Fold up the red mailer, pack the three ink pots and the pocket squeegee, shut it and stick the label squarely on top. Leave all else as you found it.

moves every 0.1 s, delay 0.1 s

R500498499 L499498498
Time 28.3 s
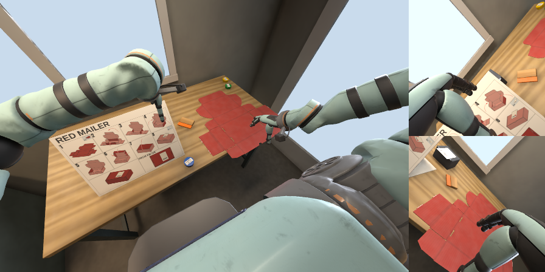C554 R558609334500600500456500590081t513490603i518589604m503590605e607507287 L461581336500600500545500410081t513510603i518411604m503410605e408549277 E474551

R501505508500502500500
R503516521500505500500
R504523531500507500500 L500499499
R504525534501508500500
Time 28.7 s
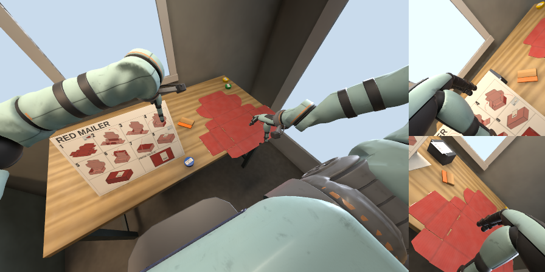C554 R559615343500600499461501592081t513490603i518589604m503590605e610517294 L461581336500600500545500410081t513510603i518411604m503410605e408549277 E474551

R502522530501507500500
R497518525501505500500
R495512516501503499500
R497504506
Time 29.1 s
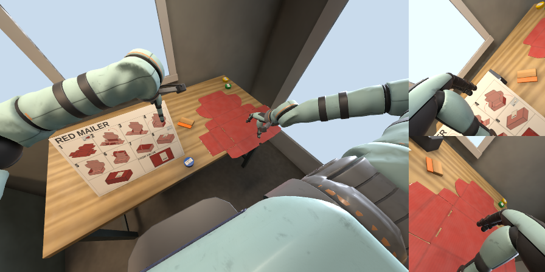C554 R559624354500600499469501595081t513490603i518589604m503590605e615536297 L461581336500600500545500410081t513510603i518411604m503410605e408549276 E474551

hold
hold
R499498499 L500499499
hold
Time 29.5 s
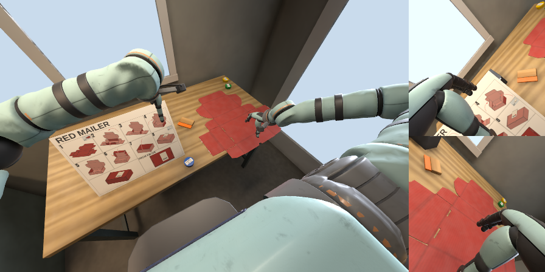C554 R559624354500600500469500595081t513490603i518589604m503590605e615537297 L461581336500600500545500410081t513510603i518411604m503410605e408549277 E474551

B500499500
B500494501
B501486502
B501477504
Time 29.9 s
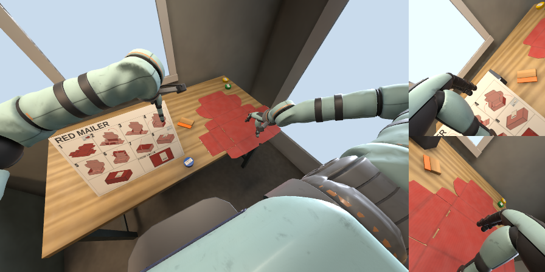C553 R559624355501600500469500595081t513490603i518589604m503590605e617537298 L462581337500600500545500410081t513510603i518411604m503410605e410549278 E474551

B502467505
B502459506
B503452507
B503445508
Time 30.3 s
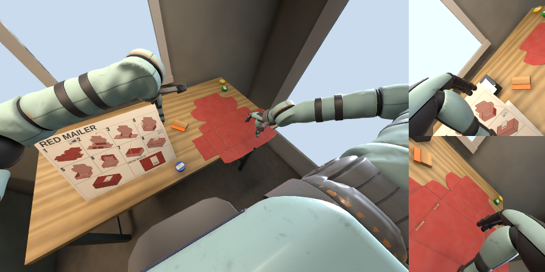C553 R559624355501600500469500595081t513490603i518589604m503590605e616537298 L462581336500600500544500410081t513510603i518411604m503410605e409549277 E474551

B503441509
B503438510
B504435510
B504435509
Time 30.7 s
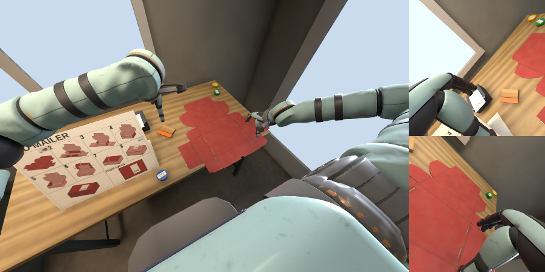C553 R559624355500600500469500595081t513490603i518589604m503590605e615537298 L461581336500600500545500410081t513510603i518411604m503410605e408549277 E474551

B504436509
B503438509
B503442509
B503448508
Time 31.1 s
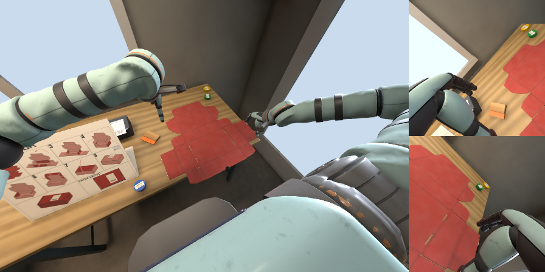C554 R558624354500600500469500595081t513490603i518589604m503590605e614537297 L461581336500600500545500410081t513510603i518411604m503410605e407549276 E474551

B503454507
B502461506
B501469505
B501479503
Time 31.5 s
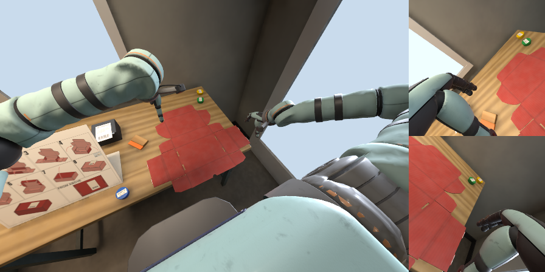C554 R558624354500600500469500595081t513490603i518589604m503590605e614537297 L460581336500600500545500410081t513510603i518411604m503410605e406549275 E474551

B501489502
hold
hold
hold
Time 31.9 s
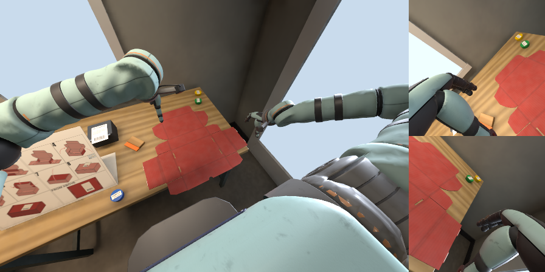C554 R558624354500600500469500595081t513490603i518589604m503590605e615537297 L460581336500600500545500410081t513510603i518411604m503410605e407549276 E474551

hold
hold
hold
hold
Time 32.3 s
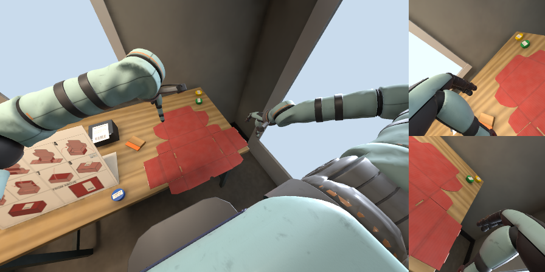C554 R559624354500600500469500595081t513490603i518589604m503590605e615537297 L461581336500600500545500410081t513510603i518411604m503410605e408549276 E474551

hold
hold
hold
R500501499 L500501499e499496500
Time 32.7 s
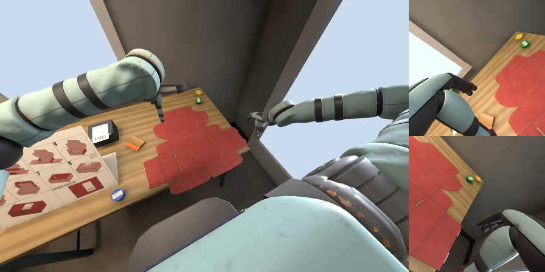C554 R559624354500600500469500595081t513490603i518589604m503590605e615537298 L461581336500600500545500410081t513510603i518411604m503410605e408549276 E474551

R501508499e500509501 L501508499e498490501
R500516499e499515502 L500516499e497490502
R500522499e498520503 L499522499e497495503
R499523499e497521504 L498524499e498499503
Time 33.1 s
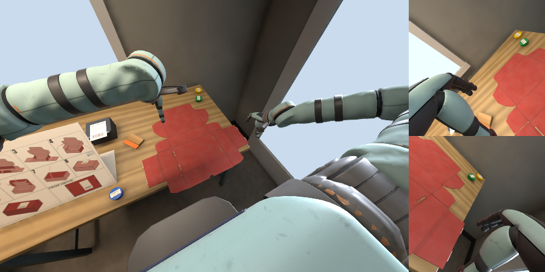C554 R560625353500600500469500595081t513490603i518589604m503590605e616537296 L462582334500600500545500410081t513510603i518411604m503410605e407539275 E474551

R499522499e497519505 L498522499e500499503
R499517498e496514505 L499516498e501498503
R500511498e494506505 L500510497e502496502
R500504498e492497504 Le503491501
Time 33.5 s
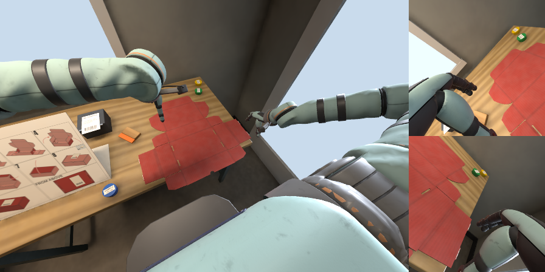C556 R562625349500600500469500595081t513490603i518589604m503590605e616533295 L464582331500600500544500410081t513510603i518411604m503410605e409529273 E474551

Re496497502 L500498498
hold
hold
hold
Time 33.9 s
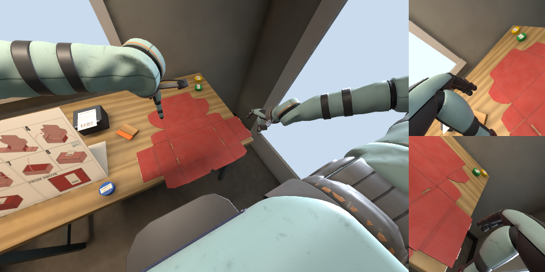C556 R562622348500600500469500595081t513490603i518589604m503590605e615529294 L464579330500600500544500410081t513510603i518411604m503410605e410525272 E474551

E501500
E515499
E542498
E572497
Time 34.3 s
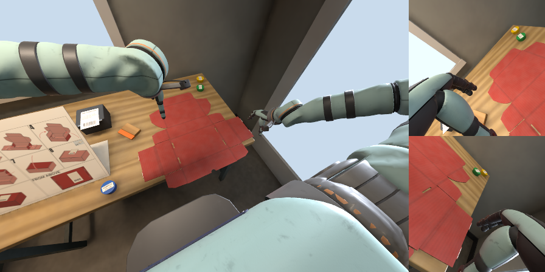C556 R569623344500600500475500597081t513490603i518589604m503590605e619529287 L471580332500600500539500408081t513510603i518411604m503410605e413525277 E477551

R500498498 E589496
E585497
E560498
hold
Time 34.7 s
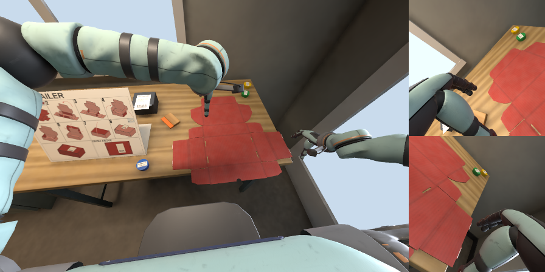C556 R604623313500600500510500600081t513490603i518589604m503590605e631529243 L508580336500600500505500400081t513510603i518411604m503410605e434525304 E498550

hold
hold
hold
hold
hold
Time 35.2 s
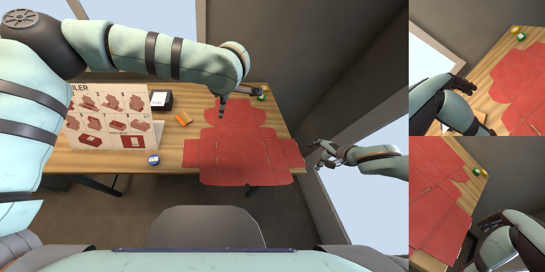C556 R608623309500600500514500599081t513490603i518589604m503590605e632529237 L512580335500600500500500400081t513510603i518411604m503410605e438525307 E500550

hold
Lm500503500
Li498500500m500520498
Li496500500m500543483
Li496500500m501547463
Li497500500m502529463
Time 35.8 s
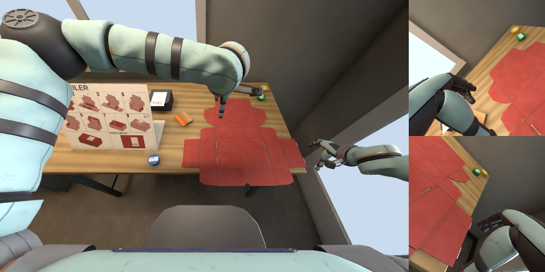C556 R608623309500600500514500599081t513490603i518589604m503590605e632529237 L512580335500600500500500400066t513510603i514411604m504453588e438525307 E500550

Lm501511477
hold
Lm500501495
hold
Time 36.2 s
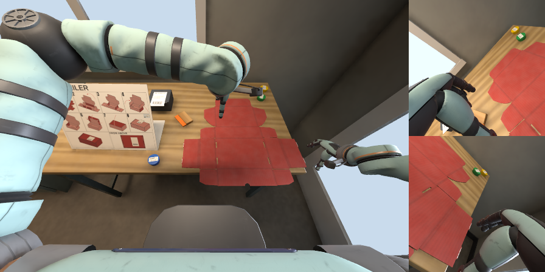C556 R608623309500600500514500599081t513490603i518589604m503590605e632529237 L512580335500600500500500400061t513510603i513411604m505463565e438525307 E500550

R499498500
R498499504501499499500
R497500510502498497500
R496500516503498496500
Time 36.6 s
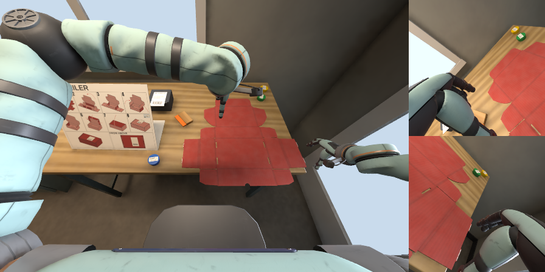C556 R608623311502600501513499599081t513490603i518589604m503590605e633533237 L512580335500600500500500400061t513511603i513411604m505463562e438525307 E500550

R494500521503497495500e506541500
R491501524502495494500e505552499
R487503525501494494500e501558504
R482503525499492495500e495562509
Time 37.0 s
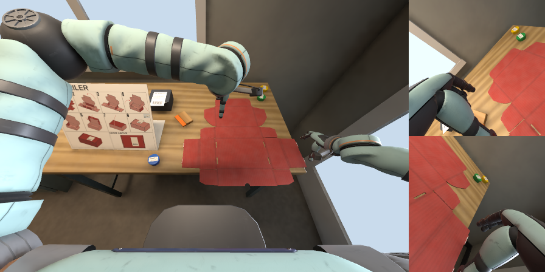C556 R604624322510599504506495600081t513490603i518589604m503590605e634554237 L512580335500600500500500400061t513511603i513411604m505463562e438525307 E500550

R476503524496489496500e487568513
R469504521494486498500e478570518
R461504518492482500500e470567523
R455503516492477502500e462562526
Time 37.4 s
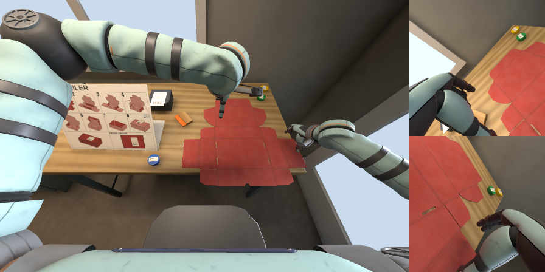C556 R591627331512599497484505599081t513490603i518589604m503590605e626583245 L512580335500600500500500400061t513511603i513411604m505463562e438525307 E500550

R450501513493473503500e456556528
R447498509495470504500e451548528
R447496506497468505500e449539526
R449494504500469506500e451530524
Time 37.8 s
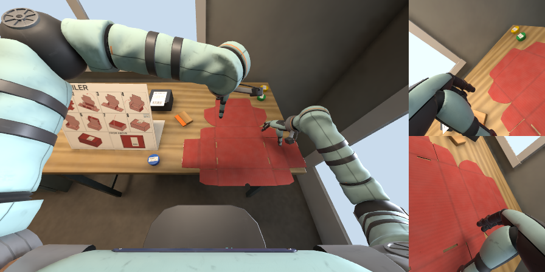C556 R569627336508599493442510581081t513490603i518589604m503590605e605604257 L512580335500600500500500400061t513511603i513411604m505463562e438525307 E500550

R454493502502472506500e455522521
R461492501503475506500e461515517
R470493501503481505500e469509513
R480495500502488503500e479505509
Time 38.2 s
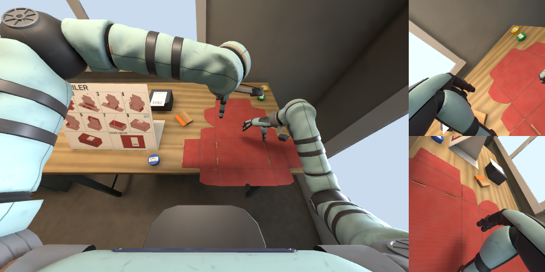C556 R552625337501600499416502554081t513490603i518589604m503590605e589611264 L513580335500600500500500400061t513511603i513411604m505463562e438525307 E500550

R490496499501494501500e490502505
hold
hold
hold
hold
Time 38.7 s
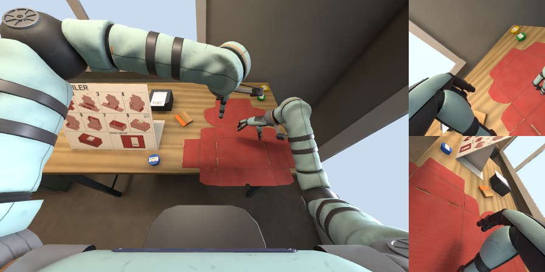C556 R549624337500600500413500550081t513490603i518589604m503590605e586612265 L513580335500600500500500400061t513511603i513411604m505463562e438525307 E500550

R499498499
R499497498
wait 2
R499498499
hold
L499500499
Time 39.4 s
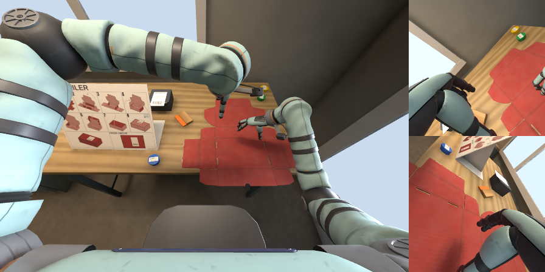C556 R549624337500600500413500550081t513490603i518589604m503590605e586612265 L513580335500600500500500400061t513511603i513411604m505463562e438525307 E500550

L499505499500502501500
L501515498501504502500e500517504
L502527496502507502500e500534507
L504537493502510502500e499548507
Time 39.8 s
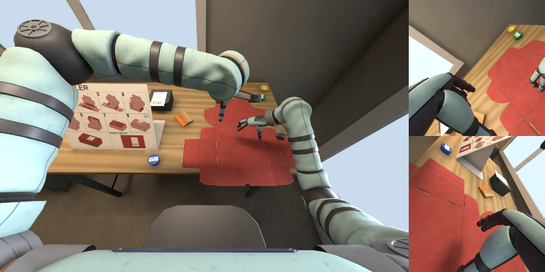C556 R549623337500600500413500550081t513490603i518589604m503590605e586612265 L513587335497600501494501400061t513511603i513411604m505463562e438532308 E500550

L506544490503511502500e499559504
L507547485504512501500e498568498
L509548479505511499500e498577491
L509544476506509497500e498581482
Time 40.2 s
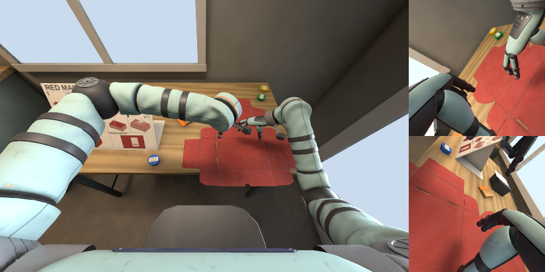C556 R549624337500600500413500550081t513490603i518589604m503590605e586612265 L517608329496600507477506403061t513511603i513411604m505463562e438561308 E500550

L508539474506506496500e498580473
L505532474506503495500e499575465
L501524475507500495500e500567459
L497518478506496496500e501557456
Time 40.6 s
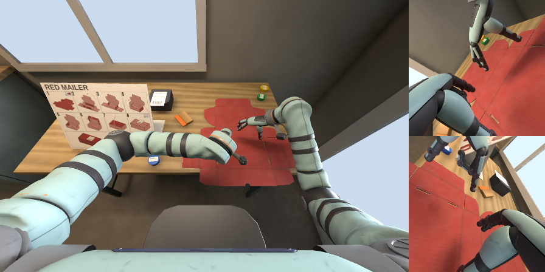C556 R549624337500600499413500550081t513490603i518589604m503590605e586612265 L520622318503599515473516405061t513511603i513411604m505463562e438594293 E500550

L494513482505494497500e503546457
L492509486504494498500e503535462
L492506490503494499500e503525470
L494503493502496500500e503515480
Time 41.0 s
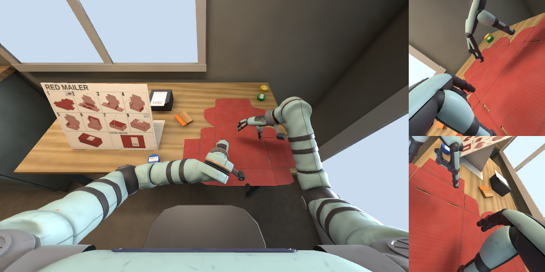C556 R549624337500600500413500550081t513490603i518589604m503590605e586612265 L517627313504598521482522404061t513511603i513411604m505463562e439610277 E500550

L497501496501498500500
hold
hold
hold
hold
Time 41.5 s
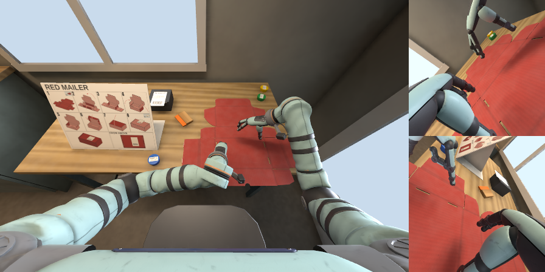C556 R549624337500600500413500550081t513490603i518589604m503590605e586612265 L516627312504597522484522404061t513511603i513411604m505463562e439612274 E500550

hold
L499498499
L498497499
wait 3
R493515499501499500500t500505501i500495501m500494500 L513502484t500495501i500505501
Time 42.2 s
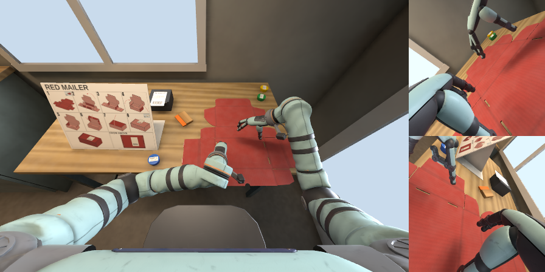C556 R549624337500600500413500550081t513490603i518589604m503590605e586612265 L516627312504597522484522404061t513511603i513411604m505463562e439612274 E500550

R487532499t500511501i500489501m500489500 L527505468t500491500i500510499
R487538498t500508501i500488501m500488500 L532506463t500489495i500513493
R491535498t500505500i500496500m500495500e481511488 L532506463t500487489i500514487e532503486
R495527499t500505500i500497500m500496500 L531507464500499500500t500488487i500510488e530495497
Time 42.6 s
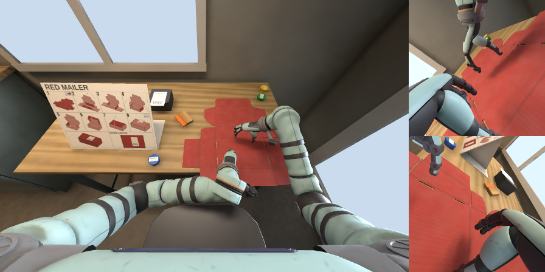C556 R545637337500600500413500549067t513499605i518578606m503579605e579617260 L528630300504597522484522404043t513500602i513425601m505463562e452615266 E500550

R497518500t500507501i500496500 L529510467t500490491i499503494e528491504
R498514499t500502500i500499500 L520522478t500496495i500503498e517487514
R500514498t500507500i500497500m500498500 L510534490t500497499e507487518
R500515499t501513500i500494500m500497500 L503533500t500498499i501506499e501492513
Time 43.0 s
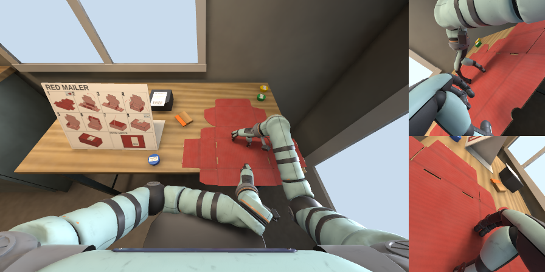C556 R544644338500600501413499549062t512501605i517575605m503576605e577618260 L538638289503597523485523404028t513489591i513432592m505463562e461611272 E500550

R501515499t501515500i500493500m500496500 L500524506t500499500i500501500e499496508
Rt501513500i500494500 L500512509
Rt501510501i501496501m501498501 L500503509
Rt501509501i501497501 L500499509
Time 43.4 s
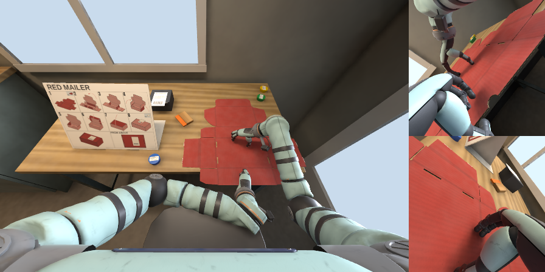C556 R544644339500600501413499549062t512500604i517575605m503575604e577618261 L539647291503597522485523404026t513487591i513435591m505463562e461609275 E500550

Rt501507501i501498501m501499501 L500499509
Rt501506500i501499500 L500499506
hold
Rt501505500 Lt500499500
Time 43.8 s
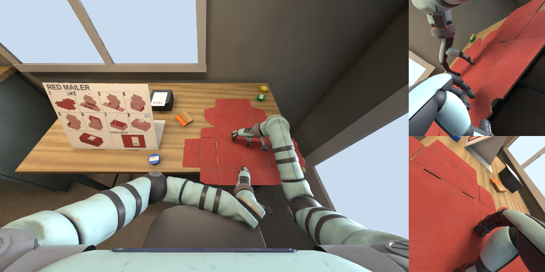C556 R544644339500600501413499549062t512500604i517575605m503575605e577618261 L539647293504597522484523404027t513488591i513434591m505463562e460609276 E500550

Rm500500501
Rt501504501i500499501
Lt500498500
L500499503
Ri501500500 L500498503
Rt501505500i501499500 L500497503t500498499
Rt501507500i501498500m501499500 L500497503
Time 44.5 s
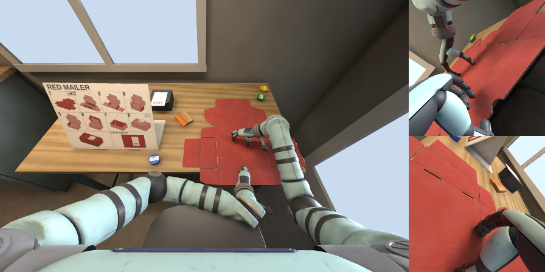C556 R544644339499600501413499549062t512500604i517575605m503575605e577618261 L539647293504597522484523404026t514488591i513434591m505463562e460609276 E500550

L500495503
Rt501505501i501499501m500500501 L500493504
L500491504
L500487505e501496505
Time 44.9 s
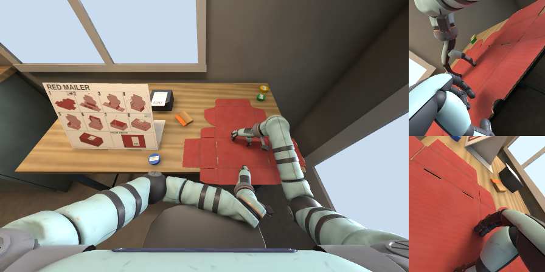C556 R544644339500600501413499549062t512501604i517575605m503575605e577618261 L539644294504597522484523404026t514488591i513434591m505463562e460609276 E500550

Rt501504501i501500500 L500482508e502491512
Rt501506501i501499500 L500478511e503488515
Rt501507500i501498500m501499500 L500478514500501500500e502485518
L500479516t499497498e500481521
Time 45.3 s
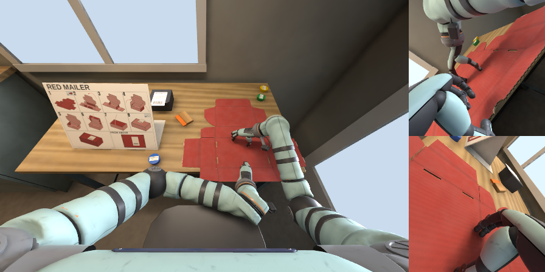C556 R544644339500600501413499549062t512500604i517575605m503575605e577618261 L539637296504597522484523404026t514488591i513434591m505463562e461604282 E500550

L500486506e503485514
Rt501506501 L501496484e506501496
Ri500499501 L500512473500499501500
Rt500505501m500500501 L500532477t500501501
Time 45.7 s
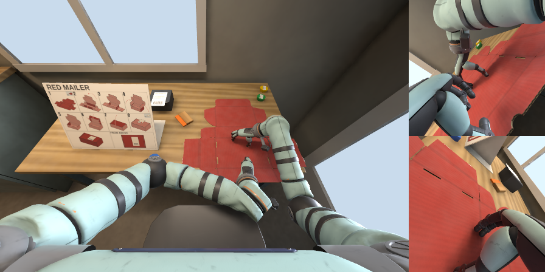C556 R544644339500600501413499549062t512500604i518575605m504575605e577618260 L539634293504597523484523404024t513485589i513434591m505463562e462603281 E500550

L501535490
Rt501504501i501500500 L500522504t500502501
Rt501506501i501498500 L500509516499500499500
Rt501508500i501497500m500499500 L499502524
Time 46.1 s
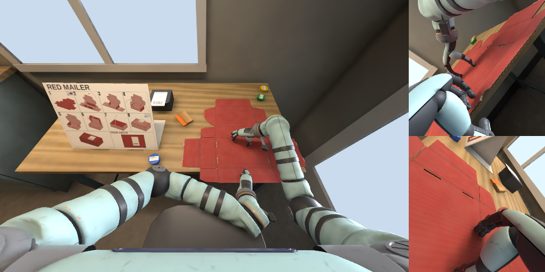C556 R544644339499600501413499549062t512500604i517575605m503575605e577618261 L539645290503597523484523404025t513487590i513434591m505463562e463604281 E500550

Rt501509500 L499492524497500500500
L500479518494501501500e497488514
Rt501507501i500498501 L498472519494503502500e493485518
Rt501506501 L493471527496507501500e485479524
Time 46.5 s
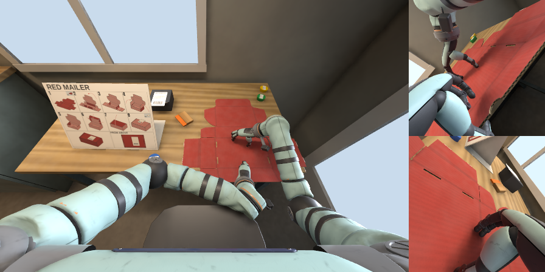C556 R544644339500600501413499549062t512501604i517575605m503575605e577618261 L539640299503598518483518403027t514488591i513434591m505463562e460598288 E500550

Rt501505501i501499501 L488477536499510500500e476474529
Ri501499500m500500501 L485487542500512500500t498498499e471470529
L485498541500511500500t497497499e472473524
Rt501506500i501498500m500499500 L485507538499510500500
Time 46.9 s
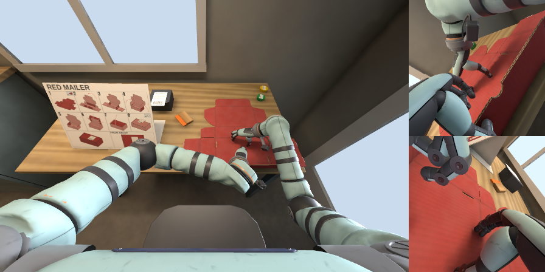C556 R544644339500600501413499549062t512501604i517575605m503575605e577618261 L534633313505599516469516406027t516489591i513434591m505463562e450587299 E500550

L488514532499508500500t496497498
Rt501506500i501499500 L493517525500505500500t496496499
Rt501505501m500500501 L491509509500505500500t497497499
L481496489500507500500
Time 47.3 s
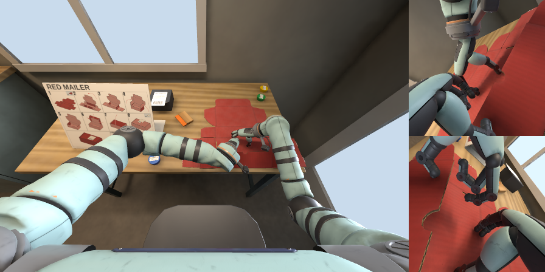C555 R544644339500600501413499549062t511501604i517576605m503576604e577618261 L530637323506599514459516410026t516488590i513434591m505463562e444583302 E500550

Rt501503501i501499501 L473492474500509500500e467495502
L470494466500511500500t497499500e466495500
L467502466500512500500e463497496
L464509471499511501500e460498493
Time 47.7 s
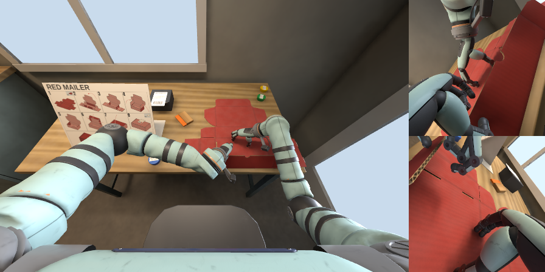C556 R544644338499600501413499549062t512500604i517574605m503574605e577618260 L519634311509599514447517417024t512485590i513434591m505463562e429582301 E500550

Rt501505500 L470509480499508501500t500501500e468498493
Rt501506500i501499500 L485505491499504500500t501502501
Lt502502501
L501501501
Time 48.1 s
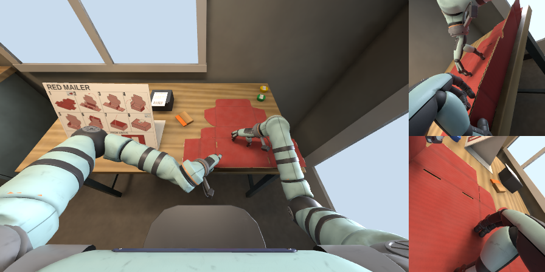C556 R544644339499600501413499549062t512500604i517575605m503575605e577618260 L509637303510599513439517422025t512486590i513434591m505463562e420582299 E500550

Ri501500500
Rt501505501
Rt501504501
L501501503
hold
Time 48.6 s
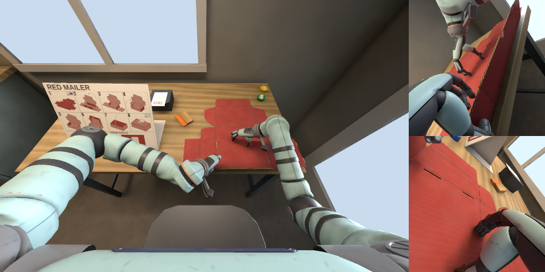C556 R544644339500600501413499549062t512500604i517574605m503574604e577618260 L509637303510599513439516422026t513487591i513434591m505463562e420582299 E500550

hold
L501500502
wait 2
Le497509495
L501500501e492526483
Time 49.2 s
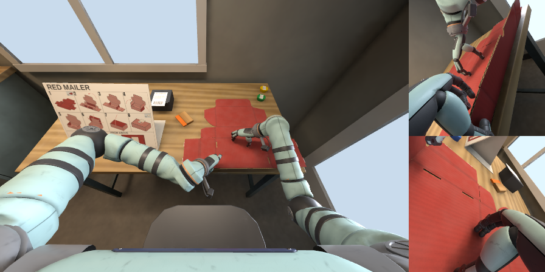C556 R544644339500600501413499549062t512500604i517574605m503574604e577618260 L509638304510599513439516422026t513487591i513434591m505463562e420583298 E500550

Le490538472
Rm500501501 Le492541466
L501500501e496540463
Le500538461
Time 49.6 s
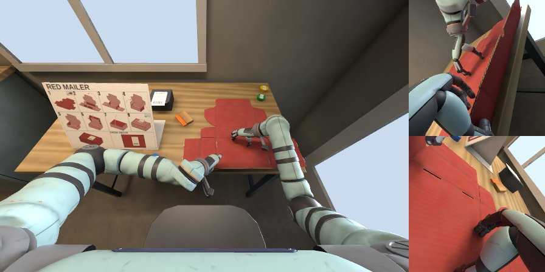C556 R544644338500600501413499549062t512500604i517574605m503574604e577618260 L509637304510599512439515422026t513487591i513434591m505463562e417599285 E500550

Le504536459
Le507529464
Le505516479
hold
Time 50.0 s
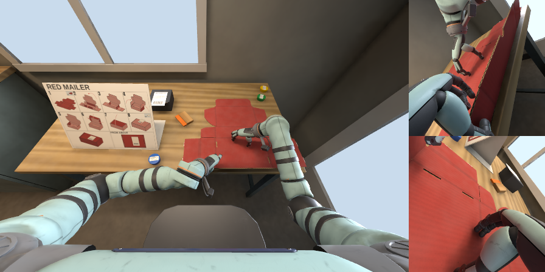C556 R544644339500600501413499549062t512500604i517574605m503574604e577618261 L509638304510599512439515422026t513487591i513434591m505463562e419611271 E500550

L501500502
hold
hold
L496502497501504500500
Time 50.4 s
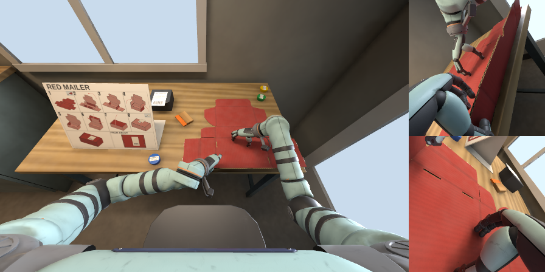C556 R544644339500600501413499549062t512500604i517574605m503574604e577618260 L509638304510599513439516422026t513487591i513434591m505463562e419611271 E500550

L489505492502509498500
L489501503502511498500
L496492524501510499500
L508487536499512500500
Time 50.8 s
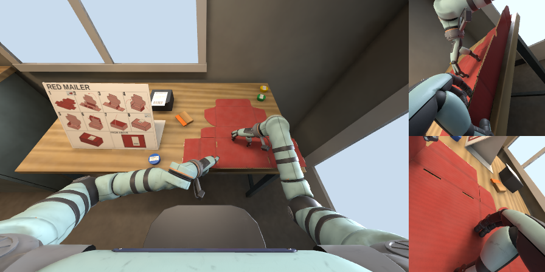C556 R544644339500600502413499549062t512500604i517574605m503574604e577618261 L506637306514598514429520432026t513487591i513434591m505463562e411605275 E500550

L521487536498515501500
L532492529499516501500
L539498519499516501500
L541503507499515502500
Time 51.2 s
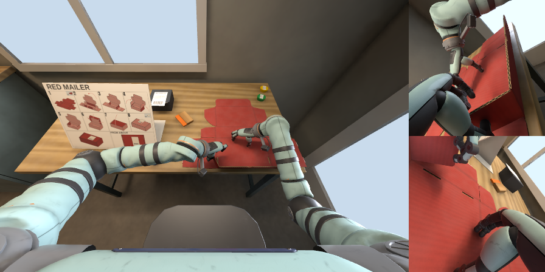C556 R544644338500600501413499549062t512500604i517574605m503574604e577618260 L518634318515599509415517450026t513488591i513434591m505463562e419594291 E500550

L540508495499516503500t499499499
L535511485498515503500t501498499
L528513479498514502500t505496499m501501499
L520512476499512501500t507495498
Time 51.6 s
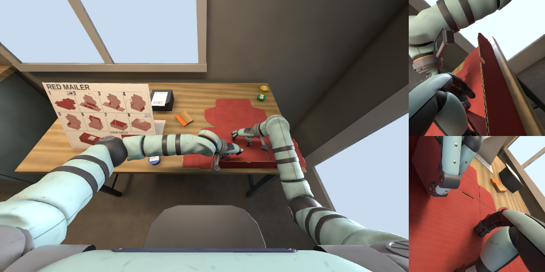C556 R544644338500600501413499549062t512499604i517574605m504574604e577618260 L533638313511599504405512472028t506489591i513434591m505462562e433590297 E500550

L513513476499510501500t508496498m501502501
L504501493499503500500t506498499m500501500
L496487517500492499500
L487478531501486498500t504500500
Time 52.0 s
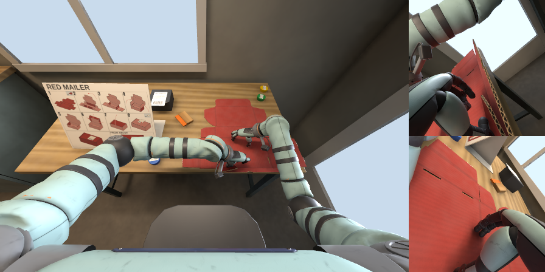C556 R544644339500600501413499549062t512500604i517574605m504574604e577618260 L534638310511599504404512475023t515485589i513434591m505464563e435590297 E500550

L478475532500485497500t502501500
R502505498t501504501i500501501m500502501 L473475529501486497500t498502501
R502491498m500501501 L470475528501487497500t497502501
R505485499500505500500t501502500 L470484528501491499500t497501501
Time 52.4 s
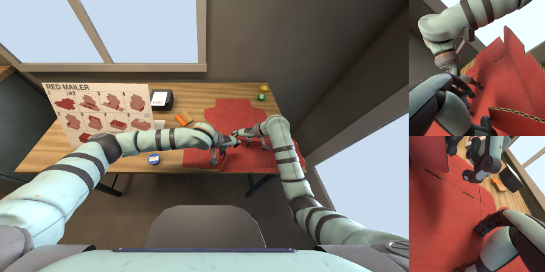C556 R544642337500600500413500549060t513503605i517576606m503576605e578618259 L523627322514599507412516455025t515487590i513434591m505464562e424586296 E500550

R511488500500512500500 L470500528500497500500
R515496500500516500500 L470510529500501501500t499500500
R516499501500518500500 L470513530
R516499501500518500500e495504491 L472515531500502501500
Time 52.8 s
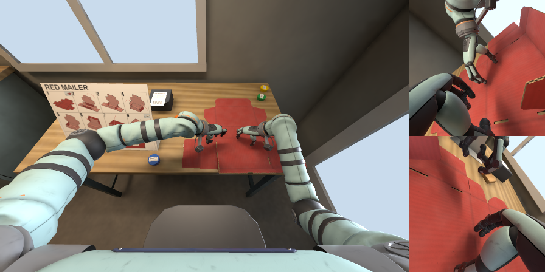C556 R550640338500600500426500567060t513503605i517575606m504575605e579619256 L510630336513599508413516454025t514487590i513434591m505464562e415582296 E500550

R516499502500518500500 L473517532500504499500
R516500502500518500500 L475521531501507497500
R516500502500518499500 L478524529502509495500
R513504501501515499500 L486524521503507495500
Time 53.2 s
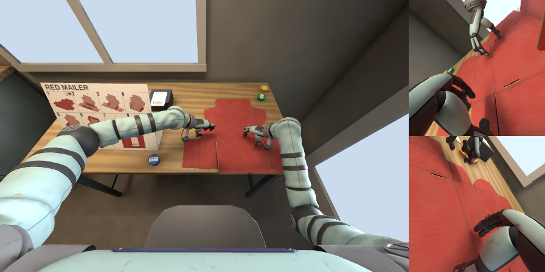C556 R557640339500600500447500585060t513503605i517575606m504575605e577620252 L499640349518598507409519463025t513487590i513434591m505464562e415580296 E500550

R510510500501511500500 L496521509502504497500
R506513500500507500500 L501514501
R503515500 L502506499
R501515499 L502501499
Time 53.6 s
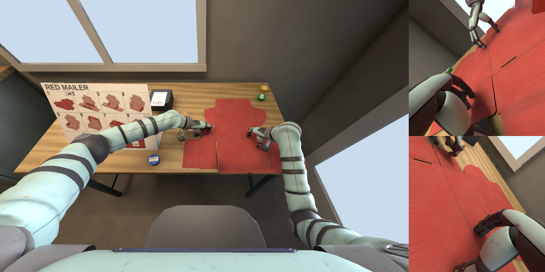C556 R560644340500600501457499590060t512502604i517575606m504574605e576621251 L498646353521597508409523466025t513487590i513434591m505464562e419586295 E500550

Ri500501499m499501500 L506500500
R502515499m500501500 L509500502
R502515499i501500500 L509500502
Rm500502501 L508500501
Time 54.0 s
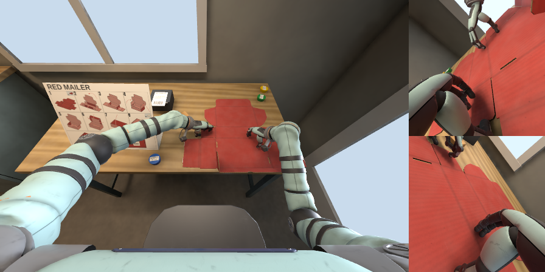C556 R561644341500600501457500590060t512502604i517575605m503574604e577621252 L501646353521597508409522466027t513488591i513434591m505464562e421587296 E500550

hold
Rt502502501i502501500
Rm500503501 Lt500497499
Rt502502501
Rm500503502 L506497501t500496499
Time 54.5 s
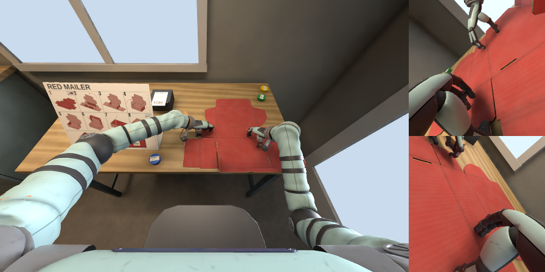C556 R561644341501600501457500590060t512502604i518576605m503575604e577621252 L501646353521598508408522466028t513489591i513434591m505464562e422586297 E500550

Rt503503501 L507492501t501496499
Ri501501501m500504502 L507486501t502495499
L508483501t502494498
Rm500505502 L511482500
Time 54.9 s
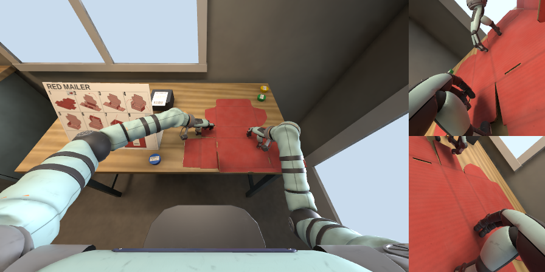C556 R561644341501600501457499590060t512502605i518576606m503575605e577621252 L502641353521598508409522466028t513490591i513434591m505464562e420583298 E500550

L514481500t502493497
Rt502502500i500501500m500502501 L517481501t503493497
Rt501505500i499498500m500499500 L520483501e506487508
Rt501509500i499495500m500497500 L507491501t503496499
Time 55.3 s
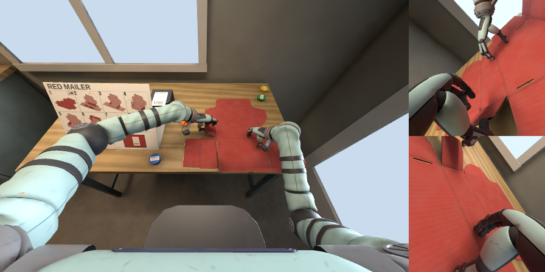C556 R561644341501600501457499590060t512503604i518576606m503575605e578621252 L507633354521597508408522466023t514484589i513434591m505464562e422578301 E500550

L483502501
Rt501508500m500498500 L472517501t500501501
Rt501506500i499497500m500499500 L476535501t498504502
Rt501505501m500500501 L491535501
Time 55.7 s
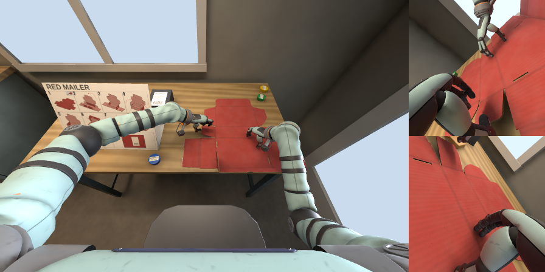C556 R561644341500600501457499590060t512502604i518576605m503575604e577621252 L497640353521597508409523466022t515484590i513434591m505464562e416582297 E500550

Rt501504501 L506521501t498503501
Ri500498500 L517508502
Rt501503500 L524502501
L524490501500500503500
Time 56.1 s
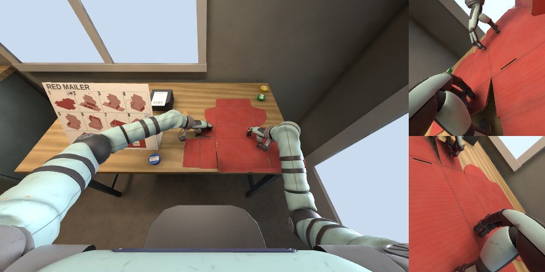C556 R561644341500600501457499590061t512502604i518576605m503574604e577621252 L503646353521597508409523466025t513487591i513434591m505464562e422586297 E500550

Rm500501501 L521474501498500506500
Rt501503501 L525468501498500506500e513469519
Ri500499501 L534471501e522475516
Rt501502501 L542481501
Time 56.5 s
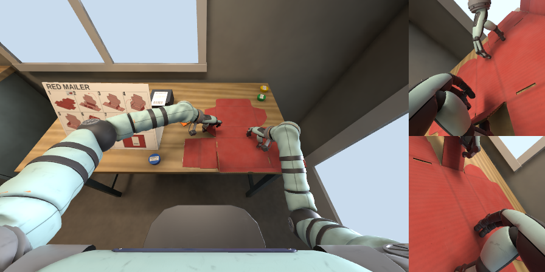C556 R561644341500600501457499590061t512502604i518576605m503574604e577621252 L514634353515599506407516466026t513487591i513434591m505464562e429576304 E500550

L547494501
L544508501
L537518501
L528523501
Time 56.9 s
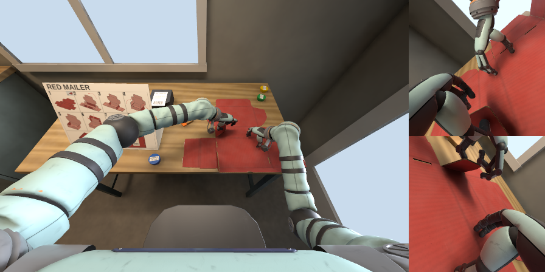C556 R560644341500600501457499590060t512502604i518576606m503574605e576621252 L531637353515599505407516466026t513487591i513434591m505464562e447577304 E500550

L520524502
Rt501503500 L506509502
L492485501
Ri499499500 L482471501t501500499
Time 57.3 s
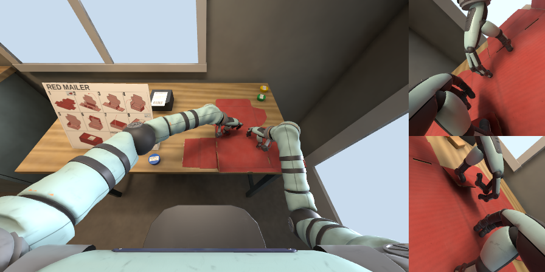C556 R560644341500600501457499590060t512502604i518576606m503574605e576621252 L534639353515599506407516466025t513487591i513434591m505464562e450579303 E500550

L477468501e465477512
Rt501502501 L475469501e465478509
L473471501t499500500
L468482496499502500500t500500501
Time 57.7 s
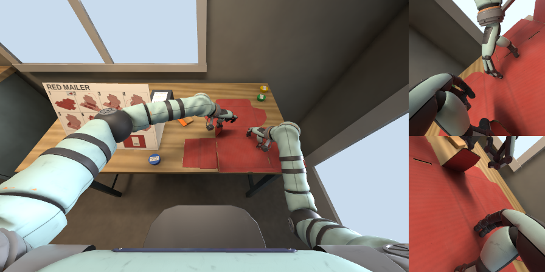C556 R560644341500600501457499590061t512502604i518576605m503574605e577621252 L523625353515599507407516466025t514487590i513434591m505464562e435570307 E500550

L461496489499505501500
L456505485499507501500t500500501
L455507484498508501500
L457509483498509501500t499500500
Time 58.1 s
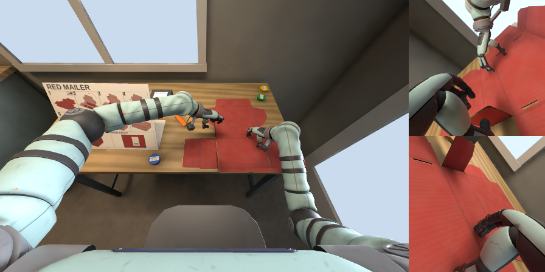C556 R561644341500600501457499590060t512502604i518576605m503574605e577621252 L505625347514599505405515474025t514487591i513434591m505464562e417570303 E500550

L458512482499509500500
L461517481499508499500
L464523479499508497500
L467528478500508496500
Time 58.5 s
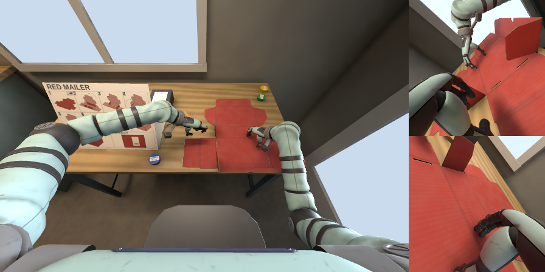C556 R561644341500600501457499590060t512502604i518576605m503574605e577621252 L487632338517598503403517486025t513487591i513434591m505464562e402576293 E500550

L470531479500508496500
L481529485500506497500e489519480
L494525493499503498500e500514490
L503517498
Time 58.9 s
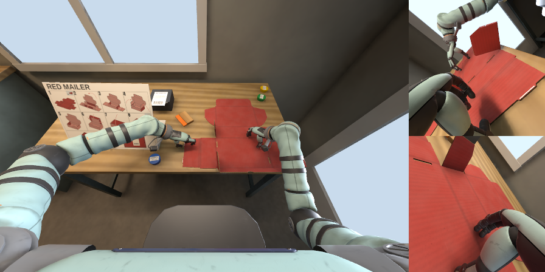C556 R561644341500600501457499590060t511502604i518576605m503574605e577621252 L479645331523597502403523495025t513487591i513434591m505464562e398585284 E500550

L507507500
L509501501
L509500501
L507500501t501500500
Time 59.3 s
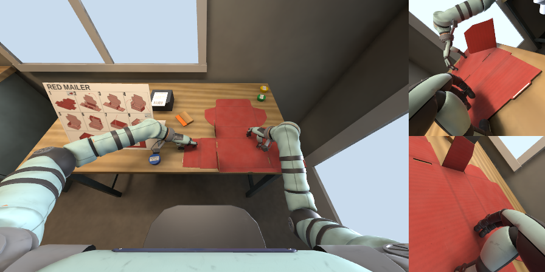C556 R561644341500600501457499590060t512502604i518576605m503574605e577621252 L481646331522597502403522494026t513488591i513434591m505464562e400586285 E500550

L505500501500500500500
hold
Lt501498499
hold
L505497501
L506492502t501498499
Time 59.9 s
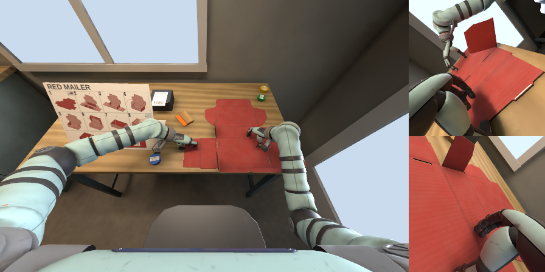C556 R561644341500600501457499590060t511502604i518576605m503574605e577621252 L482646331522598502403522495027t513488591i513434591m505464562e400586285 E500550

L507487502t502497499
L508484501t501496499
L510482501t500496498
L513481500t500495498
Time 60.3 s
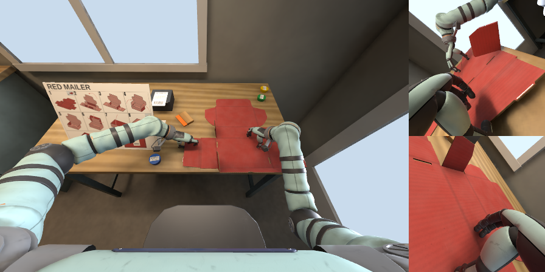C556 R561644341500600501457499590060t511502604i518575605m503574605e578621252 L483641331522598502403522494028t514489591i513434591m505464562e399582287 E500550

L516481500
L519483501t500495498
L522486501t500495498
L525488500
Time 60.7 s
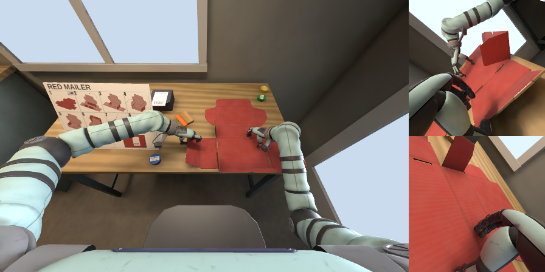C556 R561644341500600501457499590060t511502604i518576605m503574605e578621252 L488633332522598502403522495026t514487590i513434591m505464562e401578291 E500550

L515490500
L496489501
R502504498t501501500i499500500m500502500 L488489502t500501501
R502487498t501500500i499501500m500503501e499500502 L493494501t499503502
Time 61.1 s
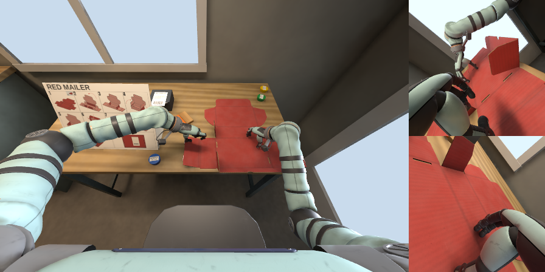C556 R560644341500600500457500590060t512503604i518576605m503575605e577621252 L488628331522598502403522494022t514484589i513434591m505464562e398575290 E500550

R502480499t501497500i500502500m500503501e499499505
R500486498t500496500m500503500
Rt500497500 Lt500501500
Ri500501500
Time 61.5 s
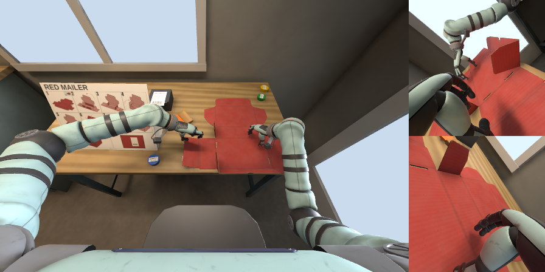C556 R560638339500600500457500590066t513500604i518578605m503579605e576621251 L487627330522597501403522494025t513486591i513434591m505464562e397574288 E500550

R500499499
hold
hold
R501500501 L500499498
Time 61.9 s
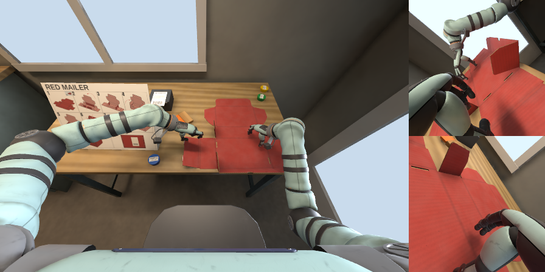C556 R561638339500600500457500590067t513499604i518579605m503579605e576621252 L487627330522597501403522494025t513487590i513434591m505464562e397575289 E500550

hold
R500499499
hold
hold
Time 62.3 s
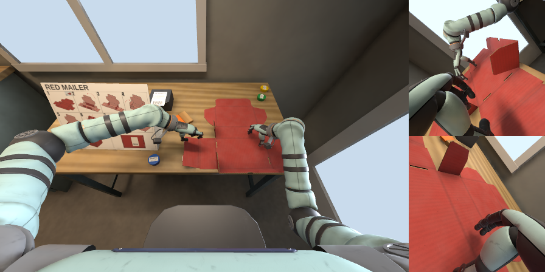C556 R561639340500600500457500590067t513499604i518579605m503579605e576621252 L487627330522597501403522494025t513487590i513434591m505464562e397574289 E500550

hold
Lt500502504i500497505m500500504
Lt501508511i501489512m499497519
Lt502516513i502482512m498478536
Lt499520508i503484507m498458536
Lt499515502i504492502m499451522
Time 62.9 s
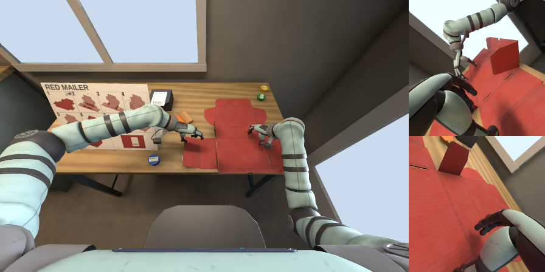C556 R561639340500600500457500590067t513499604i518579605m503579605e576621252 L487627330522597501403522494059t514502604i515416605m503445598e397575289 E500550

Lt499508500i503496500m500470507
Li502497499m500484500
Lt499502500m500494500
Lm500496500
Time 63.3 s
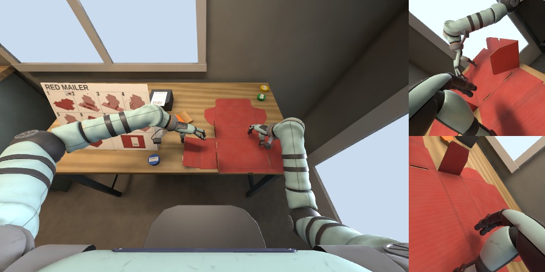C556 R561639340500600500457500590067t513499604i518579605m503579605e576621252 L487627330522597501403522494081t513510603i518413605m503412605e397575289 E500550

Rt500499500i499502500m500495500
Rt500496500i498505500m500478493 Li500497499
Rt500493499i496508499m501465478
Rt500492499i496507498m502467465
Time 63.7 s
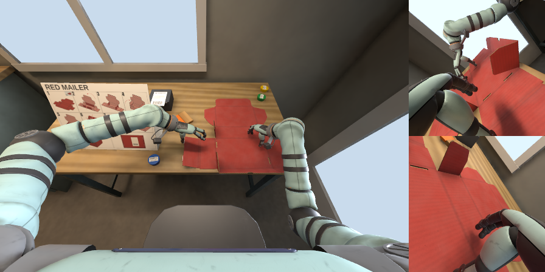C556 R561639340500600500457500590063t513496604i516585605m504557597e576621252 L487627330522597501403522494081t513511603i518413605m503411605e397575289 E500550

Rt500494499m501480466 L500499499
hold
hold
Rm500499497
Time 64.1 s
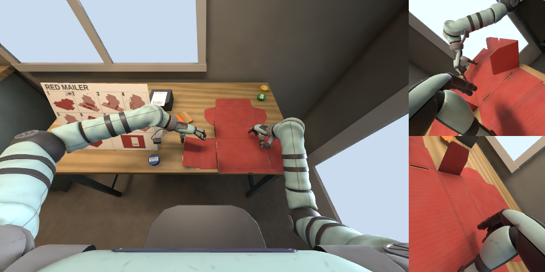C556 R561639340500600500457500590059t512490603i513585605m505537564e576621252 L487627330522597501403522494081t512511603i518412605m503411605e397575289 E500550

R501496497501500500500t500502501i500497500 L501498499500499501500t500497501i500503501m500502500
R508482487503497502500t500508501i500492496 L509497498499495506500t500492502i500509501m500508500
R516468476506494504500t501510498i500490491 L518494497498490511500t500489501i500512501m500512500
R520463471507493504500t500512494i500492489 L525493497498487513500t500493501m500511500
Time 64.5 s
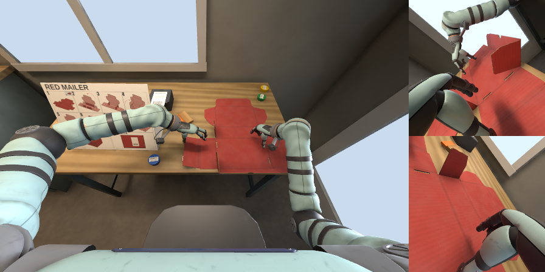C556 R564632335497600505453494588048t512495604i513575603m505537562e581621247 L491626329514599501402514486072t513504605i518421606m503418605e401570293 E500550

R521465467507492504500i500492489 L529494497498487512500t500496500i500502499m500505500
R521476462507492505500i500497494e519498468 L538497499499486509500t500497500i500501500m500503500
R521488456507491506500t497498492i500497496e512500458 L547500501500485505500
R520496453506491506500i500497499e508499452 L551503501500485502500t500501500m500501500
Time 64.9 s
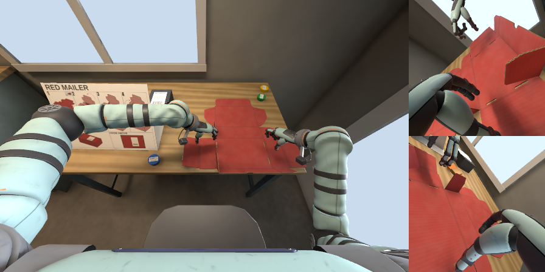C556 R573621319489598516444481580031t514509604i513569592m505537562e588620233 L507626330500600500406500466062t513499605i518424606m503424605e416565303 E500550

R520501452506491505500t499499488e504497450 L553506501500486500500t500495501i500504500m500502500
R520502451506491505500t499501493i500498500e500494450 L552510503501488499500t500499500i500500499m501500500
R518505453505492505500t499503495e497493454 L550516505501489499500t500497500i500501500m500501500
R513518465504494504500t500504497e487497466 L547522508500491499500t500490500i500505500m500504500
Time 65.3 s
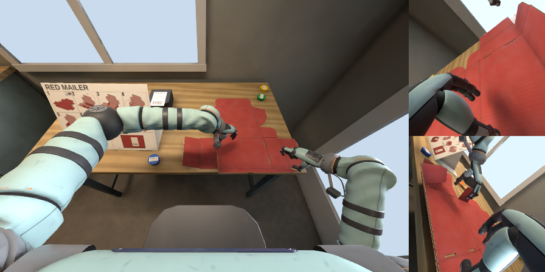C556 R581623299480595523436470571030t513509592i513566592m505537562e588618211 L529631332499600500414499449059t513497605i518426605m504425605e439571305 E500550

R508533480502496502500t500501500i500499500e479503482 L541527510500493499500t500500499i500499500m500499500
R504539499501498501500t500502500i500496499m500500499e480507502 L530527509501495499500
R502537514i500500499m501500500e485509516 L518525505501497499500
R500522512t501502499i500501500e492506514 L508522502m500499500
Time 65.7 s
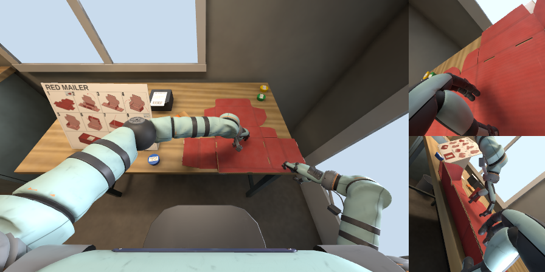C556 R583639298476594525434466567026t513511591i513564591m505537562e579621210 L543642336499600500418499443058t513496604i518425605m504424605e456578301 E500550

R499504506499499499500e500502508 L501519500t500501500
R499489515498496497500e517499518 L498516498i500498500
R497481530496492496500e531496533
R488481535495488495500m499500500e532494540 L498516500i501498500m501499501
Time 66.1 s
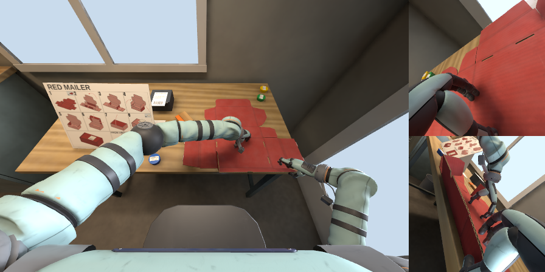C555 R583637306478595520429470564026t514512590i513565591m506537562e586621221 L545644338500600501418501442058t511496604i517425605m503425605e460579302 E500550

R478484531495485494500e525493540 Lt502502501
R467490522495485493500t500501500e514495535
R461497514496485494500e504498528 Li502496500m501497501
R459505504498484495500e497501518
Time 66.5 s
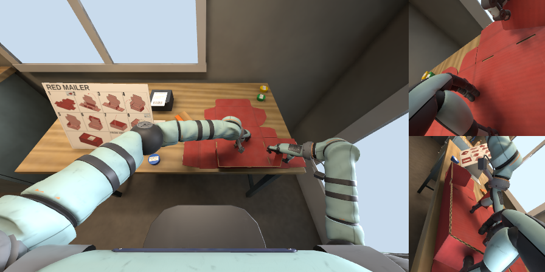C556 R570633315484598509414482547026t513512591i513565591m505537562e593618235 L545644337500600500418500442058t512497604i517426605m503426605e459579301 E500550

R461510494498484496500t500501500e492503508 Lt502501501m501496502
R468515485498485498500 L497516498500500500500i502495501
R477515481499486499500t503502499 Lm501495502
R485514480500488499500 Lt503501500
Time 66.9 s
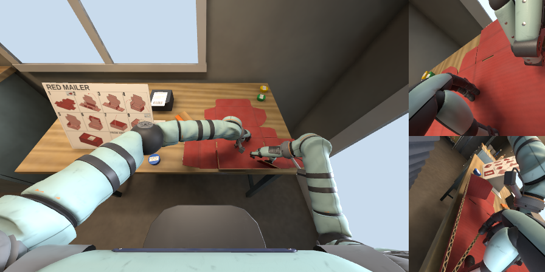C556 R556639309488599504404488526025t513513591i513565591m505537562e590620236 L545644337500600501418500442059t512496605i519423606m503426605e460579301 E500550

R491510483500491499500 Lt502502500i500497500m501497501
R500494502499501500500 Lt501497500i499502500m500501500
R509479521500511502500e504498514 Lt501491500i499507500m500503500
R518471527501514503500e507496517 Lt501489500i499508500m500504500
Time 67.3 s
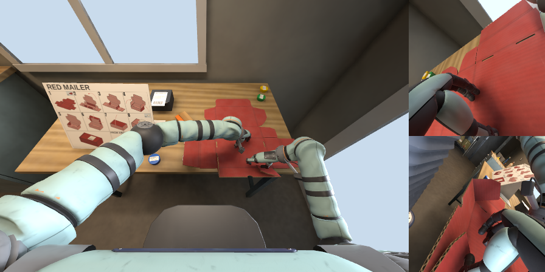C556 R556637309489599504404488526024t514514590i513565591m505537562e591619237 L545644337500600501418500442059t511496605i518423606m503426605e460579301 E500550

R525469525501514503500t500499501 L497514500t502489500m501503500
R529469523501514503500t499499501 L497501500t502492500i500505500m501501500
R530473523501512503500 L496489500500499500500t502497500i500503500m501500500
R529490528500507501500e508491521 L491487501500493500500t501504500i500499500m500498501
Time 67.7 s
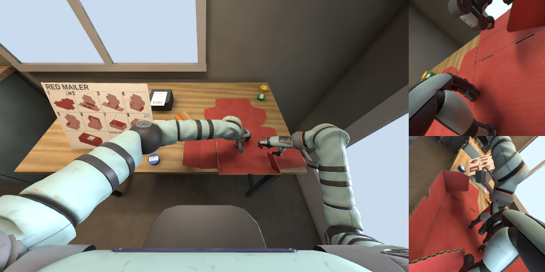C556 R567624319485599507412483545025t514513591i513565591m505537562e597614242 L544642336500600500419500442051t513490605i518427606m504427605e457578300 E500550

R526507533500502499500e499493528 L484492501500487500500t500507500
R524514535500499498500e496492532 L481497502500485499500
R525516536500498498500e495490535 L481499502500484499500m500499500
R526519537501498499500 L482500502500484500500
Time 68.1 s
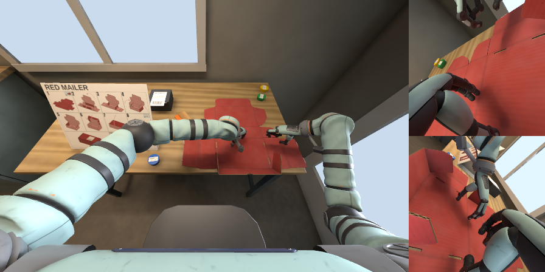C556 R579629335485599506412484545025t513513591i513565591m505537562e597611255 L537640337500600500433501426060t513497605i518424606m503425606e451579301 E500550

R526521537501496500500 L482500503500484501500e492502500
R524524535502493502500 L482499503500484501500
R520527531504491504500 L483501503500485500500
R509526519503493503500 L487507501500489500500
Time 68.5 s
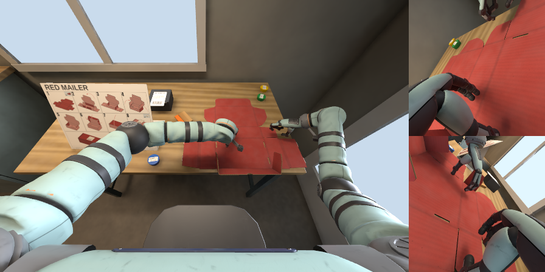C556 R590640350479598507409478536025t513513591i513565591m505537562e595601274 L529641339500600500453500412060t513497605i518424606m503424606e447581300 E500550

R500521507 L492512500500494500500
R498512500 L496514499500497500500
R498503498 L498515498
R495500499 L498516498
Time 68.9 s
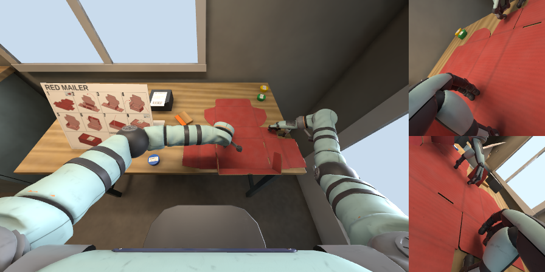C556 R590646353478597508409477533025t513513591i513565591m505537562e594598280 L528644340500600501458501409060t512497604i518424606m504424605e448584300 E500550

R493501502
R492501502 Li500502500
R492500502500499500500 Lt502501500m500501501
Rt500501499 Lm500501501
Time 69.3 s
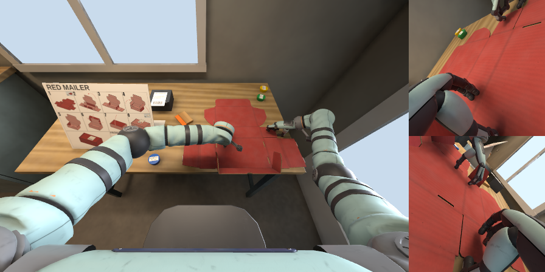C556 R588646353479598508408478533027t513511591i513565591m505537562e592599280 L528644341500600501459501409061t511497604i517424605m503424605e448584301 E500550

R494501501t501502499 Li501501500
Rt501503499 Lt503500501
Rt502504499 Lt504500501
R496500502t502505498 Lm501501502
R495495501 Li501501500
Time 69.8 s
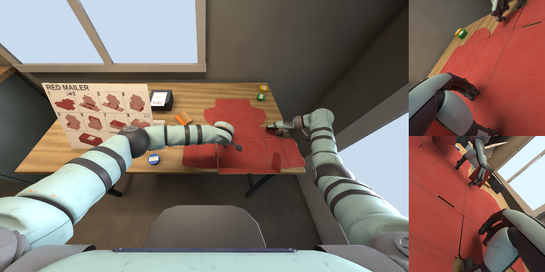C556 R588646353479598507408478532028t512510591i513565591m505537562e592599280 L528644341500600501458500409061t511498604i517424605m503424604e447584301 E500550

R494489501t503506498 Lt504499501m501500502
R493485501 Lt504499501i501501500
R491483501t503507497
R488482501t504507497 Lt505498501
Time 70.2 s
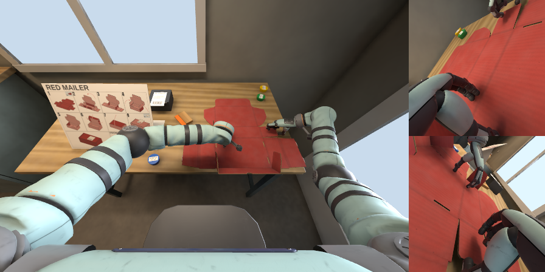C556 R587641353479598507408478532028t513511591i513565591m505537562e593600278 L528644341500600501459500409060t512498604i518425605m504425605e447583301 E500550

R485482501t504507497
R482483501t504506497 Lt505498501
R484487501
R503497501 Li500500501m500499502
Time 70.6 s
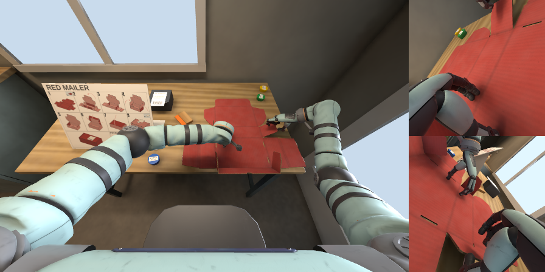C556 R583632354480598508408478532022t515517589i513565591m505537562e593601277 L528644341500600500458500409060t512497605i518425605m504424605e448583301 E500550

R525508501t501500500 Li499499500
R529524501t499497502
R520536501t498495502 Lt503501500i499500500m499500502
R504530500t497496502 Lt501497500i500503500m500502500
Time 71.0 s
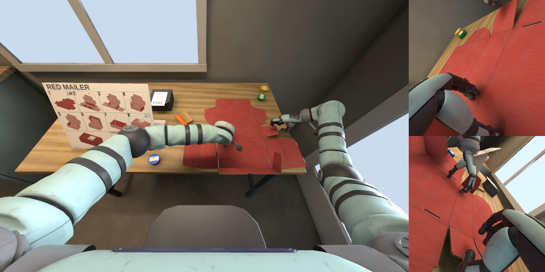C556 R591639353478597507408477532022t516516589i513565591m505537562e595596281 L528644341500600500458500409060t512497605i518425605m504424605e448583301 E500550

R490515500 Lt501492500i500506500m500503500
R481505500
R477498500 Lt501493501i500504501
R478484501499500496500 Lt501495501i500503501m500502501
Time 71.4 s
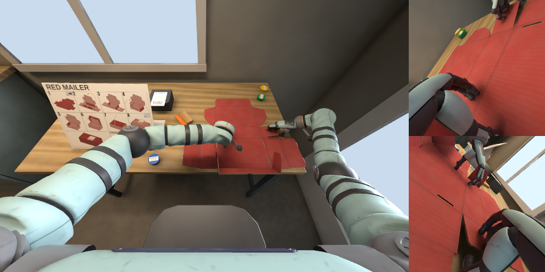C556 R587645353479597507408477533025t513513590i513565591m505537562e592600278 L529644341500600500458500409060t512497604i517425605m504424604e448583301 E500550

R480471501498500493500e495508494 Lt501496501i500502501m500501501
R473469500 Lt501497500i500502500
R463474501 Lt501495500i500503500
R456486501 Lt501493500i500504500m500502500
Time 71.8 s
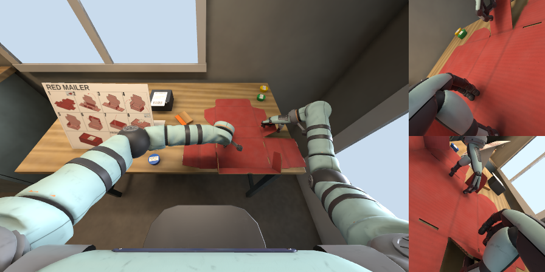C556 R576635353486599506407484533026t513513591i513565591m505537562e589604276 L529644341500600500458500409060t511497605i517425605m503424605e448584301 E500550

R454500501 Lt501495500
R460512501 Lt501496501i500503501
R468520500e478511497 Li501502501m500501501
R478523500e481509497 Lt501497501
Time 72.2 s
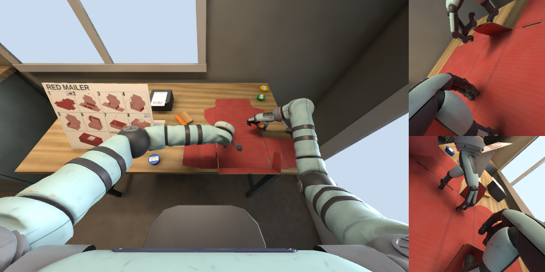C556 R558636353485599506407484533026t513513591i513565591m505537562e581609275 L529644341500600500458501409060t511497604i517425605m503424604e448584301 E500550

R487519501 Lt501498500i501501500
R500499501
R513477501 Lt501498500
R521467501 L498516499
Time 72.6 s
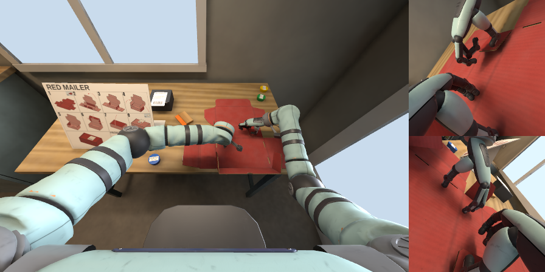C556 R555639353485599506407484533025t513513590i513565591m505537562e581609275 L529644341501600500458501409060t512497604i517424605m503424604e448584301 E500550

R524467501 Lt501498501
R526470501499500500500
R530475500
R536487494499497500500e519490499 Lt501499501
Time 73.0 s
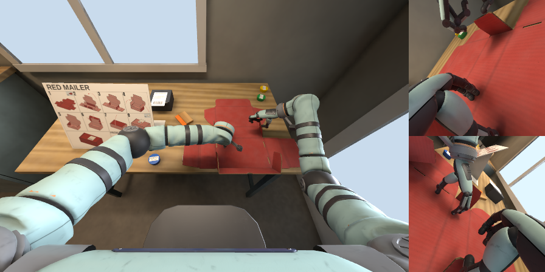C556 R566625353485599506407484533025t513513590i513565591m505537562e590603277 L529644341500600500458501409060t512497604i517425605m503424604e449584301 E500550

R542500487500494499500e519493495 Lm500500501
R544506484500492499500
R545508483499492499500
R544510482499492500500
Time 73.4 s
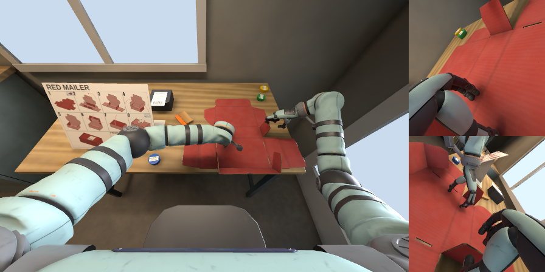C556 R584625347486599504404485524025t513513590i513565591m505537562e599600274 L529644341500600500458500409060t511498604i517425605m503425604e448583301 E500550

R541513482500492501500
R538519481500492502500
R534525480500492503500 Lt501499500
R531528479500493503500
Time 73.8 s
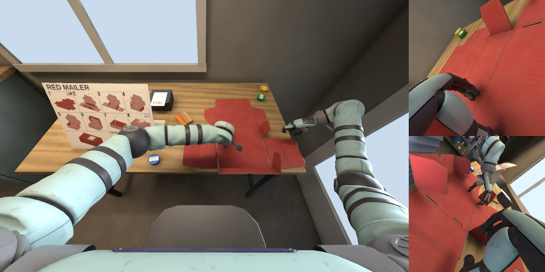C556 R602633338482598503402482513025t513513590i513565591m505537562e605596272 L529644341500600500459500409060t511498605i517425605m503425604e448583301 E500550

R528529481500494503500
R516527488499496502500
R502522495499498500500
R495512499
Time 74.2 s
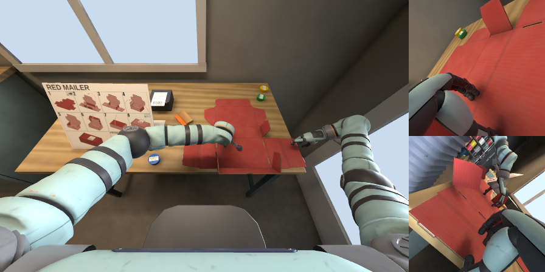C556 R611645331477597501403477505025t513513590i513565591m505537562e605593274 L528644341500600501459501409060t511498604i517425605m503425604e448584301 E500550

R493503501
R493500502
R493500501500500500500
R494500501
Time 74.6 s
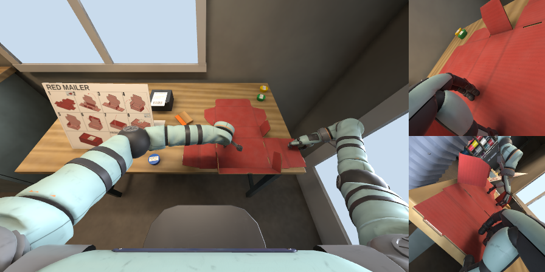C556 R608647331478598501403478505026t513512591i513565591m505537562e605596273 L529644341500600501459501409060t511498604i517425605m503425604e448584301 E500550

hold
hold
R496495501
R496490501t500503499e499504497
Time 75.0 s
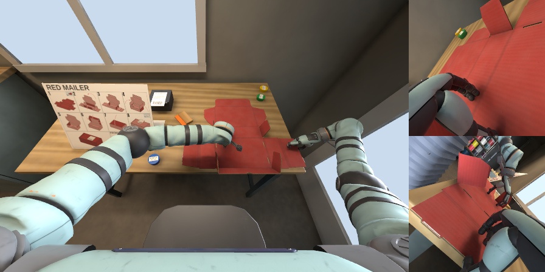C556 R608646331478597502403478505027t513511591i513565591m505537562e604596272 L528644341500600501459501409060t511498604i517425605m503425604e448584301 E500550

R495486501
R493484501
R491482501t500504499
R488481501
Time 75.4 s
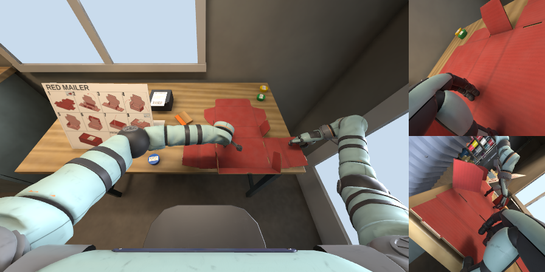C556 R606640331478598502403478505027t513511591i513565591m505537562e605597269 L528644341500600501459501409060t511498604i517425605m503425604e448584301 E500550

R485481501t500504499
R482483501
R480486501
R480488501t501504499
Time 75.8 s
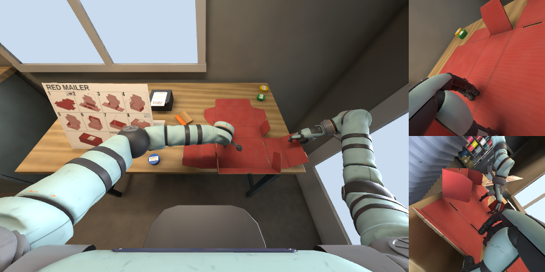C556 R601632331479598502402479505026t513513590i513565591m505537562e607598266 L528644341500600501459501409060t511498604i517425605m503425604e448584301 E500550

R495488501
R512488501 L497513498i500500501
R512492501 L497498498t501500501i500499501m500499501
R504496501t500501500 L498483499t501502501i500498500m500498501
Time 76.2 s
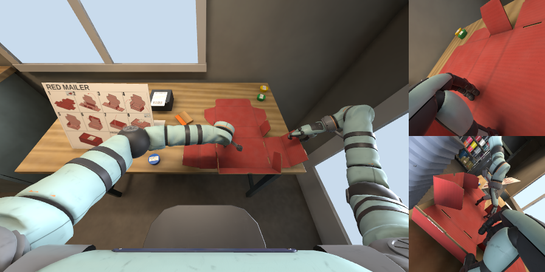C556 R601627331478597502403478505023t514515590i513565591m505537562e610596265 L528643340500600500458500409060t512497604i518424606m504423605e447584300 E500550

Rt500498501 L499481499t501504500i500497499m500498500e498489505
L498490497m500498500
Rt500497501 L499496497i500498500
Lm500499500
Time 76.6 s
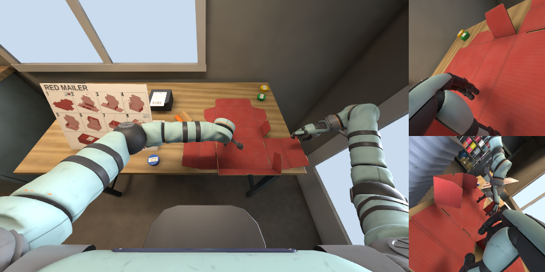C556 R602626330478597501403477505024t514514590i513565591m505537562e610596264 L528639339500600500458500409066t513500605i518421605m503422605e446581301 E500550

hold
hold
hold
R498499498
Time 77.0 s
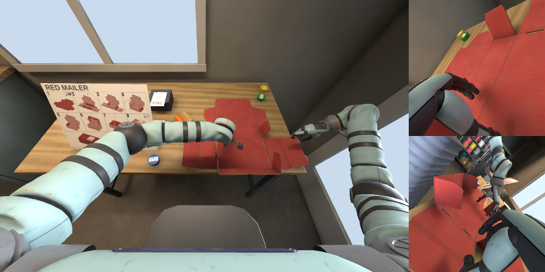C556 R602627330477597501403477505026t514513591i513565591m505537562e610595264 L528639339500600500458500409067t513501604i518421605m503421605e446581301 E500550

R498499498
hold
hold
hold
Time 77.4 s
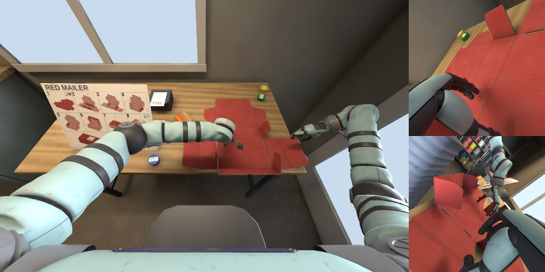C556 R601627330477597501403477505026t514513591i513565591m505537562e610596264 L528639339500600500458500409067t513501604i518421605m503421605e446581301 E500550

Rt500499503i500503505m500500504
Rt500493509i500510511m500501517
Rt502485512i502518512m499519535
Rt499480509i503519507m498546537
Rt500485504i505511502m499545524
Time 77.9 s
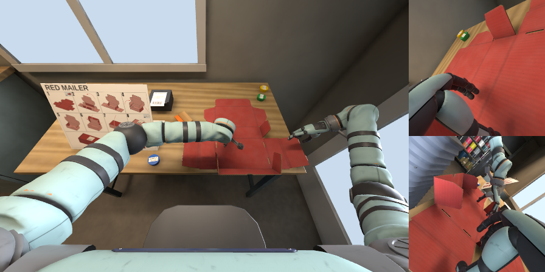C556 R601627330477597501403477505058t515499603i515585604m503554598e610596264 L528639339500600500458500409067t513501604i518421605m503421605e446581301 E500550

Ri503504500m500533508
Rt499496499i502501500m500517500
hold
Rt499500500m500501499 Lt500499500m500501500
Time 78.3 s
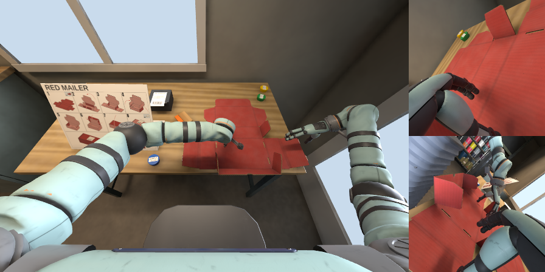C556 R601627330477597501403477505081t513490603i518589604m503589605e609596264 L528639339500600500458500409067t513501604i518421605m503421605e446581301 E500550

R493491507500501496500t500511501i500494501m500492500 L500499496500505500500
R485479520499504489500t500517501i500489501m500488500e493495517 L502499490500511500500t500491501i500505501m500503500
R477473529498506485500i500488501m500488500e489492525 L503500487500515500500t500497500i500502500
R472475533499507486500t500512500i500489500m500488500e486490529 L504501486500517500500t500495500i500503500
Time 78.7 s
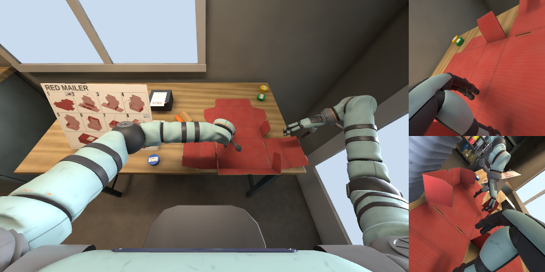C556 R596620338491600500401491510061t513504604i518579606m503578605e607594270 L529639336499600500446500416059t513496605i517424606m504423605e444580301 E500550

R467483534499506491500t500513500i500489500m500488500e480492531 L504500485500517499500t500487500i500508500m500505500
R463493533500505496500t500507500i500489500m500488500 L504500485499516499500t499500500i500499500m500501500
R464504529501504498500t500506500i500489500m500493500 L505500486499516500500t500505500i500499500
R468512524501504499500t500503500i500495500m500495500 L505500486500517500500m500498500
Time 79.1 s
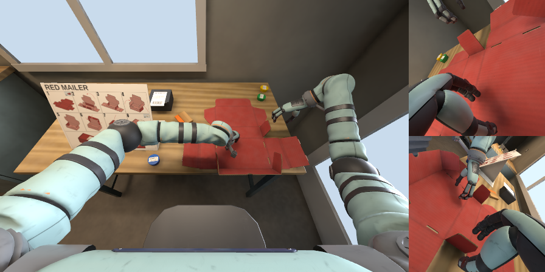C556 R582617352500600499402500518038t513514604i518565606m503564605e597591282 L532640330500600500426500432055t513493605i518425606m504426605e443579302 E500550

R478519516t500503500i500495500m500497500 L504500486500517500500
R490524506t500499500i500498500m500499500 L504500486500516500500
R497527500t500506499i500493499m500497499 L504504487499514500500
R499528498t500502500i500499500m500498500 L503509489499511500500
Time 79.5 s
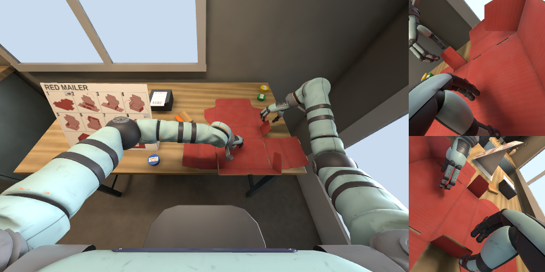C556 R577628357500600499402500520031t513517604i518560605m503561605e591594284 L534641324500600500412500452060t513497605i518425606m504424605e443577302 E500550

R499520498t500504500i500495500m500495500 L501512494500507499500
R499508499t500503500i500496500 L499514497
Rt500504500i500494500m500495500 L498514498
Rt500504500i500495500m500495500 Lt500498500i500501500m500501500
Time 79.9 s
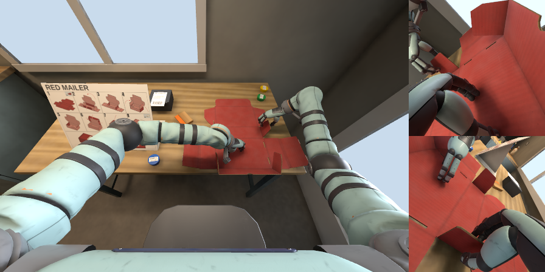C556 R577634357500600500402500520022t513521604i518555605m503556605e590595285 L535644324501600500409501457060t512498605i517425606m503425605e444579303 E500550

Ri500495500m500495500 Lt501493500i501504500m500502500
R500499501t500503500i500494500m500495500 Lt501491500i501506500m501503500
Rt500503500i500494500m500495500 Lt501492500i501505500
Rt500504500i500494500m500495500 L497514498500500501500t501493501i501503501m501502501
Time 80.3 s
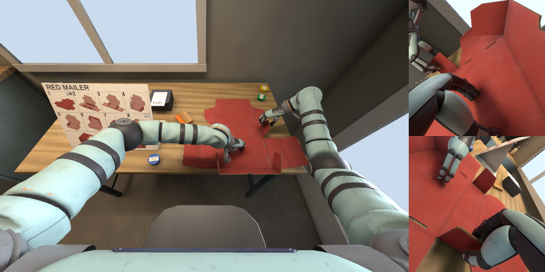C556 R577634358500600500402500520012t513525604i518548606m503550605e590595285 L535644324501600500409501457060t512498604i517425605m503425604e444579303 E500550

Rt499504500i500494500m500495500 Lt501495501m500501501
Rt499504500m500495500 Li500502501
Rt500504500m500495500 L498514499t500497500i501502500
Rt500504500m500496500 Lm500501500
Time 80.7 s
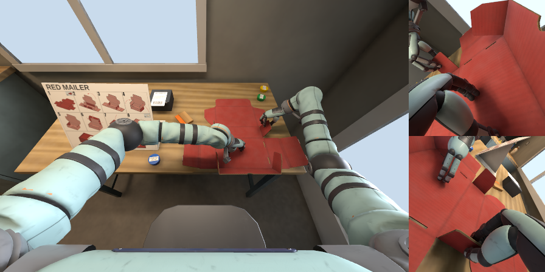C556 R577633358500600500402500520003t512529605i518543606m503545606e590595285 L535644324501600500409501458060t512498604i517425606m503425605e444579303 E500550

Rt501507498i499494498m500498499 Lt501496500
Rt502519492i498486494m501494496
Rt504529485i498480489m501490493 Lt500497501
Rt504529484i497481489 Li501501501
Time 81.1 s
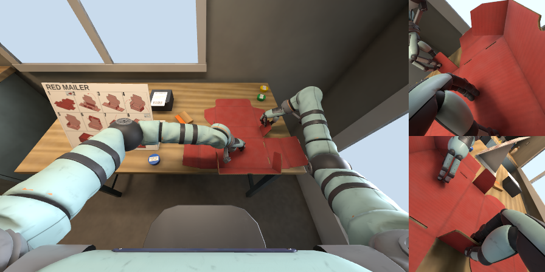C556 R577634358500600500402500520000t512531604i519540605m504544605e590595285 L535644324501600500409501458060t512498604i517425605m503425604e444579303 E500550

R500498500t504530484i496480489m501488494 Lm500500501
Li501500500
Lt500498500
Rt506530484m504487493 Lt500497500
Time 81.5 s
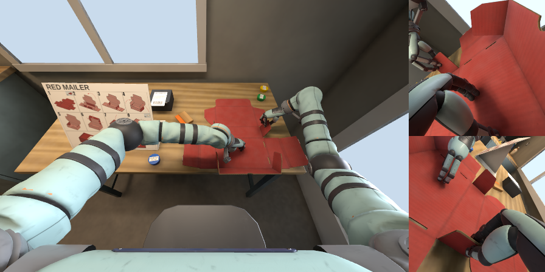C556 R576633357500600500402500520000t511531604i518539604m501544606e590595285 L535644324500600500409500458060t512498604i517425605m503425604e445578303 E500550

Lt500498500
hold
R501495496
R500491489
R499489482502501499500
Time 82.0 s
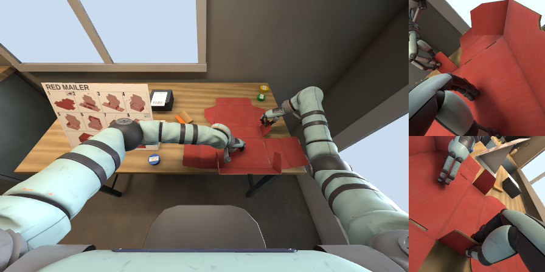C556 R576632355500600501402500520000t511531604i518539604m501544605e591597282 L535644324501600500409501458061t512498604i517425605m503425604e444578303 E500550

R498489478504502499500e507518475
R497491475505503499500e506520472
R496494474506503499500e505520469
R495498473507502498500
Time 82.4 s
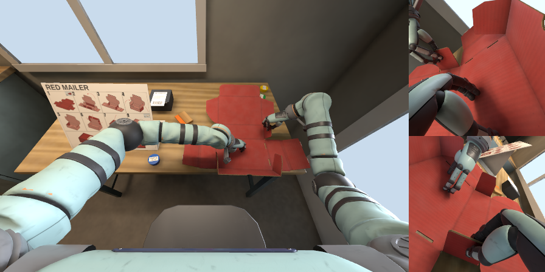C556 R575629345502600510403500523000t510531604i518539604m502543605e593606270 L535644324501600500409501458061t512499604i519425605m504425604e444578303 E500550

R495503473507503498500
R495508475507504498500
R495511478506504498500t510531484
R496514483504503499500
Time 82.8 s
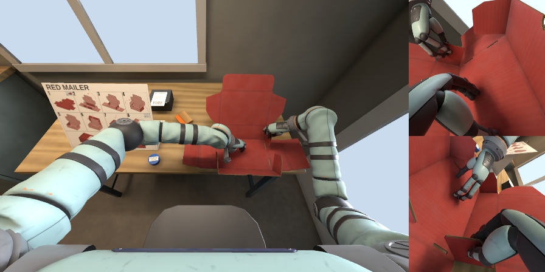C556 R573631336506597522404500529000t508531604i518539604m502542604e592614256 L535644324501600500409501458061t512498604i519425605m504425604e444579303 E500550

R497515488502502499500
R499512493
R500508499
Re496502501
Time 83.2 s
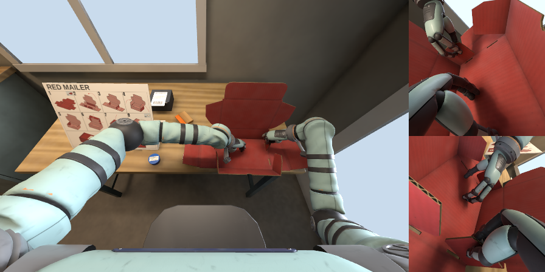C556 R573635333508597524405500530000t509531604i518539604m502542604e590617251 L535644324501600500409501458061t512497604i518424605m504424604e445579304 E500550

Rt510531484m502491495
hold
hold
hold
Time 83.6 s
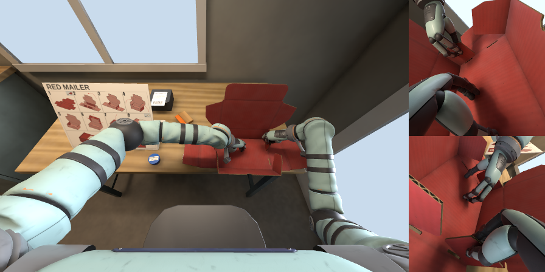C556 R573635333508597524405500530000t510531604i518539605m506541604e589617251 L535644324501600500409501458061t512498604i518424605m504424604e444579304 E500550

L497513501e498516492
Rt510531484m498492496 Le496532483
Le497543475
Le500545470
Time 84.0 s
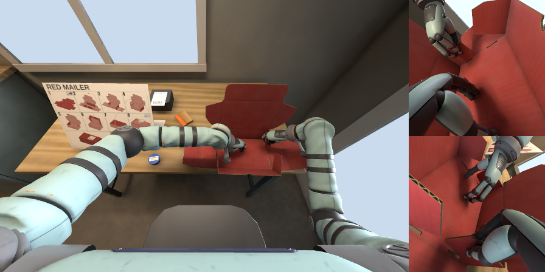C556 R573635333508597524405500530000t511531604i518539605m504542604e590617251 L535644324501600500409501458061t511498604i518425605m504424604e443588299 E500550

Rt511531483 Le505543468
Le509540465
Le513536463
Le511524472
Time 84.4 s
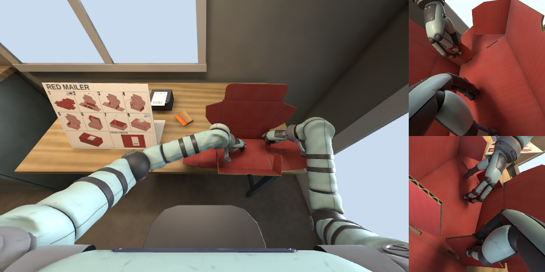C556 R573635333508597524405500530000t511531604i518539605m503542604e590617251 L535644324501600500409501458061t511498604i518425605m504424604e447603286 E500550

hold
hold
L496512502
L496503502t502499501m500500501
L496492502t501501501i500498501m500499501
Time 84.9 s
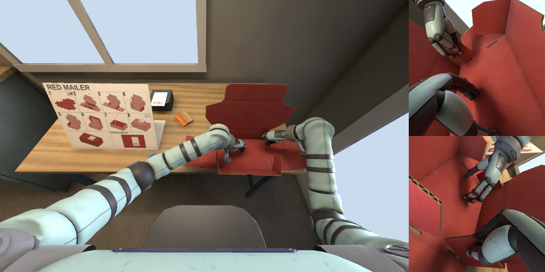C556 R573635333508597524405500530000t511531604i518539605m503542604e589617251 L535644324500600500409500458061t511497604i518424605m504424604e449605283 E500550

L498482501t501504500i500497500m499498500e495493508
L499475500499499499500m500497500e493488514
L496474500496496493500m500498500e486490511
Rt511531483i497479488m501492496 L494475500493493488500e478492509
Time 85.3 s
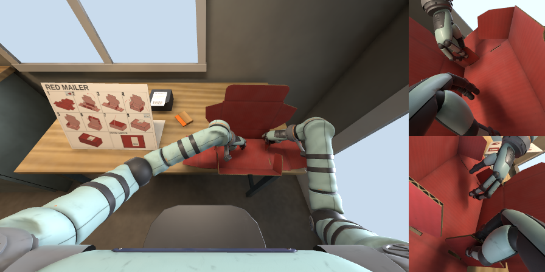C556 R573635332508597524405500530000t511531604i518540605m503542604e589617250 L534636323502600499410501457066t513500604i518422605m504421605e444602286 E500550

L493476500492492485500e476494507
L493478500491492485500e479500499
L492482500491492485500e483507492
L491485499491492485500
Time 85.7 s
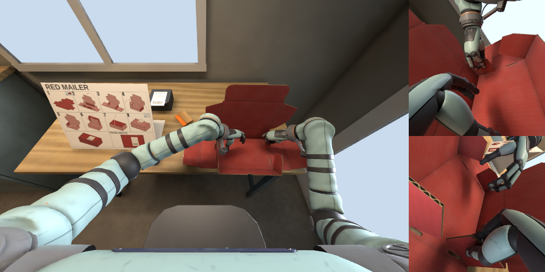C556 R573635332508597524405500530000t511531604i518540605m501542604e590617250 L532626323524596488418514445066t513500604i518421605m504421605e436602286 E500550

L490488498491492485500
R500502499 L490489498492492484500
L490491499492492485500
L490492498491492485500
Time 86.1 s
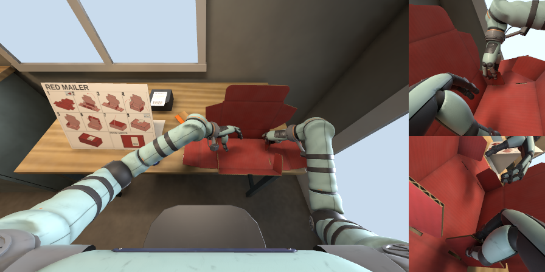C556 R573635332508597524405500530000t511531604i518540605m501542604e589617250 L529620323548586481430524433066t513500604i518421605m504421605e429607280 E500550

Rt512532482 L490493498491492485500
L490493498492492485500
L491494497492492485500
L491495496492492485500
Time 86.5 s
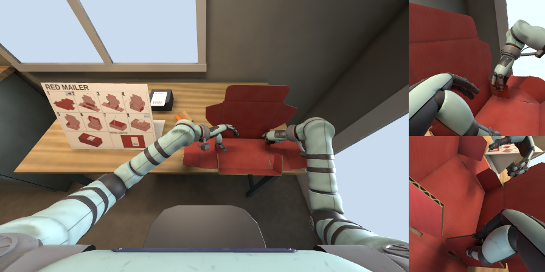C556 R573635332508597524405500530000t511531604i518540605m502542604e590617250 L525617322568570478445529422066t513500604i518421605m504421605e425613270 E500550

L491496496491492484500
L492497496491492484500
L493499495492492485500
L493500494492492485500
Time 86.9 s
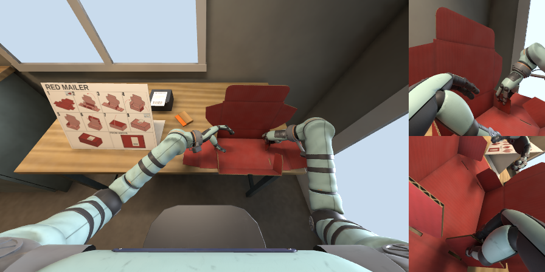C556 R573635332508597524405500530000t511531604i518540605m502542604e590617250 L522615321585549480462529412067t513500604i518421605m504421605e424618259 E500550

L493501494492492485500
L493501493491492485500e505510471
L494501491491492485500e506509470
L494502489492492485500
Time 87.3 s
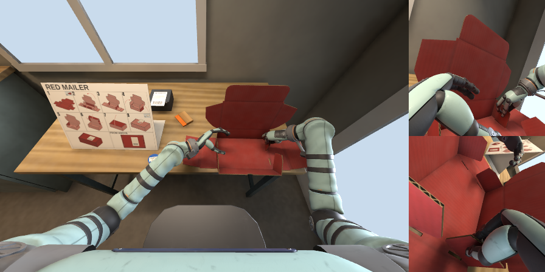C556 R573635332508597524405500530000t511531604i518540605m502542604e590617250 L519615318595526486480524405067t513500604i518421605m504421605e425622247 E500550

L494504483492492485500
L496506478492492486500
L498515483494495490500e504503474
L501522494498498495500e511503484
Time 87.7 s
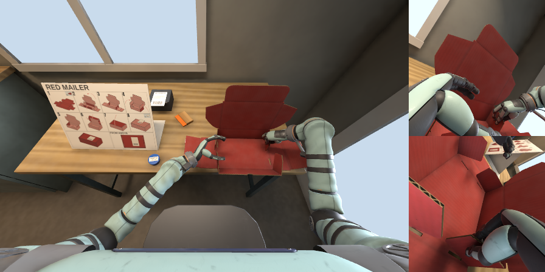C556 R573635332508597524405500530000t511531604i518540605m502542604e589617250 L517617311600505496495515401067t513500604i518421605m504421605e426624234 E500550

L503516506
L503507513
L503502510500500500500
hold
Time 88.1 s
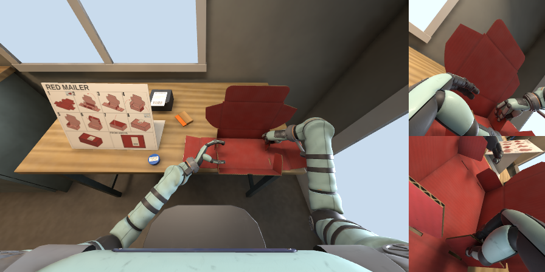C556 R573635332508597524405500530000t511531604i518540605m502542604e589617250 L518623314600501497497514401067t513500604i518421605m504421605e431625234 E500550

hold
Lt499500500
hold
hold
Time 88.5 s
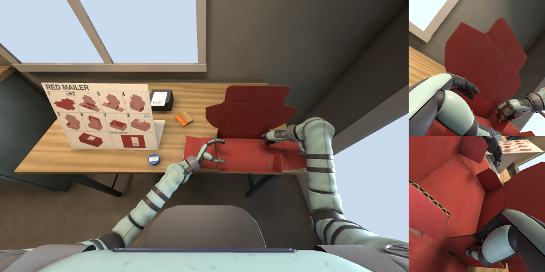C556 R573635332508597524405500530000t511531604i518540605m502542604e589617250 L518623315600502497497514401067t514500604i518421605m504421605e431625235 E500550

L499498499t498500500
hold
hold
hold
L503500507
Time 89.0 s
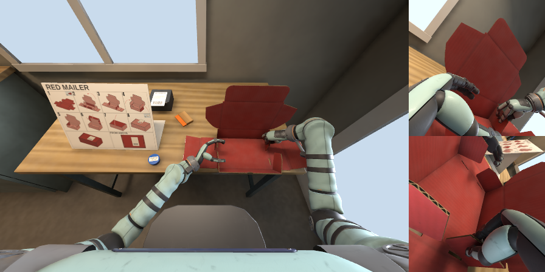C556 R573635332508597524405500530000t511531604i518540605m502542604e589617250 L518623315600502497497514401067t513500604i518421605m504421605e431625235 E500550

L505502514
L505505514
Rt510525489i498483492m502493497 L505506512
Rt504509497i499494497m501498499 L505507510
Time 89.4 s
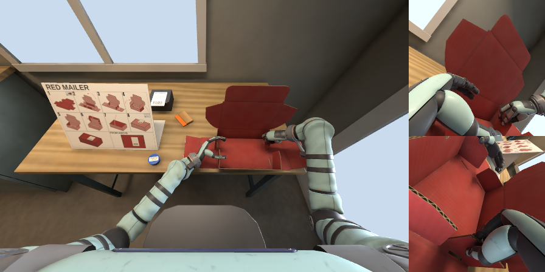C556 R573635332508597524405500530000t511531604i518540605m502542604e589617250 L520625320600501497497514401066t515500605i518421605m504421605e436625239 E500550

Rt500499500i500501500m500501500 L505508508t495501500
Rt500499500 L503505504t493502500
R500500499t500499500i500502501m499502500 Lt492503499
Rt501499500i500502501m499502500 Lt491504499
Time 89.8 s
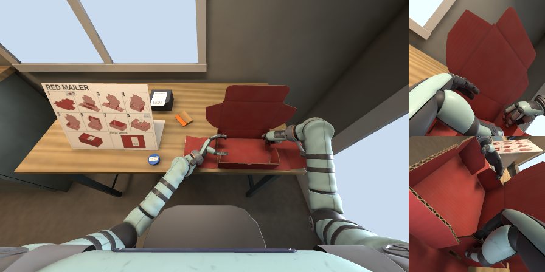C556 R573636332508597523405500530001t511528604i518541605m502543605e589617250 L522627323600502497497514401064t517498605i518421605m504421605e438625241 E500550

R499498499t501495500i500507500m499508500 L499501498m499500500
Rt502489500i500510499m500513500 Lt491505498
R500494499t501486500i500519500m501515501 Lt490504498
R502476499t501484500i500521500m501515500 Lt490505498m498500500
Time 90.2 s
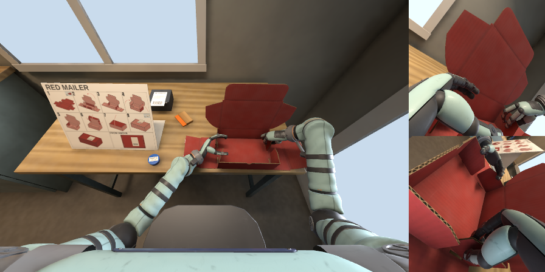C556 R573635332508597523405500530017t512521604i517549605m501553605e590617250 L522627323600502497497514401065t515498605i518421605m504421605e438625241 E500550

R505458499499501501500t500487500i500518500m502515500 Lt490505498
R513461497495506504500t500493500e526482510 Lt489506497
R521474494491510507500t500498500e523484504
R524487493489511508500m501502500e521487499
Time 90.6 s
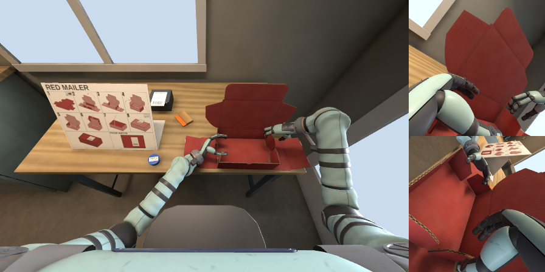C556 R577622331505598518407498536049t512508604i518569605m503570605e600610253 L522627323600502497497514401065t514498605i518421605m503421605e438625241 E500550

R525495492489512508500e518489496 Lt490507498
R525498492489512507500e516490494
R524498492489512507500e515489494 Lt490507498
R524498492489512508500e514489494
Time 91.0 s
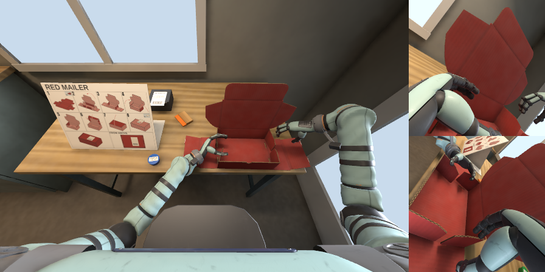C556 R588620327495600501415495553050t512508604i518570605m503571605e608605251 L522627323600502497497514401067t513500605i518421605m503420605e438625241 E500550

R524498492489512508500e513490495
R524499492489513507500
R524499492489513507500 Lt490505497
R524499493489512508500 Lm499501501
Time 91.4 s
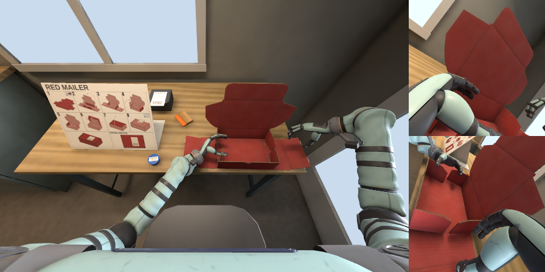C556 R599620324482597486428496569050t512508604i518570605m503571605e613600248 L522627323600502497497514401068t513501605i518421605m503420605e437625241 E500550

R523501493490512508500 Lt490505497
R520503494491512509500
R519504495491513509500
R517506496492513510500
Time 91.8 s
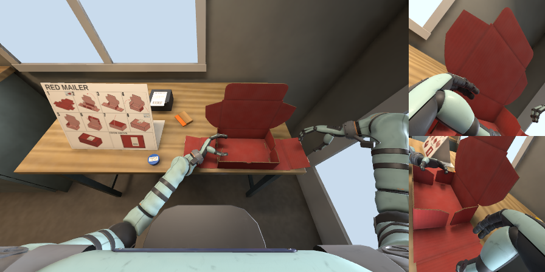C556 R608621321465591476442499581050t512508604i518570605m503571605e617596246 L522627323600502497497514401067t513501604i518421605m503421606e437625241 E500550

R516507497493513510500
R516507497493513510500e499501501 Lt490505497
R515507497493513510500 Lt490504497m499501499
R515508497493512510500 Lt491503497
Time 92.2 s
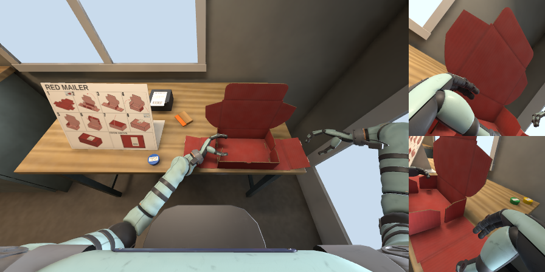C556 R615624320446580475459501591050t512508604i518570605m503571605e617596246 L522627323600502497497514401067t512500604i518421605m503421606e437625241 E500550

R514507497494512510500
R508504498496508506500 Lt490505498
hold
R499498499500500499500
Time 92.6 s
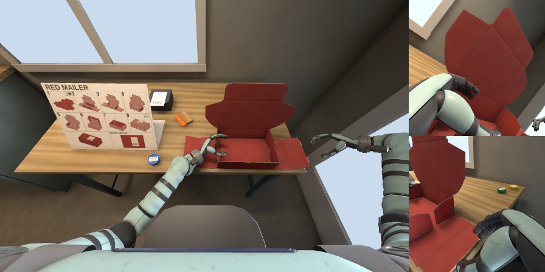C556 R620627319433571478472504596050t512508604i518570605m503571605e617596246 L521627323600502497497514401065t513499603i518421605m503421605e437625241 E500550

Lt489506497
Lt489506497
hold
Lt490507497
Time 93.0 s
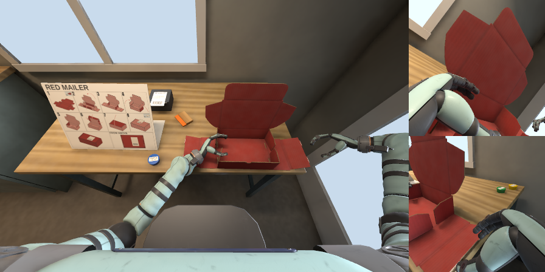C556 R620627319434572478472504596050t512508604i518570605m503571605e617596246 L522627323600502497497514401066t513500603i518421605m503421605e437625241 E500550

R501506501500501498500 L498503498500499500500m499500501
R505523504499504493500 L499504499498499500500t490507497
R506533504499505490500 L499504500497499499500t490507496
R503531502500503490500 Lt490507497
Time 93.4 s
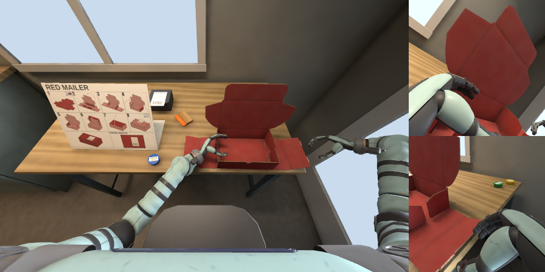C556 R622636321439577480477507597050t512508604i518570605m503571605e615598248 L522627324600503498498511401069t512503603i518421605m504421606e436625243 E500550

R497522501500501492500
R490510501 Lt491507497
R486502500 Lm497499499
R485499500500500502500 Lt491507496
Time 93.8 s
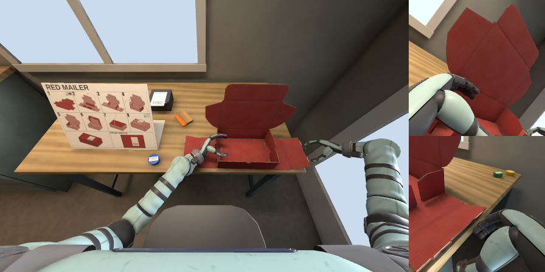C556 R619642321444581480478509597050t512508604i518570605m503571605e613602246 L522627324600503498498511401072t512506602i518421605m505422606e436625243 E500550

R487497501500500507500 Lt492507496
R491494500499500512500 Lt492504497
R494491500498500514500 Lt493503498
R493488501497500514500 Lm496500500
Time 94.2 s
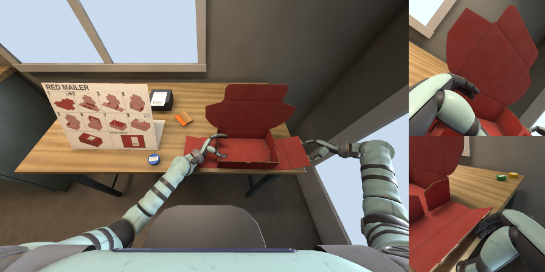C556 R615640321433571479477507597050t512508604i517570605m503571605e612602248 L522627324600503498498511401075t511509601i518421605m504421605e436625243 E500550

R488487501498500512500t500498500i501503500m500502500
R481486501499500510500 Lt495502498
R475487500e492510491
R473490500503502500500
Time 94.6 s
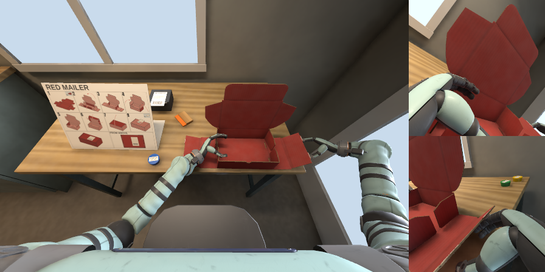C556 R607635322423560478476506597053t512507605i518572605m503572605e611603247 L522627324600503498498511401075t513508600i518421605m504421605e436625243 E500550

R475492499506504495500 Lt494504499m497499500
R479492498509505491500 Lt494503499
R483492498512506489500i500501501 Lm496499500
R486492499513506488500
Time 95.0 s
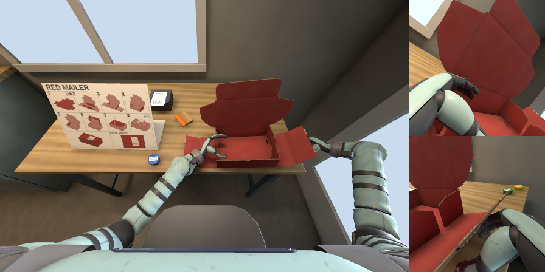C556 R598632321431572492484495599054t512506605i518573605m503572605e605610236 L521627324600503498498512401078t510511600i518421605m504420605e436625242 E500550

R487492499513506488500
R488493499513505489500
R488493499514503489500i501499500
R488493499514502488500e473514489 Lt499499500
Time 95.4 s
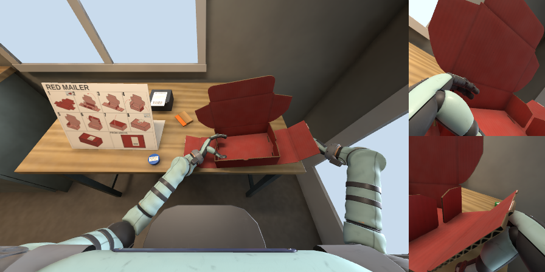C556 R594629322445582513490477597054t512506605i517573606m503572605e596616228 L521627324600503499498512401078t509512599i518421605m503420605e436625242 E500550

R487493500514501488500i501499499 Lm498501500
R488493500514499488500 Lt499498500
R489492501515496488500i502499499
R490492502515495489500 Lt498498501
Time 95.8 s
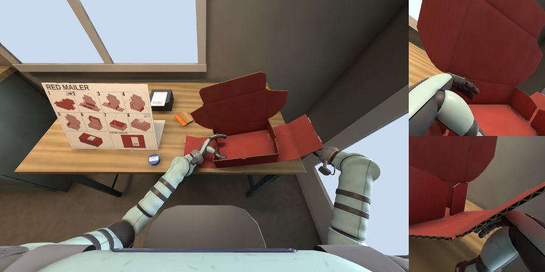C556 R590626322460586532483459590053t512506605i518572605m503572605e586621225 L521628324600503498498511401077t509511599i518421605m502420605e437625242 E500550

R490491501514493490500i501500500 L501500499
R491488500513491491500 Lt503493504m501501500
R492486501513489492500e499501505 Lt504492504m502500500
R493485502512487493500e504499508 Lt504492503m502500500
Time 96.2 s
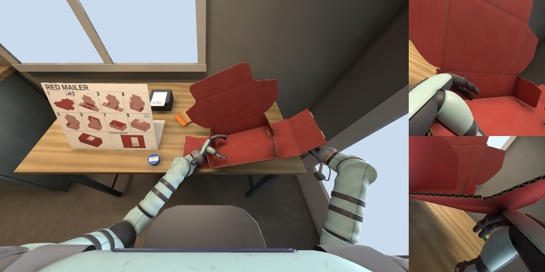C556 R587622323466583545466445576053t512506605i519572605m503572605e583622225 L522628324600502498498511401071t510505603i518421605m502421605e437625241 E500550

R494487503510486494500i499500501e510497509 Lt502495502
R495489503510485494500e512496510 Lm501500500
R494491502510485495500e512496511
R493492502509484496500e512495512
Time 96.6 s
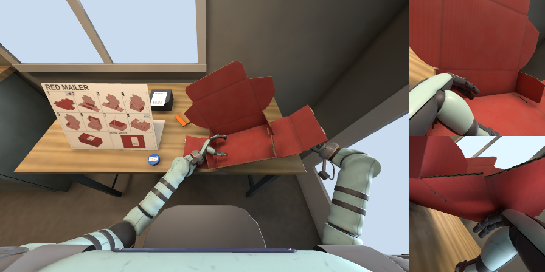C556 R584617325463578550446438557053t512506605i518572606m503572605e587620229 L522628324600502498498510401067t512501605i518421605m503421605e437625241 E500550

R493494502509484496500
R492496501508484497500
R490498500507483497500
R488501500505483497500m500500501
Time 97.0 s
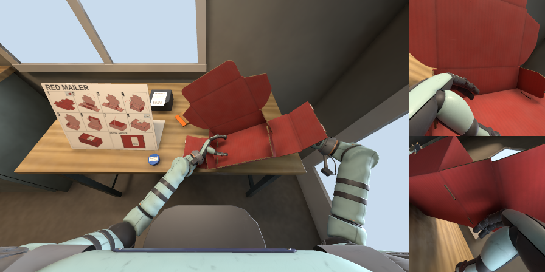C556 R580616325454574549431435533053t512506605i518572606m503572605e593618234 L522628324600502498498510401067t512500605i518421605m503421605e437625241 E500550

R485506500501484496500
R483513499497486493500
R484517497499488492500
R489517495507490491500
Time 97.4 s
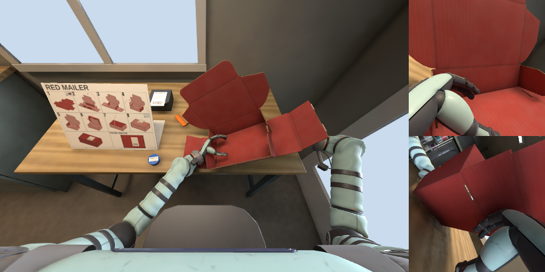C556 R574622325451578539421442517053t512506605i518572606m503572606e596616239 L522628323600502498498510401067t512500605i518421605m503421605e437625241 E500550

R493514495511492491500t500501500i500502499m500499499e489506500
R493508495509495491500t501505500i500499500m500498499
R493503497506497493500t501510500i500496500m500496499
R496501498503498496500t500501500i500498500m500501500
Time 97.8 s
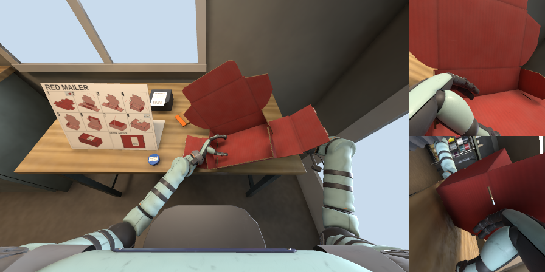C556 R571626323457578545413451502047t513510605i518571606m503569605e592618238 L522628323600502498498511401067t512500605i518421605m503421605e437625241 E500550

Rt500497500
hold
Rm500502500
hold
Rm500502500
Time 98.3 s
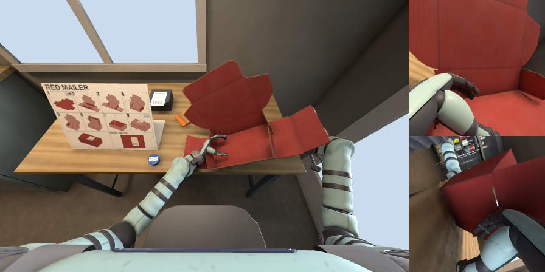C556 R571627323457578545413451501050t513508605i518571605m503571605e592618238 L522628323600502498498510401067t512500605i518421605m503421605e437625241 E500550

R499497499
hold
R499497499
Rm501501500
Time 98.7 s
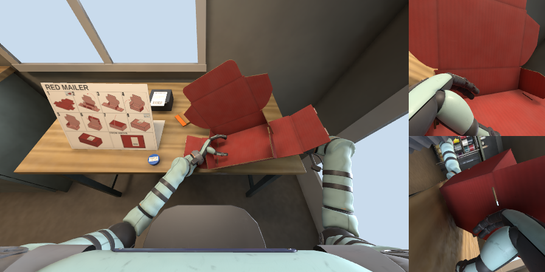C556 R571626323457578545413451501051t513508605i518571605m503572605e592618238 L522628323600502498498510401067t512500605i518421605m503421605e437625241 E500550

hold
hold
Re514493495
Rm499500500e531484490
Re538477489
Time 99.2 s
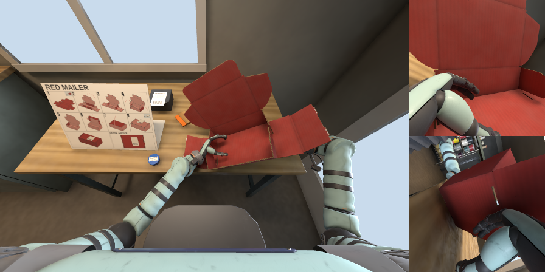C556 R571626323457578545413452501051t513508605i518571605m504572605e599615236 L522628323600502498498510401067t512500605i518421605m503421605e437625241 E500550

Re538474492
Re536471495
Rm500499500e534469498
Re526473500
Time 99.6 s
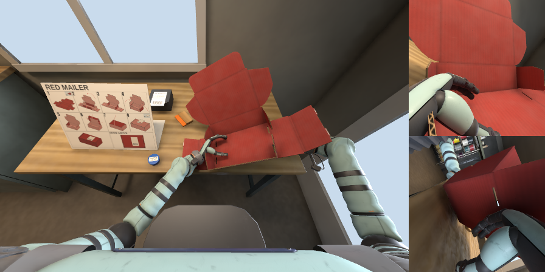C556 R571626323457578545412452501051t513508605i518571605m503572605e614602234 L522628323600502498498510401067t512500605i518421605m503421605e437625241 E500550

hold
hold
hold
Rm500501500 L501495500501500506500e477494519
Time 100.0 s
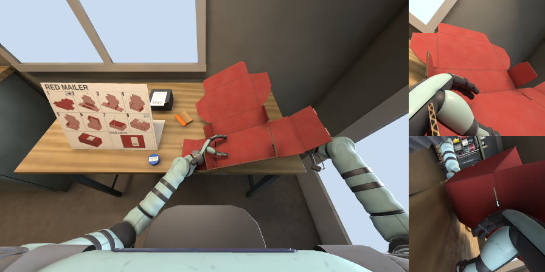C556 R571626323457578545413452501050t513508605i518571605m503571605e617599234 L522628323600502498498510401066t512500605i518421605m503421605e437625241 E500550

L504489501503499510500e446480553
L503488500503499511500e434455587
R500498500 L497493501502498512500t500499500i500503500m500502500e451445584
R507495502499499502500 L495491503502497514500m500501500
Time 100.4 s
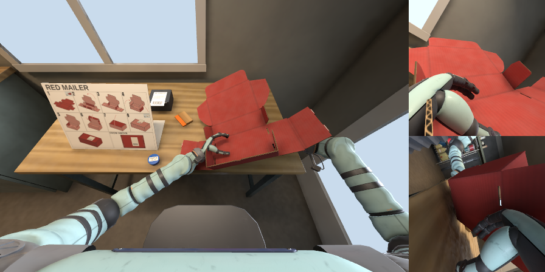C556 R571626323457578545413451501051t513508605i518571605m503571605e617599234 L523625324599516500498514401066t512500605i518421605m503421605e414609270 E500550

R516490503497498504500 L499490500501498517500t501490501i499508501m500504500
R521488505496498505500 L501489498500499519500t501480499i499513500m500507499
R522489505495499505500 L501488499500500519500t501477498i499514499m500508499
R521494503492503505500 L500489500501503518500t500506499i500495499m500499500
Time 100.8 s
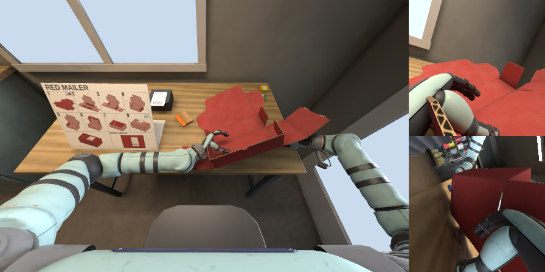C556 R578623325451577540416446502051t513508605i518571605m503571605e620595238 L522622324592540503498514401045t513487605i517433606m503427605e412588291 E500550

R520500502489509503500m501500500 L500489501502505518500
R518505500488512502500 L500489500502508517500
R518507498488513502500 L500490500502510516500i500496500e513448524
R517507498487513502500e502498493 L500491500501511515500e518442522
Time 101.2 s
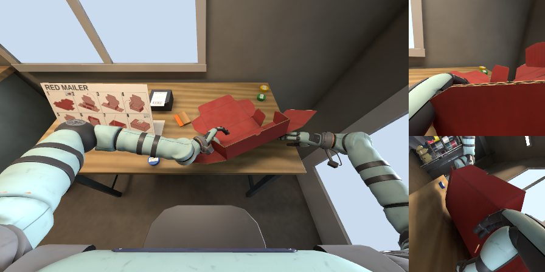C556 R587624326452581534420444522051t513508605i518571605m504571605e622592236 L522619325578562497485515402058t513496604i517425605m503425605e416567302 E500550

R517506498487513502500m499500500e501500495 L500491500501511514500e530429521
R515506498486512502500 L499491501502512514500e541421515
R513506497485511503500 L499491502502512515500e546425506
R512505497485511503500 L499491502501511515500e545436498
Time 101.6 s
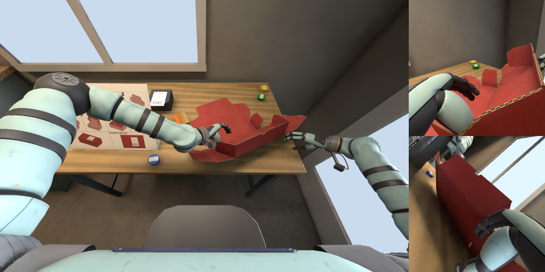C556 R595628325455586525429449548051t513508605i518571605m503571605e623591234 L522617325562577487465512407060t513497604i517424605m503424605e431537308 E500550

R510504496485510503500 L499492501501511515500e542448493
R510504496485510502500 L499492501502512515500e537459490
R510504497485510502500 L499493500503512514500e534466488
R511504497485510503500 L499493501504512514500e533472487
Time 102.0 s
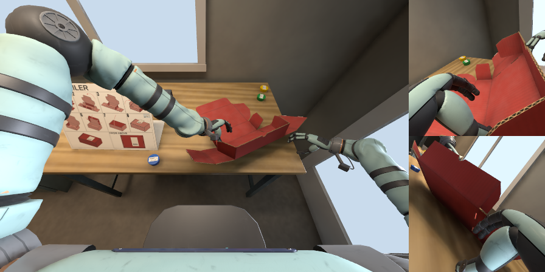C556 R600631324453588511440459569051t513508605i518571605m503571605e626586235 L521614326541589480448505415060t513497604i517424605m503424605e447519305 E500550

R511506496485509504500 L500495501505512513500e531479487
R513505497485509505500 L501495502507511512500
R514505497485509506500e498502508 L501497502509511512500
R515506498485508506500e495506509 L501497502510511511500
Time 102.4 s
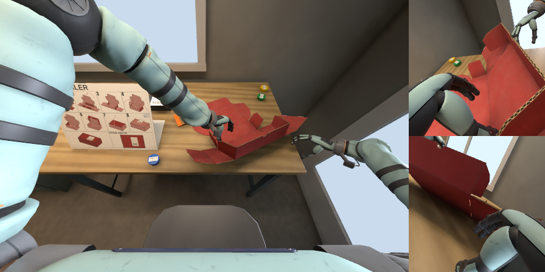C556 R605634322448585498454474585051t513508605i518571605m503571605e627583236 L520613327520597483433501425060t513497604i517424605m503424605e459510299 E500550

R515507497485508506500e495507511 L501498502509511510500e526492488
R517508497486509505500e496505511 L500499501506507506500
R519508498488508504500e496504512
R520508498489507503500e495505514
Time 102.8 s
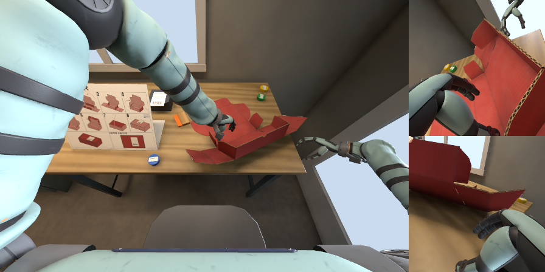C556 R613638321439578487467490594051t513508605i518571605m503571605e625586241 L520613329507599492424500435060t513497604i517424605m503424605e466508296 E500550

R520508498490506501500 L499499499500500500500
R521503498492505498500 L499498499
R521498498494504496500
R514496498497502496500
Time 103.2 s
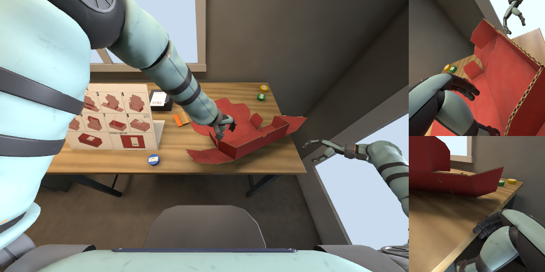C556 R622641320437576482475503597051t513508605i518571605m503571605e624585246 L521613328507599492424500435060t513497604i517424605m503424605e466508295 E500550

hold
hold
hold
hold
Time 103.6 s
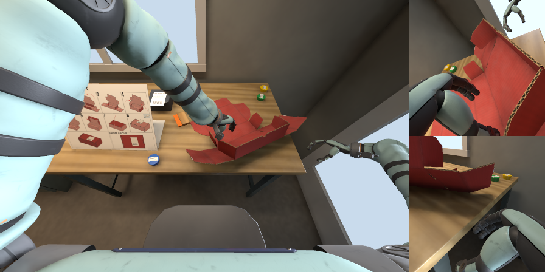C556 R625640320439577481476505597051t513508605i518571605m503571605e625584246 L521613328507599492424500435060t513497604i517424605m503424605e466508295 E500550

hold
hold
L498498498
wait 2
L499499499
R498497499t500502500i500498500m500498500 L499498499t500497500i500504500m500502500
R494487500501494497500t500503500m500499500 L499488501t500496500i500503500m500501500
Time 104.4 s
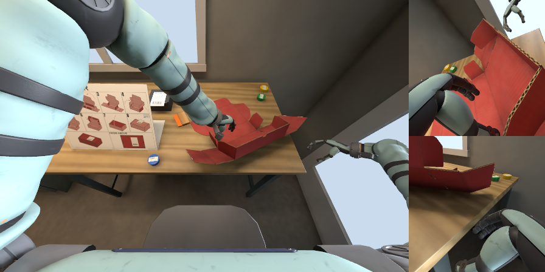C556 R625640320439577481476505597050t513508605i518570605m503571605e625584246 L520613328507599492424500435059t513497604i517425605m503425605e466508295 E500550

R490474501502487494500t500510500i500494500m500497500 L499477503t500487500i500509500m500504500
R488467501503485493500t500501500i500499500m500499500 L498473503t500497500i500502500m500504500
R487465502503485493500t500499500m500499500 L498472503t500492500i500507500m500504500
R486465504504484493500t500497500 L498471502t500503500i500498500m500502500
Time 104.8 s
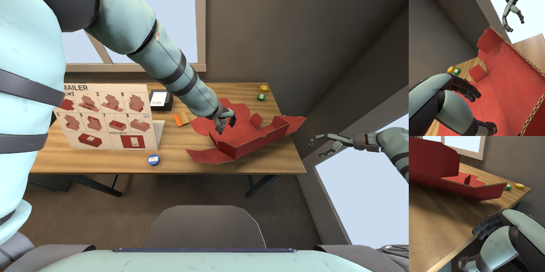C556 R621628321452583473457505590044t513512605i518567605m503569605e628577246 L520602330507599492424500435046t513489604i517431605m504429605e461501293 E500550

R486465505505484493500 L497472501
R486465505505484494500 L497472501
R485465506505485494500 L497473500
R483466508505485494500 L498482499
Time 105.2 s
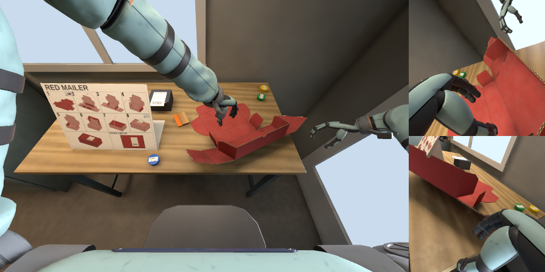C556 R615614324468590470437504578045t513511605i518568605m503569605e630570249 L519591331507599492424500435049t513491605i517429605m504430605e456495290 E500550

R483468508506485494500 L498492499
R482470509507485495500
R481471509507484496500 L499499499
R480474509507484496500
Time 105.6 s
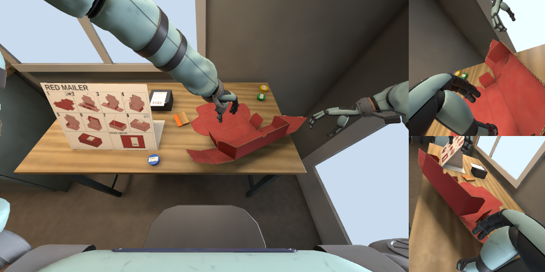C556 R608601328483595473421503561045t513511605i518568605m503569605e629565256 L519589331507599492424500435049t513491604i517429605m504430605e455494289 E500550

R478476509507485496500
R477479509508485496500
R476483508508485497500
R474487508508485498500
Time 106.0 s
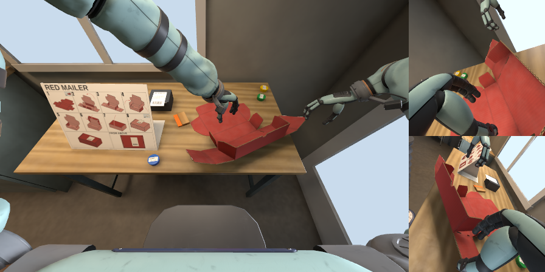C556 R599593333494598482409502542045t513511605i518568605m503569605e627564262 L519589331507599492424500435049t513491604i517429605m504430605e455494289 E500550

R473490508508484498500
R472494508508484499500
R471497507508485499500
R470501506507485499500
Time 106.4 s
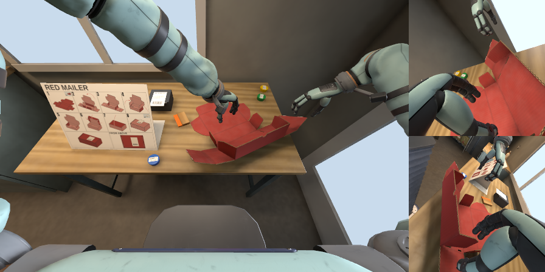C556 R587591337500600493402501519045t513511605i518568605m503569605e623566270 L519589331507599492424500435049t513491604i517429605m504430605e455494289 E500550

R470503505507485500500
R480502503505490501500
R492500500
hold
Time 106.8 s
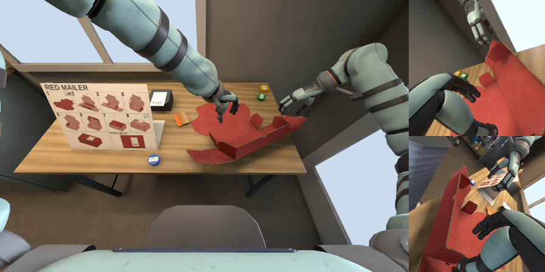C556 R579592339500600500400500504045t513511605i518568605m503569605e619569274 L519589331507599492424500435049t513491604i517429605m504430605e456494289 E500550

hold
hold
L499499499
L500501495499502500500
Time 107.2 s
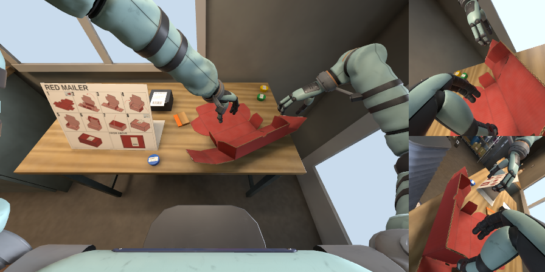C556 R579592339500600500400500504045t513511605i518568605m503569605e619569274 L519589331507599492424500435049t513491604i517429605m504430605e456494289 E500550

L504507484495506501500
L508512470491512501500
L511513459488518500500e477530525
L510509455488522499500e468541530
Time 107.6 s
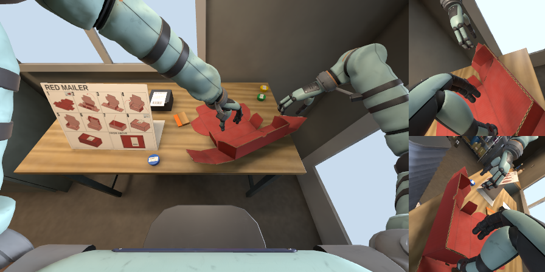C556 R579592339500600500400500504045t513511605i518568605m503569605e619569274 L523594319503598479414492449049t513491604i517429605m504430605e450500295 E500550

L505502461491524498500e461549530
L498494475497522497500e457557527
Re499499501 L490489495504517496500e454560520
L482487515509510495500e454561512
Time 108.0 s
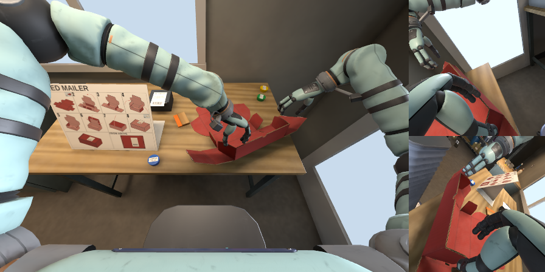C556 R579593339500600500400500504045t513511605i518568605m503569605e619569274 L523593308499597475403493479050t513492604i517429605m504430605e433522305 E500550

L474488529512503497500e456556504
L469490537514497499500e463547498
R499498499 L468492536513494500500e469537494
L472495529510494501500e479527494
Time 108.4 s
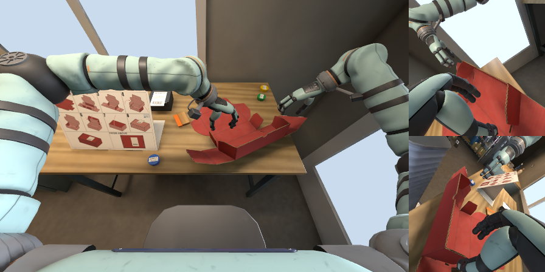C556 R579592339500600500400500504045t513511605i518568605m503569605e620569273 L511589323501600494403500477050t513492604i517429605m504430605e416542305 E500550

L482497517507495502500e488515496
L493498506
hold
hold
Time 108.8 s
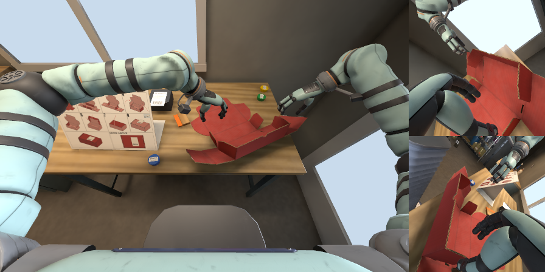C556 R579592339500600500400500504045t513511605i518568605m503569605e619569274 L506588328500600500404500472050t513492604i517429605m504430605e413546304 E500550

hold
R499509499t500503500i500497500m500497500 L507502486500493499500t500497500i500503500m500503500
R499520499500501499500t500505500i500495500m500495500 L516506475500487499500t500495500i500505500m500505500
R499523498i500495500m500495500 L521507471501484500500i500505500m500505500
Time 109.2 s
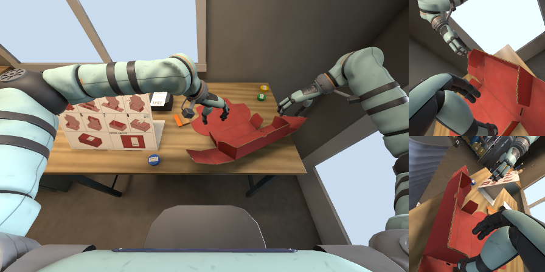C556 R580597339500600499400500505041t513513605i518566605m503566605e619571273 L510590323500600500407500463045t513489605i517432605m504432605e416545305 E500550

R500522498t500501500i500499500m500499500 L522507471501484500500t500495500i500505500m500505500
R500520499501500500500t500508498i500495499m500497499 L520510472500485499500t500496500i500505500m500505500
R499519499t500502500i500498500m500498500 L517514475500486499500t499500500i501500500m500501500
R498511499t500505500i500496500m500498500 L510519483500491500500t500493499i500505500m500502500
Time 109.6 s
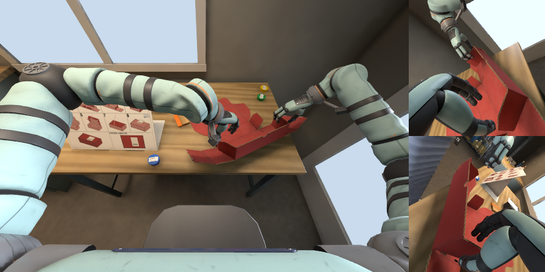C556 R579607339500600500400500505031t513518604i518561605m503562605e617577271 L519595312500600501418501443035t513485605i517437605m504437605e426544308 E500550

Rt501510498i500492499m500496499 L504524492500496500500t500499500i500502500
Rt500499500i500501500m500499500 L500526497t500495500i500504500m500503500
L498524498t500501500i500499500m500501500
Rm500502501 L499514498i500499500
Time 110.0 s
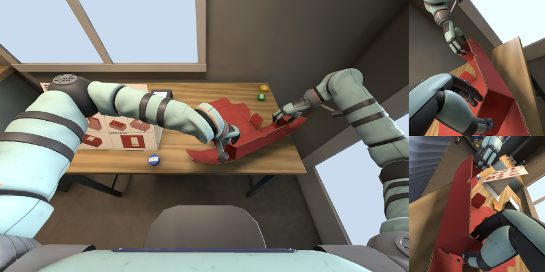C556 R579608339500600500400500505027t513520604i518560605m503561605e617577271 L520606310500600501420500440029t513481604i518440605m504439605e428553308 E500550

Lm500499500
hold
Rt500503500i500497500m500497500 Lt500498500i500502500m500503500
Rt500505500i500495500m500495500 Lt500496500i500504500m500505500
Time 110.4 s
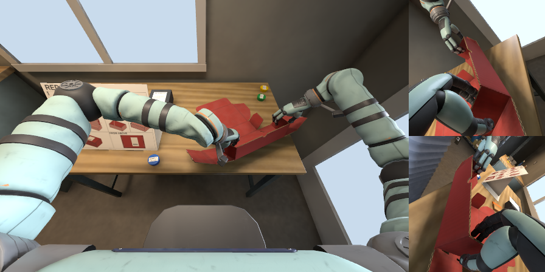C556 R579608339500600500400500505031t513518604i518561605m503561605e617577271 L520608310500600501420500440031t513483604i518439605m504439605e428554308 E500550

Rm500495500 L498498500t500496500i500504500m500505500
Rt500504500i500495500m500495500 Lt500496500i500504500m500505500
Rt500504500i500495500m500495500 Lt500497500i500504500m500505500
Ri500495500m500495500 Lt500497500i500504500m500505500
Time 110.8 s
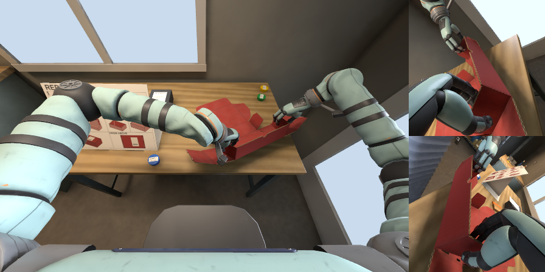C556 R579608339500600500400500505019t513523604i518555605m503555605e617577271 L520608310500600501420501440021t513478604i518444605m504446605e428554308 E500550

Rt500503500i500495500m500495500 Lt500497500i500504500m500505500
Rt500504500i500495500m500495500 Lt500496500i500505500m500505500
Ri500495500m500494500 Li500505500m500505500
Rt500504500i500495500m500494500 Lt500496500i500505500m500505500
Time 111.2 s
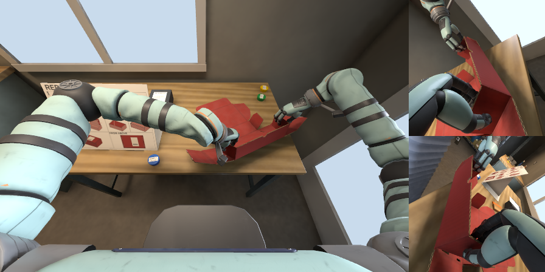C556 R579608339500600500400500505009t513527604i518549605m503548606e617577271 L520608310500600501420501440011t513474604i518449605m504452605e428554308 E500550

Rt500504500i500495500m500494500 Lt500496500i500505500m500505500
Rt500499500i500494500m500499499 Lt500496500i500505500m500505500
Rt500506498i500496498m500497498 Lt500496500i500506500
Rt502518492i499490494m500494496 Lt499496500i500505500
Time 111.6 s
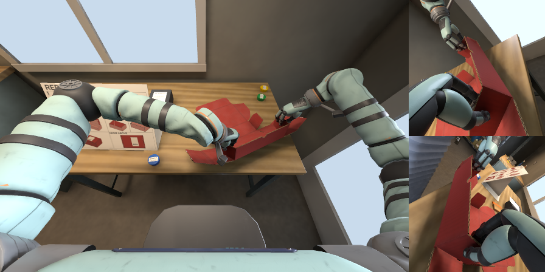C556 R579608339500600500400500505003t513528604i518543605m503545605e617577271 L520608310500600501420500440002t513470604i518454606m504457606e428554308 E500550

Rt503529486i498485490m501490495 Li500501499
Rt504528485i499485491m501490494 Lt501489496i499509496m500504498
Rt504526487m501490495 Lt503478490i499516492m500508495
R499498499 Lt505470483i498520488m501511493
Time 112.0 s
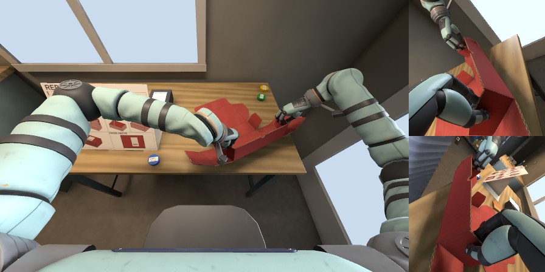C556 R579608339500600500400500505000t513533603i517542604m504544604e617577271 L520608310500600501420500440000t513469604i517458605m503459605e428554308 E500550

Ri499484491 Li499518489
Lt504470484i499520490m502510495
hold
Lm502511494
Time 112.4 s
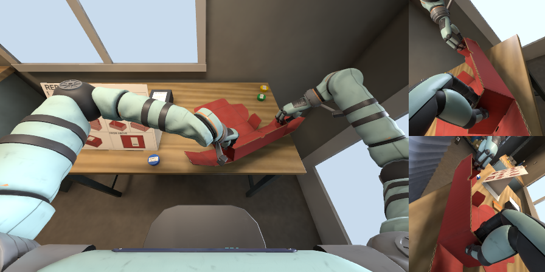C556 R579608339500600500400500505000t513532603i518541603m505544605e617577271 L520608310500600501420501440000t513468604i518458605m504459605e428554308 E500550

hold
hold
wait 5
R499497499
R499498498
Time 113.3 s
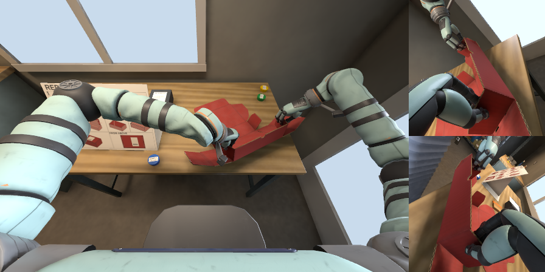C556 R579608339500600500400500505000t513532603i518542604m505544605e617577271 L520608310500600501420501440000t513468604i518458605m502460605e428554308 E500550

R500501492502502501500 L498503498502503501500
R502505486504503501500 L497508496504507502500
R502507483504504501500e505514479 L497509496506508502500
R501507484504504502500 L496510497506507502500
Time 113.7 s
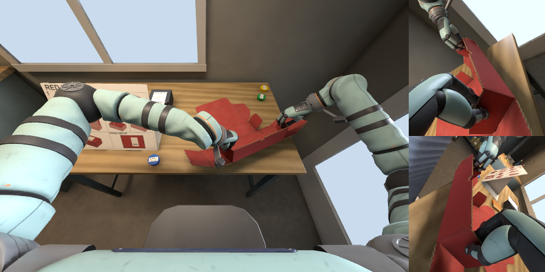C556 R580610335499600505400499509000t514533603i518542604m505543605e620581264 L520611310498600506415502447000t513468604i518458605m502460605e428555308 E500550

R500507484505504502500 L495511497505507502500
R500507484505504501500 L494510498505508501500
R499508484504504501500 L494509498505507501500
R499508484504504501500 L494510498505507501500
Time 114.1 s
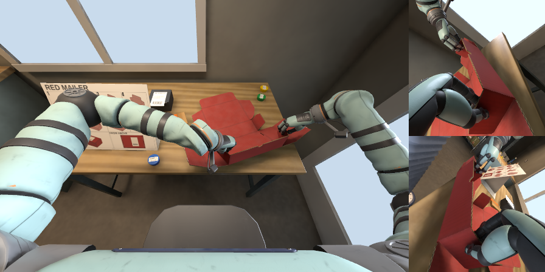C556 R580614328497599512401495515000t514533603i518542604m505543605e622586253 L518616309497599514410504456000t513468604i518458605m502460605e426559307 E500550

R498508485505504501500 L495510499505507501500
R497508485505504501500 L495510500505506501500
R497509485504504501500 L494510500505506501500
R496509485504504500500 L494509500505506501500
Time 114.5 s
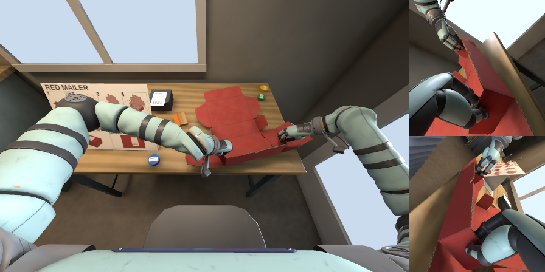C556 R580619322497598519403493521000t514533603i518542604m505543604e621591243 L516620310498598522406505466000t513468604i518458605m502460605e423562306 E500550

R495509486505504500500 L494509501505506501500
R495509486505504500500 L493510501505506500500
R495510486505504500500 L493510501505506500500
R494510486505504500500 L494509501504505500500
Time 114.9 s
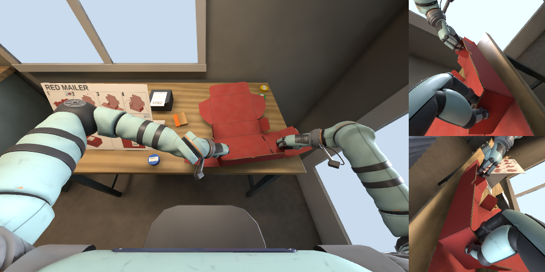C556 R578623317498596527404491527000t514533603i518542604m505543604e619597232 L513625311499596529403507475000t513468604i518458605m502460605e420565304 E500550

R494510487505504499500 L496509500504504500500
R494511488505503499500e485516480 L497510499505503500500
R495513490505501500500 L498511498505502500500
R497513493505499499500 L499510498504501500500t503470484i498520489m502512493
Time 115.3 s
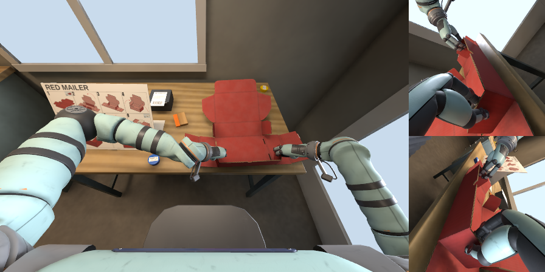C556 R576629312500594534405489530000t514532603i518542604m505543605e613604223 L512630311501593536402508481000t513468604i518459605m502460605e419569303 E500550

R498508496504499499500 L500505498
hold
Li498519490m501511494
hold
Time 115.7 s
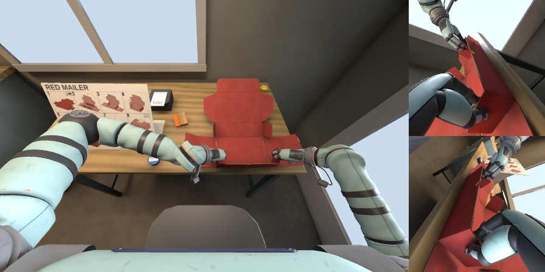C556 R576632311500593538405489529000t514532603i518542604m505543605e611605221 L512631311501593538402508481000t513468604i517459605m504459605e419571302 E500550

Rt502520491i499488494m499492496
Rt501507498i500496499m499498499 Lm502512493
R499497499t500499500i501500500m500501500
Rt500499500i501501500m501501500
Rt500499499i500502499m501502499
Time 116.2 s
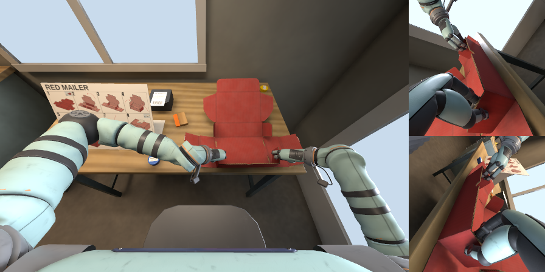C556 R576631311500593537405489529001t513530604i518543604m504545605e611605221 L512631311501593538402508481000t512468604i518459605m503459605e419571302 E500550

Rt500499500i500502500m501502500
Rt500495500i500507500m501507500
Rt500489500i500513501m500513500
Rt500484500i500518501m499515500
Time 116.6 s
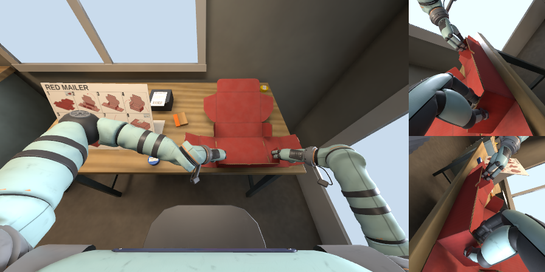C556 R576631311500593538405489529009t513527604i518547604m506549605e611605221 L512631311501593538402508481000t512468604i518459605m503459605e419571302 E500550

Rt499482501i500520501m498517501
Rt499482501i500519501m498517501
Rt500488500i500513500m499514500
Rt500494500
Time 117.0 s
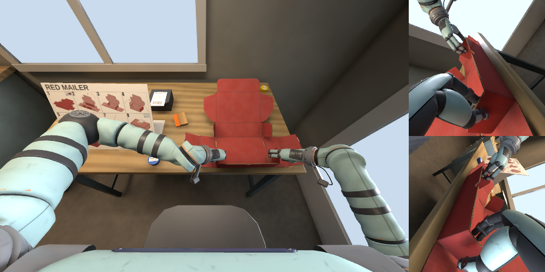C556 R576631311500593537405489529051t512507605i518571606m504570606e611605221 L512631311501593538402508481000t512468604i518459605m503459605e419571302 E500550

hold
hold
hold
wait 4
R499494500499500499500
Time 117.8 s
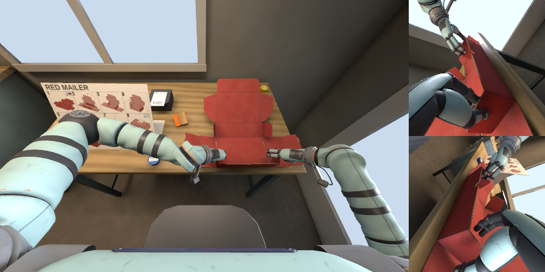C556 R576631311500593537405489529060t512503605i518575605m504576605e611605221 L512631311501593538402508481000t512468604i518459605m503459605e419571302 E500550

R496475501494503497500
R490457503488506496500 Lt503476489i498515492m501510494
R480461512486508497500e523471550 L499500499498499500500t501491497i499505498m501503498
R470475523486510500500e508483559 L498499499497498499500t500501500i500499500m500499500
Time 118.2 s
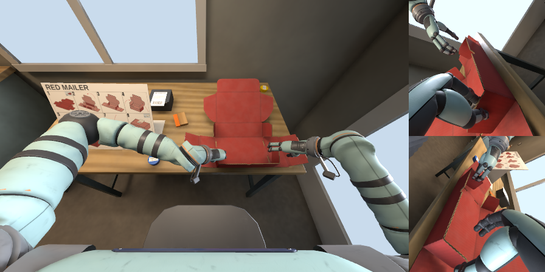C556 R572618314507597523407498537060t512503605i518575605m504576605e620595234 L512631311500593537402508481000t513469604i518458605m505459605e419571303 E500550

R464488530488511504500e494494559 L497499499496498498500t500501500i500499500
R462501532489511505500e483504551 L497499500496498498500t500501500i500498500m499498500
R468519528492509505500e475515535 L497498500496497498500t500502500i500498500m499498500
R477535522495506504500e472523517 L497497500497497498500t500505499i500492500m499492500
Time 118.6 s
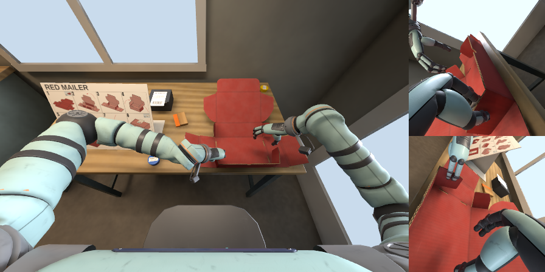C556 R557620326504600505414501551060t512503605i518575605m504576605e614596255 L512631311502595531403509477002t513471604i518456606m503456606e418571301 E500550

R484545517496504503500e471526507 L498497499497498499500t500511500i500487500m500488500
R488546514497503503500e473524502 L498497499497498499500t500514500i500484500m500485500
R492541509499502502500 L498497500496498498500t500514501i500484500m501484500
R495533505500501501500 L498497500496498498500t500508500i500490500
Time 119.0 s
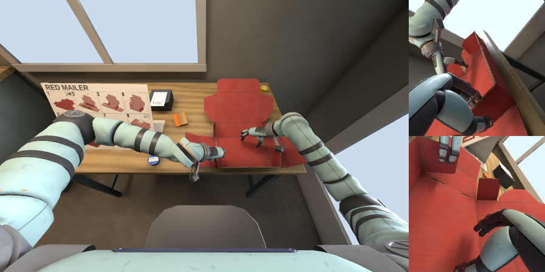C556 R552639333501600500417501555060t512503605i518575605m504576605e604605257 L511631311503596527404510473031t512484604i518439606m503441606e416570301 E500550

R497525501 L498497500497498499500t500503500
R499518499 L500498501496499499500
R500515497 L514497504493501497500
Rm500502501 L530497508490504497500
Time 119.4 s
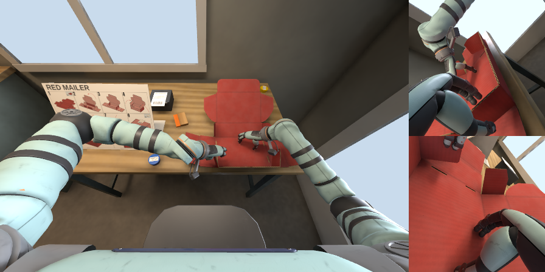C556 R552644335500600501417500556060t511502604i517575605m503574604e602607259 L513630313505598520405511471040t512487604i518435606m504435606e419569304 E500550

L537500507489505497500
Rt502502500i501502500 L537505502489505497500
Rt502502501i501502501m500503502 L532509494492504498500
Rt502503501i501503501 L526512487496504498500
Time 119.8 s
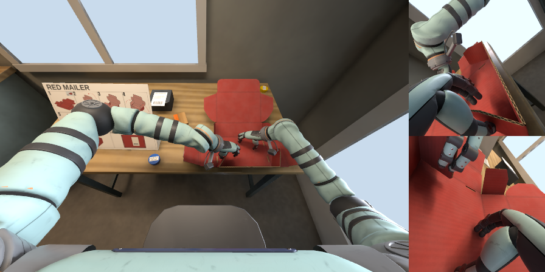C556 R551644335500600501417499556060t512501604i518574605m504574604e602607258 L528632312510599504403510477041t512488604i518435606m504435606e433566307 E500550

Rt503503501m500504502 L519512483499504499500t501499500
L512508486500503500500
Rt503503500 L501495502500500500500t501498500
R500513498t503499501i501507500m500508501 L491482518500497500500
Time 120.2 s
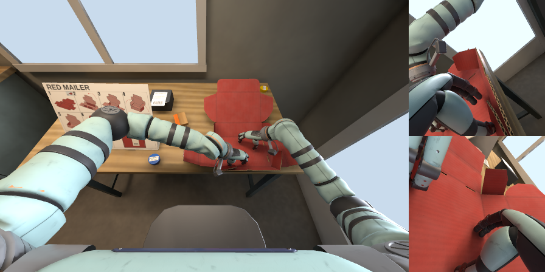C556 R551644335500600501417499556060t512502604i518575606m504575605e602607258 L533635308510599503403511480040t512487604i518435606m504435606e437569307 E500550

R500502498i501508500m500509501 L484474523502496500500
R500489499t503498501i501508499m500509501 L480472521504496500500t501500500e481474504
R499475499t502497499i500501499m500509500 L478471518505496501500e481473503
R500465497t499499499i499500499m500499499 L479472513505497502500e482477501
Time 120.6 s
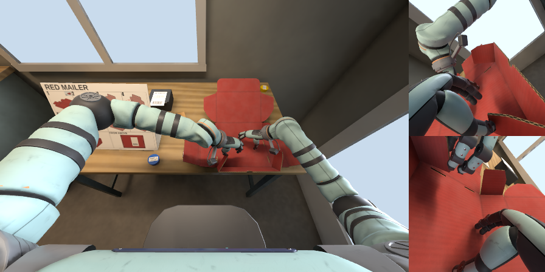C556 R551638333500600500417500556069t514501605i518582605m504584606e603605257 L525623316509599508404511474039t513487604i518435606m504435606e429558307 E500550

R507460492498502501500t498505499i499494500m500490499 L487482506e489487500
R515456489496503502500t498504500i500494500m500489500 L495493501e497495500
R522457489495504503500t499505500i500494500m500495500 Le500499500
R528461490495505504500t500504500i500494500m500495500 L502500501500499500500t500503500i500498500m500497500
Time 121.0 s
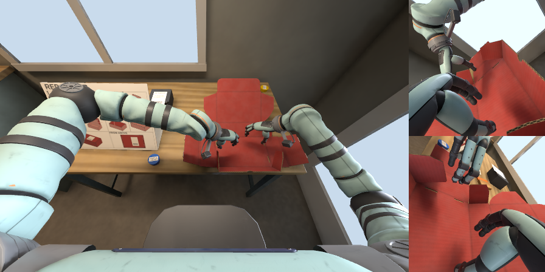C556 R558621330498600496419501559057t513505605i518575605m504574605e613596259 L522619319508599511404511474039t513487604i518435606m504435606e426555307 E500550

R537473491493507506500i500498500m500499500e521479487 L513502507496495502500t500508500i500492500m500492500
R546485493492508507500t501512499i500492500m500495499e518484483 L523507512493491505500t500510500i500490500m500490500
R551494494492509507500t500502500i500498500m500499500e515487482 L524519512493490505500
R551500495492509508500t500499500m500499500e512490484 L520531508495491503500
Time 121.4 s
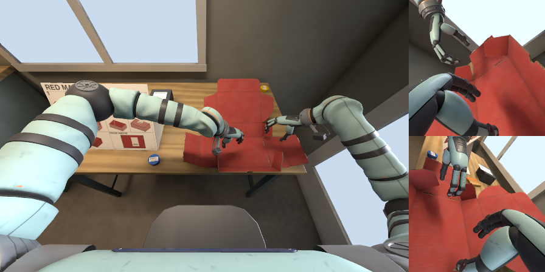C556 R576613327487598486427500568044t513513604i518569605m504570605e621588251 L530624323502600503407503463057t513495605i518425606m504425606e438556309 E500550

R550504497491510509500e508492488 L513539504497494502500
R549507498491510509500e505494493 L506542501499496500500
R547509498492510509500e503496497 L502534499
R545511497492511509500t500499500e502497500 L499525498501499500500
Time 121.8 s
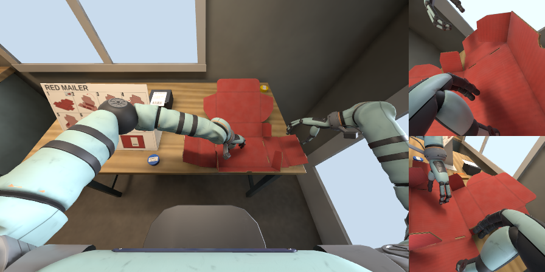C556 R597616326470593477438499578049t513509604i518570605m504571605e624585247 L534641324501600499410500457060t513497605i518424606m504424606e445567306 E500550

R539512497492512509500e500499503 L499519499501499500500
R532513498492512509500 L499515499
R526515499492512509500 L498515499
R524517501492512509500
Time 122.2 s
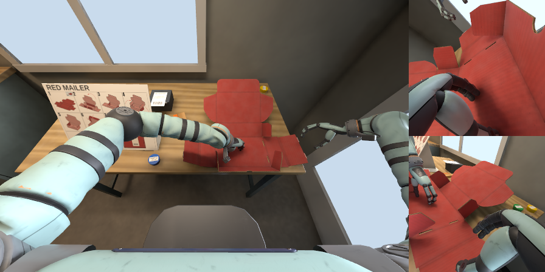C556 R613622326452583474453501588050t513508604i518571605m504571605e624585250 L535644326501600501410501456060t512498604i517425605m503425605e446571307 E500550

R523517502493512509500
R521515501493511509500 Lm500498501
R512508501496507505500 Lt501498501
R504502501 Li500498500m500497501
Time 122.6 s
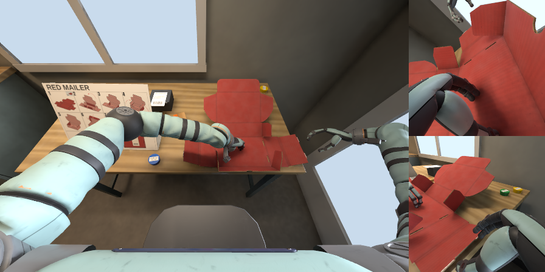C556 R621628326438574475467504594050t513508604i518571605m504571605e622586253 L535644325501600500410501456060t512499604i518426605m503426605e446570306 E500550

Lm500496501
R499499501 Lt501497501
R500502501499501499500 Li500497500
R502516500498504497500 Lm500495502
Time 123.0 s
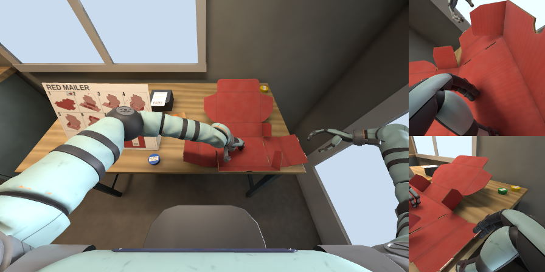C556 R621628326438575475468504594050t513508604i518571605m504571605e623586253 L535644326500600500410500456060t512498605i517425605m503426605e447570307 E500550

R503529500498507495500
R501530501499506493500 Li501497500
R498525501500502492500 Lt501497500
R493514501 Lm500494502
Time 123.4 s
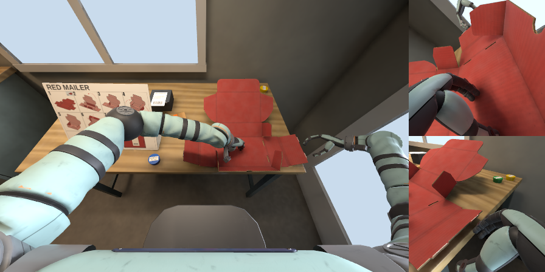C556 R621641326444580478475509596050t513508604i518571605m504571605e620591252 L535644326500600500410501456060t512498605i518425605m503426605e447570307 E500550

R488505501
R486501501500500501500
R486499501499501504500
R490496501498500510500 Lt501496501m500493502
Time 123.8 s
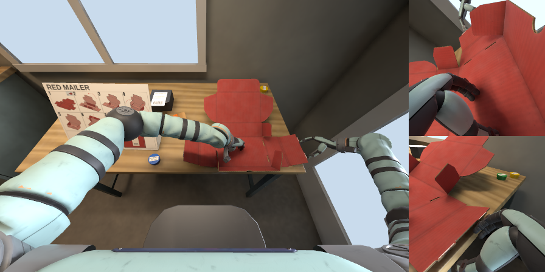C556 R616642326443579478475509596050t513508604i518570605m504571605e620593249 L535644326501600501410501456061t512498604i518423605m503426605e447570307 E500550

R494492501498500514500
R494489502497500515500 Li499501500
R491488502497500513500 Li499502500m500492502
R485488501498500510500 Lt502495500
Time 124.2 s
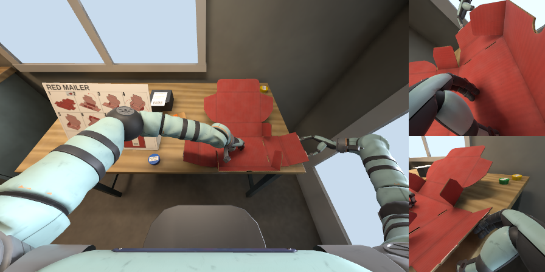C556 R612638326428564476474507596050t513508604i518570605m504571605e618593253 L535644326500600501410501456061t512498605i518423605m503426605e447570307 E500550

R479489501498500508500 Lm500491502
R476491501 Li500501500
R475494500
R474495500 Lt502494501m500491502
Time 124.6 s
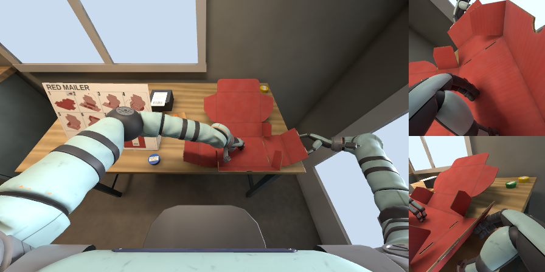C556 R603634326423559475473507596049t513508604i517570605m504571605e618595249 L535644326501600501410501456061t513498604i518424605m504426605e447570307 E500550

R474496501 Lm500490502
R474495501i501501501 Li500501500
R474493501i501502501
R472497500 Lm500489502
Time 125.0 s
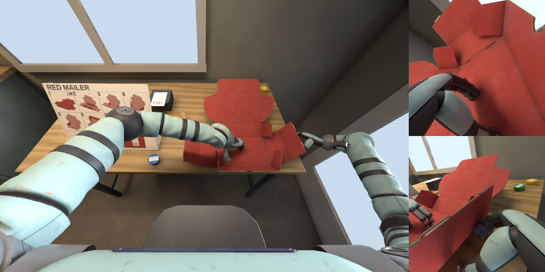C556 R592630326423559476474506596048t513508604i519568605m504571605e618596245 L534644326500600501410501456060t512498604i517424605m503426605e446570307 E500550

R471502499 L498515499
R473506499i499505500 Lt502493501
R481501502i500503500
R490500501 Lt502494501m500489502
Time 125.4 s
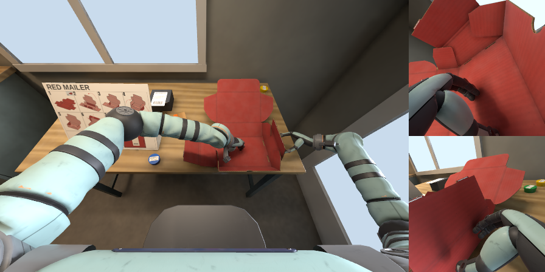C556 R582630326423559475473506596050t513508604i518571606m504571605e617599243 L535644325501600501410501456060t513497605i517425605m504425605e447570307 E500550

R499500501t500503500i500499500m500497500
R514500502t500505500i500497500m500495500
R528500502t500505500m500495500
R537501502501499499500t500505500i500496500m500495500
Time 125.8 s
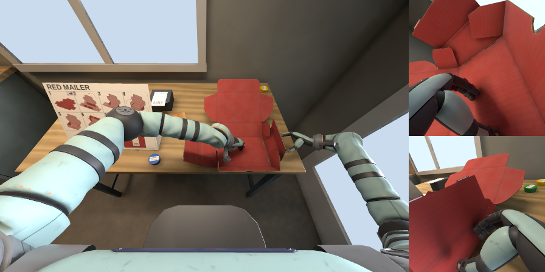C556 R588630326423559475473507596043t513512604i518569606m504567605e618597244 L535644326501600501410501456059t513496605i517425605m504424605e447570307 E500550

R541500502502499498500i500495500 Lm500489501
R542495502504496494500i500498500m500499500 Lt502495500
R541490503506493490500t500509499i500494499m500497499
R534484505508491488500t499500500i500498500m500499500
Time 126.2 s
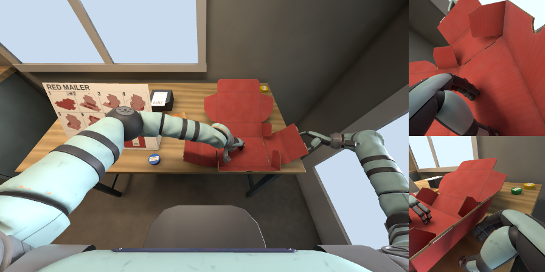C556 R606629326430566474468503595035t513517604i518564606m504564605e621592249 L535644326500600501410501456059t513497604i517425605m504424605e447570307 E500550

R526481506508489488500t500498500i500499500m500500501
R517480507507487488500m500501500 Lt502495501
R509480508507486489500t500498500m500501500
R504479510506487490500
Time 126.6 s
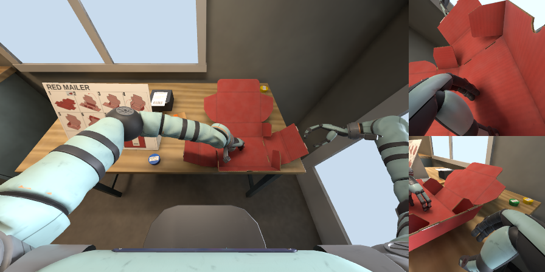C556 R615621328448581472451498587036t513515604i518563606m504563605e623584255 L535644326501600501410501456060t513497604i517425605m504425605e447570307 E500550

R502479510506487490500
R500480510507486490500
R497481511507486490500
R493483512507486491500
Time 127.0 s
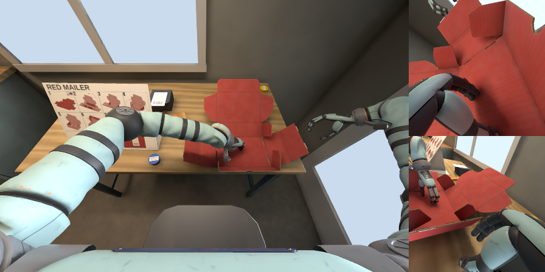C556 R615612332467590472434499575036t513515604i518563606m504564605e624579261 L535644326500600501410501456059t513497605i517425605m504425605e447570307 E500550

R488486513508486492500
R482490514509486493500 Lt502496500m499488501
R477493514509486493500
R474495515509486494500
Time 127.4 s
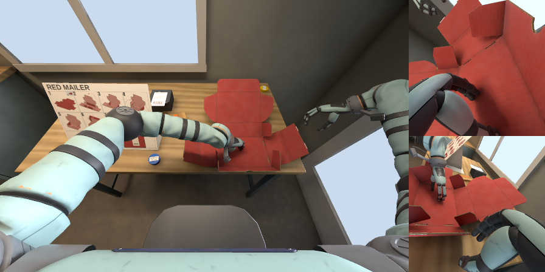C556 R608607338483596479419499558036t513515604i518563606m504564605e622578267 L535644325500600501410501456060t513497604i517425605m504425605e447570307 E500550

R473496516510485495500 Lm499488502
R472496516510485495500
R471496516510486495500 Lt502496501
R469499515510486495500e485510515
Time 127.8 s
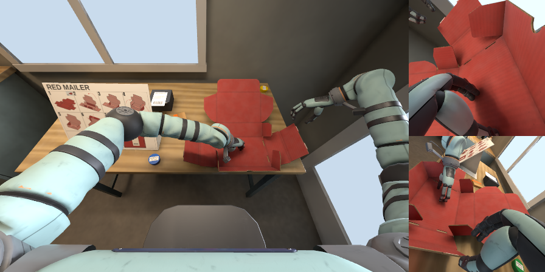C556 R596606345495600492408498539036t513515604i518563606m504564605e617580273 L535644325501600501410501456060t513497604i517425605m503425605e447570307 E500550

R465503515509486495500
R459510514508488496500
R458516511507491498500
R474512506504495500500 Lm500487501
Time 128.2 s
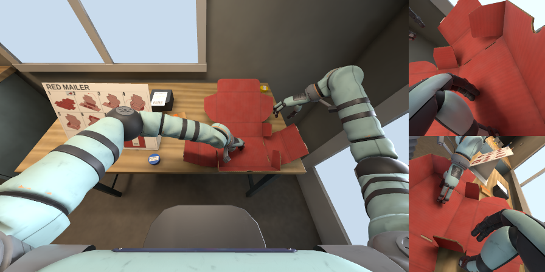C556 R579610350502600504402501521036t513515604i518563606m504564605e609586278 L535644325501600501410501456060t513497604i517425605m503425605e447570307 E500550

R492504502501498500500
hold
R501500501 Lt502496501m499487501
hold
hold
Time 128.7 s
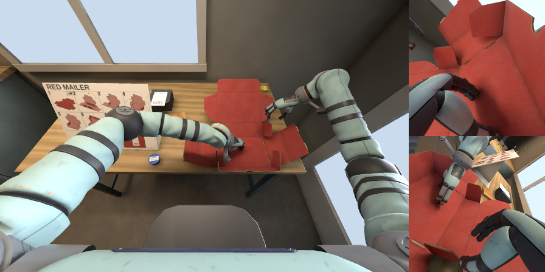C556 R577611351502600505402501519036t513515604i518563606m504564605e607587279 L535644325501600501410501456059t513497605i517425605m504424605e447570307 E500550

R501501502
R502502503
Lt502497500
hold
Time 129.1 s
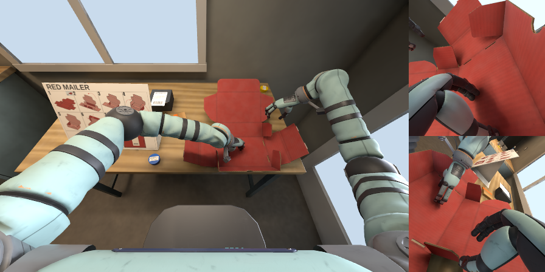C556 R577611351502600505402501519036t513515604i518563606m504564605e607587279 L535644325501600501410501456059t513497605i517425605m504424605e447570307 E500550

hold
hold
R502521501t500502500i500498500m500498500
R502541502500500501500t500505500i500495500m500495500
R501542501t500502500i500498500m500498500 Lm499487501
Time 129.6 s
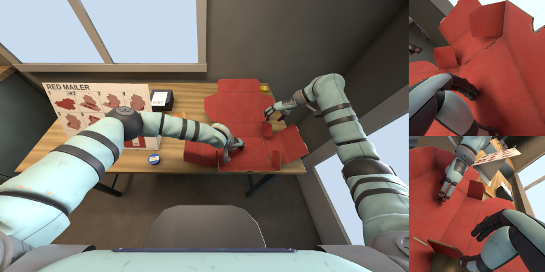C556 R577620352501600505402500519032t513517604i518561606m504562605e605591278 L535644325501600501410501456059t513496604i517425605m503424605e447570307 E500550

R501532501t500508499i500495499m500498500e488516496 Lt503498501
R501518501t500501500i500499500m500498500
Rt500504499i500496499
Rt501511498i500492498m500495499
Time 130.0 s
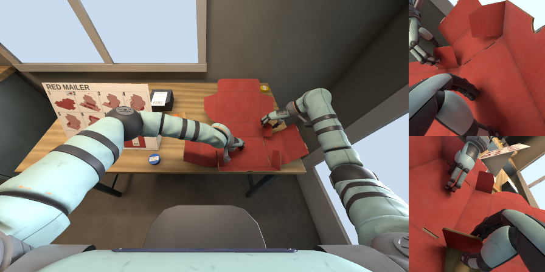C556 R577629352501600505402500519025t513521604i518558605m504559605e602595277 L535644325501600501410501456059t513497605i517425605m504424605e447570307 E500550

Rt500501500i500499500m500499500
Rt501509498i500495499m500496499
Rt499498501i500500501m500497500
Rt499500501i500498501m500496500
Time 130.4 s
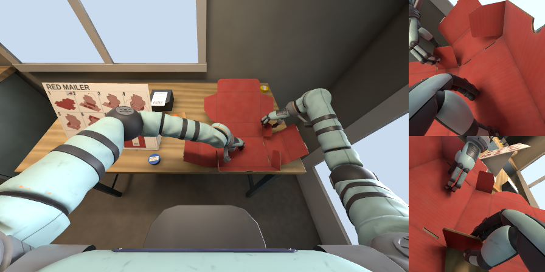C556 R577629352501600505402500519013t513528603i518552604m504555604e602595277 L535644325500600501410501456059t513496605i517425605m503424605e447570307 E500550

Rt499499502i500499501m500497501
Rt500502501i500496501m500496501
Rt500504500i500495500m500496500 Lt503499500
Rt500505500i500494500m500495500
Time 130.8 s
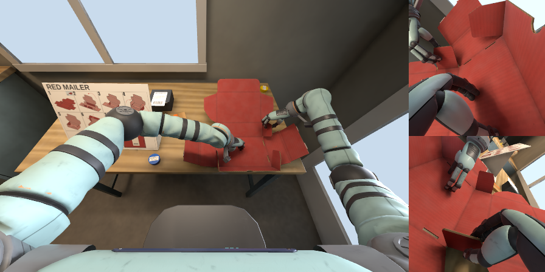C556 R577629352501600505402500519010t513528605i518550606m504551605e602595277 L535644325500600501410501456059t513496605i517425605m504424605e447570307 E500550

Rt500505500i500493500m500495500 Lm499486501
Rt500504500i500494500m500495500
Rt501505498i500495498m500498499
Rt502516493i499490494m500494496
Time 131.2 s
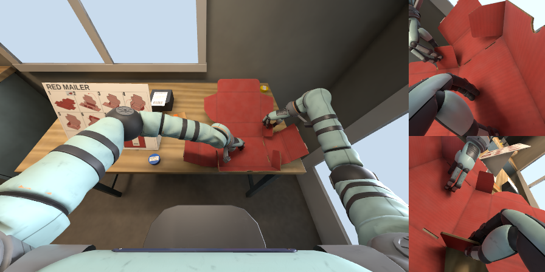C556 R577629352501600505402500519002t513531605i518543606m504548606e602595277 L535644325501600501410501456060t513497604i517425605m504424605e447570307 E500550

Rt504527486i498485491m500491494
Rt504529484i498483490m500489494
Rt505527485
Rm501488494
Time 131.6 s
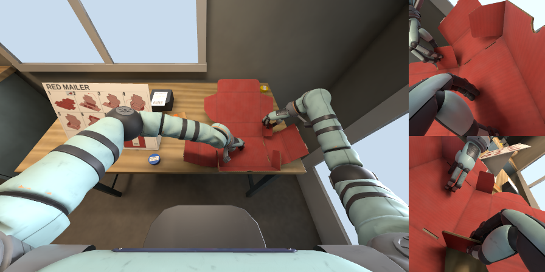C556 R577629351501600505402500519000t511534603i518542604m502548605e602595277 L535644325501600501410501456059t513497604i517425605m504424605e447570307 E500550

Lt502499501
hold
hold
Lt502500501
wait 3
R501498501 Lt501499500i500502500m500497501
R501498499500501499500t506526486m501487493 Lt500495500i500505500m500502500
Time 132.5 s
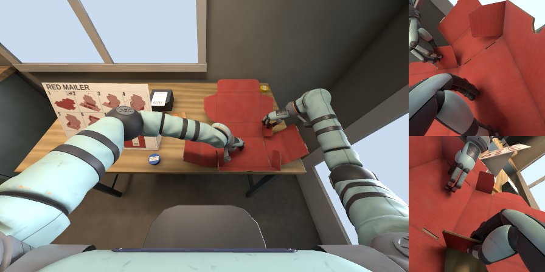C556 R577629351500600505402499519000t512534603i518542604m503548605e602595277 L535643325500600500410500456059t513497605i517425605m503424605e447570307 E500550

R499499491503502499500 Lt501491500i500507500m500504500
R496499482506503499500 Li500505500
R495503476507504498500 Lt500492500i500503500m500501500
R496507473507505498500 Lt500494500i500501500
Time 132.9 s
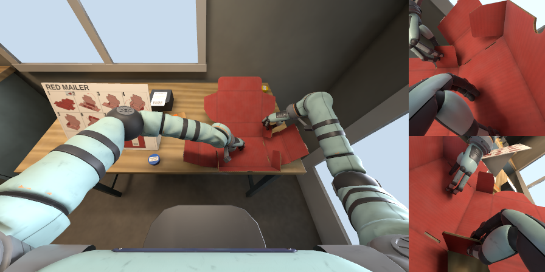C556 R575629346502599512402499522000t511534603i518542604m500548605e605600267 L535644325500600500410500456059t513498605i517427605m503426604e447570306 E500550

R496511475507505498500 Lm500500501
R496514478506505498500 Lt501496501i500500501
R498515484504504498500
R499515490 Lm500500501
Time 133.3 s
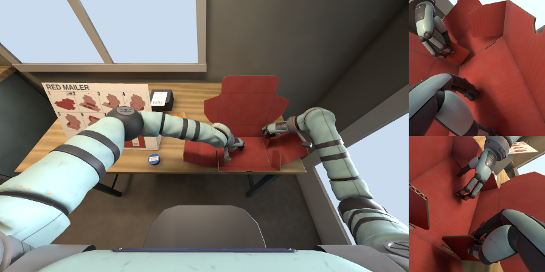C556 R573633337506597522404499529000t510534603i518542604m500547604e605607253 L535644325501600500410501456059t512498604i517426605m503425604e447570307 E500550

R500511495500501500500 Lt501498500i500499500
hold
hold
hold
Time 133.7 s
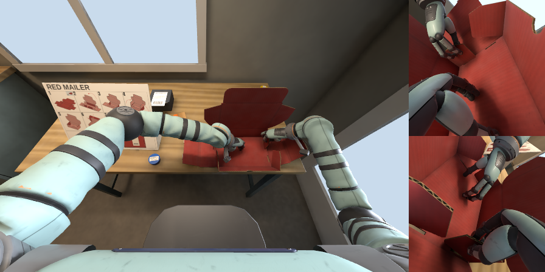C556 R573635335507597524405499530000t510534603i518542604m500546604e604608251 L535644325501600500410501456060t512498604i517426605m503425605e447570307 E500550

hold
Lm500500501e494526491
Le490543483
L498515499e491551476
Le495552472
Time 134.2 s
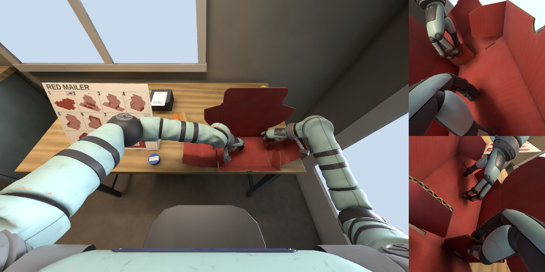C556 R573635335507597524404499530000t510534603i518542604m500546604e604608251 L535644325501600500410501456060t512498604i517426605m503425605e444582302 E500550

Rt508527485m504488494 L498514499e500550468
Le505547465
Le510543462
Ri498483491m498492496 Le514538462
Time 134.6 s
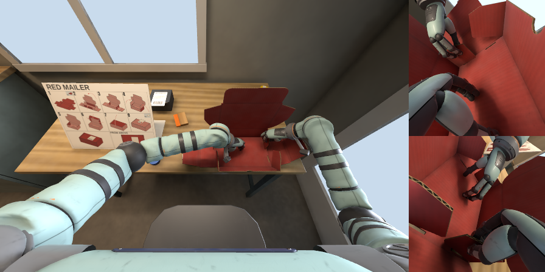C556 R573635335507597524405499530000t510534603i518542604m507545604e604608251 L535644325501600500410501456060t512498604i517426605m503425605e446600289 E500550

Lt501498501e511525473
hold
Rt510526485i498482490m500490495
hold
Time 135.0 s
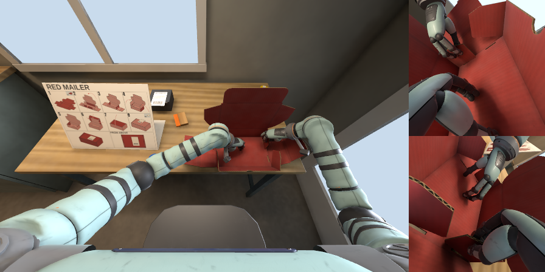C556 R573635335507597524405499530000t510535603i518542604m504546604e604608251 L535644325501600500410501456059t512498604i517426605m503425605e449605283 E500550

L497515500
L497511500i501498500
L497501500t501500500i501497500m501498500
L498490500t501502500i501496500m501497501
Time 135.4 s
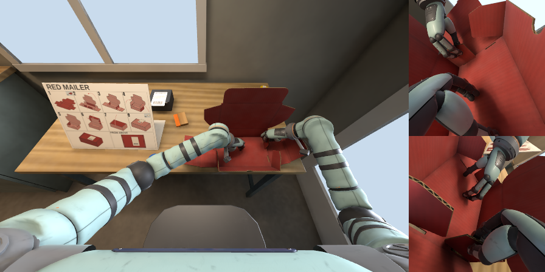C556 R573635335507597524405499530000t511534603i518542604m506546604e604608251 L535644325500600500410500456059t512497605i517425605m503424605e448605283 E500550

R500504499 L499479500t500504500i500496500m500497500e494491510
L498473500499499497500t500503500e490488513
L495474500496496491500i500499500e483490510
L492475501493493487500e476491509
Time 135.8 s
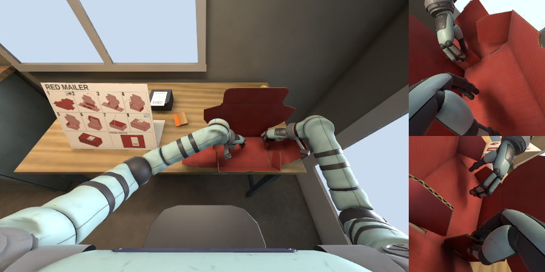C556 R573635335506597524405499530000t511534603i518542604m506546604e604608250 L534635325504600499411503455066t512500605i517421605m503421605e443602287 E500550

Rt510527485 L491477501491492485500e476495505
L491480501491492485500e480503497
L491483501492492485500e483509491
L491486500492491485500e482509489
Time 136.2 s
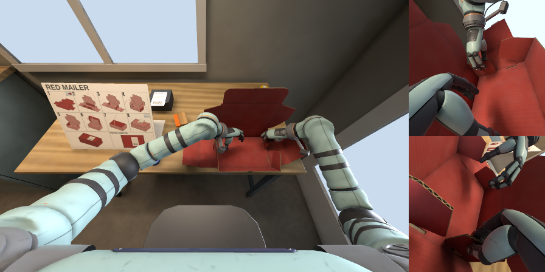C556 R573635335507597524405499530000t511534603i518543604m506546604e604608250 L531625325526596489419515443067t513501605i518421605m503421605e434602286 E500550

L491488499492491484500e482508488
L490490499492492484500
Rt511527485 L489491498491492485500
L490492497491492485500
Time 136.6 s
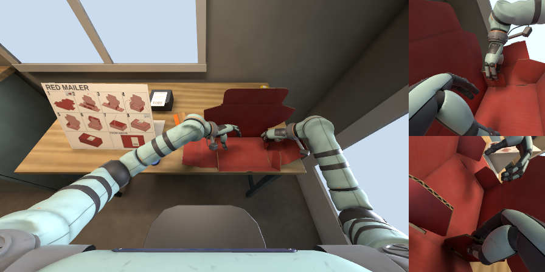C556 R573635335507597524405499530000t511534603i518543604m506546604e604608250 L528620325550585483433525431067t513501605i518421605m503421605e427606280 E500550

L490493498492492485500
L490493498492491485500
L491494497492491485500
L492495496492492484500
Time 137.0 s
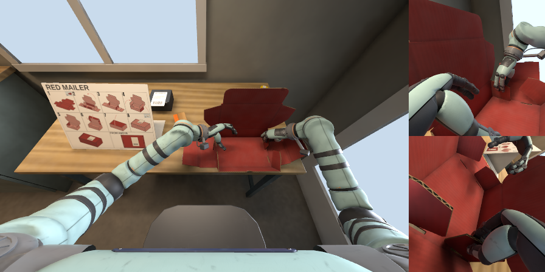C556 R573635335507597524405499530000t512534603i518543604m506546604e604608250 L524616324570569481449529419067t513501605i518421605m503421605e424612270 E500550

L492497496492492484500
L492498495492492485500
L492499495492491485500
Rt512527485 L493501494492491485500
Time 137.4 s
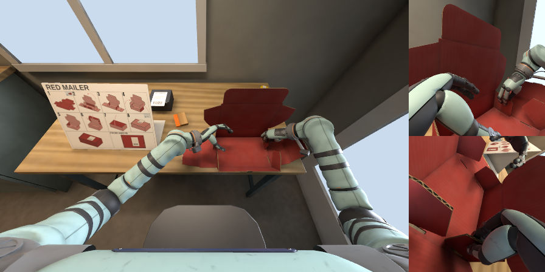C556 R573635335507597524405499530000t512534603i518543604m506546604e604608250 L521615322586548483466529410067t513501605i518421605m503421605e423618259 E500550

L494501493492492485500
L494501493492492485500
L494502492492492485500
L495502489492492484500e505508471
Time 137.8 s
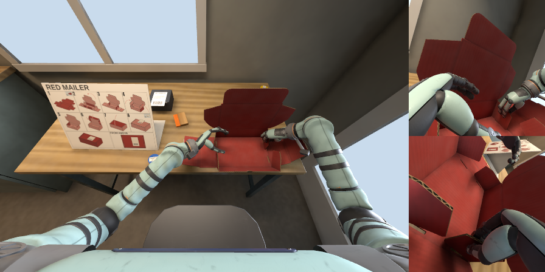C556 R573635335507597524405499530000t512534603i518543604m506546604e604608251 L518615320596526491485523404067t513501605i518421605m503421605e423622247 E500550

L496503484492491484500e504507468
L497507483493492487500
L501516487495496491500
L501523496497498495500
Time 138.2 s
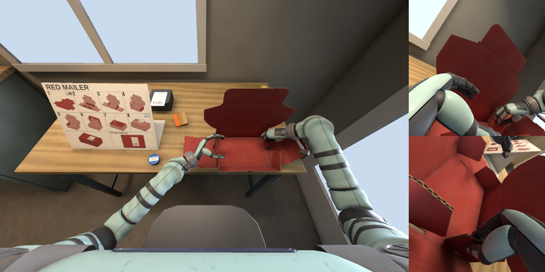C556 R573635335507597524405499530000t512534603i518543604m506546604e604608251 L517617314600504500500514401067t513501605i518421605m503421605e419622243 E500550

L499518510
Rt513528484 L501508517
L505504517
L507504515
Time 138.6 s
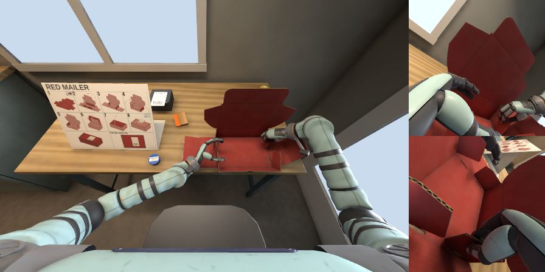C556 R573635335507597524405499530000t513534603i518543604m506545604e605608250 L518624318600501502502512401067t514501605i518421605m503421605e414615259 E500550

L508505512
Rt508518492i499489495m499493497 L507506510t497500500
Rt501503499i500498499m500499499 L508507508
Rt500499500i500501500m500501500 L507506506t495501499
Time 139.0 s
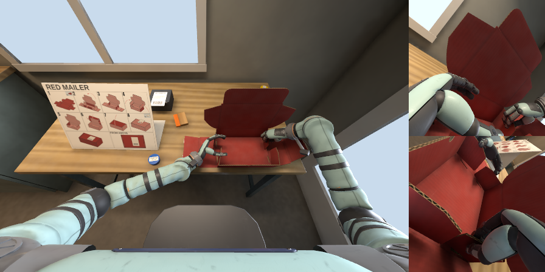C556 R573635335507597524405499530000t513534603i519543604m506545604e604608251 L521626323600501502501512401066t517499605i518421605m503421605e417613266 E500550

Rt500499500i499502500m500502500 L504504502t493502499
R500501499t501499499i500502500m500502500
Rt501498500i500503500m500502500 Lt491503499
R499498499t501492500i500510500m500508500 L499500498501500500500t491504499m500500501
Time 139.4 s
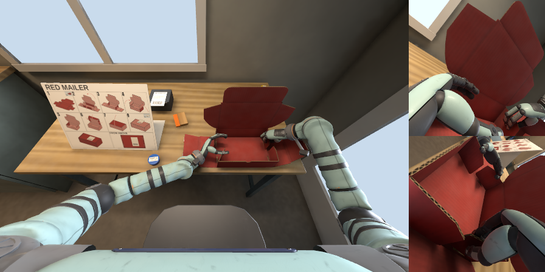C556 R573636334507597523405499530003t512531603i518545605m506548604e604608250 L522627324600502502501512401064t517498605i518421605m504421605e418613266 E500550

Rt500486501i500515501m499514501 Lt490504499
R500489499t500495501i500507501m499506501 Lt490505498
R501468499t500493501i500507501m499507501e510489508 L499501497m499500500
R505453499498501500500t500491501i499509500m499509501e517480512
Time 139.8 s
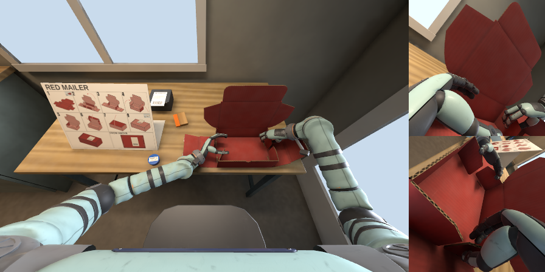C556 R573633334507597523405500530023t513521604i518557606m505558605e606606251 L522627325600502502501512401065t514499605i518421605m504420606e418613266 E500550

R513451498494505502500t500487500i499514500m499513500e524472513 Lt490505498m499501500
R521457497491509504500m499509500e526469509 Lt490506498m499501500
R527467496489511506500e523471505
R530476496488511507500e519474502 Lt490507498
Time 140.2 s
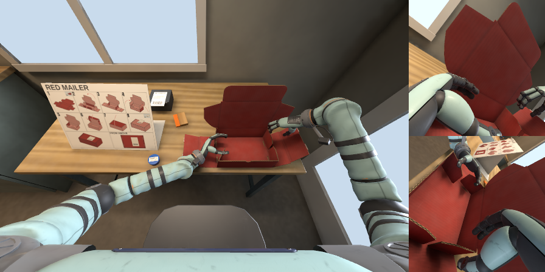C556 R581614333505599513408499539047t513510605i517570606m504570605e617593255 L522627325600502502501512401065t514499605i518421605m504421605e418613266 E500550

R530485495488512507500e515479499
R529492495488512507500e512484497 Lt490506498
R528496495489512508500e509488497
R529499496489512508500 Lt489505497
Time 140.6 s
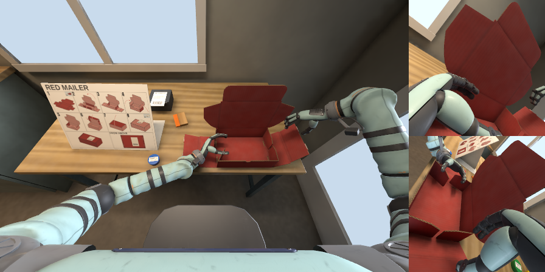C556 R593608331494600495416498555049t513508604i517571606m504570605e622586253 L522627324600502502501512401067t514501605i518421605m504421605e418613266 E500550

R529500495489513508500 Lt489505497
R528500495490513509500
R527501495490512509500
R525503496490512508500
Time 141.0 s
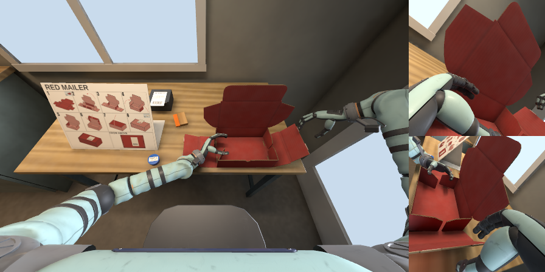C556 R606609329478596481429497570049t513508604i517571606m504570605e625581252 L522627324600502502501512401067t512501604i518421605m504421605e418613266 E500550

R520506496490512509500 Lm499501499
R513508496492511508500
hold
hold
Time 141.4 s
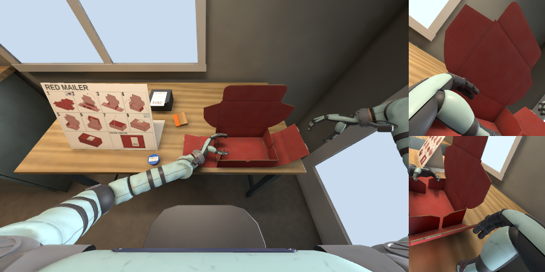C556 R613612327462589474442499581049t513508604i517571606m504570605e625581251 L522627324600502502501512401067t512501604i518421605m503421605e417613266 E500550

R499498499500500500500 Lt491504498
Lt491503498m499500501
hold
Lt492503498
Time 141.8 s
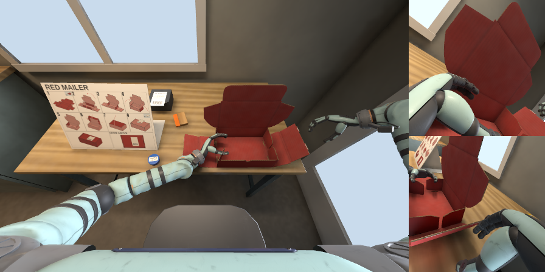C556 R614612327462589474442499581049t513508604i517571606m504570605e625581251 L522627324600502502501512401066t512500604i518421605m503421605e418613266 E500550

Lt492503497
R498498499
R497497498
Lt491504498
hold
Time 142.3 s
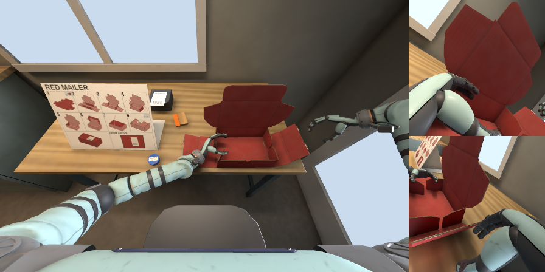C556 R613611327462589474442499581049t513508604i517571606m504570605e626581251 L522627325600502502501512401065t513499603i518421605m503421605e418613266 E500550

Lt490505498
R499498499
R499500499499502501500 Lm500501500
R501508498496507505500 Lt491505498
R502516496493511509500 Lt491506497
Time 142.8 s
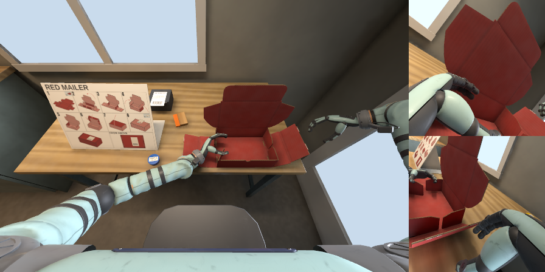C556 R613613326458587473446499584049t513508604i517571606m504570605e625581250 L522627325600502502501512401066t513499603i518421605m503421605e418613266 E500550

R502518496492512511500
R501518497493512511500
R499520497493512512500 Lt491506498
R495522496492512512500
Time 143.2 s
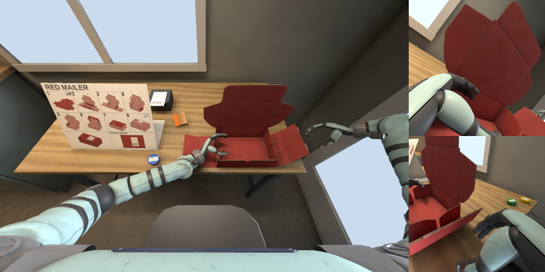C556 R613622325439574473462502592049t513508604i517571606m504570605e623586249 L522627325600502502501512401067t514501602i518421605m504421605e418613266 E500550

R488525497492511512500 Lt491506498m499500500
R482524498494509511500t500498500i500501500m500502500
R476516498497506507500 Lt491506497
R474507498501504502500
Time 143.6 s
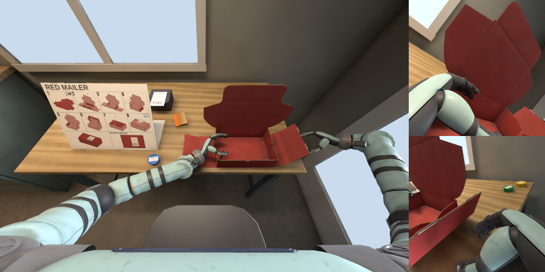C556 R606631325425561476474506596052t513507604i517571606m504572605e619594246 L522627324600502501501512401069t514503602i518421605m503421605e417613266 E500550

R476501498506504496500e493514480 Lt491506497
R479497497509505492500e493514475
R483496497511506490500 Lt491507497
R485495497512507489500
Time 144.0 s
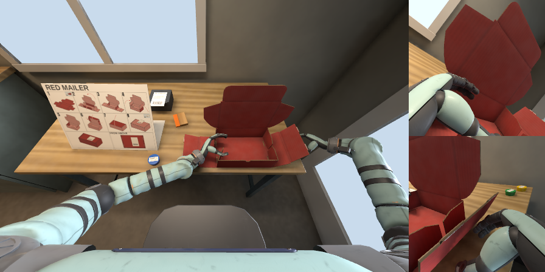C556 R597632324430571489481496598053t513507604i517571606m504572605e617599236 L522627325600502502501512401071t514504602i518421605m503421605e418613266 E500550

R487494497513506489500 Lt491507497
R488493498513505489500 Lt492505498
R488493498513504489500i501501500 Lt492506498
R488493498514503490500 Lt492504498
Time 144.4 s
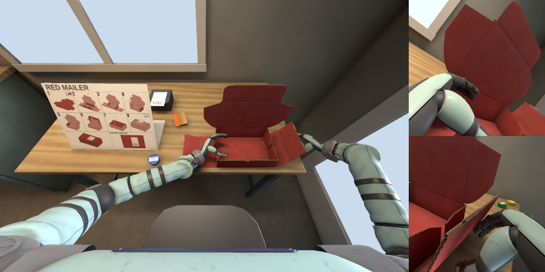C556 R592630324443582510487480597053t513507604i517572606m504572605e613604226 L522627325600502501501512401073t514507601i518421605m503421605e418613266 E500550

R489492499514501490500
R489492499514499489500
R490492499514498489500i500501499
R491492500514497490500
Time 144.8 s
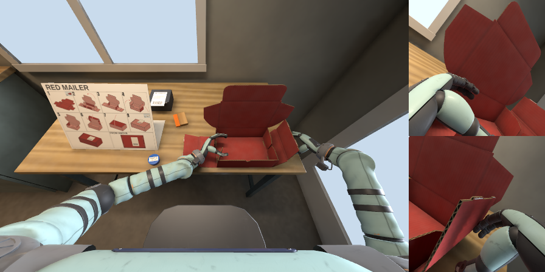C556 R589628325457586528483462591053t513507604i518572605m504572605e607608220 L522627325600503501501512401073t514507601i518421605m503421605e418613266 E500550

R492492500514496490500
R492493500512496492500
R495495500507498496500
hold
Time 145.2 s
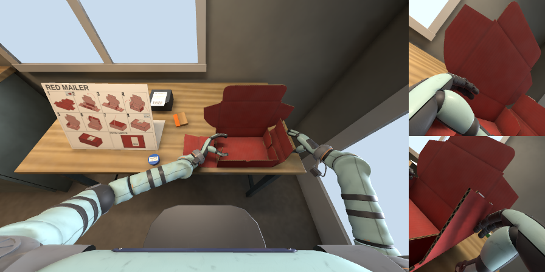C556 R587625325465585541474450582053t513507604i518572605m504572605e602611218 L522627325600503501501512401073t514507601i518421605m503421605e418613266 E500550

Ri501500501
Lt492504498
R498496499501498499500
R496489501506493496500
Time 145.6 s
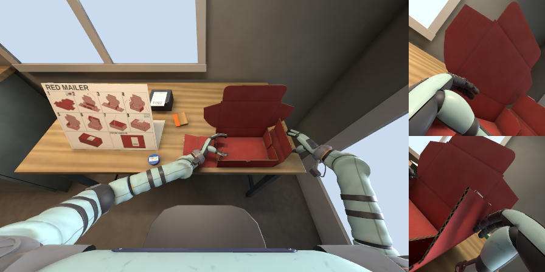C556 R586625325465584541472449582053t513506604i518572606m504572605e603611218 L522627325600503501501512401073t514507601i518421605m503421605e418613266 E500550

R494484502510488495500e503500508
R494484503510486495500i500501500e503500511
R494486503510486495500 Lm500499500
R494489503510485495500 Lt492504498
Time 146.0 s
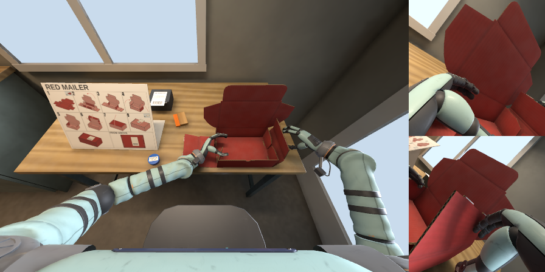C556 R584619327463581546454441566053t513506604i518572606m504572605e604611222 L522627325600503501501512401074t514507601i518421605m503421605e418613266 E500550

R494491503510485495500
R494493502509485496500i500501500
R493494501509484497500 Lm499501500
R491496501508484497500 Lt493504497
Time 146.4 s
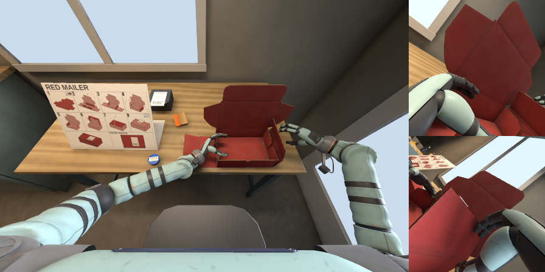C556 R582616328457576549437436544053t513506604i518572606m504572605e606610229 L522627325600503501501512401074t514507602i518421605m504420605e418613266 E500550

R490498501507484497500i500501499
R488501500504483497500
R486505500501484496500
R483512499498486494500 Lt492504498m499501500
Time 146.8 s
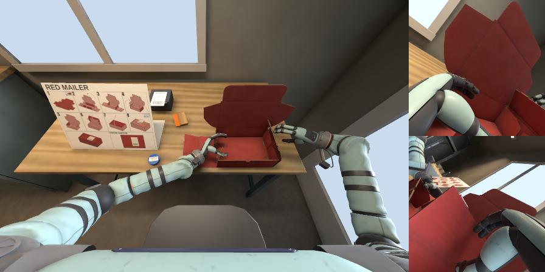C556 R577617328449575542426437522053t513506604i518573605m504572605e607608237 L522627325600503501501512401074t515507601i518421605m504420605e418613266 E500550

R483516497499488493500
R489517495505491492500i500499501
R493515494510492491500t500501500i500498501m500499500
R493510495510494491500i501496501
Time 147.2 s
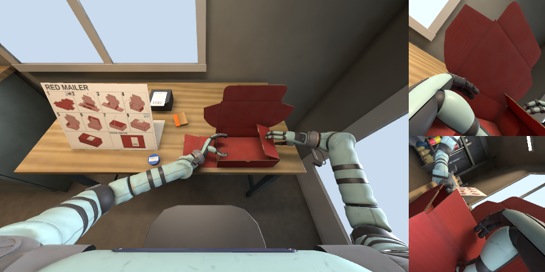C556 R572624327452578540416445506054t513507604i517574605m504572605e606609239 L522627325600503501501512401074t515508601i518421605m504421605e418613266 E500550

R493506496507496492500
R496502498504498495500i501496500
R498500499
Ri501497500
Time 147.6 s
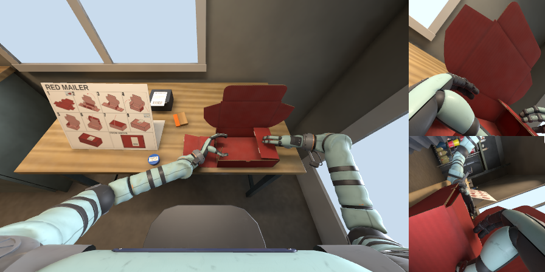C556 R570626326456579544413451499052t512507604i517572605m504571605e605610238 L522627325600503501501512401074t515508601i518421605m504421605e418613266 E500550

hold
R498500499500500498500t501502500i501497500
R497501499500500493500
R495503499500500489500i501499500
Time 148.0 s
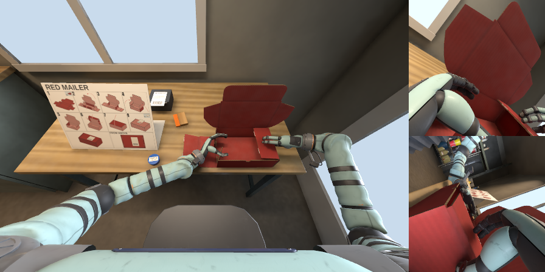C556 R570627326460580544410456499052t512507604i518571605m504571605e606610238 L522627325600503501501512401074t515508601i518421605m504421605e418613266 E500550

R495505500500501487500t501506500i500497500m500498500
R496505500500501487500t501508500i500496500m500497500
R497506499500500487500t501509500e500499502
R498506500500500487500i500496500m500498500e500500503 Lt493504498
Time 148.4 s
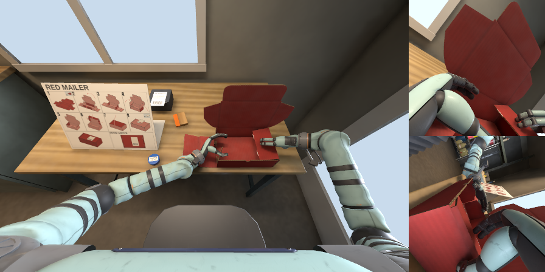C556 R569630326477587544403474500047t512509604i517568605m504569605e606609239 L522627325600503501501512401074t515508601i518421605m503421605e418613266 E500550

R498506500500500488500e501499503
R499507500500500490500t502507500i500496500m500497500e501499503
R500507500500500492500t502509500i500496500e500499502
R500506499499500493500t501510499i500495499m500496499e499500502
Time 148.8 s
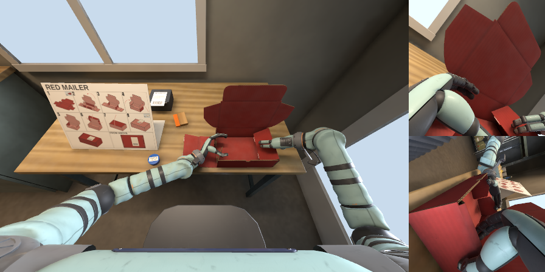C556 R570633326490589544401489500041t512512604i517565605m504566605e607608239 L522627325600503501501512401074t515508601i518421605m503421605e418613266 E500550

R501505499499500494500t501511498i500494499m500496499
R501505500500500495500t501512498i500494499m500496499
R501504500500500496500t502511498i500494499m500496499
R501504499500500496500t502512498i500493499m500496499
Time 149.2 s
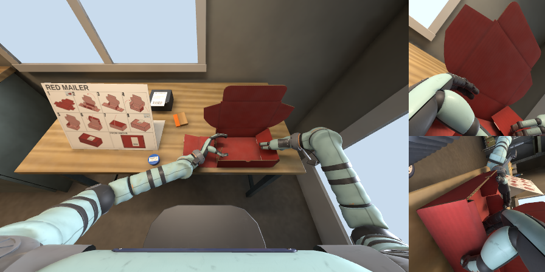C556 R572635326497590544400497500030t512519603i517560604m504562604e607608240 L522627325600503501501512401074t515508601i518421605m503421605e418613266 E500550

R501503499500500496500m500497500
R501503500500500496500t502510498i500495499m500497500
R501504500500501497500t502509499i500495500
R502505500500502498500t502509499m500497500
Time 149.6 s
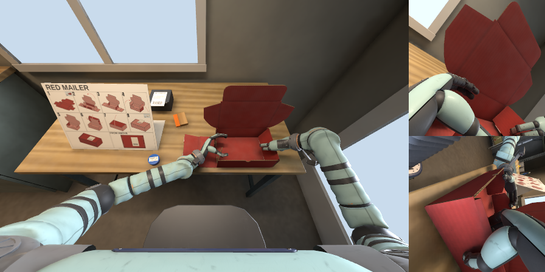C556 R573637326503590544400503500021t512524603i517556604m504558604e607608240 L522627325600503501501512401074t515508601i518421605m503421605e418613266 E500550

R503505500500502499500i500495499m500497500
R503505500500501500500t501508498i500493498m500497500
R503504500500498505500i500491498m500497500
R503502500500495510500m500497500
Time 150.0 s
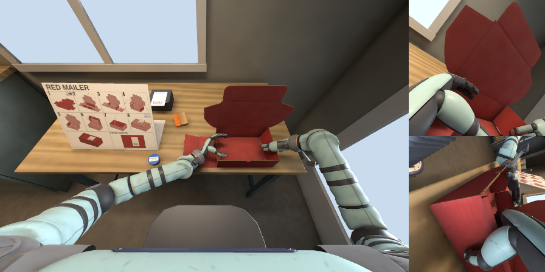C556 R574639326501590544400501500016t512527603i517555604m504555604e607609239 L522627325600502501501512401074t515508601i518421605m503421605e418613267 E500550

R503500500500494512500
R503500500500494513500t501506499
R503499501500494513500
R502501500500495511500t501507499i501491498m500496499 Lt492503499m499501501
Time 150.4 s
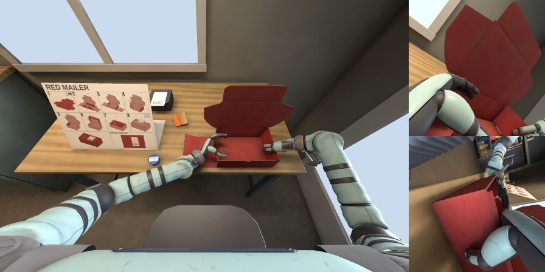C556 R574639326480588543402482491015t512528603i517555605m504555605e607608241 L522627325600503501501512401075t515508600i518421605m503421605e418613266 E500550

R501508500500498505500
R500513499499501498500m500495498
R498512499499505490500t501508498
R497513499500507485500t502509498m500498500e494507493
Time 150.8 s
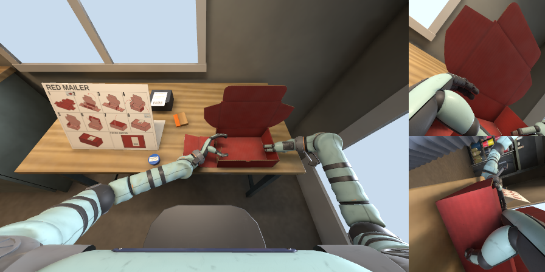C556 R575641327482589542402484492008t511529603i518549603m504551603e607608242 L522627325600502501501512401075t514509601i518421605m503421606e418613267 E500550

R496512500501508484500t502509498m500499501e492508492 Lt493503498m500500499
R496511500502507485500
R497507501502504491500t503509497i499497499m500498500
hold
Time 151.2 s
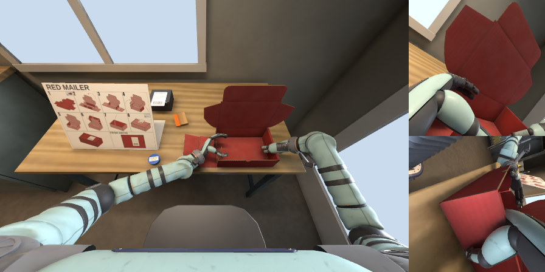C556 R575643327503590543400503501006t511529603i518548603m504550604e606609240 L522627325600502501501512401075t515509601i518421605m504421605e418613267 E500550

hold
hold
hold
R499503501t501506499i500498500
R499502501501499502500t500501500i500499500
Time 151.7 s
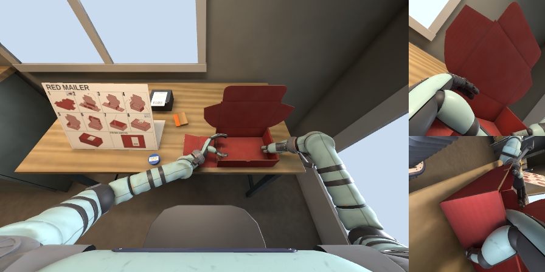C556 R575643327504590543400504501006t511530603i517548603m504549604e606609240 L522627325600502502501512401075t515509601i518421605m504421605e418613267 E500550

R499501501t500499500i500501500m500501500
R499499501502500502500t500499500i500502500m500502500 L500501499t495496501i500503500m499503500
R499498501502500502500t500499499i500503500m500503500 L505499499t497489503i500506500m500505500
R500495500501499502500t500498499i500503500m500504500 L510495500t498489503m500505500
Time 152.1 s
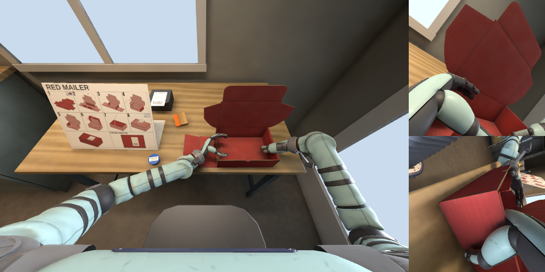C556 R574642326501590544400501500011t511527604i517549603m504550604e606609239 L523627325600503501501512401068t514505602i518424605m504424605e419614266 E500550

R500481500499500501500t500492500i500509501m500509501 L505488502500499501500t498491502i500505500m500505500
R499466500497502500500t501484501i500516502m500515501 L499479501500500503500t500494501m500504500
R496460499496503500500t501481501i500520502m500518501 L488476499501500504500t500495500
R491461499493505501500t501484501i500517501m500516501e514482517 L468484499502499509500t500498500i500502500m500501500
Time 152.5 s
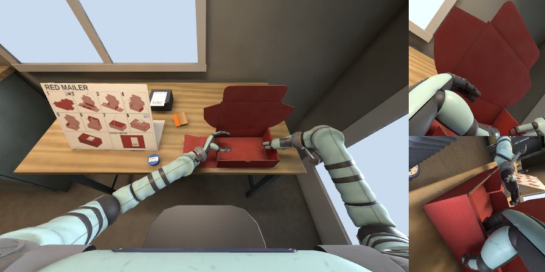C556 R574631326502592540400501502039t512513604i517565605m504565605e612604241 L523620325600507501500512401053t513495604i518429605m504429605e428622250 E500550

R484466500490507502500e510484522 L452494499501497515500t500486500i500510500m500505500
R475481502488510502500t500495500m500505500 L449496500499498517500t500498500i501500500m499500500
R469496503487512502500 L450497500498500517500i500498500m500499500
R468506502486512503500 L451499499498503516500m500498500
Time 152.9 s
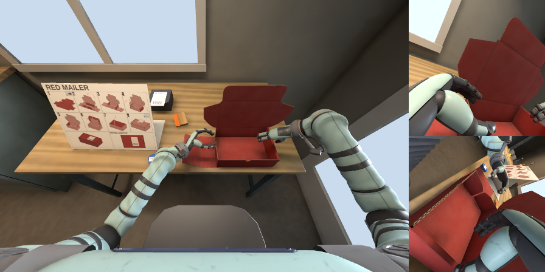C556 R564622327504597523401500517059t512504604i517575606m504575605e614599252 L501619326595531504500511401046t513489604i518431605m503430605e423623239 E500550

R470514500486511503500 L452502497497505515500
R473526500486510504500e481514511 L453504496495507514500
R478535500488509504500 L453505496494509513500
R487538500494505502500 L453506497494509513500
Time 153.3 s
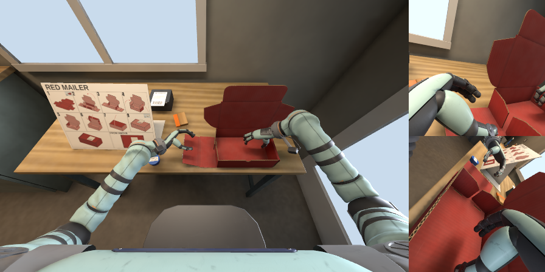C556 R553634326501600502405500532059t512503604i517575606m504575605e607603257 L480622324586550492489503401049t513492604i518430605m503429605e402614243 E500550

R495534499498502501500 L458506497495508512500
R498526498 L477502498497505506500
R500518499 L494499499
R502513498i501501500
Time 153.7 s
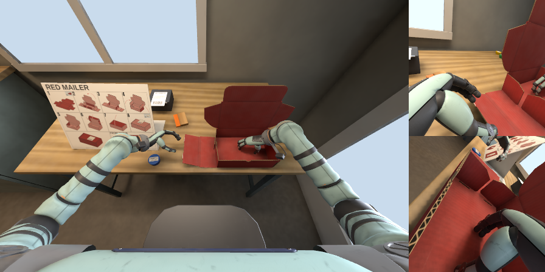C556 R551644327499600500406499534059t512503604i517574605m504574605e603607256 L469624323580558484482497402049t513492604i518430605m503429605e392606246 E500550

Ri501502500m500502501
Rt501500501m500502501 L502500502499500501500
Rt502500501m500503501
R502513499
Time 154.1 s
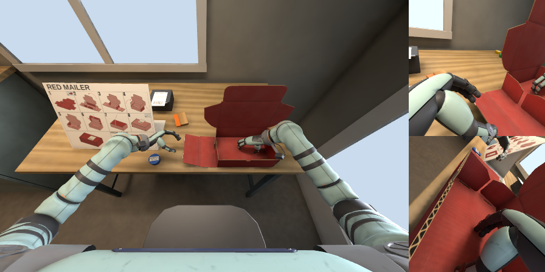C556 R551644327500600500406500534059t512503604i517574605m503574605e603607256 L469625324579559483482496402049t513492604i518430605m503429605e392606246 E500550

Rm500504501
Ri502503500
L502499503
Rm500505501 L503500504
Rt502500500i502503500 L503500503
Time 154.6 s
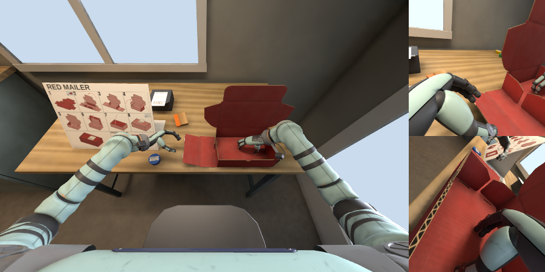C556 R551644328500600500406500534059t512503605i517574605m504574605e603607257 L470625324579559483482496402049t513492604i518430605m503429605e392606247 E500550

Ri502504500
Rm499506502
hold
Rt502500500 L501501501500500501500
Rm499506502 L498509502500502507500
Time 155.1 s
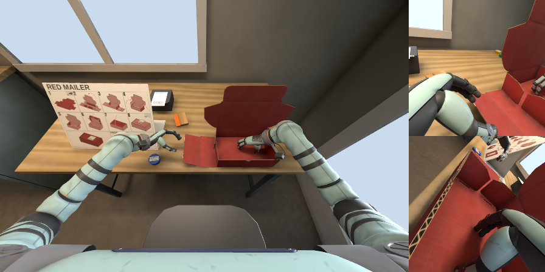C556 R551644328500600501406500534060t512503604i519576605m504574605e603607256 L470625324579559483482497402049t513492604i518430605m503429605e392606247 E500550

Ri500502500m499507502 L496518502500504513500
Ri500501500 L496523502500504515500
L497525503501503515500e504501507
Rt503501501i499499500m499508502 L499526502501502514500e508505504
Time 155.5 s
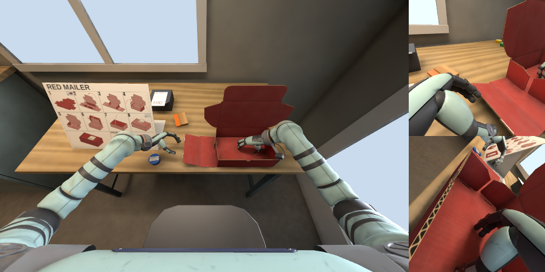C556 R551644327500600501406499534061t512503604i519578605m503574605e603607256 L468634325566572480478493403049t513492604i518430605m503429605e392605251 E500550

L503524501501501511500
Ri499498500m500509502 L508515501501501506500
Ri499498500 L512505502500500502500
L515501502499500499500
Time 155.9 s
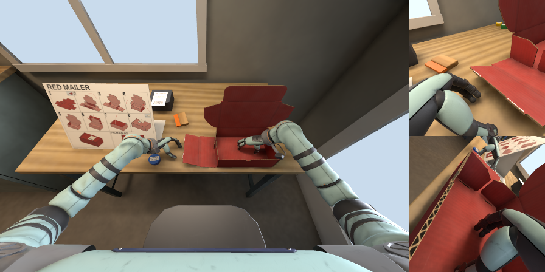C556 R551644328500600501406500534060t512503605i518577605m503574605e603607257 L469643325556580480477492403049t513492604i518430605m503430605e396608252 E500550

Rt504501500i499498500m500510502 L516500501499500496500
L511497501498500491500
Ri500498500 L507493501497500487500
Rm499511502 L506489502498500485500
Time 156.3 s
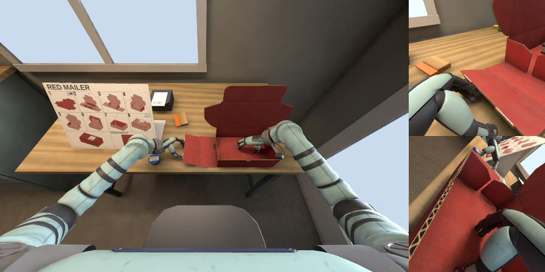C556 R551644328500600501406500534060t512503604i517576605m504574605e603607256 L474642325564574478476492403049t513492604i518430605m504430605e398609252 E500550

Ri500498500 L508487502498500486500t500502500i500498500m500498500
L516487501498500489500
Rt504501501 L523488501499500493500
Rm499512502 L527490501501499498500
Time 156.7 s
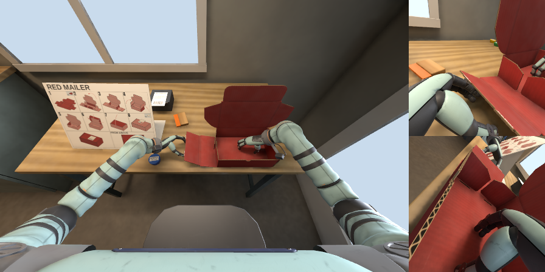C556 R551644328500600501406499534059t512503604i517576605m504574605e603607256 L480636325576560477475494403052t513493604i517428605m503428605e400611253 E500550

Ri500499501 L528491500504497503500
L523492499508495508500e520514495
Rm499513502 L517493499511494511500
Ri501499500 L514493499513493512500i501499500
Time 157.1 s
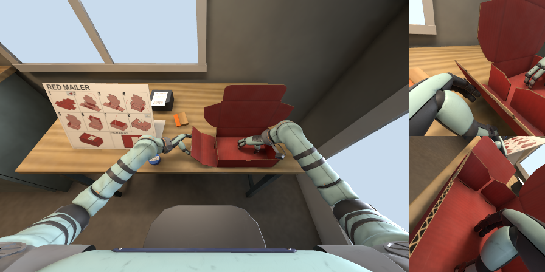C556 R551643327500600501406499534059t512504605i517575606m504575605e603607256 L490633325573567486480501402053t513493604i517428605m503428605e408616251 E500550

R501513499499500499500 L514493500513493513500
Rt504500500 L513493500513494512500i502499500
Rt504499500i501500500 L513493500514496512500
Rm499513501 L512493500515497512500
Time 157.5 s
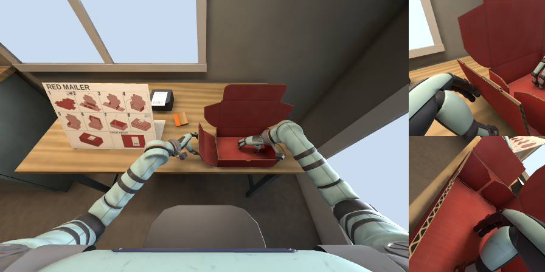C556 R551643327500600501406499534058t512504605i518575606m504575605e603607256 L494630325560580507488518402053t513494604i518429605m503428605e419621247 E500550

Rm499514501 L511494500515498512500i501499500
L511493501515500512500i501498500
Ri500501499 L511493501515502512500
L510493502515504511500
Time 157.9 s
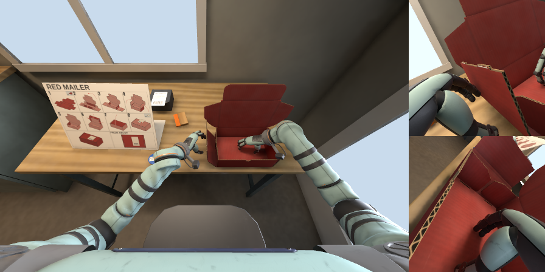C556 R551643327500600501406499534059t512504605i518575606m504575605e603607256 L498627325545585527485537408053t513494604i518428605m503428605e425623244 E500550

Rt505498500i499501500 L509492502514505511500i500499500
Rm499514501 L509490502513507510500
L508488503513510508500
L506488504512513507500
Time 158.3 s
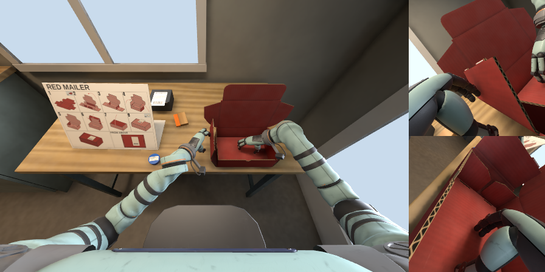C556 R551643327500600501406499534059t513504604i518576605m504575605e603607256 L502623326534584542470552420053t513494604i518428605m503428605e423622249 E500550

L506488505511514506500
Rt505497501 L505489505510515505500
Rm499515501 L505491505509516505500
L505493505509516504500
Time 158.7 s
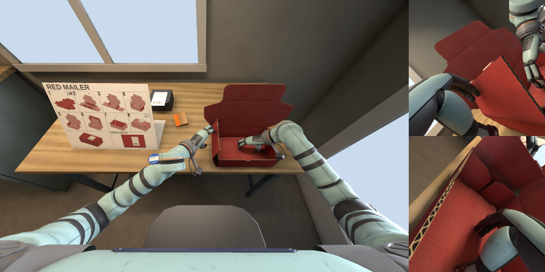C556 R551643327500600501406499534059t513504605i517576605m504575605e603607256 L504618327537579549449561439053t513494604i518428605m503428605e413615260 E500550

Rt505497500 L506495505509516503500
Rt502500500i500498500m500504501 L508497503508517503500i500500501
Rt501505500i500495500m500499500 L510498502507517503500
Rt501511500i500492500m500496500 L512501502505517503500
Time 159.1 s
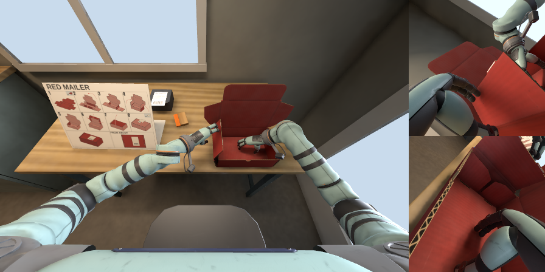C556 R551643327500600501406500534059t512503605i517575605m504575605e603607256 L508616328545575549434564462053t513494604i518427606m503428605e406605271 E500550

Rt501511500m500497500 L514505502502517503500
R503513499t501509500i500495500m500498500 L516511501499515505500
Rt501507500i500497500m500499500 L517517500497513507500i500500499
Rt501506500 L513519498503511509500
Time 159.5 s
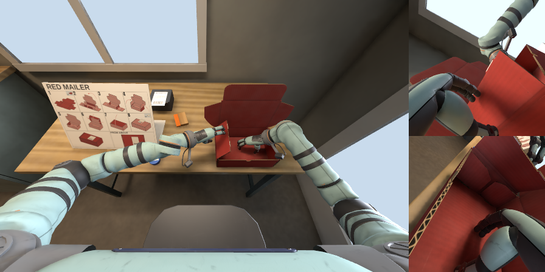C556 R551644327500600501406500534059t512502605i517575605m503574604e603607256 L514619328550576540423561481053t513494604i518427606m503428605e406592285 E500550

Rt501505500i500498501m500500501 L508517497509509509500t500499500i500499499m500501500
Rt501504500i500499501 L507512496510507509500t500497500i500501500
Rt500503501m500501501 L508508497508505509500t500493500i501504500m500502500
L506504499504502506500t500499500m500501500
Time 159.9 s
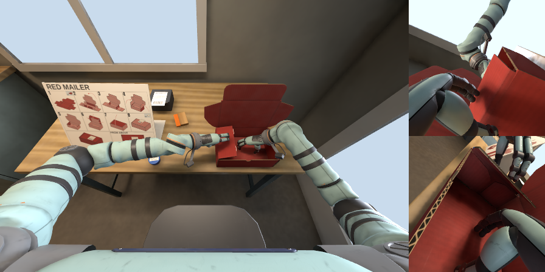C556 R551644327500600501406499534060t512503604i517575605m503575604e603607256 L517626327546578543414552497052t513492604i517426605m504428605e409589289 E500550

Ri500499500 Lt500501500
Rt501502500
Lt500501500i501503500
L502501501500500501500
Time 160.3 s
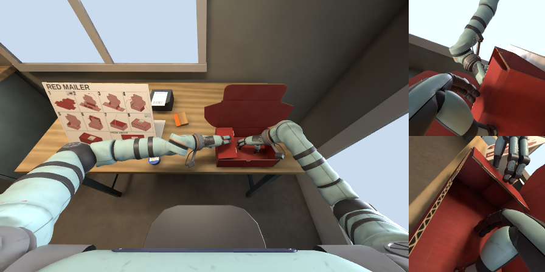C556 R551644327500600500406500534060t512502604i517575605m503574604e603607256 L518626327543578545413549499051t512492604i517428605m504429605e410589290 E500550

Ri500500501 L503502501500500506500i501503501
L504504501499500511500t501499500
Rt501501501 L504505501499500513500e512476520
L504506501500500514500i500502500m500502500
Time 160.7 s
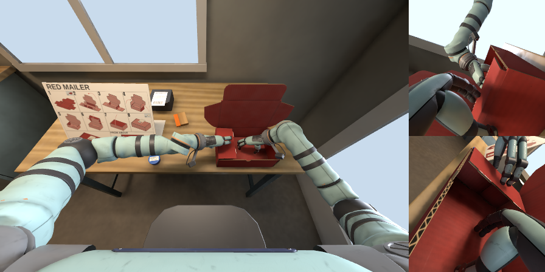C556 R551644327499600501406499534060t512503604i517575605m503575605e603607256 L519628327535583544408539499051t512493604i518430606m504429605e413583296 E500550

L503506501500500514500t500494500i500503500
L502507501499500513500t500492500i500504500m500502500
L501507501499500512500t500491500i500504500m500502500
Rt501503500i500499500 L500507501499500511500i500504500m500503500
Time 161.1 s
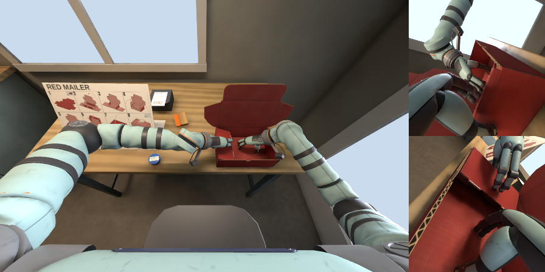C556 R551644327500600500406500534059t512503605i517575606m503575605e603607256 L519631327518588544402521499045t512489604i517432606m504431605e419575302 E500550

L500507501500500510500t501493500i500505500m500503500
Rt501504500 L500507501500500508500i500505499m500503499
Rt501503500 L499507501499500506500t501494499i500505499m500504499
L499506501499500505500t501492499i500505499m500504500
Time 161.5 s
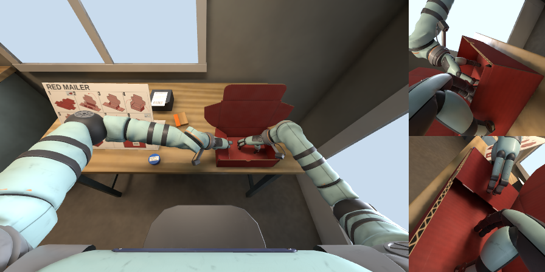C556 R551644327500600500406500534060t512503604i517575605m503575605e603607256 L517634327506589544400507499036t512485604i517437605m504435605e423571304 E500550

Rt500502500i500499500 L499505501500500505500t501492499i500505500m500504500
L498505501500500505500t501492499i500505500m500503500
L499504501500500504500t501491498i500506499m500504499
Rt501501501 L499503501500500504500t501491498i500507498m500504499
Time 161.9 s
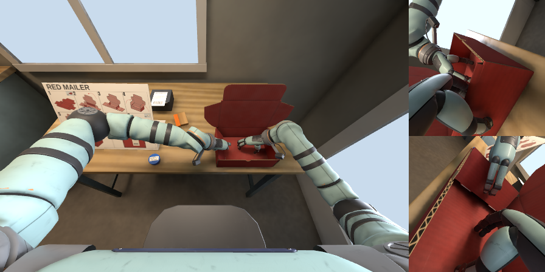C556 R551644327500600501406499534060t512503604i517575605m503575604e603607256 L516636327500590544400500499026t512479604i517441605m504439605e426569305 E500550

L498505501500500504500t501490498i500507498m500504499
L497507501499499503500i500507499m500503500
L496507502499498502500i500508499
L495508502m500502500
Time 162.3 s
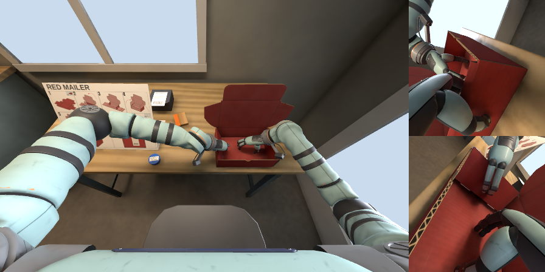C556 R551644327500600500406500534060t512503604i517575605m503575604e603607257 L515638327496590544400496498019t512474603i517443604m504443604e426569306 E500550

L496506502500502496500t501495499
L496503502500504490500t501497499i501508498
L496501502500506488500
L497501502500506488500m500502499
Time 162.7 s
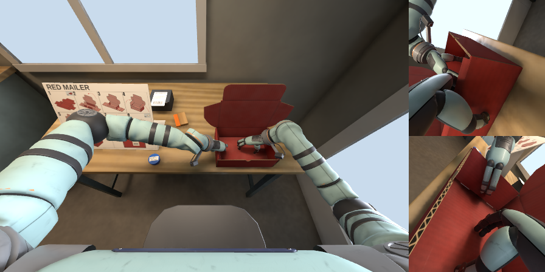C556 R551644327500600500406500534060t512503604i517575605m504575604e603607257 L514639327506590544400506502015t513472602i517444605m504444604e420573303 E500550

L497500502500506488500t500498500
Rt500501500 L497501501500506489500t500496500i500509498m500505499
L499507501
L500512501500500500500i499510497
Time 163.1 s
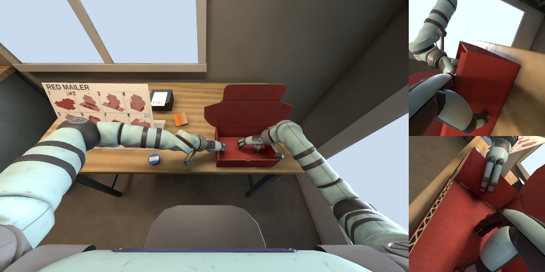C556 R551644327500600500406500534060t512503604i518575605m504575604e603607256 L514639327524587543403521510014t513471603i518444605m504445604e416576300 E500550

L501513500500496507500t500494499i499509498m500504499
L501513501500493514500t502492498i500506499m500502500
L503513502501492517500t502492498i500504500m500501501
L504512502502493517500t502493498i500504499m500501501
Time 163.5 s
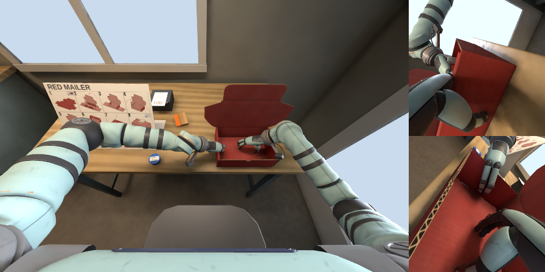C555 R551644328500600501406500534060t512502604i517575605m503574604e604608257 L514641327510590542401510503007t512469602i518450604m504449603e422574303 E500550

L503510502502495511500t502493498m500502500
Lt502491498i500504499m500502500
Lt502491497i500504499
Lm500502500
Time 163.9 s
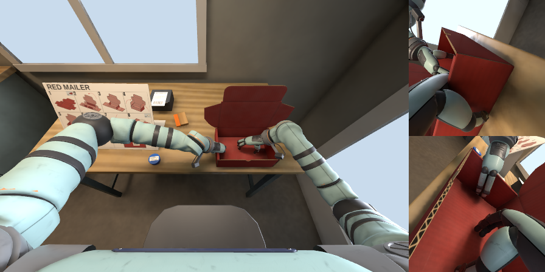C556 R551644328500600501406500534060t512503604i517575605m503575604e603607257 L514643327496590543400497497006t512469603i518452604m504450604e426573304 E500550

Lt502493498
L500504502501501500500t501498500i500501500m500501500
L500501502501501499500t500501500i500499500m500499500
L500499502502501498500t500501500i500499500m500498500
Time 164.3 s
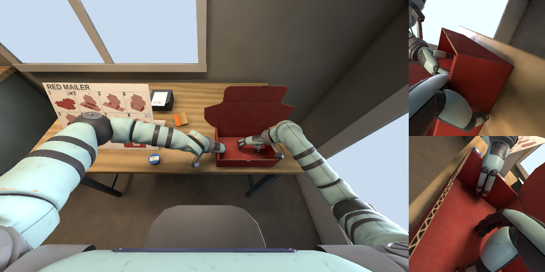C556 R551644327500600501406500534060t512503604i517575605m503575604e603607257 L514642327497590543400498498007t512470604i518451604m504450604e425573304 E500550

R502509499i500500501 L500497502501501498500t500502500i500498500m500497500
R503491499t501500501i500501501m500502501e502498500 L500495502499499499500t500502500i500497500m500497500e498496501
R504470498t501498500i500502500m500503501 L500491501498497499500t500507500i500494500m500494500e500492503
R506452497500503500500t500497500i500503500m500503500 L500477499497498499500t500513501i500487501m500488501e499482505
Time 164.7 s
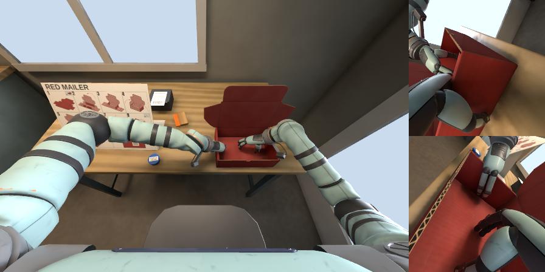C556 R551638326500600500406500534061t513502605i517576606m503577605e605605255 L513640326498591541400499496014t512474604i518447604m503446604e424571303 E500550

R509448493500506500500t500497500 L500462497497499499500t501517501i500482501m500485501e497471507
R514449492500508500500 L499457497497499500500t501519501i500481501m500483501
R516455492500509500500 L499459498496498500500m500487500
R511473495500506500500 L499468498493494499500
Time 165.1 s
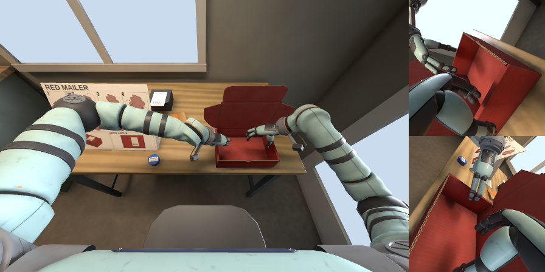C556 R557617324500600500411500545067t513499605i517579606m503579605e615595256 L514624326498593537400500494054t513494605i518426606m503428606e422558306 E500550

R503490498 L498478497491491499500
L497484496490490499500
R499499500 L497486496490491499500
R499499499 L498491497494494499500
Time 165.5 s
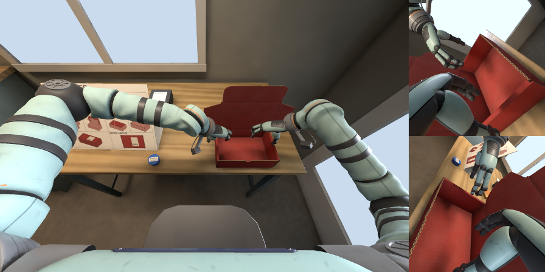C556 R558615323500600500411500546067t513499605i517579606m503579605e616593256 L513616324495597522402500480060t513497605i518425606m503424605e422551307 E500550

hold
hold
hold
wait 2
L498499498
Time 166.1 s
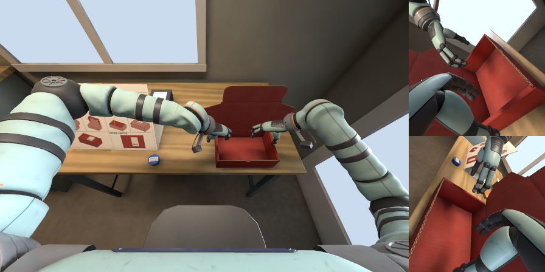C556 R558615323500600500411500546067t513499605i517579606m503579605e616593256 L513615324495598521402500478060t513497605i518425606m503424605e422551307 E500550

L497499497
L497499497
hold
hold
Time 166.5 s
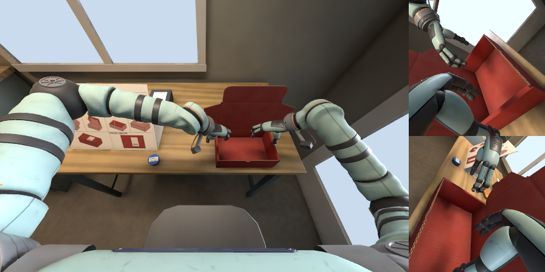C556 R558615323500600500411500546067t513499605i517579606m503579605e616593256 L512615323495598521402500478060t513497605i518425606m503424605e421551307 E500550

R519492491500505500500 L476502497498496499500t500503500i500497500m500497500
R540486484500509500500e520487470 L454504494496493499500t500504500i500496500m500496500
R546484481500511500500e520485465 L446505491495491498500
R547484483499512499500e517484466 L445506491495490498500
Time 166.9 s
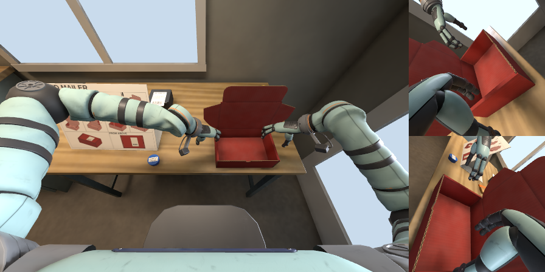C556 R572610318499600500417499556067t513499605i517579606m503579605e623588244 L496617321496599516405500470067t513500605i518421606m503421605e406551301 E500550

R549485485499512499500e514484467 L445506493496489499500
R546488487500511500500e511486470 L446507494496489499500
R529493491500507499500e506492483 L446508493495489498500
L446508493495488498500
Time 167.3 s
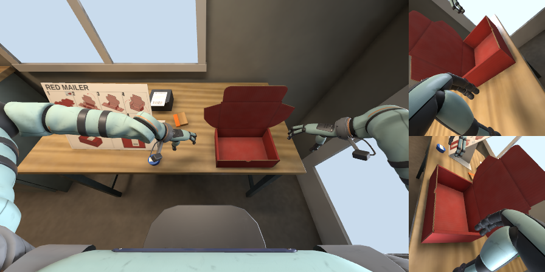C556 R590606313500600500426499568067t513499605i517579606m503579605e627583233 L473620318497600509411501454067t513501605i518421606m503421605e387550287 E500550

L446508493496488498500
L446508492496488498500
L446507492496488498500
L451506492496489498500
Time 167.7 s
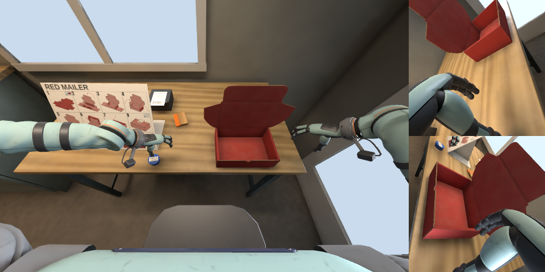C556 R590605313500600500426500568067t513499605i517579606m503579605e628583232 L450624315499600502421501439068t513501605i518421606m503421605e374545269 E500550

L470503495498493499500
L490501498
hold
L500499500500500500500
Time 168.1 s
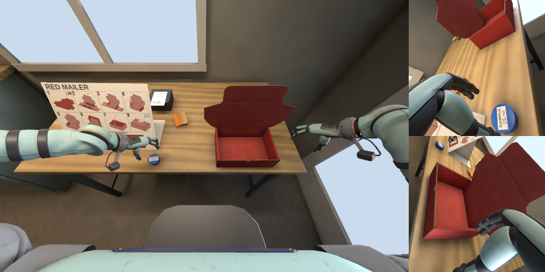C556 R590606313501600500427500568067t513499605i517579606m503579605e628583233 L442625313500600501425501434068t513501605i518421606m503421605e372543264 E500550

hold
hold
hold
hold
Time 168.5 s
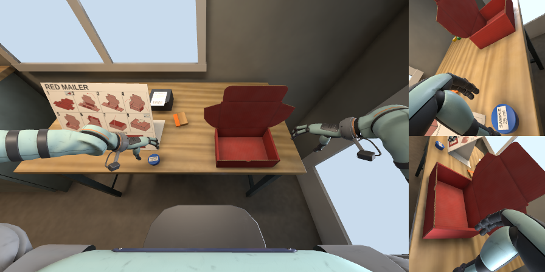C556 R590606313501600500427500568067t513499605i517579606m503579605e628583233 L442625313501600501425501434068t513501605i518421606m503421605e372543264 E500550

L501499499
R501499499
L501498499
hold
hold
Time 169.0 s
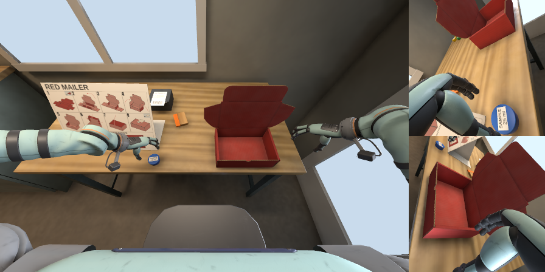C556 R591606313501600500427500568067t513499605i517579606m503579605e628583232 L442625313501600501425501434068t513501605i518421606m503421605e372543264 E500550

hold
L499515499
L499530499
L499531498
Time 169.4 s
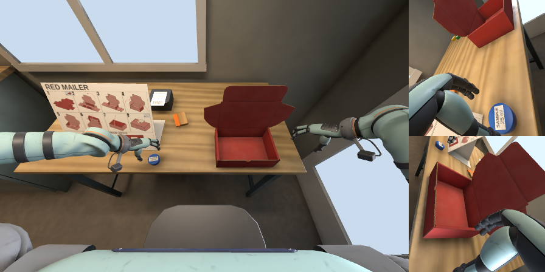C556 R591606313500600500427500568067t513499605i517579606m503579605e628583233 L442632313501600500425501434068t513501605i518421606m503421605e372548265 E500550

L500526499500500500500t500499500i500502500m500503500
L500522499t500493500i500507500m500508500
L500518498t500489500i500511500m500512500
L500510498t500490500i500511500m500512500
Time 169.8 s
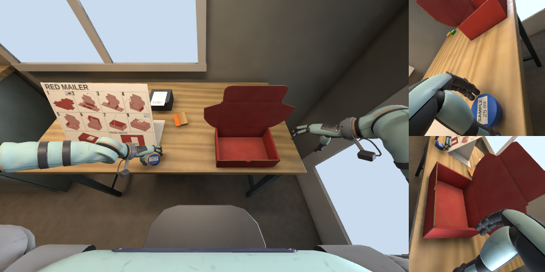C556 R591606313501600500427500568067t513499605i517579606m503579605e628583232 L442642313501600500425500434055t513495605i518427606m503428605e373556267 E500550

L500502499t500490500i500511500m500512500
Lt500491500i500511500m500505500
Lt500495499i500502499m500501499
Lt501481497i499509498m500504498
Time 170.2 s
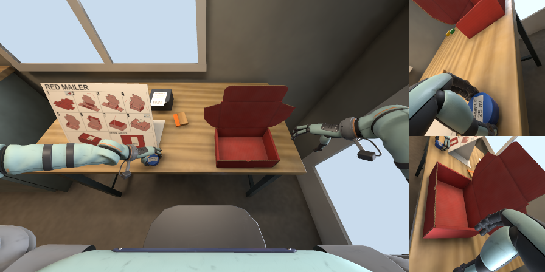C556 R591606313501600500427500568067t513499605i517579606m503579605e628583233 L442643313501600500425501434045t513492605i518434606m503434606e373557267 E500550

Lt502469493i499517496m500508497
Lt503468492i499520495m500510497
Lt503467491i500523494m501514497
hold
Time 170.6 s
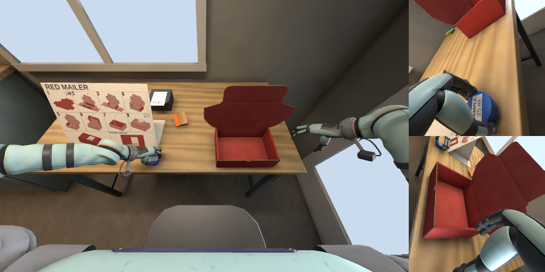C556 R591606313501600500427500568067t513499605i517579606m503579605e628583232 L442643313501600500425501434042t513489604i518434605m503435605e373557267 E500550

L500497499
L500489499e500490502
L500480499
L500477499
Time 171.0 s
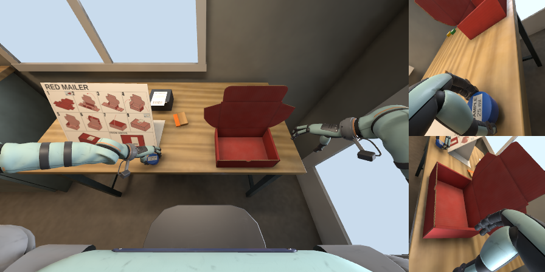C556 R591606313501600500427500568067t513499605i517579606m503579605e628583232 L442639313501600500425501434042t513489605i519435605m504435605e373553267 E500550

L500478499
L500486499
hold
hold
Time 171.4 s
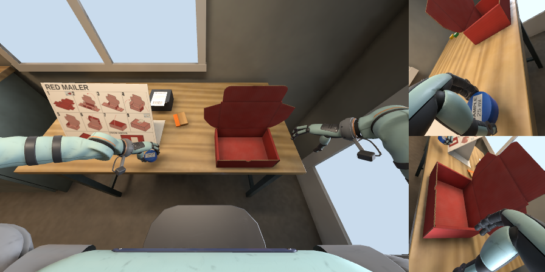C556 R591606313501600500427500568067t513499605i517579606m503579605e628583233 L442633313501600500425501434042t513489605i519435605m504435605e372549266 E500550

hold
L522492499500504500500
L544486499500507500500
L553484499500509500500
L553485499500509500500
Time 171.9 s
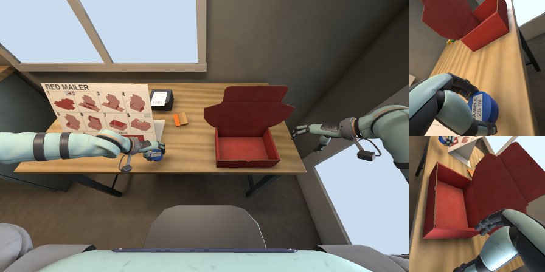C556 R591606313501600500427500568067t513499605i517579606m503579605e628583233 L455630313500600500421500439042t513489605i519435605m504435605e378552275 E500550

L553485499500509500500
L552485500500510500500e534502537
L552486500500510499500e538500536
L552487500501510499500
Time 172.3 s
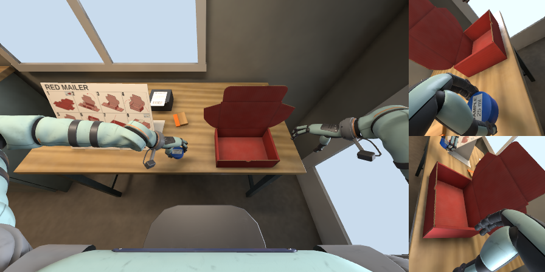C556 R591606313501600500427500568067t513499605i517579606m503579605e628583232 L478624314500600500412500452042t513489605i519435605m504435605e392554291 E500550

L553488500501510499500
L553489500500510500500
L552491500500510500500t504467491i498522495
L553493500500510499500
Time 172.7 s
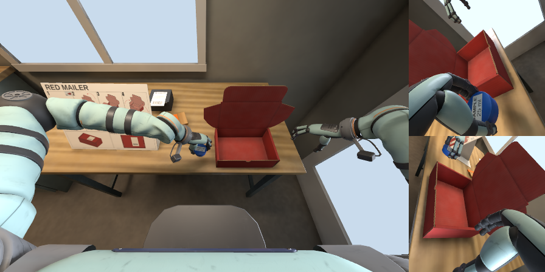C556 R591606313501600500427500568067t513499605i517579606m503579605e628583232 L501620314500600500406500466042t513489605i519435605m504435605e412554303 E500550

L553495500500510499500
L551498499501509499500
L545507499501507499500
L536517499501505499500
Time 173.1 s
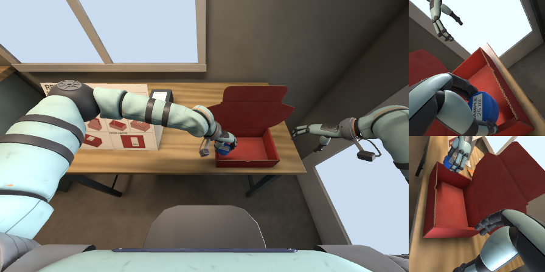C556 R590606313501600500427500568067t513499605i517579606m503579605e627583232 L524620314500600499402500480042t514489605i518435605m504436605e433555309 E500550

L520529499500503499500
L505537500
L498535500
L497528500t501466490
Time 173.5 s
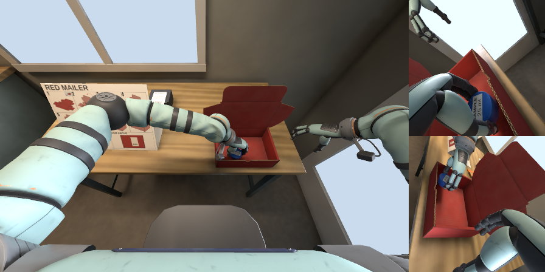C556 R590606313500600500427500568067t513499605i517579606m503579605e627583232 L532633314500600499401500484042t515489605i518435605m504436605e440566307 E500550

L498521499501500499500
L498515499
L498508499
L499502499t501474494i499517496m500509497
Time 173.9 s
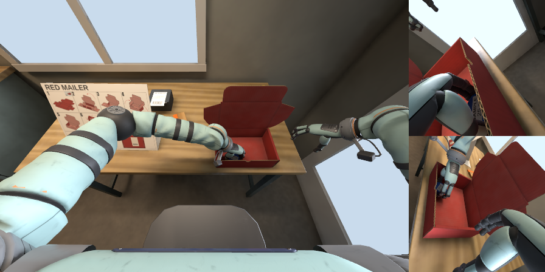C556 R590606313500600500427500568067t513499605i517579606m503579605e627583232 L532642314501600500401500484042t514489605i518435605m504436605e441571305 E500550

Lt500491499i500506499m500503499
Lt500501500i500499500m500499500
Lt500501500i500499500m500499500
Lt500501500i500498500m500498500
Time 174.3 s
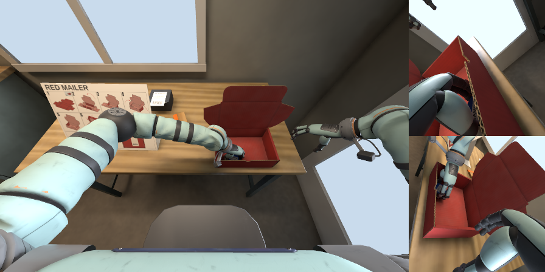C556 R590606313500600500427500568067t513499605i517579606m503579605e627583232 L532643314501600500401501484045t514492605i518433605m503434605e441571305 E500550

Lt500501500i500498500m500498500
Lt500505500i500495500m500495500
Lt500509500i500490500m500490500
Lt499506500i500492500
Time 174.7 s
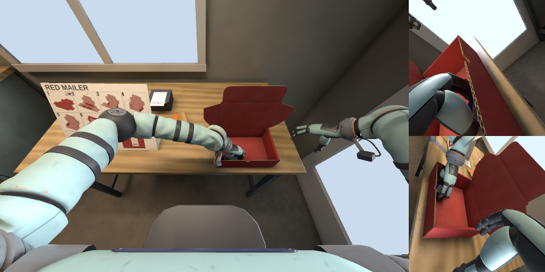C556 R590606313500600500427500568067t513499605i517579606m503579605e627583232 L532643314501600500401501484052t514495605i518429605m503430605e441571305 E500550

Lt499502500i500496500m500495500
hold
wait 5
L498498499
hold
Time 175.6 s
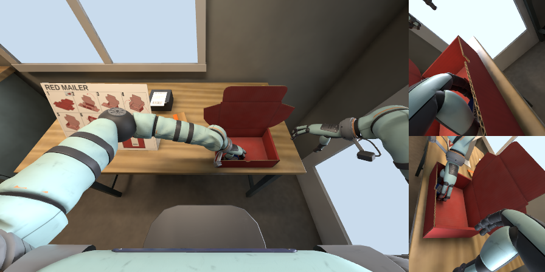C556 R590606313500600500427500568067t513499605i517579606m503579605e627583232 L532643314501600500401501484063t513499605i518423605m503424605e441571305 E500550

hold
hold
R518498501 L499477499e499483505
R537497505500499500500 L499456499e496468509
R540494513500497500500 L499449499
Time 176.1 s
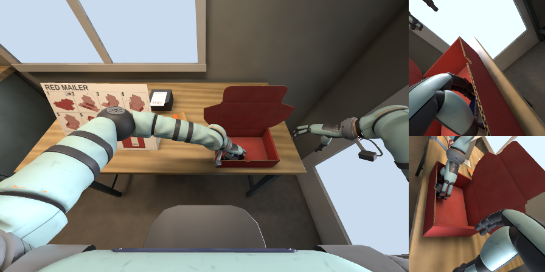C556 R596606314500600500426500568067t513499605i517579606m503579605e628582232 L532636315501600500401501484063t513499605i518423605m503424605e440564307 E500550

R536489523500496500500 L496451499500501500500
R526486533500494500500 L483457501500507500500
R517486539500493499500e496489547 L469465503499512500500
R508486543500492499500e491491552 L462468504499514500500
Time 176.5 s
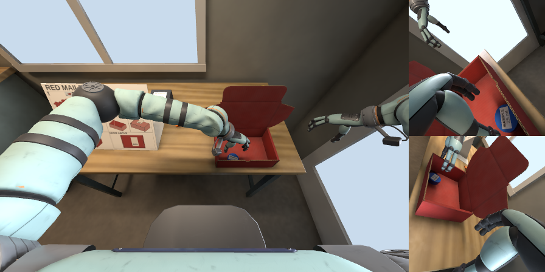C556 R610602326499600499421500562067t513499605i517579606m503579605e628577247 L527617315501600501400501490063t513499605i518423605m503424605e431551309 E500550

R501486544501491499500e486491554 L460468503500513500500
R497488544501491499500 L460468502500510501500
R495488544501492499500 L461467500499508501500
R492489545501492499500 L462466498
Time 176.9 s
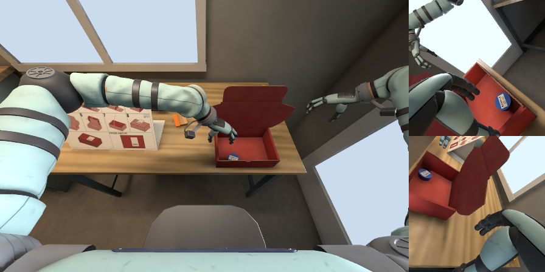C556 R611597345499600499414500550067t513499605i517579606m503579605e621572270 L510603316501600501400501507063t513499605i518423605m503424605e415543305 E500550

R490489542501492499500 L463465497
R492492525501495498500 L464463496499498500500
R495495507 L466462495499495500500
L468461492500491501500
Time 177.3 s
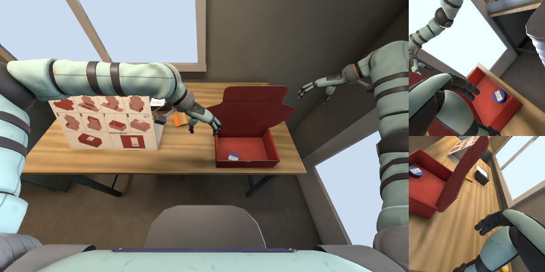C556 R609595359500600499409500542067t513499605i517579606m503579605e612566284 L495588315501600500400501507063t513499605i518423605m503424605e401534296 E500550

L471463491500489501500
L482477494499493500500
hold
L498498501
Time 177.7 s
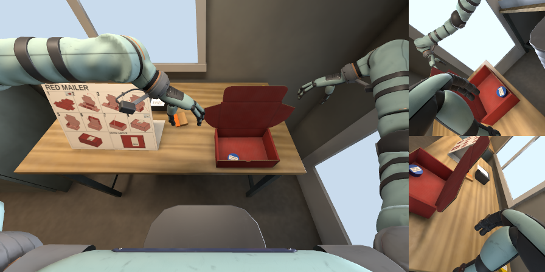C556 R609594360500600500409500542067t513499605i517579606m503579605e612566285 L486576313501600500400501495063t513499605i518423605m503424605e393528290 E500550

hold
hold
hold
R499497497
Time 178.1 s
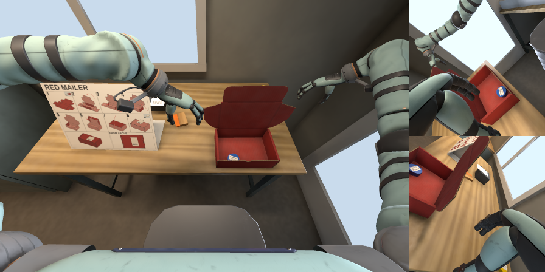C556 R608595359500600499409501542067t513499605i517579606m503579605e612566284 L485576313501600500400501495063t513499605i518423605m503424605e393528289 E500550

R499497497 L499499498
hold
hold
R498498499
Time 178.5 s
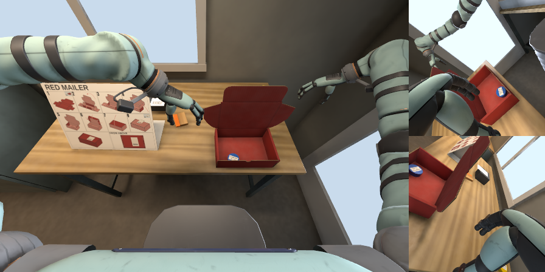C556 R609594359500600500409501542067t513499605i517579606m503579605e612566284 L485576313501600500400501495063t513499605i518423605m503424605e393528290 E500550

L499498498
L499498498
B500497501
B500494502
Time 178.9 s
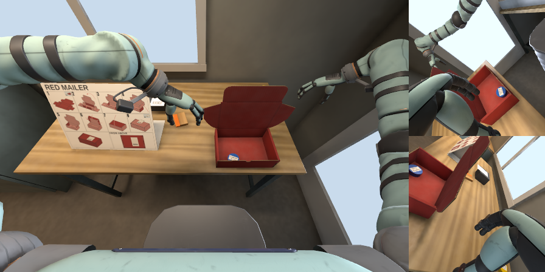C556 R608594359501600500409501542067t513499605i517579606m503579605e613566284 L486576313501600500400501495063t513499605i518423605m503424605e394528289 E500550

B501493504
B501492504
B500492504
B500493503
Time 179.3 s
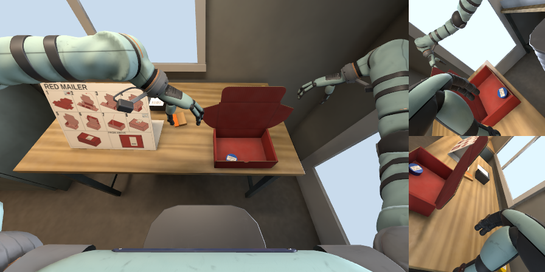C556 R608594359500600499409500542067t513499605i517579606m503579605e612566283 L485576313501600500400501495063t513499605i518423605m503424605e393528289 E500550

B500495502
hold
hold
hold
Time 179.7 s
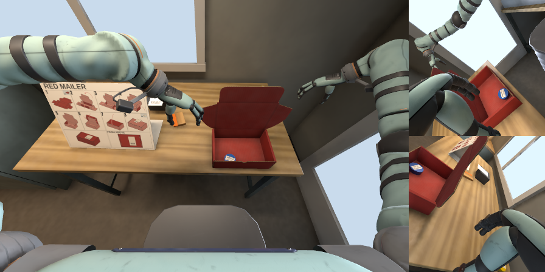C556 R608594359500600500409500542067t513499605i517579606m503579605e612566284 L485576313501600500400501495063t513499605i518423605m503424605e393528289 E500550

hold
hold
hold
hold
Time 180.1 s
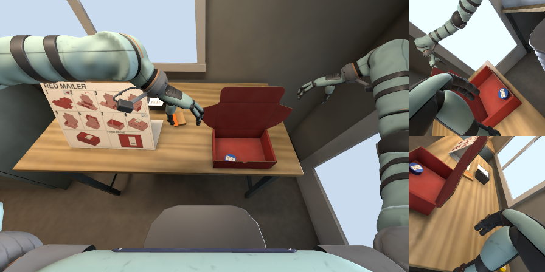C556 R608594359500600500409500542067t513499605i517579606m503579605e612566284 L485576313501600500400501495063t513499605i518423605m503424605e393528289 E500550

hold
hold
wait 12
R499500499 L499501499
R499506499e500507502 L499506499e499516504
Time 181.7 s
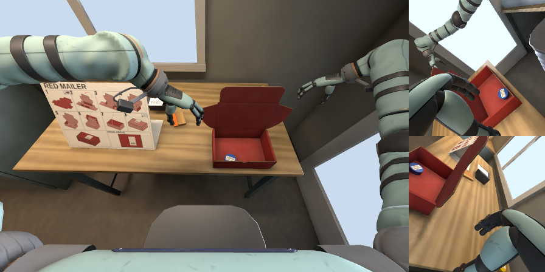C556 R608594359500600500409501542067t513499605i517579606m503579605e612566284 L485576313501600500400501495063t513499605i518423605m503424605e393528289 E500550

R499514499e502516502 L499514500e498530507
R499521500499500500500e503522502 L499521500499500500500e498535509
R499525500e504525502 L500525500e498536509
R499525499e505526501 L500524500e498534508
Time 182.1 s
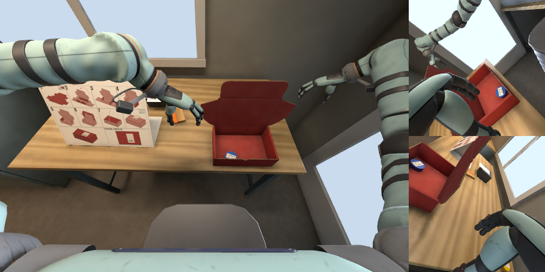C557 R608595356500600499409501542067t513499605i517579606m503579605e614568281 L485577310501600499400501495063t513499605i518423605m503424605e392535290 E500550

R499519498e506523500 L499519499e498529507
R499516498e505521501 L499517498e498527507
R500516498e505521502 L499517498e499526507
R499518498e505521502 L499518499e499526508
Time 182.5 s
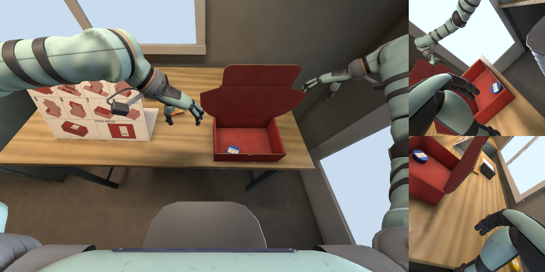C560 R608595351501600499410501543067t513499605i517579606m503579605e617567275 L485576305501600499400501495063t513499605i518423605m503424605e391536287 E500550

R499518499e506520501 L499518499e499526508
R499516499e506519501 L500517498e499526508
R499514498e507519501 L500516498e499525508
R499509498e508516501 L499511498e499523508
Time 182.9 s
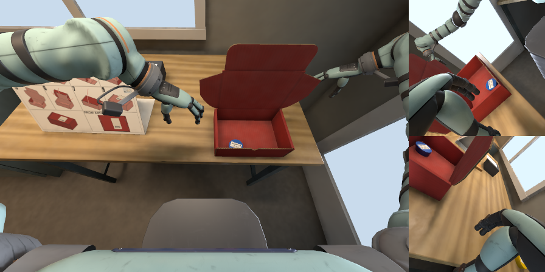C563 R608592345500600499410501543067t513499605i517579606m503579605e621565268 L486574299501600499400501495063t513499605i518423605m503424605e391536285 E500550

R499502498501500500500e506509501 L499504497501500500500e499516506
R499497498e502502501
Re499498501 L499497498
hold
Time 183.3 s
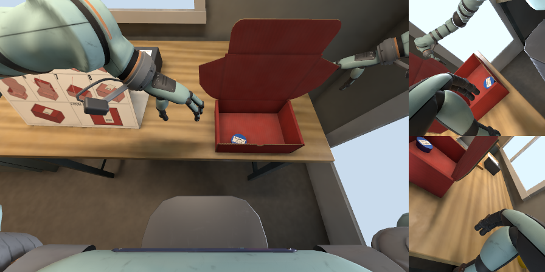C564 R608587341501600500410501543067t513499605i517579606m503579605e623560263 L486569295501600500400501495063t513499605i518423605m503424605e391533282 E500550

hold
hold
E492499
E473498
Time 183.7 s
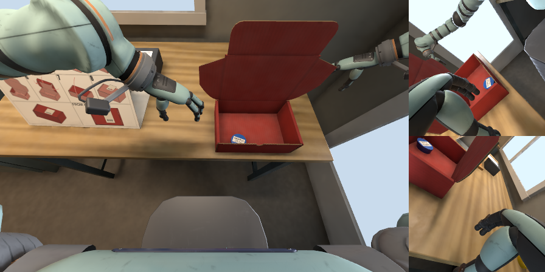C564 R608587341500600499410501543067t513499605i517579606m503579605e623560264 L485569295501600500400501495063t513499605i518423605m503424605e391533282 E500550

E444496
E413495
E384493
E362492
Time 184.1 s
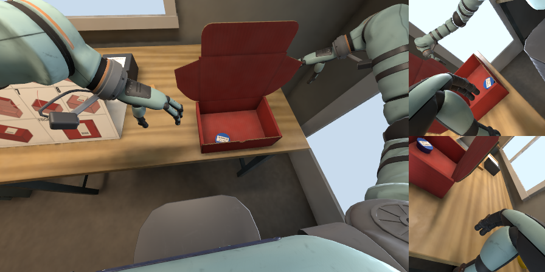C563 R577588364501600500402501519067t513499605i517579606m503579605e610561293 L469570289501600500404501470063t513499605i518423605m503424605e381534253 E485549

E348491
E343491
E346491
E359492
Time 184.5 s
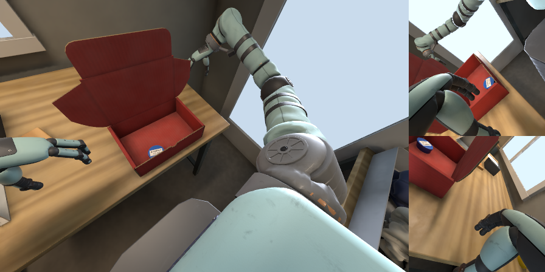C554 R479590383501600500411501455067t513499605i517579606m503579605e549563346 L439572258501600500442501419063t513499605i518423605m503424605e391536175 E447547

E379493
E407495
E440497
hold
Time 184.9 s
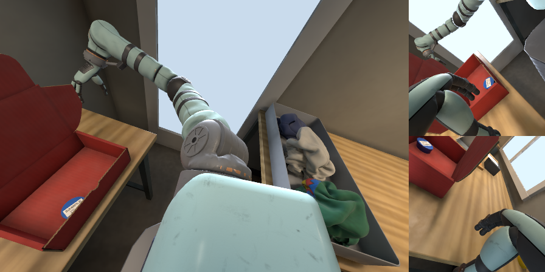C546 R405593351501600500445501417067t513499605i517579606m503579605e484566355 L433575223500600501490501400063t513499605i518423605m503424605e433539128 E418545

hold
hold
hold
hold
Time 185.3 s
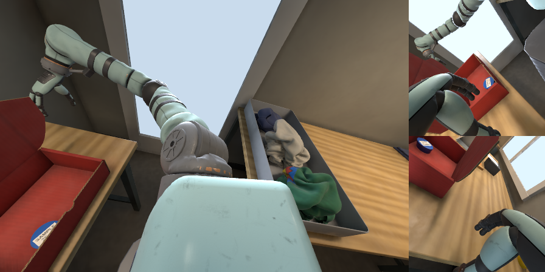C544 R397594344501600500451501413067t513499605i517579606m503579605e475567353 L434576218500600501498501400063t513499605i518423605m503424605e440540123 E414545

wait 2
E508500
E527501
E556503
E587505
E615507
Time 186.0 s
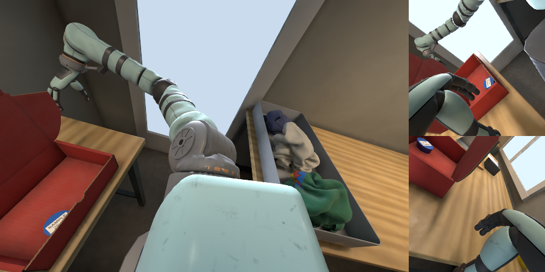C547 R415593358501600500439501421067t513499605i517579606m503579605e494566355 L433575228500600501483501401063t513499605i518423605m503424605e425539133 E422545

E637508
E652509
E658509
E654509
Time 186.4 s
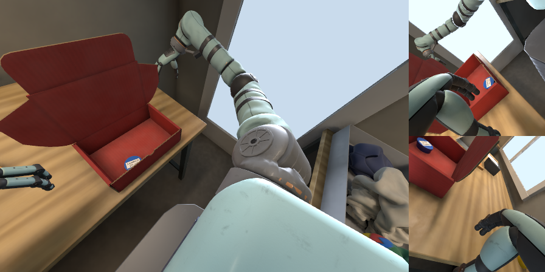C557 R504590384501600500405501470067t513499605i517579606m503579605e567562337 L445572267501600500430501429063t513499605i518423605m503424605e383535193 E457547

E641508
E621507
E593505
E560504
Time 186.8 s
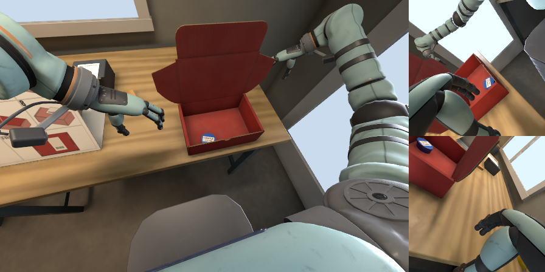C563 R590588356501600500404501529067t513499605i517579606m503579605e616561282 L476570292501600500402501480063t513499605i518423605m503424605e384534265 E491549

hold
hold
hold
hold
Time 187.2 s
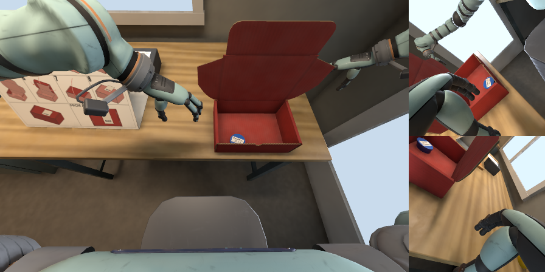C564 R608587342500600499409501542067t513499605i517579606m503579605e623560264 L485570295501600500400501495063t513499605i518423605m503424605e390533282 E500550

hold
hold
L503499497501500500500t500501500i500498500m500498500
L520503488504499500500t500507500i500493500m500493500
L538506478508498501500t500512499i500489499m500487500
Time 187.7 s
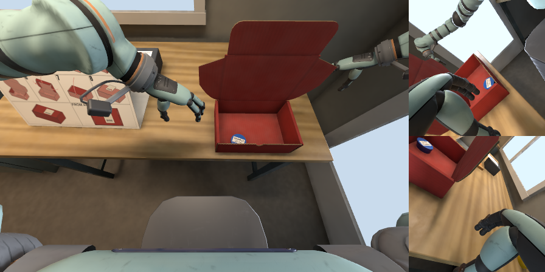C564 R608587341501600499409501543067t513499605i517579606m503579605e623560264 L489570293501600502400501494067t513501605i518420606m503421605e394533285 E500550

L547508474510498501500
L550509474510498500500i500495499
L549513477511501500500
L548517481511504499500
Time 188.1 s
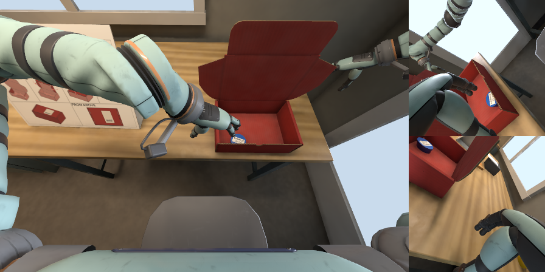C564 R608588341500600499409501543067t513499605i517579606m503579605e622560264 L510575284498598517400499493081t513510603i518411604m503411605e418530298 E500550

L548521484511506499500e561519516
R499498498 L547524487512508499500
R503496495 L545527489512509499500
R507494493 L542529491511508499500
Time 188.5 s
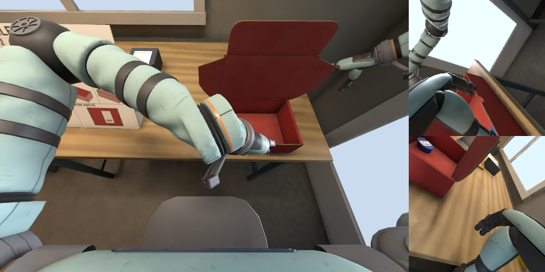C564 R609587341501600499409501543067t513499605i517579606m503579605e623560263 L531586279501594533400500504081t513510603i518411604m503410605e444538302 E500550

R508494491 L529533496508506499500
R508495491 L514535502
R507494491 L504529509502501499500
R507494492 L500520514
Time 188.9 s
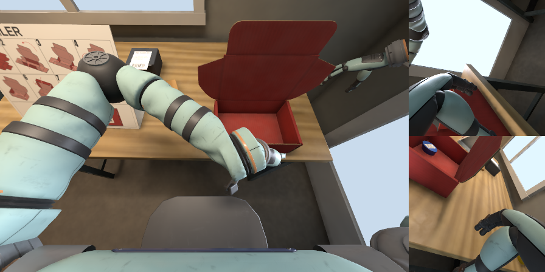C564 R612586337500600500409501543067t513499605i517579606m503579605e625558260 L540600281503591540400500509081t513510603i518411604m503410605e451550302 E500550

R504496495 L500510518
R501498497 L501502522500500499500
L501499525
L501498527
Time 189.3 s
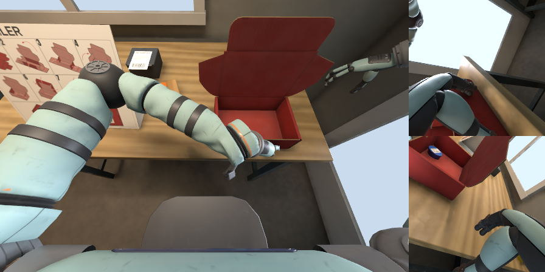C564 R614585336500600500409501543067t513499605i517579606m503579605e625558260 L541603291504591540400500509081t513511603i518411604m504410605e448552302 E500550

L502498529
L502499528
L502499528t499500500
L502498528
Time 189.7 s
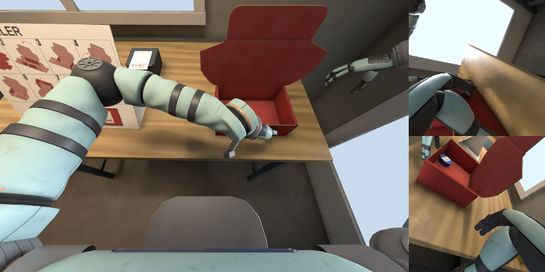C564 R614585336500600500409501543067t513499605i517579606m503579605e625558259 L542603303504592540400500509081t514511603i518411604m504410605e446550302 E500550

L502498528500501500500
L502498528
L502498528
L501498527
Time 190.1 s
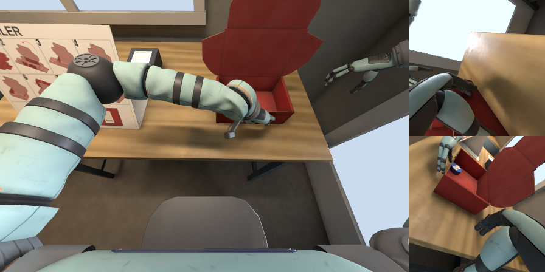C564 R614585336500600499409501543067t513499605i517579606m503579605e625558259 L543603316504592540401500510081t513511603i518411604m504410605e446549302 E500550

L501498523
L501498518
L501499516
L500496512t499499500i500501500m500501500
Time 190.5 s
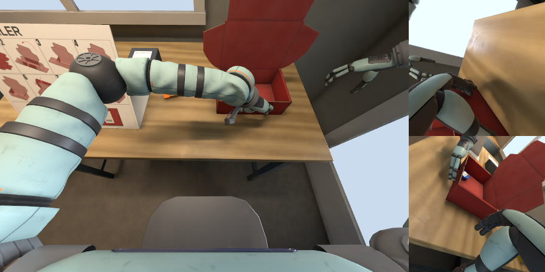C564 R614585336500600499409501543067t513499605i517579606m503579605e625558259 L544603325504592540401500510081t513511603i518411604m504410605e448548302 E500550

L497485495500498500500
L493473480498495500500
L488463480497492500500
L485458486495489500500
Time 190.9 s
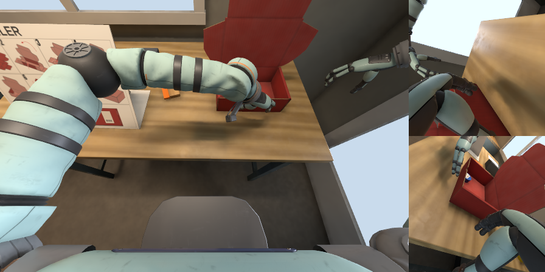C564 R614585336500600499409501542067t513499605i517579606m503579605e625558259 L541593321502593538400500503081t513510603i518412604m504411605e445541302 E500550

L483457490494488500500e489465498
L484460492494488500500
L490474494496492500500
hold
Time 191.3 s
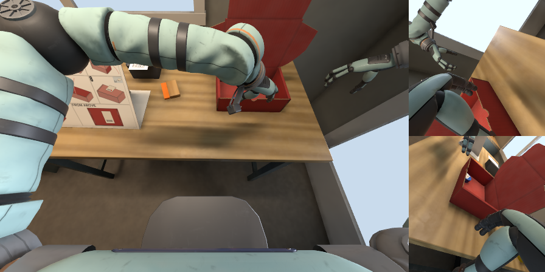C564 R614585336500600500409501542067t513499605i517579606m503579605e625558260 L535579318497595531401501488081t512510603i518412604m504411605e441529302 E500550

hold
hold
hold
hold
R499498499 L498498499
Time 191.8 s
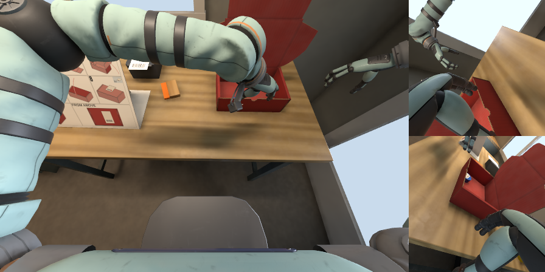C564 R614585336500600499409501543067t513499605i517579606m503579605e625558259 L535578318496595530401500487081t512510603i518412604m504411605e441528301 E500550

L498498500
hold
hold
hold
hold
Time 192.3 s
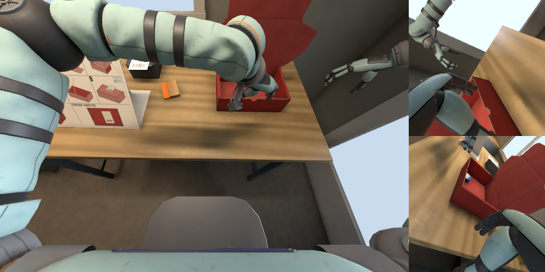C564 R614585337500600499409501543067t513499605i517579606m503579605e625558260 L535578318496595530401500487081t512510603i518412604m504411605e440528301 E500550

B501500500
B509500499
B522500497
B534499496
B542499495
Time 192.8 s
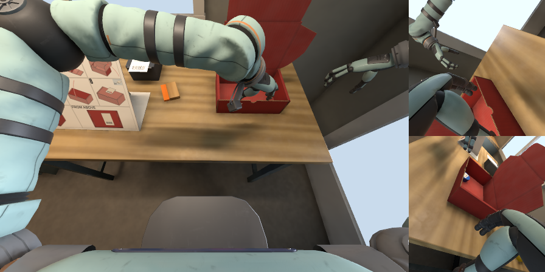C564 R614585338500600500410500543067t513499605i517579606m503579605e625559265 L535578319496595531401500487081t512510603i518412604m504411605e441529306 E500550

R499500503 B543500495
B536500496
B523500498
B509498499
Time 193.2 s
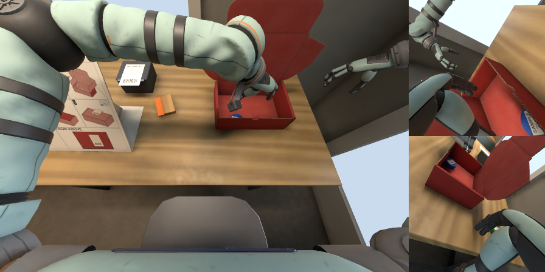C565 R614586336501600499409501542067t513499605i517579606m503579605e625557257 L535579317496595530401500487081t512510603i518412604m504411605e440527299 E500550

B501490500
B499477500
B499463500
B500452500
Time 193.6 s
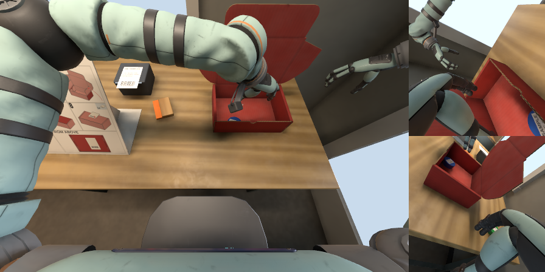C564 R615584337501600500410501543067t513499605i517579606m503579605e630558261 L536578318497595531401501487081t512510603i518412604m504411605e446528303 E500550

B501445500
L502499499 B500441500
B499442500
B500446500
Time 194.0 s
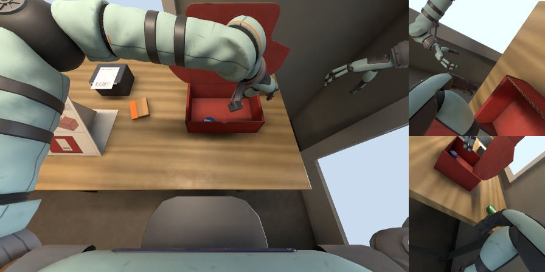C564 R614586337500600499409501543067t513499605i517579606m503579605e628558259 L535578318496595530401500487081t512510603i518412604m504411605e443528301 E500550

B500454500
B500465500
B500479500
hold
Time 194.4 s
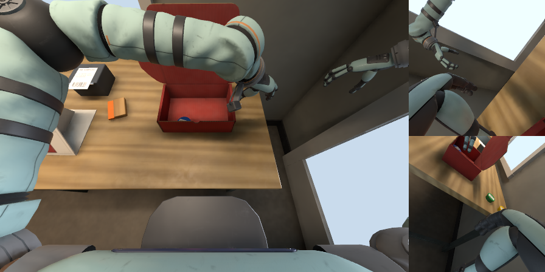C564 R613586337500600499409500542067t513499605i517579606m503579605e624558260 L534578318496595530401500487081t512510603i518412604m504411605e438528301 E500550

hold
hold
hold
hold
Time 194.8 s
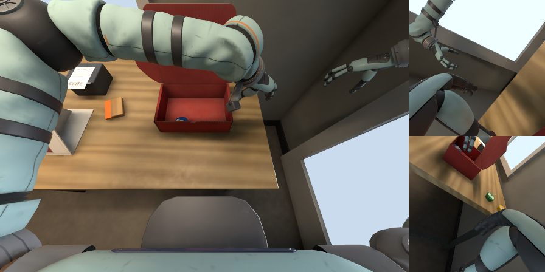C564 R614585337501600500409501542067t513499605i517579606m503579605e626558260 L535578318497595530401501487081t512510603i518412604m504411605e441528302 E500550

R502500499
hold
hold
hold
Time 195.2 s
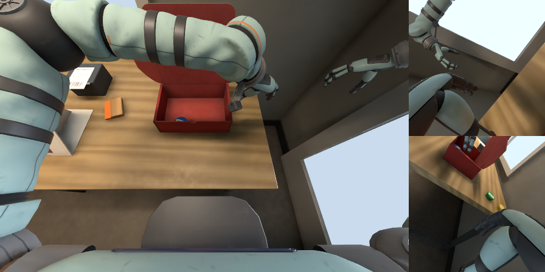C564 R614585337500600499409501542067t513499605i517579606m503579605e625558260 L535578318496595530401500487081t512510603i518412604m504411605e440528301 E500550

hold
hold
hold
hold
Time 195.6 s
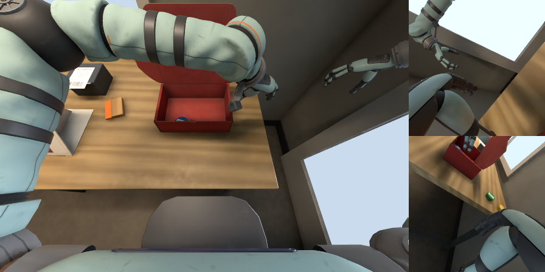C564 R614585337500600499409501543067t513499605i517579606m503579605e625558260 L535578318496595530401500487081t512510603i518412604m504411605e440528301 E500550

hold
hold
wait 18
R479500508501499500500i500501500m500501500 L477501500502495500500
R459503518502498501500 L455504501503490500500
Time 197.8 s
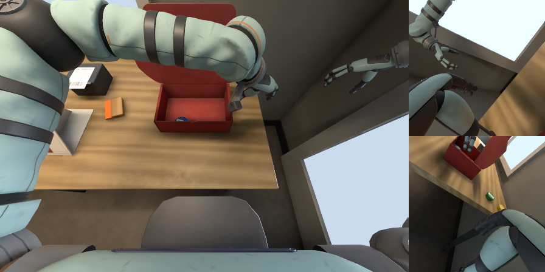C564 R613585337500600500409501542067t513499605i517579606m503579605e624559261 L534578318496595531401500486081t512510603i518412604m504411605e437528301 E500550

R451503522503498501500 L446505503503489500500
R451503522503498501500 L446505504503489501500
R453503522503497502500 L448505504503490501500
R454503522503498502500 L449505504503490501500
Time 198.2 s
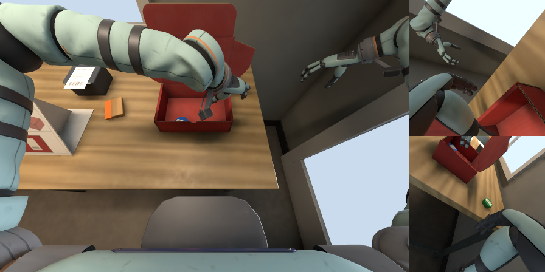C564 R593588347499600503408498539068t513499605i517580606m503580605e617564271 L512581320491593535404501471081t512510603i518412604m504411605e418528297 E500550

R453503522504498502500 L449504504503491502500
R453502522504498502500 L448504505503492502500
R453501522503499501500 L447504505503492502500
R453500522503500501500 L447505506503492502500
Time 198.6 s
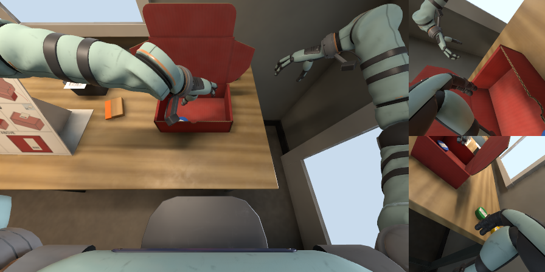C564 R572590358496600507407494536068t513499605i517580606m503580605e606567281 L489583322485591537409502459081t512510603i518412604m504411605e400529289 E500550

R453499523504500502500 L448505506503493502500
R453499523 L449504506503493502500
R454499523503500501500 L449503506503494502500
R454498524503500501500 L449503506503494502500e473497467
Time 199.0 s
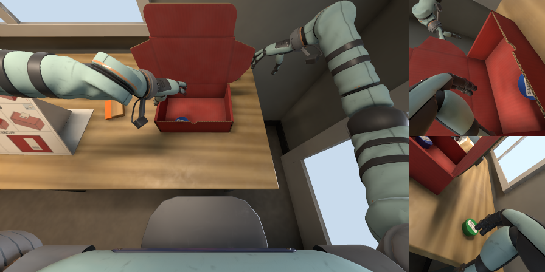C564 R552590368494599510407491535068t513499605i517580606m503580605e592567291 L466586325479589540414502449081t512510603i518412604m504411605e384530275 E500550

R454498524503501501500 L449503506503494502500e475495465
R458497522503501501500 L449503506503494502500e479496467
R474498512 L449503506503495502500
R492498503 L450503505503495502500
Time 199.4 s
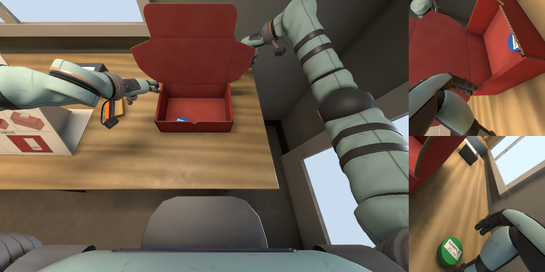C564 R533590378493599513407489535068t513499605i517580606m503580605e577562298 L444588328473587542418502442081t512510603i518412604m504411605e375528259 E500550

L451502505503495502500
L451502505503495502500
L450502505503495502500
L452502504502495502500
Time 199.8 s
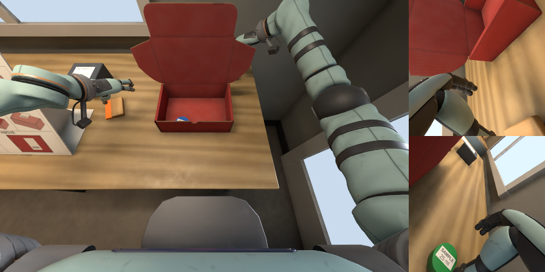C564 R533590379493599513407489535068t513499605i517580606m503580605e577562298 L421590331468584544423503437081t512510603i518412604m504411605e370526245 E500550

L471500501
L491499500501499501500
R501499498
L502498499
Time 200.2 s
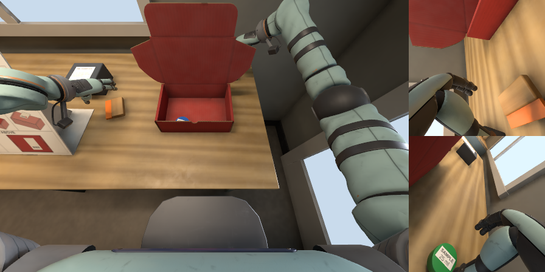C564 R533590379493599513407489535068t513499605i517580606m503580605e577563298 L410590332465583544425503434081t512510603i518412604m504411605e370525242 E500550

hold
hold
R501498499 L502498499
R503498499 L504498499
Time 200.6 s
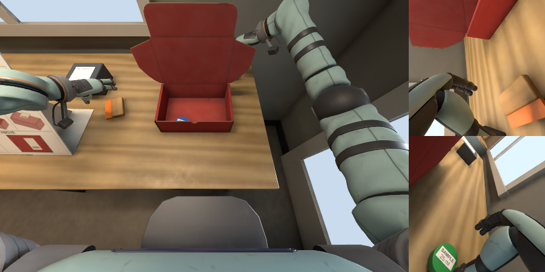C564 R533590379493599513407489535068t513499605i517580606m503580605e577563298 L411590332465583544425503434081t512510603i518412604m504411605e370525242 E500550

hold
hold
hold
R501514498
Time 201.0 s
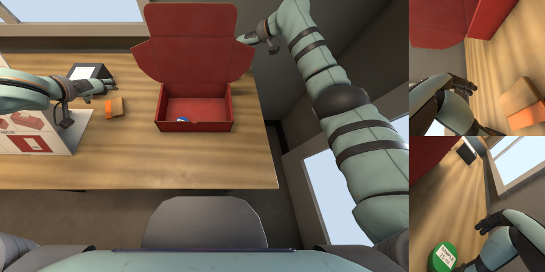C564 R533590379493599513407489535068t513499605i517580606m503580605e577562298 L411590332465583544425503434081t512510603i518412604m504411605e370525242 E500550

R502529498
R502530498
R502525498t500502500i500498500m500497500
R502521498t500508500i500493500m500491500
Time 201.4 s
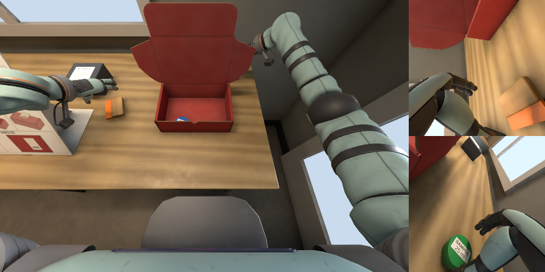C564 R534603379493599513407488535067t513500605i517580606m503579605e576568296 L411590332465583544425503434081t512510603i518412604m504411605e370525242 E500550

R501517498t500511500i500489500m500488500
R500509498t500511500i500489500m500488500
R501502498t500511500i500489500m500488500
R501499498t500498500i500489500m500498500
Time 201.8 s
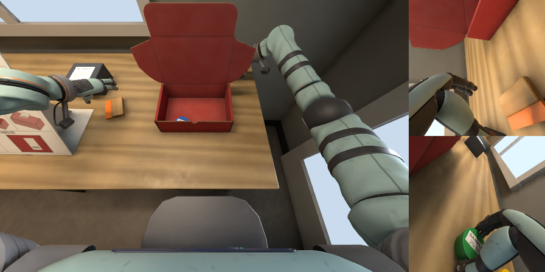C564 R534608379493599513407488535046t513509605i517568606m503567605e575570296 L411590332465583544425503434081t512510603i518412604m504411605e370525242 E500550

Rt501511499i500495499m500498499
Rt502525496i500489498m500495498
Rt503536491i500484496m500491498
Rt503533492i500482496
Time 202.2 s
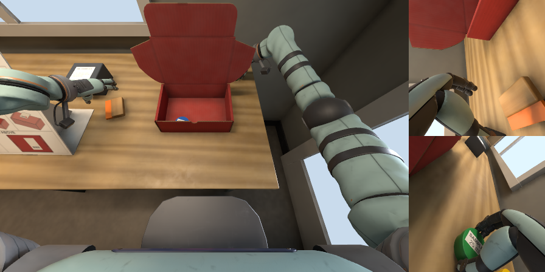C564 R534608379493599513407489535043t513511605i518567605m503567605e575570296 L411590332465583544425503434081t512510603i518412604m504411605e370525243 E500550

Rt503534490i499478495m501487497
hold
R500497498
R501489498
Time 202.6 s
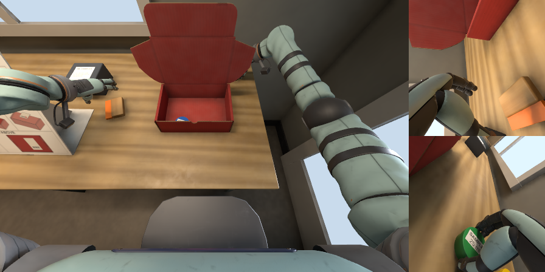C564 R534608379493599513407489535042t513512605i518567605m503566605e575570296 L411590332465583544425503434081t512510603i518412604m504411605e370525242 E500550

R501479498
R501475498
R500477498
R501485499
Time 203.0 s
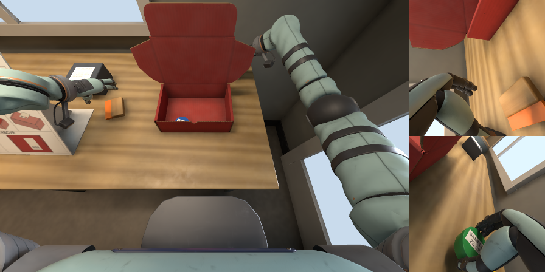C564 R534599379493599514407489535042t513512605i518567605m503566605e577567297 L411590332465583544425503434081t512510603i518412604m504411605e370525242 E500550

hold
hold
hold
hold
R515497481500498501500
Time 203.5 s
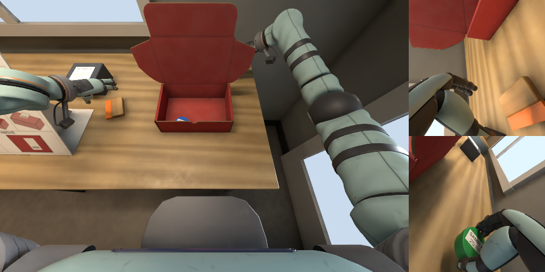C564 R534598379493599513407489535042t513512605i518567605m503566605e577566297 L411590332465583544425503434081t512510603i518412604m504411605e370525242 E500550

R530495464500496500500
R536494456500495500500
R534493455500495501500
R529491454499495501500
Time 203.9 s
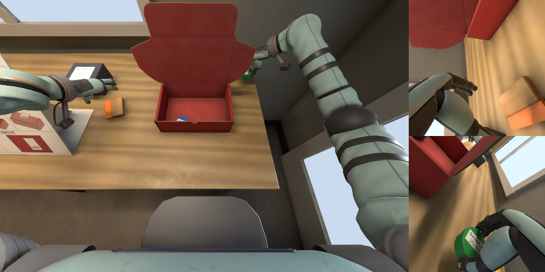C564 R545596364492599514405488530042t513512605i518567605m503566605e597574285 L411590332465583544425503434081t512510603i518412604m504411605e370525242 E500550

R524489453499495500500
R515486451499496500500
R505484451499497500500
R487484456
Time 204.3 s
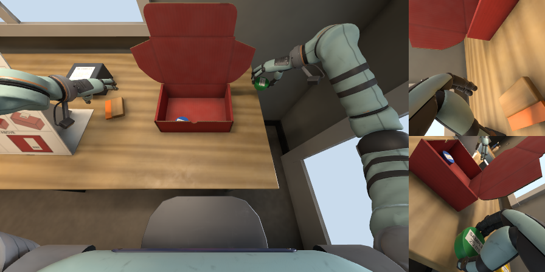C564 R554591344492599514404488525042t513512605i518567605m503566605e612574272 L411590332465583544425503434081t512510603i518412604m504411605e370525242 E500550

R469484465498500501500
R457486477498501501500
R450489487499503501500
R447492495500504501500e474502526
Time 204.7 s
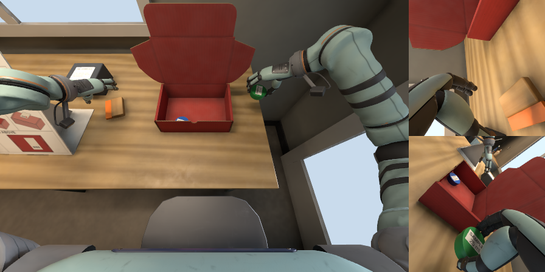C564 R540586332492599513404488526042t513512605i518567605m503566605e611573274 L411590332465583544425503434081t512510603i518412604m504411605e370525243 E500550

R446494499500504501500e467504528
R446495503500505501500e463503529
R448498505500505500500e461502526
R454507506500504500500
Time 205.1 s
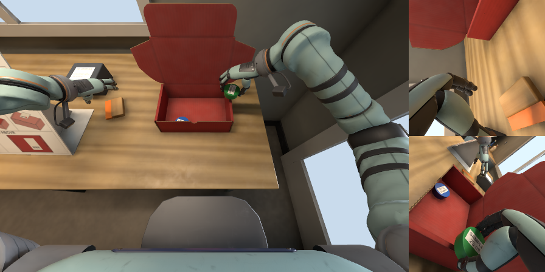C564 R516584332493599513406489533042t513512605i518567605m503566605e596573286 L411590332465583544425503434081t512510603i518412604m504411605e370525243 E500550

R463516506501503501500
R479528503501502501500
R494536500501501501500
R500533498
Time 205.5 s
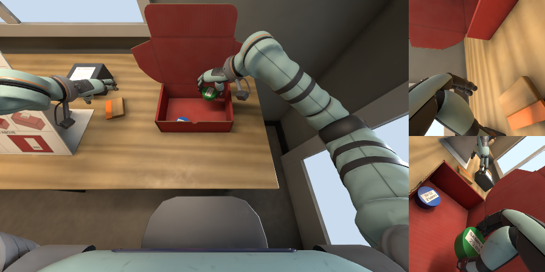C564 R504594334493599513408489537042t513512605i518567605m503566605e588581287 L411590332465583544425503434081t512510603i518412604m504411605e370525243 E500550

R501526499
R500520499
R500514499
R501507499
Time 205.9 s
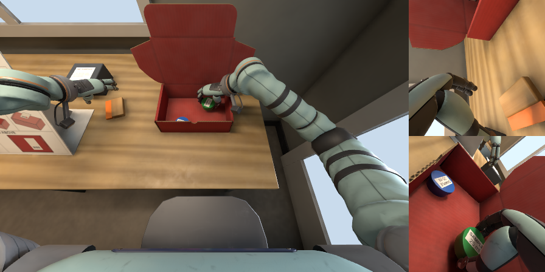C564 R503606334493599514408488537042t513512605i518567605m503566605e587586283 L411590332465583544425503434081t512510603i518412604m504411605e370525243 E500550

Rt501525494i499483497m501490498
Rt500509499i500494499m500497499
Rt500499500i500501500m500501500
Rt500499500
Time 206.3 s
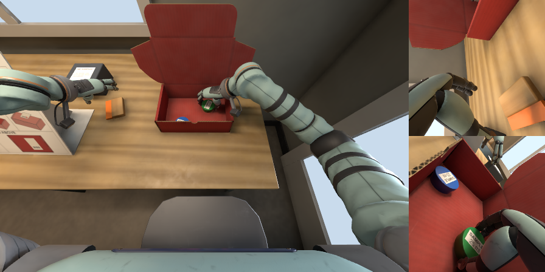C564 R504607334493599514408488537045t513510605i518568605m503567605e587587283 L411590332465583544425503434081t512510603i518412604m504411605e370525243 E500550

Rt500499500i500502500m500502500
Rt500499500i500502500m500502500
Rt500495500i500506500m500506500
Rt500491499i500510500m500510500
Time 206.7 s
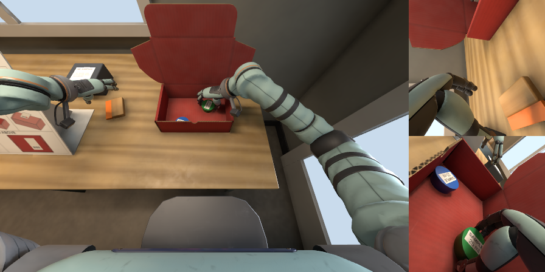C564 R504607334493599514408488537051t513507605i518571605m503570605e587587283 L411590332465583544425503434081t512510603i518412604m504411605e370525243 E500550

Rt500493500i500507500m500507500
Rt500497500i500502500
hold
Rt500501500
hold
Rt500501500
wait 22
R501475499 Lt500494501i500506501m500503500
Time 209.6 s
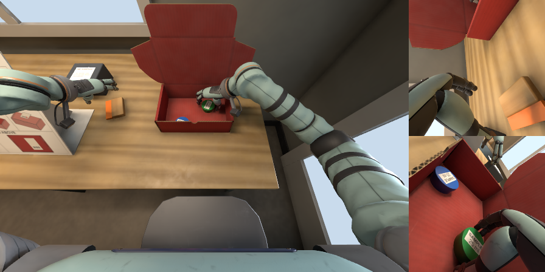C564 R504607334493599514408488537063t513502604i518577605m503577605e587587283 L411590332465583544425503434081t512510603i518412604m504411605e370525243 E500550

R501452499e501477516 L501499499t500500501i500500501m500501500
R505446496500501500500e503472516 L501501499t500502500i500497500m500499500
R512450492499503500500t500497500i500502500m501503500 L501504499500501500500
R526463485498507501500 L501505498m500498500
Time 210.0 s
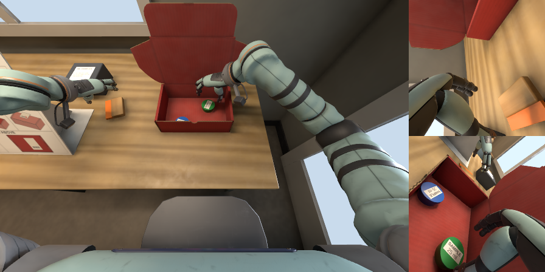C564 R505589333493599514408488538063t513502604i518577605m503577605e590575289 L411591332465583544425503434081t512510603i518411604m504412605e370525243 E500550

R541476480497510502500 L501505498500501500500
R550483482497512502500 L502505498500502500500
R552485489496513502500e539488474 L502505499
R552487499496514502500e534488474 L501506499500501500500
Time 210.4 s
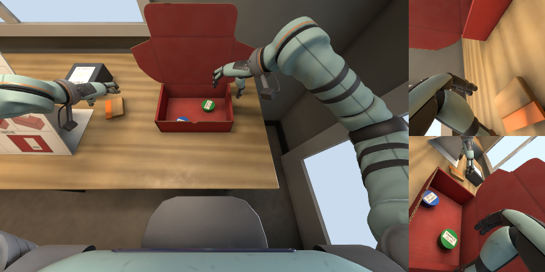C564 R523578327492599512416487552068t513499604i518579606m504580605e608568280 L411594332466583545423503436081t512510603i518412605m504410605e370526244 E500550

R552488508496515502500e529487475 L501505499
R549491520496516502500e520490481 L501503499
R545494530496517502500e510493490
R537498538497518502500
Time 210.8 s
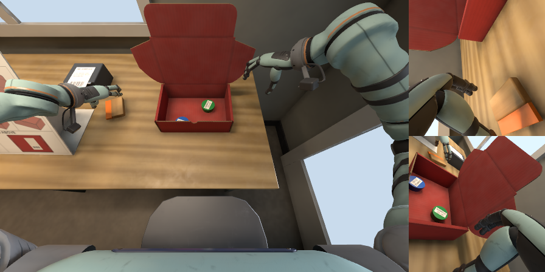C564 R544574333491599508431488571068t513499604i518579606m504580605e617564272 L411597332466583545423503437081t512510603i518412605m504410605e370527245 E500550

R530501545498518503500
R521504549498517503500
R513507551499517502500
R506509552500517502500
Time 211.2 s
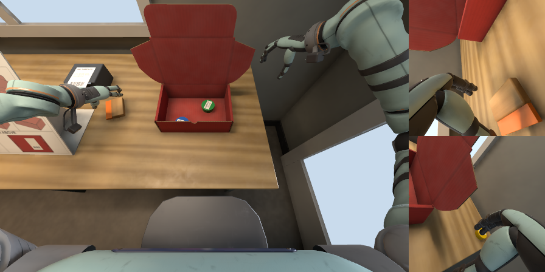C564 R555575353488599506452489587068t513499604i518579606m504580605e612564278 L411597332466583545423503437081t512510603i518412605m504410605e369527245 E500550

R501511552500517502500
R495513551500517502500
R489515550501517502500 L500498499
R485516549501516502500
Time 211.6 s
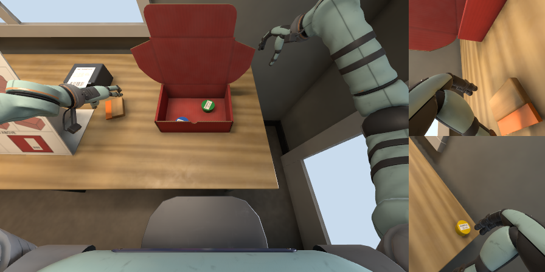C564 R555581376485599507475490596068t513499604i518579606m504580605e597564290 L411597332466583545423503437081t512510603i518412605m504410605e370527245 E500550

R482517548501516502500
R478518546501516501500
R477517541502515501500
R485510524502509500500
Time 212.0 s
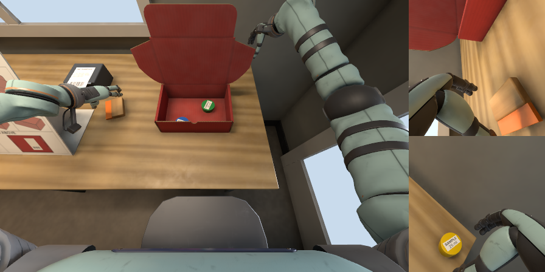C564 R546589397483598509498491600068t513499604i518579606m504580605e572557300 L411597332466583545423503437081t512510603i518412605m504410605e370527244 E500550

hold
R500499499502501499500
hold
hold
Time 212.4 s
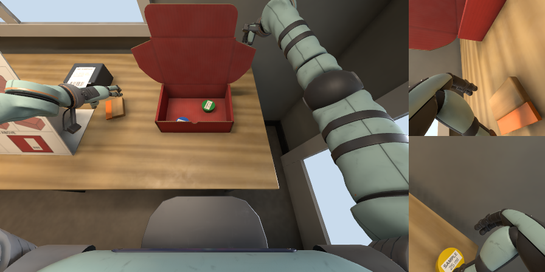C564 R544590402484598512504489599068t513499604i518579606m504580605e568556301 L411597332466583545423503437081t512510603i518412605m504410605e370527244 E500550

hold
hold
R501499497 L500499499
R501499496
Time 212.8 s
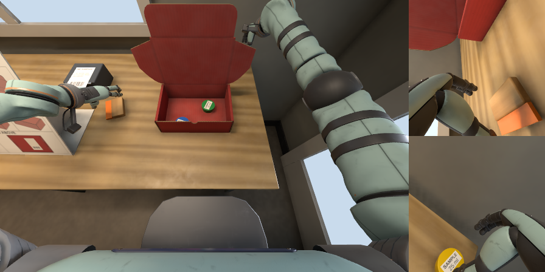C564 R544590402485598512504489599068t513499604i518579606m504580605e568556301 L411597332466583545423503437081t512510603i518412605m504410605e370527244 E500550

hold
hold
hold
R500514496 L502508499500501500500
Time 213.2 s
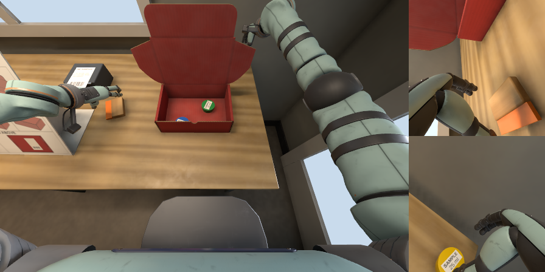C564 R544591401485598512504489599068t513499604i518579606m504580605e569556301 L411597332466583545423503437081t512510603i518412605m504410605e370527244 E500550

R499528495500499500500 L502518499
R499529497 L502520500
R500524497t500503500i500498500m500497500 L502517500t500498501i500503501m500503500
R500520497t500509500i500492500m500491500 L501514498t500492502i500508501m500508500
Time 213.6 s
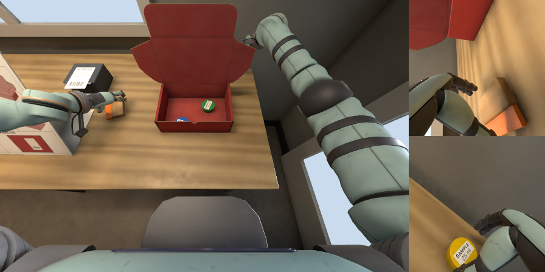C564 R543603401485598511503489599067t513499604i518579606m504579605e567562300 L412605332467583545422503437081t512510603i518413605m504411605e370531247 E500550

R501517497t500512500i500489500m500488500 L501511498t500488501i500511500m500512500
R501509497t500512500i500489500m500488500 L501506499t500489501m500512500
R501502497t500511500i500489500m500488500 Lt501502500i500505498m500499500
Rt500504500i499498500m500499500 Lt502491502i500499501m500502500
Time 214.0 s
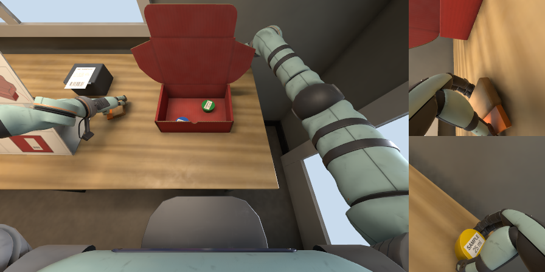C564 R543608401485598512503489599046t513509605i518568606m504567606e565563300 L412609332467583545422503437071t511505605i518423605m504419605e370534249 E500550

Rt501517498i499491499m500497499 Lt502477502i499507503m500507500
Rt502529494i499484497m500493498 Lt503465500i499516502m500512499
Rt502533491i499480495m500490497 Lt502470500i499519501
Rt502533491i499477495m500487497 Lt503470499i500520500m500514499
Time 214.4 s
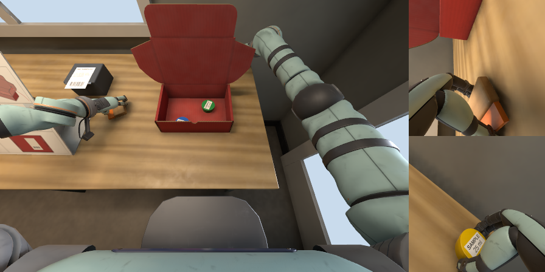C564 R543608401485598512503489599043t513512605i518567606m503567605e565563300 L412609332467583545422503437066t511499606i517422607m503419605e370534249 E500550

hold
Rt503533490
R501497497 L500498499
R501489497 L500490499
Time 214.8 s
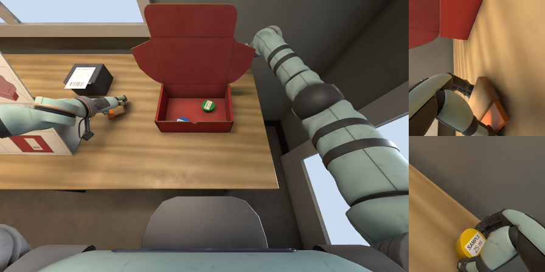C564 R543608401485598512503489599043t513512605i518567605m503567605e565563300 L412609332467583545422503437065t511499606i518423607m503420605e370533249 E500550

R501479497 L501480499
R500474497 L501476498t503474496i499515499m500509499
R501476497 L501477498t502481494i499513497m500505499
R501485497 L501485499t501481494i499514497
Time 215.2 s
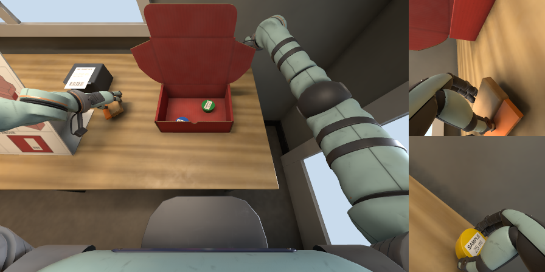C564 R543599401485598512503489599043t513512605i518567605m503567605e568561300 L412600332467583545422503437041t513484606i517430607m503430605e370529246 E500550

Lt501474490i500524493m500517497
Lt500481494i500518496m500514499
R500498498 L501498499t500487497i500512498m500510500
Lt500521503i500485502m500490502
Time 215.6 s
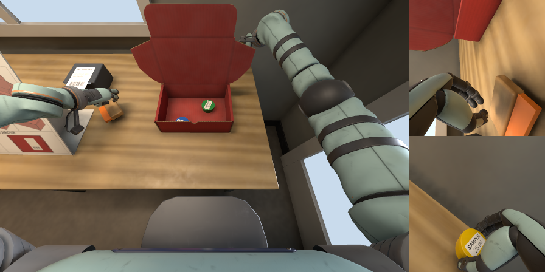C564 R543598401485598512503489599043t513512605i518567605m503567605e568561300 L412599332467583545422503437009t513467600i517448603m503443604e370528245 E500550

hold
hold
Rt501533490
hold
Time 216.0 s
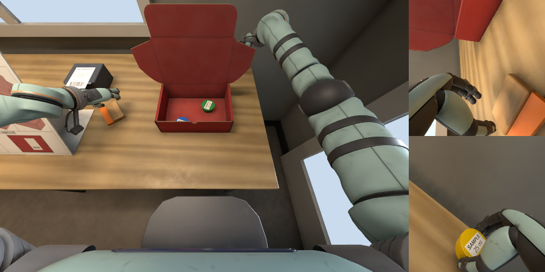C564 R543598401485598512503489599043t513512605i518567605m503567605e568560300 L412599332467583545422503437044t513489604i518432605m503432605e370528245 E500550

Rt500517497i500488498m501493499
R501497497t501500500i500500501m500499500
Rt501499500i500501500m500501500
Rt501499500i500502500m500502500
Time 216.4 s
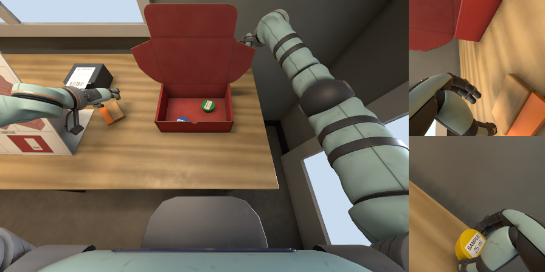C564 R543598400485598512503489599046t512509605i518568606m503568605e569561300 L412599332467583545422503437045t513490604i518432605m503432605e370528245 E500550

Rt501499500i500502500m500502500
Rt501498500i500503500m500503500
Rt500492500i500508500m500508500
Rt500488500i500511500m500512500
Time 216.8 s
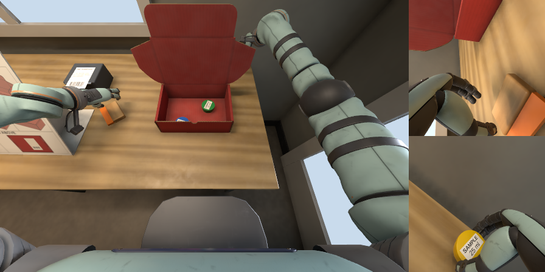C564 R543598400485598512503489599054t513506605i518573606m503572606e569561300 L412599332467583545422503437045t513490604i518432605m503432605e370528245 E500550

Rt500492500i500507500m500508500
Rm500503500
hold
Rt500501500
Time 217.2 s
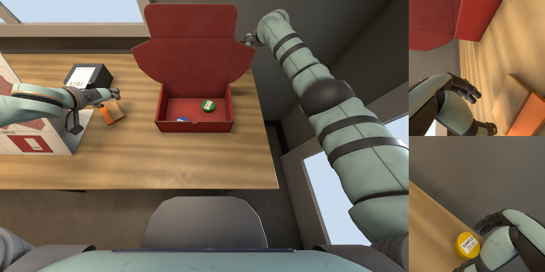C564 R543598401485598512503489599069t513498605i518580606m503580606e569561300 L412599332467583545422503437045t513490604i518432605m503432605e370528245 E500550

R501496498 L501497499
Re501504502 Le500503501
Re506511504 Le500507500
R501499498e508515505 Le500509499
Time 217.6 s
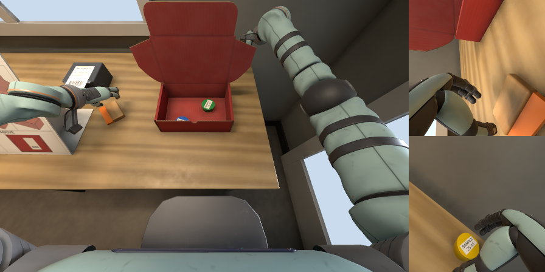C565 R544595399485598512503489599068t513499605i518580606m503580606e570560300 L412596331467583545422503437045t513490604i518432605m503432605e370527244 E500550

R500499499e506513505 L501498500e500508499
R501499498e502508503 L500499499e500507500
Re499502502 L501498498
hold
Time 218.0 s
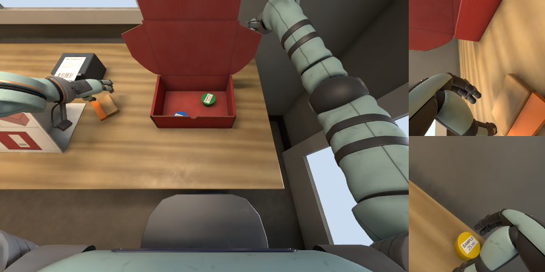C566 R543590396485598512503489599068t513499605i518580606m503580606e573560298 L412592328467583545422503437045t513490604i518432605m503432605e369524239 E500550

R501498497
hold
hold
R501499503501500500500 L500499498499499499500t500504500i500496500m500496500
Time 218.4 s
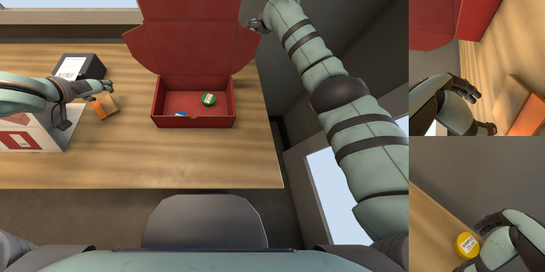C566 R543591396485598512503489599068t513499605i518580606m503580606e573560298 L412592328467583545422503437045t513490604i518432605m503432605e369524240 E500550

R502499507503500499500 L499498496498499498500t500510500i500490500m500490500
R502499508504500499500 L499498495498499498500t500515500i500485500m500486500
R502499508504500499500 L500498495498499498500t500516499i500486500m500483500
R503499509503500499500 L500499496498499498500t500512499
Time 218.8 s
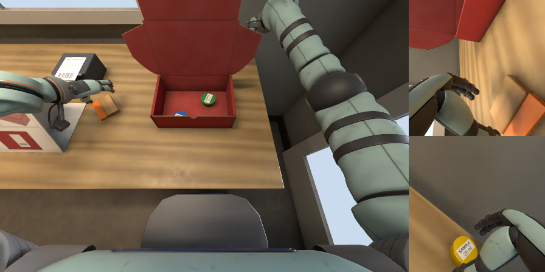C566 R544591401486598516503484599068t513499605i518580606m503580606e569558299 L411592327469585542423503436074t513504604i518416605m503417606e369524238 E500550

R503499507503500500500 L500499496498499498500i500494499
R502498503 L499498496498498498500
L500498496
L500498495498499499500
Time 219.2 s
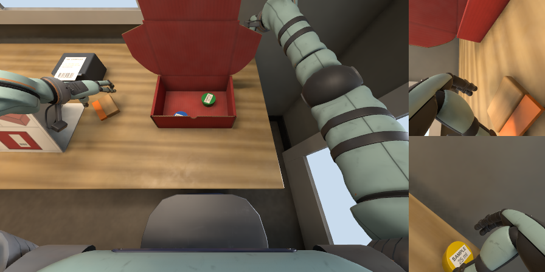C566 R545591404486597518503482598068t513499605i518580606m503580606e566555300 L411592325470587539425504434081t513510603i518412605m503411605e369523237 E500550

L500498495498499498500
L499499496498498498500
L499499496498498498500
L500498496498499498500
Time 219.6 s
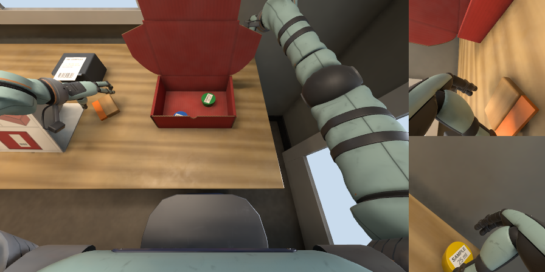C566 R545591404486597519503482598068t513499605i518580606m503580606e566555300 L410592324472589535427504432081t513510603i518412605m503411605e369523236 E500550

L500498496498499498500
hold
hold
hold
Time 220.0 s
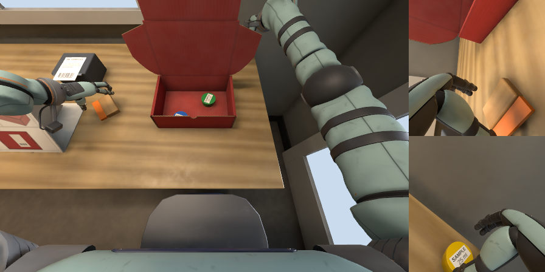C566 R545591404486597519503482598068t513499605i518580606m503580606e566555300 L410592323473590533427504431081t513510603i518412605m503411605e369522235 E500550

hold
L501499498
hold
R501498496 L501498499
hold
R501498497
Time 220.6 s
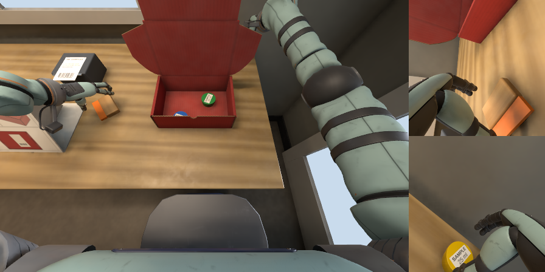C566 R545591404486597519503482598068t513499605i518580606m503580606e566555300 L410592323473590533427504431081t513510603i518412605m503411605e369522235 E500550

hold
R501499497
R501507497
R501516496t500502500m500498500
R501520496t500508500i500494500m500492500
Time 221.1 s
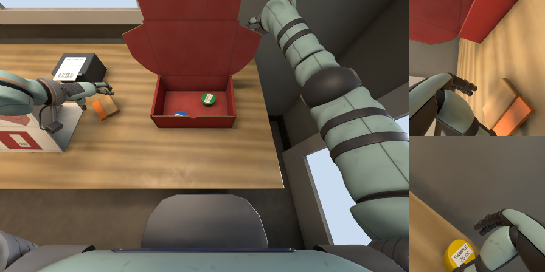C566 R545595404486597519503482598067t513500605i518580606m503579606e566557300 L410592323473590533427504431081t513510603i518412605m503411605e369522235 E500550

R501519496t500511500i500491500m500489500
R501510496t500511500i500491500m500488500
Rt500510500i500491500m500488500
Rt500501500i500491500m500495500
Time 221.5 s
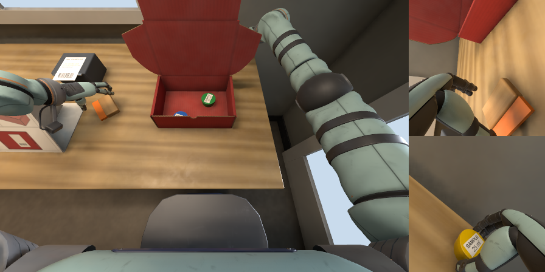C566 R545600403486597519503482598047t513509605i518570606m503568606e565559299 L410592323473590533427504431081t513510603i518412605m503411605e369522235 E500550

Rt500499499i500500499m501499499
Rt500513498i499497499m501496498
Rt501527495i499490498m501493498
Rt502534492i499482497m500488497
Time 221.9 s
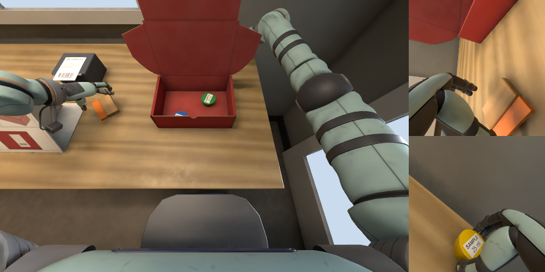C566 R545600403486597519503482598045t513510604i518568605m503568605e565559299 L410592323473590533427504431081t513510603i518412605m503411605e369522235 E500550

hold
Rt503533491i499479496m500484496
hold
hold
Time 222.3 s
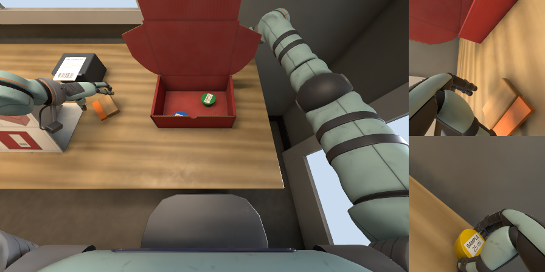C566 R545600403486597519503482598044t513511605i517568605m502567605e565559299 L410592323473590533427504431081t513510603i518412605m503411605e369522235 E500550

R501496497
R501488496t501531492i500482497m501487497
R501480495t500524495i500486498m501489498
R501476494
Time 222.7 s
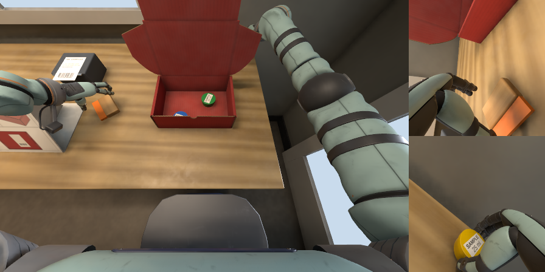C566 R545596403486597519503482598044t513511605i518568605m502567605e567559299 L410592323473590533427504431081t513510603i518412605m503411605e369522235 E500550

R500477495
R501485496
hold
hold
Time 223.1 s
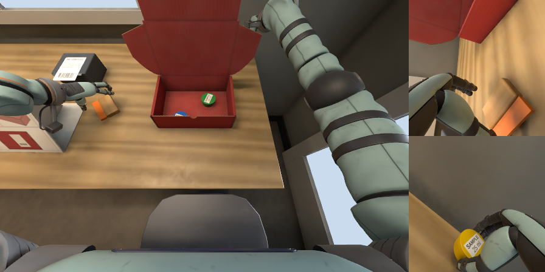C566 R545590402486597519503482598044t513511605i518568605m502567606e569558299 L410592323473590533427504431081t513510603i518412605m503411605e369522235 E500550

hold
R512494481500492500500
R523491464500484500500
R527490455500482500500t501528493i499484497m501487497
R525489452499481500500t502531492i499482497e550512474
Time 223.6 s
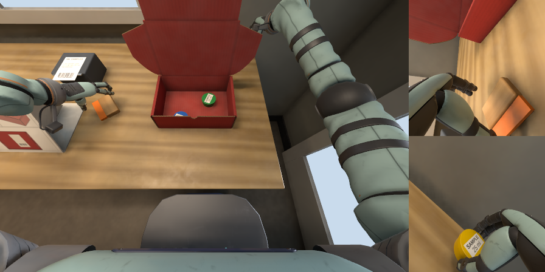C566 R551588392484597517488481598044t513511605i518568605m502567606e587566292 L410592323474590533427504432081t513510603i518412605m503411605e369522235 E500550

R521489450499481499500t502534490i499480496m501485496
R517489449499482500500
R513490448498483500500
R510490447498483500500
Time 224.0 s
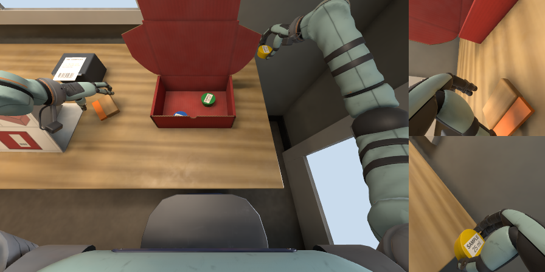C566 R559584371482597512463481591043t513511604i517568605m503567606e606568279 L410592323474590533427504431081t513510603i518412605m503411605e369522235 E500550

R505490447499483500500
R500490447499484500500
R495491448498484500500
R489491448498484500500
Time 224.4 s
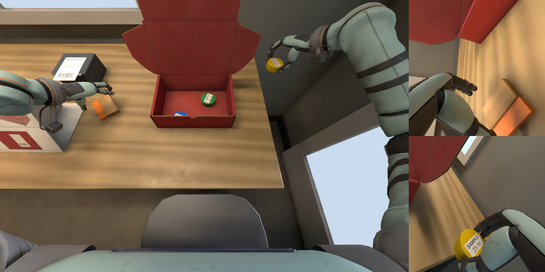C566 R560581348480598508442482580043t513511605i517568605m502567606e618567266 L410592323473590533427504431081t513510603i518412605m503411605e369523236 E500550

R482492450498484499500
R476492453499484499500e506498491
R469493457499484500500
R463494462499485500500
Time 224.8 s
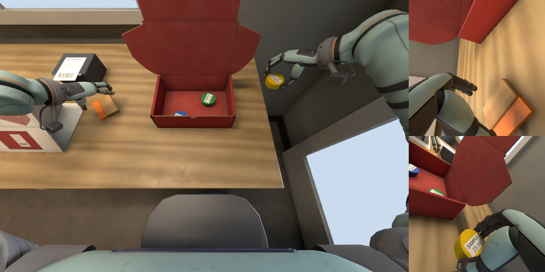C566 R551578327481598503425484564043t513511605i517568605m502567606e622566261 L410592323473590533427504431081t513510603i518412605m503411605e369523236 E500550

R458495468499486500500
R454496473499486500500 L500500499
R450497480499486500500e474507532 L500505499
R448497486500487500500e467509536 L501510498
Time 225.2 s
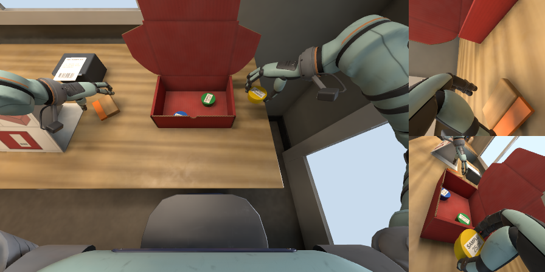C566 R533577315482598498413485547043t513511605i517568605m502567606e615567271 L410593323473590533427504431081t513510603i518412605m503411605e369523236 E500550

R447498492500488500500e462508536 L502513498
R447500496500489500500e458507534 L502514498t500498501i500503501m500502500
R452507498500490500500 L502513498t500492501i500509501m500508500
R461515500501492501500 L502512498t500489501i500512501m500512500
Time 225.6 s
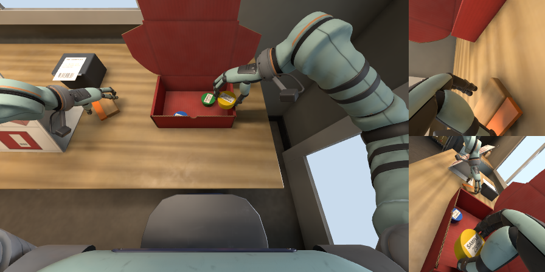C566 R510578312484599494406486532043t513511605i517568605m502567606e599570284 L411599322473590533427504431081t513509604i518414605m503412605e369525239 E500550

R478527500501496501500 L502506498t500489501m500512500
R493535499 Lt500495501i500499499m500512500
R500533499 Lt501499501m500501500
R501526499 Lt501486502i500506502m500504500
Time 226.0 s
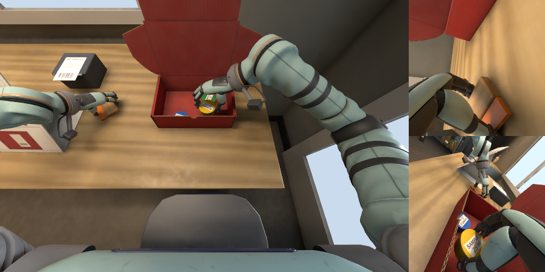C566 R502591312484598494405486526043t513511605i517568605m502567606e594579283 L411602322473590533427504431068t512503605i517421606m503423606e369526240 E500550

R501520499500500500500t501530492i500482497m501486496e497517491 Lt501471501i500517501m500507499
R500514499t501524495i500486498m501488497 Lt501468500i500519501m501510499
R500507499 Lt501469499i499518499m501512498
Rt500519497i499490499m501491498 Li499518499m500513498
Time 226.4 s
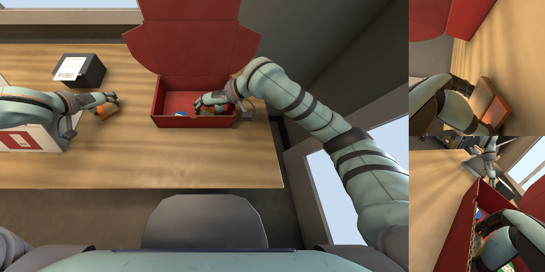C566 R502599312484598493405486526044t513511605i518568605m503567606e593584280 L411602322473590533427504431064t512499606i518423607m503423606e369526240 E500550

R501499499t500507500i500497500m500497500
Rt500500499i500501500m500501500
Rt500499500i500501500
Rt500499500i500502500m500502500
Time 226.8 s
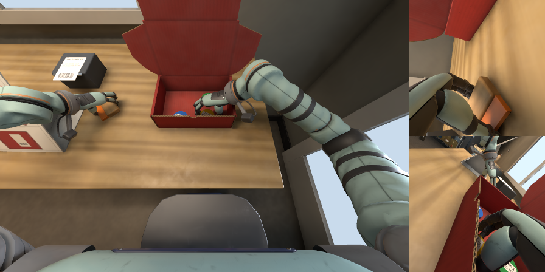C566 R502599312484598494405486526048t512508604i518569605m503569606e593584280 L411602322473590533427504431063t512499606i517424606m503423605e369526240 E500550

Rt500499500i500502500m500502500
Rt500495500i500506500m500505500
Rt500492500i500509500m500509500
Rt500494500i500506500m501506500
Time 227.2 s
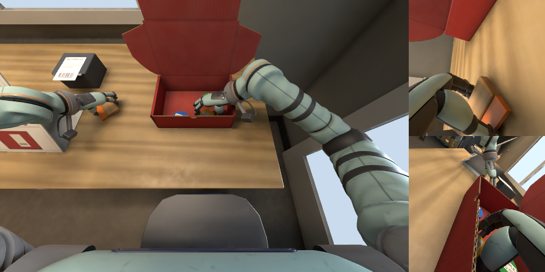C566 R502599312484598494405486526058t512504605i518575606m503574606e593584280 L411602322473590533427504431063t512499606i517424606m503423605e369526240 E500550

Ri500502500m501503499
Rt501500500
Rt500501500 L500493500
Rt500501500 L500486500
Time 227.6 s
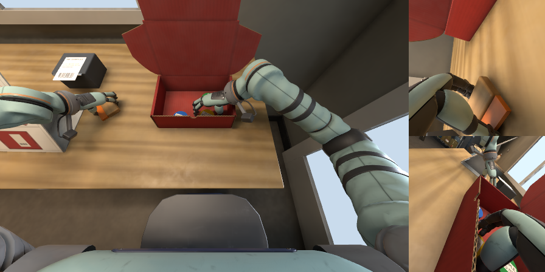C566 R502599312484598494405486526063t513501604i518577606m504577605e593584280 L411601322473590533427504431063t512499606i517424606m503423605e369525239 E500550

L501477499
L502472498t501471499i500518500m501512499
L501480498
L501492499
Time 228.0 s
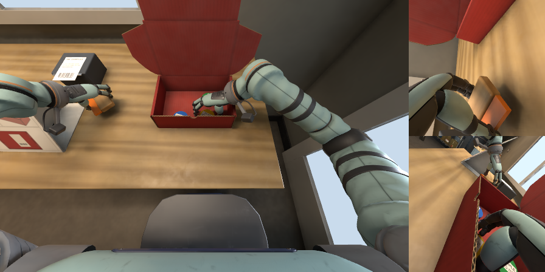C566 R502599312484598494405486526062t513502604i518577606m504577605e593584280 L411592322473590533427504431063t512499606i518424606m503423605e369522236 E500550

hold
hold
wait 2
R501498500
R501499501 L501497499t500472499m500513499
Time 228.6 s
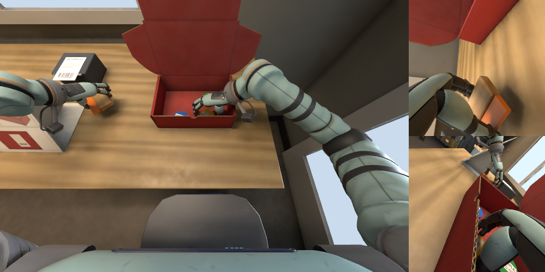C566 R502599312484598494405486526062t513502604i518577606m504577605e593584280 L411592322473590533427504431063t512499606i518423606m503423605e369522235 E500550

hold
hold
hold
R495485499500498499500t500498500i499501500m500502500
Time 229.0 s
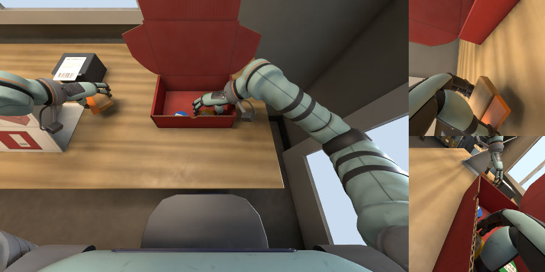C566 R502599312484598494405486526062t513502604i518577606m504577605e593584280 L411592322473590533427504431063t512499606i518424607m503423605e369522235 E500550

R487474498501495498500
R471481496501490496500
R457492495501486493500
R455500495501485493500
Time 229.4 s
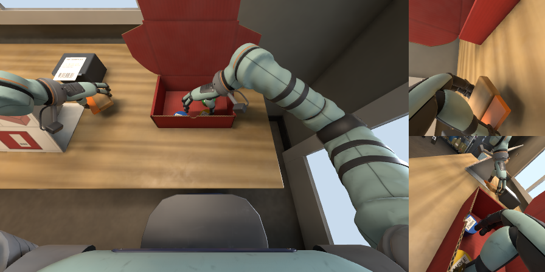C566 R490593311491599493401492512066t512500604i517578606m504578605e581576290 L411592322473590533427504431063t512499606i518424607m503423605e369522235 E500550

R461506496501487494500t500503500i500499500m500497500e455496513
R478515496501492497500t500509500i500493500m500491500
R493520497t500512500i500489500m500488500
R501514498t500510500i500490500m500495500
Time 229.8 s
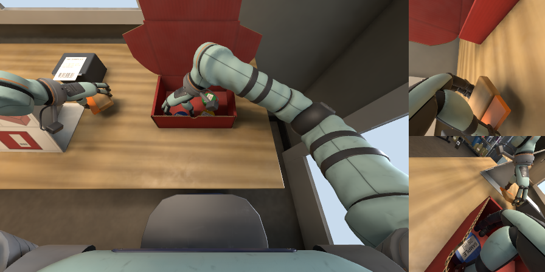C566 R480599310498600493400498500052t513507605i517572606m504571605e569577292 L411592322473590533427504431063t512499606i518424607m503423605e370522235 E500550

Rt500504500i500497500m500495500
Rt500504500i500498500m500498500
Rt501516498i500490499m500494499
Rt502528494i500481497m500491498 Lt501473500i499519500
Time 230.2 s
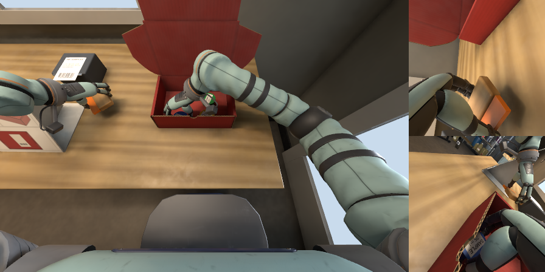C566 R479600310498600493400498500045t512511605i517569606m504568605e569578292 L411592322473590533427504431063t512499606i518424606m503423605e369522235 E500550

R501498500t503530492i500481496m500490497
R501498503t502527493m500488497
R501498505t502523495i499484497m500490498
R501498504t501519497i499487498m500492499
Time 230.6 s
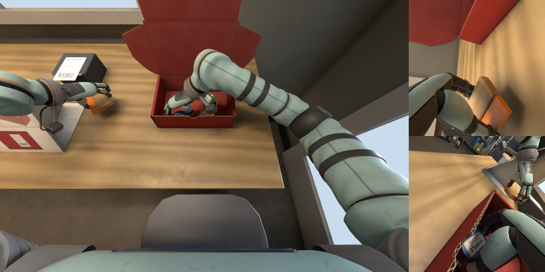C566 R479600311498600493400498500043t513512604i518568605m503567605e569578292 L411592322473590533427504431063t512500606i517424607m503423606e369522235 E500550

Rt501513498i499491499m501495499
Rt500505500i500497500m500498500
Rt500501500i501501500m500501500
Rt500500499i501502500
Rt500499500i500502500m500502500
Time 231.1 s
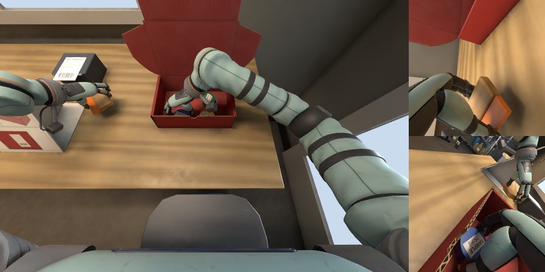C566 R479600312498600493400498500046t512510605i518569605m503568605e569578292 L411592322473590533427504431063t512500606i517424607m503423606e369522235 E500550

Ri500502500m500502500
Rt500494500i500505500m500506500
Rt500492500i500507500m500508500
Rt500494500i500505500m500506500
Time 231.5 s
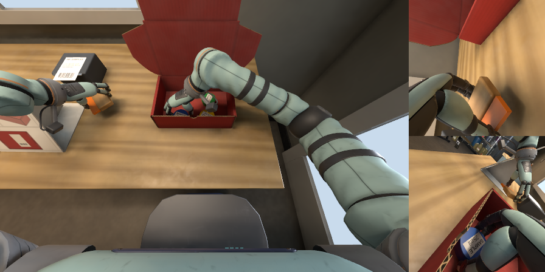C566 R479600312498600493400498500054t512506604i518573605m503572605e569578292 L411592322473590533427504431063t512500606i517424607m503423606e369522235 E500550

hold
hold
hold
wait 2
R501495499 Lt501473500m501511499
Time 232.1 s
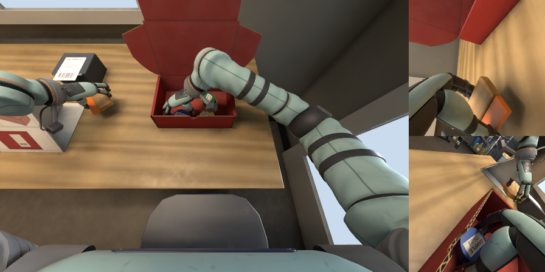C566 R479600312498600493400498500062t512501604i518576605m503576605e569578292 L411592322473590533427504431063t512500606i517424607m503423606e369522235 E500550

R501477499
R501459500
R502451500
R506451500500501499500 L504497498500501500500
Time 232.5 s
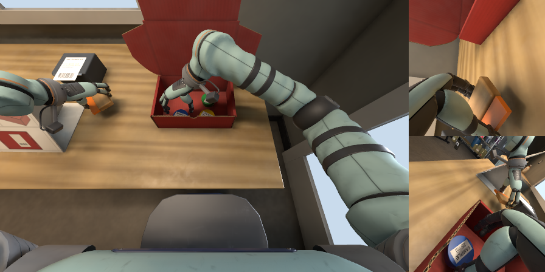C566 R480586312498600493400498500062t512501604i518576605m503576605e569568296 L411592322473590533427504431063t512500606i517424607m504423606e369522235 E500550

R519459498501505499500 L518492498500504500500
R534469497502508500500e530484499 L533485498500508500500
R544478496502509500500e538490493 L540482497500510500500
R548484495502510499500e542490488 L542482497500511500500
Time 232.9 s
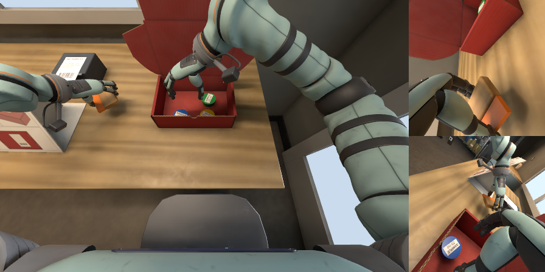C566 R492572312498600496401498510062t512502604i518577605m503576605e581559296 L423587322477591536421504439063t512500606i517424607m504423606e370523239 E500550

R548486495502511498500e543489485 L541482497500512500500
R548488495502511498500e543489482 L539483498500512500500
R549489496501512499500e543490478 L539485498500513500500
R549489496500512499500e542490474 L541485499500513499500e510500528
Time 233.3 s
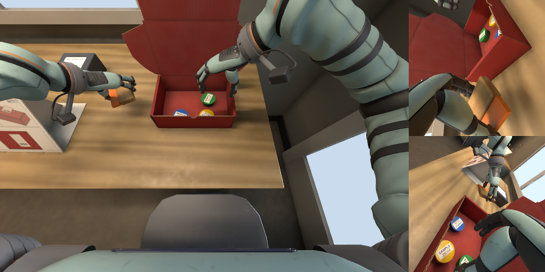C566 R513566310499600500404499527062t512502604i518577605m503576605e600554288 L440580321484591539411503455063t512500606i517424607m504423606e372524248 E500550

R549490495500512499500 L542487500500513499500
R549491495500512499500 L542489501500513500500
R550491495500512499500 L542492502500513500500
R546492495499511500500 L542494503501513500500
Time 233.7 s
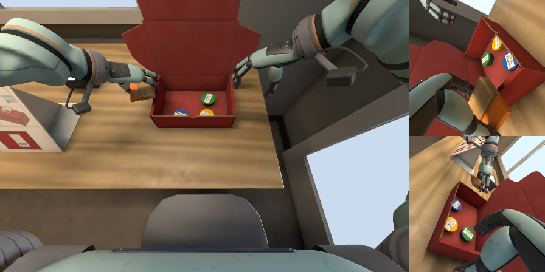C566 R534562308500600501410499544062t512502604i518577605m503576605e618548273 L459576322492591541404503474063t512500606i517424607m504423606e378524262 E500550

R529495497499507500500 L542497504501512499500
L540502505500511499500
L533511507500509500500
L525520509500507500500e519513524
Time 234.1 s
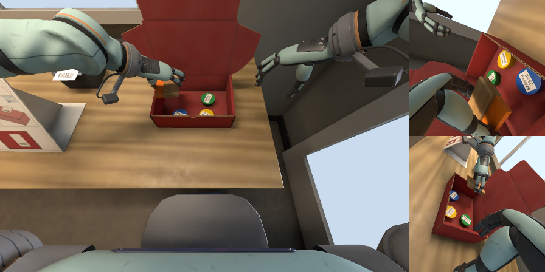C566 R541562308499600500413499550062t512502604i518577605m503576605e622545266 L476578325499591542401503490063t512500606i517424607m504423606e387528277 E500550

Re498504503 L514529508e513518516
L504534506501501499500e507522510
L500523503
hold
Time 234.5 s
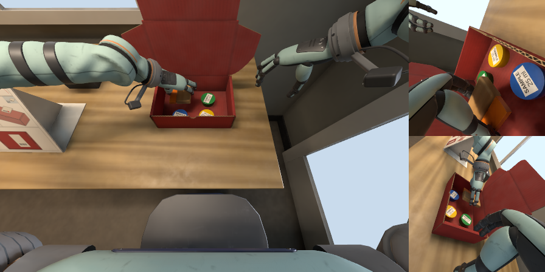C566 R541562308500600500413500550062t512502604i518577605m503576605e622546267 L480590328501591542400504493063t512500606i517424607m504423606e391535281 E500550

hold
L499499498
hold
hold
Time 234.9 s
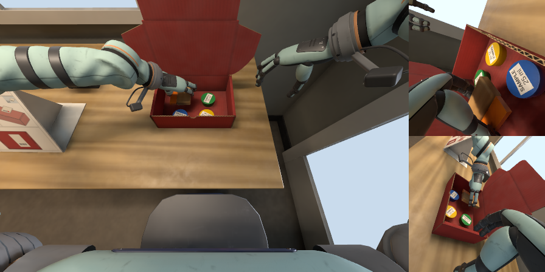C566 R541562308500600500413500550062t512502604i518577605m503576605e622546267 L480591328501591542400504493063t512500606i517424607m504423606e391535281 E500550

hold
R499499499 L499499499
hold
L499498499
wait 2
L500507501t502473500m499511500
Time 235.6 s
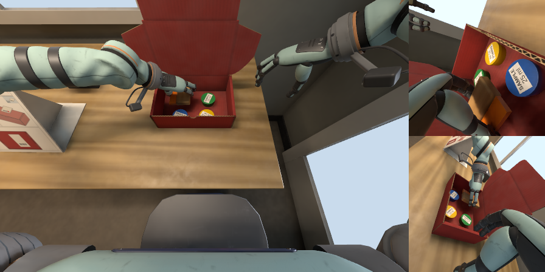C566 R541562308500600500413500550062t512502604i518577605m503576605e622546267 L479591328501591542400504493063t512500606i517424607m504423606e391535281 E500550

L500516503
L500516502
L499512500
L500511499
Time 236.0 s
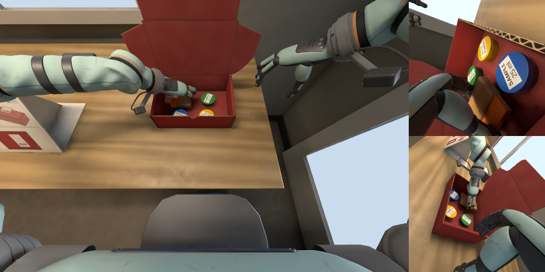C566 R541562308500600500413500550062t512502604i518577605m503576605e622546267 L479598330501591542400504493063t513500606i517424607m502424606e391539282 E500550

L500509499
L500505498
Lt500480501i500514500m501509499
Lt500493501i500505500m500503500
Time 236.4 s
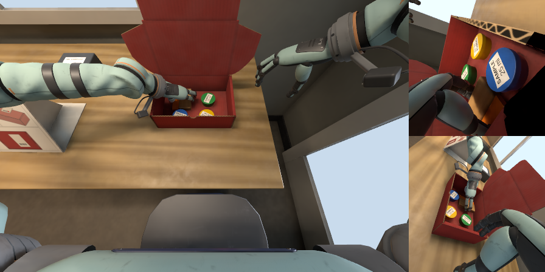C566 R541562308500600500413500550062t512502604i518577605m503576605e622546267 L479601330501591542400504493063t512500606i517424607m502424606e391542282 E500550

L500499499t500501500i500499500m500499500
Li500498500
Lt501501500i500498501m500498500
Lt501501500i500498500m500498500
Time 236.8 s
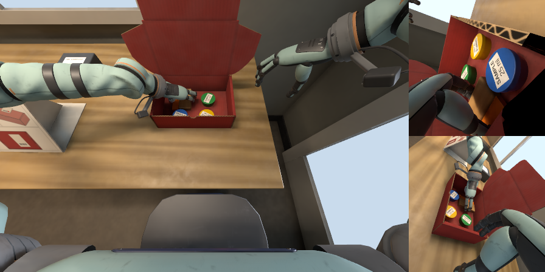C566 R541562308500600500413500550062t512502604i518577605m503576605e622546267 L479601330501591542400504493069t512503605i517421607m502422606e391542282 E500550

Lt501502500i500497500m500496500
hold
Li500498500
hold
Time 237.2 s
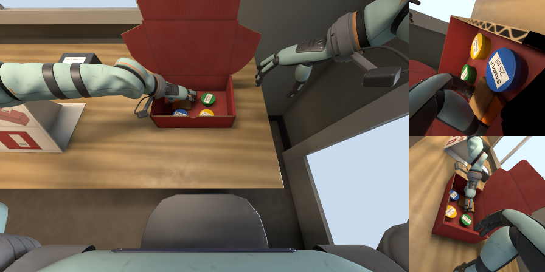C566 R541562308500600500413500550062t512502604i518577605m503576605e622546267 L479601330501591542400504493074t513505605i517418606m502418606e391542282 E500550

Li500501500
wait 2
Lt500499500
hold
Li500497499
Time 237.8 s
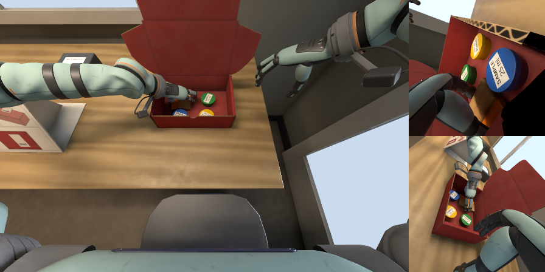C566 R541562308500600500413500550062t512502604i518577605m503576605e622546267 L479601330501591542400504493073t513505605i517421607m502418606e391542282 E500550

hold
Lt500498501
Li499496499
hold
Li500496499
Lt500498500i500499500
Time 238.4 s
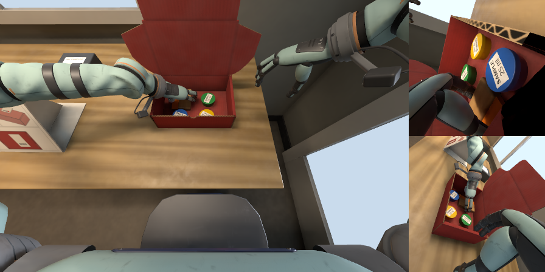C566 R541562308500600500413500550062t512502604i518577605m503576605e622546267 L479601330501591542400504493074t513504605i517417606m502418606e391542282 E500550

Li501501500
hold
hold
hold
hold
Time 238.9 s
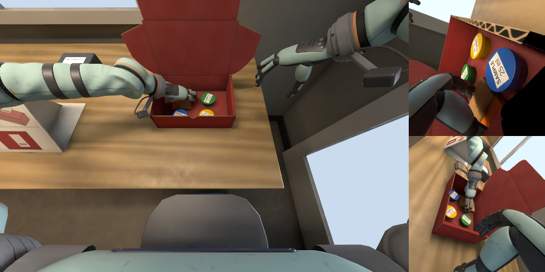C566 R541562308500600500413500550062t512502604i518577605m503576605e622546267 L479601330501591542400504493072t513503605i517419606m502418606e391542282 E500550

hold
Lt500500499
Lt500499499
Lt501499500
Lt500501501
hold
Lt500501500
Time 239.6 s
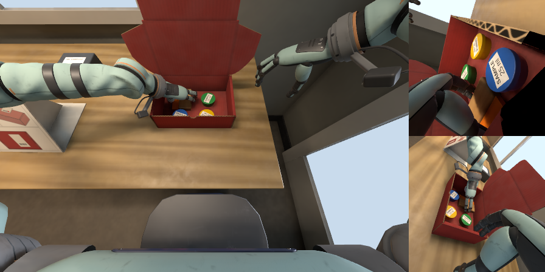C566 R541562308500600500413500550062t512502604i518577605m503576605e622546267 L479601330501591542400504493073t513504605i517419606m502418606e391542282 E500550

Lt500501500m500499500
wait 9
L500497499
L500489499
L500479499t500502500i500497500m500495500
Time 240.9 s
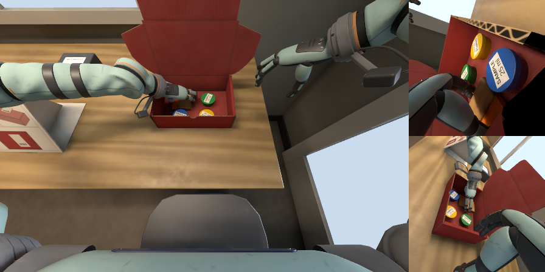C566 R541562308500600500413500550062t512502604i518577605m503576605e622546267 L479600330501591542400504493074t513505605i517419606m502417606e391540282 E500550

L500471497i500495499m501495499
L499464495t500503499i500495499
L497459493i500497499
L493458490498499500500t500496500i500502500m500502500
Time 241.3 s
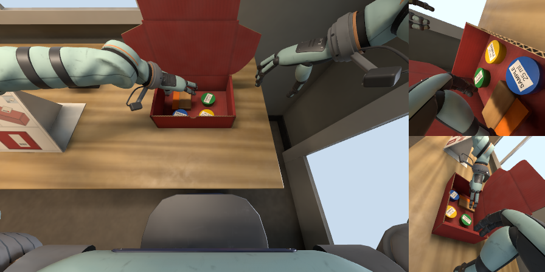C566 R541562308500600500413500550062t512502604i518577605m503576605e622546267 L479587329501591543400504493081t513507604i517414605m503412605e390532280 E500550

L482464485496498501500t500490500i500508500m500507500
L471473481494497501500t500488501i500509500m500512500
L465479478493496500500t500495500i500507499m500511500
L462482478492496500500t500496500i500501499m500505500
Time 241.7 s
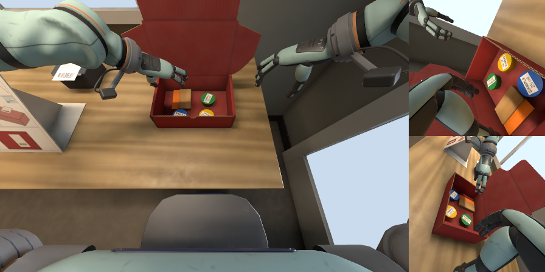C566 R541562308499600500413499550062t512502604i518577605m503576605e622546267 L470573322499593537401503489063t513498605i517423606m503421605e382523268 E500550

L461484478491496501500t500500499m500500499
L464485480492496501500t500493500i500503500m500502500
L478491487495497501500t500499500i500502500
Lt500495500i500503500
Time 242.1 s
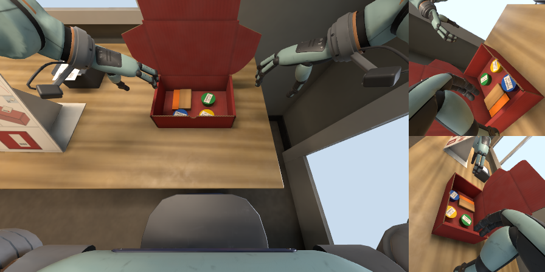C566 R541562308500600500413500550062t512502604i518577605m503576605e622546267 L455567313497596527401501483056t513494604i517425605m503425605e375520255 E500550

Lt500502500i500501500
hold
R500498499 L500498499
R500493498e500490498 L500493498t500501500e501497501
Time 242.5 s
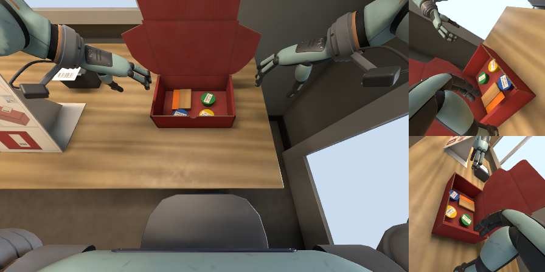C566 R541562308500600500413500550062t512502604i518577605m503576605e622546267 L454567313496597526402500483055t513494604i517427605m503426605e375520254 E500550

R500485497501500500500e501476493 L500485497e500493500
R500478497e500468491 L500478497501500500500e501488500
R500474497e499467492 L500474497e501486500
R501472498e498468494 L499472498e502486501
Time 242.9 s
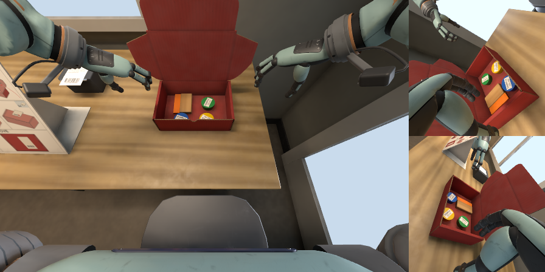C564 R541562312500600501413499550062t512502604i518577605m503576605e623541267 L454567316496596526402501483055t513495604i517427605m503427605e375523257 E500550

R501476499e497474495 L500476500e502487501
R500480500e497477495 L500480500e502486501
R500479500e497476495 L500480500e502485500
R500477499e497475496 L500478499e503485500
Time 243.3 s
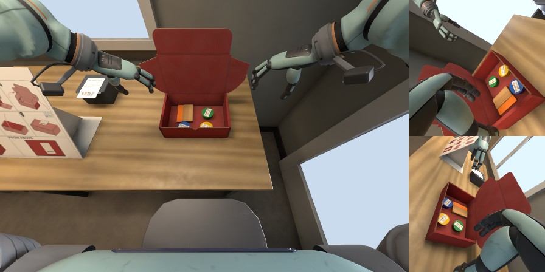C561 R541564318500600501413499550062t512502604i518577605m503576605e622541271 L454569323496596526402500483055t513495604i517427605m503427605e376528263 E500550

R500479499e497478497 L500479498e503487501
R500481500e497480497 L500481499e503488501
R500480500e497478497 L500480501e503487501
R500483500e497480497 L500482500500500500500e503489501
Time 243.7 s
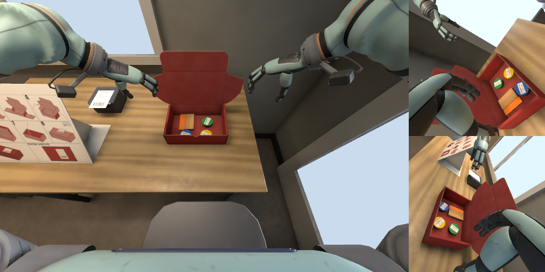C558 R541566324500600501413499549062t512502604i518577605m503576605e621541275 L454571328496596526402500483055t513495604i517427605m503427605e377533269 E500550

R500486500e497482497 L500486499e503491501
R500490500e498484497 L500490500e503494502
R500496499500500500500 L500496500499500500500e502502503
hold
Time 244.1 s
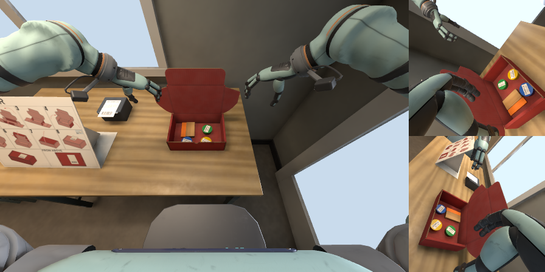C556 R541570329500600501413499550062t512502604i518577605m503576605e620544278 L454575333496597526402500483055t513495604i517427605m503427605e377539273 E500550

hold
hold
hold
R496499505502494498500t500503500i499497500m501497500 L501496509502506502500
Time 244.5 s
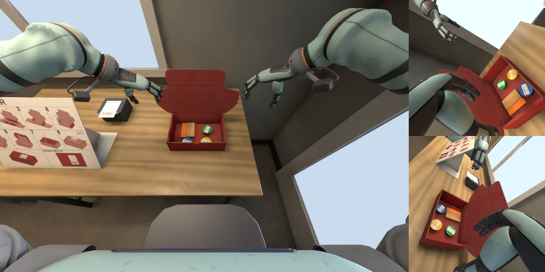C557 R541570328500600500413500549062t512502604i518577605m503576605e620544277 L454575333496597525402500483055t513495604i517427605m503427605e377539273 E500550

R492501513504487495500t501506500m501498500 L503495520503513504500
R490502518505485495500t500502500i500498500 L503496526504515504500
R490502519506485496500t500506500i500496500m500498500 L502498528504515504500
R491501516506485496500t500499500i500499500m500499500 L501498527504515504500
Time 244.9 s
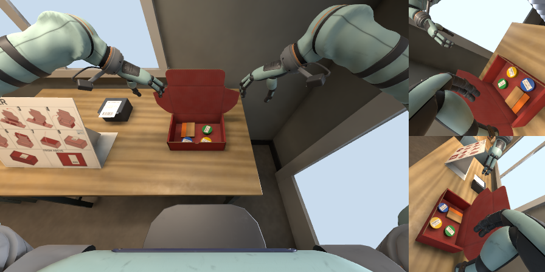C556 R538571335505600506406503533056t513505604i518574605m504575605e614547286 L454574342496595530400496501055t513495604i517427605m503427605e384543282 E500550

R492500514507485496500t500499500 L502498525505515504500
R492500515507485496500t500498500 L502499525506515503500
R492500516507485497500i500501500 L503501525505514503500
R491501517507485497500 L508512527503512503500
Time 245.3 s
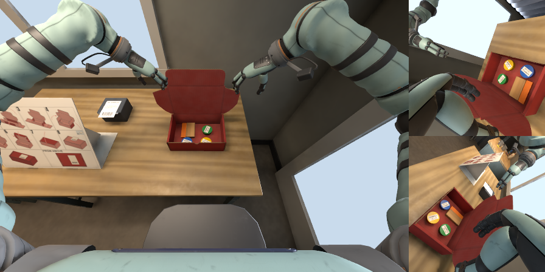C556 R534572343508598517401506510055t513505605i518573605m504574605e607550292 L455574355499593536403490524055t513495604i517427605m503427605e393546291 E500550

R491501517507485498500 L513521527502509503500
R492501517507485498500 L510515516501505503500
R492501516508485498500
R491501515508485499500 L500498498
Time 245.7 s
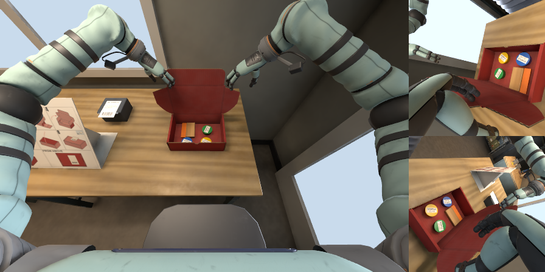C557 R530574351506596529401509488056t513505605i518573605m504574605e599552296 L459581363500593537407486535055t513495604i517427605m503427605e401549296 E500550

R490503517507485499500
R487512523505487499500
R485520526503490498500
R490515517502495498500
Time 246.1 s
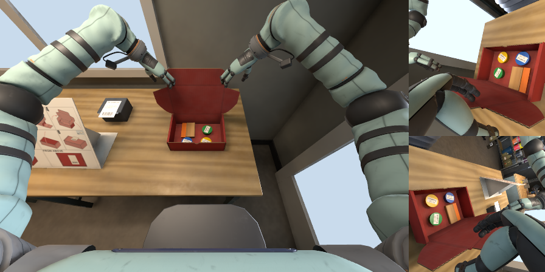C556 R525578361500593537406512468056t513505605i518573605m504574605e588556303 L459581364500593538407486534055t513495604i517427605m503427605e401549297 E500550

R497504505501499499500
hold
R501498497
hold
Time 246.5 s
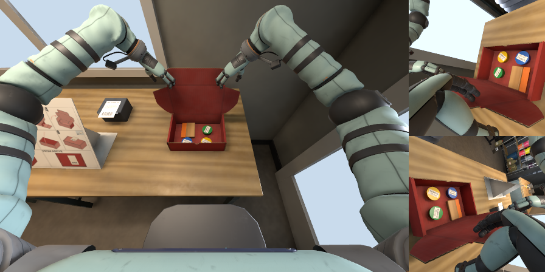C557 R523581364500593538407514465056t513505605i518573605m504574605e586556303 L459581363500593538407486534055t513495604i517427605m503427605e401549297 E500550

hold
R500512500 L499511501
R500524501 L499524501500500499500
R500528500 L500529500
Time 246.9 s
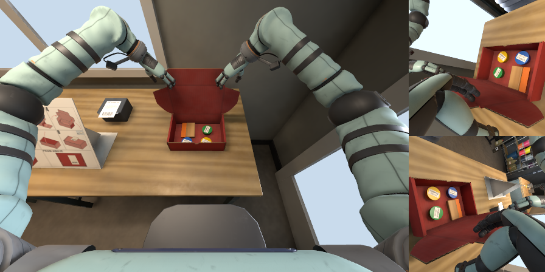C557 R523585364500593538407514465056t513505605i518573605m504574605e586560303 L459585364500593538407486534055t513495604i517427605m503427605e401552297 E500550

R500526499500501501500 L500526499500498499500
R500517494500506503500 L501516495499492497500
R499506490500512505500m499500500 L502506491500487495500
R499500490500515506500 L502500490500485494500
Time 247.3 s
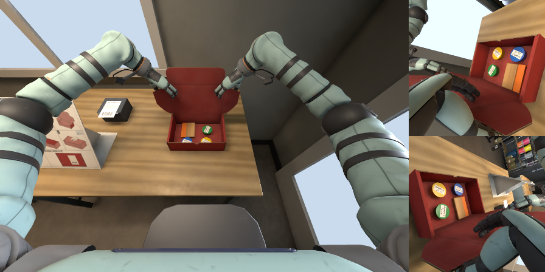C557 R523594363500593537405511471057t511504604i518573605m504574605e589566300 L459594363500593537404490527057t511496604i517427605m504426605e398557294 E500550

R498498491500516507500t503502500 L502499491500485494500e487500490
R497498493500516507500 L503498492500485494500t504498501
R496498493500515507500t505503501 L505498492500485493500
R495497492500515507500 L506498492500484493500t506497501m498500500
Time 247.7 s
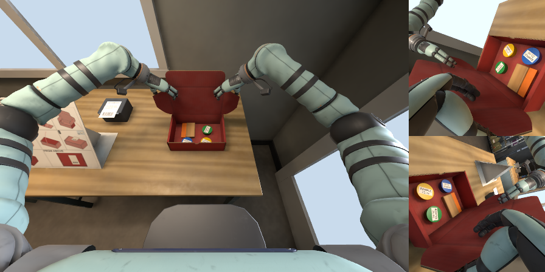C556 R522595360500593537400503494057t510504604i518573605m505573605e594569297 L460594360500593537400497505058t509497604i517427605m504427605e392557290 E500550

R494497491500515506500t504502501i500498500m499497501 L506498491500485493500t505499501i500503500m499502500
R494497492500511505500t503501500i500495500m499495500 L506498492500489495500t503499500i500505500m499505500
R495498493500507504500t502500500m499495500 L506498493500493496500t502500500m499505500
R495498493500505502500i500495500m500495500 L506498493500495497500t502500500i501505500m499505500
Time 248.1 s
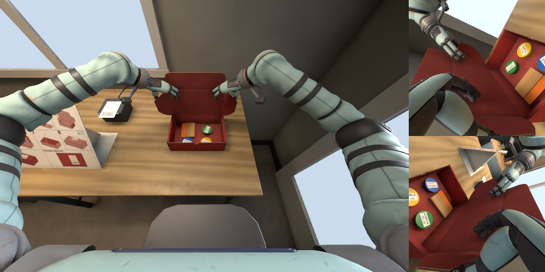C556 R520594357500593537401495512055t512502604i518570605m504570605e597571294 L462594357500593537401505487056t511499604i517430605m504430605e389557287 E500550

R494498493500504501500i500495500m500495500 L506498493501496498500i501505500m500505500
R494498494500501501500i500495500m500495500 L507498493501499499500i500505500m500505500
R494498494500498499500i500495500m500495500 L507499494500503501500i500505500m500505500
R495498494500496498500i500495500m500495500 L506499495500504502500i500505500m500505500
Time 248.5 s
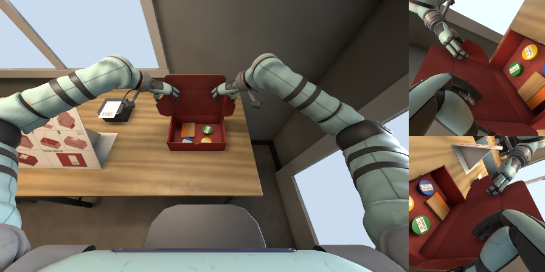C556 R518594354500593537401494515051t512500604i518564605m504563605e597571294 L465594354500593538402507484052t511501604i518436605m504437605e389557286 E500550

R495499495500496499500i500495500m500495500 L505499496500503502500i500505500m500505500
R496499496500496499500i500495500m500495500 L505499496500504502500i500505500m500505500
R496499497500495498500i500495500m500495500 L505498496500506502500i500505500m500505500
R497499498500494497500i500494500m500495500 L504498498500506502500i500505500m500505500
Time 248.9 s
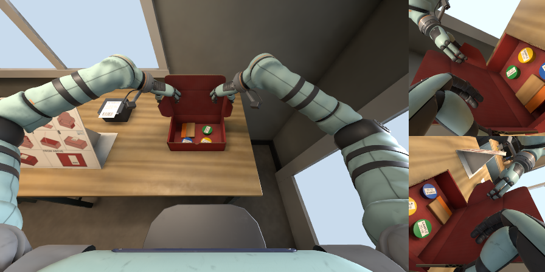C556 R516594353500593537401496509045t512500604i517558605m504557605e596570295 L466594353500593538401504490046t512501604i518442605m504443605e390557287 E500550

R498499498500494498500i500494500m500495500 L503499499500505502500i500505500m500505500
R498499498500495498500i500494500m500495500 L503499498500505502500i500505500m500506500
R499499499500496498500i500494500m500495500 L502498498500504501500i500506500m500506500
Ri500494500m500495500 L501498499500503501500i500506500m500506500
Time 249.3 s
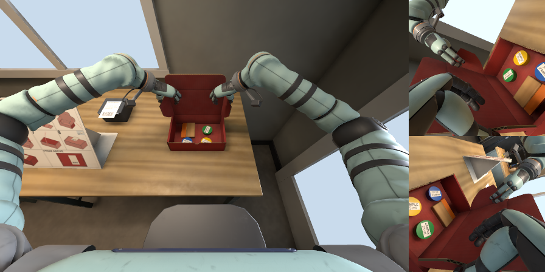C556 R515594353500593537400500501038t513500604i517551606m504551605e595569296 L467594352500593537400501498040t513501604i518448606m504449606e391557288 E500550

Ri500494500m500495500 L501499500i500506500m500506500
R500498499501499500500i500494500m500495500 Li500506500m500506500
R501498499t500502500i500495499m500494499 L500498499t500497500m500501499
Rt500510501i500495498m500498499 Lt500484500i499507496m500503497
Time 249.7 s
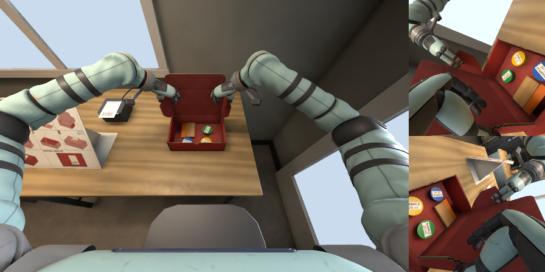C556 R515594353500593537400500500032t513501604i518545606m504545606e595570296 L467594352500593537400500499032t513501604i518455606m504456606e391557289 E500550

R501499499t501523499i499489494m500496497 L500499499501500500500t501472498i499513492m500506495
R501502492504500500500t502534495i499485491m500494495 L500502492505500499500t502464495i499516490m500508495
R500506485509499501500t503533494i499486492m500493496 L501505485509501499500i498510494
R499507482511499502500t503529491i499489495m501490497 L501507482511501499500t502475491i498511496m501510498
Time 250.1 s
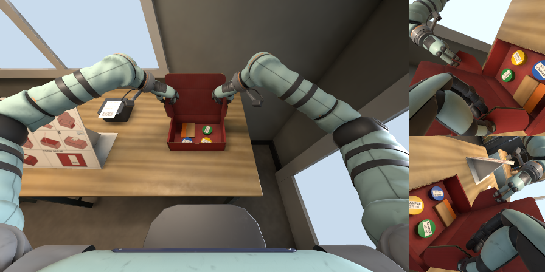C556 R515595351500591541400500500003t513520604i516531599m504539601e597572293 L467595350501591542400501499001t513479604i517468599m503463600e388558285 E500550

R500508481512499502500i498488494m501491499 L501508482511501498500i498513495
R500510482512498502500t502525491i498486492m501493499 L501510483511502498500t502477491i498514492
R499511484511498502500t503526490i497485490 L501511484512502498500t502473490i497515490
R500512485511498501500t503528488 L500512485512502498500i498513491
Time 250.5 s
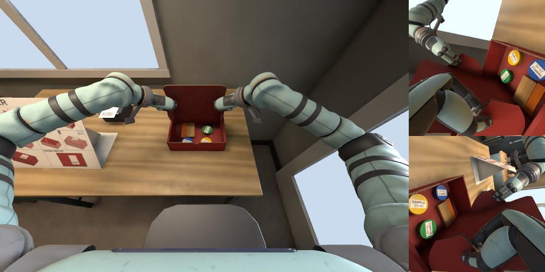C556 R515599344496582557400497497000t513521604i517531601m504531601e602580286 L467599344503582557400503502000t513479604i516469601m504469601e382563278 E500550

R501514485511499501500t503529488 L499513486511502498500t503472489m500502499
R501514486511499502500 L499514487511501499500
R501515487511498502500 L498515487511501499500
R502516488511498501500 L498515488511502498500
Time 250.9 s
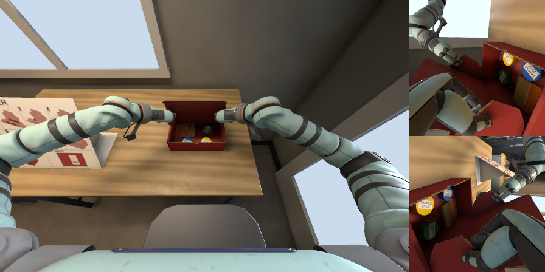C556 R516604339493572570400495495000t512521604i517531601m504531601e605589277 L466605339506571570400505504000t513479604i517469601m504468601e379571270 E500550

R504516489511498501500 L497516489511502498500t503473490i497514490m500504498
R504517490511498501500 L496517490512502499500
R504516491511498501500 L496516491511502499500
R503510494507499501500t505527489m501494496 L497510495t504474490i497515489m501506496
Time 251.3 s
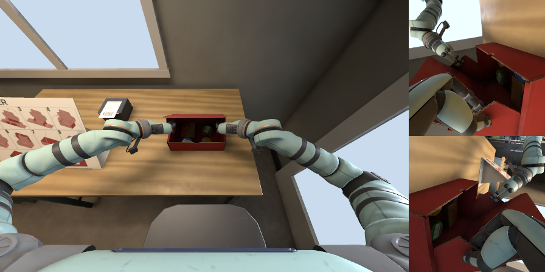C556 R517611335490559580401494492000t511522603i517532601m504533602e607597266 L465611334510558581401506508000t512478603i517468601m504467602e378581260 E500550

R503504498t505526490i497484488 L497504498502500500500
hold
R502501500500500499500 Lt504476491i497517488m501508495
L500499499500500500500
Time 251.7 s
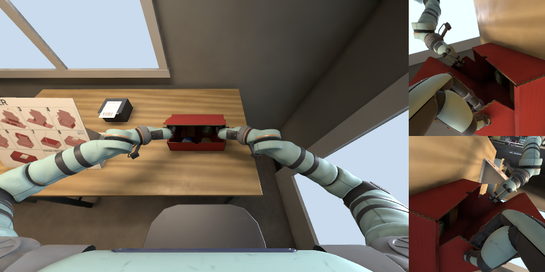C556 R517613334489555583401494491000t511523603i517533602m504534603e607598264 L465613334511555583401506509000t512477603i517467602m504466603e378582259 E500550

Rt506525491i497483488m501492495
hold
hold
L501499499
hold
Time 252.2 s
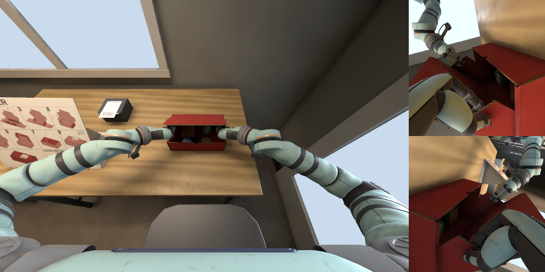C556 R517613334489555583401494491000t512523604i517533602m504533603e607598264 L465613333511555583401507509000t512477603i517468602m504467603e378582259 E500550

hold
hold
Lt505476491i497517488m501508494
Ri497482487m501492494
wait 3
L498500500t503486496i498510494m501504497
L496501500t500499500i500501500m500501500
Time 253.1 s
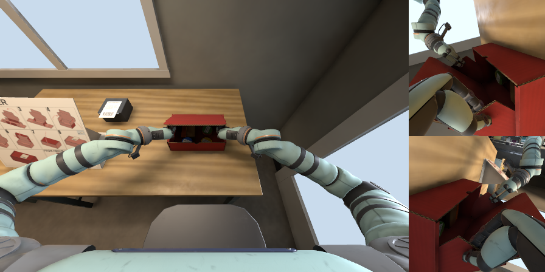C556 R517613334489555583401494491000t512523604i517532602m504533602e607598264 L465613333511555583401506509000t512478604i517468602m504467603e378582259 E500550

L496501500t500501500i500499500m500499500
Lt500502500
Rt507525490 L497501501t500503500i500499500m500499499
L497499500t500503500i500499500m500499499
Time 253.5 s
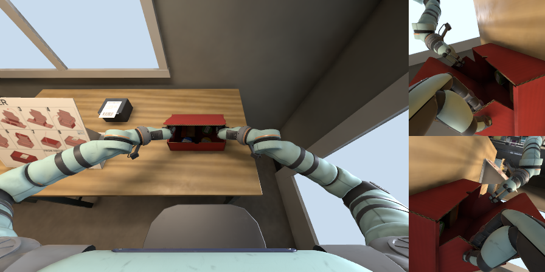C556 R517613334489555583401494491000t512523604i517533602m504533602e607598265 L464613333511555583401507509002t512479604i517465603m504464604e378582259 E500550

L497494493t500506500i500487501m500489500
L498488485t501507500i501479500m499479500
L499484481t501503500i501475497m500481500
L497484482t500499500i500485500m501487501
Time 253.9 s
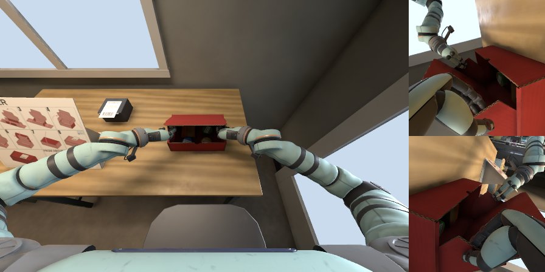C556 R518613334489555583401494491000t512523604i517532601m504533602e607598264 L464609328511555583401506509027t513485604i518446603m503446604e376580255 E500550

L478488489t500496501i500495502m501496502
Ri497482486 L460491495499500500500t500502501i500496503m500494502
L462482503493500501500t500509501i500491502m500490501
L475469510487499502500t500514500i500486500m500485500
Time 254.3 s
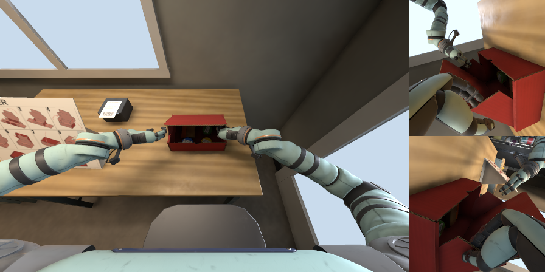C556 R518613334489555583401495491000t512522604i517532601m504533602e608598265 L451603326511559580401506509037t513486605i518436606m504437606e368560250 E500550

L489460516484498502500t500510500
L501457517482497502500
L513460513482498502500
L522467509481499501500
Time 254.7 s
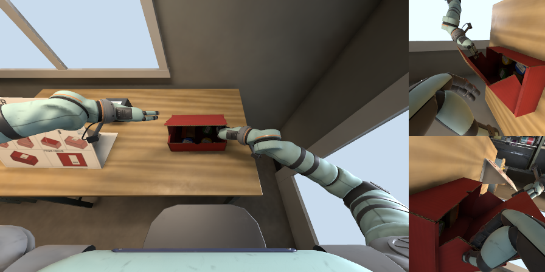C556 R518613334489555583401494491000t512522604i517531601m504532602e607598264 L449587332506577563400505504058t513496605i518426605m504426605e370540259 E500550

L532476504481499501500
L542483500482498501500
L549488498482498502500
L552492497482498502500
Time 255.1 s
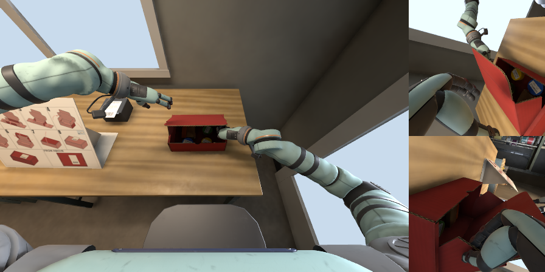C556 R518613334489555583401495491000t512522604i517531601m504532601e607598264 L466580332503592539400503500058t513496605i518425605m504425605e381539278 E500550

L552499497484498501500
Rt506521494i498486490m501494496 L552507497487499501500
Rt502507499i499495497m500498499 L552513497489499501500
R502501499t500499500i500501500m500501500 L549517497490499500500
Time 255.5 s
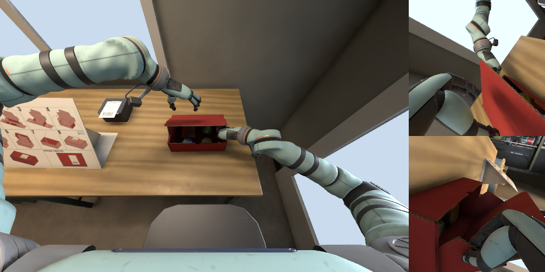C556 R518613334489555583401494491000t512521604i517531601m504532602e607598264 L489583331500599517400501497058t513496605i518425605m504425605e399540296 E500550

Rt500499500i500501501 L539520492493499500500
R501500499t501499500i500501501m500502500 L526520488496499500500
Rt501498500i500501501m500502500 L513512491498500499500
R500498497t501496499i500507500m500508500
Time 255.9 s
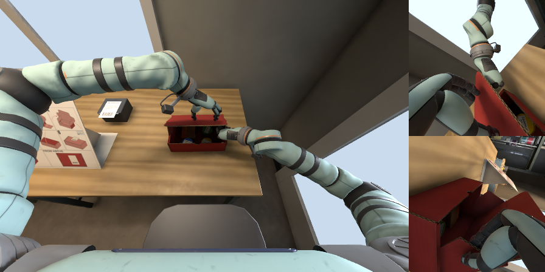C556 R518613333489555583401494491003t512519604i517534603m504535602e607598263 L501591327499600509400500496058t513496605i518425605m504425605e409544301 E500550

R500493491t500493500i501523501m499519502
R500488486t500496500i501521502m499515502 L499499499
R499490489t500500501i501516502m499514503
Rt501504500
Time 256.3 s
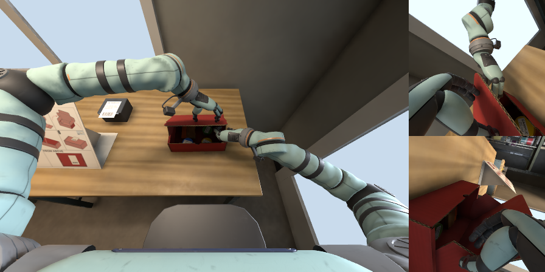C556 R518610329489555583401494491026t512514604i518555604m503552604e608598262 L501591327500600509400500497058t513496605i518425605m504425605e409544302 E500550

Rt501505500m500505501
Rt500505500 Li500500501
R500497498i500501501
R500492491
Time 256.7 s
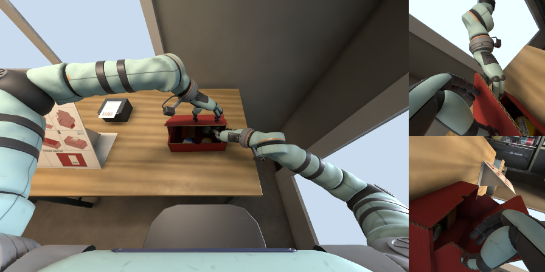C556 R518610329489555583401494491025t513520604i518557605m503557605e608598262 L501591327500600509400500497058t513496605i518425606m504425605e409544301 E500550

R503488485500501500500
R522490488
R541494495498501500500t500498500i500503500m500503500 L500500498
R541497503493504501500t500492500i500508500m500509500 L500503495502500500500
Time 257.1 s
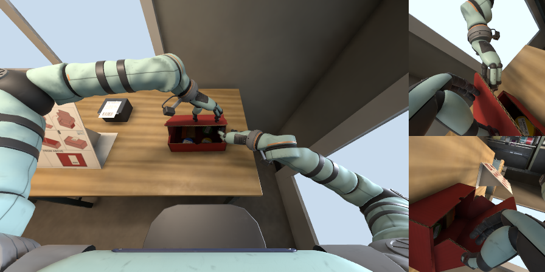C556 R528606325490557582400494492025t513520604i518558606m503558605e617591257 L501591327500600509400501497058t513496605i517425606m504425605e409544302 E500550

R529499510488508503500t500487500i500513500m500514500 L500506492503500500500i500500499
R516500514486510503500t500484500i500516500m500516500 L499507491503500501500
R508501516485511503500t500488500 L499507491502500500500i501500499
R505501515484511503500 L499507491503500500500i501500500
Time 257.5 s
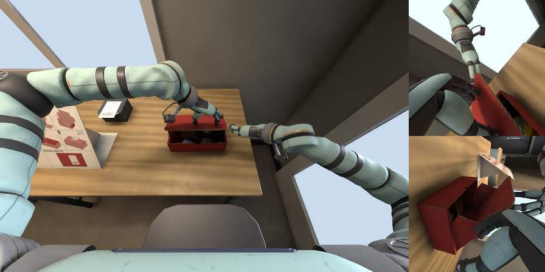C556 R537608331498572570401490508057t512505605i518575606m503574605e621584259 L501595324500599513400501496058t513496605i517425605m504425605e407546301 E500550

R503500514485511503500 L499507490503500500500
R503500514485511503500 L499507490503500500500
R503501514485510503500 L499508490503500500500i501500500
R502501515485510503500 L499508491503500500500
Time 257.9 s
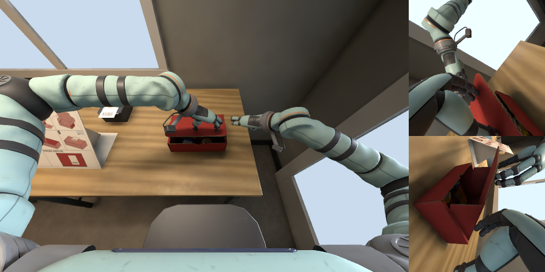C556 R539609337504586550404489526062t512502604i518576606m503576605e618581267 L501598321500598518400501496058t513496605i517425605m504425605e406548300 E500550

R502501516485511503500e489497520 L500508492503501501500
R502501516485511502500e488497519 L500508492504501501500
R501501516485510503500 L499509492504500500500
R500501516485510503500 L499509491503500500500i501501501
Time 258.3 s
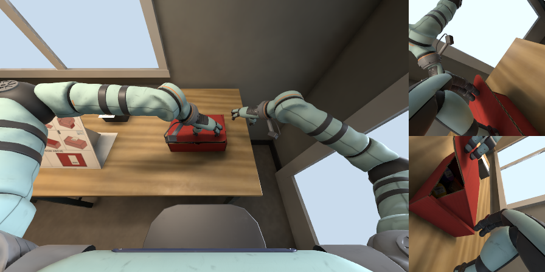C556 R540611343506596528410493543062t512502604i518577606m503576605e613580275 L501603318499597523400500496059t513496605i518425605m504425605e406551300 E500550

R499501516485510503500 L500509491503500500500
R498501517485511503500 L500509493504500500500
R497502517485511503500 L499509493504500500500e501505500
R496502518485510503500 L499509493504500500500e500507499
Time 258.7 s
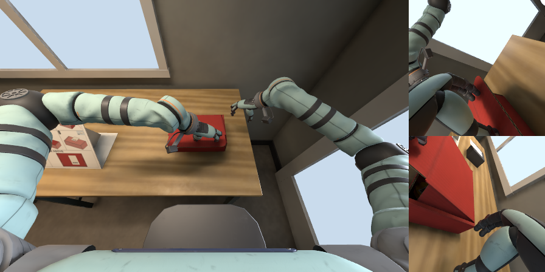C556 R539612350504600503418501558062t512502604i518577606m503576605e607576284 L501607315499596528400501496058t513496605i518426606m504425605e406554299 E500550

R495502519486510503500 L500509494504501500500
R494502519486511503500 L500509494503501500500
R494503518486511503500 L499510494503500501500
R491504517485510503500 L499510494504500501500
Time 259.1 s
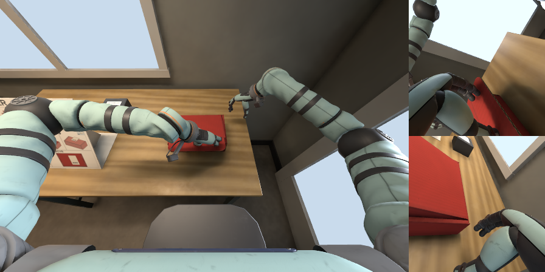C556 R536614358498598480428512569062t512502604i518577606m503576605e597574293 L501612313499594533400500497058t513496605i518426606m504425605e406559299 E500550

R487505516485510503500 L500510494503500500500i500500499
R479509511486511502500 L500510494503500500500
R471513506487511502500 L499510494504500500500
R466513500490508502500 L499510495504500500500
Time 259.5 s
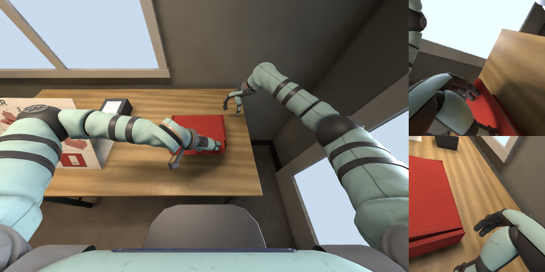C556 R527619363489590459439527575062t512502604i518577606m503576605e582573300 L501616311499592538400501496058t513496605i518425605m504425605e406565297 E500550

R466511495494505501500 L500509495503500500500
R479506495 L500505496
hold
R500499498500500501500
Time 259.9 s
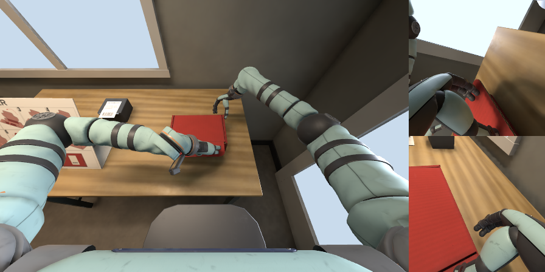C556 R518622362486588454442530576062t512502604i518577606m503576605e576574302 L501619310499591541400501496059t513496605i518425605m504425605e406568296 E500550

Li500501501
R500498499
R499498499501500499500
R495498498503498493500 L500499499
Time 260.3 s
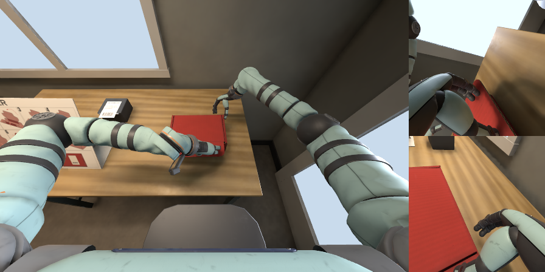C556 R518622362486588454442530576062t512502604i518577606m503576605e575574302 L501619310499591541400501496058t513496605i518426606m504425605e406568296 E500550

R492498497505497487500
R490499496506496485500
R489499496507496485500
R489499496507496484500
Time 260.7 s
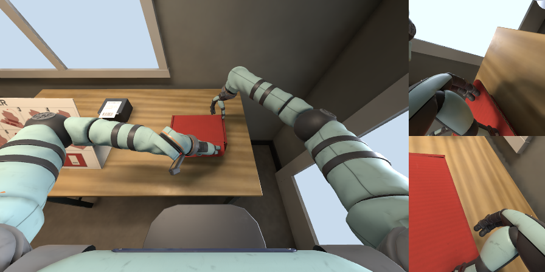C556 R515623361507592462445536575062t512502604i518577606m503576605e571571304 L501619310499591541400501496058t513496605i518426606m504425605e406568296 E500550

R489499496507496485500 L501501499
R489500495508496487500 L503510496
R491501494510496490500 L505520493501499501500
R495501493512497498500 L505525492501498501500i501499499
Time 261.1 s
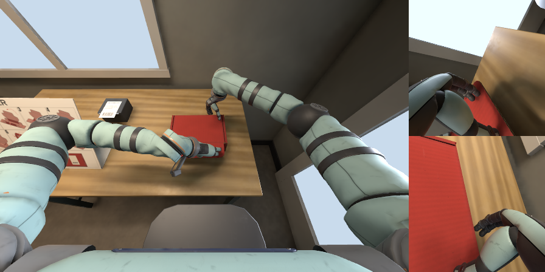C556 R511623360528593475448537577062t512502604i518577606m503576605e567569305 L502624309499591541400501496058t513496605i517427606m504425605e408573295 E500550

R499502491512498505500 L505526492500498500500
R502502493508499506500 L504525494i501497500
L501524498i500499500
Rt501500500 L499521502
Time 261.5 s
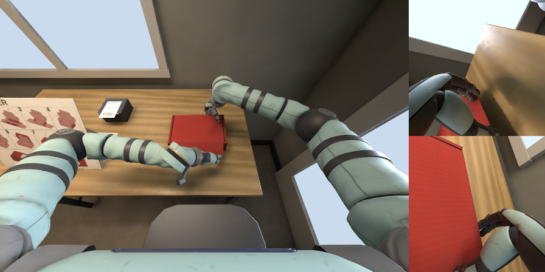C556 R510624359523597487445524580062t512502604i518578606m503576605e573571304 L503634307499591541400501494058t513496605i518425605m503426604e409582293 E500550

L499516505m500498501
R500499500498500499500i500499499 L499507510
R500498499496500497500 L500496512
R500497499494500495500i500496500 L500487512
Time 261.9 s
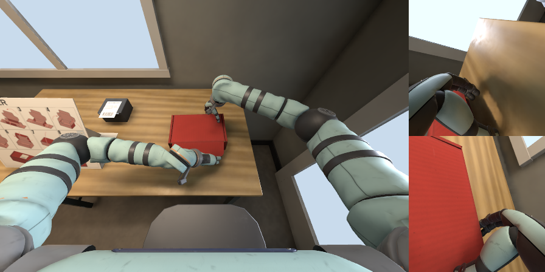C556 R510624359525596484445528579065t513502604i517583604m503576605e572570304 L504638310498591541400501495060t513496605i518425605m505423605e410582292 E500550

R500496499492501494500i501492501 L499482512
R500496499491501494500i501489501 L499478512m498502500
R501496500491501494500i501487502 L499476511m497503500
R501497499491501494500i501486502 L499475510m495504500
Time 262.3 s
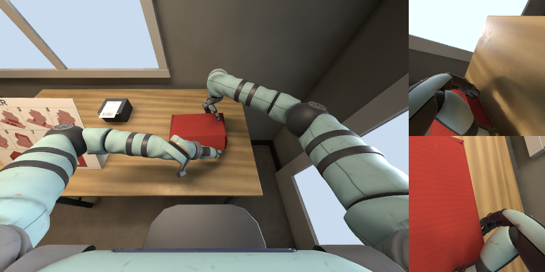C556 R510622360533590471450542576067t511500604i517584604m503577605e564567306 L504630314498591541400500495060t513496605i518425605m507423605e409575295 E500550

R501497499492500494500t502502501i501485502 L499476509
R501497499493500495500t503504501i501485502 L500479508m495504500
R502498498495500496500t503506501i501485501 L500483509
R501499498496500497500t502508501i500493501m500499500 L500488512m496503500
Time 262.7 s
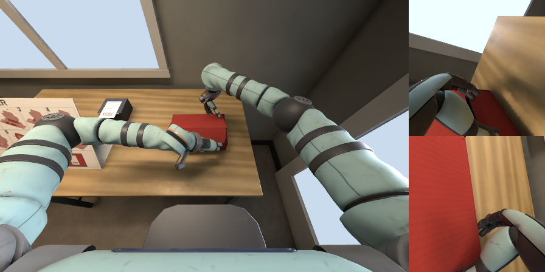C556 R511621360540583461455554571068t511497604i518578605m503577605e554564307 L503622317498591541400500495058t513496605i518425605m504426605e409569298 E500550

R501499498497500498500t502511502m500498500 L500493516
L499495519e502489504
Rt503510501i500495500 L499496518
L500497512m497501500
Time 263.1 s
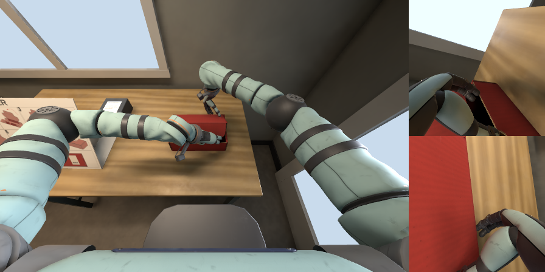C556 R511620360542581459456558569066t509498604i517577605m503575605e550563307 L503621324498591541400500495058t513496605i518425605m503426605e410565299 E500550

Rt504510501
Rm500499500
hold
R502503497 Lm498500500
R503503498502501502500 L500496502500500499500
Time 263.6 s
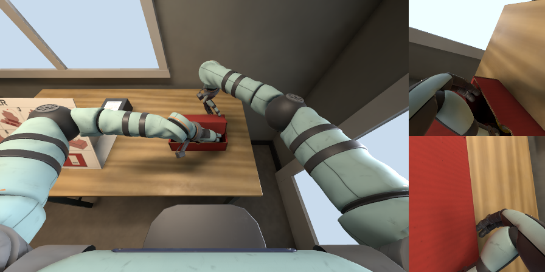C556 R511620360542581458456558569066t509497604i517577605m503574605e550563307 L503621325498591541400500495058t513496605i518425605m503426606e410565299 E500550

R504503499504502503500t504511501 L500496504500501499500
R503504498506501504500i501496501 L500496502
R503506497507500505500 L501496499501500500500
R503507496506500506500t504511501 L501496497
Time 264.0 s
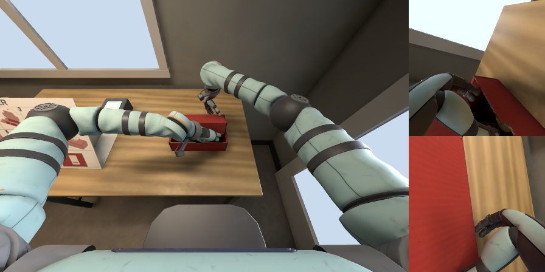C556 R511620361539585463455552573064t509498604i517574606m503574605e556564307 L503621325498591541400500497058t513496605i518425605m503426606e410564300 E500550

R502506496506500506500t504509501i500499500 L501496495m499499499
R501505497506499505500 L501497494
R501504496505499504500t503506501 L500498494
R501504496506499504500t503505501i501500500 L500498494
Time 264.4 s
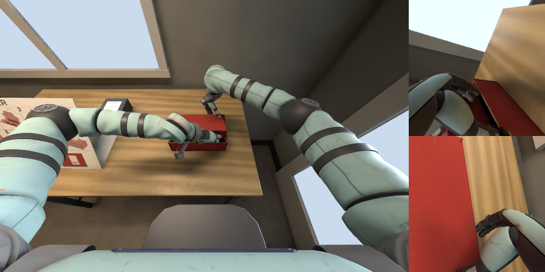C556 R511622360534589470452544576062t510499604i517574606m503574605e562566307 L503621323498591541400500496058t513496605i518425605m503426605e409565299 E500550

R501504497506499505500i501501500 L499496493500499499500
R501504497505499505500t502504501 L494488484498497499500
R501503498505500504500m500501500 L486480477495494499500m500499500
R501502498506500505500t502505501 L478478481493490499500
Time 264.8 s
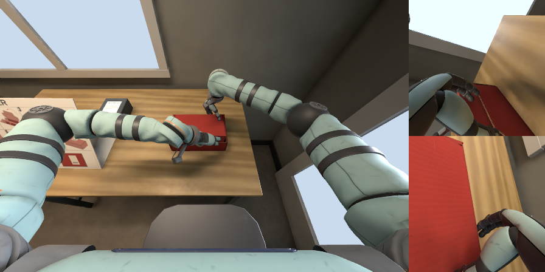C556 R511623360529593477449535578064t511498604i518575606m503574605e567568305 L500617316498593538400501492059t513496605i518425605m502425605e405563297 E500550

R501502497507499505500t501508501i500498500 L471479489491487499500m501500501
R501502497507499505500t502511501i500496500m500498500 L467480494490486498500
R500503497507499506500t501512501i500495500 L465482498490487498500
R501504498507499506500i500496500 L461485503490487497500
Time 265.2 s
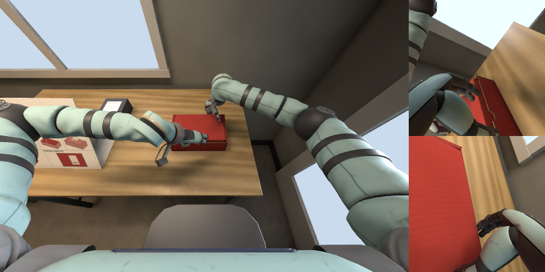C556 R510624360522597487446524581060t511501605i517574606m503574605e574571304 L486609313495597524404501473059t513496605i518425605m503425606e393555291 E500550

R501504497507499505500t502507500i500498500 L457486507490486497500
R500503497506499505500t501505500i500499500 L455487509490486496500
R500503497505499504500t501504500i501500500m500501500 L455488509491486496500
R501504498504499503500t502503500i501500500 L455489509491486497500
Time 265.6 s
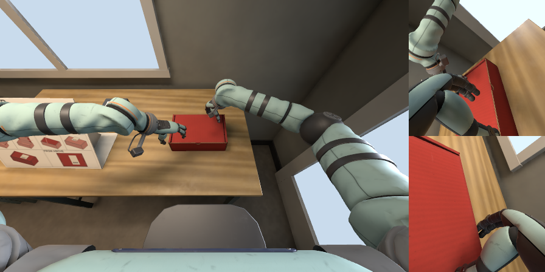C556 R510624360517598495444514582059t510501604i517574605m503573605e578573302 L466604316497600509412502453059t513496605i518425605m503425606e380545277 E500550

R502505499503500503500i501500500 L459489509492487497500
R502505499502500502500t503503501 L476492506495492498500
Ri500501500 L493497502
Rt504503501m500501500
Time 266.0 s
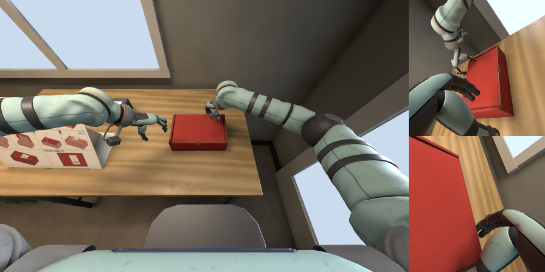C556 R510624360516599497443512582061t509500604i518575605m503574605e579574302 L455601319500600501418501442059t513496605i518425605m503425606e375540269 E500550

hold
Ri500501500m500502500
hold
L502498500
Rt504502501i500501500m500501500 L503498500
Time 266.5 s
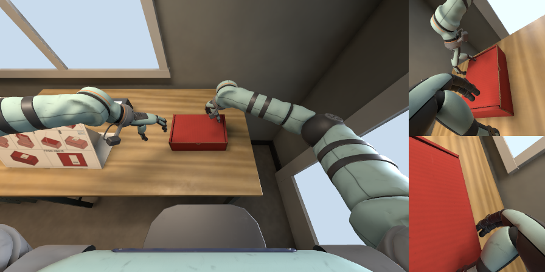C556 R510624360516599497443512581063t509500604i518576605m503576605e579574302 L455601319500600501418500442059t513496605i518425605m503425606e375540269 E500550

Rt505503501
hold
Rt506503501
R501499499500500500500t507504501
hold
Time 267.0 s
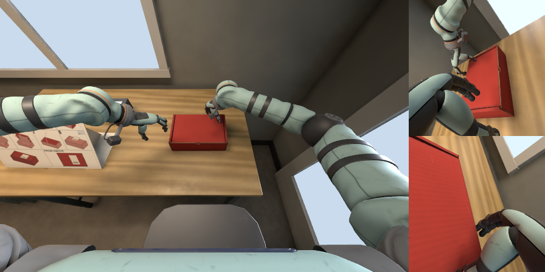C556 R510624360516599496443512581063t510501604i518576605m503576605e578573302 L456601319500600501418500442059t513496605i518425605m503425606e375540269 E500550

Rt506504500
hold
hold
R502503498502500502500 L500499498
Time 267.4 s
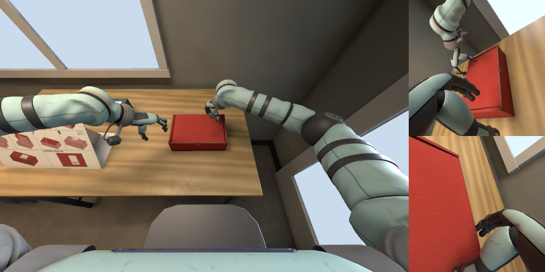C556 R510624360516599496443512581062t514502604i518576605m503576605e578573302 L455601319500600501418500442059t513496605i518425605m503425606e375540269 E500550

R503505498502501503500t502503500
R503506497 L500499499499500500500
hold
hold
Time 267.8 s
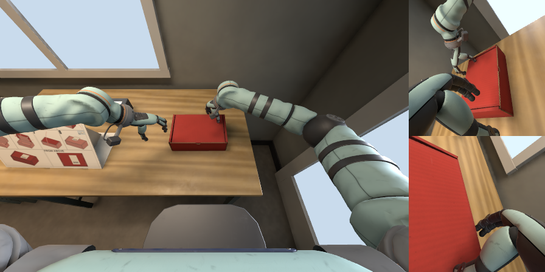C556 R510624360514599497443510582061t513503604i518577605m503576605e580574302 L455601319500600500418500442059t513496605i518425605m503425606e375540269 E500550

R501499500500500500500
Rt502502501
Rt501501501
Rt499500501
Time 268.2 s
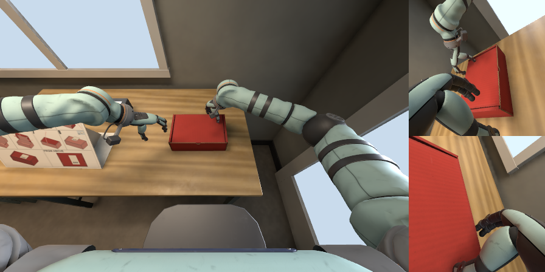C556 R510623359515599496444512582060t515503604i518577605m503576605e579573301 L455601318500600500418500442059t513496605i518425605m503425606e375540269 E500550

hold
Rt498499500
R502504498501500501500
R503507498502500501500t498498499
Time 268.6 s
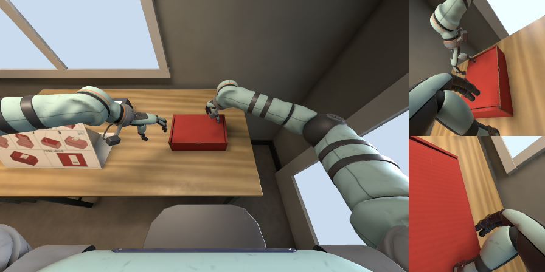C556 R510623359514599497443511582060t514504605i518577605m503576605e580574301 L455601318500600500418500442059t513496605i518425605m503425606e375540269 E500550

R504508498t498498499 L502499499
hold
Rt499497500
hold
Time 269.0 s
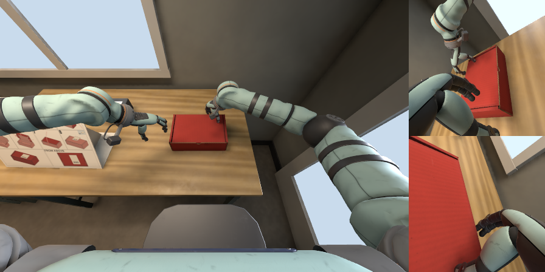C556 R510624360514599497444510582060t513504604i518577605m503576605e580574302 L456601319500600500418500442059t513496605i518425605m503425606e376540270 E500550

Rt499497500
Rt499497500
R504501498t499496500 L497499501503497500500t500496500i500506501m500505500
R504488498 L489502504508492500500t500490500i500512501m500511500
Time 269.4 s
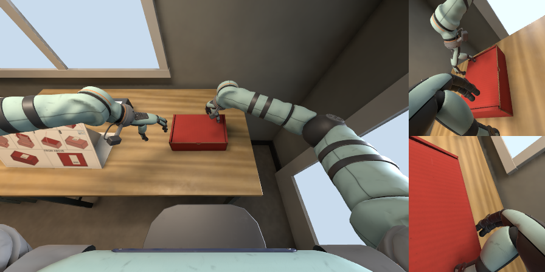C556 R510624359515599497444511582060t513503604i518577605m503576605e580574301 L455601319500600500419500442058t513496605i518425605m503425606e375540269 E500550

R503474499 L483503506511488500500t500489500i500512500m500512500
R501465499t500501500 L480504506512487500500t500490500i500509500m500506500
R502470497500497501500t500507500i500495500m500495500 L479504506512487500500t500497500m500505500
R508482496500490502500t501513500i500490500m500490500 L480504506512487500500t500497500i500502500
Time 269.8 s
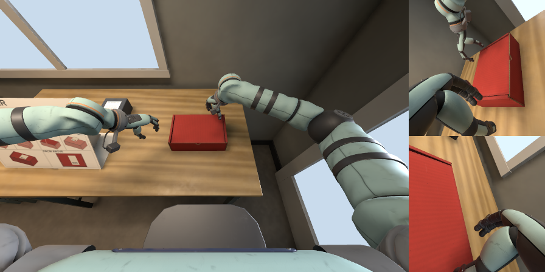C556 R511613359514599498443509582063t512501604i518577605m503576605e582568302 L447603322499599516430511429035t513485605i518438606m503437606e371541260 E500550

R513491496500485503500t501505501i500498500m500499500 L481505507513487500500t500499499i500502499m500502499
R515494496499484503500t501515499i500492499m500495499 L481505508513487501500t500493499i500504499m500503499
R515494495499484503500t500503500i500497500m500496500 L481505508512487501500t500498500i500499500m501500500
R513494495499483503500t500503500i500495500 L481505507512487500500i500498500
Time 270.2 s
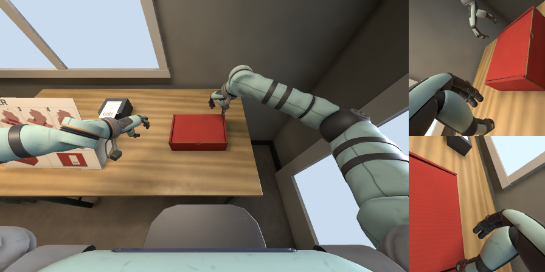C556 R516609357510599500426507567043t513513604i518568605m503569605e590568299 L438606326494594533445524420028t513481604i518442605m503440605e369546255 E500550

R513494495499483503500t500509499i500493500m500496500 L481505507513487500500m500499500
R514493495499484503500t500499500i500499500m500499500 L480505507513487501500
R514494495499484502500 L480505508513487501500
R514495495499484502500 L481505508513487500500
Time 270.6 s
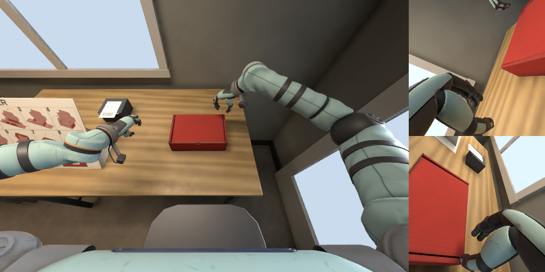C556 R521607356506600501412504547035t513517604i518564605m503565605e595568297 L429608330486587548461540417030t513482605i518439605m503439605e368553251 E500550

R513495495499484503500 L481505508512486500500
R514494496499484503500 L481505508512486500500e503523500
R514494495498484502500 L481505508513487501500
R514494495498483502500 L481505508513487501500
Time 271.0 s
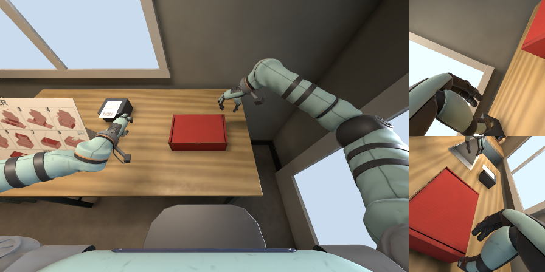C556 R527605354501600501403501523039t513513604i518565605m503565605e597568295 L420611335476577559478555420030t513482605i518439605m503439605e368562250 E500550

R511495496499487502500 L481505508512487500500
R506497497500494501500 L481506508512487500500
L481505508512486501500
L481505508512486501500
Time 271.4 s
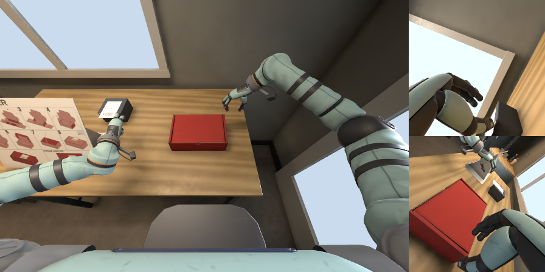C556 R531604353499600500400499508040t513513604i518565605m503565605e597568295 L410613339463565566493569428030t513482605i518439605m503439605e371574249 E500550

L481506508513487500500e512526503
L481505509513487500500
L481505509512486500500
R500499499 L482505509512486500500
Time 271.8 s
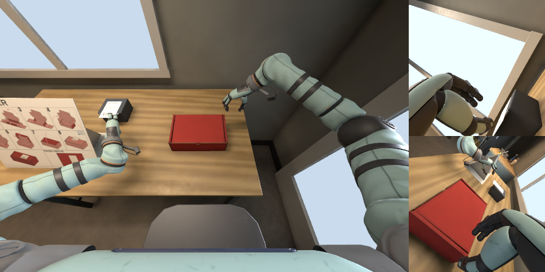C556 R531604353499600500400499508040t513513604i518565605m503565605e597568295 L401616343449552569506582443030t513482605i518439605m503439605e377586250 E500550

L485504507510489501500
hold
hold
hold
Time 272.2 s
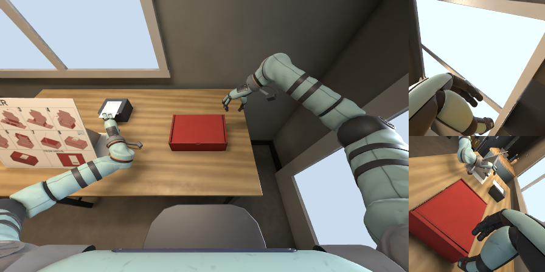C556 R530604353499600500400499508040t513513604i518565605m503565605e597568295 L396617345441544567512588453030t513482605i518439605m503439605e380591250 E500550

hold
hold
R501499499 L500499499
L499498499
hold
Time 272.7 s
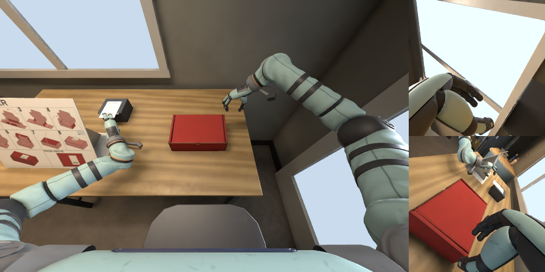C556 R530604353499600500400499508040t513513604i518565605m503565605e597568295 L395617345441544567512587453030t513482605i518439605m503439605e380591250 E500550

hold
hold
L501499499e503505498
Le508516489
Le514525482
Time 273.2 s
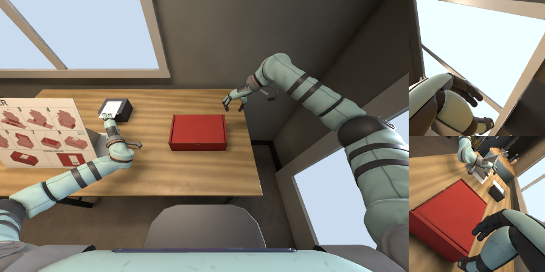C556 R530604353499600500400499508040t513513604i518565605m503565605e597568295 L396617345441544567512587453030t513482605i518439605m503439605e382594248 E500550

Le518528480
Le521529480
R501499499 Le525528482
L500498499501500500500e520520487
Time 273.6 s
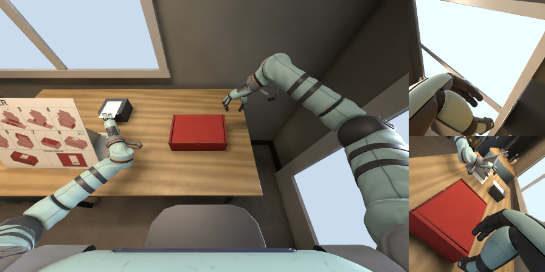C556 R531604353499600500400499508040t513513604i518565605m503565605e597568295 L396617345441545567512587453030t513482605i518439605m503439605e390606239 E500550

Le510509495
hold
hold
L490508510499499499500
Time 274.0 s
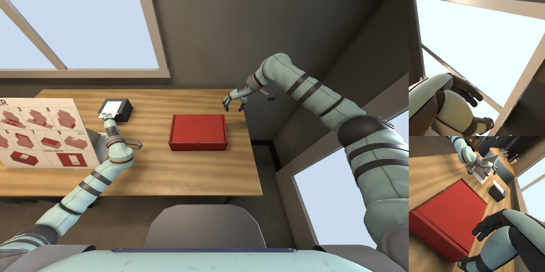C556 R531604353499600500400499508040t513513604i518565605m503565605e597568295 L395617345441544567512587453030t513482605i518439605m503439605e393608237 E500550

L480517521497498498500
L478516523497498498500
L481511520
L484505516
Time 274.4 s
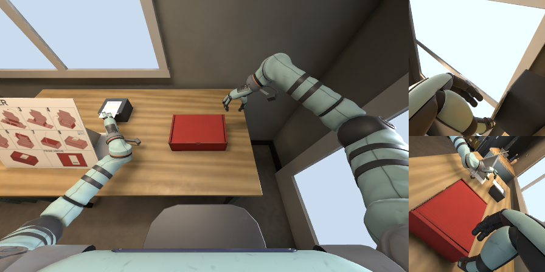C556 R531604353499600500400499508040t513513604i518565605m503565605e597568295 L387624354440548564515586451030t513482605i518439605m503439605e394608245 E500550

L486500513
L487499512
L489499511
L494498507
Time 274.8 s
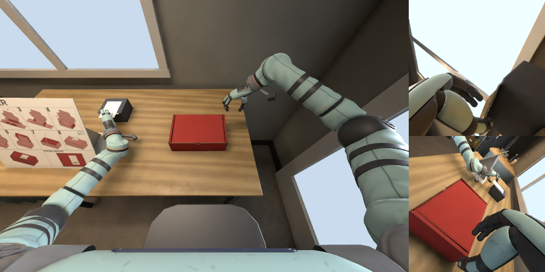C556 R531604353499600500400499508040t513513604i518565605m503565605e597568295 L381625360440548564515586451030t513482605i518439605m503439605e394606250 E500550

L498498502
hold
Lt500497500i500502500m500502500
Lt500494500i500504500m500505500
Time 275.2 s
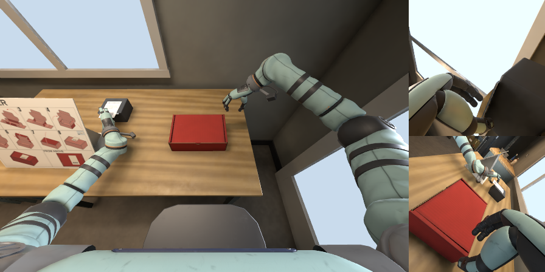C556 R531604353499600500400499508040t513513604i518565605m503565605e597568295 L380625361440548564516586451029t513481605i518439605m503440605e394605251 E500550

hold
Lt500495500i500504500m500505500
Lt500496500i500504500m500505500
Lt500496500i500504500m500505500
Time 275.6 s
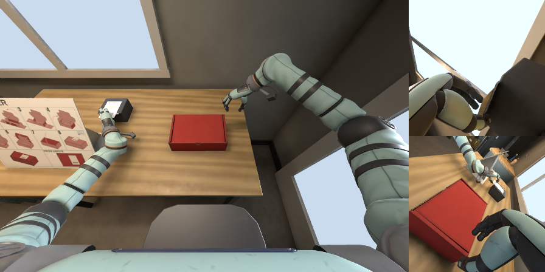C556 R531604353499600500400499508040t513513604i518565605m503565605e597568295 L380625361440548564516586451017t513475605i518444605m503446605e394605251 E500550

Lt500496500i500504500m500505500
Lt500495500i500504500m500505500
Lt500495500i500504500m500505500
Lt500495500i500504500m500505500
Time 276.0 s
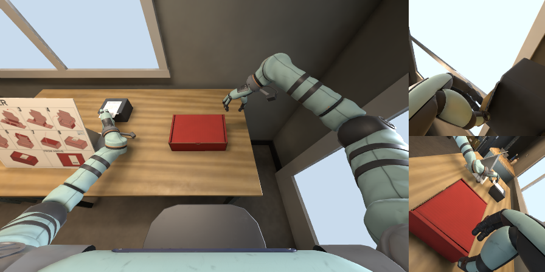C556 R531604353499600500400499508040t513513604i518565605m503565605e597568295 L380625361440548564516586451007t513470605i518449605m503452605e394605251 E500550

Lt500495500i500504500m500505500
Lt500495500i500504500m500505500
Lt500499500i500502500m500501500
Lt500495498i500502499m500502499
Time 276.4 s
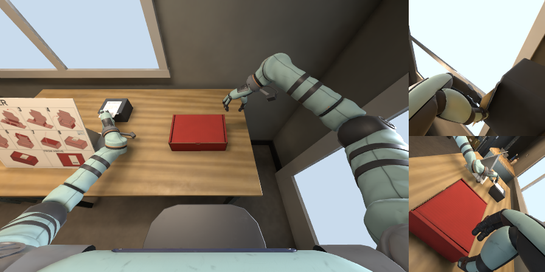C556 R531604353499600500400499508040t513513604i518565605m503565605e597568295 L380625361440548564515586451001t513467605i518452606m503455606e393605251 E500550

Lt501490496i499505498m501504497
Lt501488495i499506497
Lt501490496m501505497
Lt501492497i500506498m500506497
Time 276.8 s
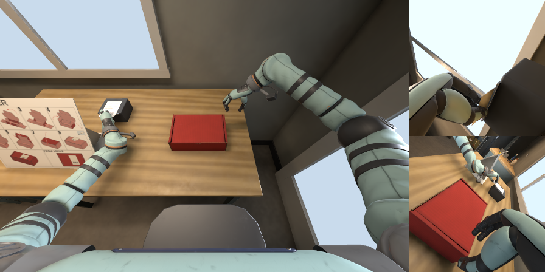C556 R531604353499600500400499508040t513513604i518565605m503565605e597568295 L380625361440548564515586451000t513464604i517453605m504454606e393605251 E500550

Lm500507497
hold
hold
L501499500
hold
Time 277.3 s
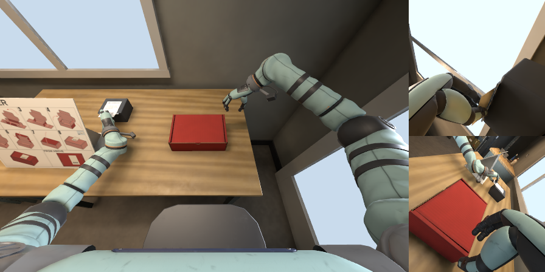C556 R531604353499600500400499508040t513513604i518565605m503565605e597568295 L380625362440548564515586451000t513464604i518453605m504454606e393605251 E500550

hold
hold
hold
L501498500499500500500
L501493501499500502500
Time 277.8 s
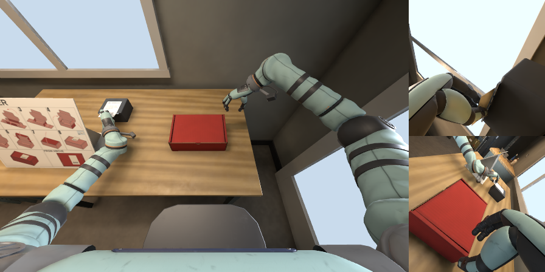C556 R531604353499600500400499508040t513513604i518565605m503565605e597568295 L380625362440548564515586450000t513464604i518453605m504454606e393605251 E500550

L501487503500500505500
L501483505500500507500e496493508
L501481506500500508500
L501479507500500507500t503492497i500501499
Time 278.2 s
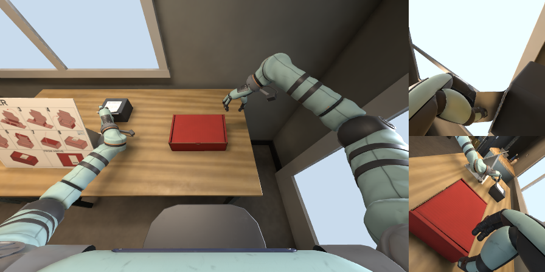C556 R531604353499600500400499508040t513513604i518565605m503565605e597568295 L380619364436542564507586450000t512464604i518456604m504455606e392603253 E500550

L501477509500500506500
L502473509500500505500t502496499i500501500m500503498
L505469508t501496499i499502499
L511467505i499503499
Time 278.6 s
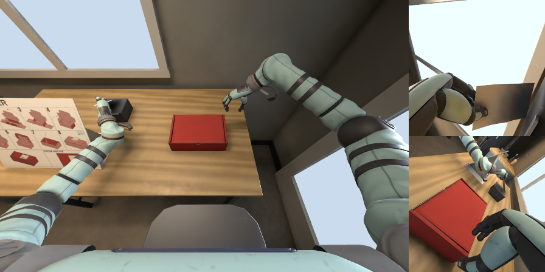C556 R531604353499600500400499508040t513513604i518565605m503565605e597568295 L381608368433538564501587450000t514464604i518453605m504457604e391600256 E500550

L515468502e498494508
L510479501
L504492500
hold
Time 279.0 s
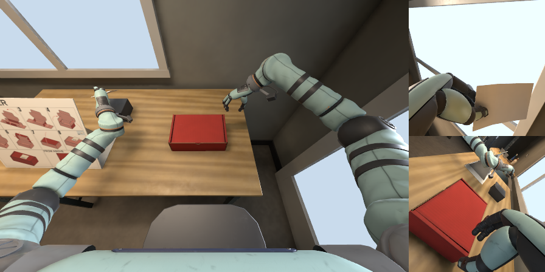C556 R531604353499600500400499508040t513513604i518565605m503565605e597568295 L385599369433538564501587450000t514464604i517453605m503457604e390598258 E500550

hold
hold
hold
L521498492500501501500
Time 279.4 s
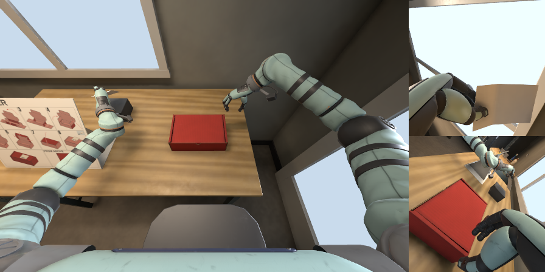C556 R531604353499600500400499508040t513513604i518565605m503565605e597568295 L385599369433538564501587450000t514464604i517453605m503457604e390598258 E500550

L542498486499502502500
L549498483499503501500e514514497
L550498483499503501500t499494498i500504499e514513499
L549499484499503502500t500493497i500505498e517513501
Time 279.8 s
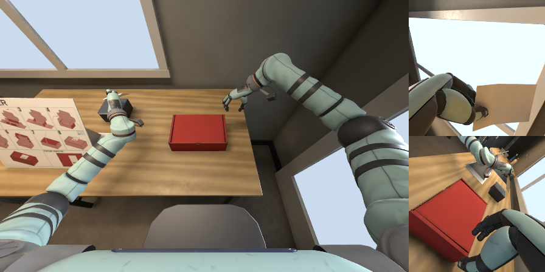C556 R531604353499600500400499508040t513513604i518565605m503565605e597568295 L405599363435538566497586449000t513464604i517453605m503457604e395604256 E500550

L549499484499503502500e520514501
L549499484499503501500t500492497i500505498m500503499e521514502
L549499484499503501500e522513503
L549499484499503501500e524512503
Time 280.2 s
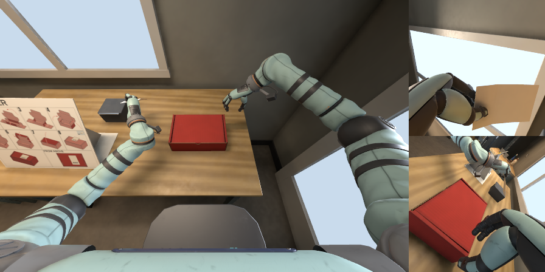C556 R531604353499600500400499508040t513513604i518565605m503565605e597568295 L426599356437537568493585447000t513464604i518454604m503456605e404610257 E500550

L549498484499503501500t499494498i500504499e526511503
L548498484499503501500t499495498i500503499e527511504
L548499484499504501500t499494498e527510504
L548499484499504502500t499495499e529509504
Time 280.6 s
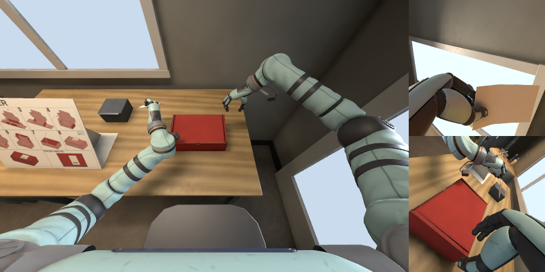C556 R531604353499600500400499508040t513513604i518565605m503565605e597568295 L448599350440538570489584446000t513464604i518454605m503456605e416616258 E500550

L548499484499503501500t499496499e531508504
L548499484499503501500t500494498e532506504
L548499484498503501500t500495498e532504503
L548498484498503501500
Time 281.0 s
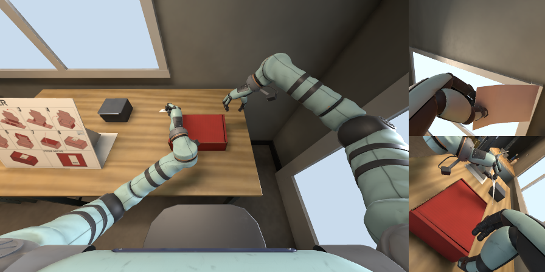C556 R530604353499600500400499508040t513513604i518565605m503565605e597568295 L470599343442538572485582445000t513464604i518454605m503456605e430619259 E500550

L548499484499504501500
L547499484499504501500t500494498i499504499
L544499485499503501500t500493497i499505498
L527498490t500492497e519498503
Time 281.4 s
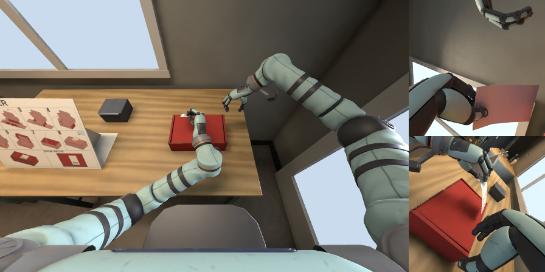C556 R530604353499600500400499508040t513513604i518565605m503565605e597568295 L491600337445538574481581444000t513464604i517454605m503456605e445619259 E500550

Lm501504498e504499504
Lt500493498i500504499
Lt499495498i500503499m500503498
hold
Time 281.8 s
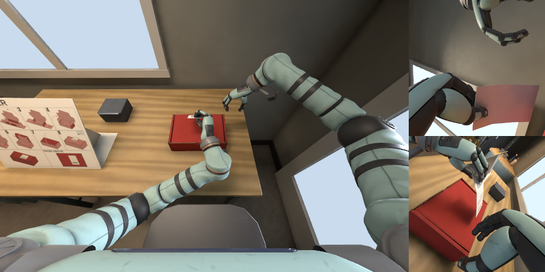C556 R530604353499600500400499508040t513513604i518565605m503565605e597568295 L493599336445538574481581444000t513464604i517454605m504457605e447619259 E500550

Lm500503499
L499499499
hold
L498499499
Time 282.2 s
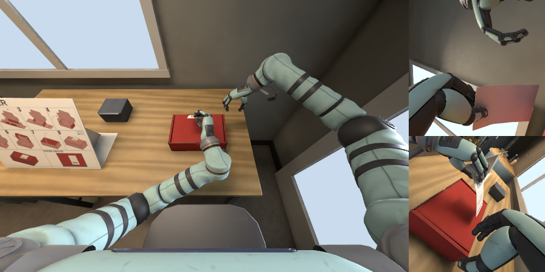C556 R530604353499600500400499508040t513513604i518565605m503565605e597568295 L493599336445538574481581444000t513465604i517454605m504457605e446619259 E500550

hold
hold
hold
L499510498
L499522497
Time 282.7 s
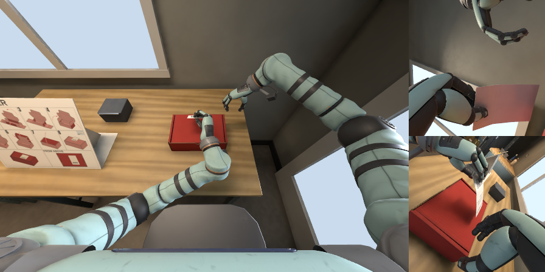C556 R530604353499600500400499508040t513513604i518565605m503565605e597568295 L493600336445538574481581444000t513465604i517454605m504457605e446619259 E500550

L499524495
L499522494
L499519494
L499517494
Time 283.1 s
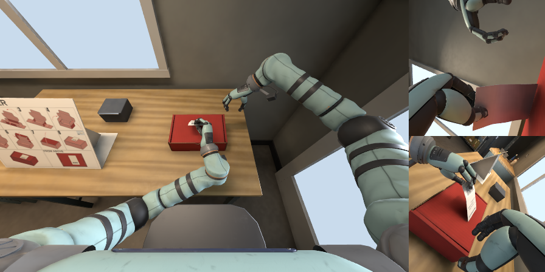C556 R530604353499600500400499508040t513513604i518565605m503565605e597568295 L492611334445538574481581444000t513465604i517454605m504457605e445621254 E500550

L499515494
L500513495499500500500
L500512496
L499510497
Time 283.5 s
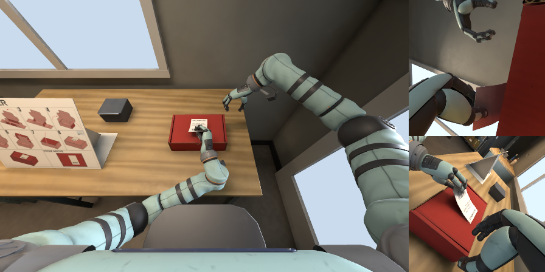C556 R530604353499600500400499508040t513513604i518565605m503565605e597568295 L493618332445539574481580444000t513465604i517454605m504457605e445622252 E500550

L499505498
hold
hold
hold
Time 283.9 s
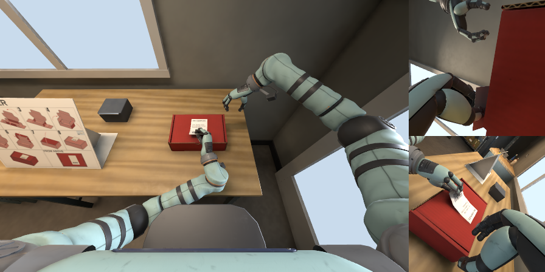C556 R530604353499600500400499508040t513513604i518565605m503565605e597568295 L493620332445539574481580444000t513465604i517454605m504457605e445622251 E500550

R478506498
R456514498
R448516498500499499500
R448516498
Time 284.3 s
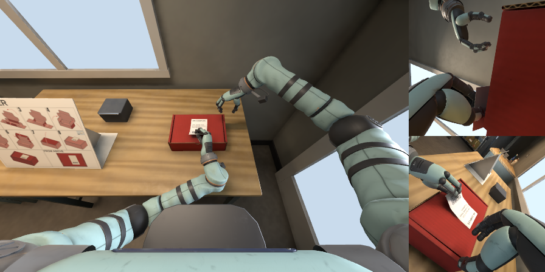C556 R518608353499600499400499508040t513513604i518565605m503565605e587571299 L492620332445539574481580444000t513465604i517454605m504457605e445622251 E500550

R448517497
R451517497
R462517498
R475518498
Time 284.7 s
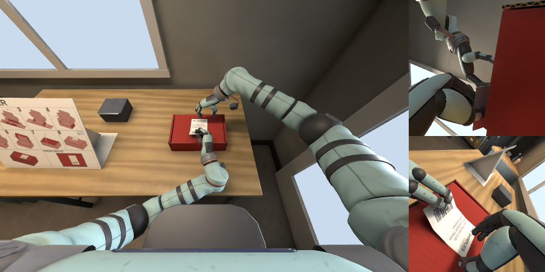C556 R497616352500600499400500507040t513513604i518565605m503565605e571575302 L493620332445539574481580444000t513465604i517454605m504457605e446622251 E500550

R488517498
R497514499
R500508499
hold
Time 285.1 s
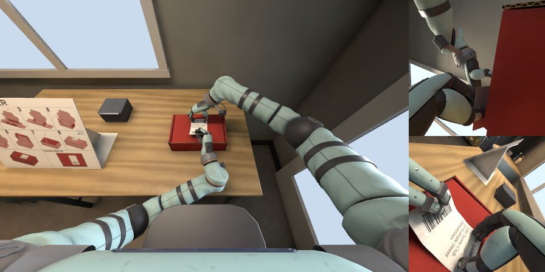C556 R493622352500600500400500507040t513513604i518565605m503565605e568578302 L493620332445539574481580444000t513465604i517454605m504457605e446622252 E500550

hold
Rt499501500m501501501 Lt500496499i500502499m500502499
Lt500499500i500501500m500501500
Lt500501500i500499500m500499500
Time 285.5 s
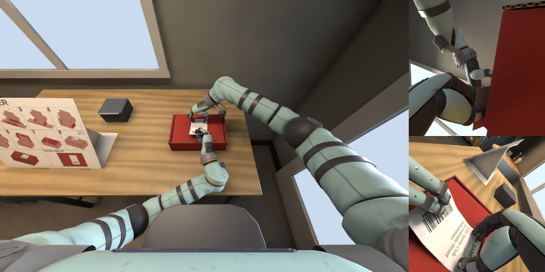C556 R493622352499600500400499508040t513512604i518565605m503565605e568578303 L493620332445539574481580444000t513465604i517454605m504457605e446622252 E500550

L499500500t500501500i500498500
Rm501502501 Lt500502500i500498500m500498500
Lt500503500i500497500m500497500
Rt499501501 Lt500507500i500494500m500492500
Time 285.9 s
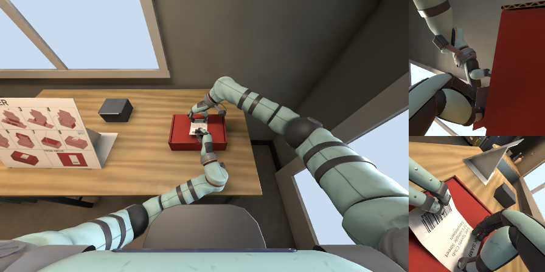C556 R493622352499600500400499508040t513513604i518565605m504565605e568578303 L493620332445539574481580444000t513466604i517452605m504455605e446622252 E500550

Rm500502502 Lt499510500m500492500
Lt499510500
Rt498501500 Lt498508500i500499501
Lt497506500
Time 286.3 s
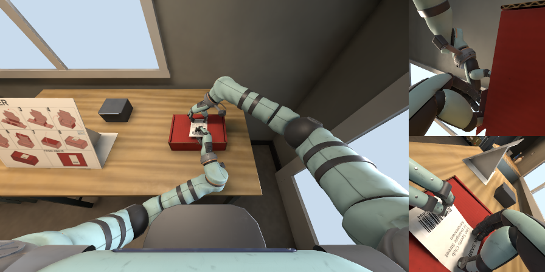C556 R493622352500600500400500508040t513513605i518566605m504565605e568578303 L493620332445539574481580444015t515474604i517447605m504447605e446622252 E500550

Rm500503501 Lt497505500
Lt496504501
hold
L500500498
Rt498501500m500503502 L502499495
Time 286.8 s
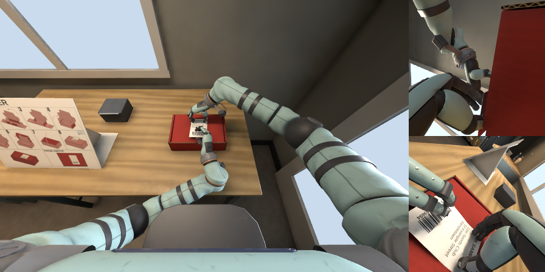C556 R493622352500600500400500508040t513513605i518566605m504565605e568578303 L493620332445539574481580444018t513477604i517447606m504447605e446622252 E500550

L504497492t497502500e501500500
L505496492
Rm500504502 L505497492t501497500
L506497492t502497500
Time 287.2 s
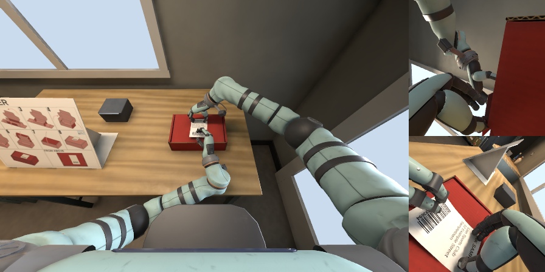C556 R493622352499600500400499508040t513513605i518566605m503565605e568578303 L495620329445539574481580444019t510479605i517447606m504447605e447622251 E500550

L505495492t502497500
L498487492
L490479492
Rt498501500 L476475497500501498500
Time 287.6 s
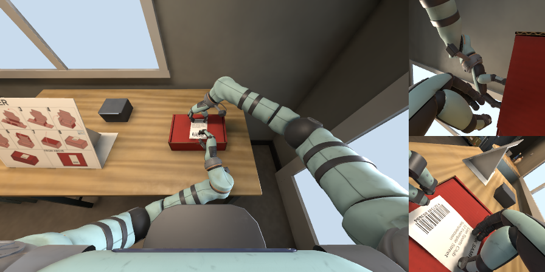C556 R493622352499600500400499508040t513513605i518566605m503565605e568578303 L495616326445539574481580444016t512476605i517447606m504447605e446623249 E500550

L464475503500501496500
Rm500504502 L457479507500501493500e465499501
L454485510500501490500e463497499
Rm500505502 L453488511500501488500e464496495
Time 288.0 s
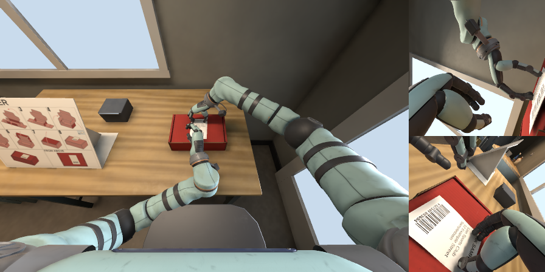C556 R493622352499600500400499508040t513513605i518566605m503565605e568578303 L480606327450544575486581443016t512475605i517447606m504447605e431622249 E500550

L453488511500501488500e465495493
L453488512499501488500e465494493
L453488512499501487500e466492492
L453489511499502487500e466490491
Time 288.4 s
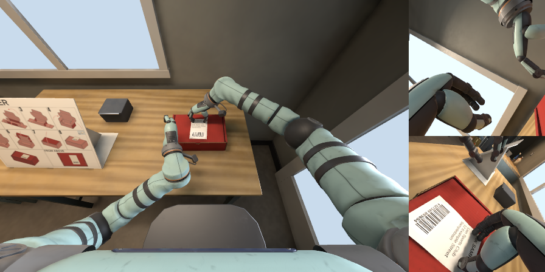C556 R493622353499600500400499508040t513513605i518566605m503565605e568578303 L459602332462554575501582442016t512475605i517447606m504447605e415620246 E500550

Rm500506501 L453489511500502488500e466488491
L454489512500501488500e468486491
L457489511499501488500e471485492
L474493506499501492500
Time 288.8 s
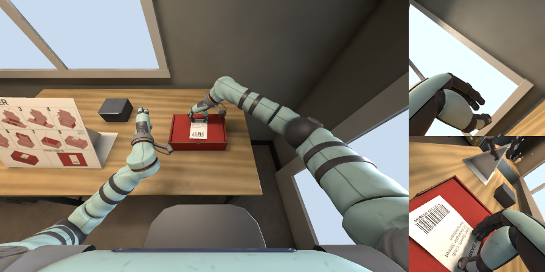C556 R493622353500600500400500508040t513513605i518566605m503565605e568578303 L440598337475560576515580441016t512475605i517447606m504447605e401613242 E500550

Rt497502499m500506502 L491497502500500498500
hold
hold
Rm500507502
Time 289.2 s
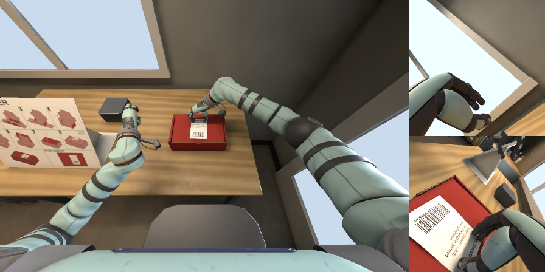C556 R493622352499600500400499508040t512513604i518566605m503565605e568578303 L435596338478562576518579441016t512475605i517447606m504447605e399613241 E500550

hold
Rt499501500 L500500500
L501501501
hold
hold
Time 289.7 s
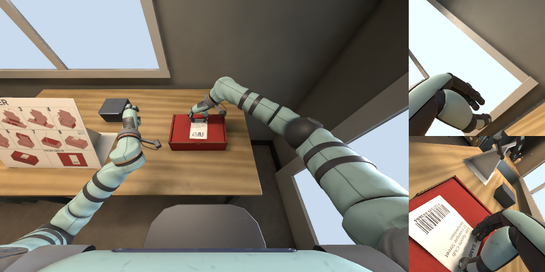C556 R493622352499600500400499508040t512513604i518566605m503565605e568578303 L435597338478562576518579441016t512475605i517447606m504447605e399613241 E500550

Rt499501501
hold
R501502499m500508503 Lt500505500i500494500m500494500
R501496499 Lt500511500i500489500m500489500
R500494489 Lt500515500i500484500m500485500
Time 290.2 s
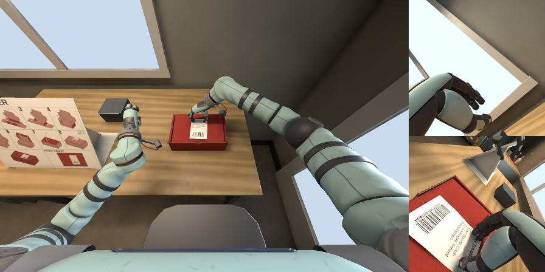C556 R493622352500600500400500508040t511514605i518566605m503569607e569577302 L435597338478562576518579441025t512480605i517442606m504442605e399613241 E500550

R499496471t501499500 L500498499t500517500i500483500m500484500
R500500468m500496498 Lm500488500
R501506482m500493498
R501507495m500494498 Lm500497500
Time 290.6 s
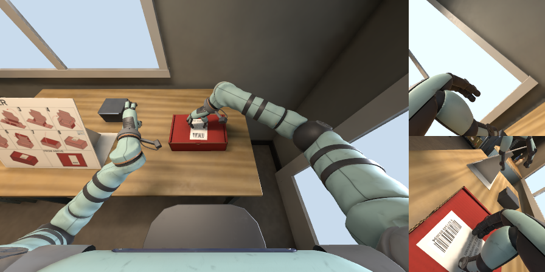C556 R493622342500600500400500508041t512513605i518566605m503569606e575580300 L435597338478562576518579441057t512496605i517425606m504426605e399613240 E500550

R501505499
R502501500m500497500
R502495500t501500500
R501493490m500497500
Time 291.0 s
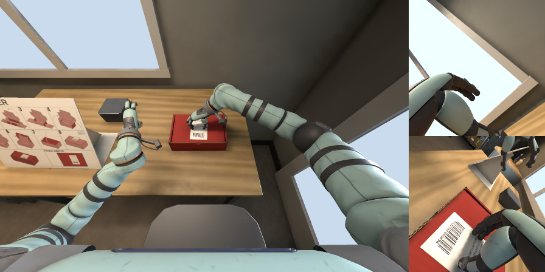C556 R493622342500600500400500507040t512513605i518566605m503566605e575580300 L435597338478562576518579441059t512497605i517425606m504425605e400613240 E500550

R500495471
R500501468m501500500
R500507483m500501500
R500508495
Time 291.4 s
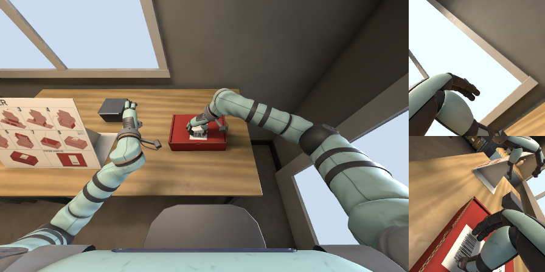C556 R493623333500600500400500508040t513513605i518566605m504565605e580581298 L435597338478562576518579441059t512497605i517425606m504425605e399613241 E500550

hold
R501500500
R501494500
R507492500
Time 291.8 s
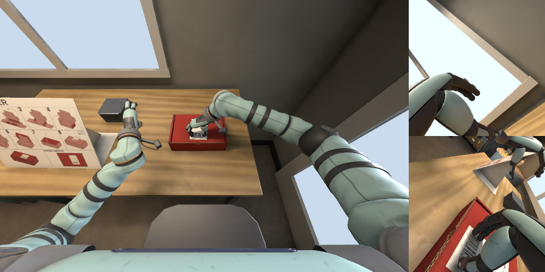C556 R493622333500600500400500508040t513513605i518566605m503566605e580581298 L435597338478562576518579441059t512497605i517425606m504425605e400613240 E500550

R519494499
R521500498
R512507499
R504508499
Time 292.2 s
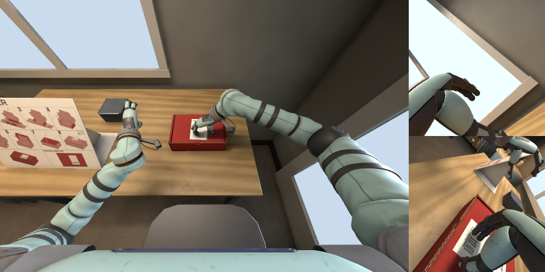C556 R499623333500600500400500508040t513513605i518566605m503566605e585581296 L435597338478562576518579441059t512497605i517425606m504425605e399613240 E500550

R500504500
R500500500
R501494499
R501491509
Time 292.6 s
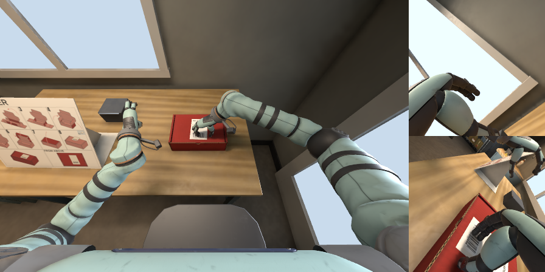C556 R499622333500600500400500508040t513513605i518565605m503566605e585581296 L435597338478562576518579441059t512497605i517425606m504425605e400613240 E500550

R501494527
R501501528
R501506514
R500506503
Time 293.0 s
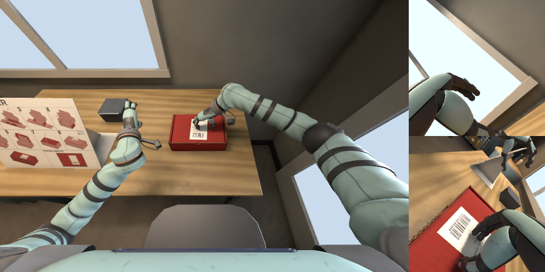C556 R499622342500600499400500507040t513513605i518565605m503566605e581580298 L435597338478562575518579441059t512497605i517425606m504425605e400613240 E500550

R501504499
R502500499
R501495500
R501493510
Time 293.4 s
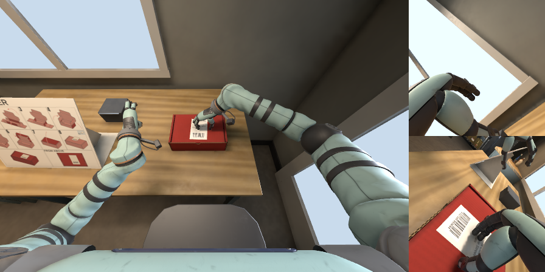C556 R499622342500600500400500507040t513513605i518566605m503566605e580579299 L435597338478562576518579441059t512497605i517425606m504425605e399613240 E500550

R502494526
R502500528
R500507514
R500507502
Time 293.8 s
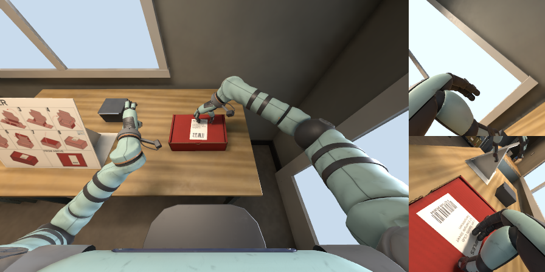C556 R500622352499600499400499507040t513513605i518565605m503565604e574578301 L435597338478562576518579441059t512497605i517425606m504425605e400613240 E500550

R502505499
R502502499t500496500i500505500m500506501
R501498499500500499500t500495500
R501493499t500494500i500505500m500507501
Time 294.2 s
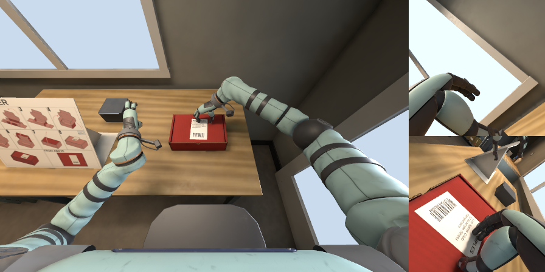C556 R500622352500600500400500508045t513511605i517569605m503567605e574578301 L435597338478562576518579441059t512497605i517425606m504425605e399613241 E500550

R501488499t500498500i500502500
R508482496500501500500t500496500i500504500m500504500
R520475490500502500500t500491500i500509500m500508500
R529471487500502500500t500490500i500509500m500508500
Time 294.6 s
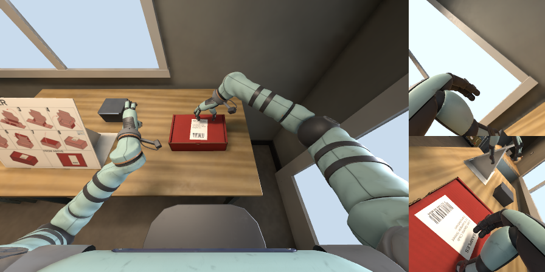C556 R504615350500600500400500509057t513505605i518574605m503575606e581574301 L435597338478562576518579441059t512497605i517425606m504425605e400613240 E500550

R532471487500502500500
R532471487499503500500
R532471487499503500500
R532471487499503500500
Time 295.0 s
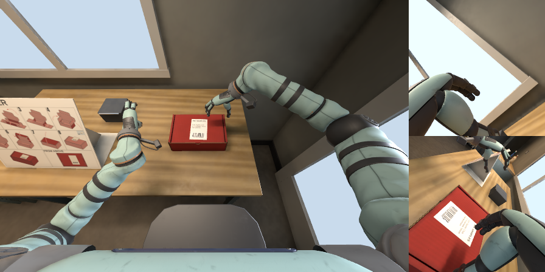C556 R518603345500600500401500513070t513498605i518580605m503580606e595568296 L435597338478562576518579441059t512497605i517425606m504425605e399613240 E500550

R532470487499503500500
R524476489
R511488494
hold
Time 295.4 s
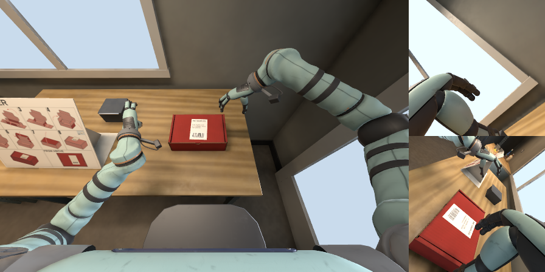C556 R527594341500600500401500516070t512498605i518580605m503580606e604563292 L435597338478562576518579441059t512497605i517425606m504425605e399613240 E500550

R500499500
hold
hold
hold
L501497497
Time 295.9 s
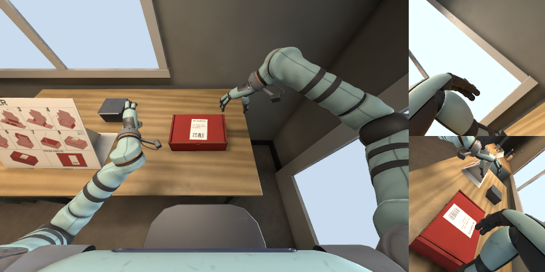C556 R527594341500600500401500516070t512498605i518580605m503580606e604562292 L435597338478562576518579441059t512497605i517425606m504425605e399613240 E500550

hold
hold
hold
hold
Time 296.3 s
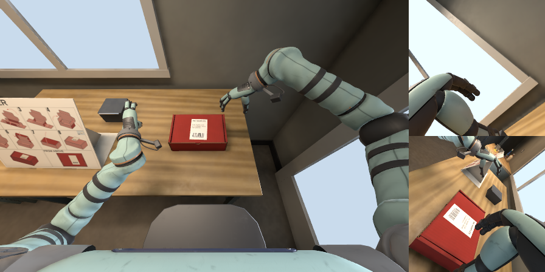C556 R527594341500600500401500516070t512498605i518580605m503580606e604562292 L435597337478562576518579441059t512497605i517425606m504425605e399613240 E500550

hold
hold
hold
hold
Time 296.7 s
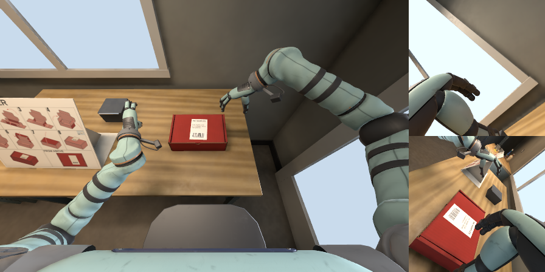C556 R527594341500600500401500516070t512498605i518580605m503580606e604562292 L435597337478562576518579441059t512497605i517425606m504425605e399613240 E500550

hold
hold
hold
hold
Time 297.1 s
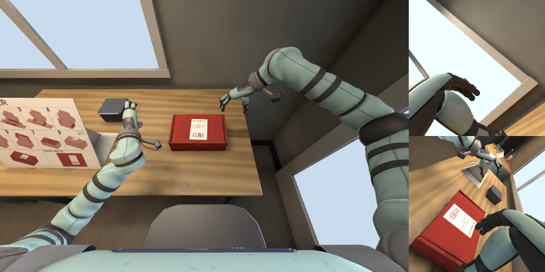C556 R527594341500600500401500516070t512498605i518580605m503580606e604562292 L435597337478562576518579441059t512497605i517425606m504425605e399613240 E500550

done
